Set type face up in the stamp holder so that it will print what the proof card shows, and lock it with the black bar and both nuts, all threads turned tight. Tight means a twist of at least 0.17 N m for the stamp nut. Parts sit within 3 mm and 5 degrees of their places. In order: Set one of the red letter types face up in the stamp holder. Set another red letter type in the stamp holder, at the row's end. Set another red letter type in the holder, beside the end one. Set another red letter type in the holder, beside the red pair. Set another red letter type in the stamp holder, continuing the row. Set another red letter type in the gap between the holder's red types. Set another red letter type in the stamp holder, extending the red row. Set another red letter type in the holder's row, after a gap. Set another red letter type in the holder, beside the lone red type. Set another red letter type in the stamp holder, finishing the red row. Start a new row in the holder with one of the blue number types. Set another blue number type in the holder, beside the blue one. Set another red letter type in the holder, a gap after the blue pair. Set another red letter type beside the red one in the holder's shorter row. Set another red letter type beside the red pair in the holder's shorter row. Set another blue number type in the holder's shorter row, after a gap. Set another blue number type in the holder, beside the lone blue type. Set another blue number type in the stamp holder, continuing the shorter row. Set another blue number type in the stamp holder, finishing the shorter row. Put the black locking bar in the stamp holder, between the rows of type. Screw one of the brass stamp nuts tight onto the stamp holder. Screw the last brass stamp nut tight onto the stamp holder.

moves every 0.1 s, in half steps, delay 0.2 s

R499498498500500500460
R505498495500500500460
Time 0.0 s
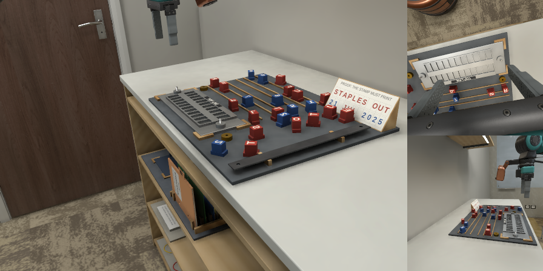C524 R473540498500600500460500592110

R515496490500500500460
R543496476500500500460
R579496461500500500461
R612498445
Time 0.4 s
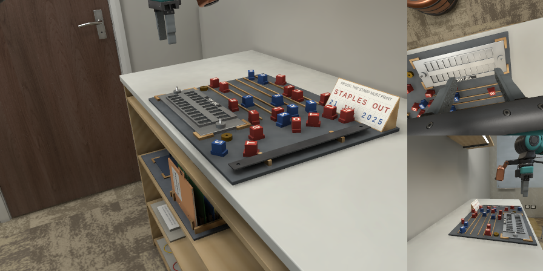C524 R474540498500600500460500592066

R635500434
R643498430
R645498429
R647496429
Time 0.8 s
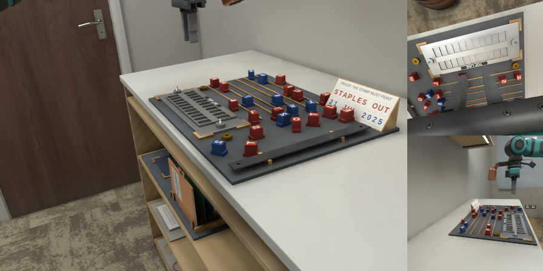C524 R493540489499600500460500592027

R647498427
R647504427
R647518427
R647538429
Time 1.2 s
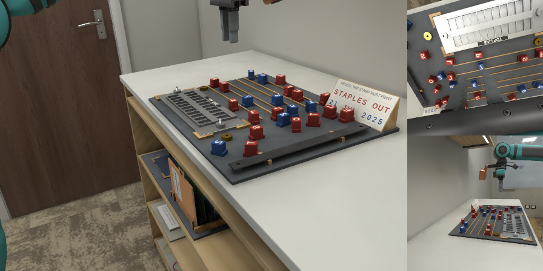C524 R518540478499600500460500592027

R647562429
R647580429
R645590429
R645594429
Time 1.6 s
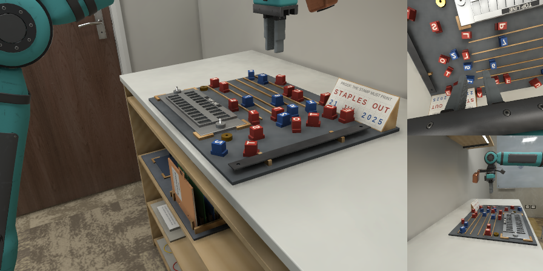C524 R543547466499600500460500592027

R644594431
R628592439
R604590451
R566574468
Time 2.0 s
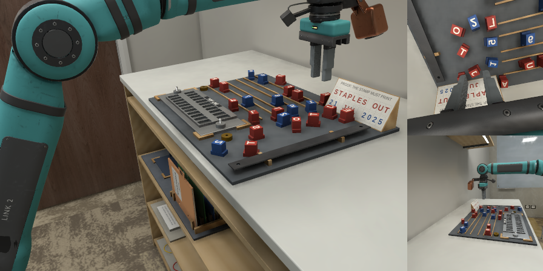C524 R567563455499600500460500592027

R534552482
R510528492
R501510498
R498502499
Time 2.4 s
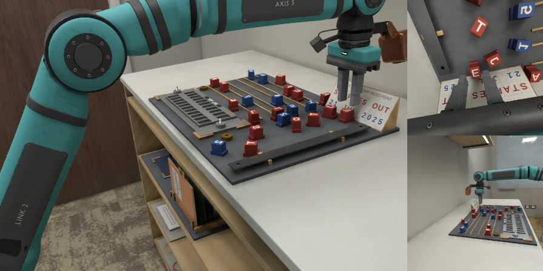C524 R579575449499600500460500592027

hold
hold
hold
hold
hold
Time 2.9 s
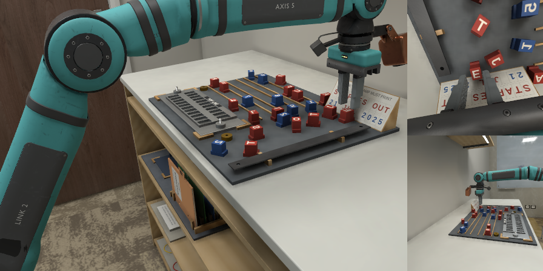C524 R579577449500600500460500592027

R496496499
R496494499
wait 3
R498500501
R498508501
R497520503
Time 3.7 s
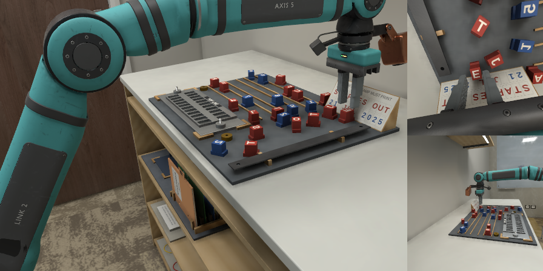C524 R579576449500600500460500592027

R499530504
R499532502
R498526499
R498514499500502500485
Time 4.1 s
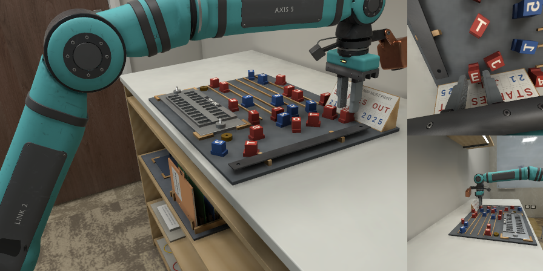C524 R579580450500600500460500592027

R498504499
hold
hold
R498496499500500500493
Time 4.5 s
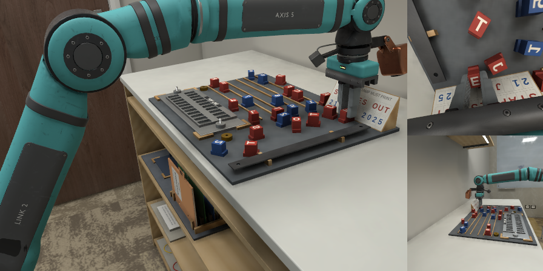C524 R579583450500600500460500592018

R498482499500500500504
R493462502
R475436510
R448422524
R408436542
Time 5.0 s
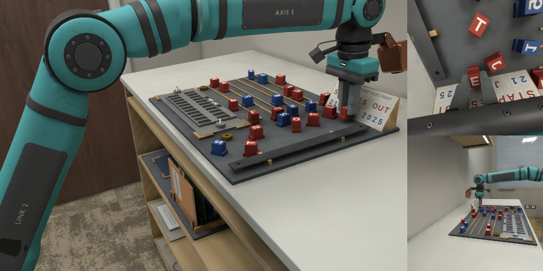C524 R578580450500600500461500592018

R375462560
R352486568496500501500
R342494574494498500500
R340498574491498502500
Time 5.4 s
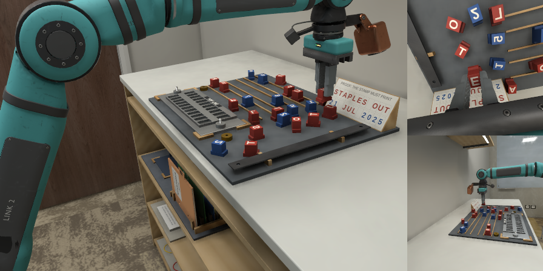C524 R563570457500600500460500592018

R340498574491500502500
R340498574491500502500
R340496574491500502500
R340496574
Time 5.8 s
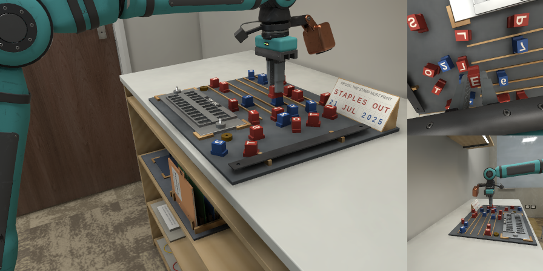C524 R537571469500600495460505592018

R342500572
R352516568499500502500
R368532560
R406538543
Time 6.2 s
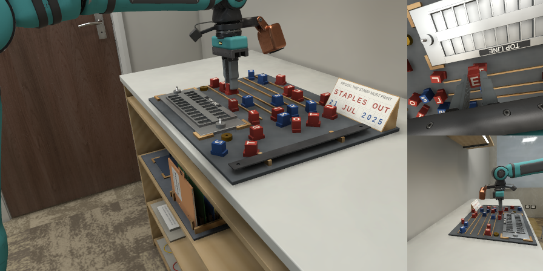C524 R511571482500600491460508591018

R443534526
R475520510
hold
R499502498
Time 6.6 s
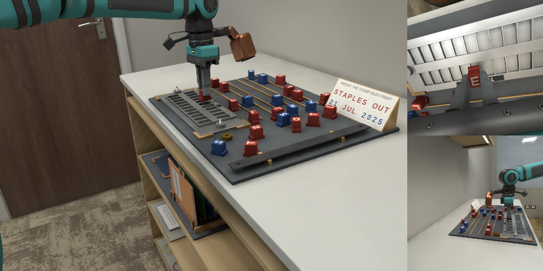C524 R496576489499600490460508591018

hold
hold
hold
hold
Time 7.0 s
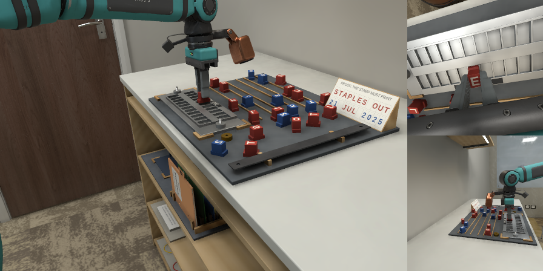C524 R495578489499600491460508591018

R501496496
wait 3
R501500496
R501502496
R501504496
R499504498
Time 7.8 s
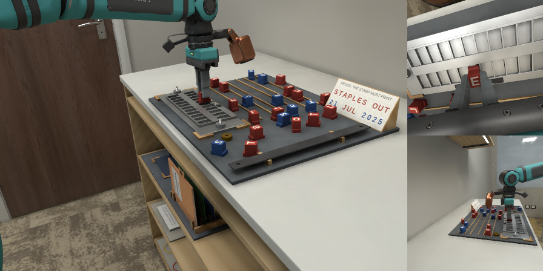C524 R495578489499600491460508591018

R500502500
R501502502502500501500
R502504501511500499500
R499508496519500497500
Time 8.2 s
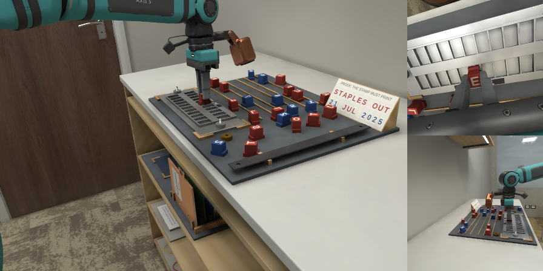C524 R495579489499600491460508591018

R500508494
R499506496511500497500
hold
hold
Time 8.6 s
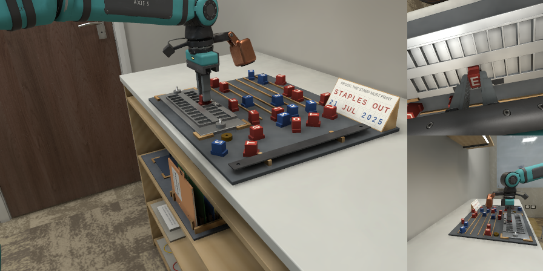C524 R495580489500600499460501592018

hold
R499496498500500500510
hold
hold
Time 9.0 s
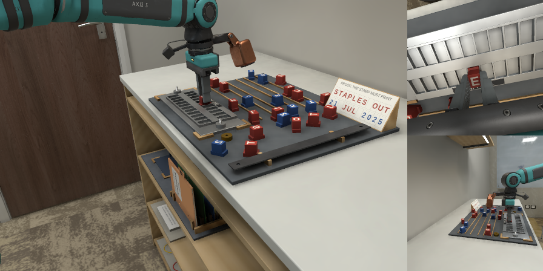C524 R495581489500600500460500592018

hold
R499496498
R501482498
R501468496502502501500
R506456485502512501500
R515456467500526500507
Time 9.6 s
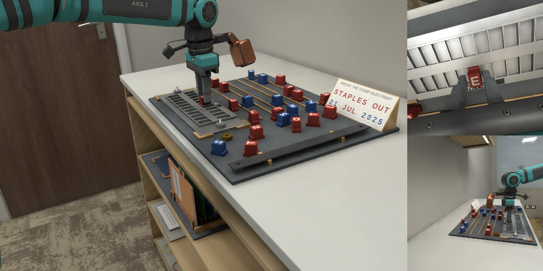C524 R495580489500600500460500592028

R535470429500558500500
R555484393500590500500
R572494362500616500500
R577496349500628500500
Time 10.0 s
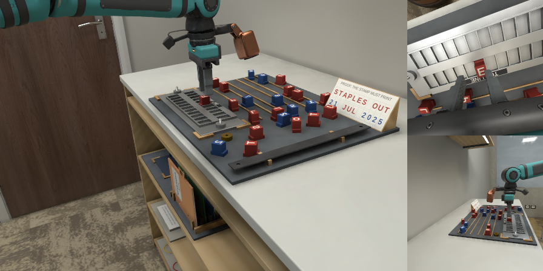C524 R498574485500600500472500596035

R581496343498632499500
R581498343498632499500
R577504351498626499500
R568510367498612499500
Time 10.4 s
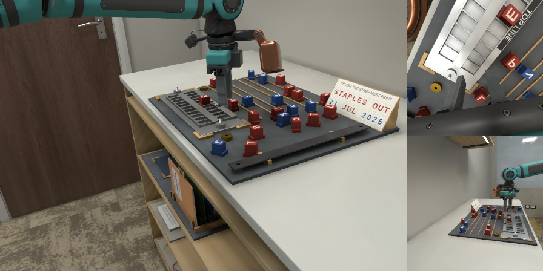C524 R510573461500600501541499591035

R548516403498582499500
R528518439498550499500
R512512472
R503506488498508499500
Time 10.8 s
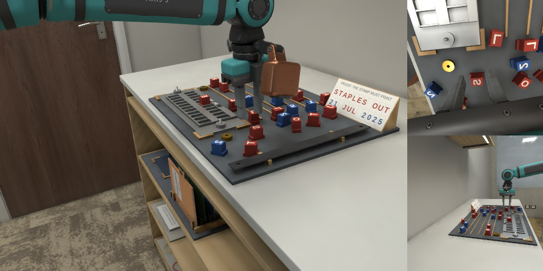C524 R522575439500600501588500547035

R501500498
hold
hold
hold
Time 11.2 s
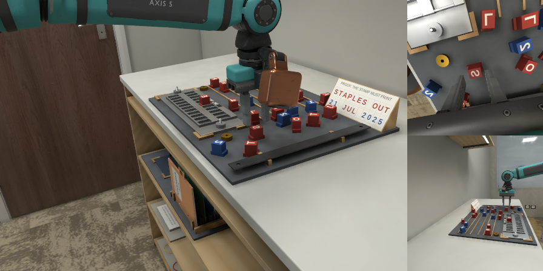C524 R524577435500600501593500537035

hold
hold
R496498501
hold
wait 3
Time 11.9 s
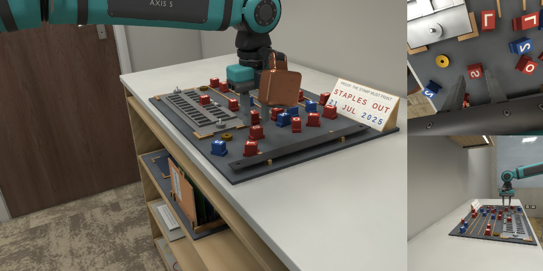C524 R524577436500600500593500538035

R500508500
R500520500
R500530500
R498532499
R498522499
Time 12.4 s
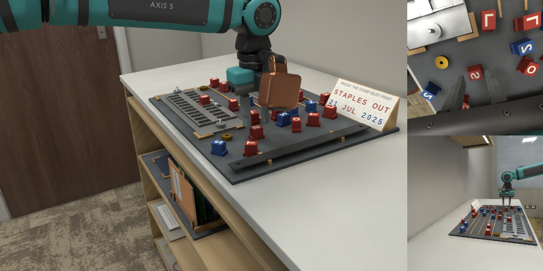C524 R524579436500600500593500538035

R498512499500500500479
hold
hold
R498500499
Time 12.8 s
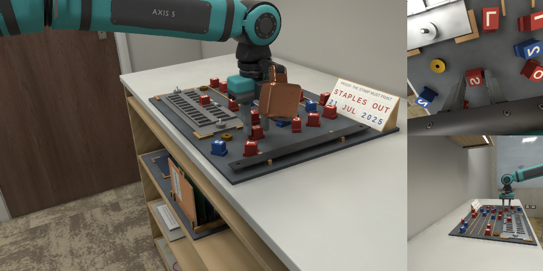C524 R524583436500600500593500538024

R498498499
R497484503500490500500
R494466507500476500500
R488444515500444500500
R481436524501412498500
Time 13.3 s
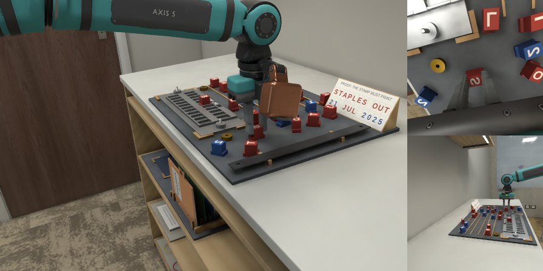C524 R524582436500600500592500540022

R477450533501386498500
R473470538502372501500
R472488542503366503500
R470496542505364503500
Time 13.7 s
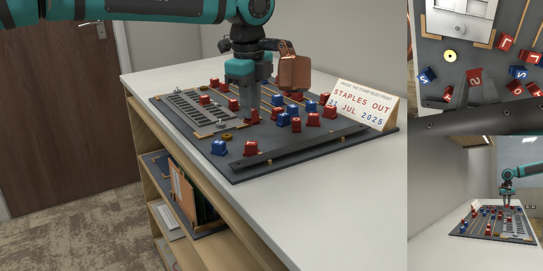C524 R521574439500600500568500573022

R471498540505364505500
R471498540504366507500
R471498540502366509500
R473498540502364509500
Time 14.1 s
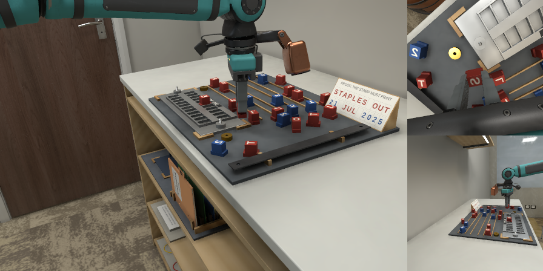C524 R516572447497600501487499599022

R471498538500364508500
R474496537500364508500
R474496537498364506500
R474498537499366504500
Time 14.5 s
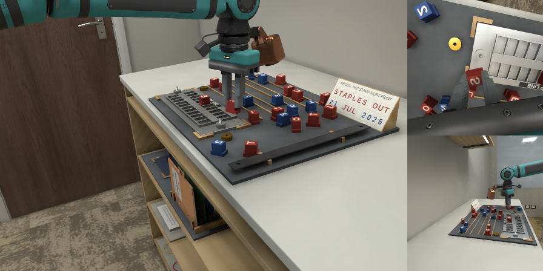C524 R512572454493600497421497561022

R476510535499374502500
R480520530500388500500
R486528521500420500500
R491526512500452500500
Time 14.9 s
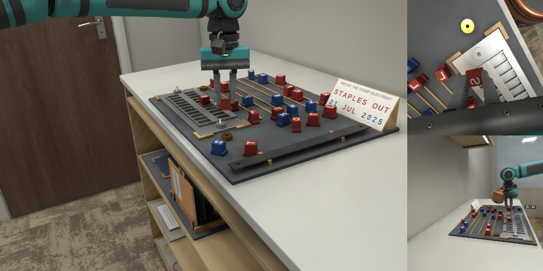C524 R508573460496600491401495489022

R495516505502478501500
hold
hold
hold
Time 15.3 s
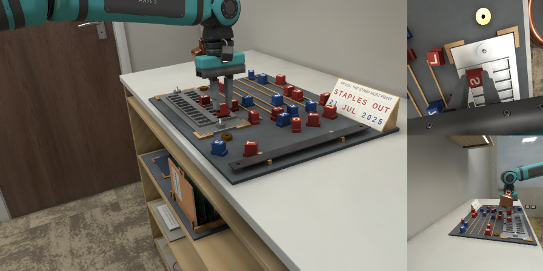C524 R507577463499600490408495461022

hold
hold
hold
R499498496
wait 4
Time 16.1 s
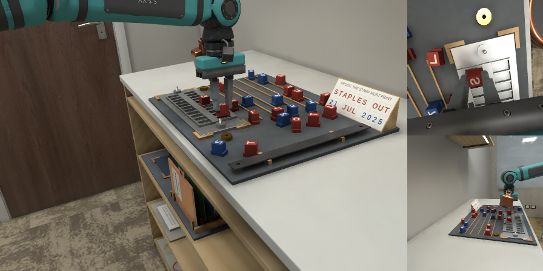C524 R507578463498600491408495460022

R500500500
R500502500
R498504499
R498504499
R499502502
R501502504
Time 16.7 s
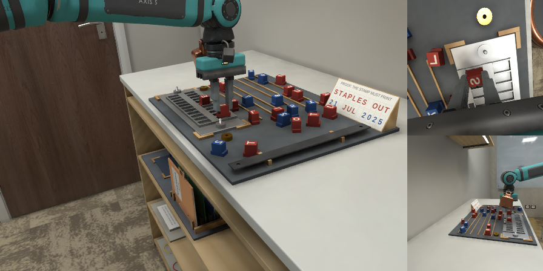C524 R507578463498600491408495460022

R502506501509500498500
R499510496519500497500
R499510496519500497500
hold
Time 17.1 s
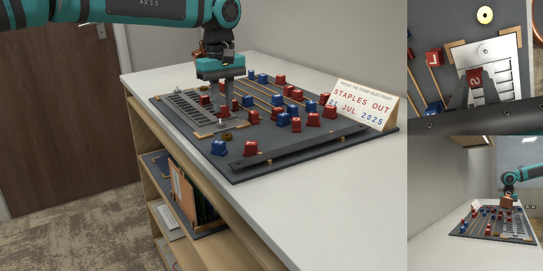C524 R507579463498600491408495460022

hold
hold
R499498498500500500510
hold
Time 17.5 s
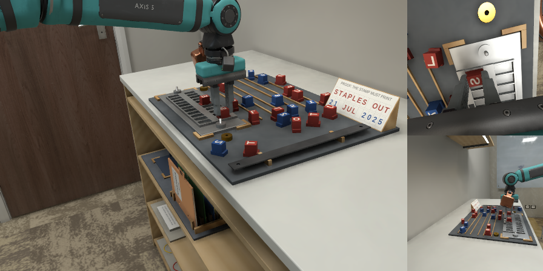C524 R507581463500600499408500460022

hold
hold
R499494496
R502484486502506501500
R507474467502514501500
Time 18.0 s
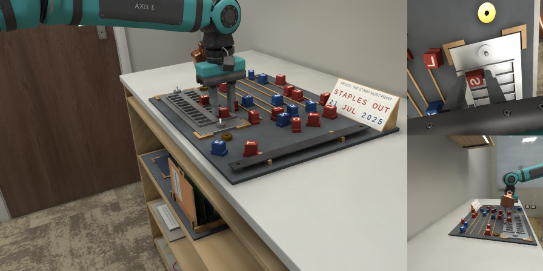C524 R507581463500600499408500460032

R517470426500530500500
R528474385500548500503
R537484351500562500500
R541492335500568500500
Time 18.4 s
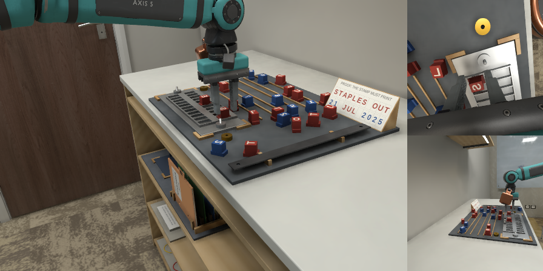C524 R509577456499600500405499470032

R541498337498568499500
R537498351498562499500
R527500389498546499500
R516502430498528499500
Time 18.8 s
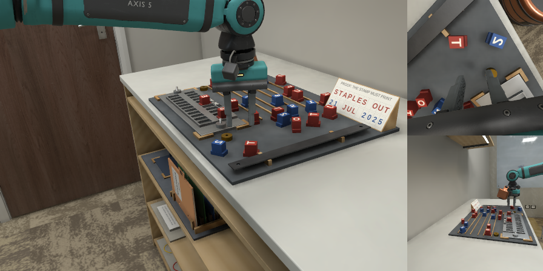C524 R516576430499600501400499507035

R506502469
hold
hold
hold
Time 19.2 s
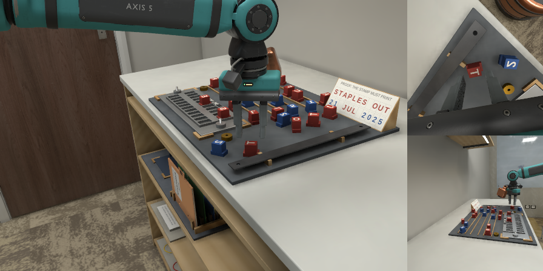C524 R519576418499600500403499524035

hold
hold
hold
R496498501
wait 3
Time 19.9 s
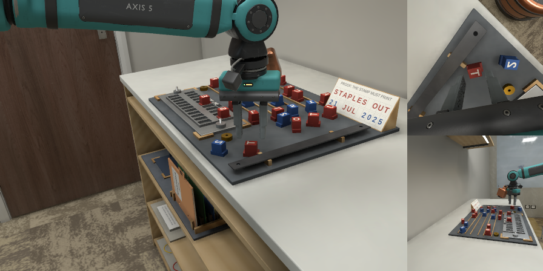C524 R519577418499600500403499524035

hold
R500508500
R500520500
R500530500
R498530499501502498500
R498522499
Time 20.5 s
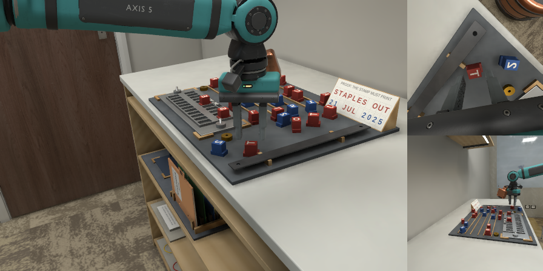C524 R519578418499600500403499524035

R498514499500500500478
R500504500500500500500
hold
R498500499
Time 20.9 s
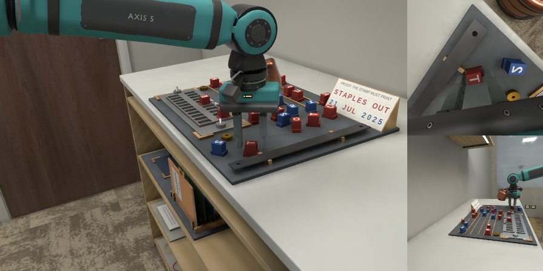C524 R519582418500600500403500525027

R498498499
R498484499
R498466501500504500500
R494440513500520500500
R490428528500542500500
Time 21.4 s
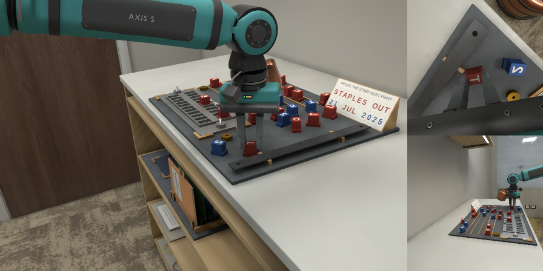C524 R519582418500600500403500525022

R484442552500572500500
R478466569501596498500
R477486581501612498500
R474494584501620496500
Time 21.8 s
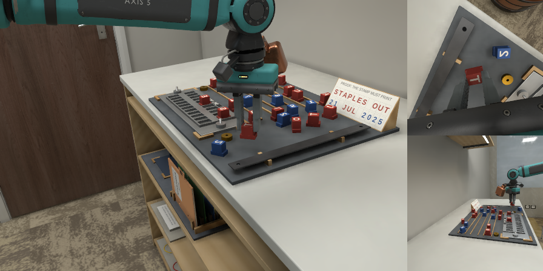C524 R518572422499600500410500543022

R476496585499622496500
R476498583500622494500
R476498583498620493500
R477498581497618495500
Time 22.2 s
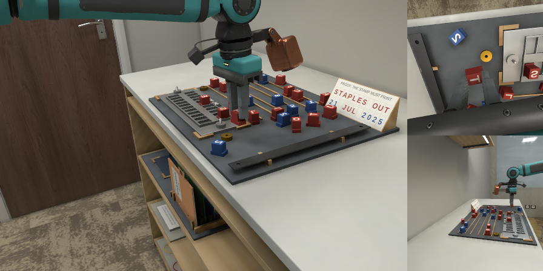C524 R514571436501600500456501590022

R475498580497618495500
R474498582497620497500
R472498582495622497500
R473498580494618498500
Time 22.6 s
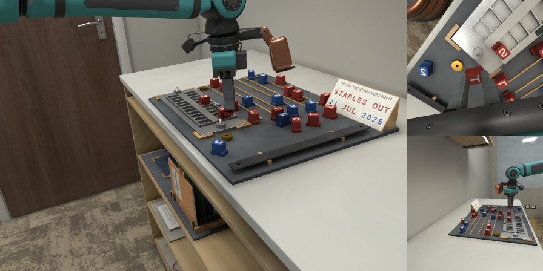C524 R510571449503600497524503597022

R476498574496610499500
R481498555496582501500
R487498532498552501500
R494512513
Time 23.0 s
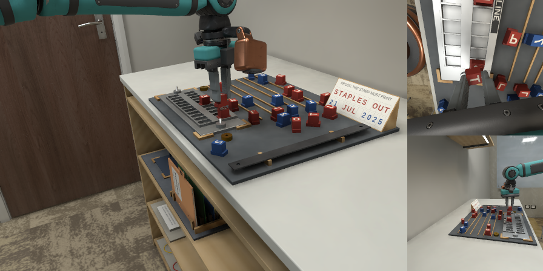C524 R506571463501600492580504560022

R497526503
R498534499
R499532498
R499520498
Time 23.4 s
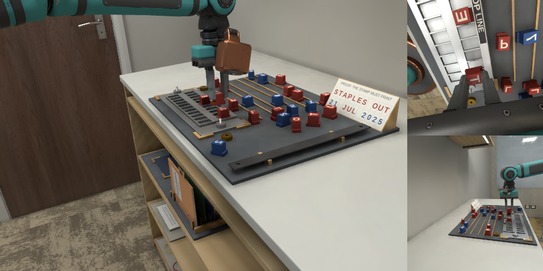C524 R505573467499600491591505540022

R499508498501502498500
R499502498
hold
hold
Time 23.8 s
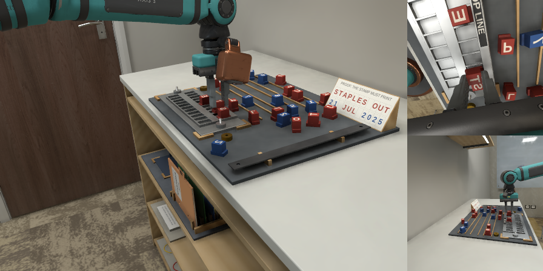C524 R505577467499600491591505540022

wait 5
R501500496
R501502496
R499504496
R499504498
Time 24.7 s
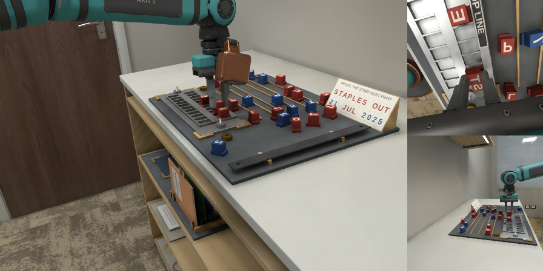C524 R505578467499600491592505540022

R499502502
R501502504502500501500
R501506502511500499500
R499510496519500497500
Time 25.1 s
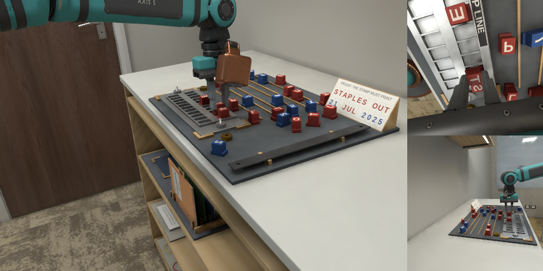C524 R505579467499600491592505540022

R500508494
R499504496511500497500
hold
hold
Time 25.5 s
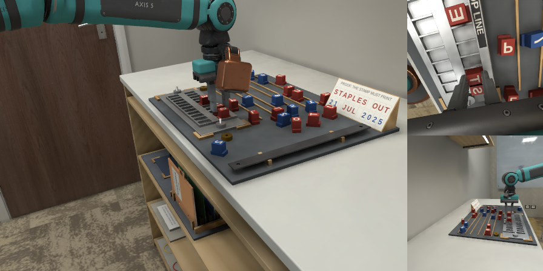C524 R505580467500600499592501540022

hold
R501498498500500500510
hold
hold
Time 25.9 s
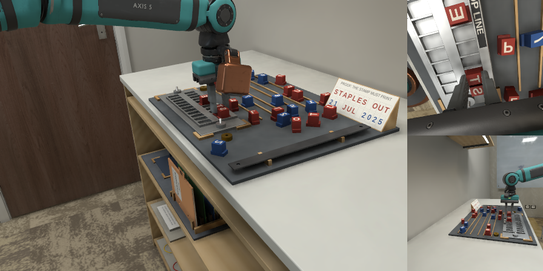C524 R505580467500600500592500540022

hold
R499494498
R499482498
R499466498
R502458499
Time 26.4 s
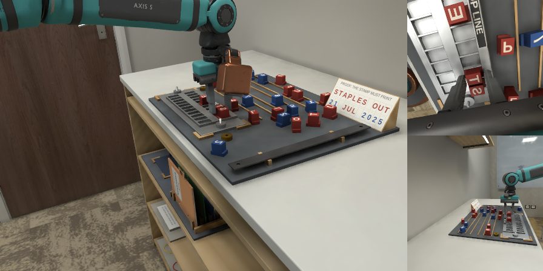C524 R505580467500600500592500540032

R514458502500500500503
R549472509500502500500
R591484516500504500500
R633496523500506500500
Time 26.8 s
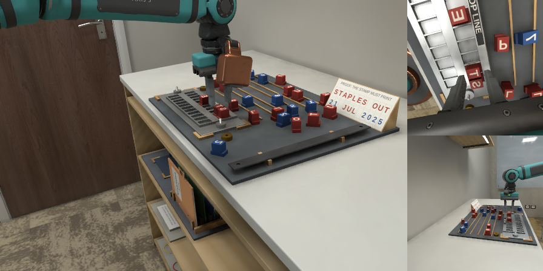C524 R506575467501600500592500540035

R657498525500508500500
R669498526500510500500
R672498529500510500500
R674498529500510500500
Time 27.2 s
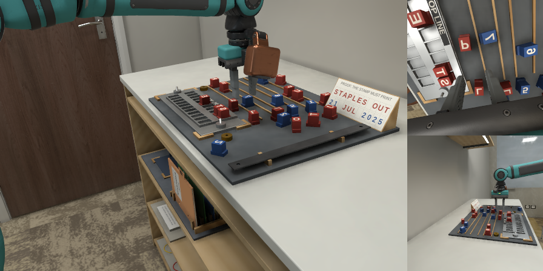C524 R524573471500600500593500537035

R672500529501508498500
R665504527501508498500
R647510522501508498500
R607514516
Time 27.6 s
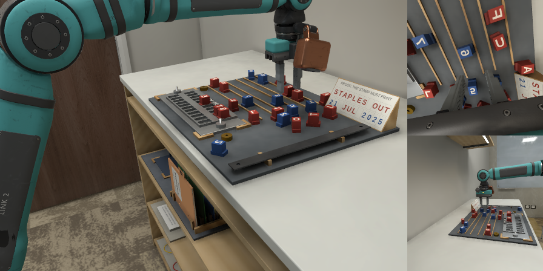C524 R550573475499600499595501533035

R566516509
R528510505
hold
hold
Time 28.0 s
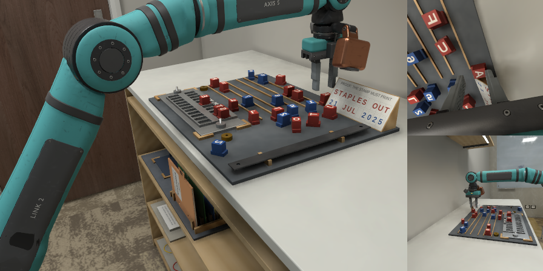C524 R574576479500600499596501529035

hold
hold
hold
R497508497
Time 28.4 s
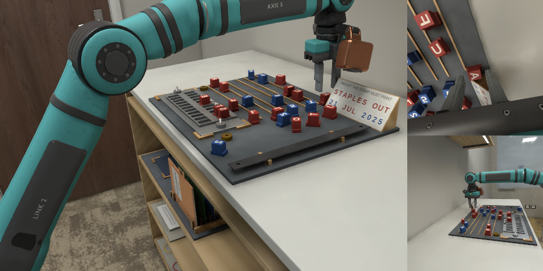C524 R576577479500600500596500529035

R497518497
R497528497
R498530499
R498524499
R498514499500500500478
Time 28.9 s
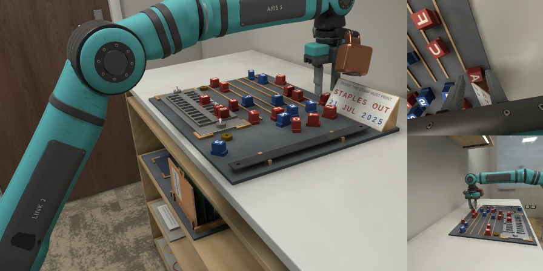C524 R575579479500600500596500529035

hold
hold
hold
R498496499
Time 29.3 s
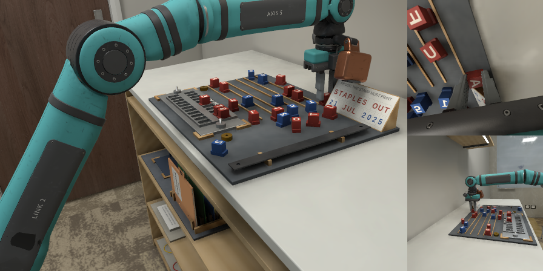C524 R575583479500600500596500529023

R498482499
R494464498
R474440495
R448426494502498501500
R405438492500496500500
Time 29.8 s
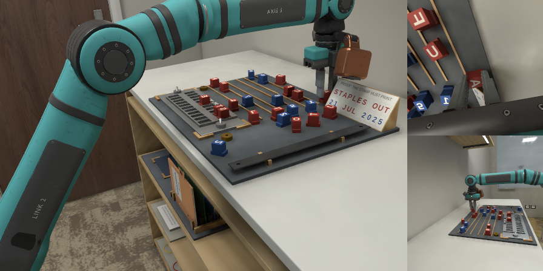C524 R575580479500600500596500529022

R366462490500494500500
R342486487498492501500
R332494485496492501500
R330496486493492502500
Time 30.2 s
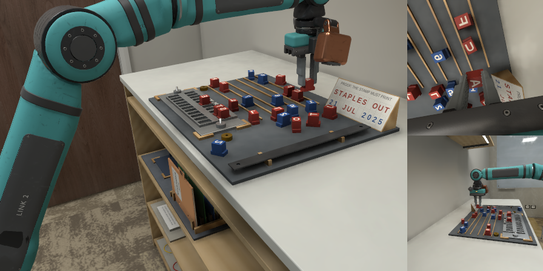C524 R559571478500600500595500531022

R330498486491492502500
R328496486491492502500
R332496485493492502500
R344496486493492502500
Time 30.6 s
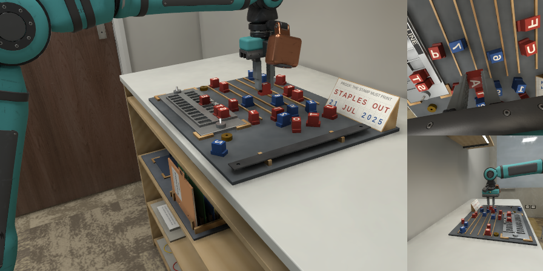C524 R531571476500600496594502535022

R367498488493492502500
R409498491
R450500495
R480514497
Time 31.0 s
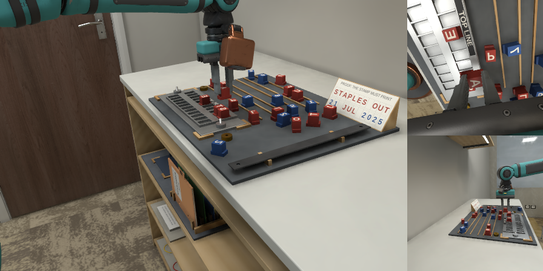C524 R506571474500600492592503539022

R494530498499500502500
R499534498
R499530498
R499518498
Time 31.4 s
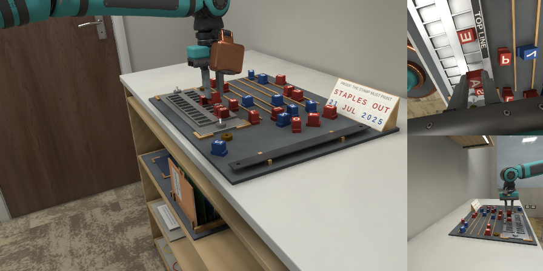C524 R502574474499600491592505540022

hold
hold
hold
R499500498
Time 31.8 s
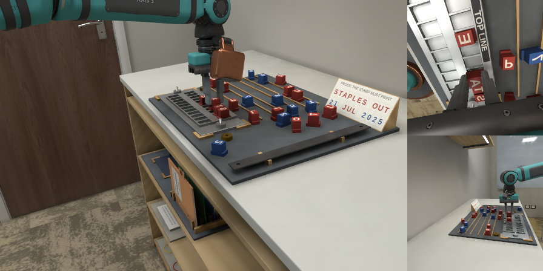C524 R502578474499600491592505540022

R499504498
R499506498
R501506498
R501502502
R501502504
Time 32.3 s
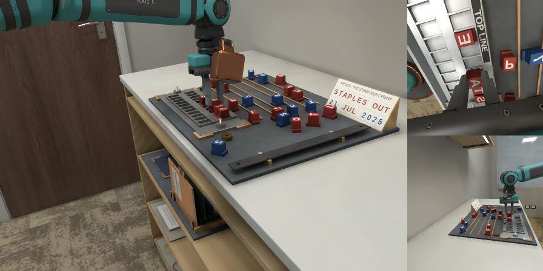C524 R502579474499600491592505540022

R500504500511500499500
R499508496519500497500
R499508496519500497500
hold
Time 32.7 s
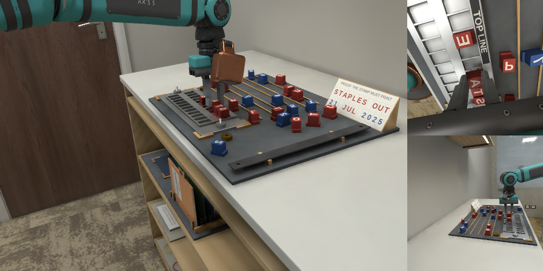C524 R502579474499600493592504540022

hold
hold
R501498498501500498510
hold
hold
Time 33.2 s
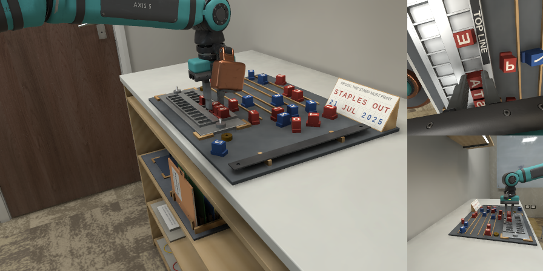C524 R502581474500600499592500540022

hold
R496494499
R498480499
R500462500502494501500
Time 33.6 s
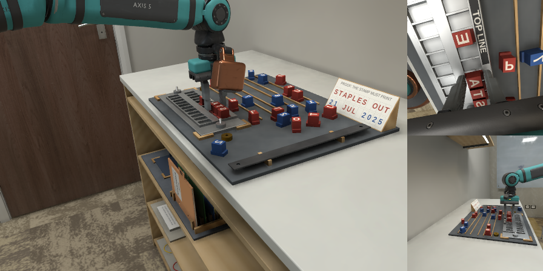C524 R502581474500600500592500540032

R507448504502474501500
R514444508500448500503
R525458515500412500500
R534478521500384500500
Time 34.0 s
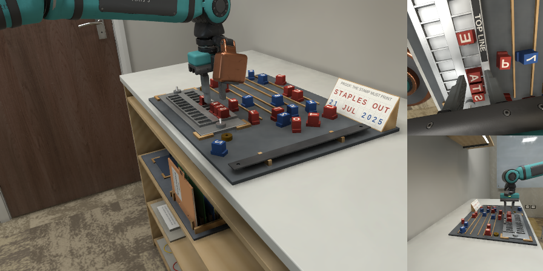C524 R503575474500600500588499547032

R539492525500368500500
R540500527500362500500
R539508525500366500500
R534518521502378501500
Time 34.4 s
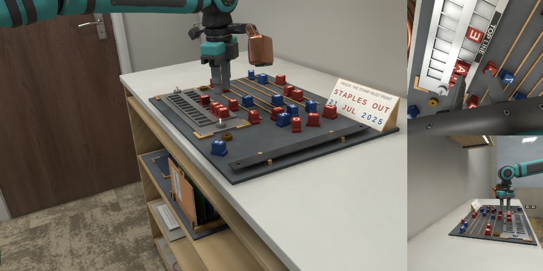C524 R508571478500600500542500591035

R525526515502412501500
R514526508502446499500
R506518502
hold
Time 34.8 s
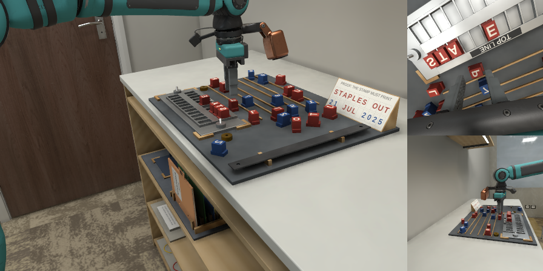C524 R514575482499600500478500598035

hold
R499498498500500500500
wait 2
R500508500
R500518500
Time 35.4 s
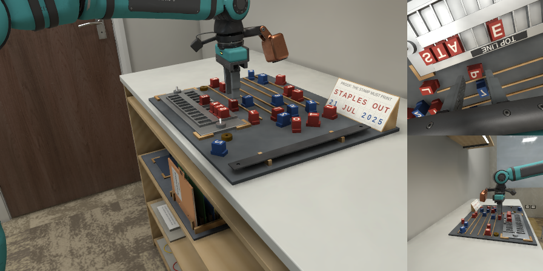C524 R514577482500600500472500596035

R500528500
R499530498
R497522497
R499514498500500500478
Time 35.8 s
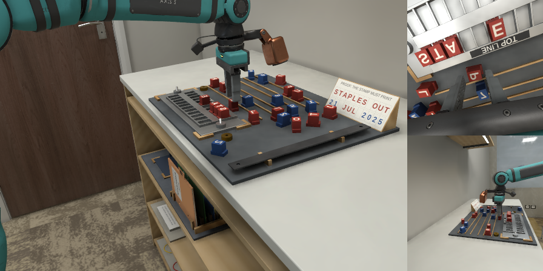C524 R515579482500600500472500596035

hold
hold
hold
R499496498
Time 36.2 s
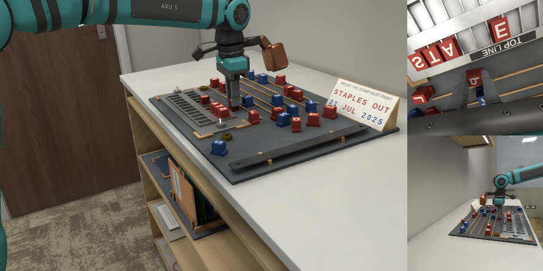C524 R514583482500600500472500596023

R497482497500490500500
R491462496500474500500
R481428493500440500500
R470408490502408501500
R462418488501382502500
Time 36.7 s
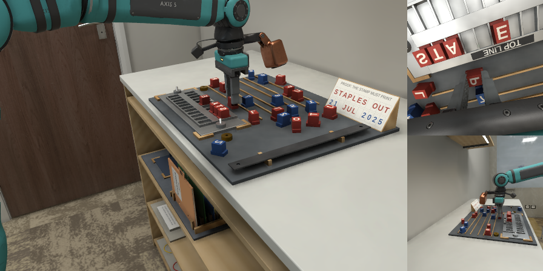C524 R514579482500600500464500593022

R457446489498370506500
R456476488496364509500
R456490488491362512500
R458500487489366510500
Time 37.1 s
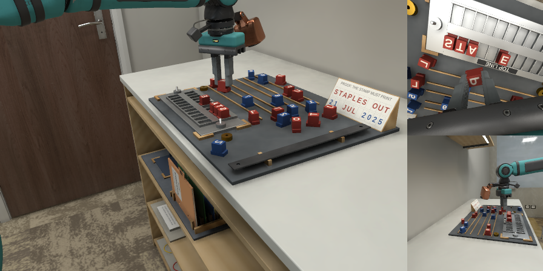C524 R508567481499600499414499551022

R464510488492376508500
R473532491495408505500
R483550493498440501500
R491554496500472500500
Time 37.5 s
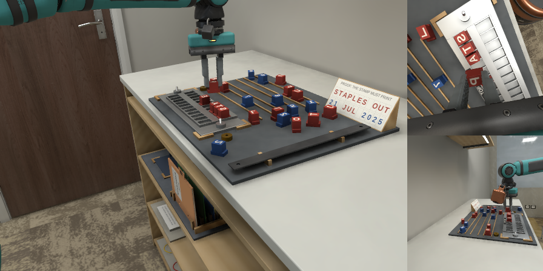C524 R501568479497600492403495478022

R495544497
R497524497
R499510498500500500500
hold
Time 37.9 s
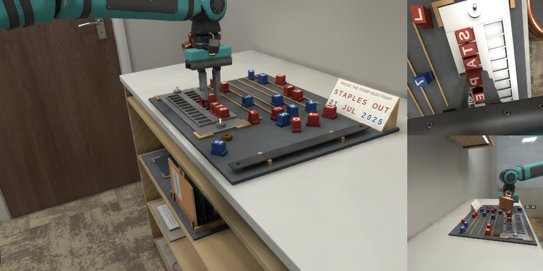C524 R500577479498600491408495460022

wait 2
R499498498
R501500498
R501504498
R501504498
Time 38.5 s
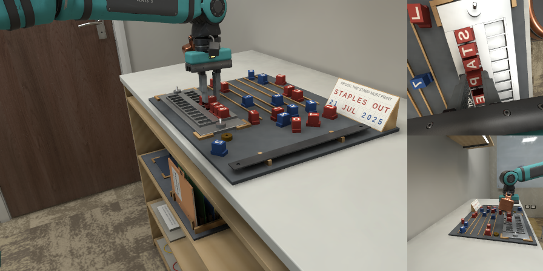C524 R500578479498600490408495461022

R500504500
R501502502502500501500
R500506500511500499500
R499508496519500497500
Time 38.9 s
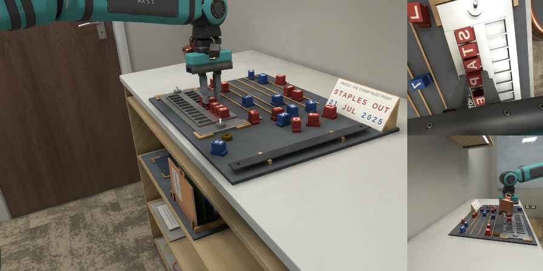C524 R500579479498600490408495461022

R499508496520500495500
hold
hold
hold
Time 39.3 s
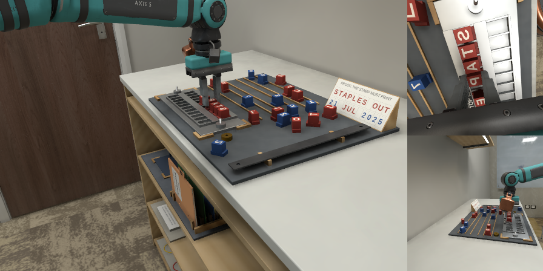C524 R500580479500600498408499460022

R501498498500500500500
hold
R501498498500500500510
hold
hold
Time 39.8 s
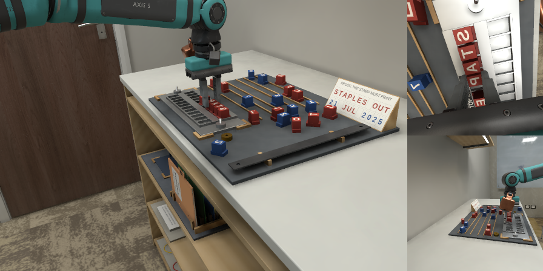C524 R500581479500600500408500460022

hold
R497488497
R499474498
R505462495
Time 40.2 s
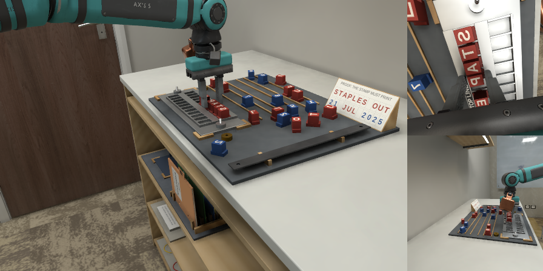C524 R500581479500600500408500460032

R517456490
R545462477
R583476460500498500500
R620488445
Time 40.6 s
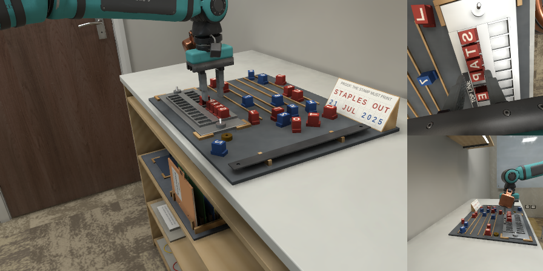C524 R502575478500600500408500460032

R643498434
R646502433
R639506435500498500500
R611512447
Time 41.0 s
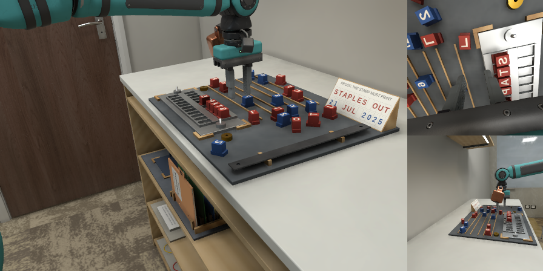C524 R521573469499600500409499459032

R574516464
R536514481
R512508493
hold
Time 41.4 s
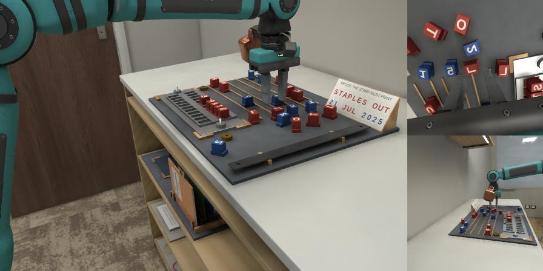C524 R539576461499600500409499458032

hold
hold
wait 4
R499508498
R499520496
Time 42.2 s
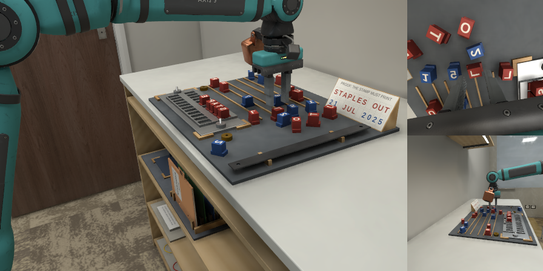C524 R540576461499600500409499458032

R499530496
R499530496
R499522498
R499512498501500498481
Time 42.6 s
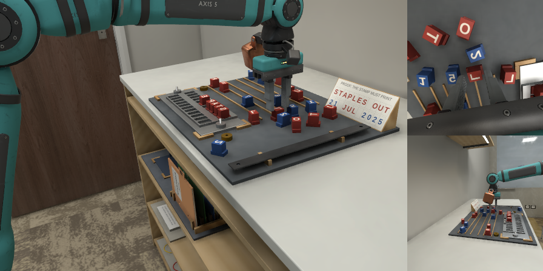C524 R540580461499600500409499458032

hold
R498502499500500500500
hold
R498498499499502502500
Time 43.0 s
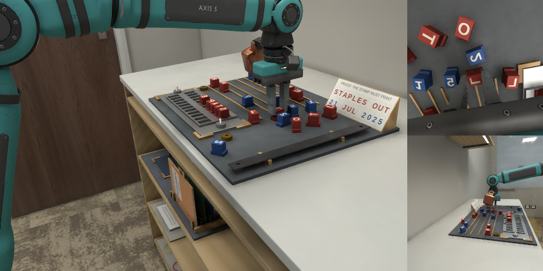C524 R540582461500600500409500458022

R493484502500510500500
R486464505500526500500
R469434515500558500500
R455416521500592500500
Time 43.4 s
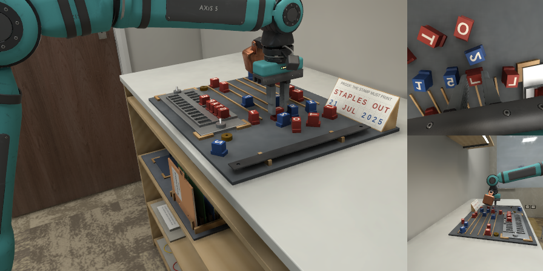C524 R540582461499600500408499461022

R443430528500616500500
R438458531498628499500
R437482533498632499500
R436492533496632499500
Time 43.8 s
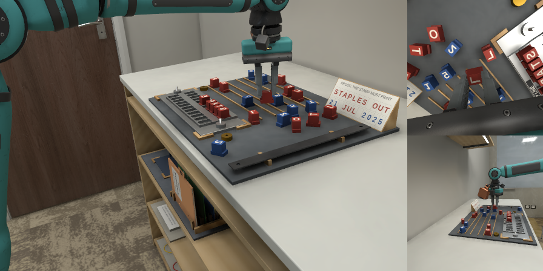C524 R533570464499600500401499512022

R436496531496632499500
R436498531494632500500
R436496531495632503500
R436498531495632505500
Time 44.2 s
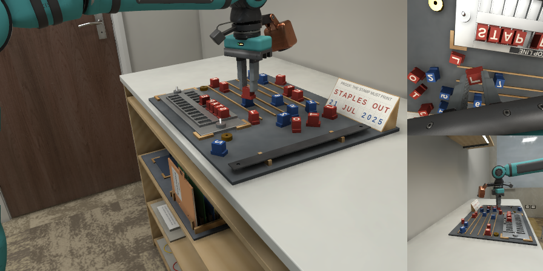C524 R522569470499600498437501577022

R436498531497632505500
R436498533497632505500
R436496533498634506500
R436496533498634506500
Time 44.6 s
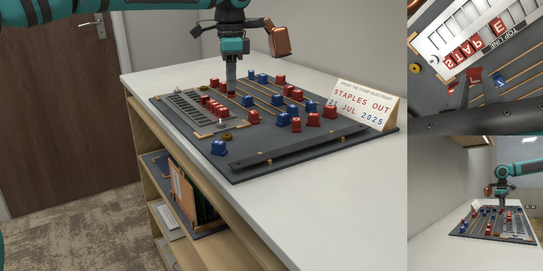C524 R512569476495600498508502600022

R440498532500626506500
R449500528501612504500
R461510523501586502500
R474528512501552502500
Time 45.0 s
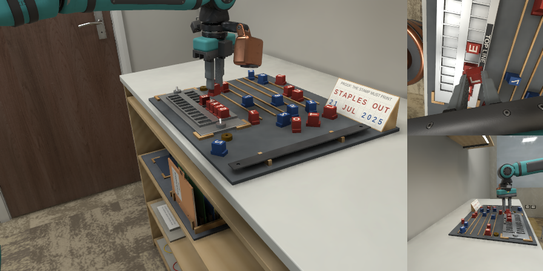C524 R502569481492600502574504567022

R488542505502524501500
R496544501
R498532499500502500500
R499516498
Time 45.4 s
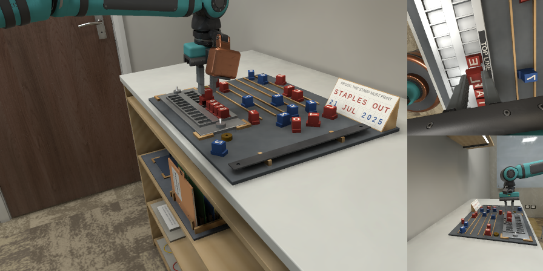C524 R498574484492600506591505541022

R499506498
hold
hold
R499496498500502500500
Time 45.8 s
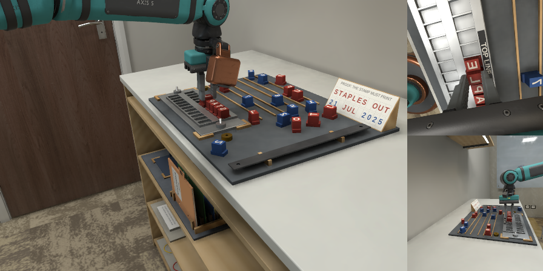C524 R498578484492600505591505541022

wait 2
R501496498
R501494496
R501496496
R501500496
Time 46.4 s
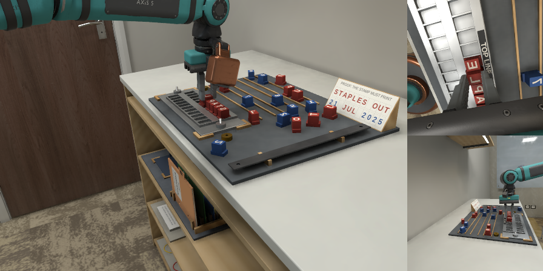C524 R498577484492600505592505540022

R501502496
R503502497499500498500
R501504498494500490500
R498508501490500485500
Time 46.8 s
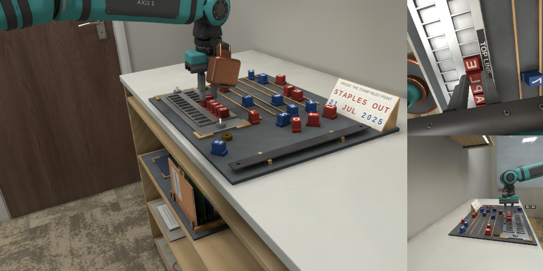C524 R498578483492600505591505540022

R498508501491500485500
R498504501494500490500
hold
hold
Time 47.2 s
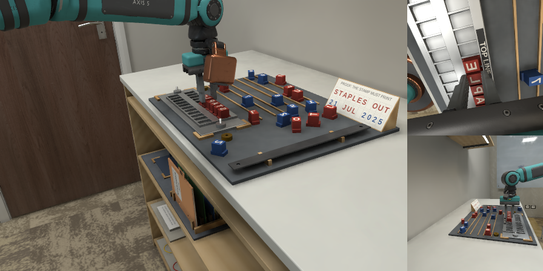C524 R498579484499600500592501540022

hold
R500500500502500501510
hold
hold
hold
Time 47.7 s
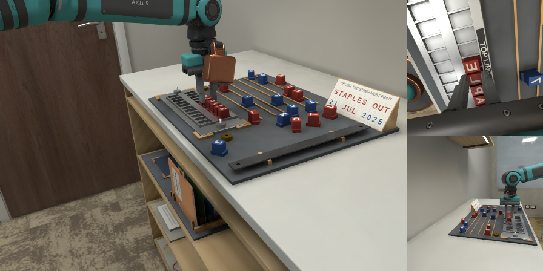C524 R498579484500600500592500540026

R497494497
R499484498
R499474498
R501472502500492500500
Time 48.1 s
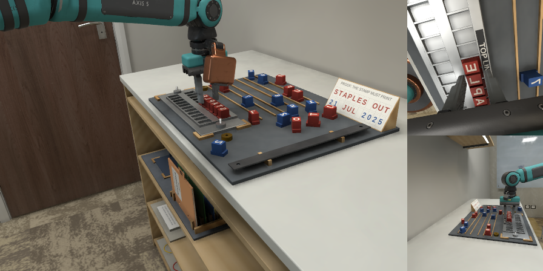C524 R498579484500600500592500540032

R505478514500480500503
R512486540500448500500
R521494570500416500500
R529496594500386500500
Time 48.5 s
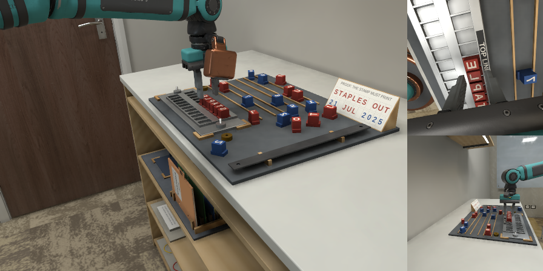C524 R498576485500600500590500544035

R534498606500370500500
R537498611500362500500
R537498611502362501500
R534498606502368499500
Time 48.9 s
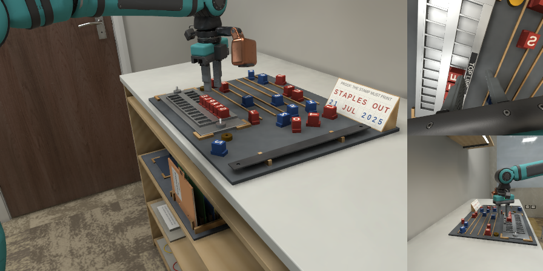C524 R502575498500600500553501585035

R531500595502380501500
R521502570502410499500
R514504541502444501500
R506502518
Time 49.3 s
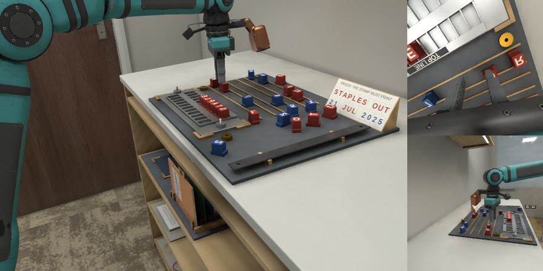C524 R508575517500600499478501598035

R501500504502492501500
hold
hold
hold
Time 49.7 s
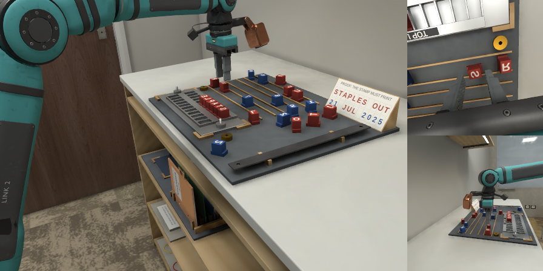C524 R510576522500600500455500589035

hold
hold
R499496496
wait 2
R499508496
R499518496
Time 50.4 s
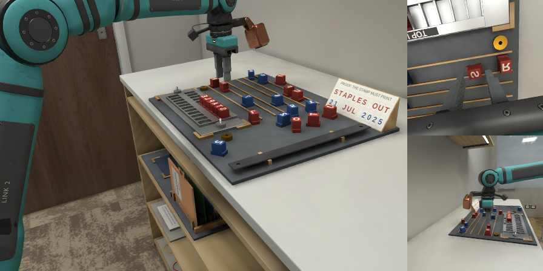C524 R510577522500600500455500589035

R499528496
R499530498
R499522498
R499512498500500500478
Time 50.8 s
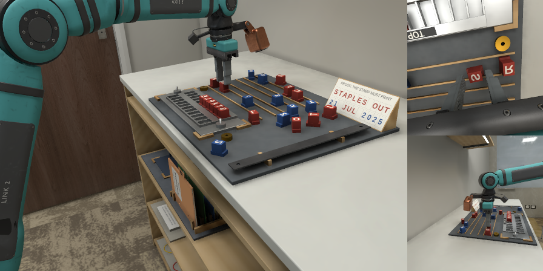C524 R510580522500600500455500589035

R501504498
hold
hold
R499496498
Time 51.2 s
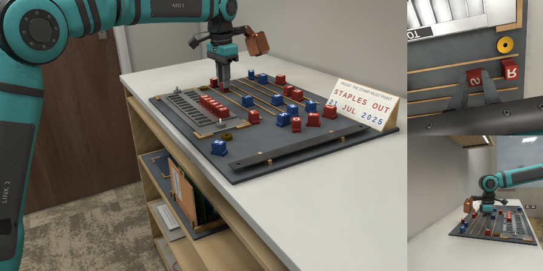C524 R510582522499600500455500589022

R499482498
R499464498501502498500
R496442493501510498500
R490434485501522498500
R478448465501554498500
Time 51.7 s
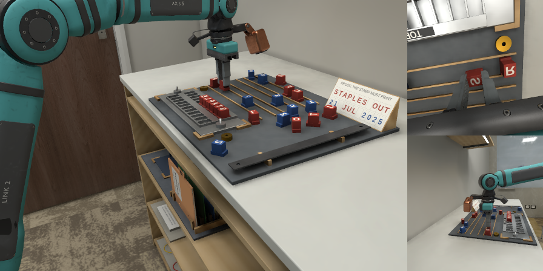C524 R510581522500600500455500589022

R467470446499586496500
R459488429496614493500
R454494422490626489500
R451498419488632491500
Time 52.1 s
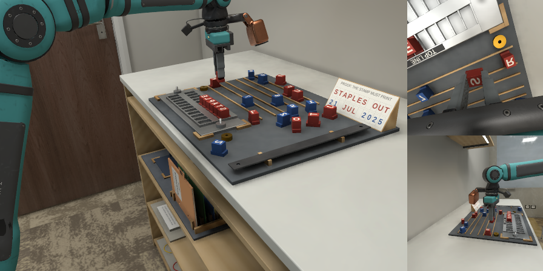C524 R508572518501600500479500598022

R448498416489636493500
R449508418493632496500
R452516423496620499500
R463526443498588501500
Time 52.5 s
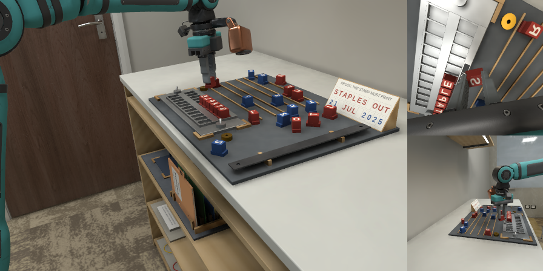C524 R499572503503600493560504580022

R476526465499554502500
R490520483499526502500
hold
hold
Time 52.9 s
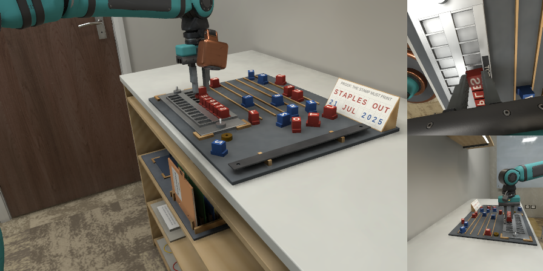C524 R493577494499600491591505542022

hold
R498498499
R498502499
R498504499
R499506498
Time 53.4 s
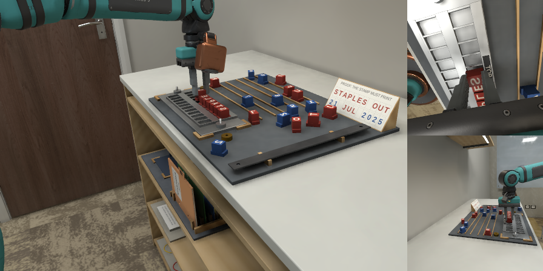C524 R493578494499600491592505540022

R500502500
R501502502502500499500
R502504501511500499500
R499510496519500497500
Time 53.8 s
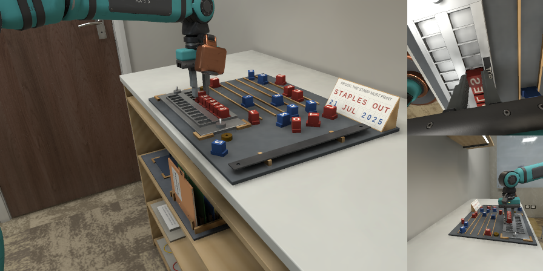C524 R493579494499600491592505540022

R500508494518500496500
R499504496511500497500
hold
hold
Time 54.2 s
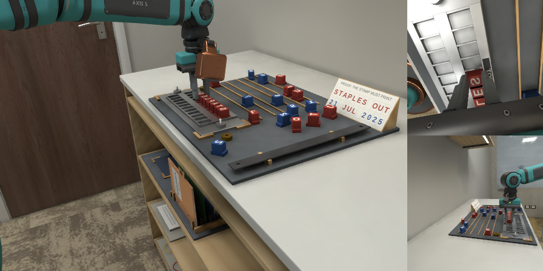C524 R493580494500600499592501540022

hold
R499498498500500500510
hold
hold
hold
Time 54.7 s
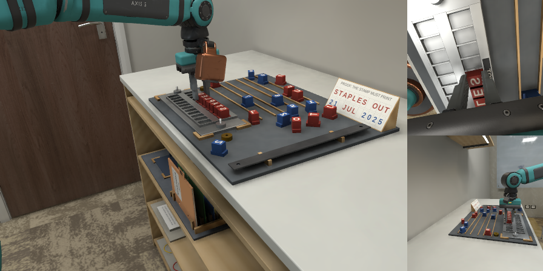C524 R493580494500600500592500540032

R499494498
R499480498
R501466496
R510456486500494500500
R526458472500486500503
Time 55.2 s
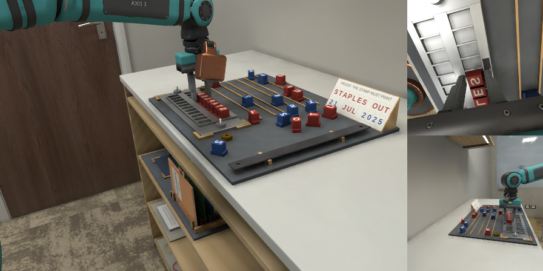C524 R493580494500600500592500540032

R558470443500470500500
R589484414502454501500
R612494391502442501500
R620496381500438500500
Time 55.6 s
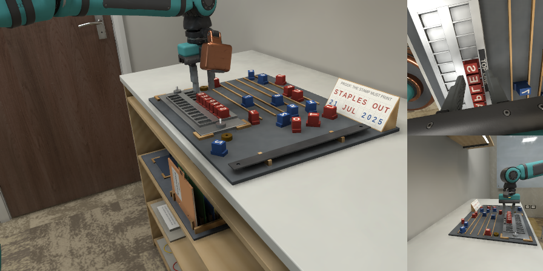C524 R497574491500600500589500546035

R625496378500436500500
R628498376499434498500
R628498375501434498500
R626498376501434498500
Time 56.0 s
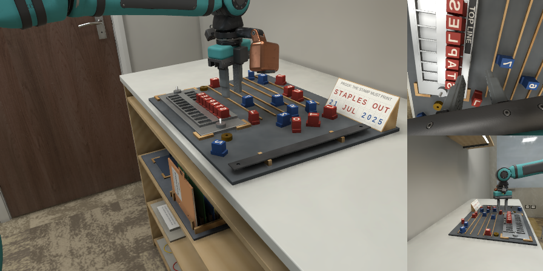C524 R516573473499600500568500574035

R620504383501438498500
R609508394499444498500
R579514421499458498500
R548516453499474498500
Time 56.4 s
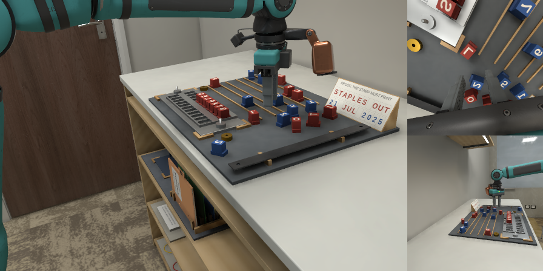C524 R537573453499600501535499594035

R520512478
hold
hold
R498498499500500500500
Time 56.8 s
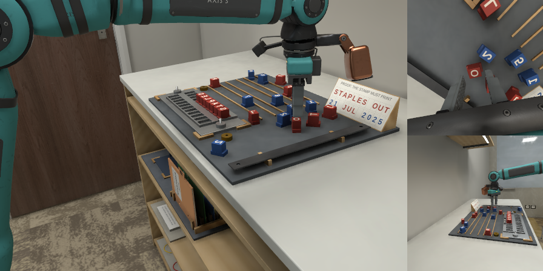C524 R548576442500600501517500599035

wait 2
R498510499
R498520499
R498530499
R498530499
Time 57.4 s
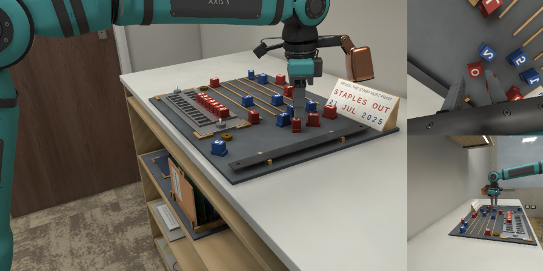C524 R548576442500600500516500599035

R498522499
R498514499500500500478
hold
hold
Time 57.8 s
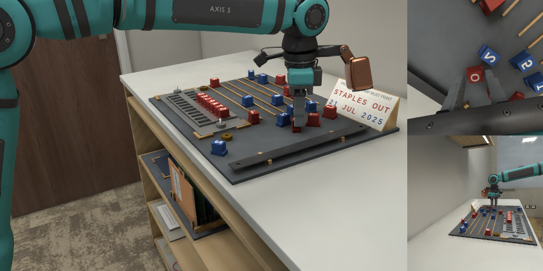C524 R548582442500600500516500599035

hold
R498498499
R498484499
R497464503500498500500
R486428513500488500500
R470402529500472500500
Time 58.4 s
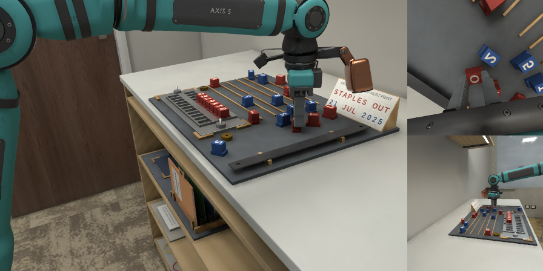C524 R548582442500600500516500599022

R441404559500442500500
R413428589500414500500
R392460612501392504500
R381482622502384507500
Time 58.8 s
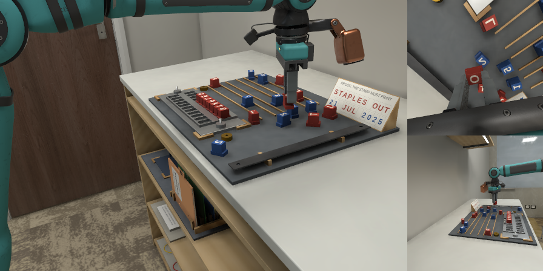C524 R543568448500600500496500600022

R378494625501380511500
R378500625501380513500
R378498625499378512500
R379500623497378510500
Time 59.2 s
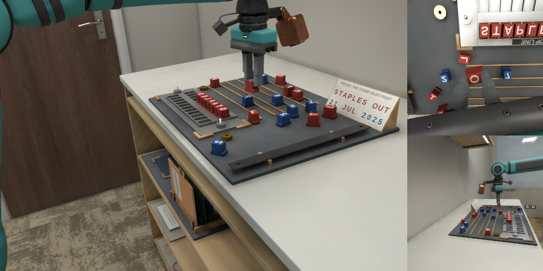C524 R526564466497600499442499581022

R379508623498378508500
R381522622498380506500
R390548612499390504500
R406568597499404502500
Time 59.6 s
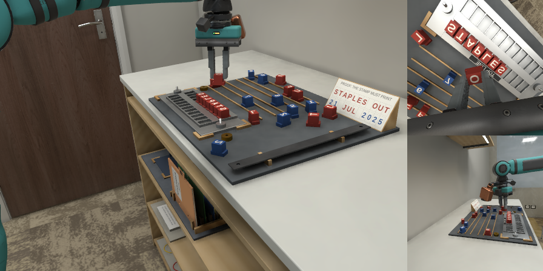C524 R504565489495600493401496515022

R435566568502434501500
R463548538502462501500
R484526512502484501500
hold
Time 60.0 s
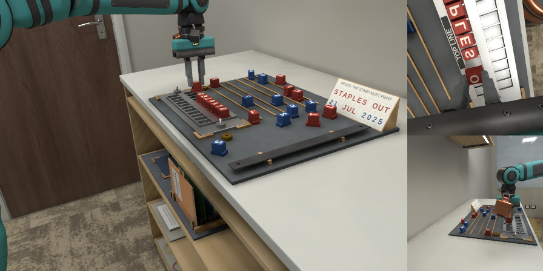C524 R489575504498599490407495464022

hold
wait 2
R500500500
R500502500
R500504500
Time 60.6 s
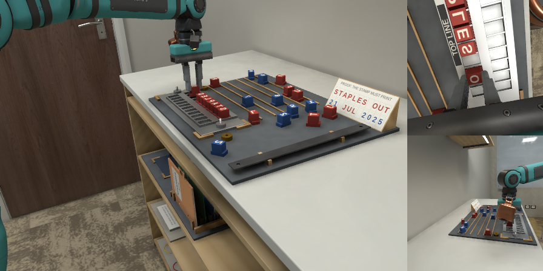C524 R488578506499600491408495460022

R499504498
R500502500
R501500502502500501500
R502504501511500499500
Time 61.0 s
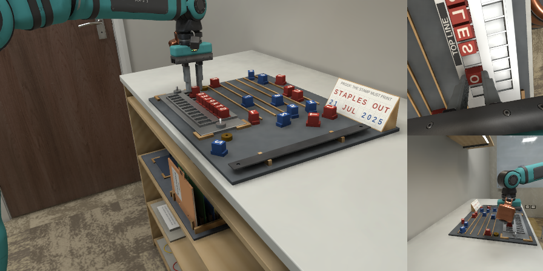C524 R488579506499600491408495460022

R499508496519500497500
hold
R499504496511500497500
hold
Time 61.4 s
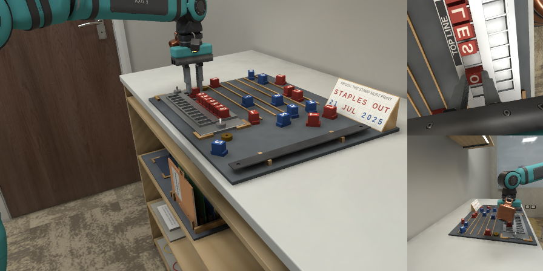C524 R488580506499600495408497460022

hold
hold
R501498498500500500510
hold
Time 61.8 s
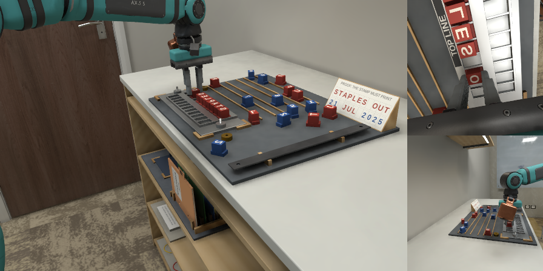C524 R488580506500600500408500460022

hold
hold
R497494497
R499480498
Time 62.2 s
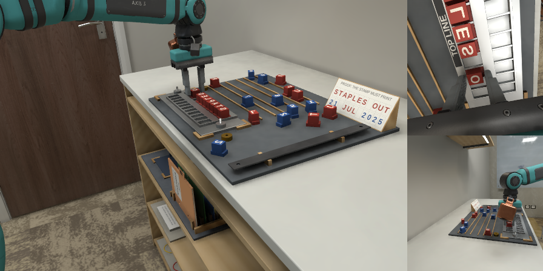C524 R488581506500600499408500460032

R499466498
R504456499502502501500
R514458504502508501503
R548472515500524500500
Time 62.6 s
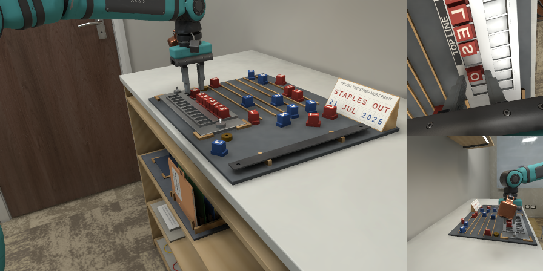C524 R488578506500600499408500460032

R586484527500542500500
R626496539500560500500
R649498546500570500500
R660498551500576500500
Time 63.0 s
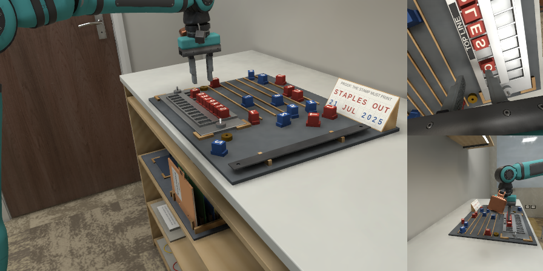C524 R494573508500600500404500470035

R666498552501578498500
R668498553501580498500
R666498552501580498500
R657504550501576498500
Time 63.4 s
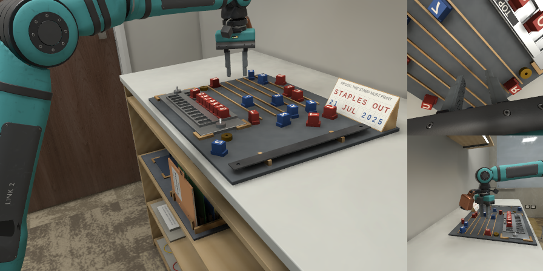C524 R524573518499600500402499518035

R641510545501568498500
R601514531501548498500
R563516519501530498500
R525510507
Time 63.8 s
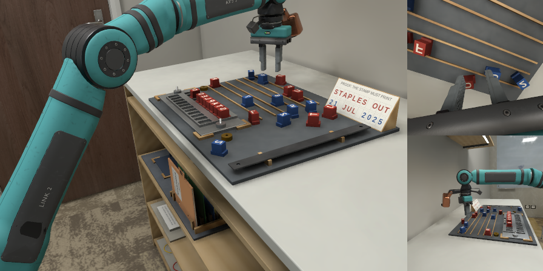C524 R550574527499600500418499557035

hold
hold
R501496498500500500500
hold
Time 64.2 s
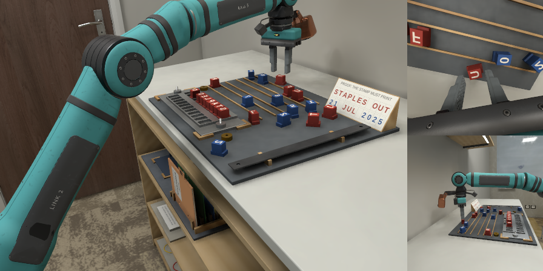C524 R555577528500600500424500564035

hold
hold
R497508497
R497518497
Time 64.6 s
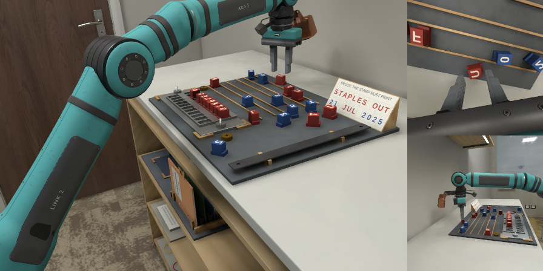C524 R555577528500600500424500565035

R499528498
R499528498
R499522498
R499512498500500500478
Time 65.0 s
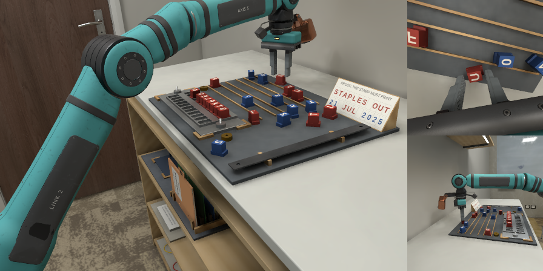C524 R555580528500600500424500565035

R499504498
hold
hold
R499498498
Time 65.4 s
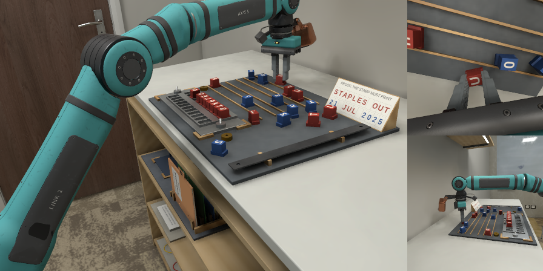C524 R555582528500600500424500565022

R499484498
R497464497
R483428493500494500500
R462402488500484500500
R421404477500464500500
R383426467499446502500
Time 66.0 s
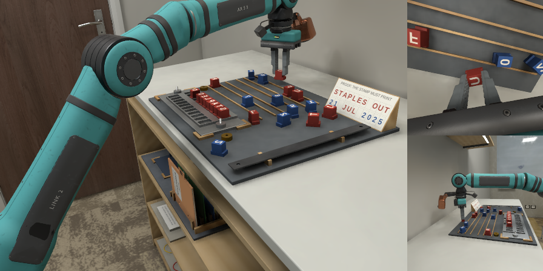C524 R554576528500600500423500563022

R354456459497434505500
R340478456494428509500
R334492456491426510500
R334500456491424510500
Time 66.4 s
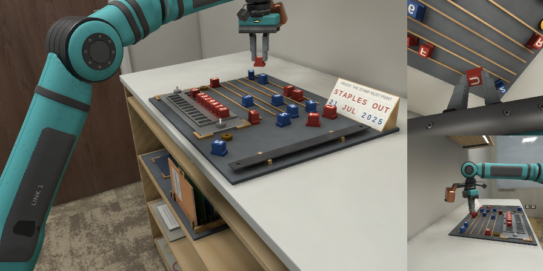C524 R535565523499600499407499537022

R334508454494424507500
R339522453495426505500
R350546456497432503500
R369564463499440502500
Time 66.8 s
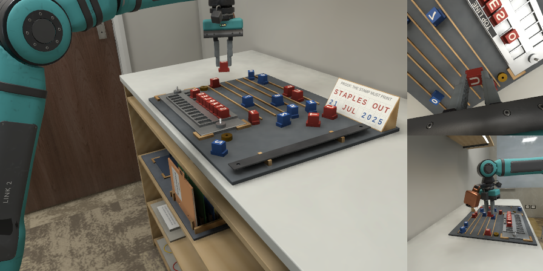C524 R508565516496600492400496494022

R412564475499458502500
R450546485500476500500
R479524492
R493508496
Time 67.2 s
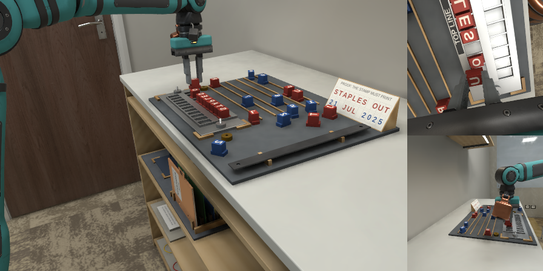C524 R487575510499600490408495462022

hold
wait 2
R501498498
R501500498
R501504498
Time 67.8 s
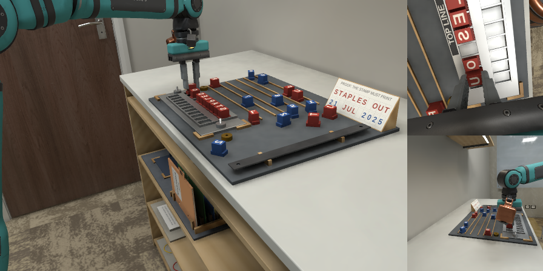C524 R486578510499600490408495460022

R499504498
R499502502
R501500504502500501500
R502504501511500499500
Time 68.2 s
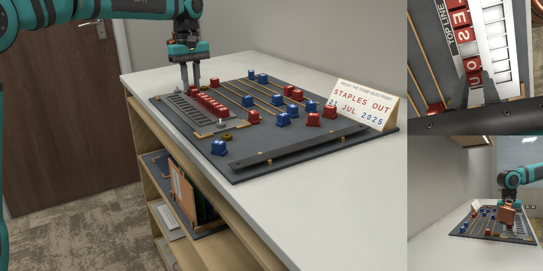C524 R486579510499600490408495460022

R500510494519500499500
R500510494519500497500
hold
hold
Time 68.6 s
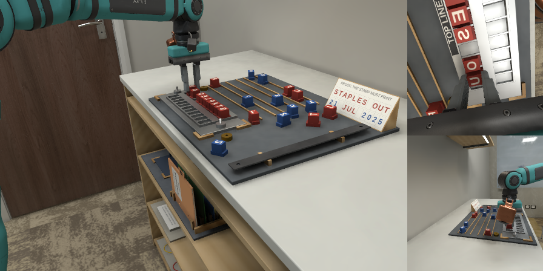C524 R486580510499600496408498460022

hold
hold
R501498498502500501510
hold
hold
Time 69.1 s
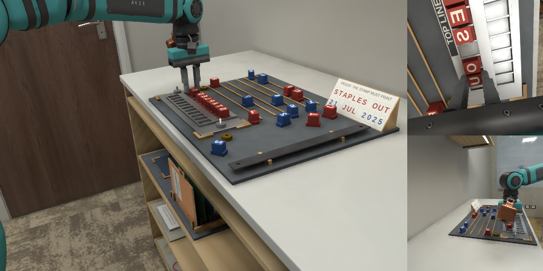C524 R486580510500600499408499460022

R499496498
R499488498
R499476498
R499468496
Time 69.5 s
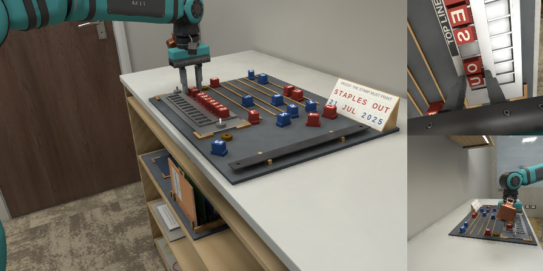C524 R486581510499600500408499460032

R499468496
R514476485501504498503
R538484465500512500500
R568492437500522500500
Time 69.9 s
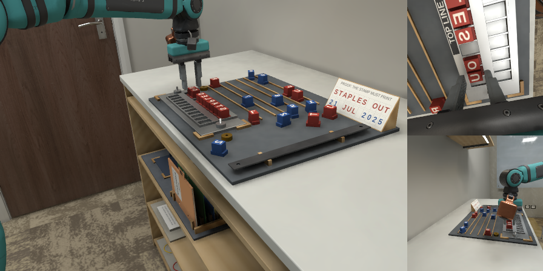C524 R486577510499600500408499460032

R598496410500530500500
R617498394500536500500
R628498385498538499500
R631498381498540499500
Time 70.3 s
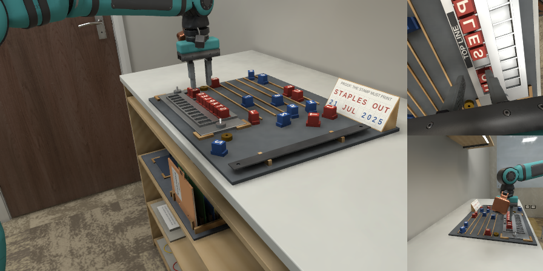C524 R496575502499600500405499469035

R631498381499540498500
R631496381501540498500
R632496382501540498500
R632498382499540498500
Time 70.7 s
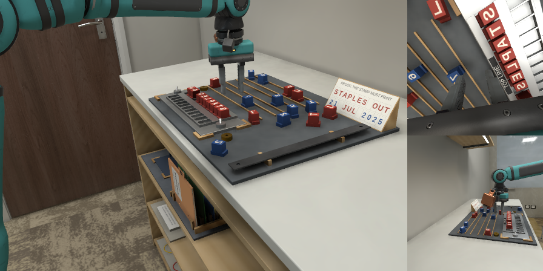C524 R517575483499600500400499492035

R632498382499540498500
R627500387498538499500
R619500393498536499500
R598502412498530499500
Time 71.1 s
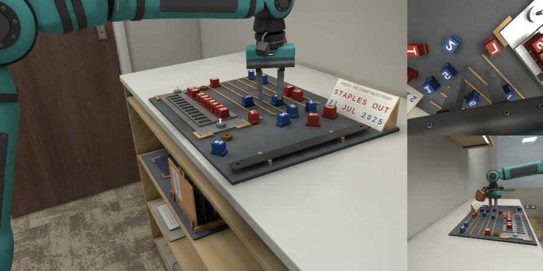C524 R539575464499600500401499515035

R566506439499520498500
R535506468501512498500
hold
hold
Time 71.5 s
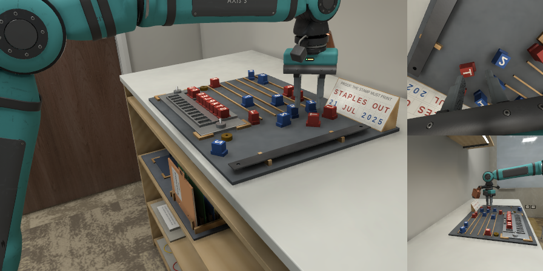C524 R557576449499600500406499533035

hold
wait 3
R498498501
hold
hold
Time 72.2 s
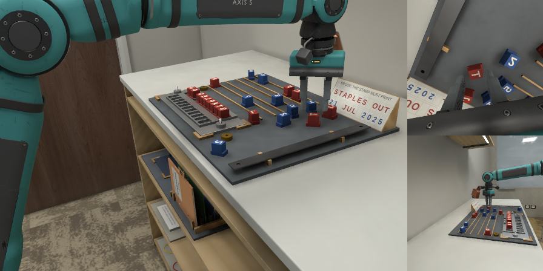C524 R559577447500600500406500535035

hold
hold
R498508499
R498518499
R498528499
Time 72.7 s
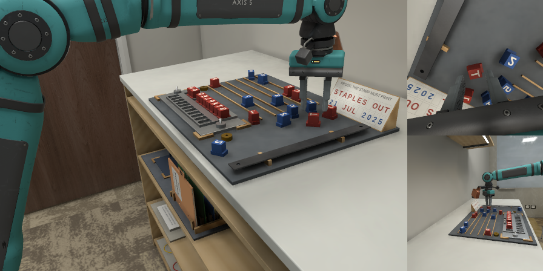C524 R559577447500600500406500535035

R498530499
R498524499
R498514499500500500478
R498504499
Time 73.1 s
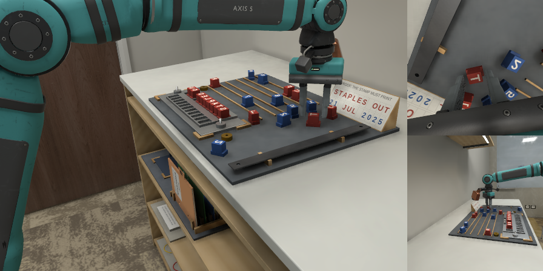C524 R559581447500600500406500535035

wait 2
R498496499
R498482499
R493464502500504500500
R477440517500518500500
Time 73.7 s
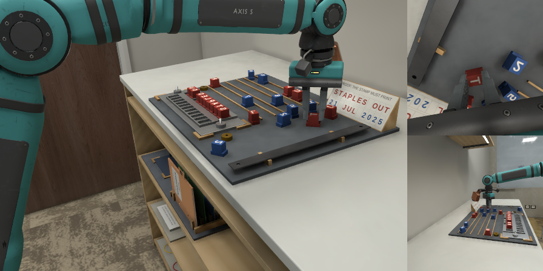C524 R559582447500600500406500535022

R455428538500538500500
R424442569500568500500
R396464595499592498500
R380486609499606498500
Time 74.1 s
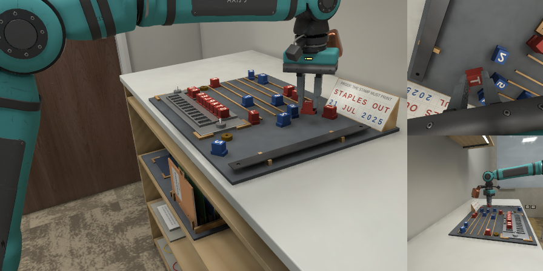C524 R555574451499600500412499547022

R375494614501610496500
R375496612501612496500
R375498612501614496500
R375498612499614496500
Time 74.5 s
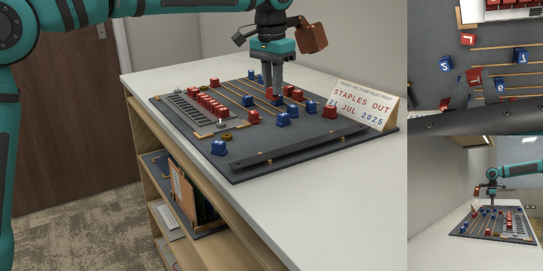C524 R535571469501600500453501588022

R375498612497614495500
R376498610497612497500
R376498610497612497500
R373498611496614499500
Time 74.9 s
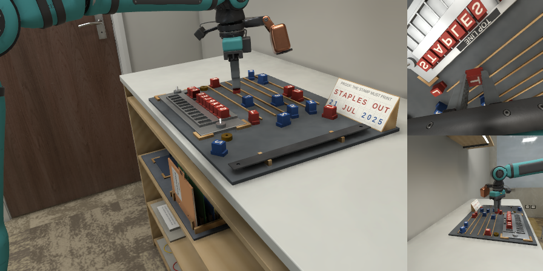C524 R515571488504600497518502598022

R373496613496614499500
R385496600496604501500
R406498581496584501500
R439498552498556501500
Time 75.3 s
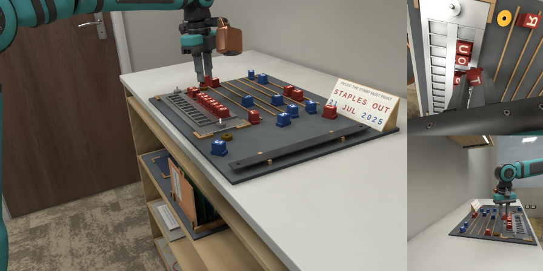C524 R494571507502600493574503567022

R468498527499530502500
R488506507
R498522499
R499532498
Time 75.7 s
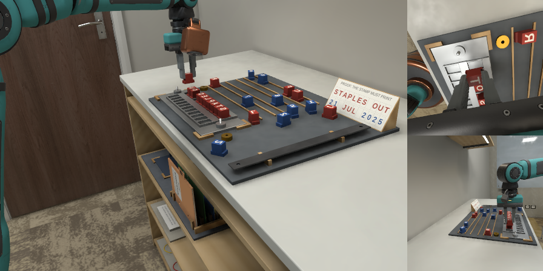C524 R484571516499600491591504541022

R501534498
R499524498
hold
hold
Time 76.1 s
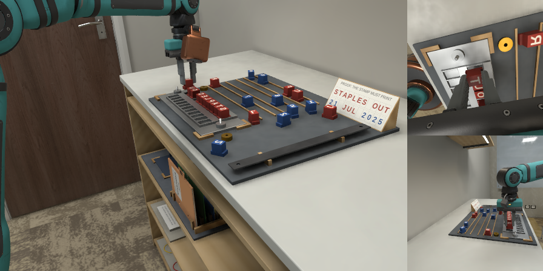C524 R484576516499600491592505540022

R501498498
hold
hold
hold
hold
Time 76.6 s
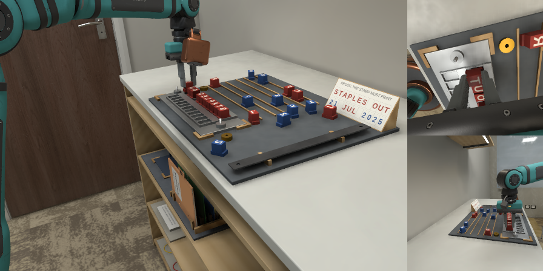C524 R484578516499600491592505540022

R499496496
hold
hold
R499496496
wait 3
R501500498
R501502498
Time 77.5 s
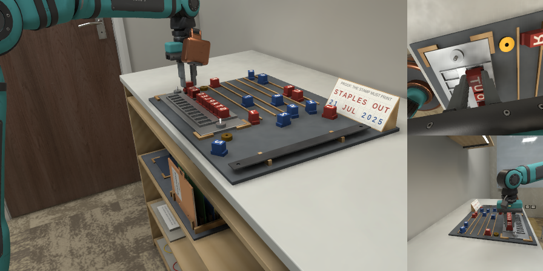C524 R484578515499600491592505540022

R499504498
R499504498
R500502500
R501502502
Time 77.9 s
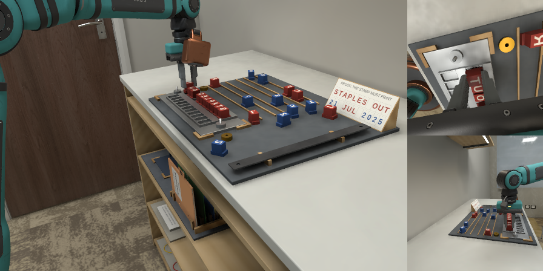C524 R484578515499600491592505540022

R502506501509500498500
R499508496519500497500
R500508494519500497500
R499506496
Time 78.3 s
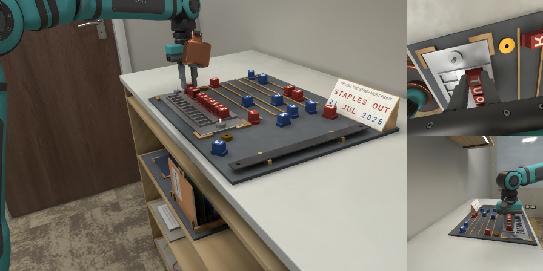C524 R484579516499600493592504540022

hold
hold
hold
R499498498502500501510
hold
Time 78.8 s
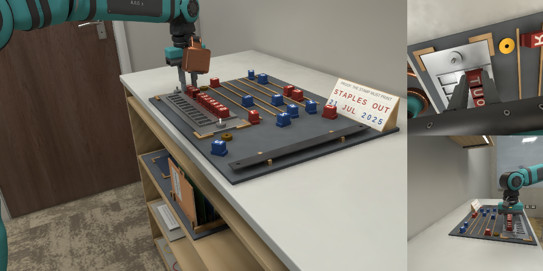C524 R484580515500600500592500540022

hold
hold
R501488496
R501472496
R504460478500488500500
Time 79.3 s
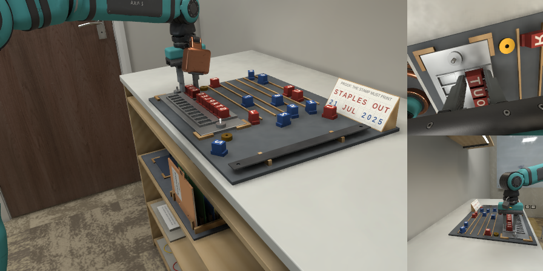C524 R484581515500600500592500540032

R507454450500468500500
R516464409500442500503
R522476369500416500500
R527488342500398500500
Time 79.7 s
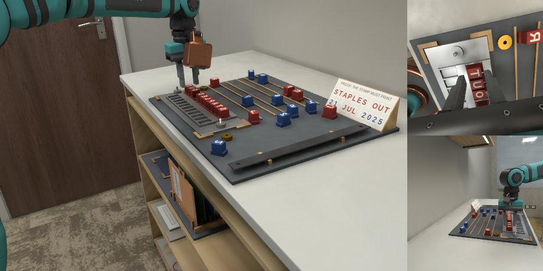C524 R485576513500600500589500546032

R531494328501390498500
R532496324501386498500
R532498324501386498500
R531498326500386500500
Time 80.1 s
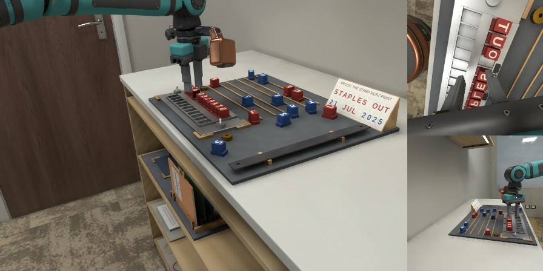C524 R489573489499600500554500584035

R531498328498388499500
R530498330499390498500
R530496332499390498500
R531500336501392498500
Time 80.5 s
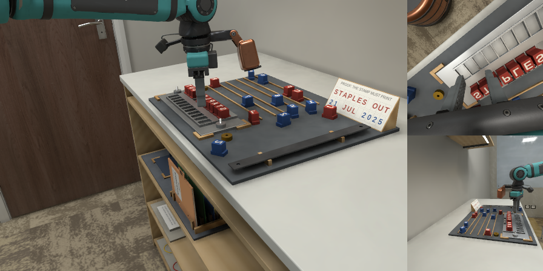C524 R495573461499600501491499600035

R529504344500398500500
R525510366498412499500
R515516405498438499500
R508516446498464499500
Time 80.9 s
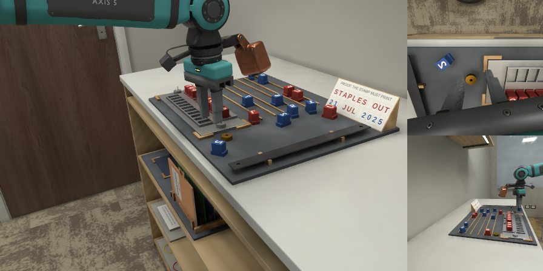C524 R500573434500600501434499575035

R502512478
hold
hold
hold
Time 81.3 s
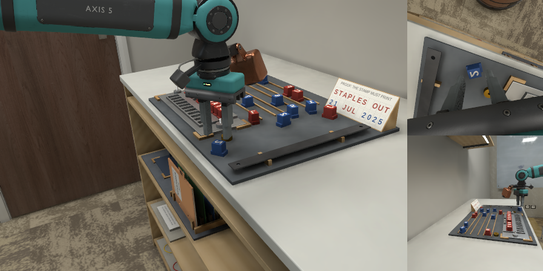C524 R502576421499600500416499554035

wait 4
R498498501
hold
hold
hold
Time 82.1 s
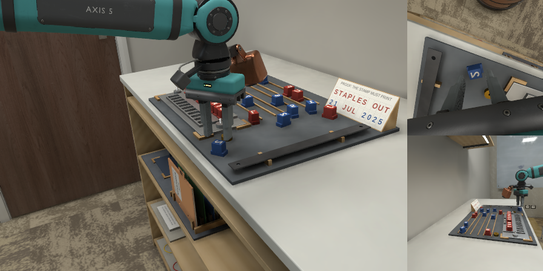C524 R502577421499600500416500554035

R498508499
R499520498
R499530498
R498530499
R498524499
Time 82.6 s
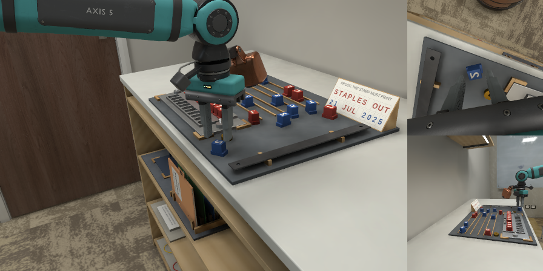C524 R502578421499600500416500554035

R498514499500500500478
hold
hold
hold
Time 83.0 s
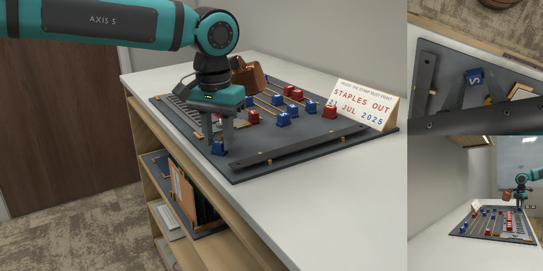C524 R502582421499600500416500554034

R498496499
R498482499
R499464502501504498500
R496444514501522498500
R493436527501546498500
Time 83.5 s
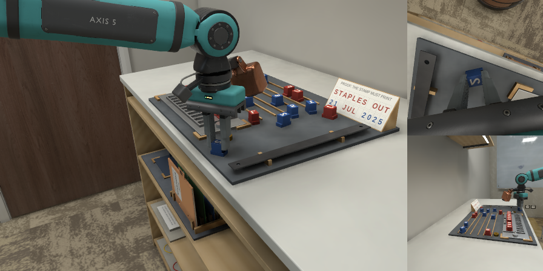C524 R502583421499600500416499554022

R488452544500576500500
R487472559502600501500
R486490571504616499500
R484496575508622494500
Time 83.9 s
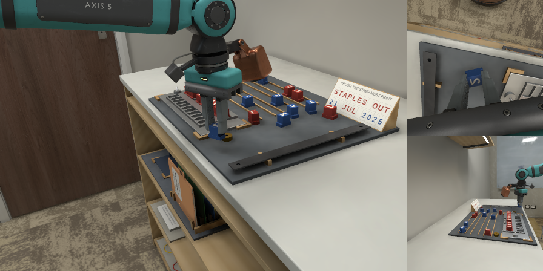C524 R501573425500600500429500571022

R484498575506624491500
R483498572507622489500
R486498571504620491500
R484498570502620492500
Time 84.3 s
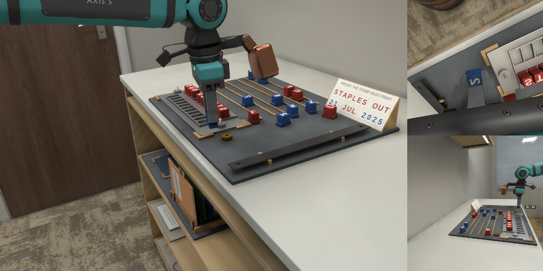C524 R499572437503600502490498599022

R484500568502620494500
R485510566501616498500
R486520560500608500500
R488526544500580500500
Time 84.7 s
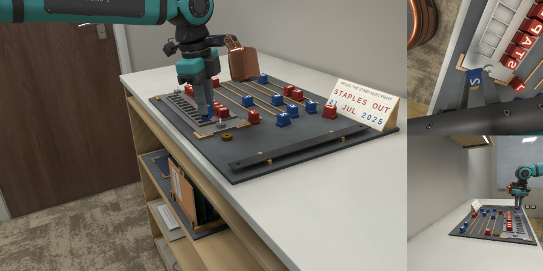C524 R497572449509600499556495582022

R493526527500550500500
R495516511
R498506501502508501500
hold
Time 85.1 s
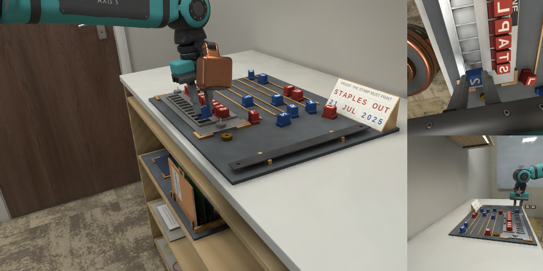C524 R495576457508600495590495544022

R499498498500502500500
hold
hold
hold
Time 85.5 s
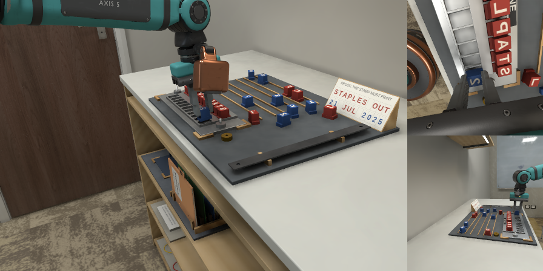C524 R495578458508600495591495541022

R499500498
R499504498
R499506498
R498506499
R496504501
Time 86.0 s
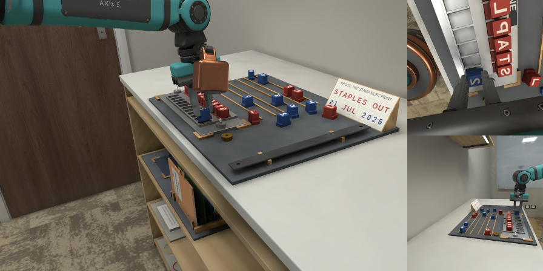C524 R495578458508600495591495540022

R494502500502500501500
R496506499506500508500
R499510498512500516500
R501510498510500515500
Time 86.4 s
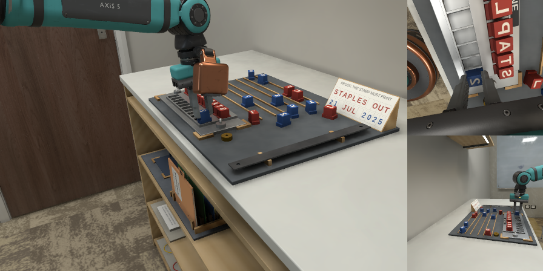C524 R495579458508600495591495540022

R499506498506500510500
hold
hold
hold
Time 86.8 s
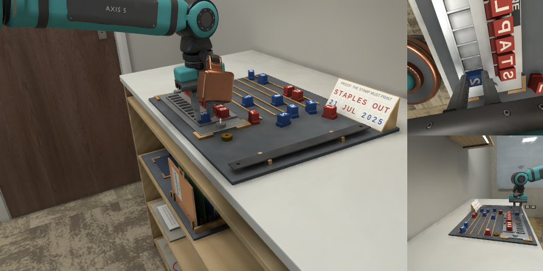C524 R495581458501600500592500540022

R498498499500500500510
hold
hold
hold
R499490498
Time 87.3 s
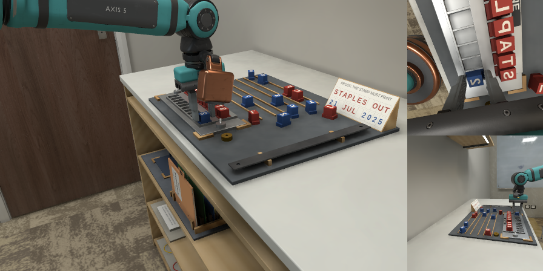C524 R495581458501600500592499540032

R499478498
R499468498
R501466498
R520474501500488500503
R552486506500472500500
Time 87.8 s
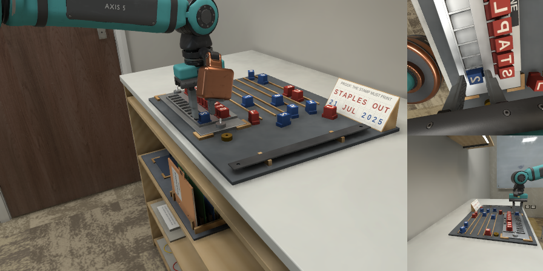C524 R495578458501600500592500540032

R594494512500450500500
R634498519500430500500
R658498521500414500500
R672498523500408500500
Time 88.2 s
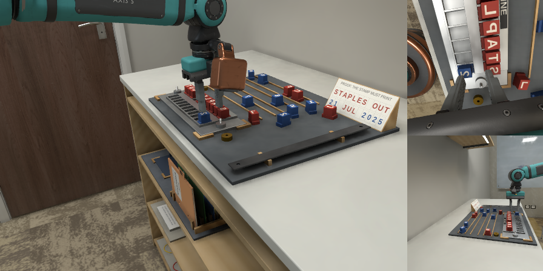C524 R502575459500600500586500552035

R674498523500406500500
R676498524501406498500
R670500522502408499500
R662500522502412499500
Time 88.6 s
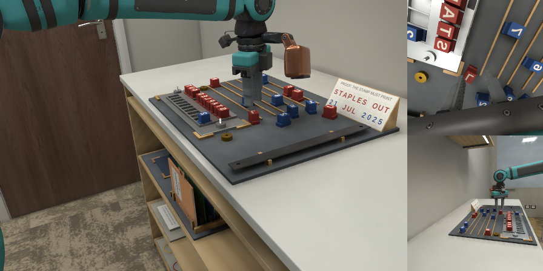C524 R529575463499600500549500587035

R632502516501428498500
R588504511501452498500
R547504504501474498500
hold
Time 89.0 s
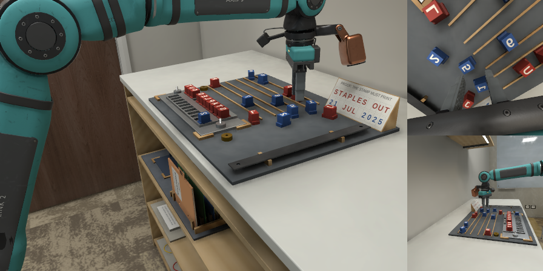C524 R556576467499600500501500600035

hold
hold
hold
R498510499
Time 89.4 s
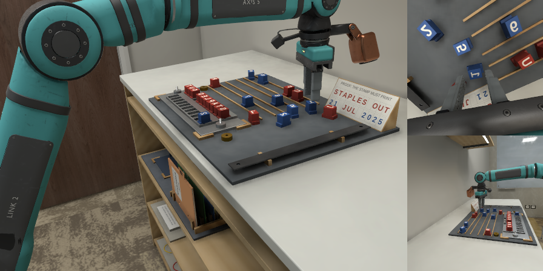C524 R562576467500600500489500599035

R498520499
R498530499
R498530499
R498522499
R498512499500500500478
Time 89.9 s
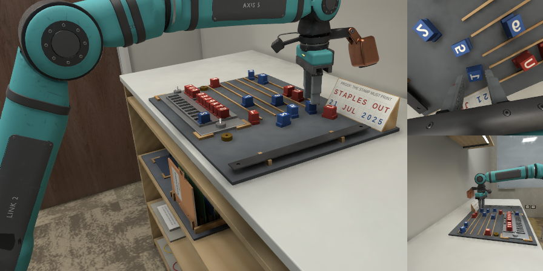C524 R562579467500600500489500599035

hold
R498500499
hold
R498496499
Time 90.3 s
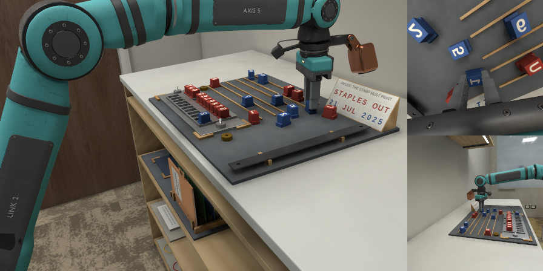C524 R562583467500600500489500599023

R498482499
R496462499500502500500
R478430496500510500500
R452408495500524500500
R406416494500546500500
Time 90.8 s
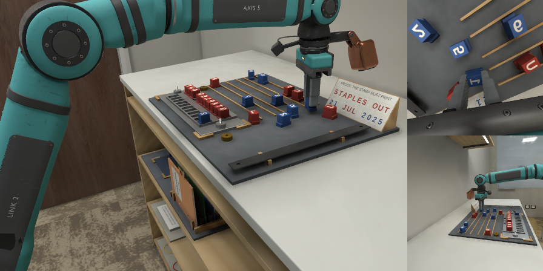C524 R562581467500600500489500599022

R370442493501566498500
R342474489501580496500
R329490488502588494500
R325496489500590492500
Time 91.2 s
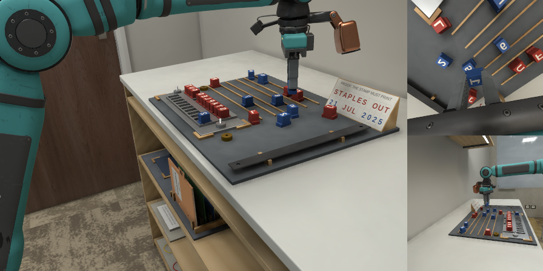C524 R547568467501600500517500598022

R325496489500590492500
R327496488498590491500
R332498487498588491500
R356502489498574493500
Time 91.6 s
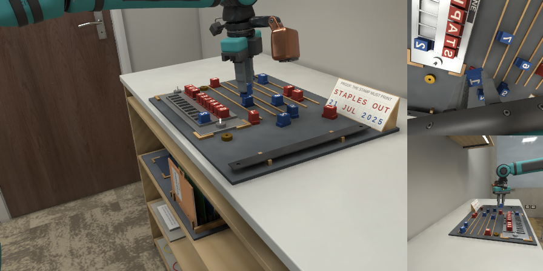C524 R518567465506600499564497577022

R387512491499558498500
R431532494498534499500
R468552498499518502500
R490556499
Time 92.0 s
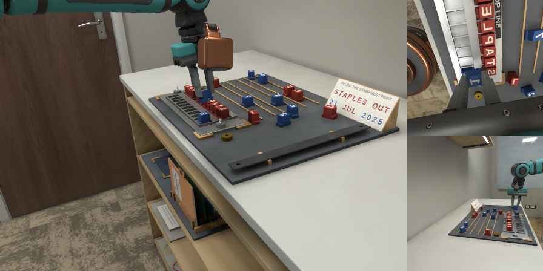C524 R495568463509599495589494544022

R499544498
R499524498
hold
hold
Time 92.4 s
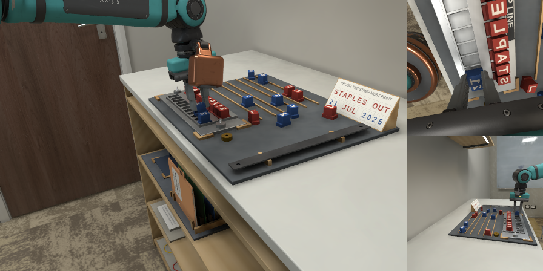C524 R493577463508600495592495540022

hold
R499500498
R499502498
R499504498
R498504499
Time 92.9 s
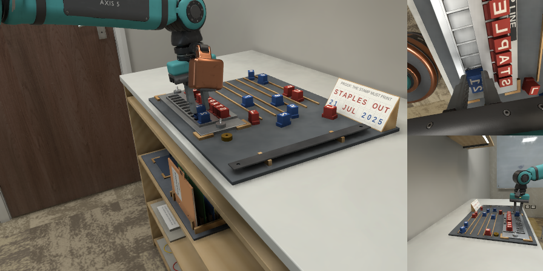C524 R493578463508600495591495540022

R496504501
R494502500
R496506499506500508500
R499510498512500516500
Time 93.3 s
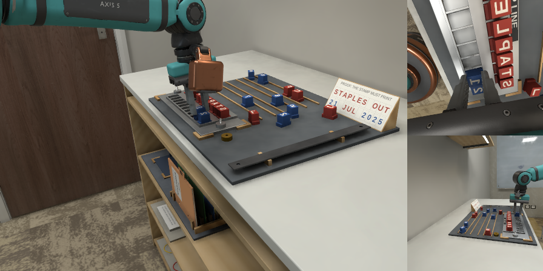C524 R492579463508600495591495540022

R501512498512500518500
hold
hold
hold
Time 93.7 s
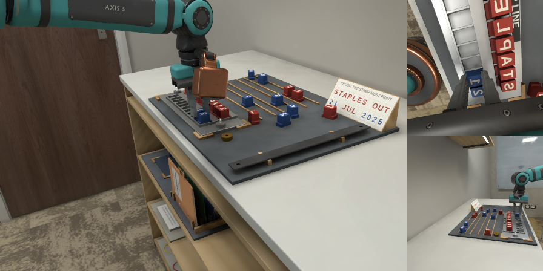C524 R493581463501600500592499540022

hold
R498498499500500500510
hold
hold
hold
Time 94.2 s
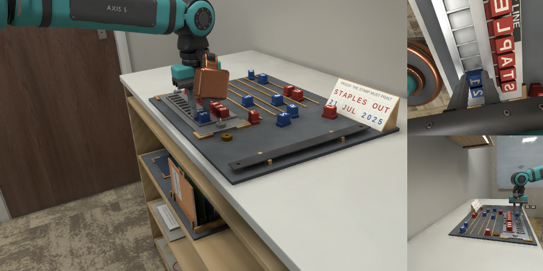C524 R493581463500600500592500540031

R499490498
R499476498
R499468498
R499466498
R516476496500488500503
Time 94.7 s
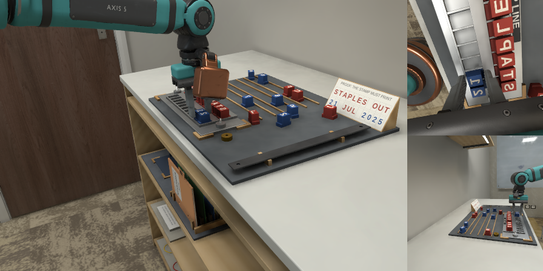C524 R492580463500600500592500540032

R545486495500470500500
R584494493500442500500
R622498491500416500500
R651498486500398500500
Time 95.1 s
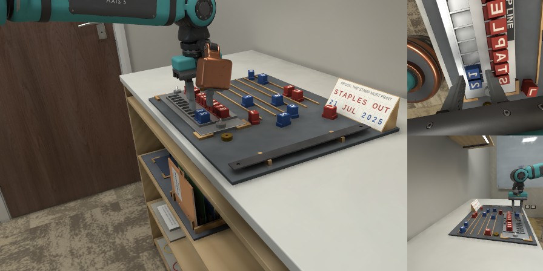C524 R495575463500600500589500545035

R666498484502388501500
R670498483502386499500
R671498485502384499500
R671498485501384498500
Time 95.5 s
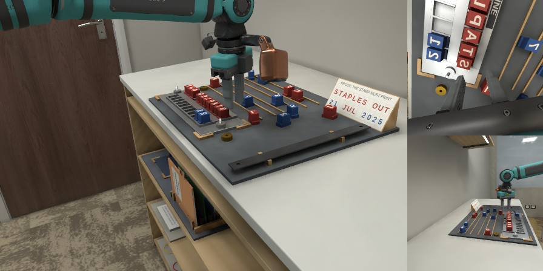C524 R517575461499600500554501584035

R671498485501384498500
R665500486501388498500
R655500485501394498500
R625502488501414498500
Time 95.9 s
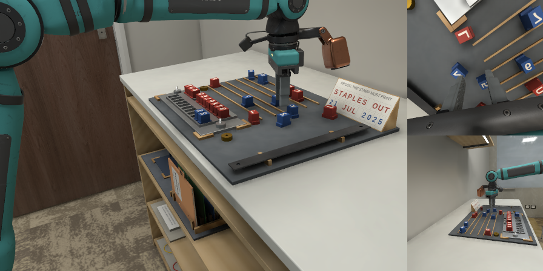C524 R546575459499600500490500599035

R583504491501442498500
R543504495501470498500
hold
R504500499500496500500
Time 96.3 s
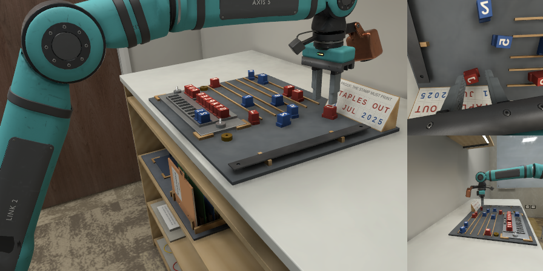C524 R569576457499600500441500580035

hold
hold
hold
R496508501
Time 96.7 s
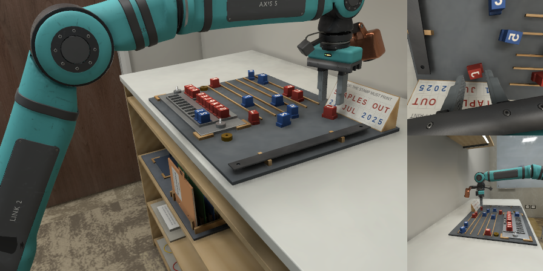C524 R571576457500600500436500577035

R496518501
R496528501
R498530499
R498522499
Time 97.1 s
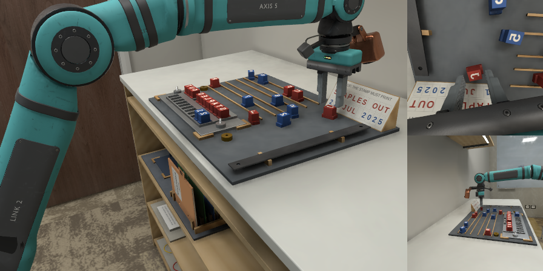C524 R571579457499600500436500577035

R498514499501502498478
hold
hold
R500498500500500500500
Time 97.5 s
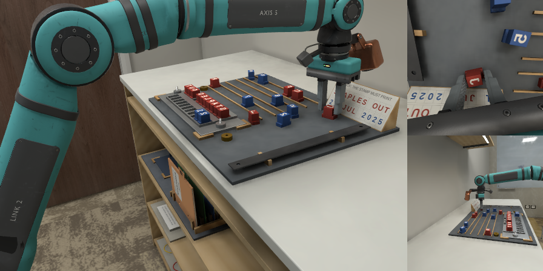C524 R571583457500600500437500577023

R501494498
R498480499
R492460500500502500500
R470438504500518500500
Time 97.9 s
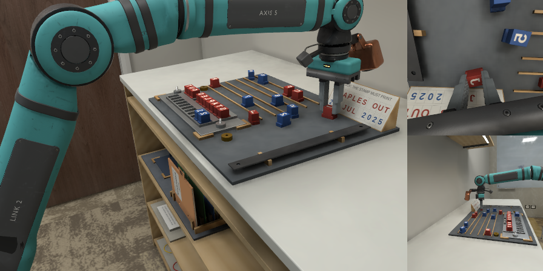C524 R571583457500600500437500578022

R439428511500536500500
R397442521500564500500
R360466527501586498500
R336486533503602497500
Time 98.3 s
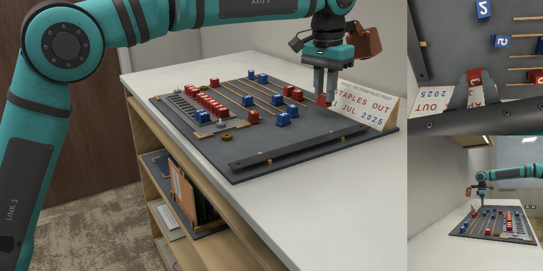C524 R565574458500600500447500585022

R327494535503608495500
R325496535506610493500
R325498535504612491500
R325498535503612490500
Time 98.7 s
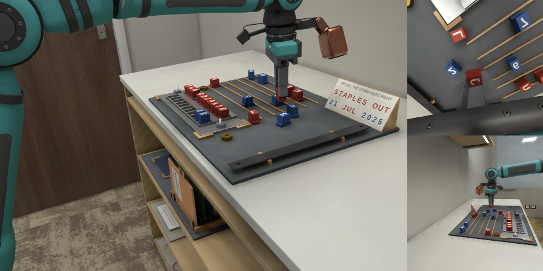C524 R539571464503600501502499600022

R326498533500612492500
R328498531500608494500
R337500529501602498500
R370512524500582500500
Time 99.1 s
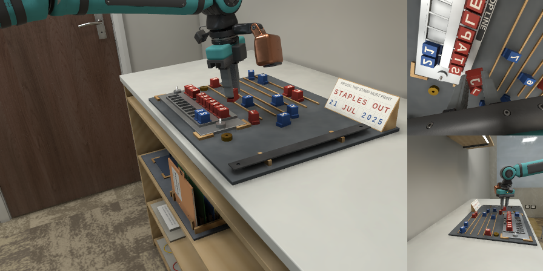C524 R510571469509600499562495579022

R409526515499558502500
R452534508499532502500
R479534503
R494520498
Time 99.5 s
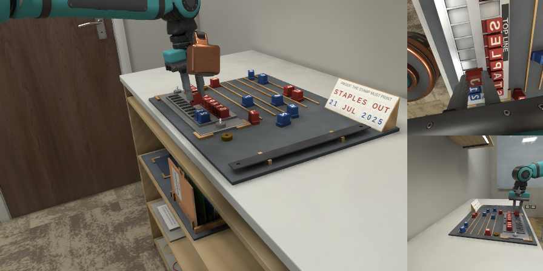C524 R489574473509599495590494544022

hold
R499500498
hold
hold
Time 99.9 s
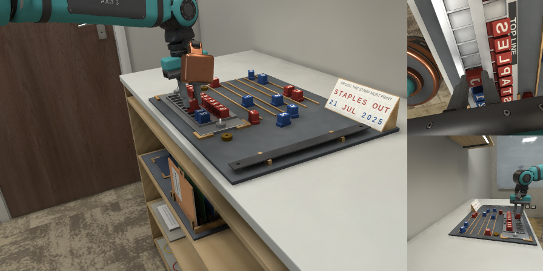C524 R488578473508600495591495540022

hold
hold
R501496498
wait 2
R499500498
R499504498
R499506498
R499506498
R496504499
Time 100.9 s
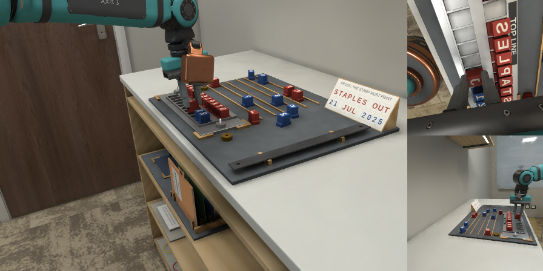C524 R488578473508600495591495540022

R494502500502500501500
R496504499506500508500
R501508496512500516500
R501510496510500517500
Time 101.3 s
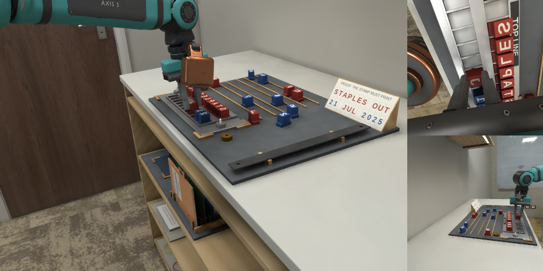C524 R488579474508600495591495540022

hold
R499500498501500502500
hold
hold
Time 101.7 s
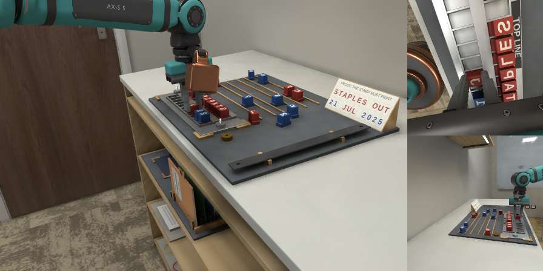C524 R488581473501600500592500540022

R499496498500500500510
hold
hold
hold
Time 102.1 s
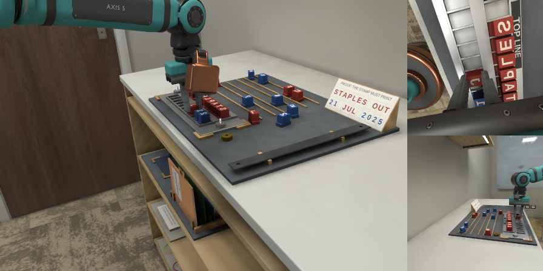C524 R488581473501600500592499540026

R499496498
R499482498
R501466498
R510448501500494500500
R528444505500482500503
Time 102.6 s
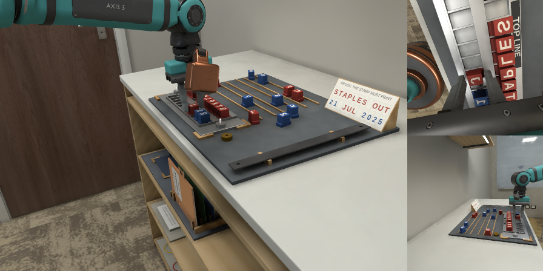C524 R488579473500600500592500540032

R567458513500454500500
R607476524500424500500
R643492531500402500500
R658498535500390500500
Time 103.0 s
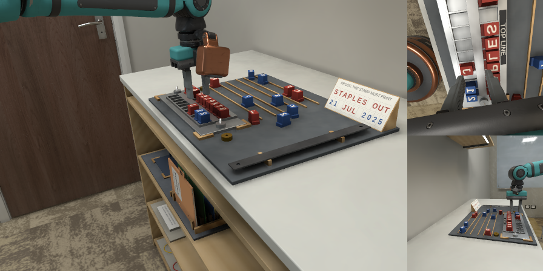C524 R494571475500600500585500553035

R664498535502384501500
R668498536502382501500
R668498536502382501500
R668500536501384498500
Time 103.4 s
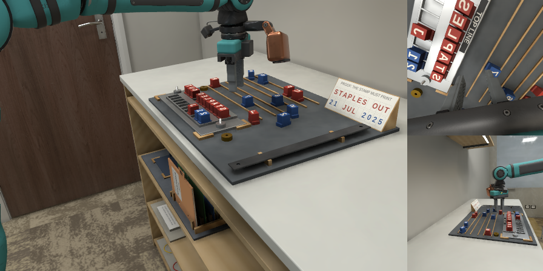C524 R520571481499600500537500593035

R659510534501390498500
R641520529501402498500
R602528521502428499500
R559526511502456499500
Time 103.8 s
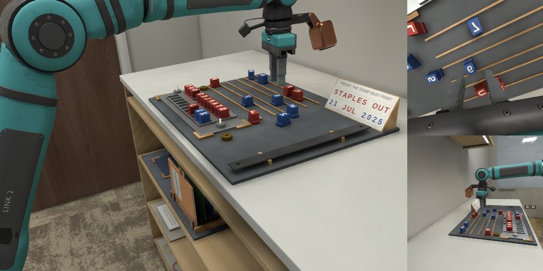C524 R548572487499600499472500596035

R524514504
R506504500
hold
hold
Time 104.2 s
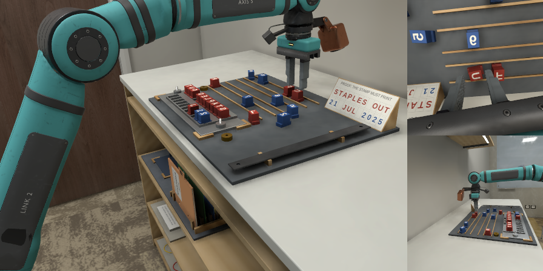C524 R558576489500600500448500585035

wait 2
R502508501
R503520503
R503530503
R502530501
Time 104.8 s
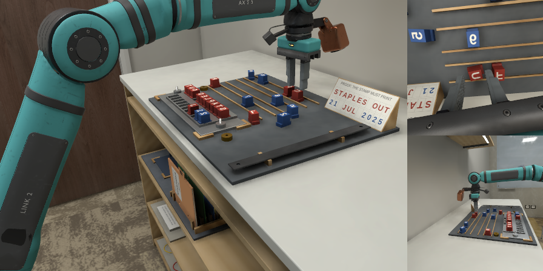C524 R559577490500600500448500585035

R499522498
R499512498500500500478
R499504498
hold
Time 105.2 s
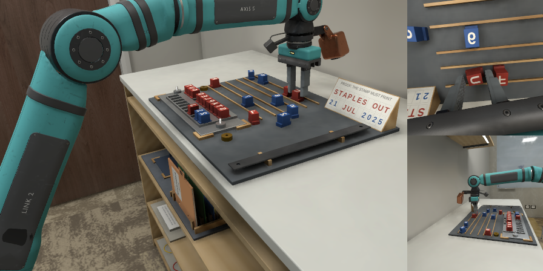C524 R559582490500600500448500585035

hold
R499496498
R499484498
R494464498500504500500
R474440495500516500500
R447426490500534500500
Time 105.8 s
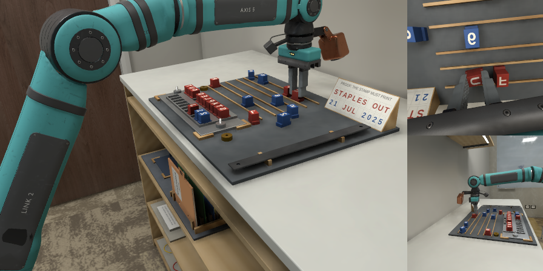C524 R559582490500600500448500585022

R403438483501562498500
R369462478501586498500
R343486475502602499500
R333494475503608497500
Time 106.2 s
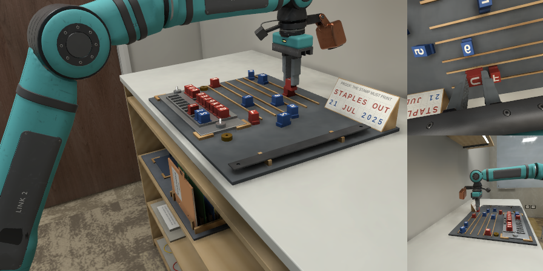C524 R552572489500600500463500593022

R331498474503612495500
R329496474502612494500
R330498472500614494500
R334496471498612493500
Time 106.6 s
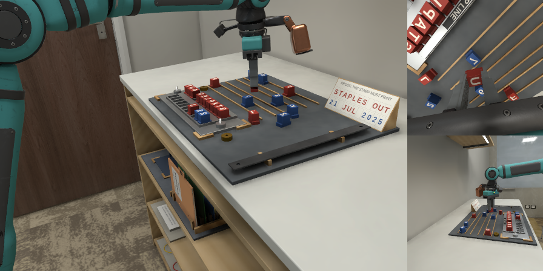C524 R526571485503600501522498597022

R346498474498602493500
R365496477497588495500
R405498483499562498500
R447500488498536499500
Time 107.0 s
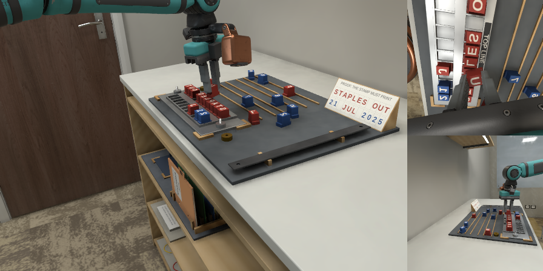C524 R501571481507600499572496570022

R479514494
R494528498
R498534499
R499530498
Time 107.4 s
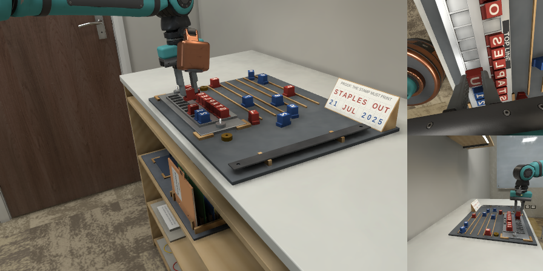C524 R486572478508600495591495540022

R499518498
hold
hold
hold
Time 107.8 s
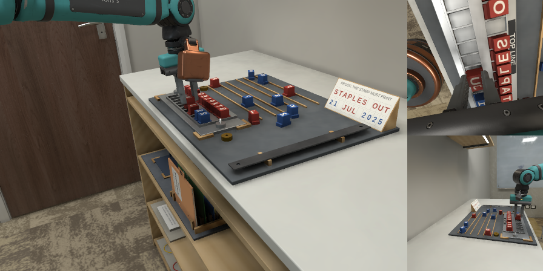C524 R486577479508600495591495540022

R499500498
R499502498
R499504498
R499506498
R496504499501502498500
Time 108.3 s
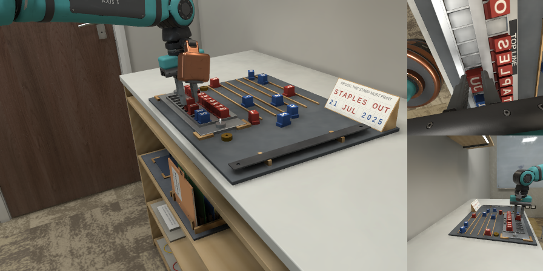C524 R486578479508600495591495540022

R494502500502502501500
R496504499506500508500
R501508496510500515500
R501508496510500515500
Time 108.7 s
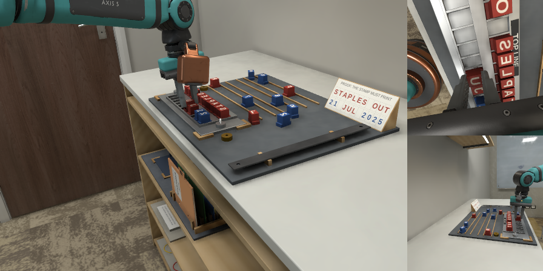C524 R485579479508600495592495540022

hold
hold
R499498498
hold
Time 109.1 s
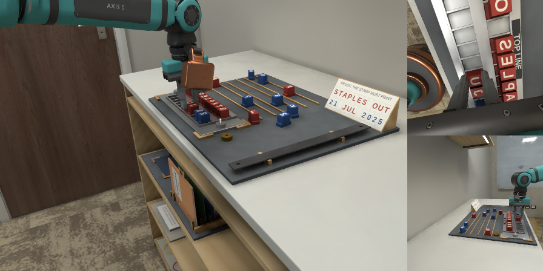C524 R486581479501600500592499540022

hold
R499498498499500502510
hold
hold
hold
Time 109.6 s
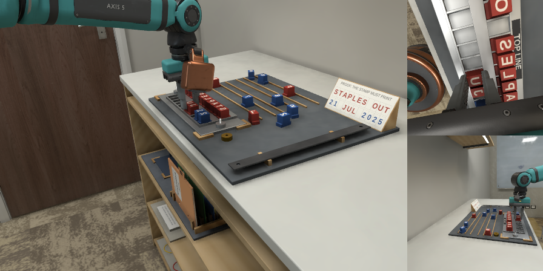C524 R486581479500600500592500540032

R499488498
R499470498
R511448490500488500500
R532430481500466500500
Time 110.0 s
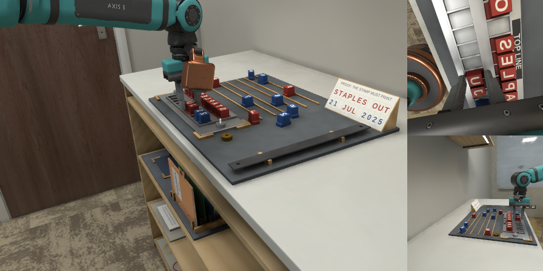C524 R486580478500600500592500540032

R561434466500440500503
R586456455500414500500
R604480445500396500500
R613494441502386501500
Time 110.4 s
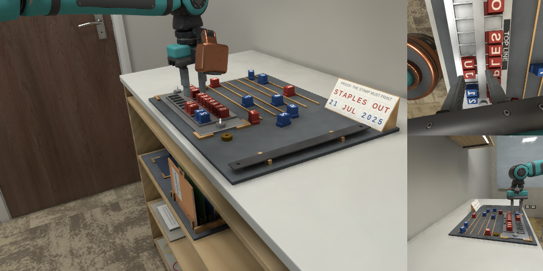C524 R490571476500600500585500553035

R616500437502384499500
R614512437501384498500
R611530438501386498500
R589542451501410498500
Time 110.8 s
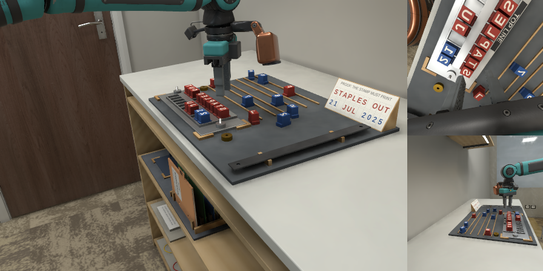C524 R510569466499600501530500596035

R558542468501440498500
R527526482501470498500
hold
hold
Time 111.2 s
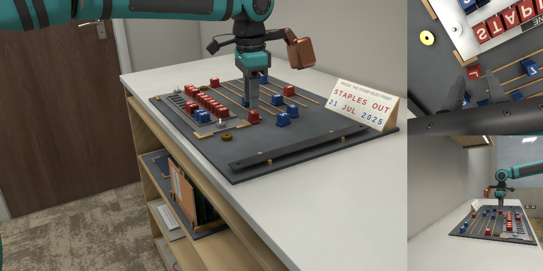C524 R524575459499600500481499598035

R498500499
hold
R498498499
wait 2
R498506499
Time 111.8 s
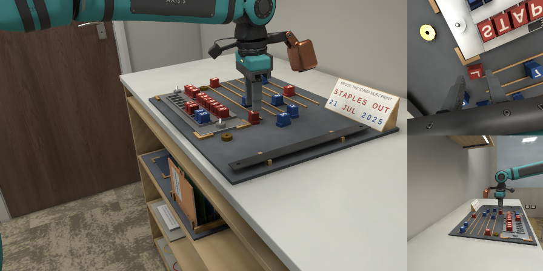C524 R525577458500600500478500598035

R498516499
R498526499
R499530498
R499526498
R501516498500500500478
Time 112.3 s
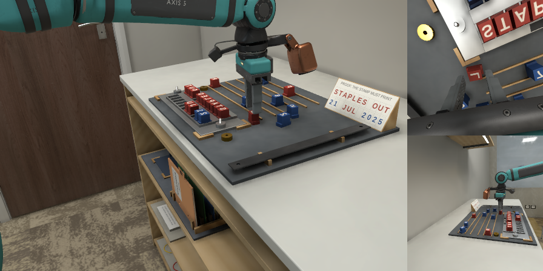C524 R525579458500600500478500598035

hold
hold
R498500499
hold
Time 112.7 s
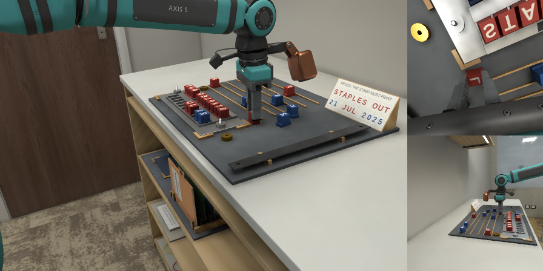C524 R525582458500600500478500598023

R498488499
R498472499
R486448507500486500500
R469428517500464500500
R439434536500430500500
R412458551500398500500
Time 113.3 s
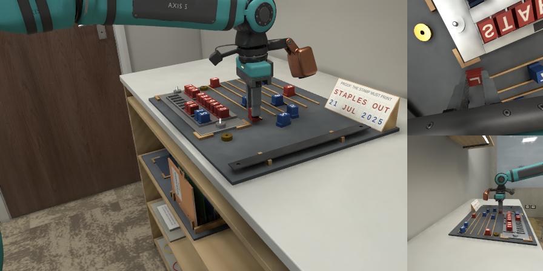C524 R525579458500600500477500597022

R394482563498376501500
R385494567496366501500
R383498568492362500500
R383498568492362500500
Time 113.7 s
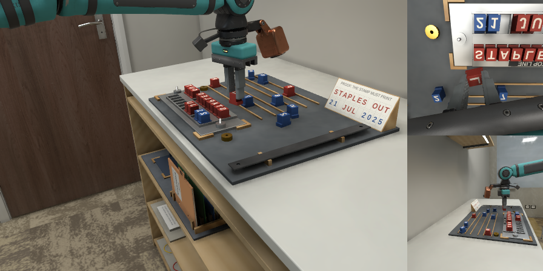C524 R513571466500600499433501574022

R390498566492368498500
R399498560493378496500
R424498546495406497500
R451498528497440497500
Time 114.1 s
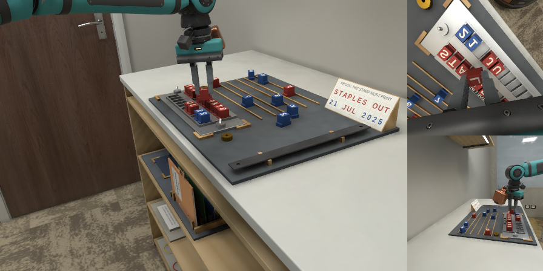C524 R494571477503600495400503503022

R476510512498472499500
R491524502
R496534499
R499534498
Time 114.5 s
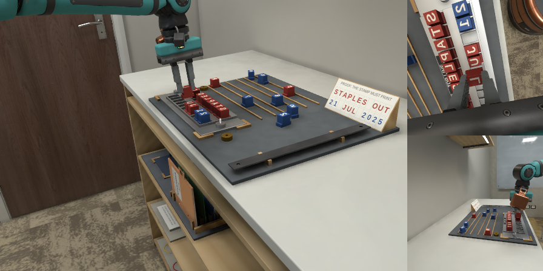C524 R484571484508600494408505461022

R499524498
hold
hold
hold
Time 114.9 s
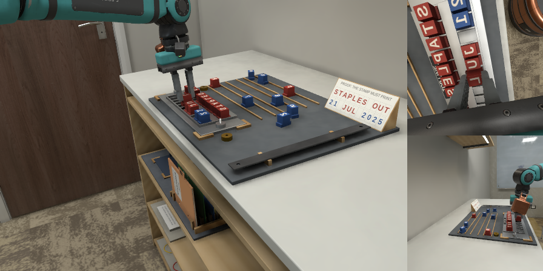C524 R483577484508600494408505460022

R498500499
R498502499
R498504499
R498504499
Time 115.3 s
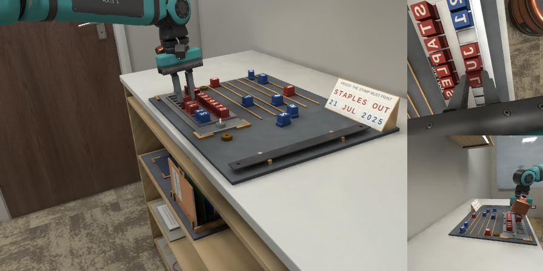C524 R483578484508600494408505460022

R496502499
R494502500501500502500
R497504497506500508500
R501510496512500516500
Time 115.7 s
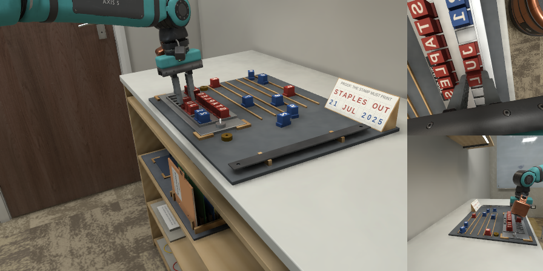C524 R483579484508600494408505460022

R501510496512500516500
hold
hold
hold
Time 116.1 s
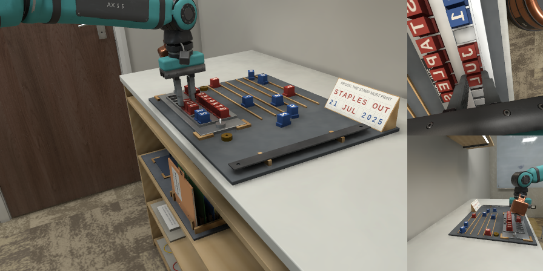C524 R483580484500600500408500460022

hold
R499498498500500500510
hold
hold
hold
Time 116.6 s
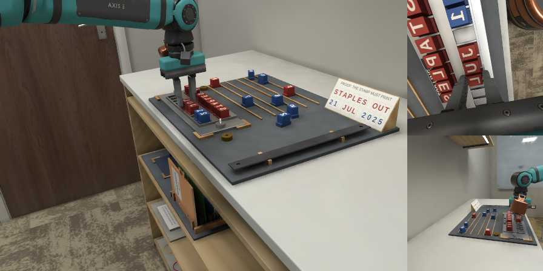C524 R483580484500600500408500460032

R499490498
R499478498
R501468498
R501468496
R518474488500498500503
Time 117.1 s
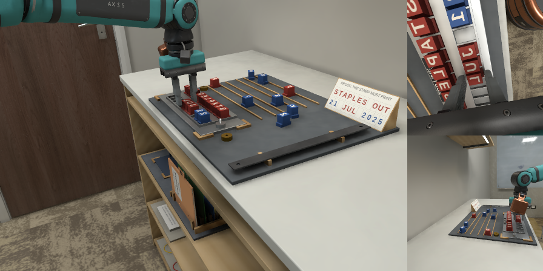C524 R483579484500600500408500460032

R544486472
R581492453500494500500
R615498433500492500500
R637498420500490500500
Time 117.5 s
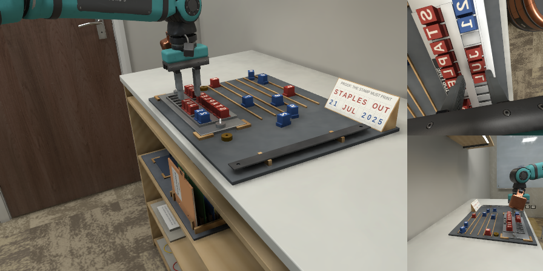C524 R487575482500600500409500459035

R650498411500490500500
R652496410500488500500
R654498410499488498500
R649498413499488498500
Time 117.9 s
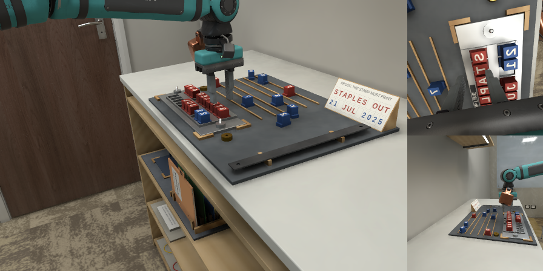C524 R510575469499600500411499454035

R640500417499490498500
R613502431498492499500
R577504452
R542504476
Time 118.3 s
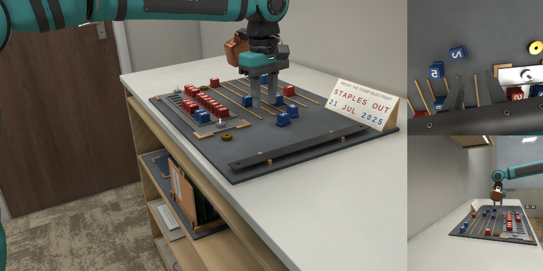C524 R534575455499600500414500448035

R515502490501498498500
hold
hold
hold
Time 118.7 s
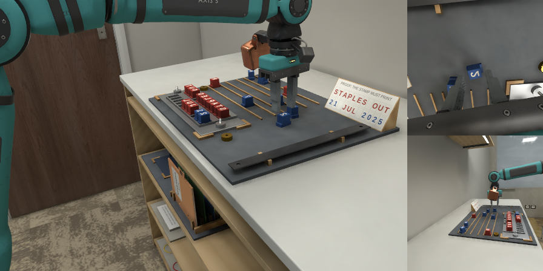C524 R542576451499600500415499447035

hold
hold
R498498501
hold
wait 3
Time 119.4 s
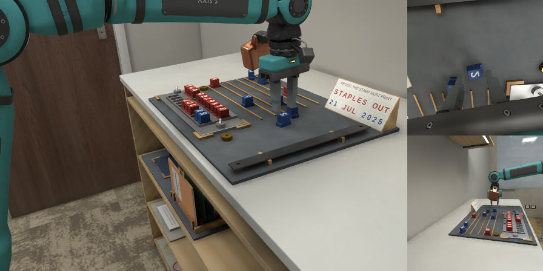C524 R542577451500600500415500447035

R498508499
R498518499
R498528499
R498530499
R498524499
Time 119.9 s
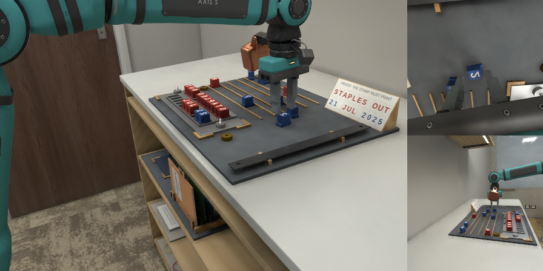C524 R542578451500600500415500447035

R498514499500502500478
hold
hold
hold
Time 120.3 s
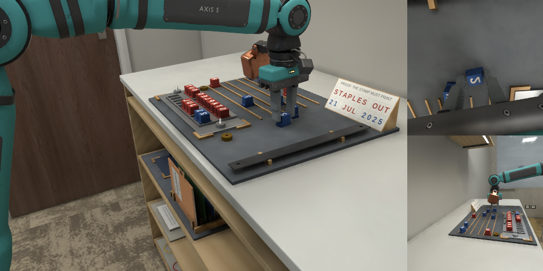C524 R542582451500600500415500447023

R498498499
R498484499
R496462501
R480428511
R458406526501502498500
R420418551499504498500
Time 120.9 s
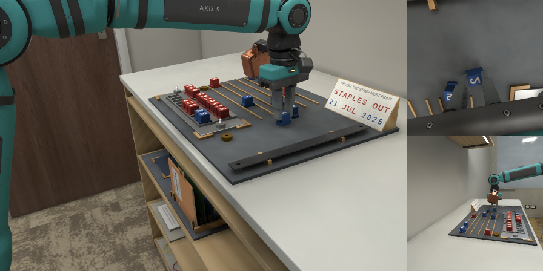C524 R542581451499600500415499447022

R389444574499508498500
R366476591497508495500
R359490597496510493500
R354496598494508490500
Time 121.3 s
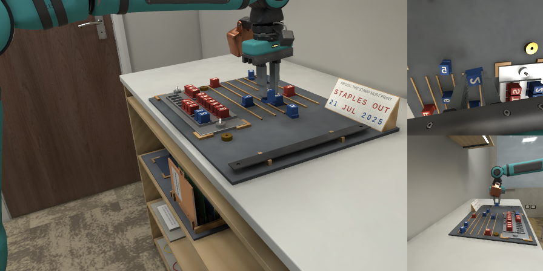C524 R531568458501600499414500449022

R352498598494510490500
R352502598496510493500
R355510596499510496500
R364530590501508498500
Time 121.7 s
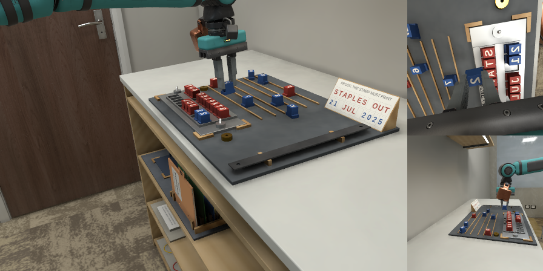C524 R508567475506600496411503454022

R382552580502506501500
R415556556502506501500
R450546532
R479526511
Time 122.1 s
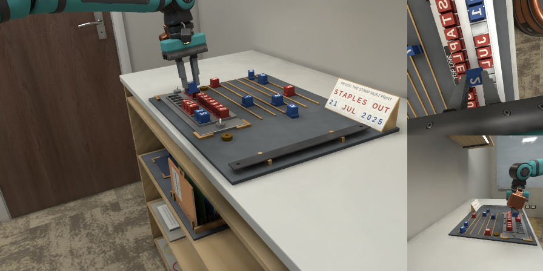C524 R485571490508599494409505458022

R493510502
hold
hold
hold
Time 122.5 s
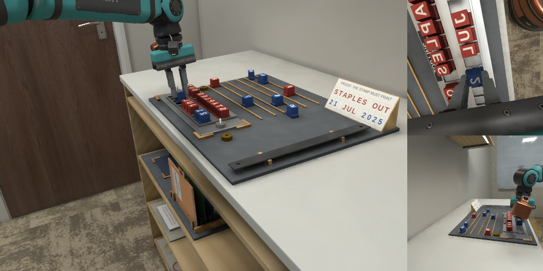C524 R479578495508600495408505460022

hold
hold
R501498496
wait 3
R499498498
R499500498
R499502498
R499504498
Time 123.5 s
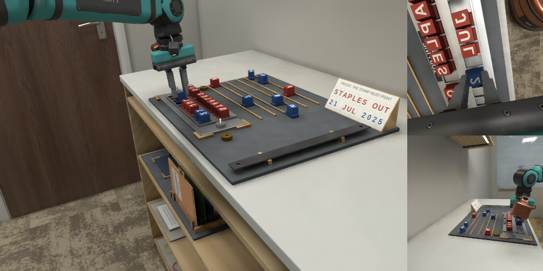C524 R479578495508600495408505460022

R496504499
R494502500501500502500
R494504498506500510500
R499508496510500515500
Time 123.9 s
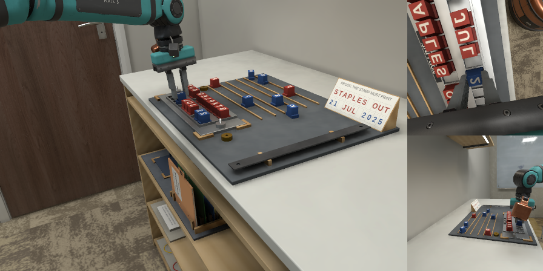C524 R479579495508600495408505460022

R502508494510500515500
hold
hold
hold
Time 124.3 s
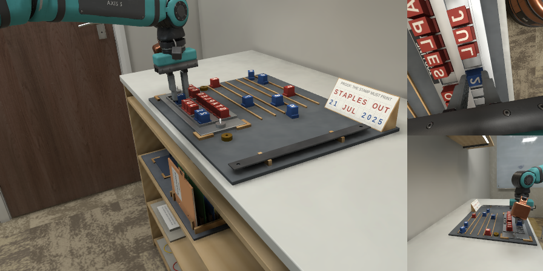C524 R478580495503600498408502460022

hold
R499498498500500500510
hold
hold
hold
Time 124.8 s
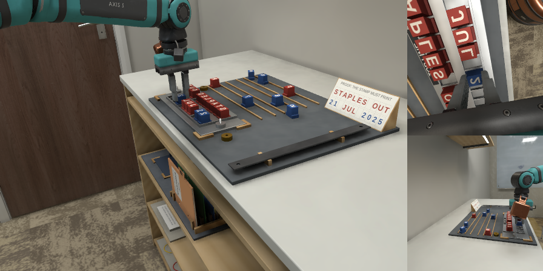C524 R479580495500600500408500460022

R499490498
R499474498
R506462502500504500500
R518456509500512500500
R547464527500530500503
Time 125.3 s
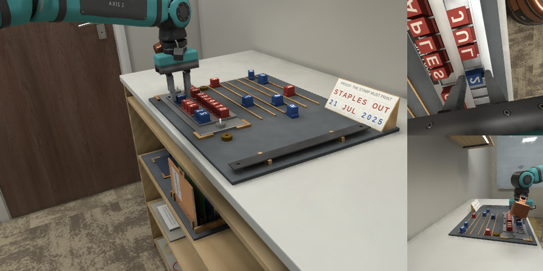C524 R479579494500600500408500460032

R584478551500554500500
R617490572500574500500
R637498584500586500500
R646498588500590500500
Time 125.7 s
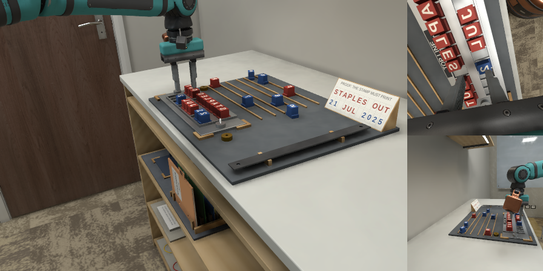C524 R485573498500600500404500474035

R646498588501592498500
R648498589501594498500
R648498589501594498500
R642500587501592498500
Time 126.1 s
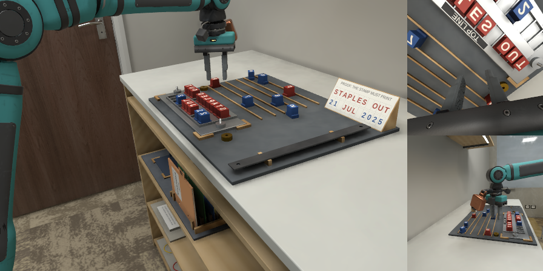C524 R508573513499600500403499524035

R636506581501586498500
R609512566501570498500
R573518544501546498500
R536514522501524498500
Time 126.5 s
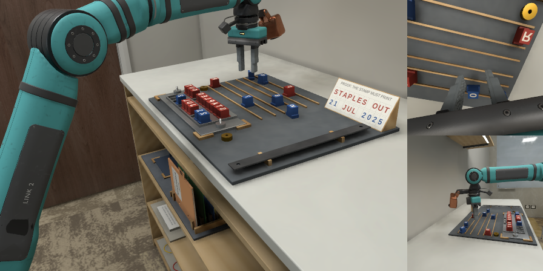C524 R530573526499600500424499565035

R513506506
hold
hold
hold
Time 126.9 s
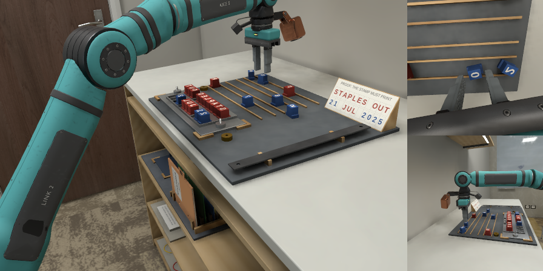C524 R542576534500600500445500583035

hold
R499508498
R499518498
R499528498
R499530498
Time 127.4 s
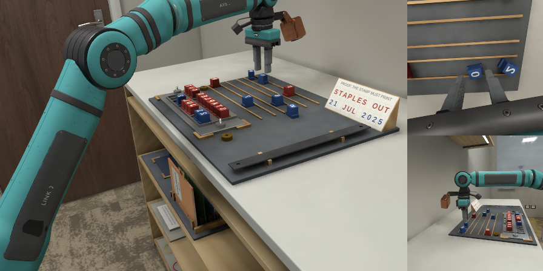C524 R542577534500600500445500583035

R499522498
R499512498500500500478
hold
hold
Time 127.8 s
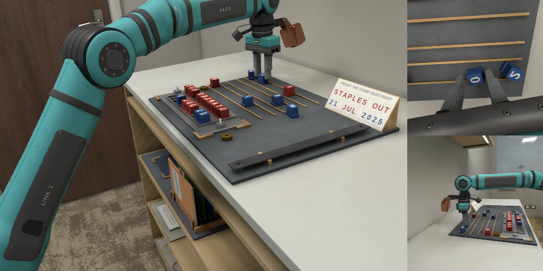C524 R542582534500600500445500583035

hold
R499496498
R499482498
R495464497500496500500
R477440486500486500500
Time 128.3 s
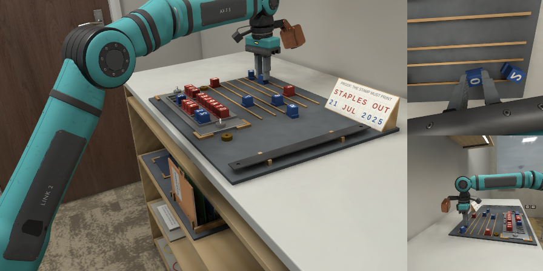C524 R542583534500600500445500583022

R451426473500472500500
R413438452500448500500
R381462435500430500500
R356484425498416501500
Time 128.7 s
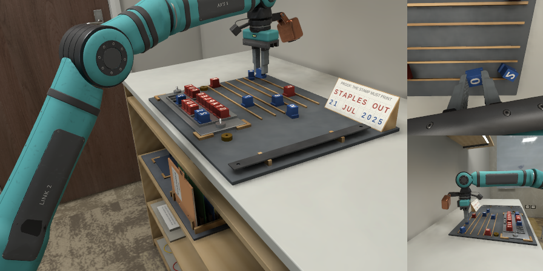C524 R539576533500600500439500579022

R348494418494410500500
R346496416492408500500
R346498416490408497500
R348496417490408497500
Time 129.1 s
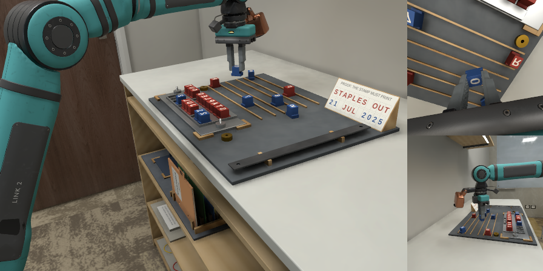C524 R518571522501600498411501546022

R350496419493410496500
R364496427494416498500
R384500438496430499500
R422512459498452499500
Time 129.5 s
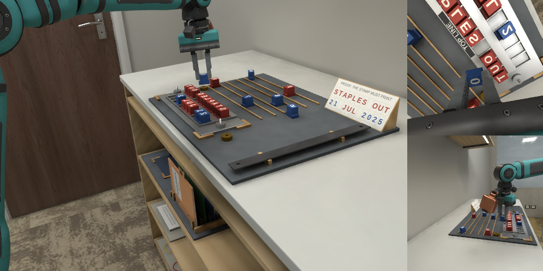C524 R492571508505600494400504493022

R457528476500474500500
R484534490
R495532495
R499518498
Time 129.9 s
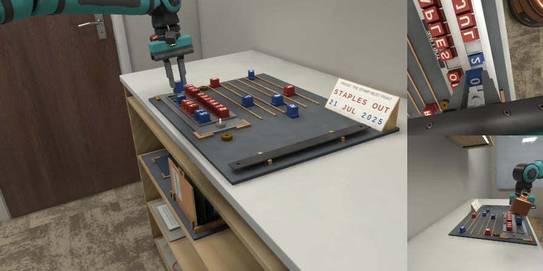C524 R477573500508600495408505461022

R499506498500500500500
hold
R499496498
hold
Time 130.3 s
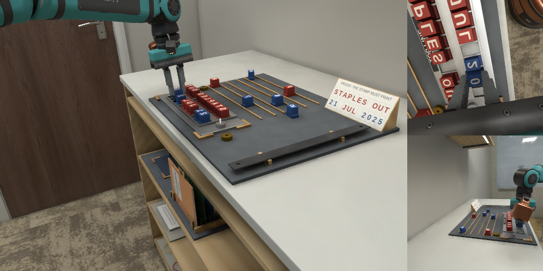C524 R476578500508600495408505460022

hold
R499500498
R499502498
R499504498
R498504499
R496504499
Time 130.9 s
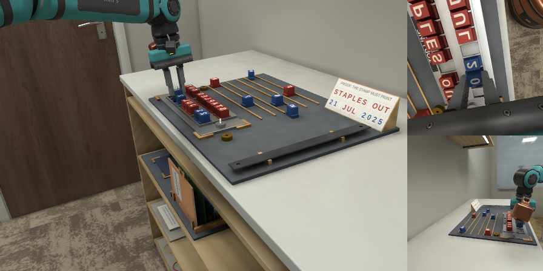C524 R476578500508600495409505460022

R494502500501500502500
R497506497506500510500
R501508496510500515500
R502508494510500515500
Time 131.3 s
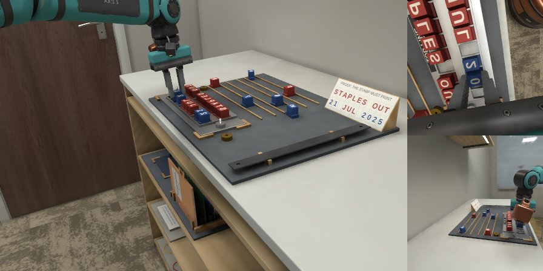C524 R476579500507600495408505460022

R501504496
hold
R499498498
hold
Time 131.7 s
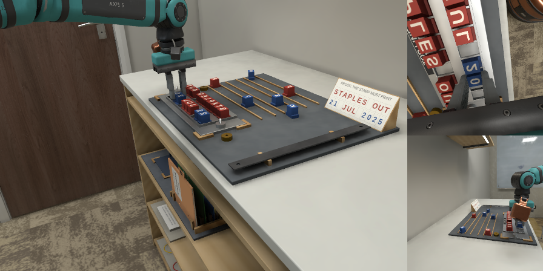C524 R476580500500600500408500460022

hold
hold
R499496498500500500510
hold
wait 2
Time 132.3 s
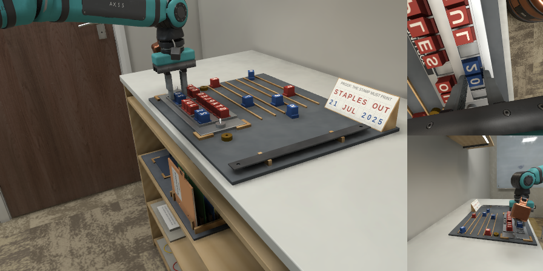C524 R476581500500600500408500460028

R499496498
R499482498
R501466498
R511456507500494500500
R527458522500484500503
R561472549500466500500
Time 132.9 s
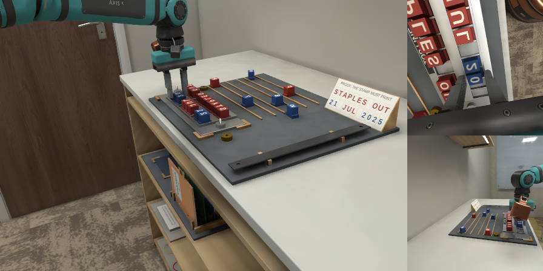C524 R476579500500600500408500460032

R594484576500450500500
R619494598500436500500
R631498607500430500500
R634498610500426500500
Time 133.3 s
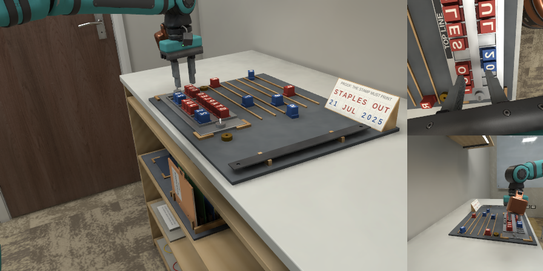C524 R484573507500600500416500446035

R634498610500426500500
R634498610500426500500
R634500610502428499500
R628504604502432499500
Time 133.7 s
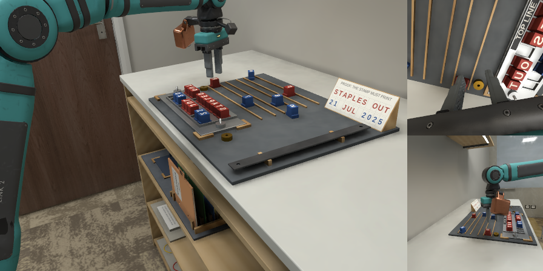C524 R506573525499600499445499417035

R616510593501438498500
R584516568501454498500
R551518540500472500500
R521510516
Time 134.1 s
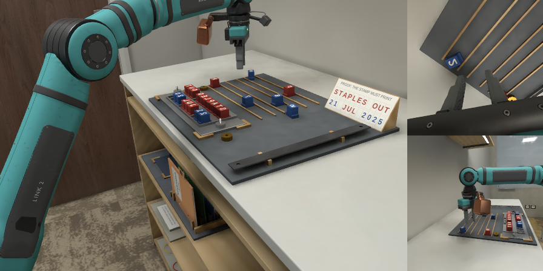C524 R528574543500600500482500402035

R505502503501496498500
R500500500501498498500
hold
hold
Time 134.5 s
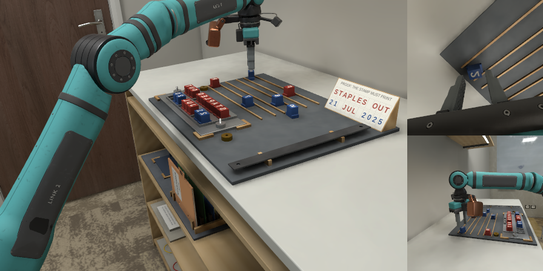C524 R535577548500600500494499400035

hold
R499506498
R499516498
R499526498
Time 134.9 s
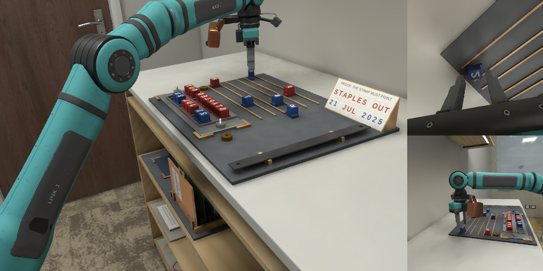C524 R535577549500600500495500400035

R499528496
R499522496
R499512498500500500478
R499504498
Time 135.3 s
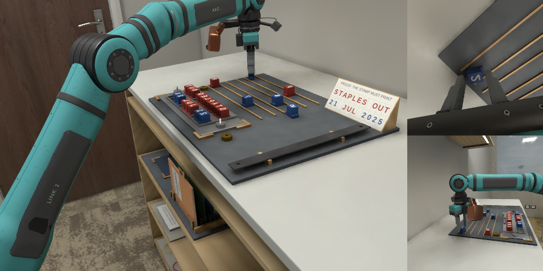C524 R535580549500600500494500400035

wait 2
R499498498
R499484498
R495466495500502500500
R477440484500512500500
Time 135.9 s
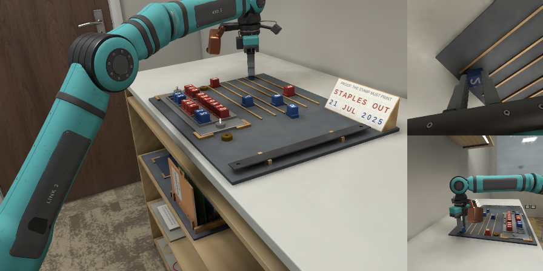C524 R535582548500600500494500400022

R455426467502524501500
R424438445502538501500
R398462425501552498500
R377484410501562496500
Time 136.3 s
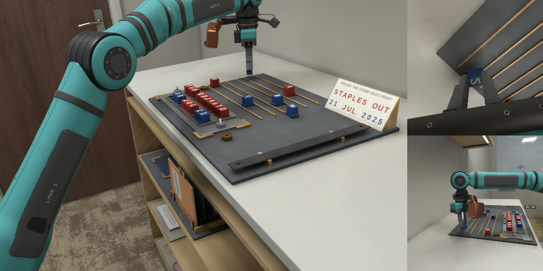C524 R532575547500600499489499401022

R366492403502568494500
R364496398502572492500
R362496397500572492500
R359498399498574491500
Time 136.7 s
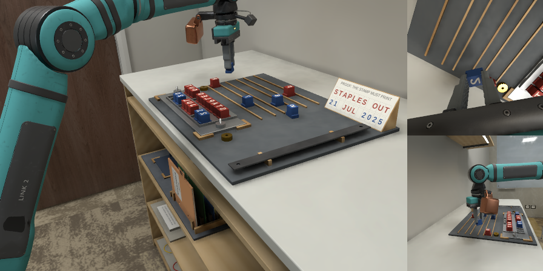C524 R513571534502600500457501410022

R360496397498572491500
R370496406498568493500
R386496414499558496500
R419510439498542499500
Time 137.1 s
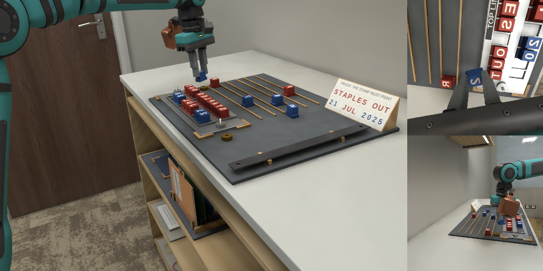C524 R490571517507600498424504435022

R454526463
R479534484499510502500
R493532496
R497520497
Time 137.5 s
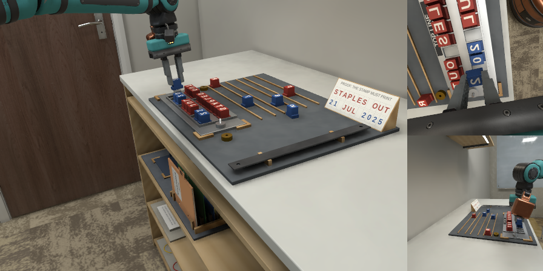C524 R475573505508600495409505459022

hold
hold
hold
R499500498
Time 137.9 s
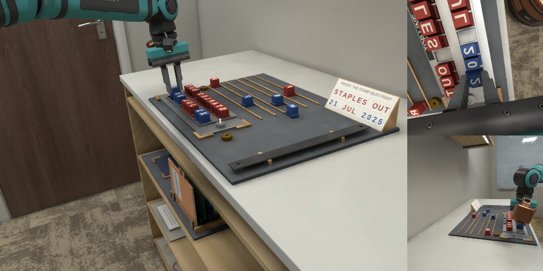C524 R474577505507600495409504460022

R501502498
R499504498
R499504498
R496502499
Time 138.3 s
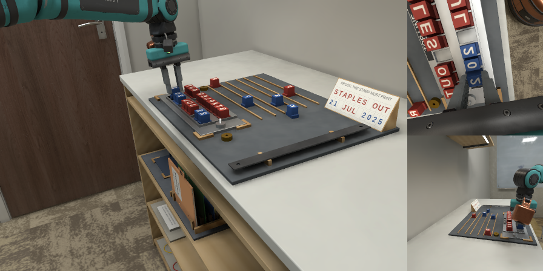C524 R474578505507600495409504460022

R494502500
R496506499506500508500
R501510496510500515500
R501510496512500516500
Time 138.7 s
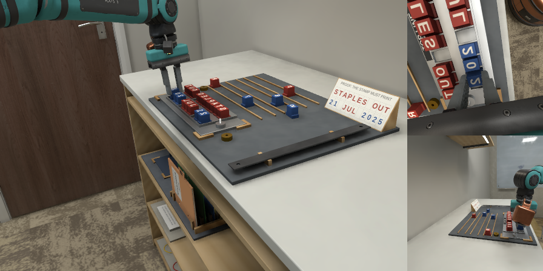C524 R474579505507600495409504460022

hold
R499498496
R499498498500500500500
hold
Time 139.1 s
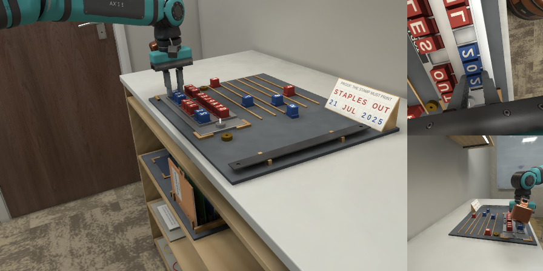C524 R474580505500600500408500460022

hold
R499498498500500500510
hold
hold
hold
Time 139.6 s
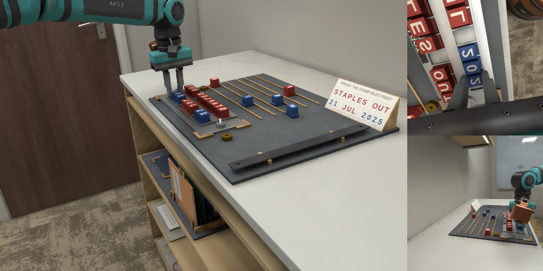C524 R474580505500600500408500460032

R499488498
R499472498
R501460496500502500500
R506456493500504500500
R530464481500518500503
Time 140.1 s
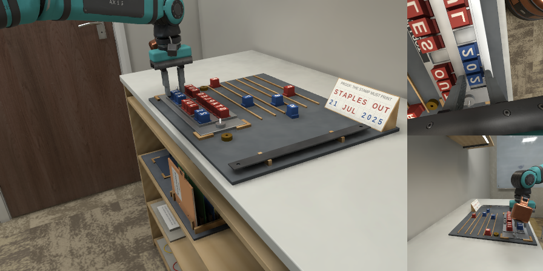C524 R474578505500600500408500460032

R564478463500540500500
R602490442500566500500
R631496425500584500500
R647496415500594500500
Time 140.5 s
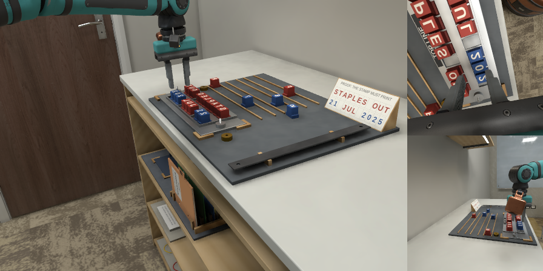C524 R480573502500600500404500473035

R652496410501598498500
R654496410501600498500
R656498411499600498500
R656498411499600498500
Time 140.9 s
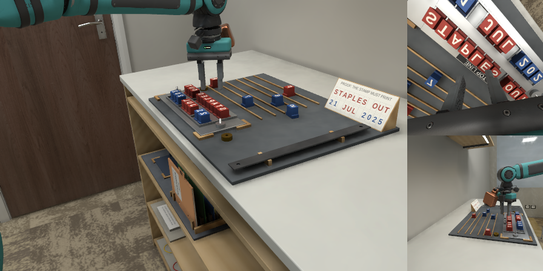C524 R504573488499600500403499526035

R656500411498600499500
R652500412499598498500
R644504416499592498500
R617510432499576498500
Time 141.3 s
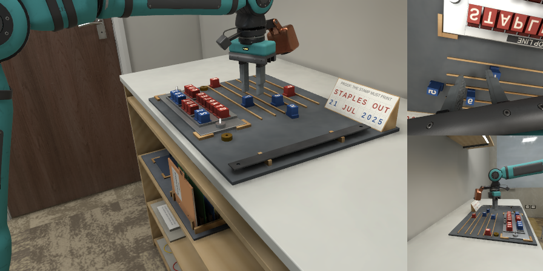C524 R530573474499600500433499575035

R578516454499550498500
R540514475501528498500
hold
R503502495
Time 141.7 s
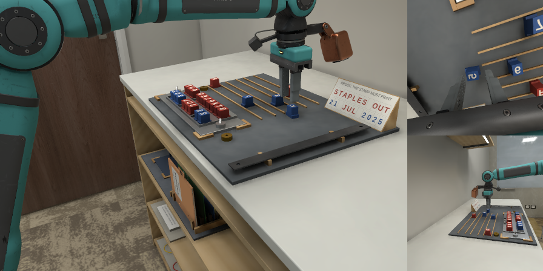C524 R549576464499600500469499595035

hold
hold
hold
R498496499
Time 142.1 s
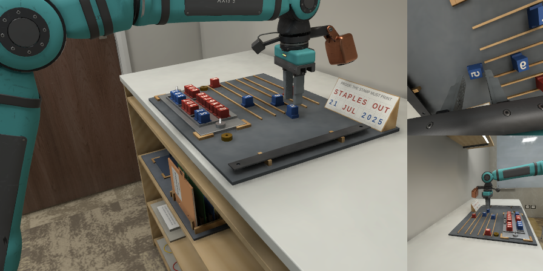C524 R550577463500600501472499596035

hold
R498496501
R498496501
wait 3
R498508499
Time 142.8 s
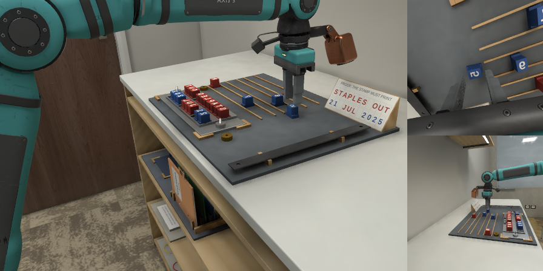C524 R550576463500600501472499596035

R498520499
R498530499
R499532498
R499522498
R499512498500500500478
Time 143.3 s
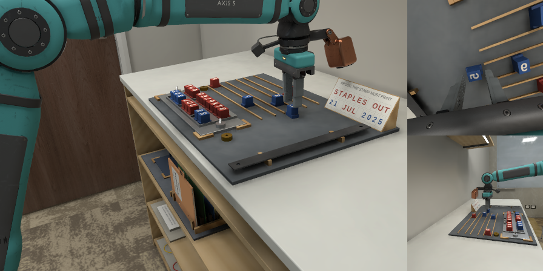C524 R550579463500600501472499596035

R498504499
hold
hold
R498498499
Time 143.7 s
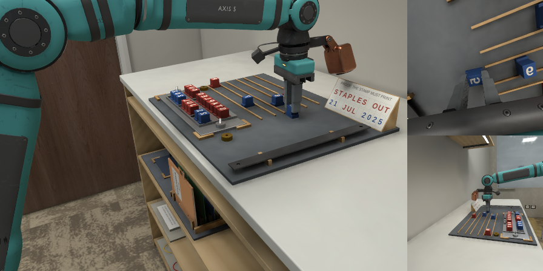C524 R550582463500600501472499596023

R498484499
R494466500500496500500
R476440512500486500500
R452426527500470500500
R414440552500448500500
R382466570498428499500
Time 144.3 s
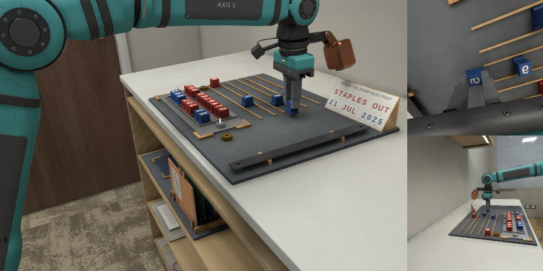C524 R549578464500600500469500595022

R360488583498416501500
R351494587498410501500
R348496588495408503500
R348498588495408503500
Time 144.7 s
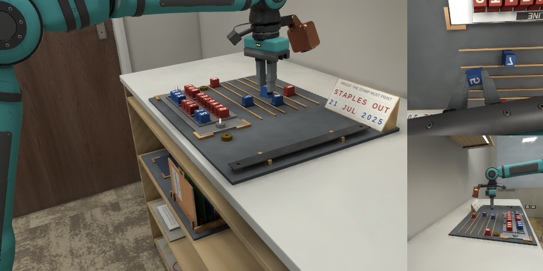C524 R532571474500600499438501578022

R348498588494408500500
R350498589496408501500
R350498589496408499500
R353498587496410499500
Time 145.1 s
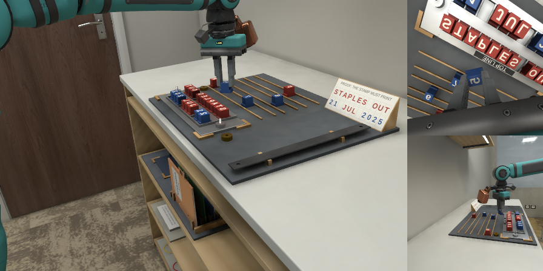C524 R507571489501600496407502536022

R363498582497416497500
R378496571497426497500
R414498550499446498500
R449502530498468499500
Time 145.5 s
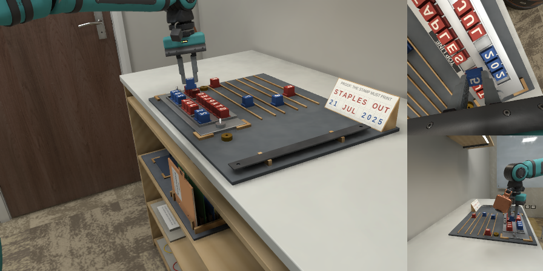C524 R483571504505600494401504484022

R479514511
R493526502
R498534499
R499530498
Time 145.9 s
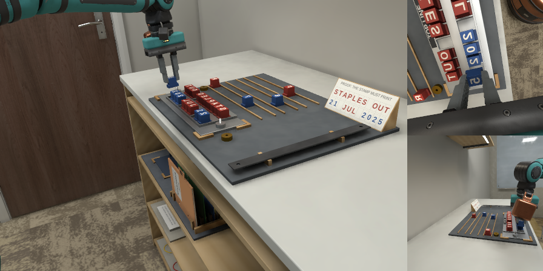C524 R472572510508600494408505460022

R499520498
hold
hold
hold
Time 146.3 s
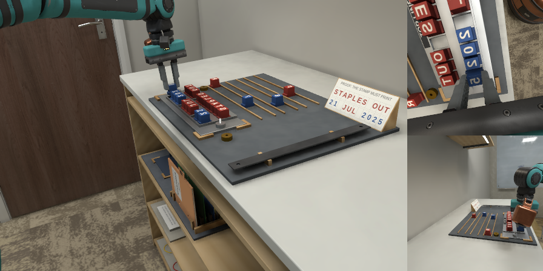C524 R472577511508600494408505460022

hold
hold
R501498496
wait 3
R499498498
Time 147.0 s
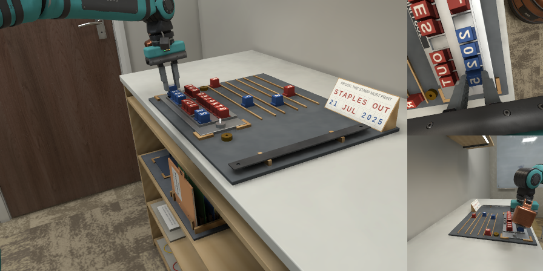C524 R472578510508600494408505460022

R499500498
R499502498
R499504498
R494502498
R492502498502500501500
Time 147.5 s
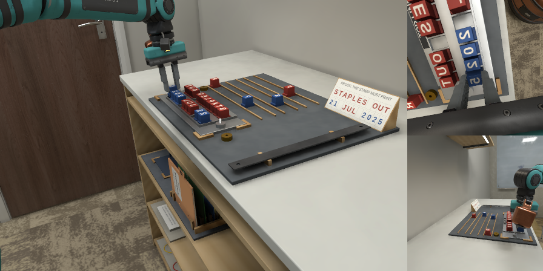C524 R472578510508600494408505460022

R495504497506500508500
R501508496512500516500
R502510494510500517500
hold
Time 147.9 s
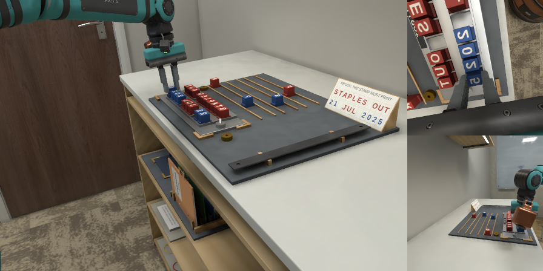C524 R471579510507600495408505460022

hold
R499498498
hold
hold
R499498498502500501510
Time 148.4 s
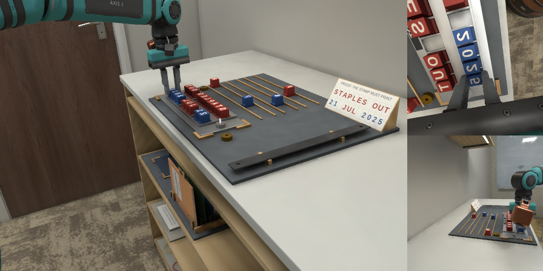C524 R472580510500600500408500460022

hold
hold
hold
R502488492500504500500
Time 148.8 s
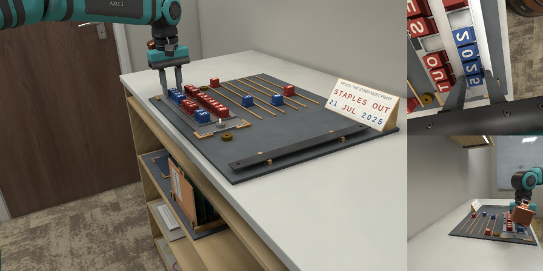C524 R472580510500600500408500460032

R507472481500508500500
R523450452500520500500
R545430417500536500500
R565430381504552501507
R575452363508562500500
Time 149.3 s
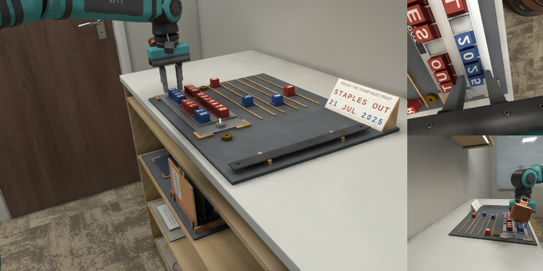C524 R473577508500600500407500464032

R580476354512566501500
R585492351515566500500
R585496351515568498500
R587498349516568496500
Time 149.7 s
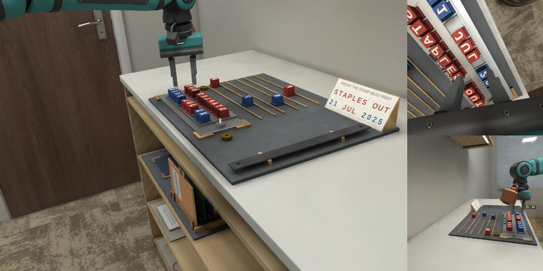C524 R485568487499600504400500496039

R585498349514568493500
R587498349515568491500
R589498350513568489500
R590498348513568489500
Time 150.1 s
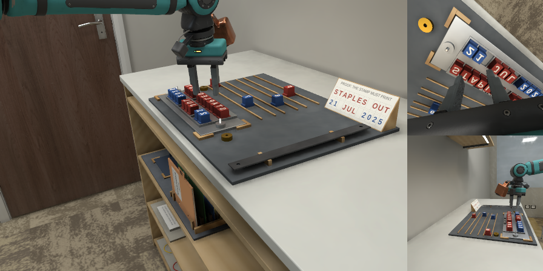C524 R499568463504599513406499534039

R590502346511568489500
R590506346509566488500
R584522353506564487500
R577546363503560490500
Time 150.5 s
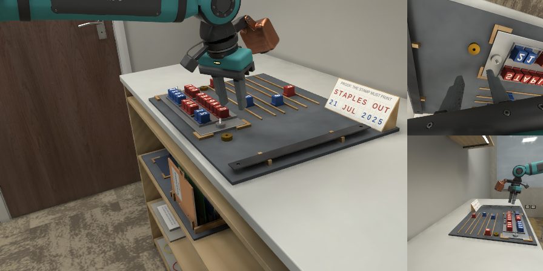C524 R514568438515597518426498568039

R560558392500548494500
R539554430499530496500
R519536466499514498500
R506518487
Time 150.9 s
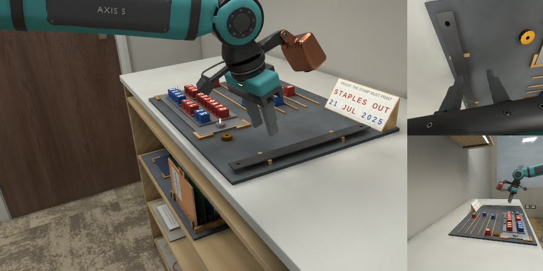C524 R527574415525596514454499589039

hold
hold
hold
hold
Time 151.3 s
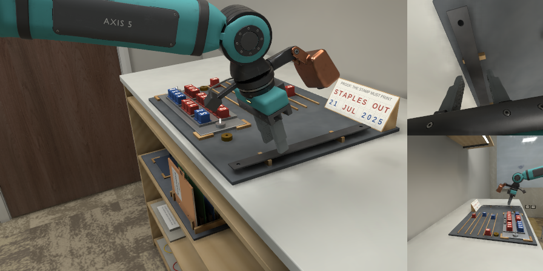C524 R530579411527596512460499592039

hold
hold
R498498501
hold
hold
R498498501
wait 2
R498508499
R496520499
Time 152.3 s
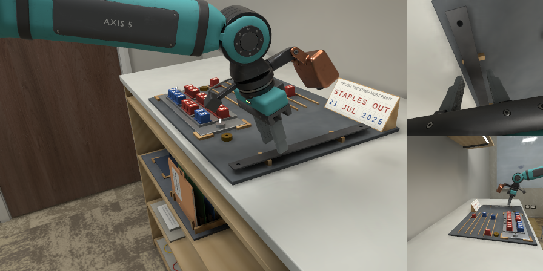C524 R530579411527596512460500591039

R496526499
R498526499
R498518499
R498512499500502500460
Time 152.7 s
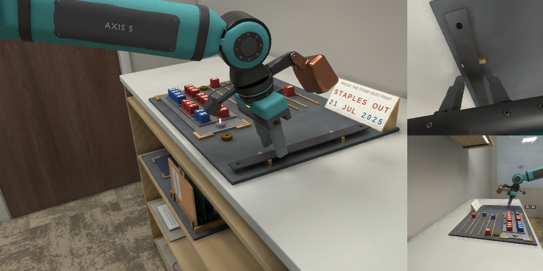C524 R530582411527596512460500591039

hold
hold
hold
R498496499
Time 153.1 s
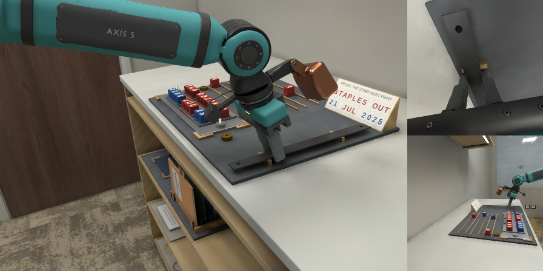C524 R530584411527596512460500592025

R498482499
R498466501
R497444503501496498500
R494436509501492498500
R486446521501478498500
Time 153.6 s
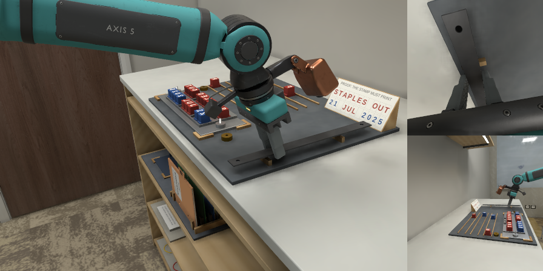C524 R530582411526596512460500592025

R476468537500462500500
R464486557500442500500
R457494569500430500500
R452496578500422500500
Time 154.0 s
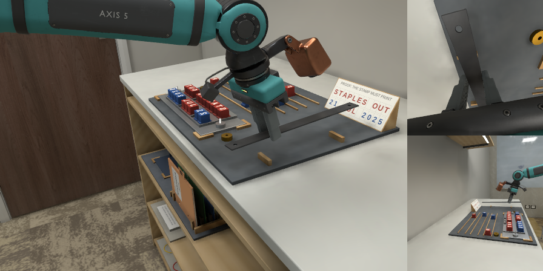C524 R527574415524596515447500585025

R450496580499420502500
R449496582499420502500
R450498580499420502500
R449498582499420502500
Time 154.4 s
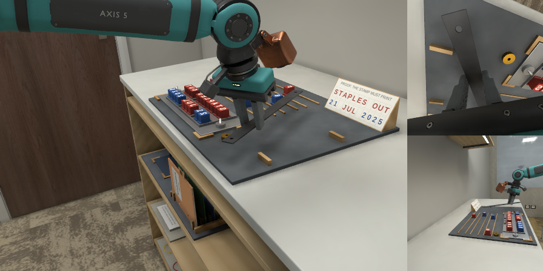C524 R520574427515596523416500554025

R450498580498420501500
R449496582498418501500
R450496580500420500500
R454496573500426500500
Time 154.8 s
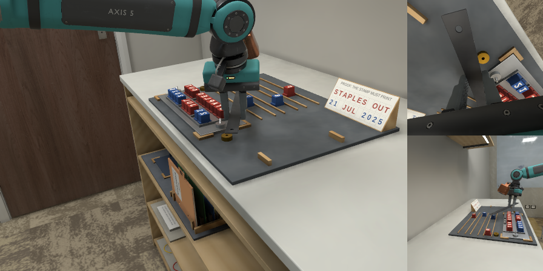C524 R512574441503597525400500510025

R459498562502436501500
R469498546501454502500
R480498528501472502500
hold
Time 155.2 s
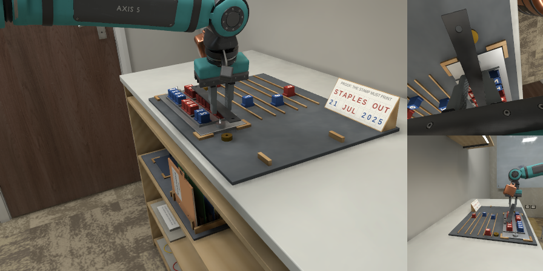C524 R504574453492597523405500468025

hold
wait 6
R501498498502498501500
hold
R501500498
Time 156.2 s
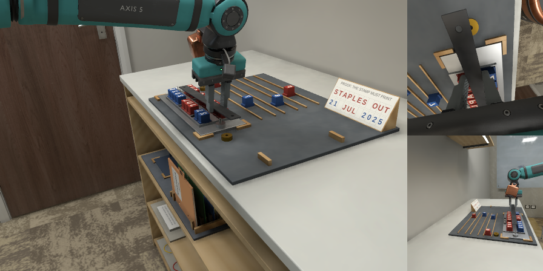C524 R503574455490597523408499460025

R498502499
R498506499
R498510499
R498514499
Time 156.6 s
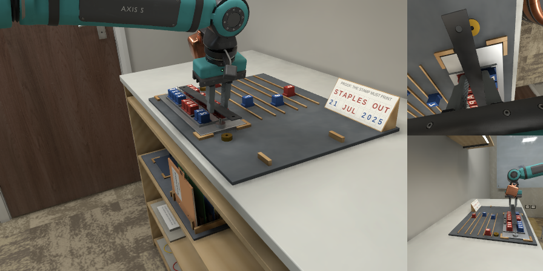C524 R503575455489597523409500460025

R498516499500500500500
R498518499
R499516498
R499512498
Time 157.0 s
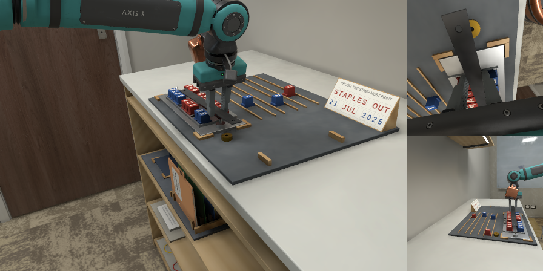C524 R503577455489597523409499460025

hold
R498500499
R498498499
hold
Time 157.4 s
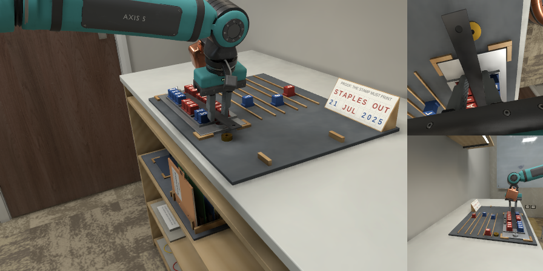C524 R503580455490597522408499460025

hold
R498498499500500500510
R498498499500500500509
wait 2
R502498494
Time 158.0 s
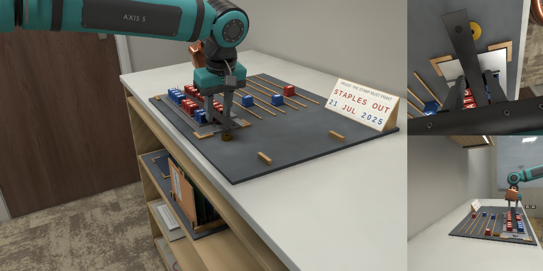C524 R503580455490597522409499460035

R504498485
R513496466
R524494442
R533492422
R538492411
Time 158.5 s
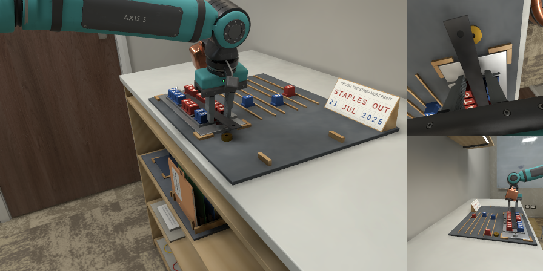C524 R504580453489597522409499460034

R532494417
R525496438
R514496462
hold
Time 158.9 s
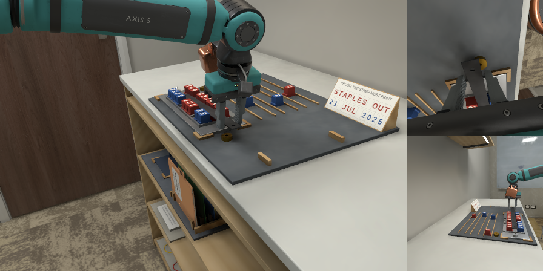C524 R510579440489597523408500460034

hold
hold
R498498499
hold
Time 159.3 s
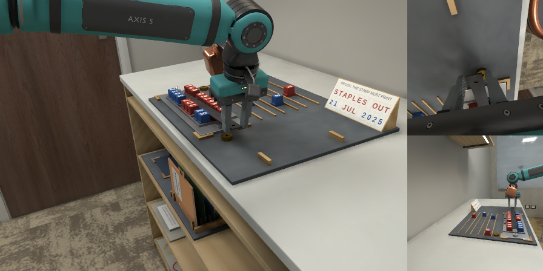C524 R512579435489597523409499460034

R498498499500500500466
hold
hold
hold
hold
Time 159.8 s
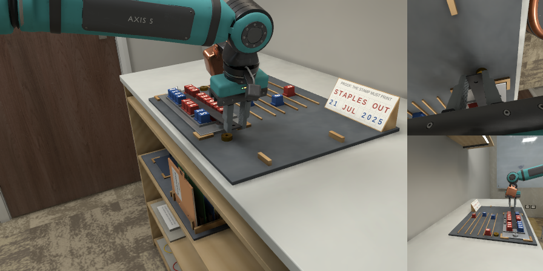C524 R512579435489597522408499460025

R498502499506500502500
R498506499510500503500
R498510501513500506500
R497510503513500506500
R493508513
R488506522504500501500
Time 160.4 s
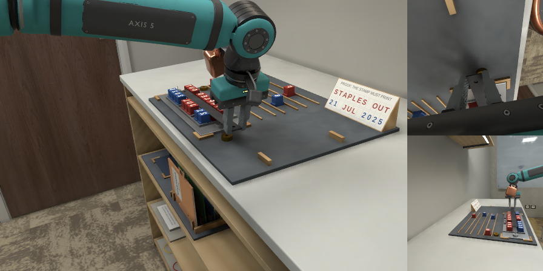C524 R512580435487595528409500460025

R484502531
R483502535
R482502537
R482502539498500499500
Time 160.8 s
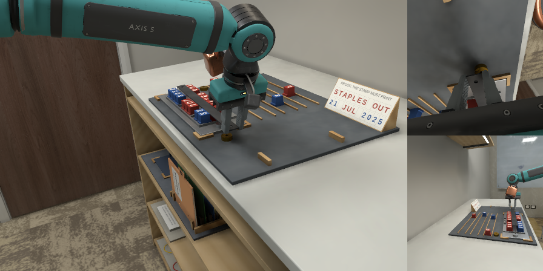C524 R510581439486594531409500460025

R482504539
R482504539496500499500
R482502537496500499500
R483500535494500498500
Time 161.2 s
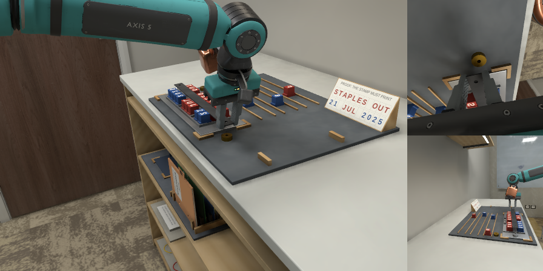C524 R508580445486594530408500460025

R484500529495500497500
R488502524
hold
R494506507
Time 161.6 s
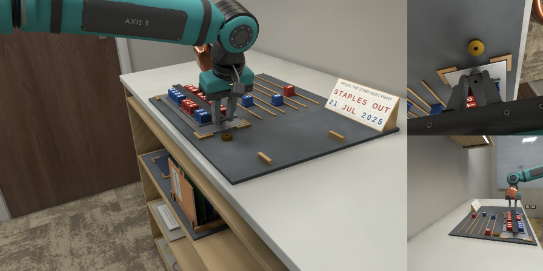C524 R505580450488595527408500460025

R496504499500500500500
R497506497
R499508498
R499508498500498500500
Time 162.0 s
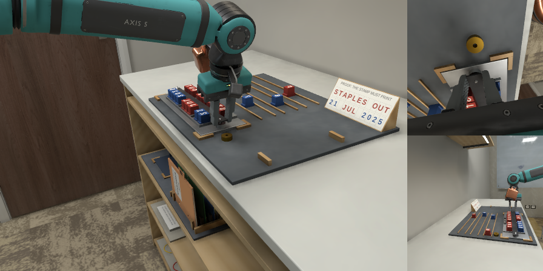C524 R505581451488596527408500460025

R499506498498498499500
R499504498
R498502499
hold
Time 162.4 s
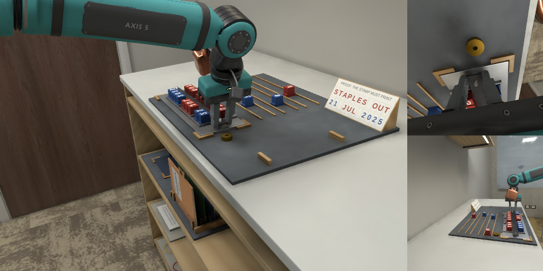C524 R505583451488595527408500460025

hold
R498500499498500499510
R498500499498500499509
hold
hold
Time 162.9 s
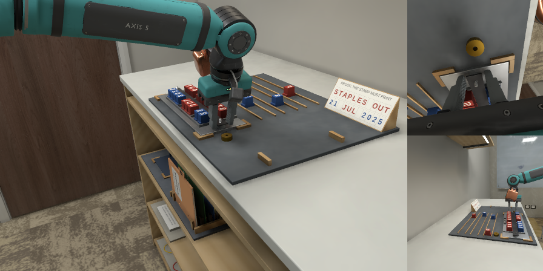C524 R505583451488596527408500460035

R499488498
R499472498
R501458490493492496500
R502454478478480488500
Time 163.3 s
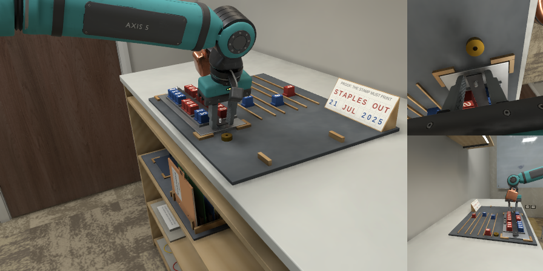C524 R505583451488596526409499460034

R507466456466456479504
R511490435462432471500
R513510429467426475500
R508520444479440484500
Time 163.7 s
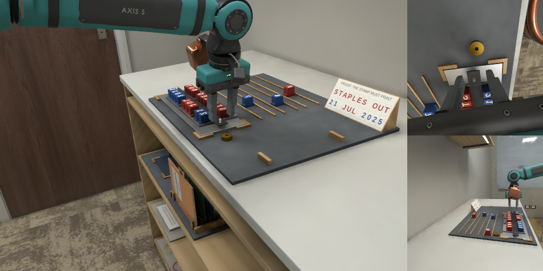C524 R505577447492599513416500447038

R502520468489464493500
hold
hold
hold
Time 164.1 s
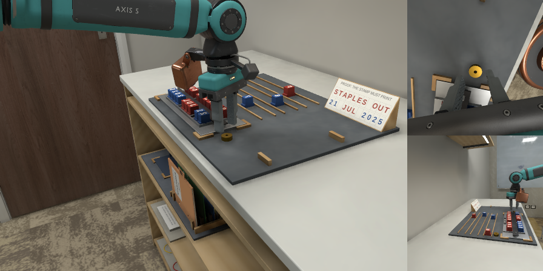C524 R507580438500600500437500422038

hold
R500508500
R500518500
R498526499
R498528499
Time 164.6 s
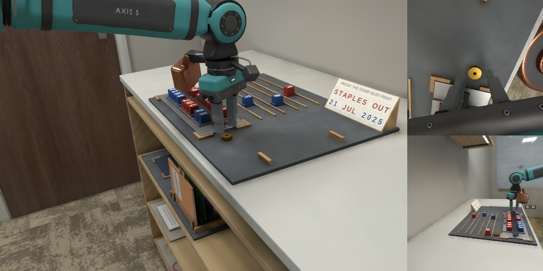C524 R507581438500600500438499422038

R498520499
R498512499500500500482
hold
R499500498
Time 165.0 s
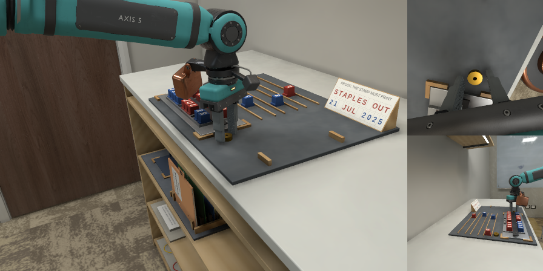C524 R507585438499600500438499422034

hold
R499498498
R498484499
R498466501500496500500
R496446509501478498500
R494438521500454500500
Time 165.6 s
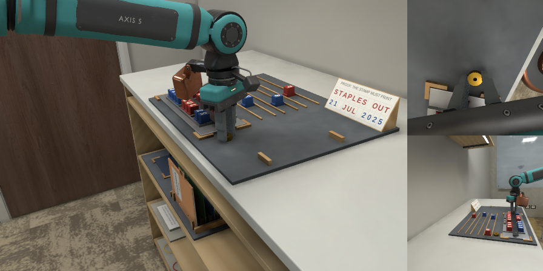C524 R507586438499600500438499422022

R492452539500422500500
R490472553500396500500
R487492559500384500500
R488498555500388500500
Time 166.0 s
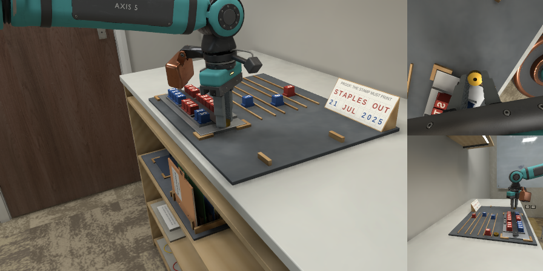C524 R506577441500600500456500410022

R489502541500416500500
R493504525500448500500
hold
hold
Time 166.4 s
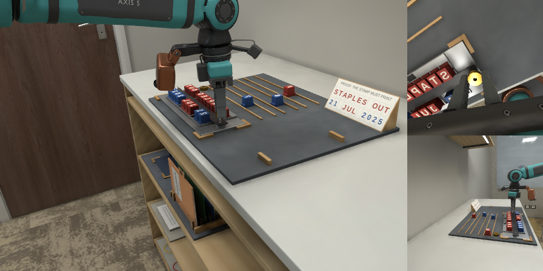C524 R505576450500600499518499402022

hold
hold
R498504499
R498508499
R498510499
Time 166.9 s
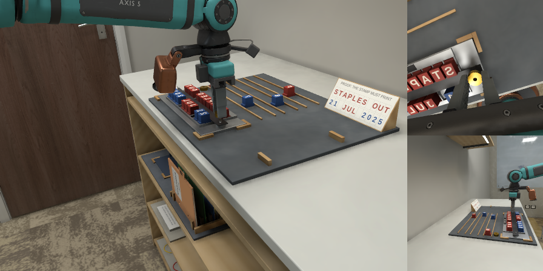C524 R504577452500600499527499404022

R498508499500498500500
R499508498
R499508498
R499506498
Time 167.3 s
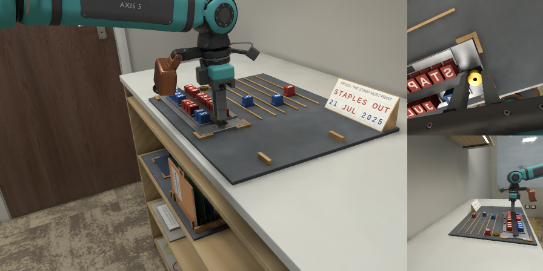C524 R504579452500600499527499404022

hold
hold
R498500499500546500500
R498500499500594500500
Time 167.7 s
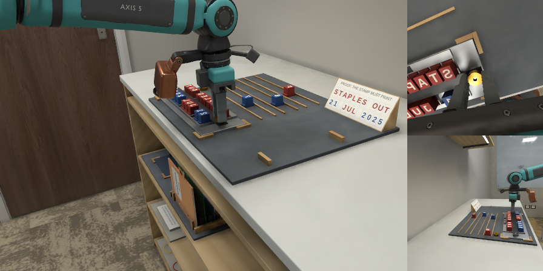C524 R504580452500600499528499404022

R498500499500632500500
R498500499500644500500
R499500498500646500500
R499500498500646500500
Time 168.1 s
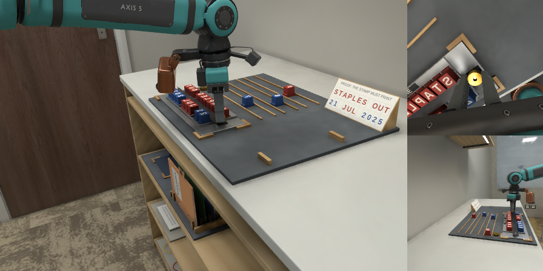C524 R504580452500600499488499401022

R499500498501646498500
R499500498501646498500
R499500498501646498500
R499500498500646500500
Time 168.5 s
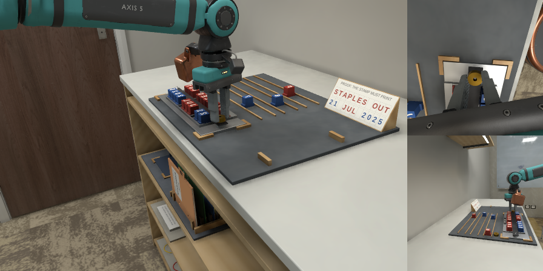C524 R504580452499600499418499442022

R499500498500646500500
R499500498500646500500
R499500498501646498500
R499500498501646498500
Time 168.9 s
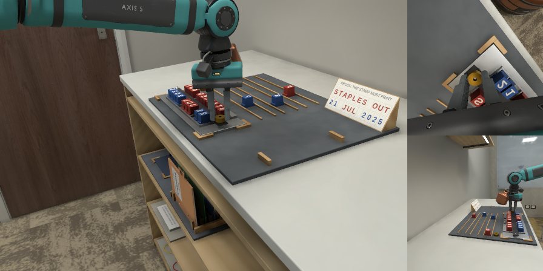C524 R504580452499600500402499522022

R499500498498646499500
R499500498498646499500
R499500498498644499500
R499500498498642499500
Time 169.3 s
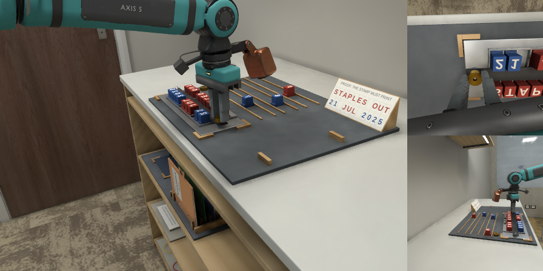C524 R504580452500600501451499587022

R499500498500640500500
R499500498500640500500
R498500499500640500500
R498500499498638499500
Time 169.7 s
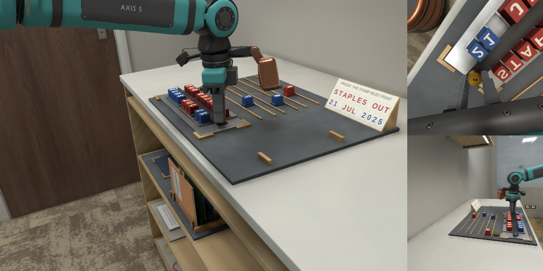C524 R504580452500600501531500595022

R498500499498638501500
R498500499499638502500
R498500499500638500500
R498500499500638500500
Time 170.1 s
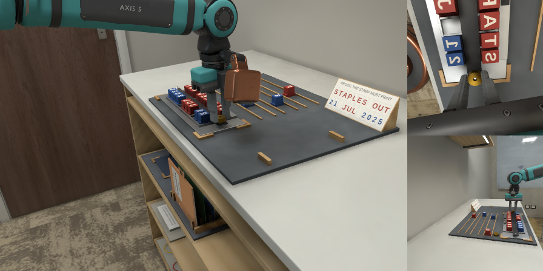C524 R504580452501600500590499544022

R498500499500638500500
R498500499500626500500
R498500499500586500500
hold
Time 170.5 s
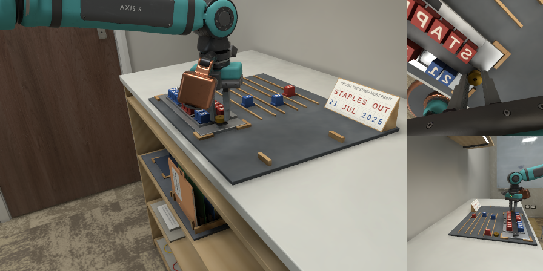C524 R504580452501600500597499475022

hold
hold
hold
R499500498502498501507
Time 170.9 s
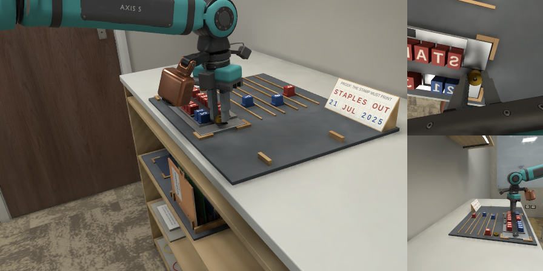C524 R504580452501600499574499433022

hold
hold
hold
R498496499500486500500
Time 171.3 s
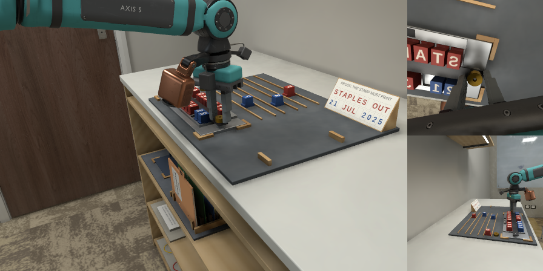C524 R504580452500600500575500433029

R498496499500448500500
R498496499500406500500
R498496499500376500500
R500498500500364500500
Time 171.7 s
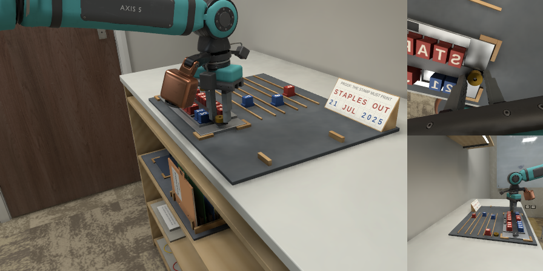C524 R504580452500600500584500446029

R500498500500362500500
R498498499500362500500
R499498498501362498500
R499496498501362498500
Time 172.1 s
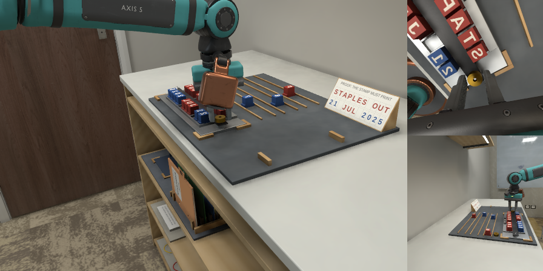C524 R505580452500600500598500520029

R499498498501362498500
R498498499500362500500
R498498499500362500500
R498498499500362500500
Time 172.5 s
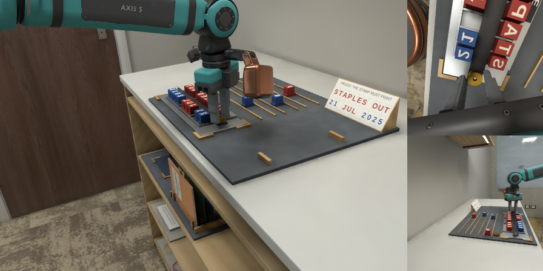C524 R505580452500600500554500584029

R499496498502362501500
R499496498502362501500
R499496498502360501500
R498498499502358499500
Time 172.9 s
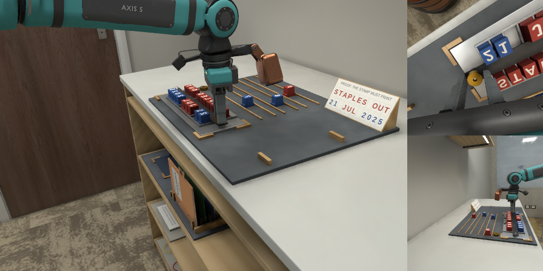C524 R504580452499600500477500597029

R498498499502356499500
R498498499500354500500
R499498498500354500500
R499498498500356500500
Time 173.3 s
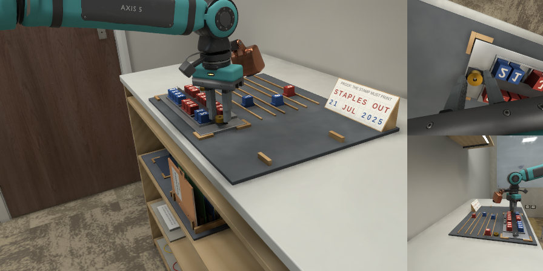C524 R504580452500600500413500549029

R499498498500356500500
R498498499500356500500
R498498499500356500500
R498498499499356502500
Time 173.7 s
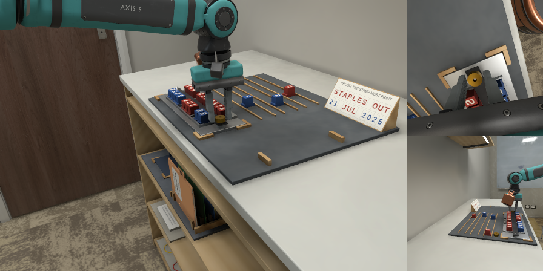C524 R504580452500600500405500468029

R499498498499356502500
R501498498499356502500
R501498498500356500500
R500498500500374500491
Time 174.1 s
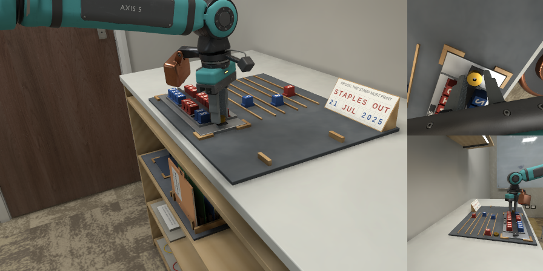C524 R504580452500600500461500408029

R498498499500416500500
hold
R498498499500488500500
R498498499500516500497
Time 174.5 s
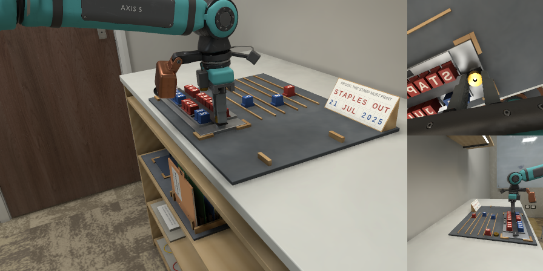C524 R504580452500600500525500403022

R498498499500560500500
R498498499500604500500
R498498499500632500500
R498498499500642500500
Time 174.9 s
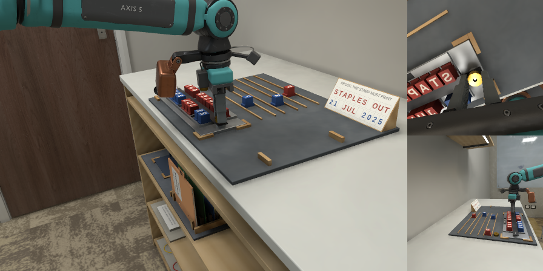C524 R504580452500600500510500401022

R498498499500644500500
R498498499500644500500
R498498499500644500500
R498498499500644500500
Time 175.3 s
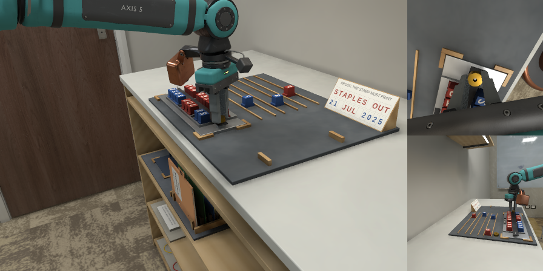C524 R504580452500600499435499424022

R498498499501646498500
R498498499501646498500
R498498499501644498500
R498498499500644500500
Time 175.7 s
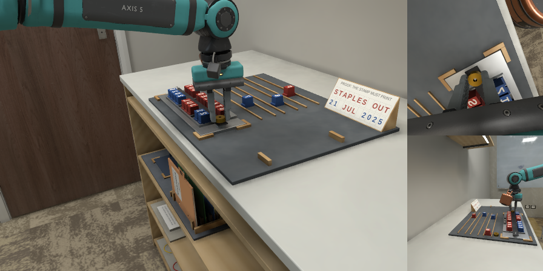C524 R504580451499600500400499498022

R498498499501644498500
R498498499501644498500
R500498500501642498500
R500498500500642500500
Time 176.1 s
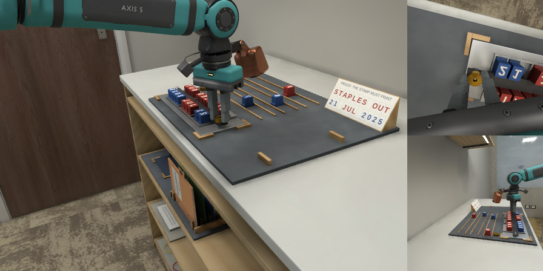C524 R504580452499600500431500573022

R500498500500640500500
R500498500500638500500
R500498500498638499500
R500498500498638499500
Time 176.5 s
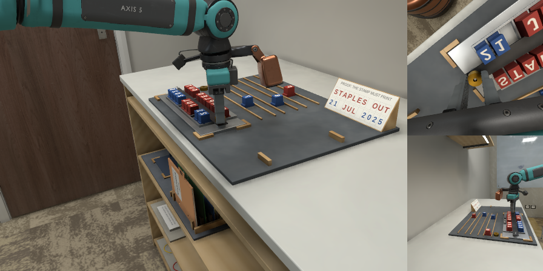C524 R504580452500600501507499600022

R500498500498638499500
R499498498500638500500
R499498498500638500500
R499498498500638500500
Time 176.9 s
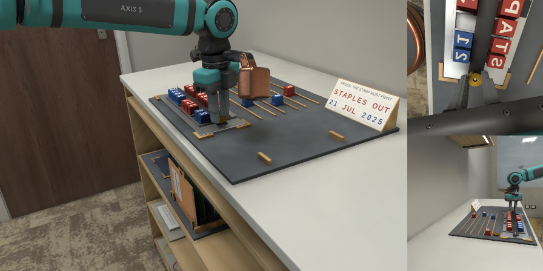C524 R504580452500600500576500565022

R499498498498636499500
R499498498500636500500
R499498498500638500500
R499498498500618500500
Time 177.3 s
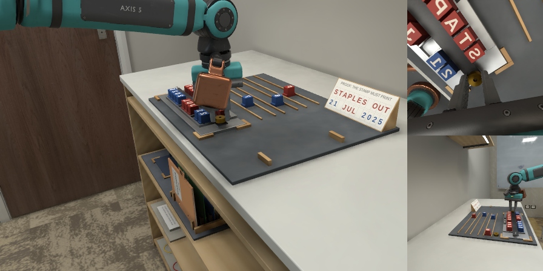C524 R504580452500600500600500491022

R499498498499576502500
hold
R498498499500510500500
hold
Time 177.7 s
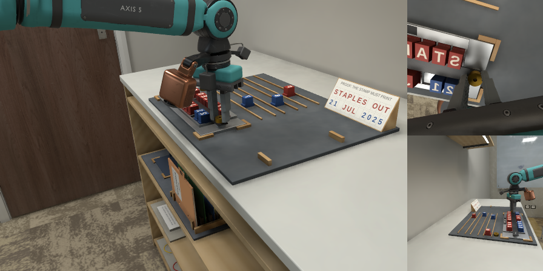C524 R504580452500600500576500435022

hold
hold
R499498498500500500507
hold
hold
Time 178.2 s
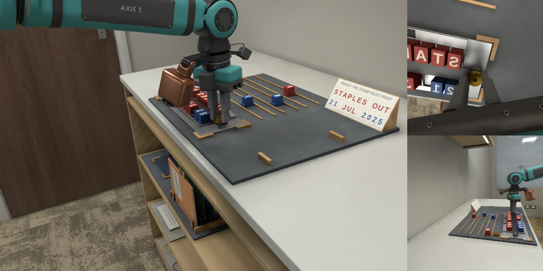C524 R504580452500600500575500433022

hold
R498498499500494500500
R498496499500458500500
R498496499500416500500
R498496499500382500500
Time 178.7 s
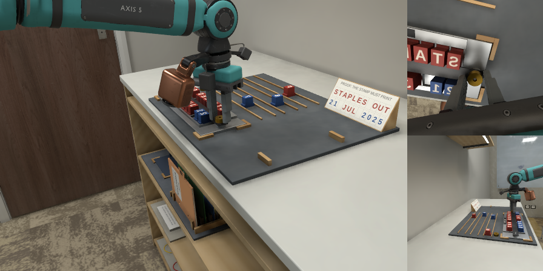C524 R504580452500600500575500434029

R498498499500368500500
R498498499500364500500
R499498498500362500500
R499498498500362500500
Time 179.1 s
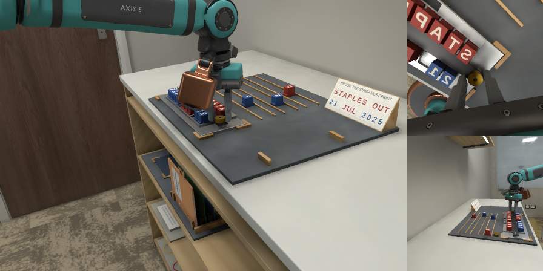C524 R504580452500600500599500484029

R499498498500362500500
R498498499501362498500
R498498499501362498500
R498496499502362499500
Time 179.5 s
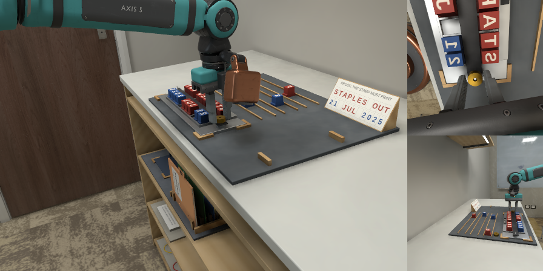C524 R504580452500600500580500560029

R499496498500362500500
R499498498500362500500
R499498498500362500500
R498498499502360501500
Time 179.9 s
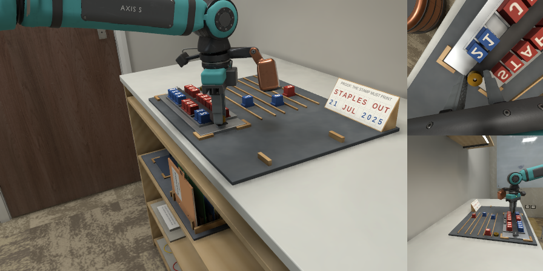C524 R504580452500600500513500599029

R498498499502358501500
R498498499502356501500
R499498498500356500500
R499496498500356500500
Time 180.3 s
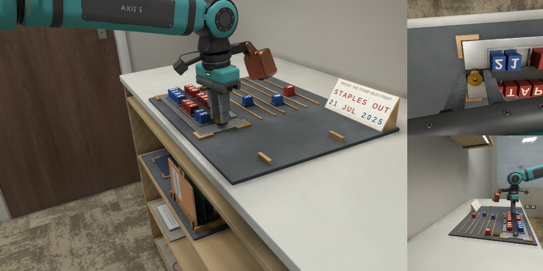C524 R504580452500600500437500578029

R501498498500356500500
R500498500500356500500
R500498500500354500500
R498498499500354500500
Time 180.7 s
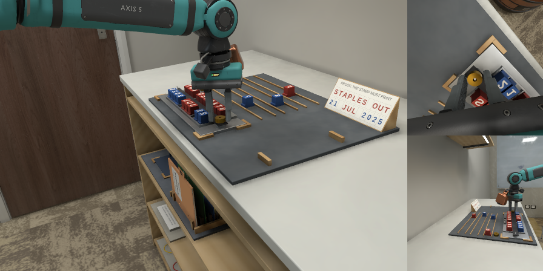C524 R504580452500600500401500516029

R499496498499356502500
R499498498499356502500
R499498498499356502500
R498498499500356500500
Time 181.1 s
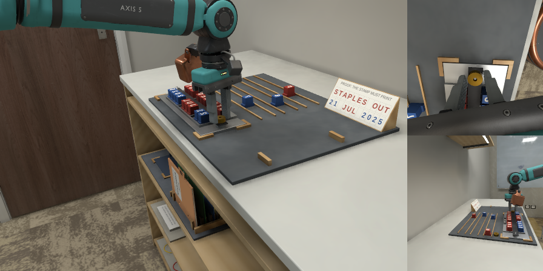C524 R504580452500600500430500429029

R498498499500364500491
R498498499500402500500
hold
hold
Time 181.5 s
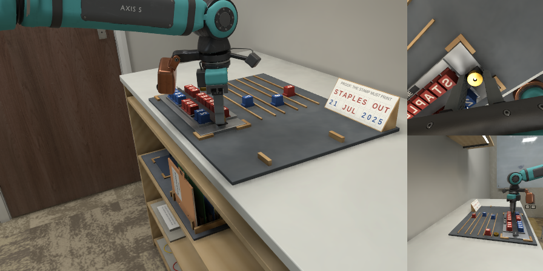C524 R504580452500600500505500400023

R500498500500504500497
R500498500500546500500
R500498500500592500500
R498498499500628500500
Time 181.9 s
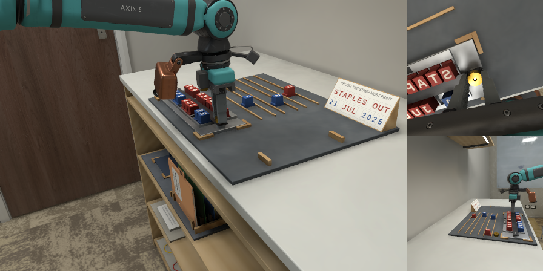C524 R504580452500600500527500404022

R498498499500642500500
R498498499500646500500
R499498498500646500500
R499498498500644500500
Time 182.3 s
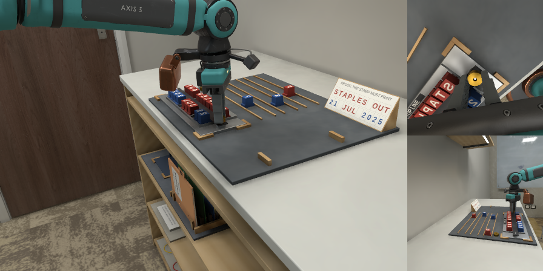C524 R504580452500600500468500405022

R499498498500644500500
R499498498501644498500
R498498499501644498500
R498498499500644500500
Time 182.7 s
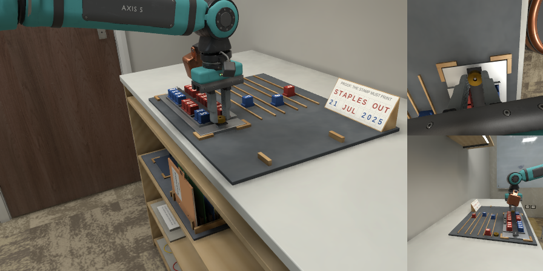C524 R504580452499600500408499461022

R498498499500644500500
R499498498500644500500
R499498498498644499500
R499498498498644499500
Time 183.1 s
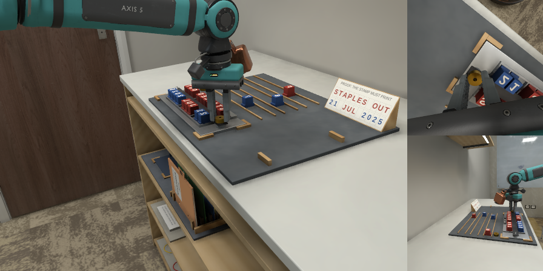C524 R504580452499600500409499542022

R498498499498642499500
R498498499500640500500
R498498499500638500500
R498498499498638499500
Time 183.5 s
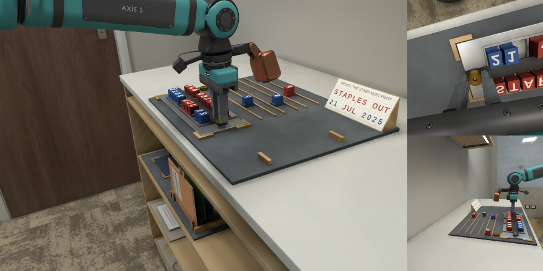C524 R504580452499600500470499596022

R498498499498638499500
R498498499498638499500
R498498499500638500500
R498498499500638500500
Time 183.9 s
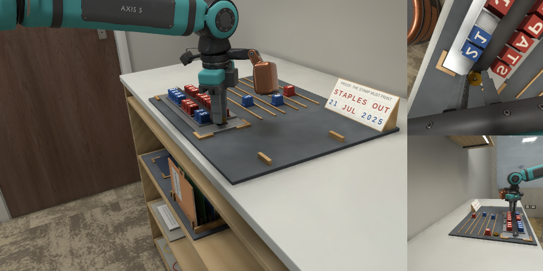C524 R504580452500600500548500588022

R498498499500638500500
R498498499500638500500
R498498499500638500500
R498498499500638500500
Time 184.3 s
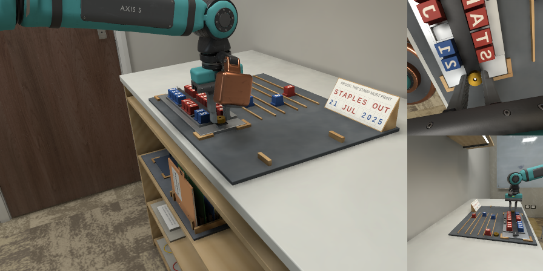C524 R504581452500600500596500526022

R498498499500628500500
R498498499500588500500
R498498499500546500500
hold
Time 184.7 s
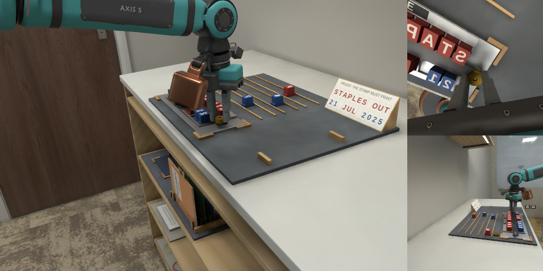C524 R504581452501600500586499450022

hold
hold
R500498500500498500507
hold
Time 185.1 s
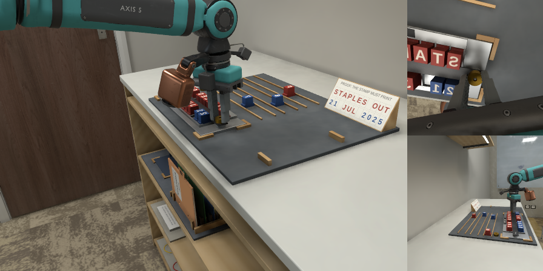C524 R504581452500600500574499433022

hold
R499498498500472500500
R499498498500430500500
R499498498500390500500
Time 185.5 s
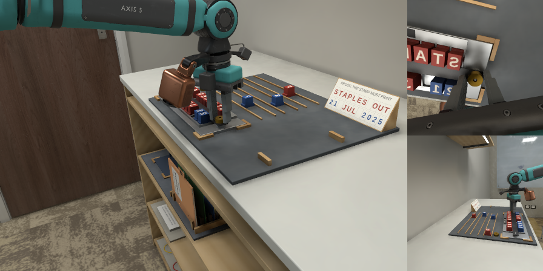C524 R505581452500600500575499434029

R498496499500370500500
R498496499500364500500
R498496499500362500500
R498498499500362500500
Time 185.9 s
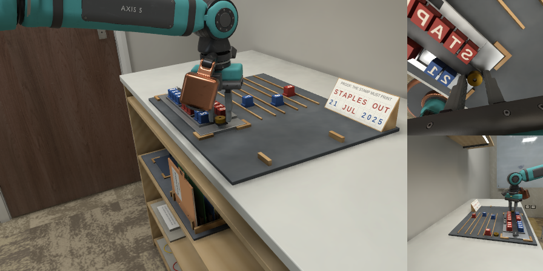C524 R505581452500600500599500488029

R498498499500362500500
R498498499500362500500
R499498498500362500500
R499498498502362501500
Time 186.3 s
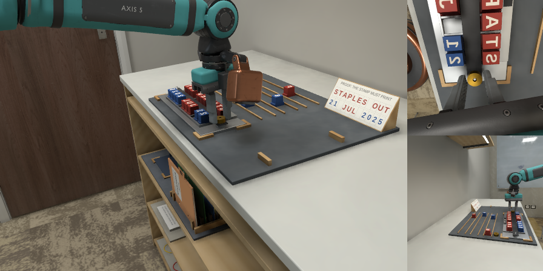C524 R504581452500600500578500563029

R499498498502364501500
R498498499502364501500
R498498499501362498500
R498498499501358498500
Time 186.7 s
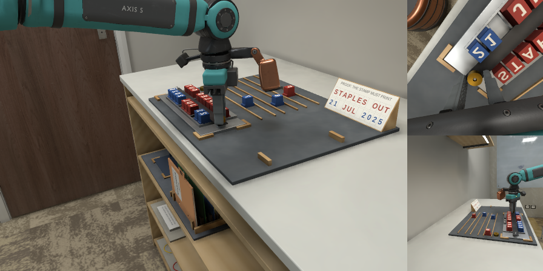C524 R504581452499600500509500600029

R499496498502358499500
R499496498502356501500
R499498498502356501500
R498498499500356500500
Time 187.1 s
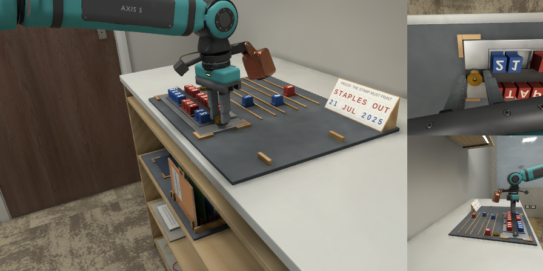C524 R504581452500600500434500575029

R498498499500356500500
R499498498500356500500
R499498498500356500500
R499498498500356500500
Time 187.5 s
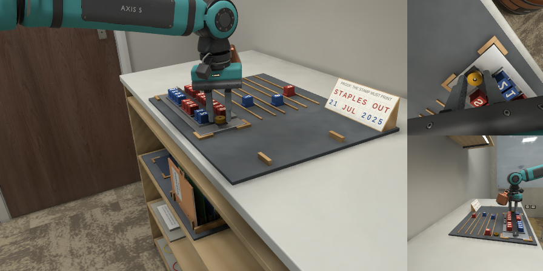C524 R504581452500600500400500501029

R498498499500356500500
R498498499499356502500
R500498500499356502500
R501498498499356502500
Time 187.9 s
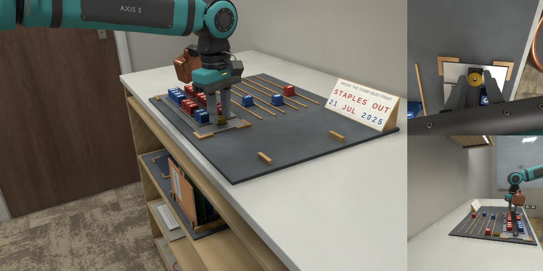C524 R504581452500600500433500426029

R501498498500356500491
R499496498500388500500
R498496499500434500500
hold
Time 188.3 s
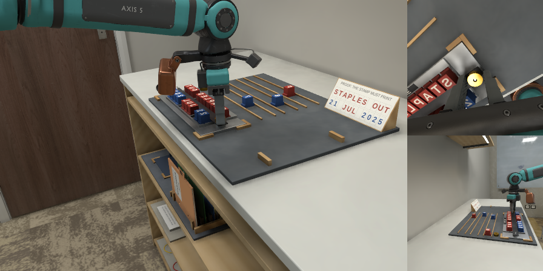C524 R505581452500600500509500400029

R498498499
hold
R498498499500502500500
R498498499500534500496
R498498499500578500500
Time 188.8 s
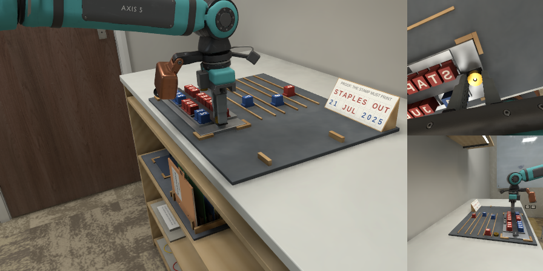C524 R504580452500600500528500404023

R498500499500618500500
R498500499501638498500
R498500499501644498500
R498500499500644500500
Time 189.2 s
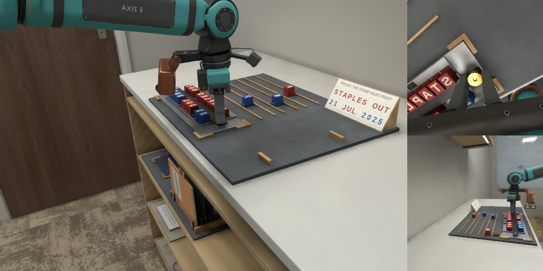C524 R504580452500600500493499400022

R498500499500644500500
R498498499500644500500
R498498499501644498500
R498498499501644498500
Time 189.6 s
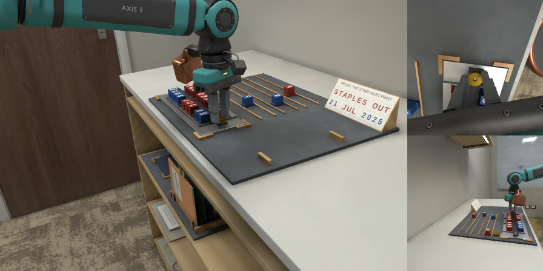C524 R504581452499600499422499438022

R498498499501644498500
R498498499501644498500
R498498499501644498500
R498498499501644498500
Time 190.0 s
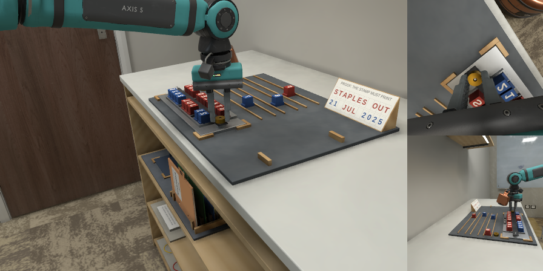C524 R504581452499600499400499506022

R498498499501644498500
R498498499500642500500
R498498499500640500500
R498498499500640500500
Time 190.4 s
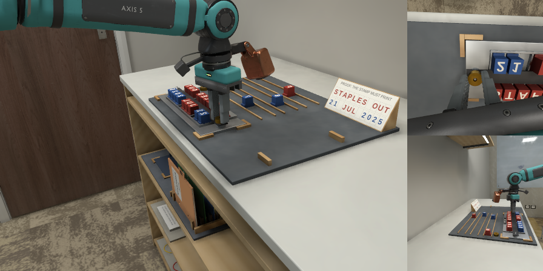C524 R504581452500600500446500584022

R498498499498638499500
R498498499498638499500
R498498499498638499500
R498498499500638500500
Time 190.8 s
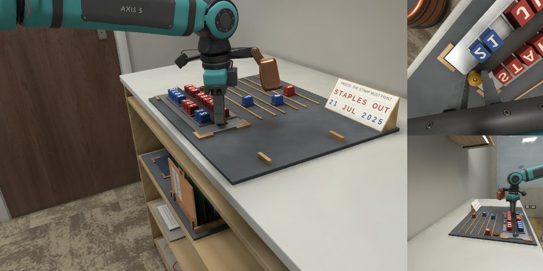C524 R504581452500600501524499597022

R498498499500638500500
R498498499500638500500
R499498498500638500500
R499498498500638500500
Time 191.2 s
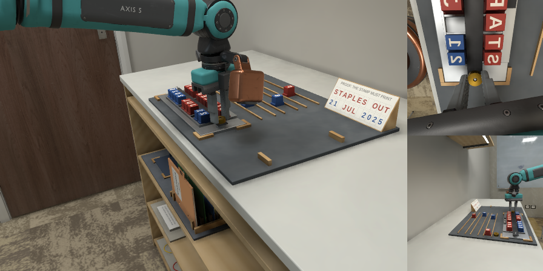C524 R504581452500600500586500550022

R499498498500638500500
R498498499500634500500
R498498499500602500500
hold
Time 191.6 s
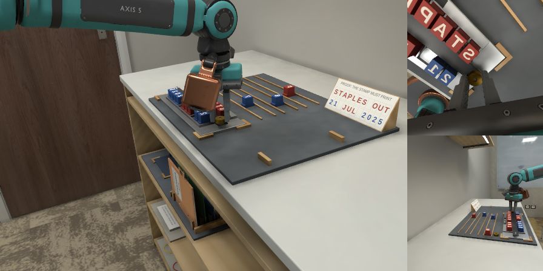C524 R504581452501600500596499473022

hold
R498498499499504502500
hold
hold
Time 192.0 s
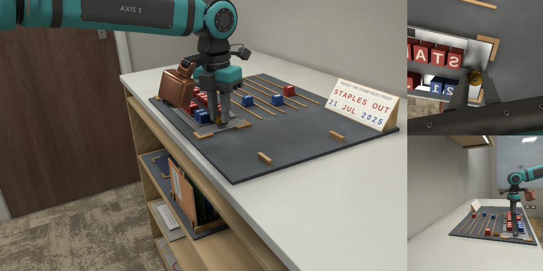C524 R504581452501600500575499434022

hold
R499498498500500500507
hold
hold
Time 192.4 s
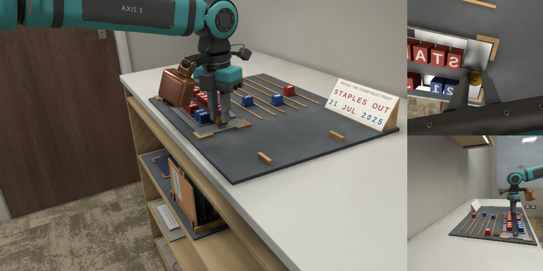C524 R504581452500600499575500434022

R498498499
R498498499500484500500
R498498499502442501500
R498498499502400501500
R499498498502372501500
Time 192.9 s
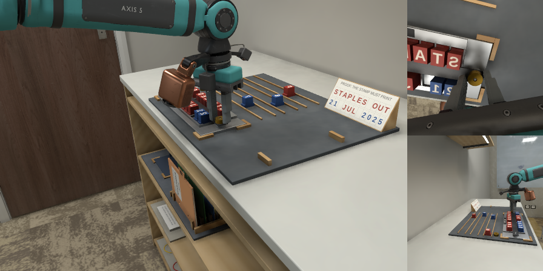C524 R504581452500600499576500435029

R498498499501362498500
R499498498501360498500
R498496499501360498500
R498496499500360500500
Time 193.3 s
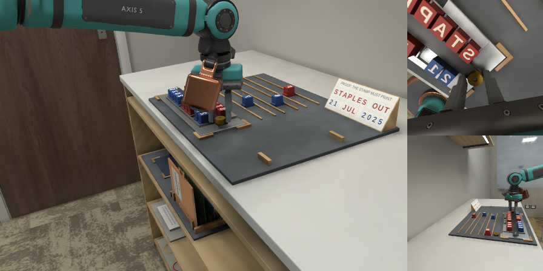C524 R504581452500600500600500493029

R500498500500362500500
R500498500500362500500
R499498498501362498500
R499496498501360498500
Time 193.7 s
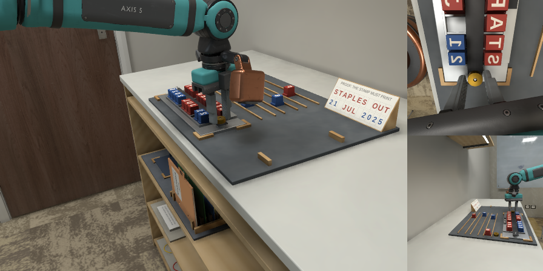C524 R504581452500600500574500567029

R497496497502360499500
R498498499502360501500
R498498499500360500500
R498498499500360500500
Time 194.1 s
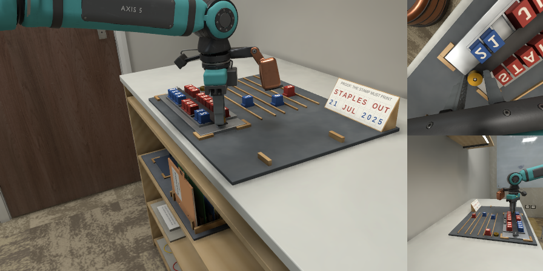C524 R504581452500600500502500600029

R499498498500360500500
R499498498502362501500
R499498498502362501500
R498498499502362501500
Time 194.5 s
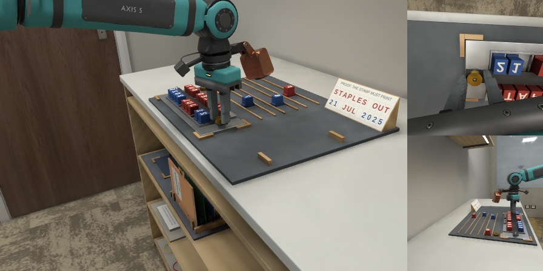C524 R504581452500600500429500570029

R498498499500360500500
R500498500500360500500
R501498498500378500487
R501498498500420500500
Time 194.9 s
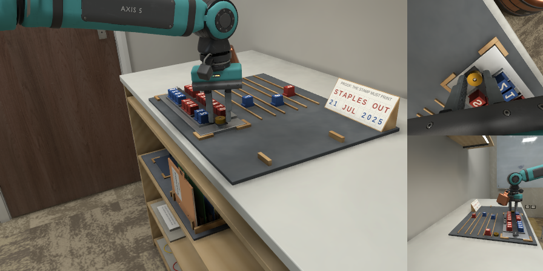C524 R504581452500600500400500498029

R499498498500462500500
R499498498500488500500
R499498498500514500500
R499498498500558500500
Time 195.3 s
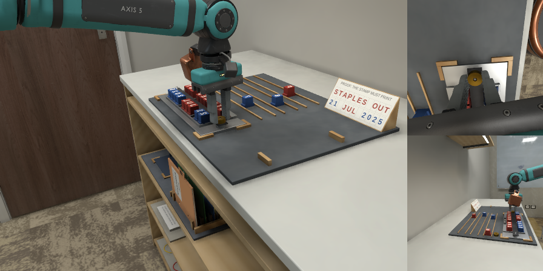C524 R504581452500600500416500446023

R499498498500600500490
R499498498500628500500
R499498498500638500500
R499498498500640500500
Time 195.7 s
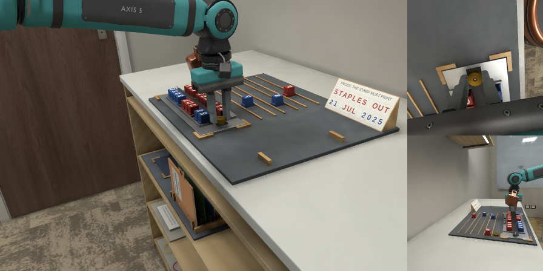C524 R504581452500600500405500468023

R499498498500640500500
R499498498500638500500
R499498498500638500500
R499498498500638500500
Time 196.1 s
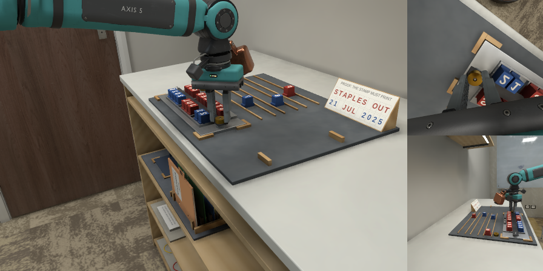C524 R504581452500600500411500545023

R498498499500640500500
R498498499500640500500
R498498499500640500500
R498498499500638500500
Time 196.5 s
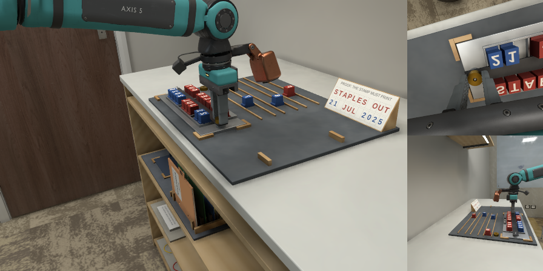C524 R505581452500600500471500596023

R498498499500638500500
R498498499500638500500
R498498499500640500500
R498498499500638500500
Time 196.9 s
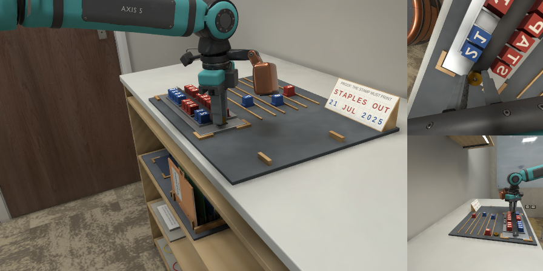C524 R505581452500600500540500592023

R498498499500608500500
R498498499500564500500
hold
hold
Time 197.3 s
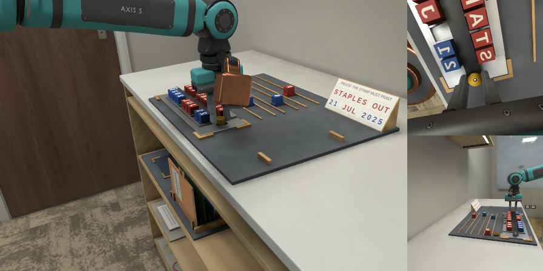C524 R504581452500600500594500535023

hold
R499498498500534500504
R499498498500562500500
R499498498500562500500
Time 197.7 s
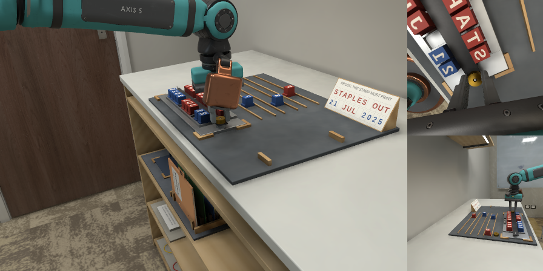C524 R504581452500600500598500517022

R498498499500538500500
hold
hold
hold
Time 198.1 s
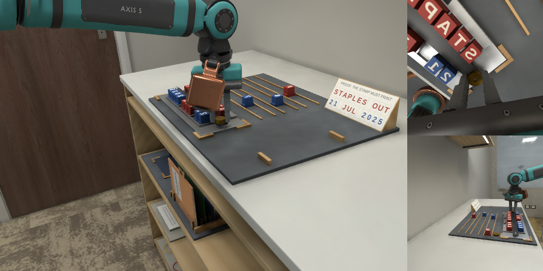C524 R504581452500600500599500489023

hold
hold
R498498499500502500510
R498498499500502500508
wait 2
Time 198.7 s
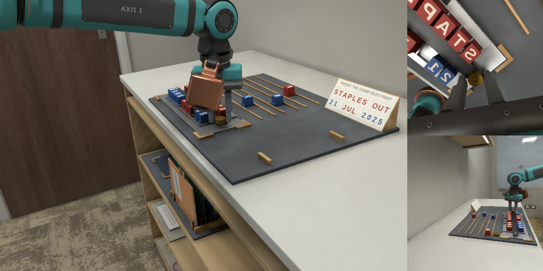C524 R504581452500600500599500488033

R499490498
R499476498
R499466498
R498466499
R497474518500486500506
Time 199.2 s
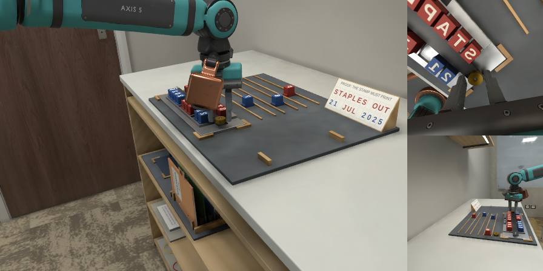C524 R504580452500600500599500487031

R494484546500464500500
R488492586500432500500
R484496624500402500500
R479498652502382501500
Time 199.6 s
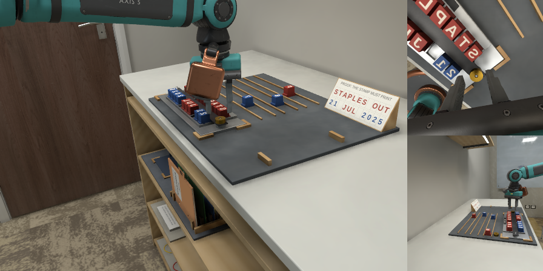C524 R504575454500600500600500494037

R477498668502370501500
R475498671502368501500
R475498671502366501500
R477498672502366501500
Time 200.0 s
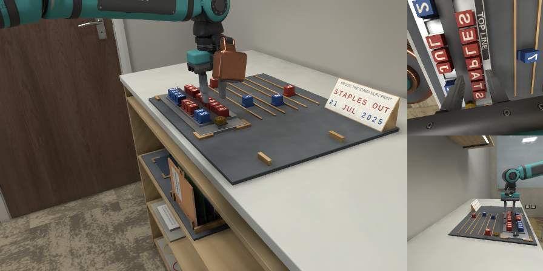C524 R501575477500600500585500553037

R477498672502366501500
R477504666502370501500
R478514654502378501500
R482522622502402501500
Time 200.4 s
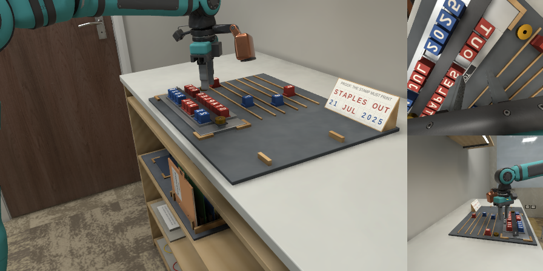C524 R498575506500600499523501597037

R489526580504436501500
R496520540504468501500
R499510512
hold
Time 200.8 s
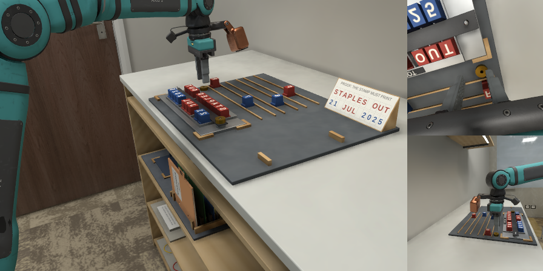C524 R495579528500600499463501593037

hold
hold
hold
hold
hold
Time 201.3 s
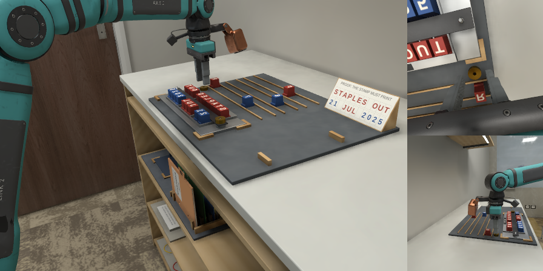C524 R494580530500600500458500591037

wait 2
R501506496
R501516496
R501524496
R499526498
R499518498
R499510498500498500483
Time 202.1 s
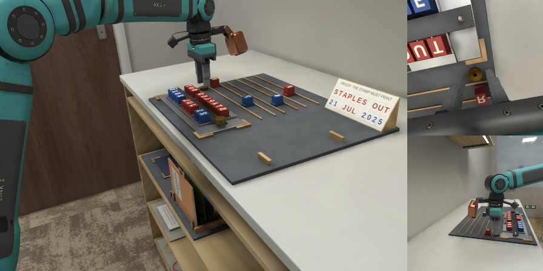C524 R495583530500600500458500591037

hold
R499500498
hold
hold
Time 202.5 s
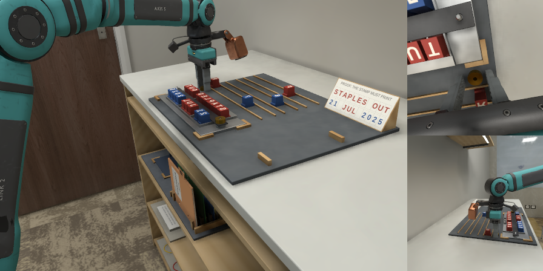C524 R495586530499600500458500591037

hold
R499494498
R497480497501490498496
R493464494501476498500
R487444493500444500500
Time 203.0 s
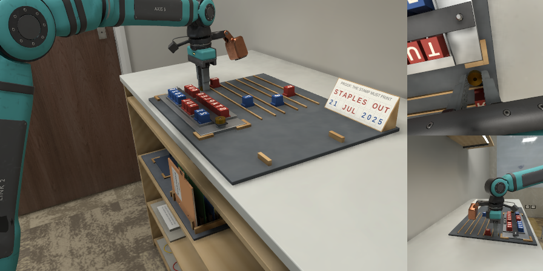C524 R495586530499600500457500590023

R480438489500412500500
R474450487500384500500
R471472486502370501500
R471488486499366502500
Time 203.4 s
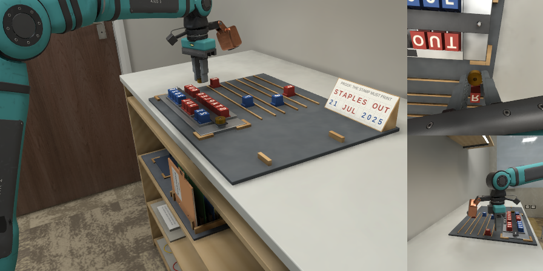C524 R493578529500600500429500571023

R471496486499364502500
R471496486500364500500
R471496484502364501500
R471496484502364501500
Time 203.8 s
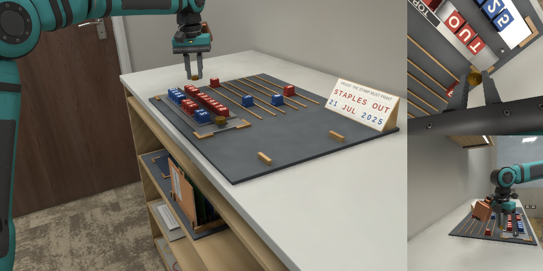C524 R488576528500600500401500511023

R471496484499362502500
R471498486499362502500
R471498486500362500500
R471496486500364500500
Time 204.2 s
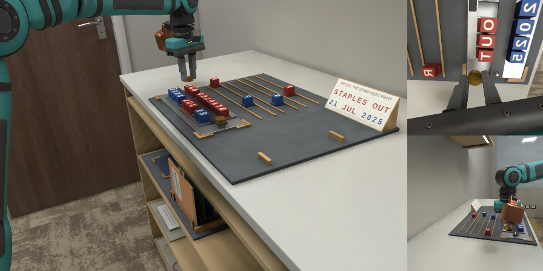C524 R483576525500600500430500429023

R471496484500364500500
R471496484498364499500
R473496487500368500500
R474496487500388500500
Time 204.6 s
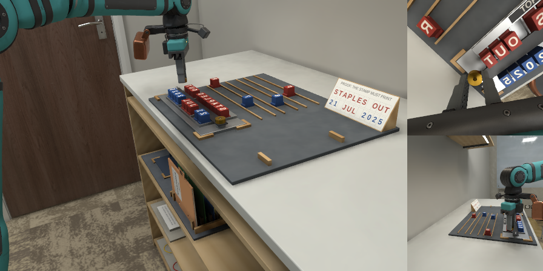C524 R478576523500600500501500400023

R480500489500412500500
R487502493500446500500
R495504497
hold
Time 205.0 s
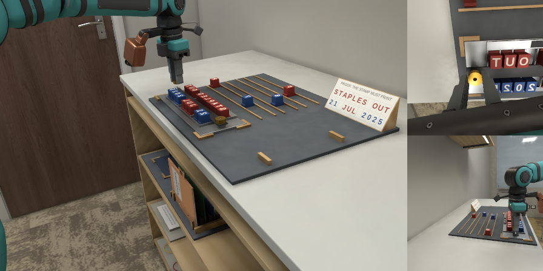C524 R475576521500600500556500417023

hold
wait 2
R499502498
R497506497
R497510497
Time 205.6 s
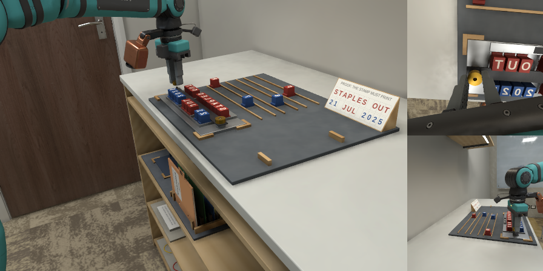C524 R474577521500600500565500424023

R499508498
R499508498
R501508498
hold
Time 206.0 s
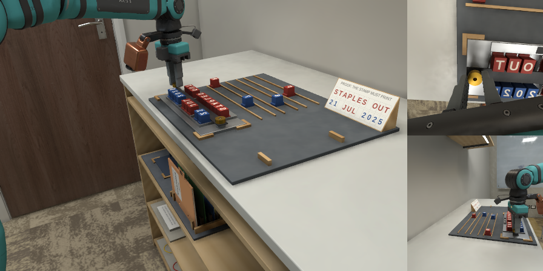C524 R474578521500600500565500424023

hold
R499498498
hold
hold
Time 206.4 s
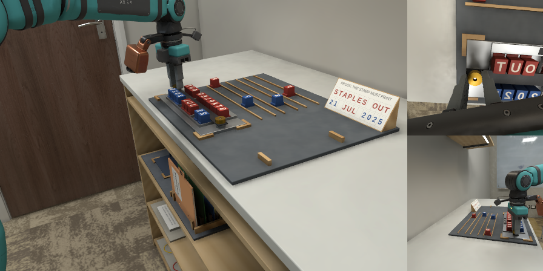C524 R474580521500600500565500424023

R499498498500546500500
R499498498500592500500
R499498498500630500500
R499498498500642500500
R499498498500644500500
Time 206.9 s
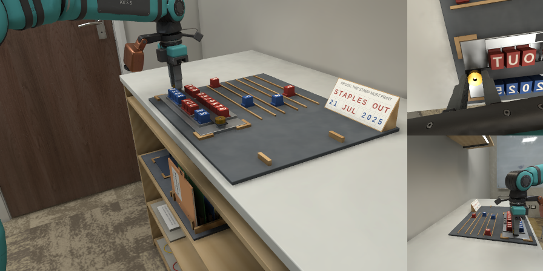C524 R474580521500600500540500408023

R499498498500644500500
R499498498500644500500
R499498498502644501500
R499498498502644501500
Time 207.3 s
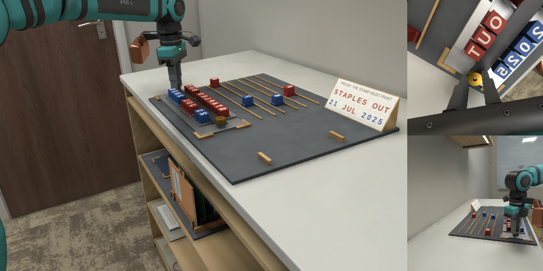C524 R474580521500600499459499409023

R499498498501644498500
R499498498500644500500
R499498498500644500500
R499498498500644500500
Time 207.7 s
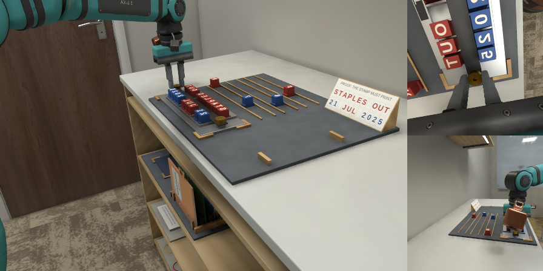C524 R474580521500600500405500469023

R499498496500644500500
R499498496500644500500
R499498496500644500500
R499498498498644499500
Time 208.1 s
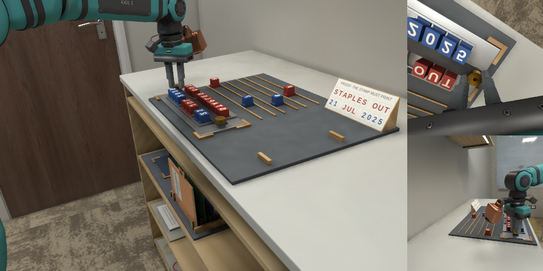C524 R474580521499600500409499541023

R501498498498642499500
R499498498498640499500
R499498498498642499500
R499498498498642499500
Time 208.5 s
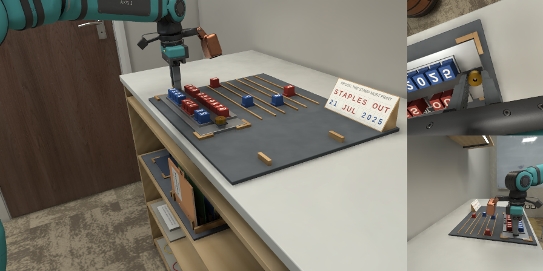C524 R474580521499600501479499598022

R499498498498642499500
R499498496498640499500
R499498496500638500500
R499498496500638500500
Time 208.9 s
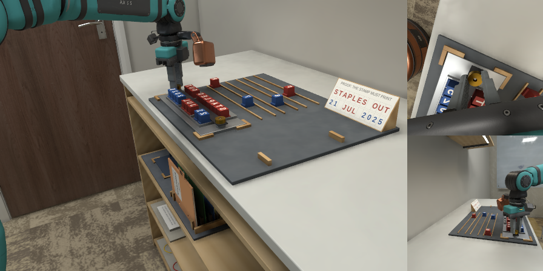C524 R474580521500600501548499588022

R499498496500638500500
R499498496499638502500
R499498496499622502500
R499498496499580502500
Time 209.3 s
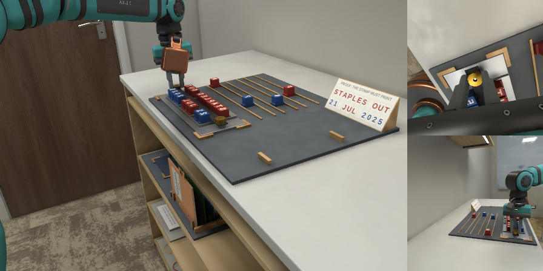C524 R474580521501600501599499516022

hold
hold
hold
hold
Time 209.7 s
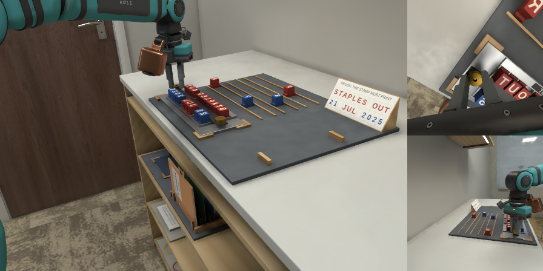C524 R474580521500600500596500471022

R499498496498500499507
hold
hold
hold
R498496499500482500500
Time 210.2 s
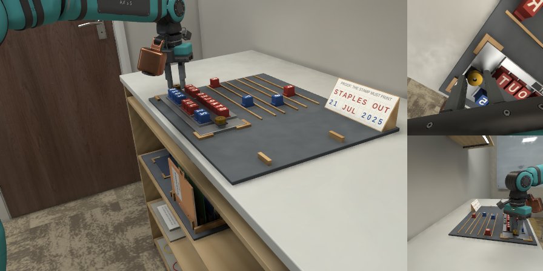C524 R474580521501600500596499471029

R498496499502438501500
R499496498502396501500
R499496498500370500500
R499496498500364500500
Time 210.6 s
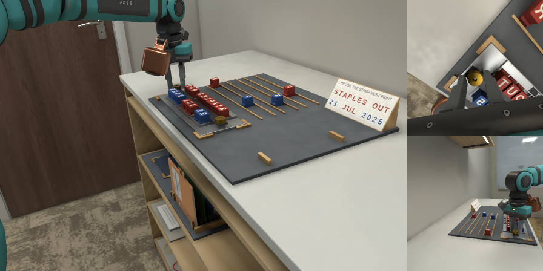C524 R474580521500600500599500489029

R499496498500362500500
R499496498500362500500
R499496498500362500500
R499498498500362500500
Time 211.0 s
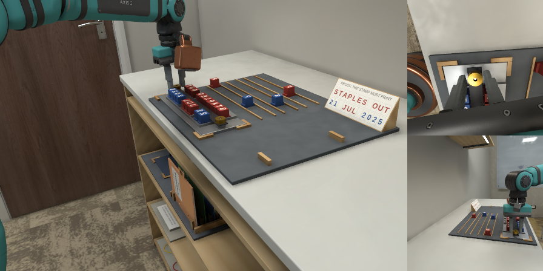C524 R474580521500600500578500562029

R499498498500362500500
R501498498502362501500
R499496498502362501500
R499496498502360501500
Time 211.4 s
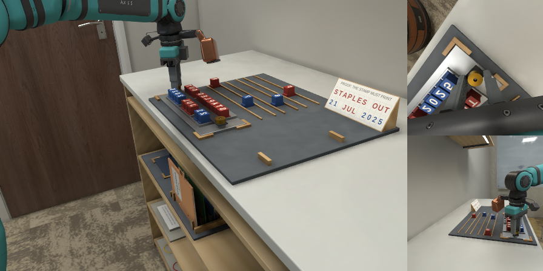C524 R474580521500600499510501600029

R499496498502358501500
R499496498502356501500
R501498498502356501500
R501498498502356501500
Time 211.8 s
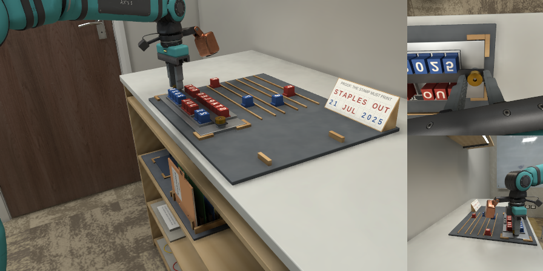C524 R474580521499600500434500575029

R499498496502356501500
R499496496500356500500
R499496496500356500500
R499496498500356500500
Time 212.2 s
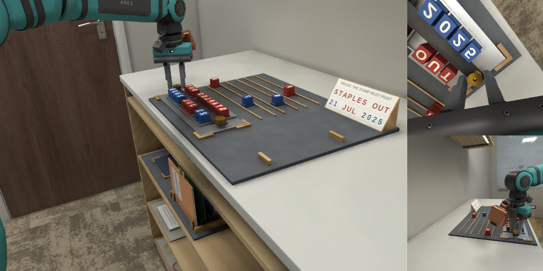C524 R474580521500600500400500501029

R501498498502356501500
R499498498500356500500
R499496498500356500500
R499496498500356500500
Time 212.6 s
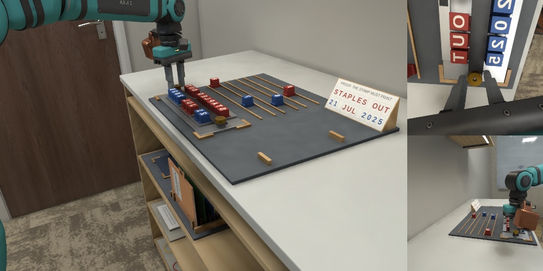C524 R474580521500600500432500427029

R501496498499356502500
R501498498499356502500
R501498498500356500491
R499498498500384500500
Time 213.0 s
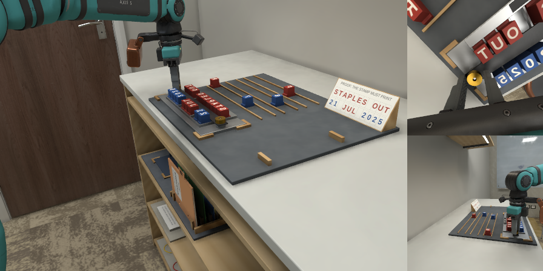C524 R474580521500600500509500400029

R499496498500430500500
R499496498498500499500
R499496498498566499500
R499496498500614500497
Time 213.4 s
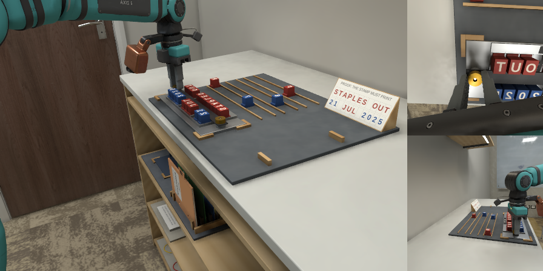C524 R474580521500600500564500424022

R499496498500638500500
R499496498500644500500
R499498498500644500500
R499498498501644498500
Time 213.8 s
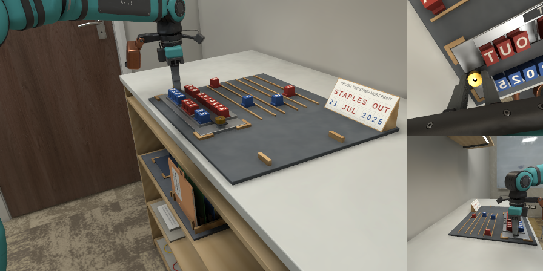C524 R474580521500600499508499400022

R499496498501644498500
R499496498501644498500
R499496498502644501500
R499498498502644501500
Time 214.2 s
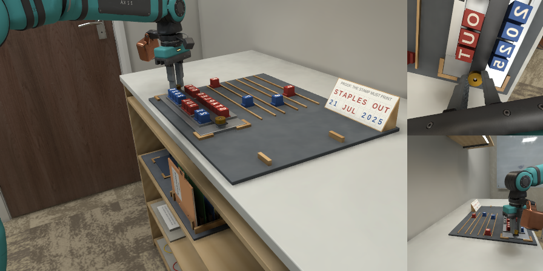C524 R474580521500600499431499427022

R499498498501644498500
R499498498501644498500
R499496498501646498500
R499496498500646500500
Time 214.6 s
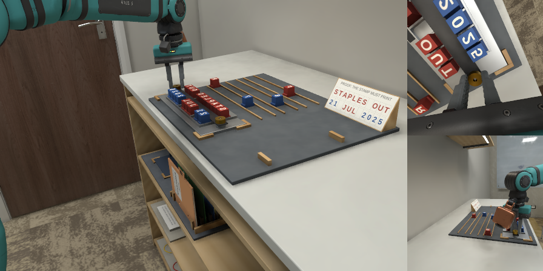C524 R474580521499600500400499502022

R499496498500644500500
R499496498500644500500
R499496498501642498500
R499496498499640498500
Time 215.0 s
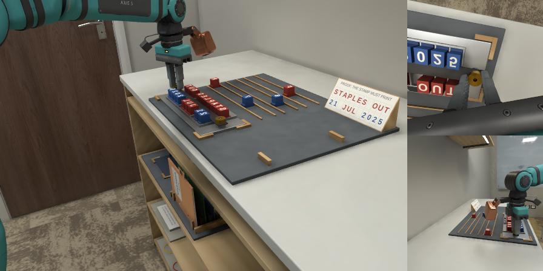C524 R474580521499600500435499576022

R499498498498638499500
R499498498500638500500
R499498498500638500500
R499496498500638500500
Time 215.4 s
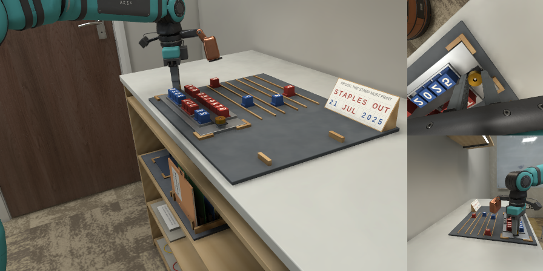C524 R474580521500600500501500600022

R499496498500638500500
R499496498500638500500
R499496498500638500500
R499498498499638502500
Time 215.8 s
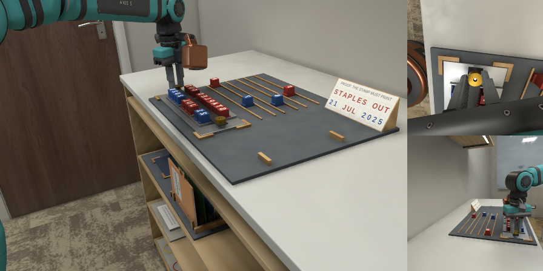C524 R474580521500600501579499562022

R499498498499634502500
R499498496499602502500
R499496496500558500500
R499496498500522500500
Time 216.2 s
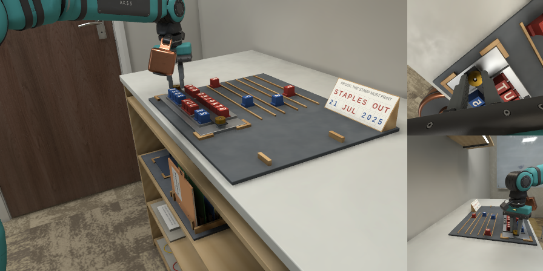C524 R474580521500600500599500487022

hold
hold
hold
R499496498500500500507
hold
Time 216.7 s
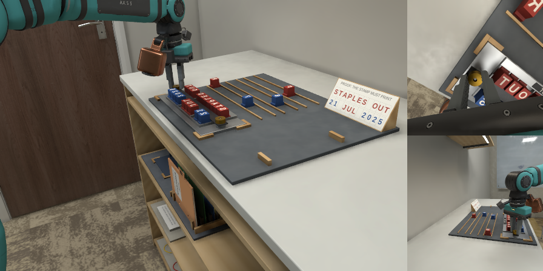C524 R474580521501600500596500471022

hold
hold
R499498498500482500500
R499498496500442500500
R499498496500400500500
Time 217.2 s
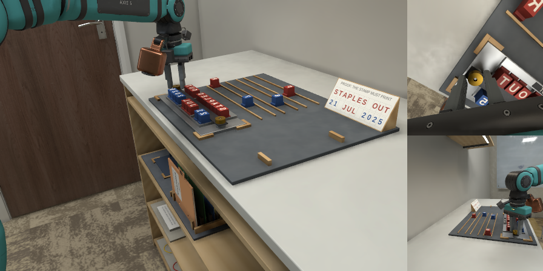C524 R474580521501600500596499471029

R501496498500374500500
R501496498500364500500
R499496498500362500500
R499498498500362500500
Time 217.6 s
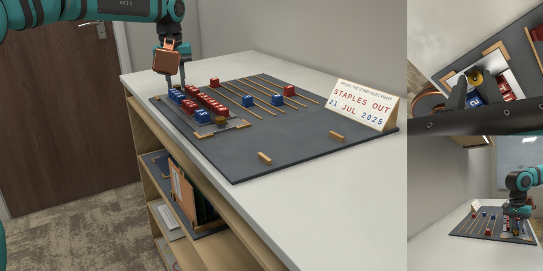C524 R474580521500600500599500516029

R499496498500362500500
R499498498500362500500
R499496498500362500500
R499498498502364501500
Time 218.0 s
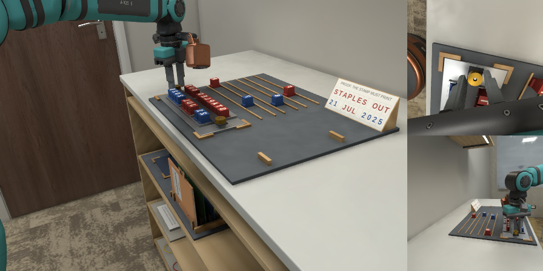C524 R474580521500600500558500582029

R499496498502362501500
R499498498502360501500
R499496498502358501500
R499496498502356501500
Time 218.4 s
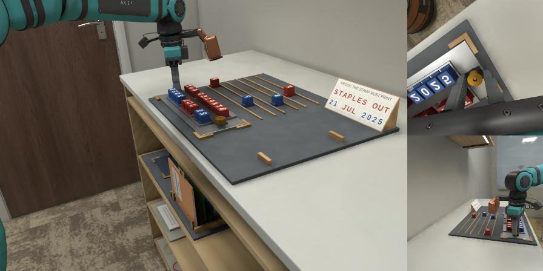C524 R474580521500600500482500598029

R499496498502356501500
R499496498502356501500
R501498498500356500500
R501498498500356500500
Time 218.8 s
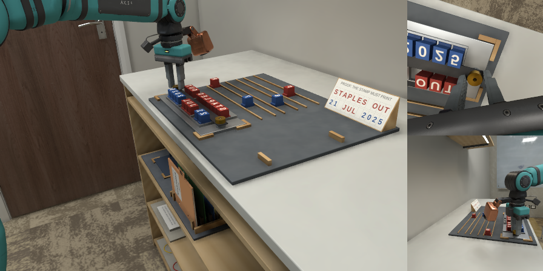C524 R474580521499600500415500553029

R501498498500356500500
R499496496502356501500
R499496496502356501500
R499496496500356500500
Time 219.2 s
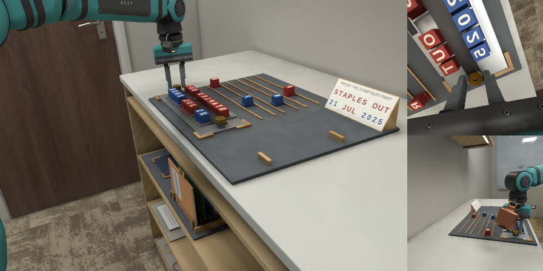C524 R474580521500600499404500472029

R499498498500356500500
R498498499500356500500
R499498498499356502500
R501496498500356500500
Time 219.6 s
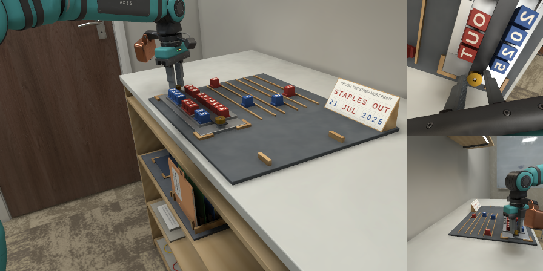C524 R474580521500600500456500410029

R501496498500356500500
R501496498500380500491
R499496498498424499500
hold
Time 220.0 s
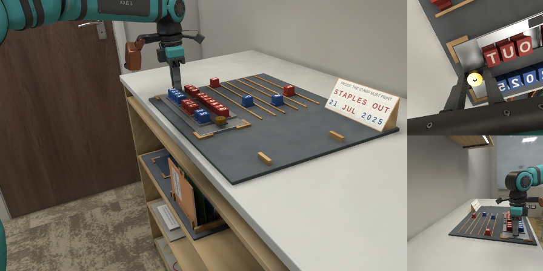C524 R474580521500600500538500407029

hold
R499498498500524500497
R499498498500570500500
R499498498500612500500
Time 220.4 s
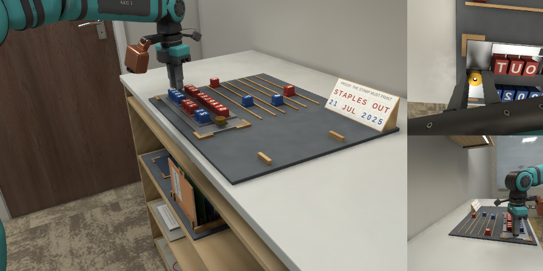C524 R474580521500600500566500425022

R499498498500636500500
R499498498500644500500
R499498498500644500500
R499498498500644500500
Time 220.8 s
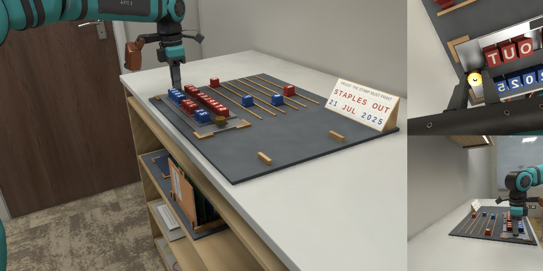C524 R474580521500600499521499402022

R499498498501644498500
R499498498501646498500
R499498498501646498500
R499498498502644501500
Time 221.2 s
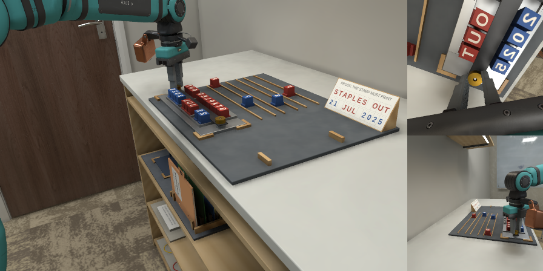C524 R474580521500600499441499419022

R499498498502644501500
R499498498501644498500
R499498498501644498500
R499498498500644500500
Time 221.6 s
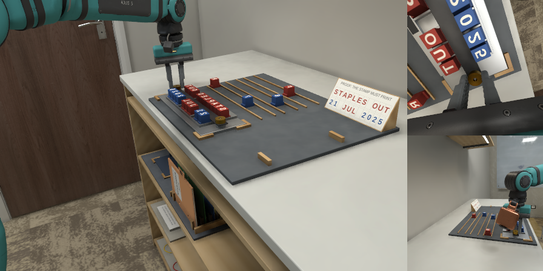C524 R474580521499600500401499490022

R499498498500644500500
R499498498500644500500
R499498498498642499500
R499498498498640499500
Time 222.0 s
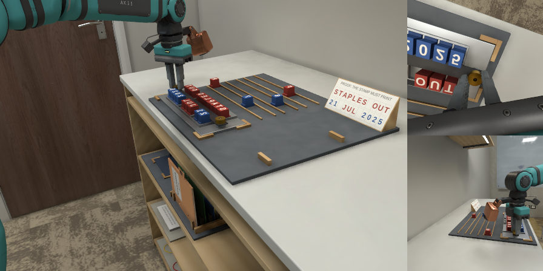C524 R474580521499600500426499567022

R499498498498640499500
R499498498500638500500
R499498498500638500500
R499498498500638500500
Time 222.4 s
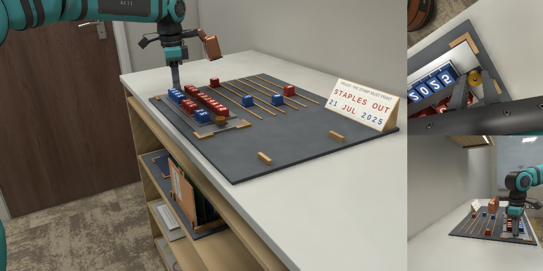C524 R474580521500600500499500600022

R499498498498638499500
R499498498498638499500
R499498498498638499500
R499498498500638500500
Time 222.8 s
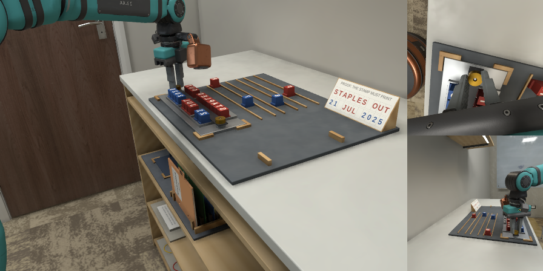C524 R474580521500600501571499570022

R499498498500636500500
R499498498500606500500
R499498498500562500500
hold
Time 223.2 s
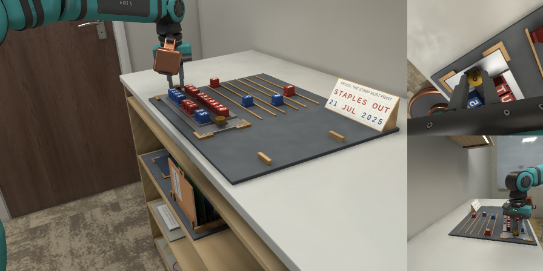C524 R474580521501600500600499498022

hold
hold
R499498498500500500507
hold
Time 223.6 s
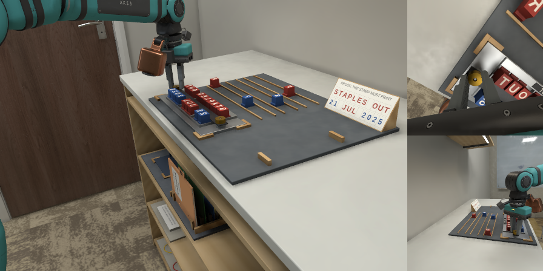C524 R474580521501600500596499471022

hold
hold
R499496498502498501500
R499496498502468501500
R499496498500424500500
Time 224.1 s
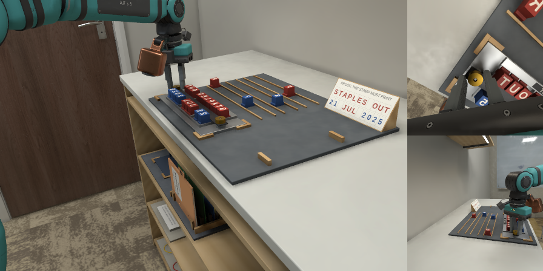C524 R474581521501600500596499471029

R501496498500388500500
R501496498500368500500
R501496498500364500500
R499496498500362500500
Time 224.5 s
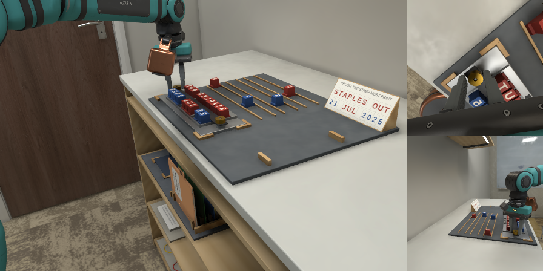C524 R474581521500600500600500504029

R499498498500362500500
R499498498500362500500
R499498498500362500500
R499496498502362501500
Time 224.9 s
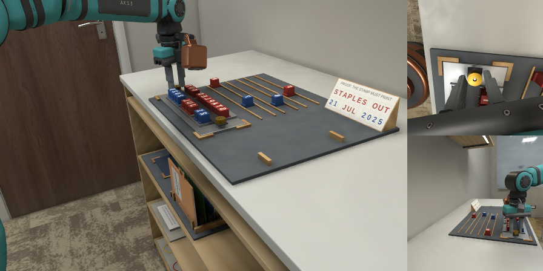C524 R474580521500600500567500574029

R499496498502362501500
R499496496502362501500
R499496496502360499500
R499498498502358499500
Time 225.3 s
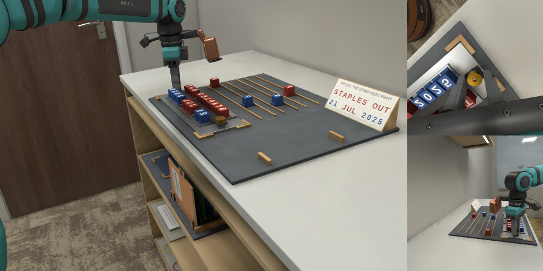C524 R474580521499600500493500600029

R499498498502356501500
R499498498500356500500
R499496498500356500500
R499496498500356500500
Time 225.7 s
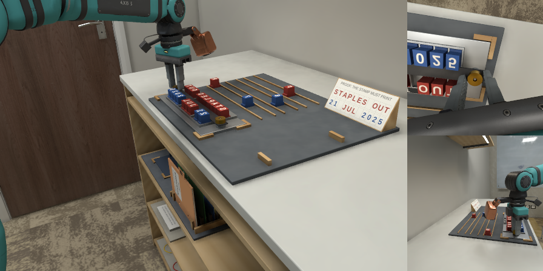C524 R474581521500600500422500563029

R499496498500356500500
R501498498500356500500
R501498498500356500500
R501496498499356502500
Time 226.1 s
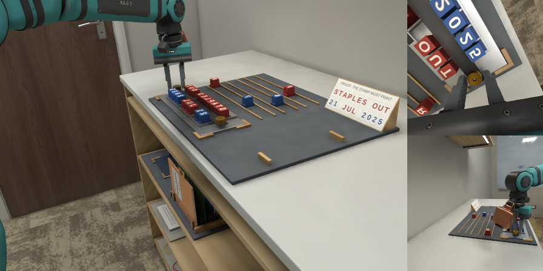C524 R474580521500600500400500495029

R499496498499356502500
R499496498499356502500
R499498498500356500500
R499498498500356500500
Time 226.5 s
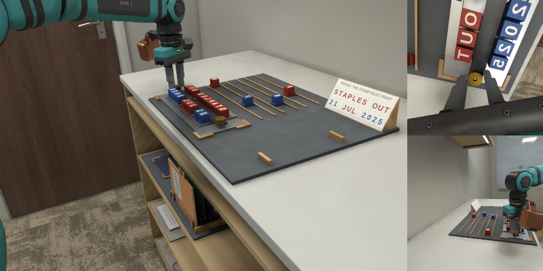C524 R474580521500600500445500416029

R499498498500356500500
R499496498500360500491
R501496498500396500500
hold
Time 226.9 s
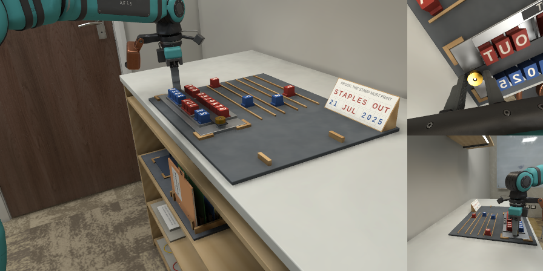C524 R474581521500600500525500403029

hold
R501496498500502500497
R501496498500542500500
R499498498500588500500
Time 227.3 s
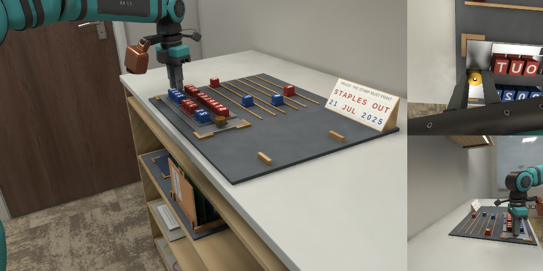C524 R474581521500600500566500425022

R499498498500626500500
R499498498500642500500
R499498498500646500500
R499498498500644500500
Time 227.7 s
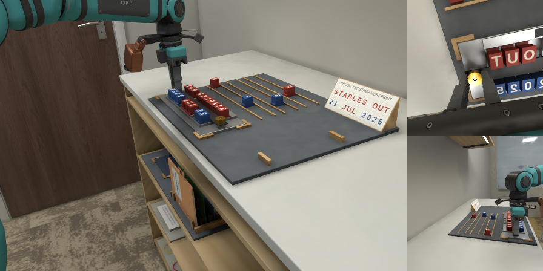C524 R474581521500600500533500406022

R499498498500644500500
R499498498500644500500
R499498498500644500500
R499498498500644500500
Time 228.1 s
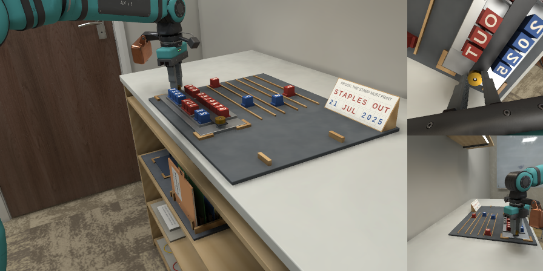C524 R474581521500600500452500412022

R499498496500644500500
R499498496500644500500
R499498496500646500500
R499498496500646500500
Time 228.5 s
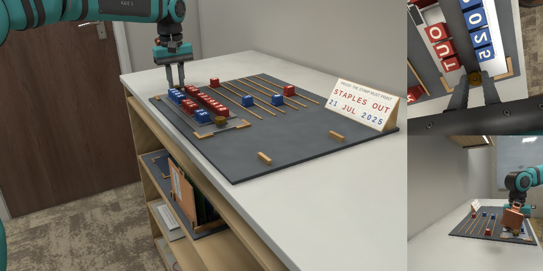C524 R474581521499600500403499477022

R499498498500644500500
R499498498498644499500
R499498498498644499500
R499498498498642499500
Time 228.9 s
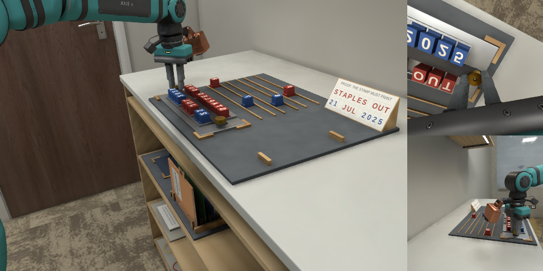C524 R474581521499600501418499557022

R499498498500640500500
R499498498500638500500
R499498498498638499500
R499498498498638499500
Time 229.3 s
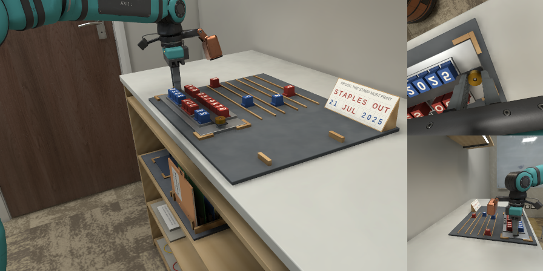C524 R474581521500600501487499599022

R499498498498638499500
R499498498500638500500
R499498498500638500500
R499498498500638500500
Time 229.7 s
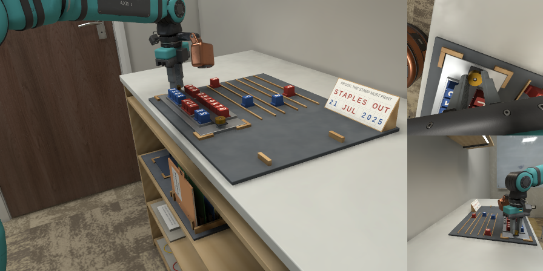C524 R474581521500600500554500584022

R499498498500638500500
R499498498500626500500
R499498498500588500500
R499496498500546500500
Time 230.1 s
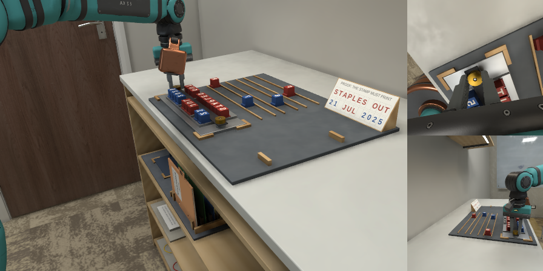C524 R474581521500600500600500510022

hold
hold
hold
R499496498500500500507
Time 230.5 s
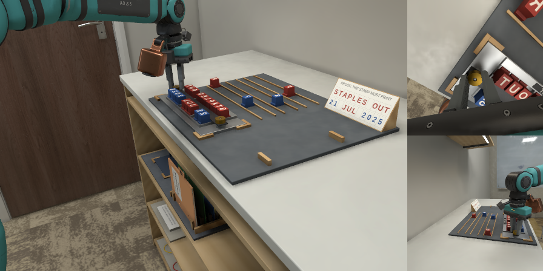C524 R474581521500600500596499471022

hold
hold
R501498498500472500500
R501498498500428500500
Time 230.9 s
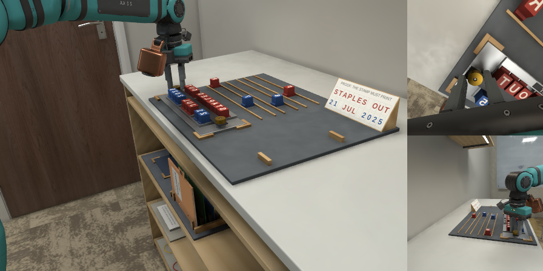C524 R474581521500600500596500471029

R501498498500388500500
R499496498500368500500
R499496498500362500500
R499496498500360500500
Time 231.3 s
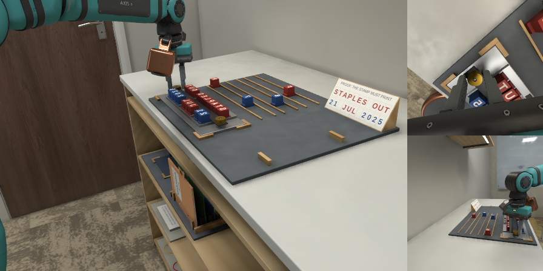C524 R474581521500600500600500502029

R499496498502360501500
R499498498502360501500
R499498498502360501500
R499498498500360500500
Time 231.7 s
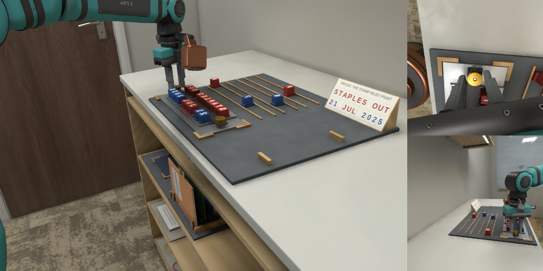C524 R474581521500600500568500574029

R499496498500360500500
R499496498501362498500
R499496498502362501500
R499496498502362501500
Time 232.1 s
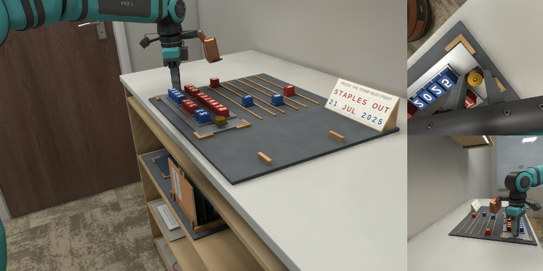C524 R474581521500600500493500600029

R499498498502360501500
R499498498502360501500
R499496498500360500500
R501496498500360500500
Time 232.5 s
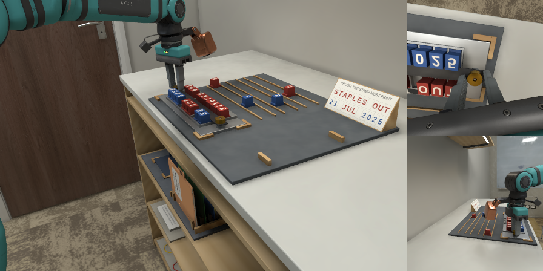C524 R474581521500600500423500564029

R501496498500360500500
R499498496502362501500
R499498496502362501500
R499496498500362500487
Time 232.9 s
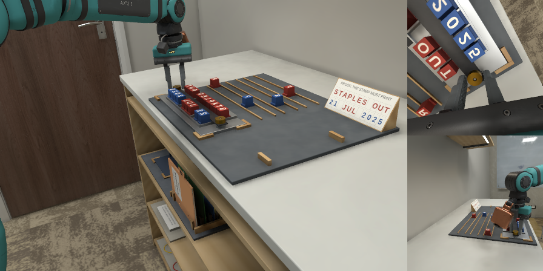C524 R474581521500600500401500488029

R501496498500388500500
R501496498500432500500
hold
hold
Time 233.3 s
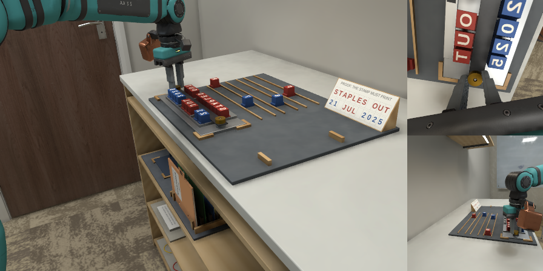C524 R474581521500600500438500422023

R499498498500528500492
R499498498500572500500
R499498498500612500500
R499498498500632500500
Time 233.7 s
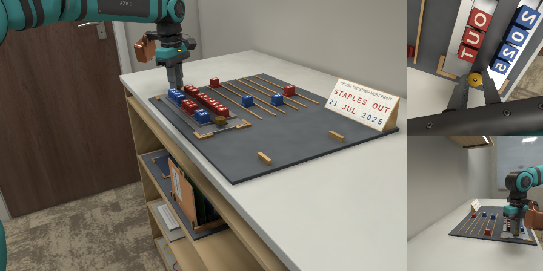C524 R474581521500600500446500416023

R499498498500636500500
R501498498500638500500
R501498498500638500500
R501498498500640500500
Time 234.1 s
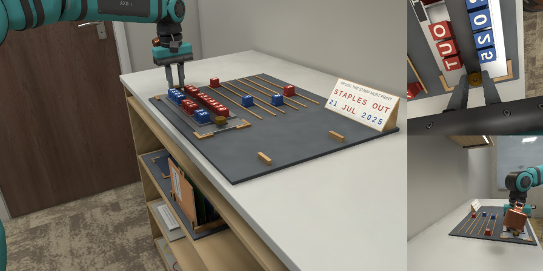C524 R474581521500600500405500470023

R501498498500640500500
R501498498500640500500
R501498498501638498500
R501498498501638498500
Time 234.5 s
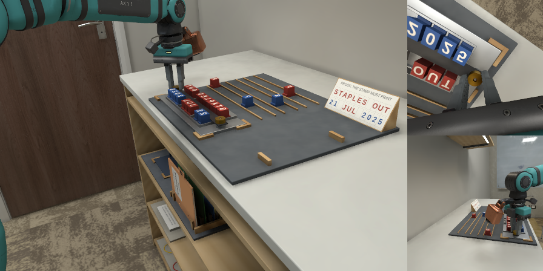C524 R474581521499600500412500548023

R501498498501638498500
R501498498500640500500
R501498498498640499500
R501498498498640499500
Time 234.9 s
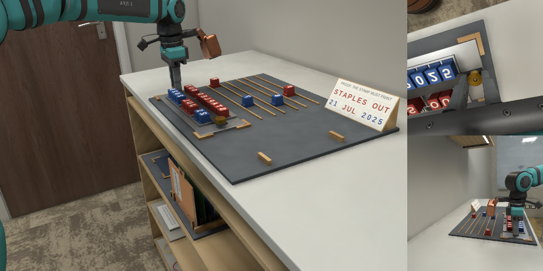C524 R474581521500600501474499596023

R501498498498638499500
R499498498500632500500
R499498498500594500504
R499498498500552500500
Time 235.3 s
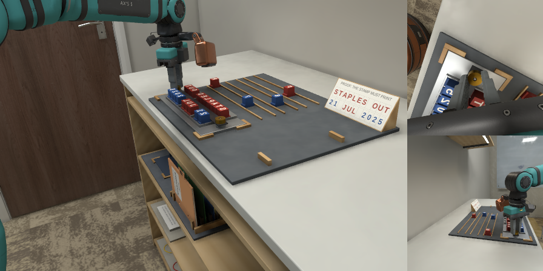C524 R474581521500600500552500586022

hold
hold
hold
hold
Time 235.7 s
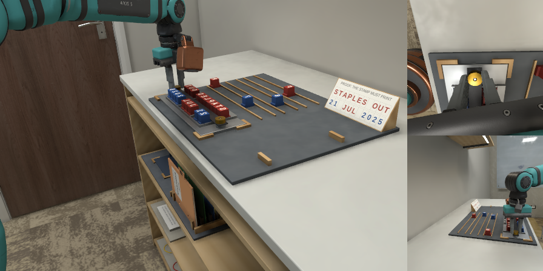C524 R474581521500600500581500558023

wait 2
R501498498500534500500
R501498498500562500500
R501498498500562500500
R500498500500538500490
hold
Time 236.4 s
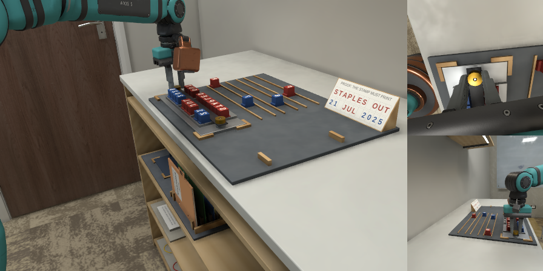C524 R474581521500600500589500546024

hold
hold
hold
hold
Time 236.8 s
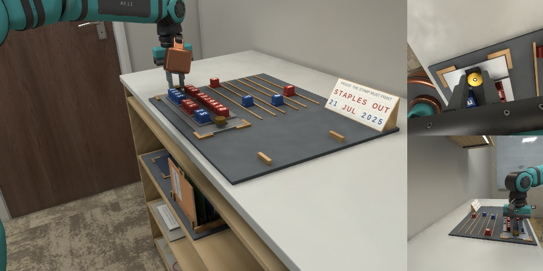C524 R474581521500600499595500531023

R501496498502502499510
R501496498502502499507
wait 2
R499492498500500500500
R499482498
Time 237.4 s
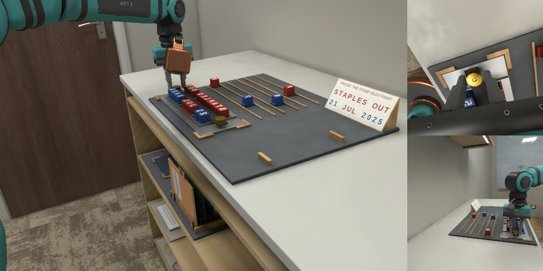C524 R474581521500600500595500530030

R499462498
R499436498
R499412498500500500540
R499400498500500500540
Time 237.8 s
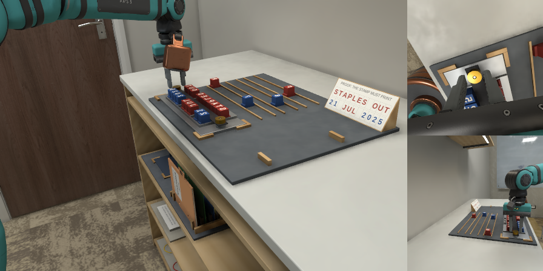C524 R474578521500600500595500530030

R499396498500500500540
R499398498500500500528
R499410498
R499432498
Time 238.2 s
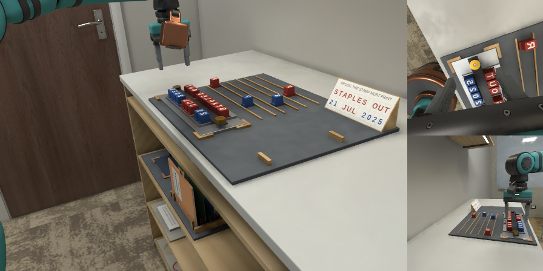C524 R474562521500600500595500530070

R499458498
hold
hold
hold
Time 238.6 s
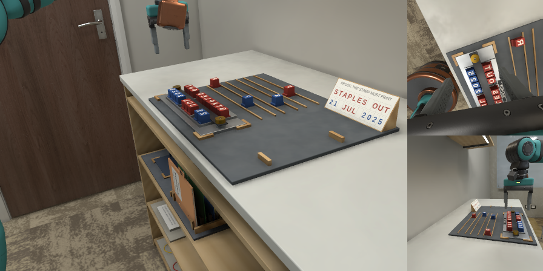C524 R474551521500600500595500530080

hold
hold
hold
hold
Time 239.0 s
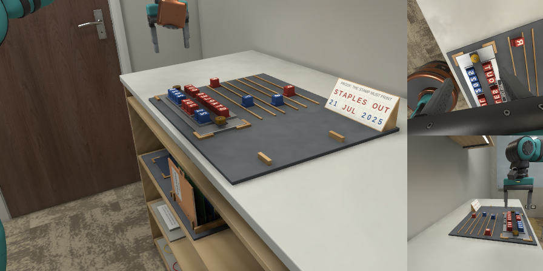C524 R474551521500600500595500530080

hold
hold
hold
hold
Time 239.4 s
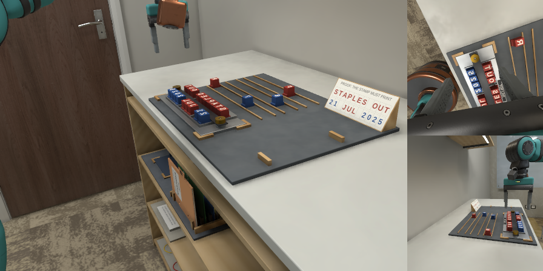C524 R474551521500600500595500530080

done
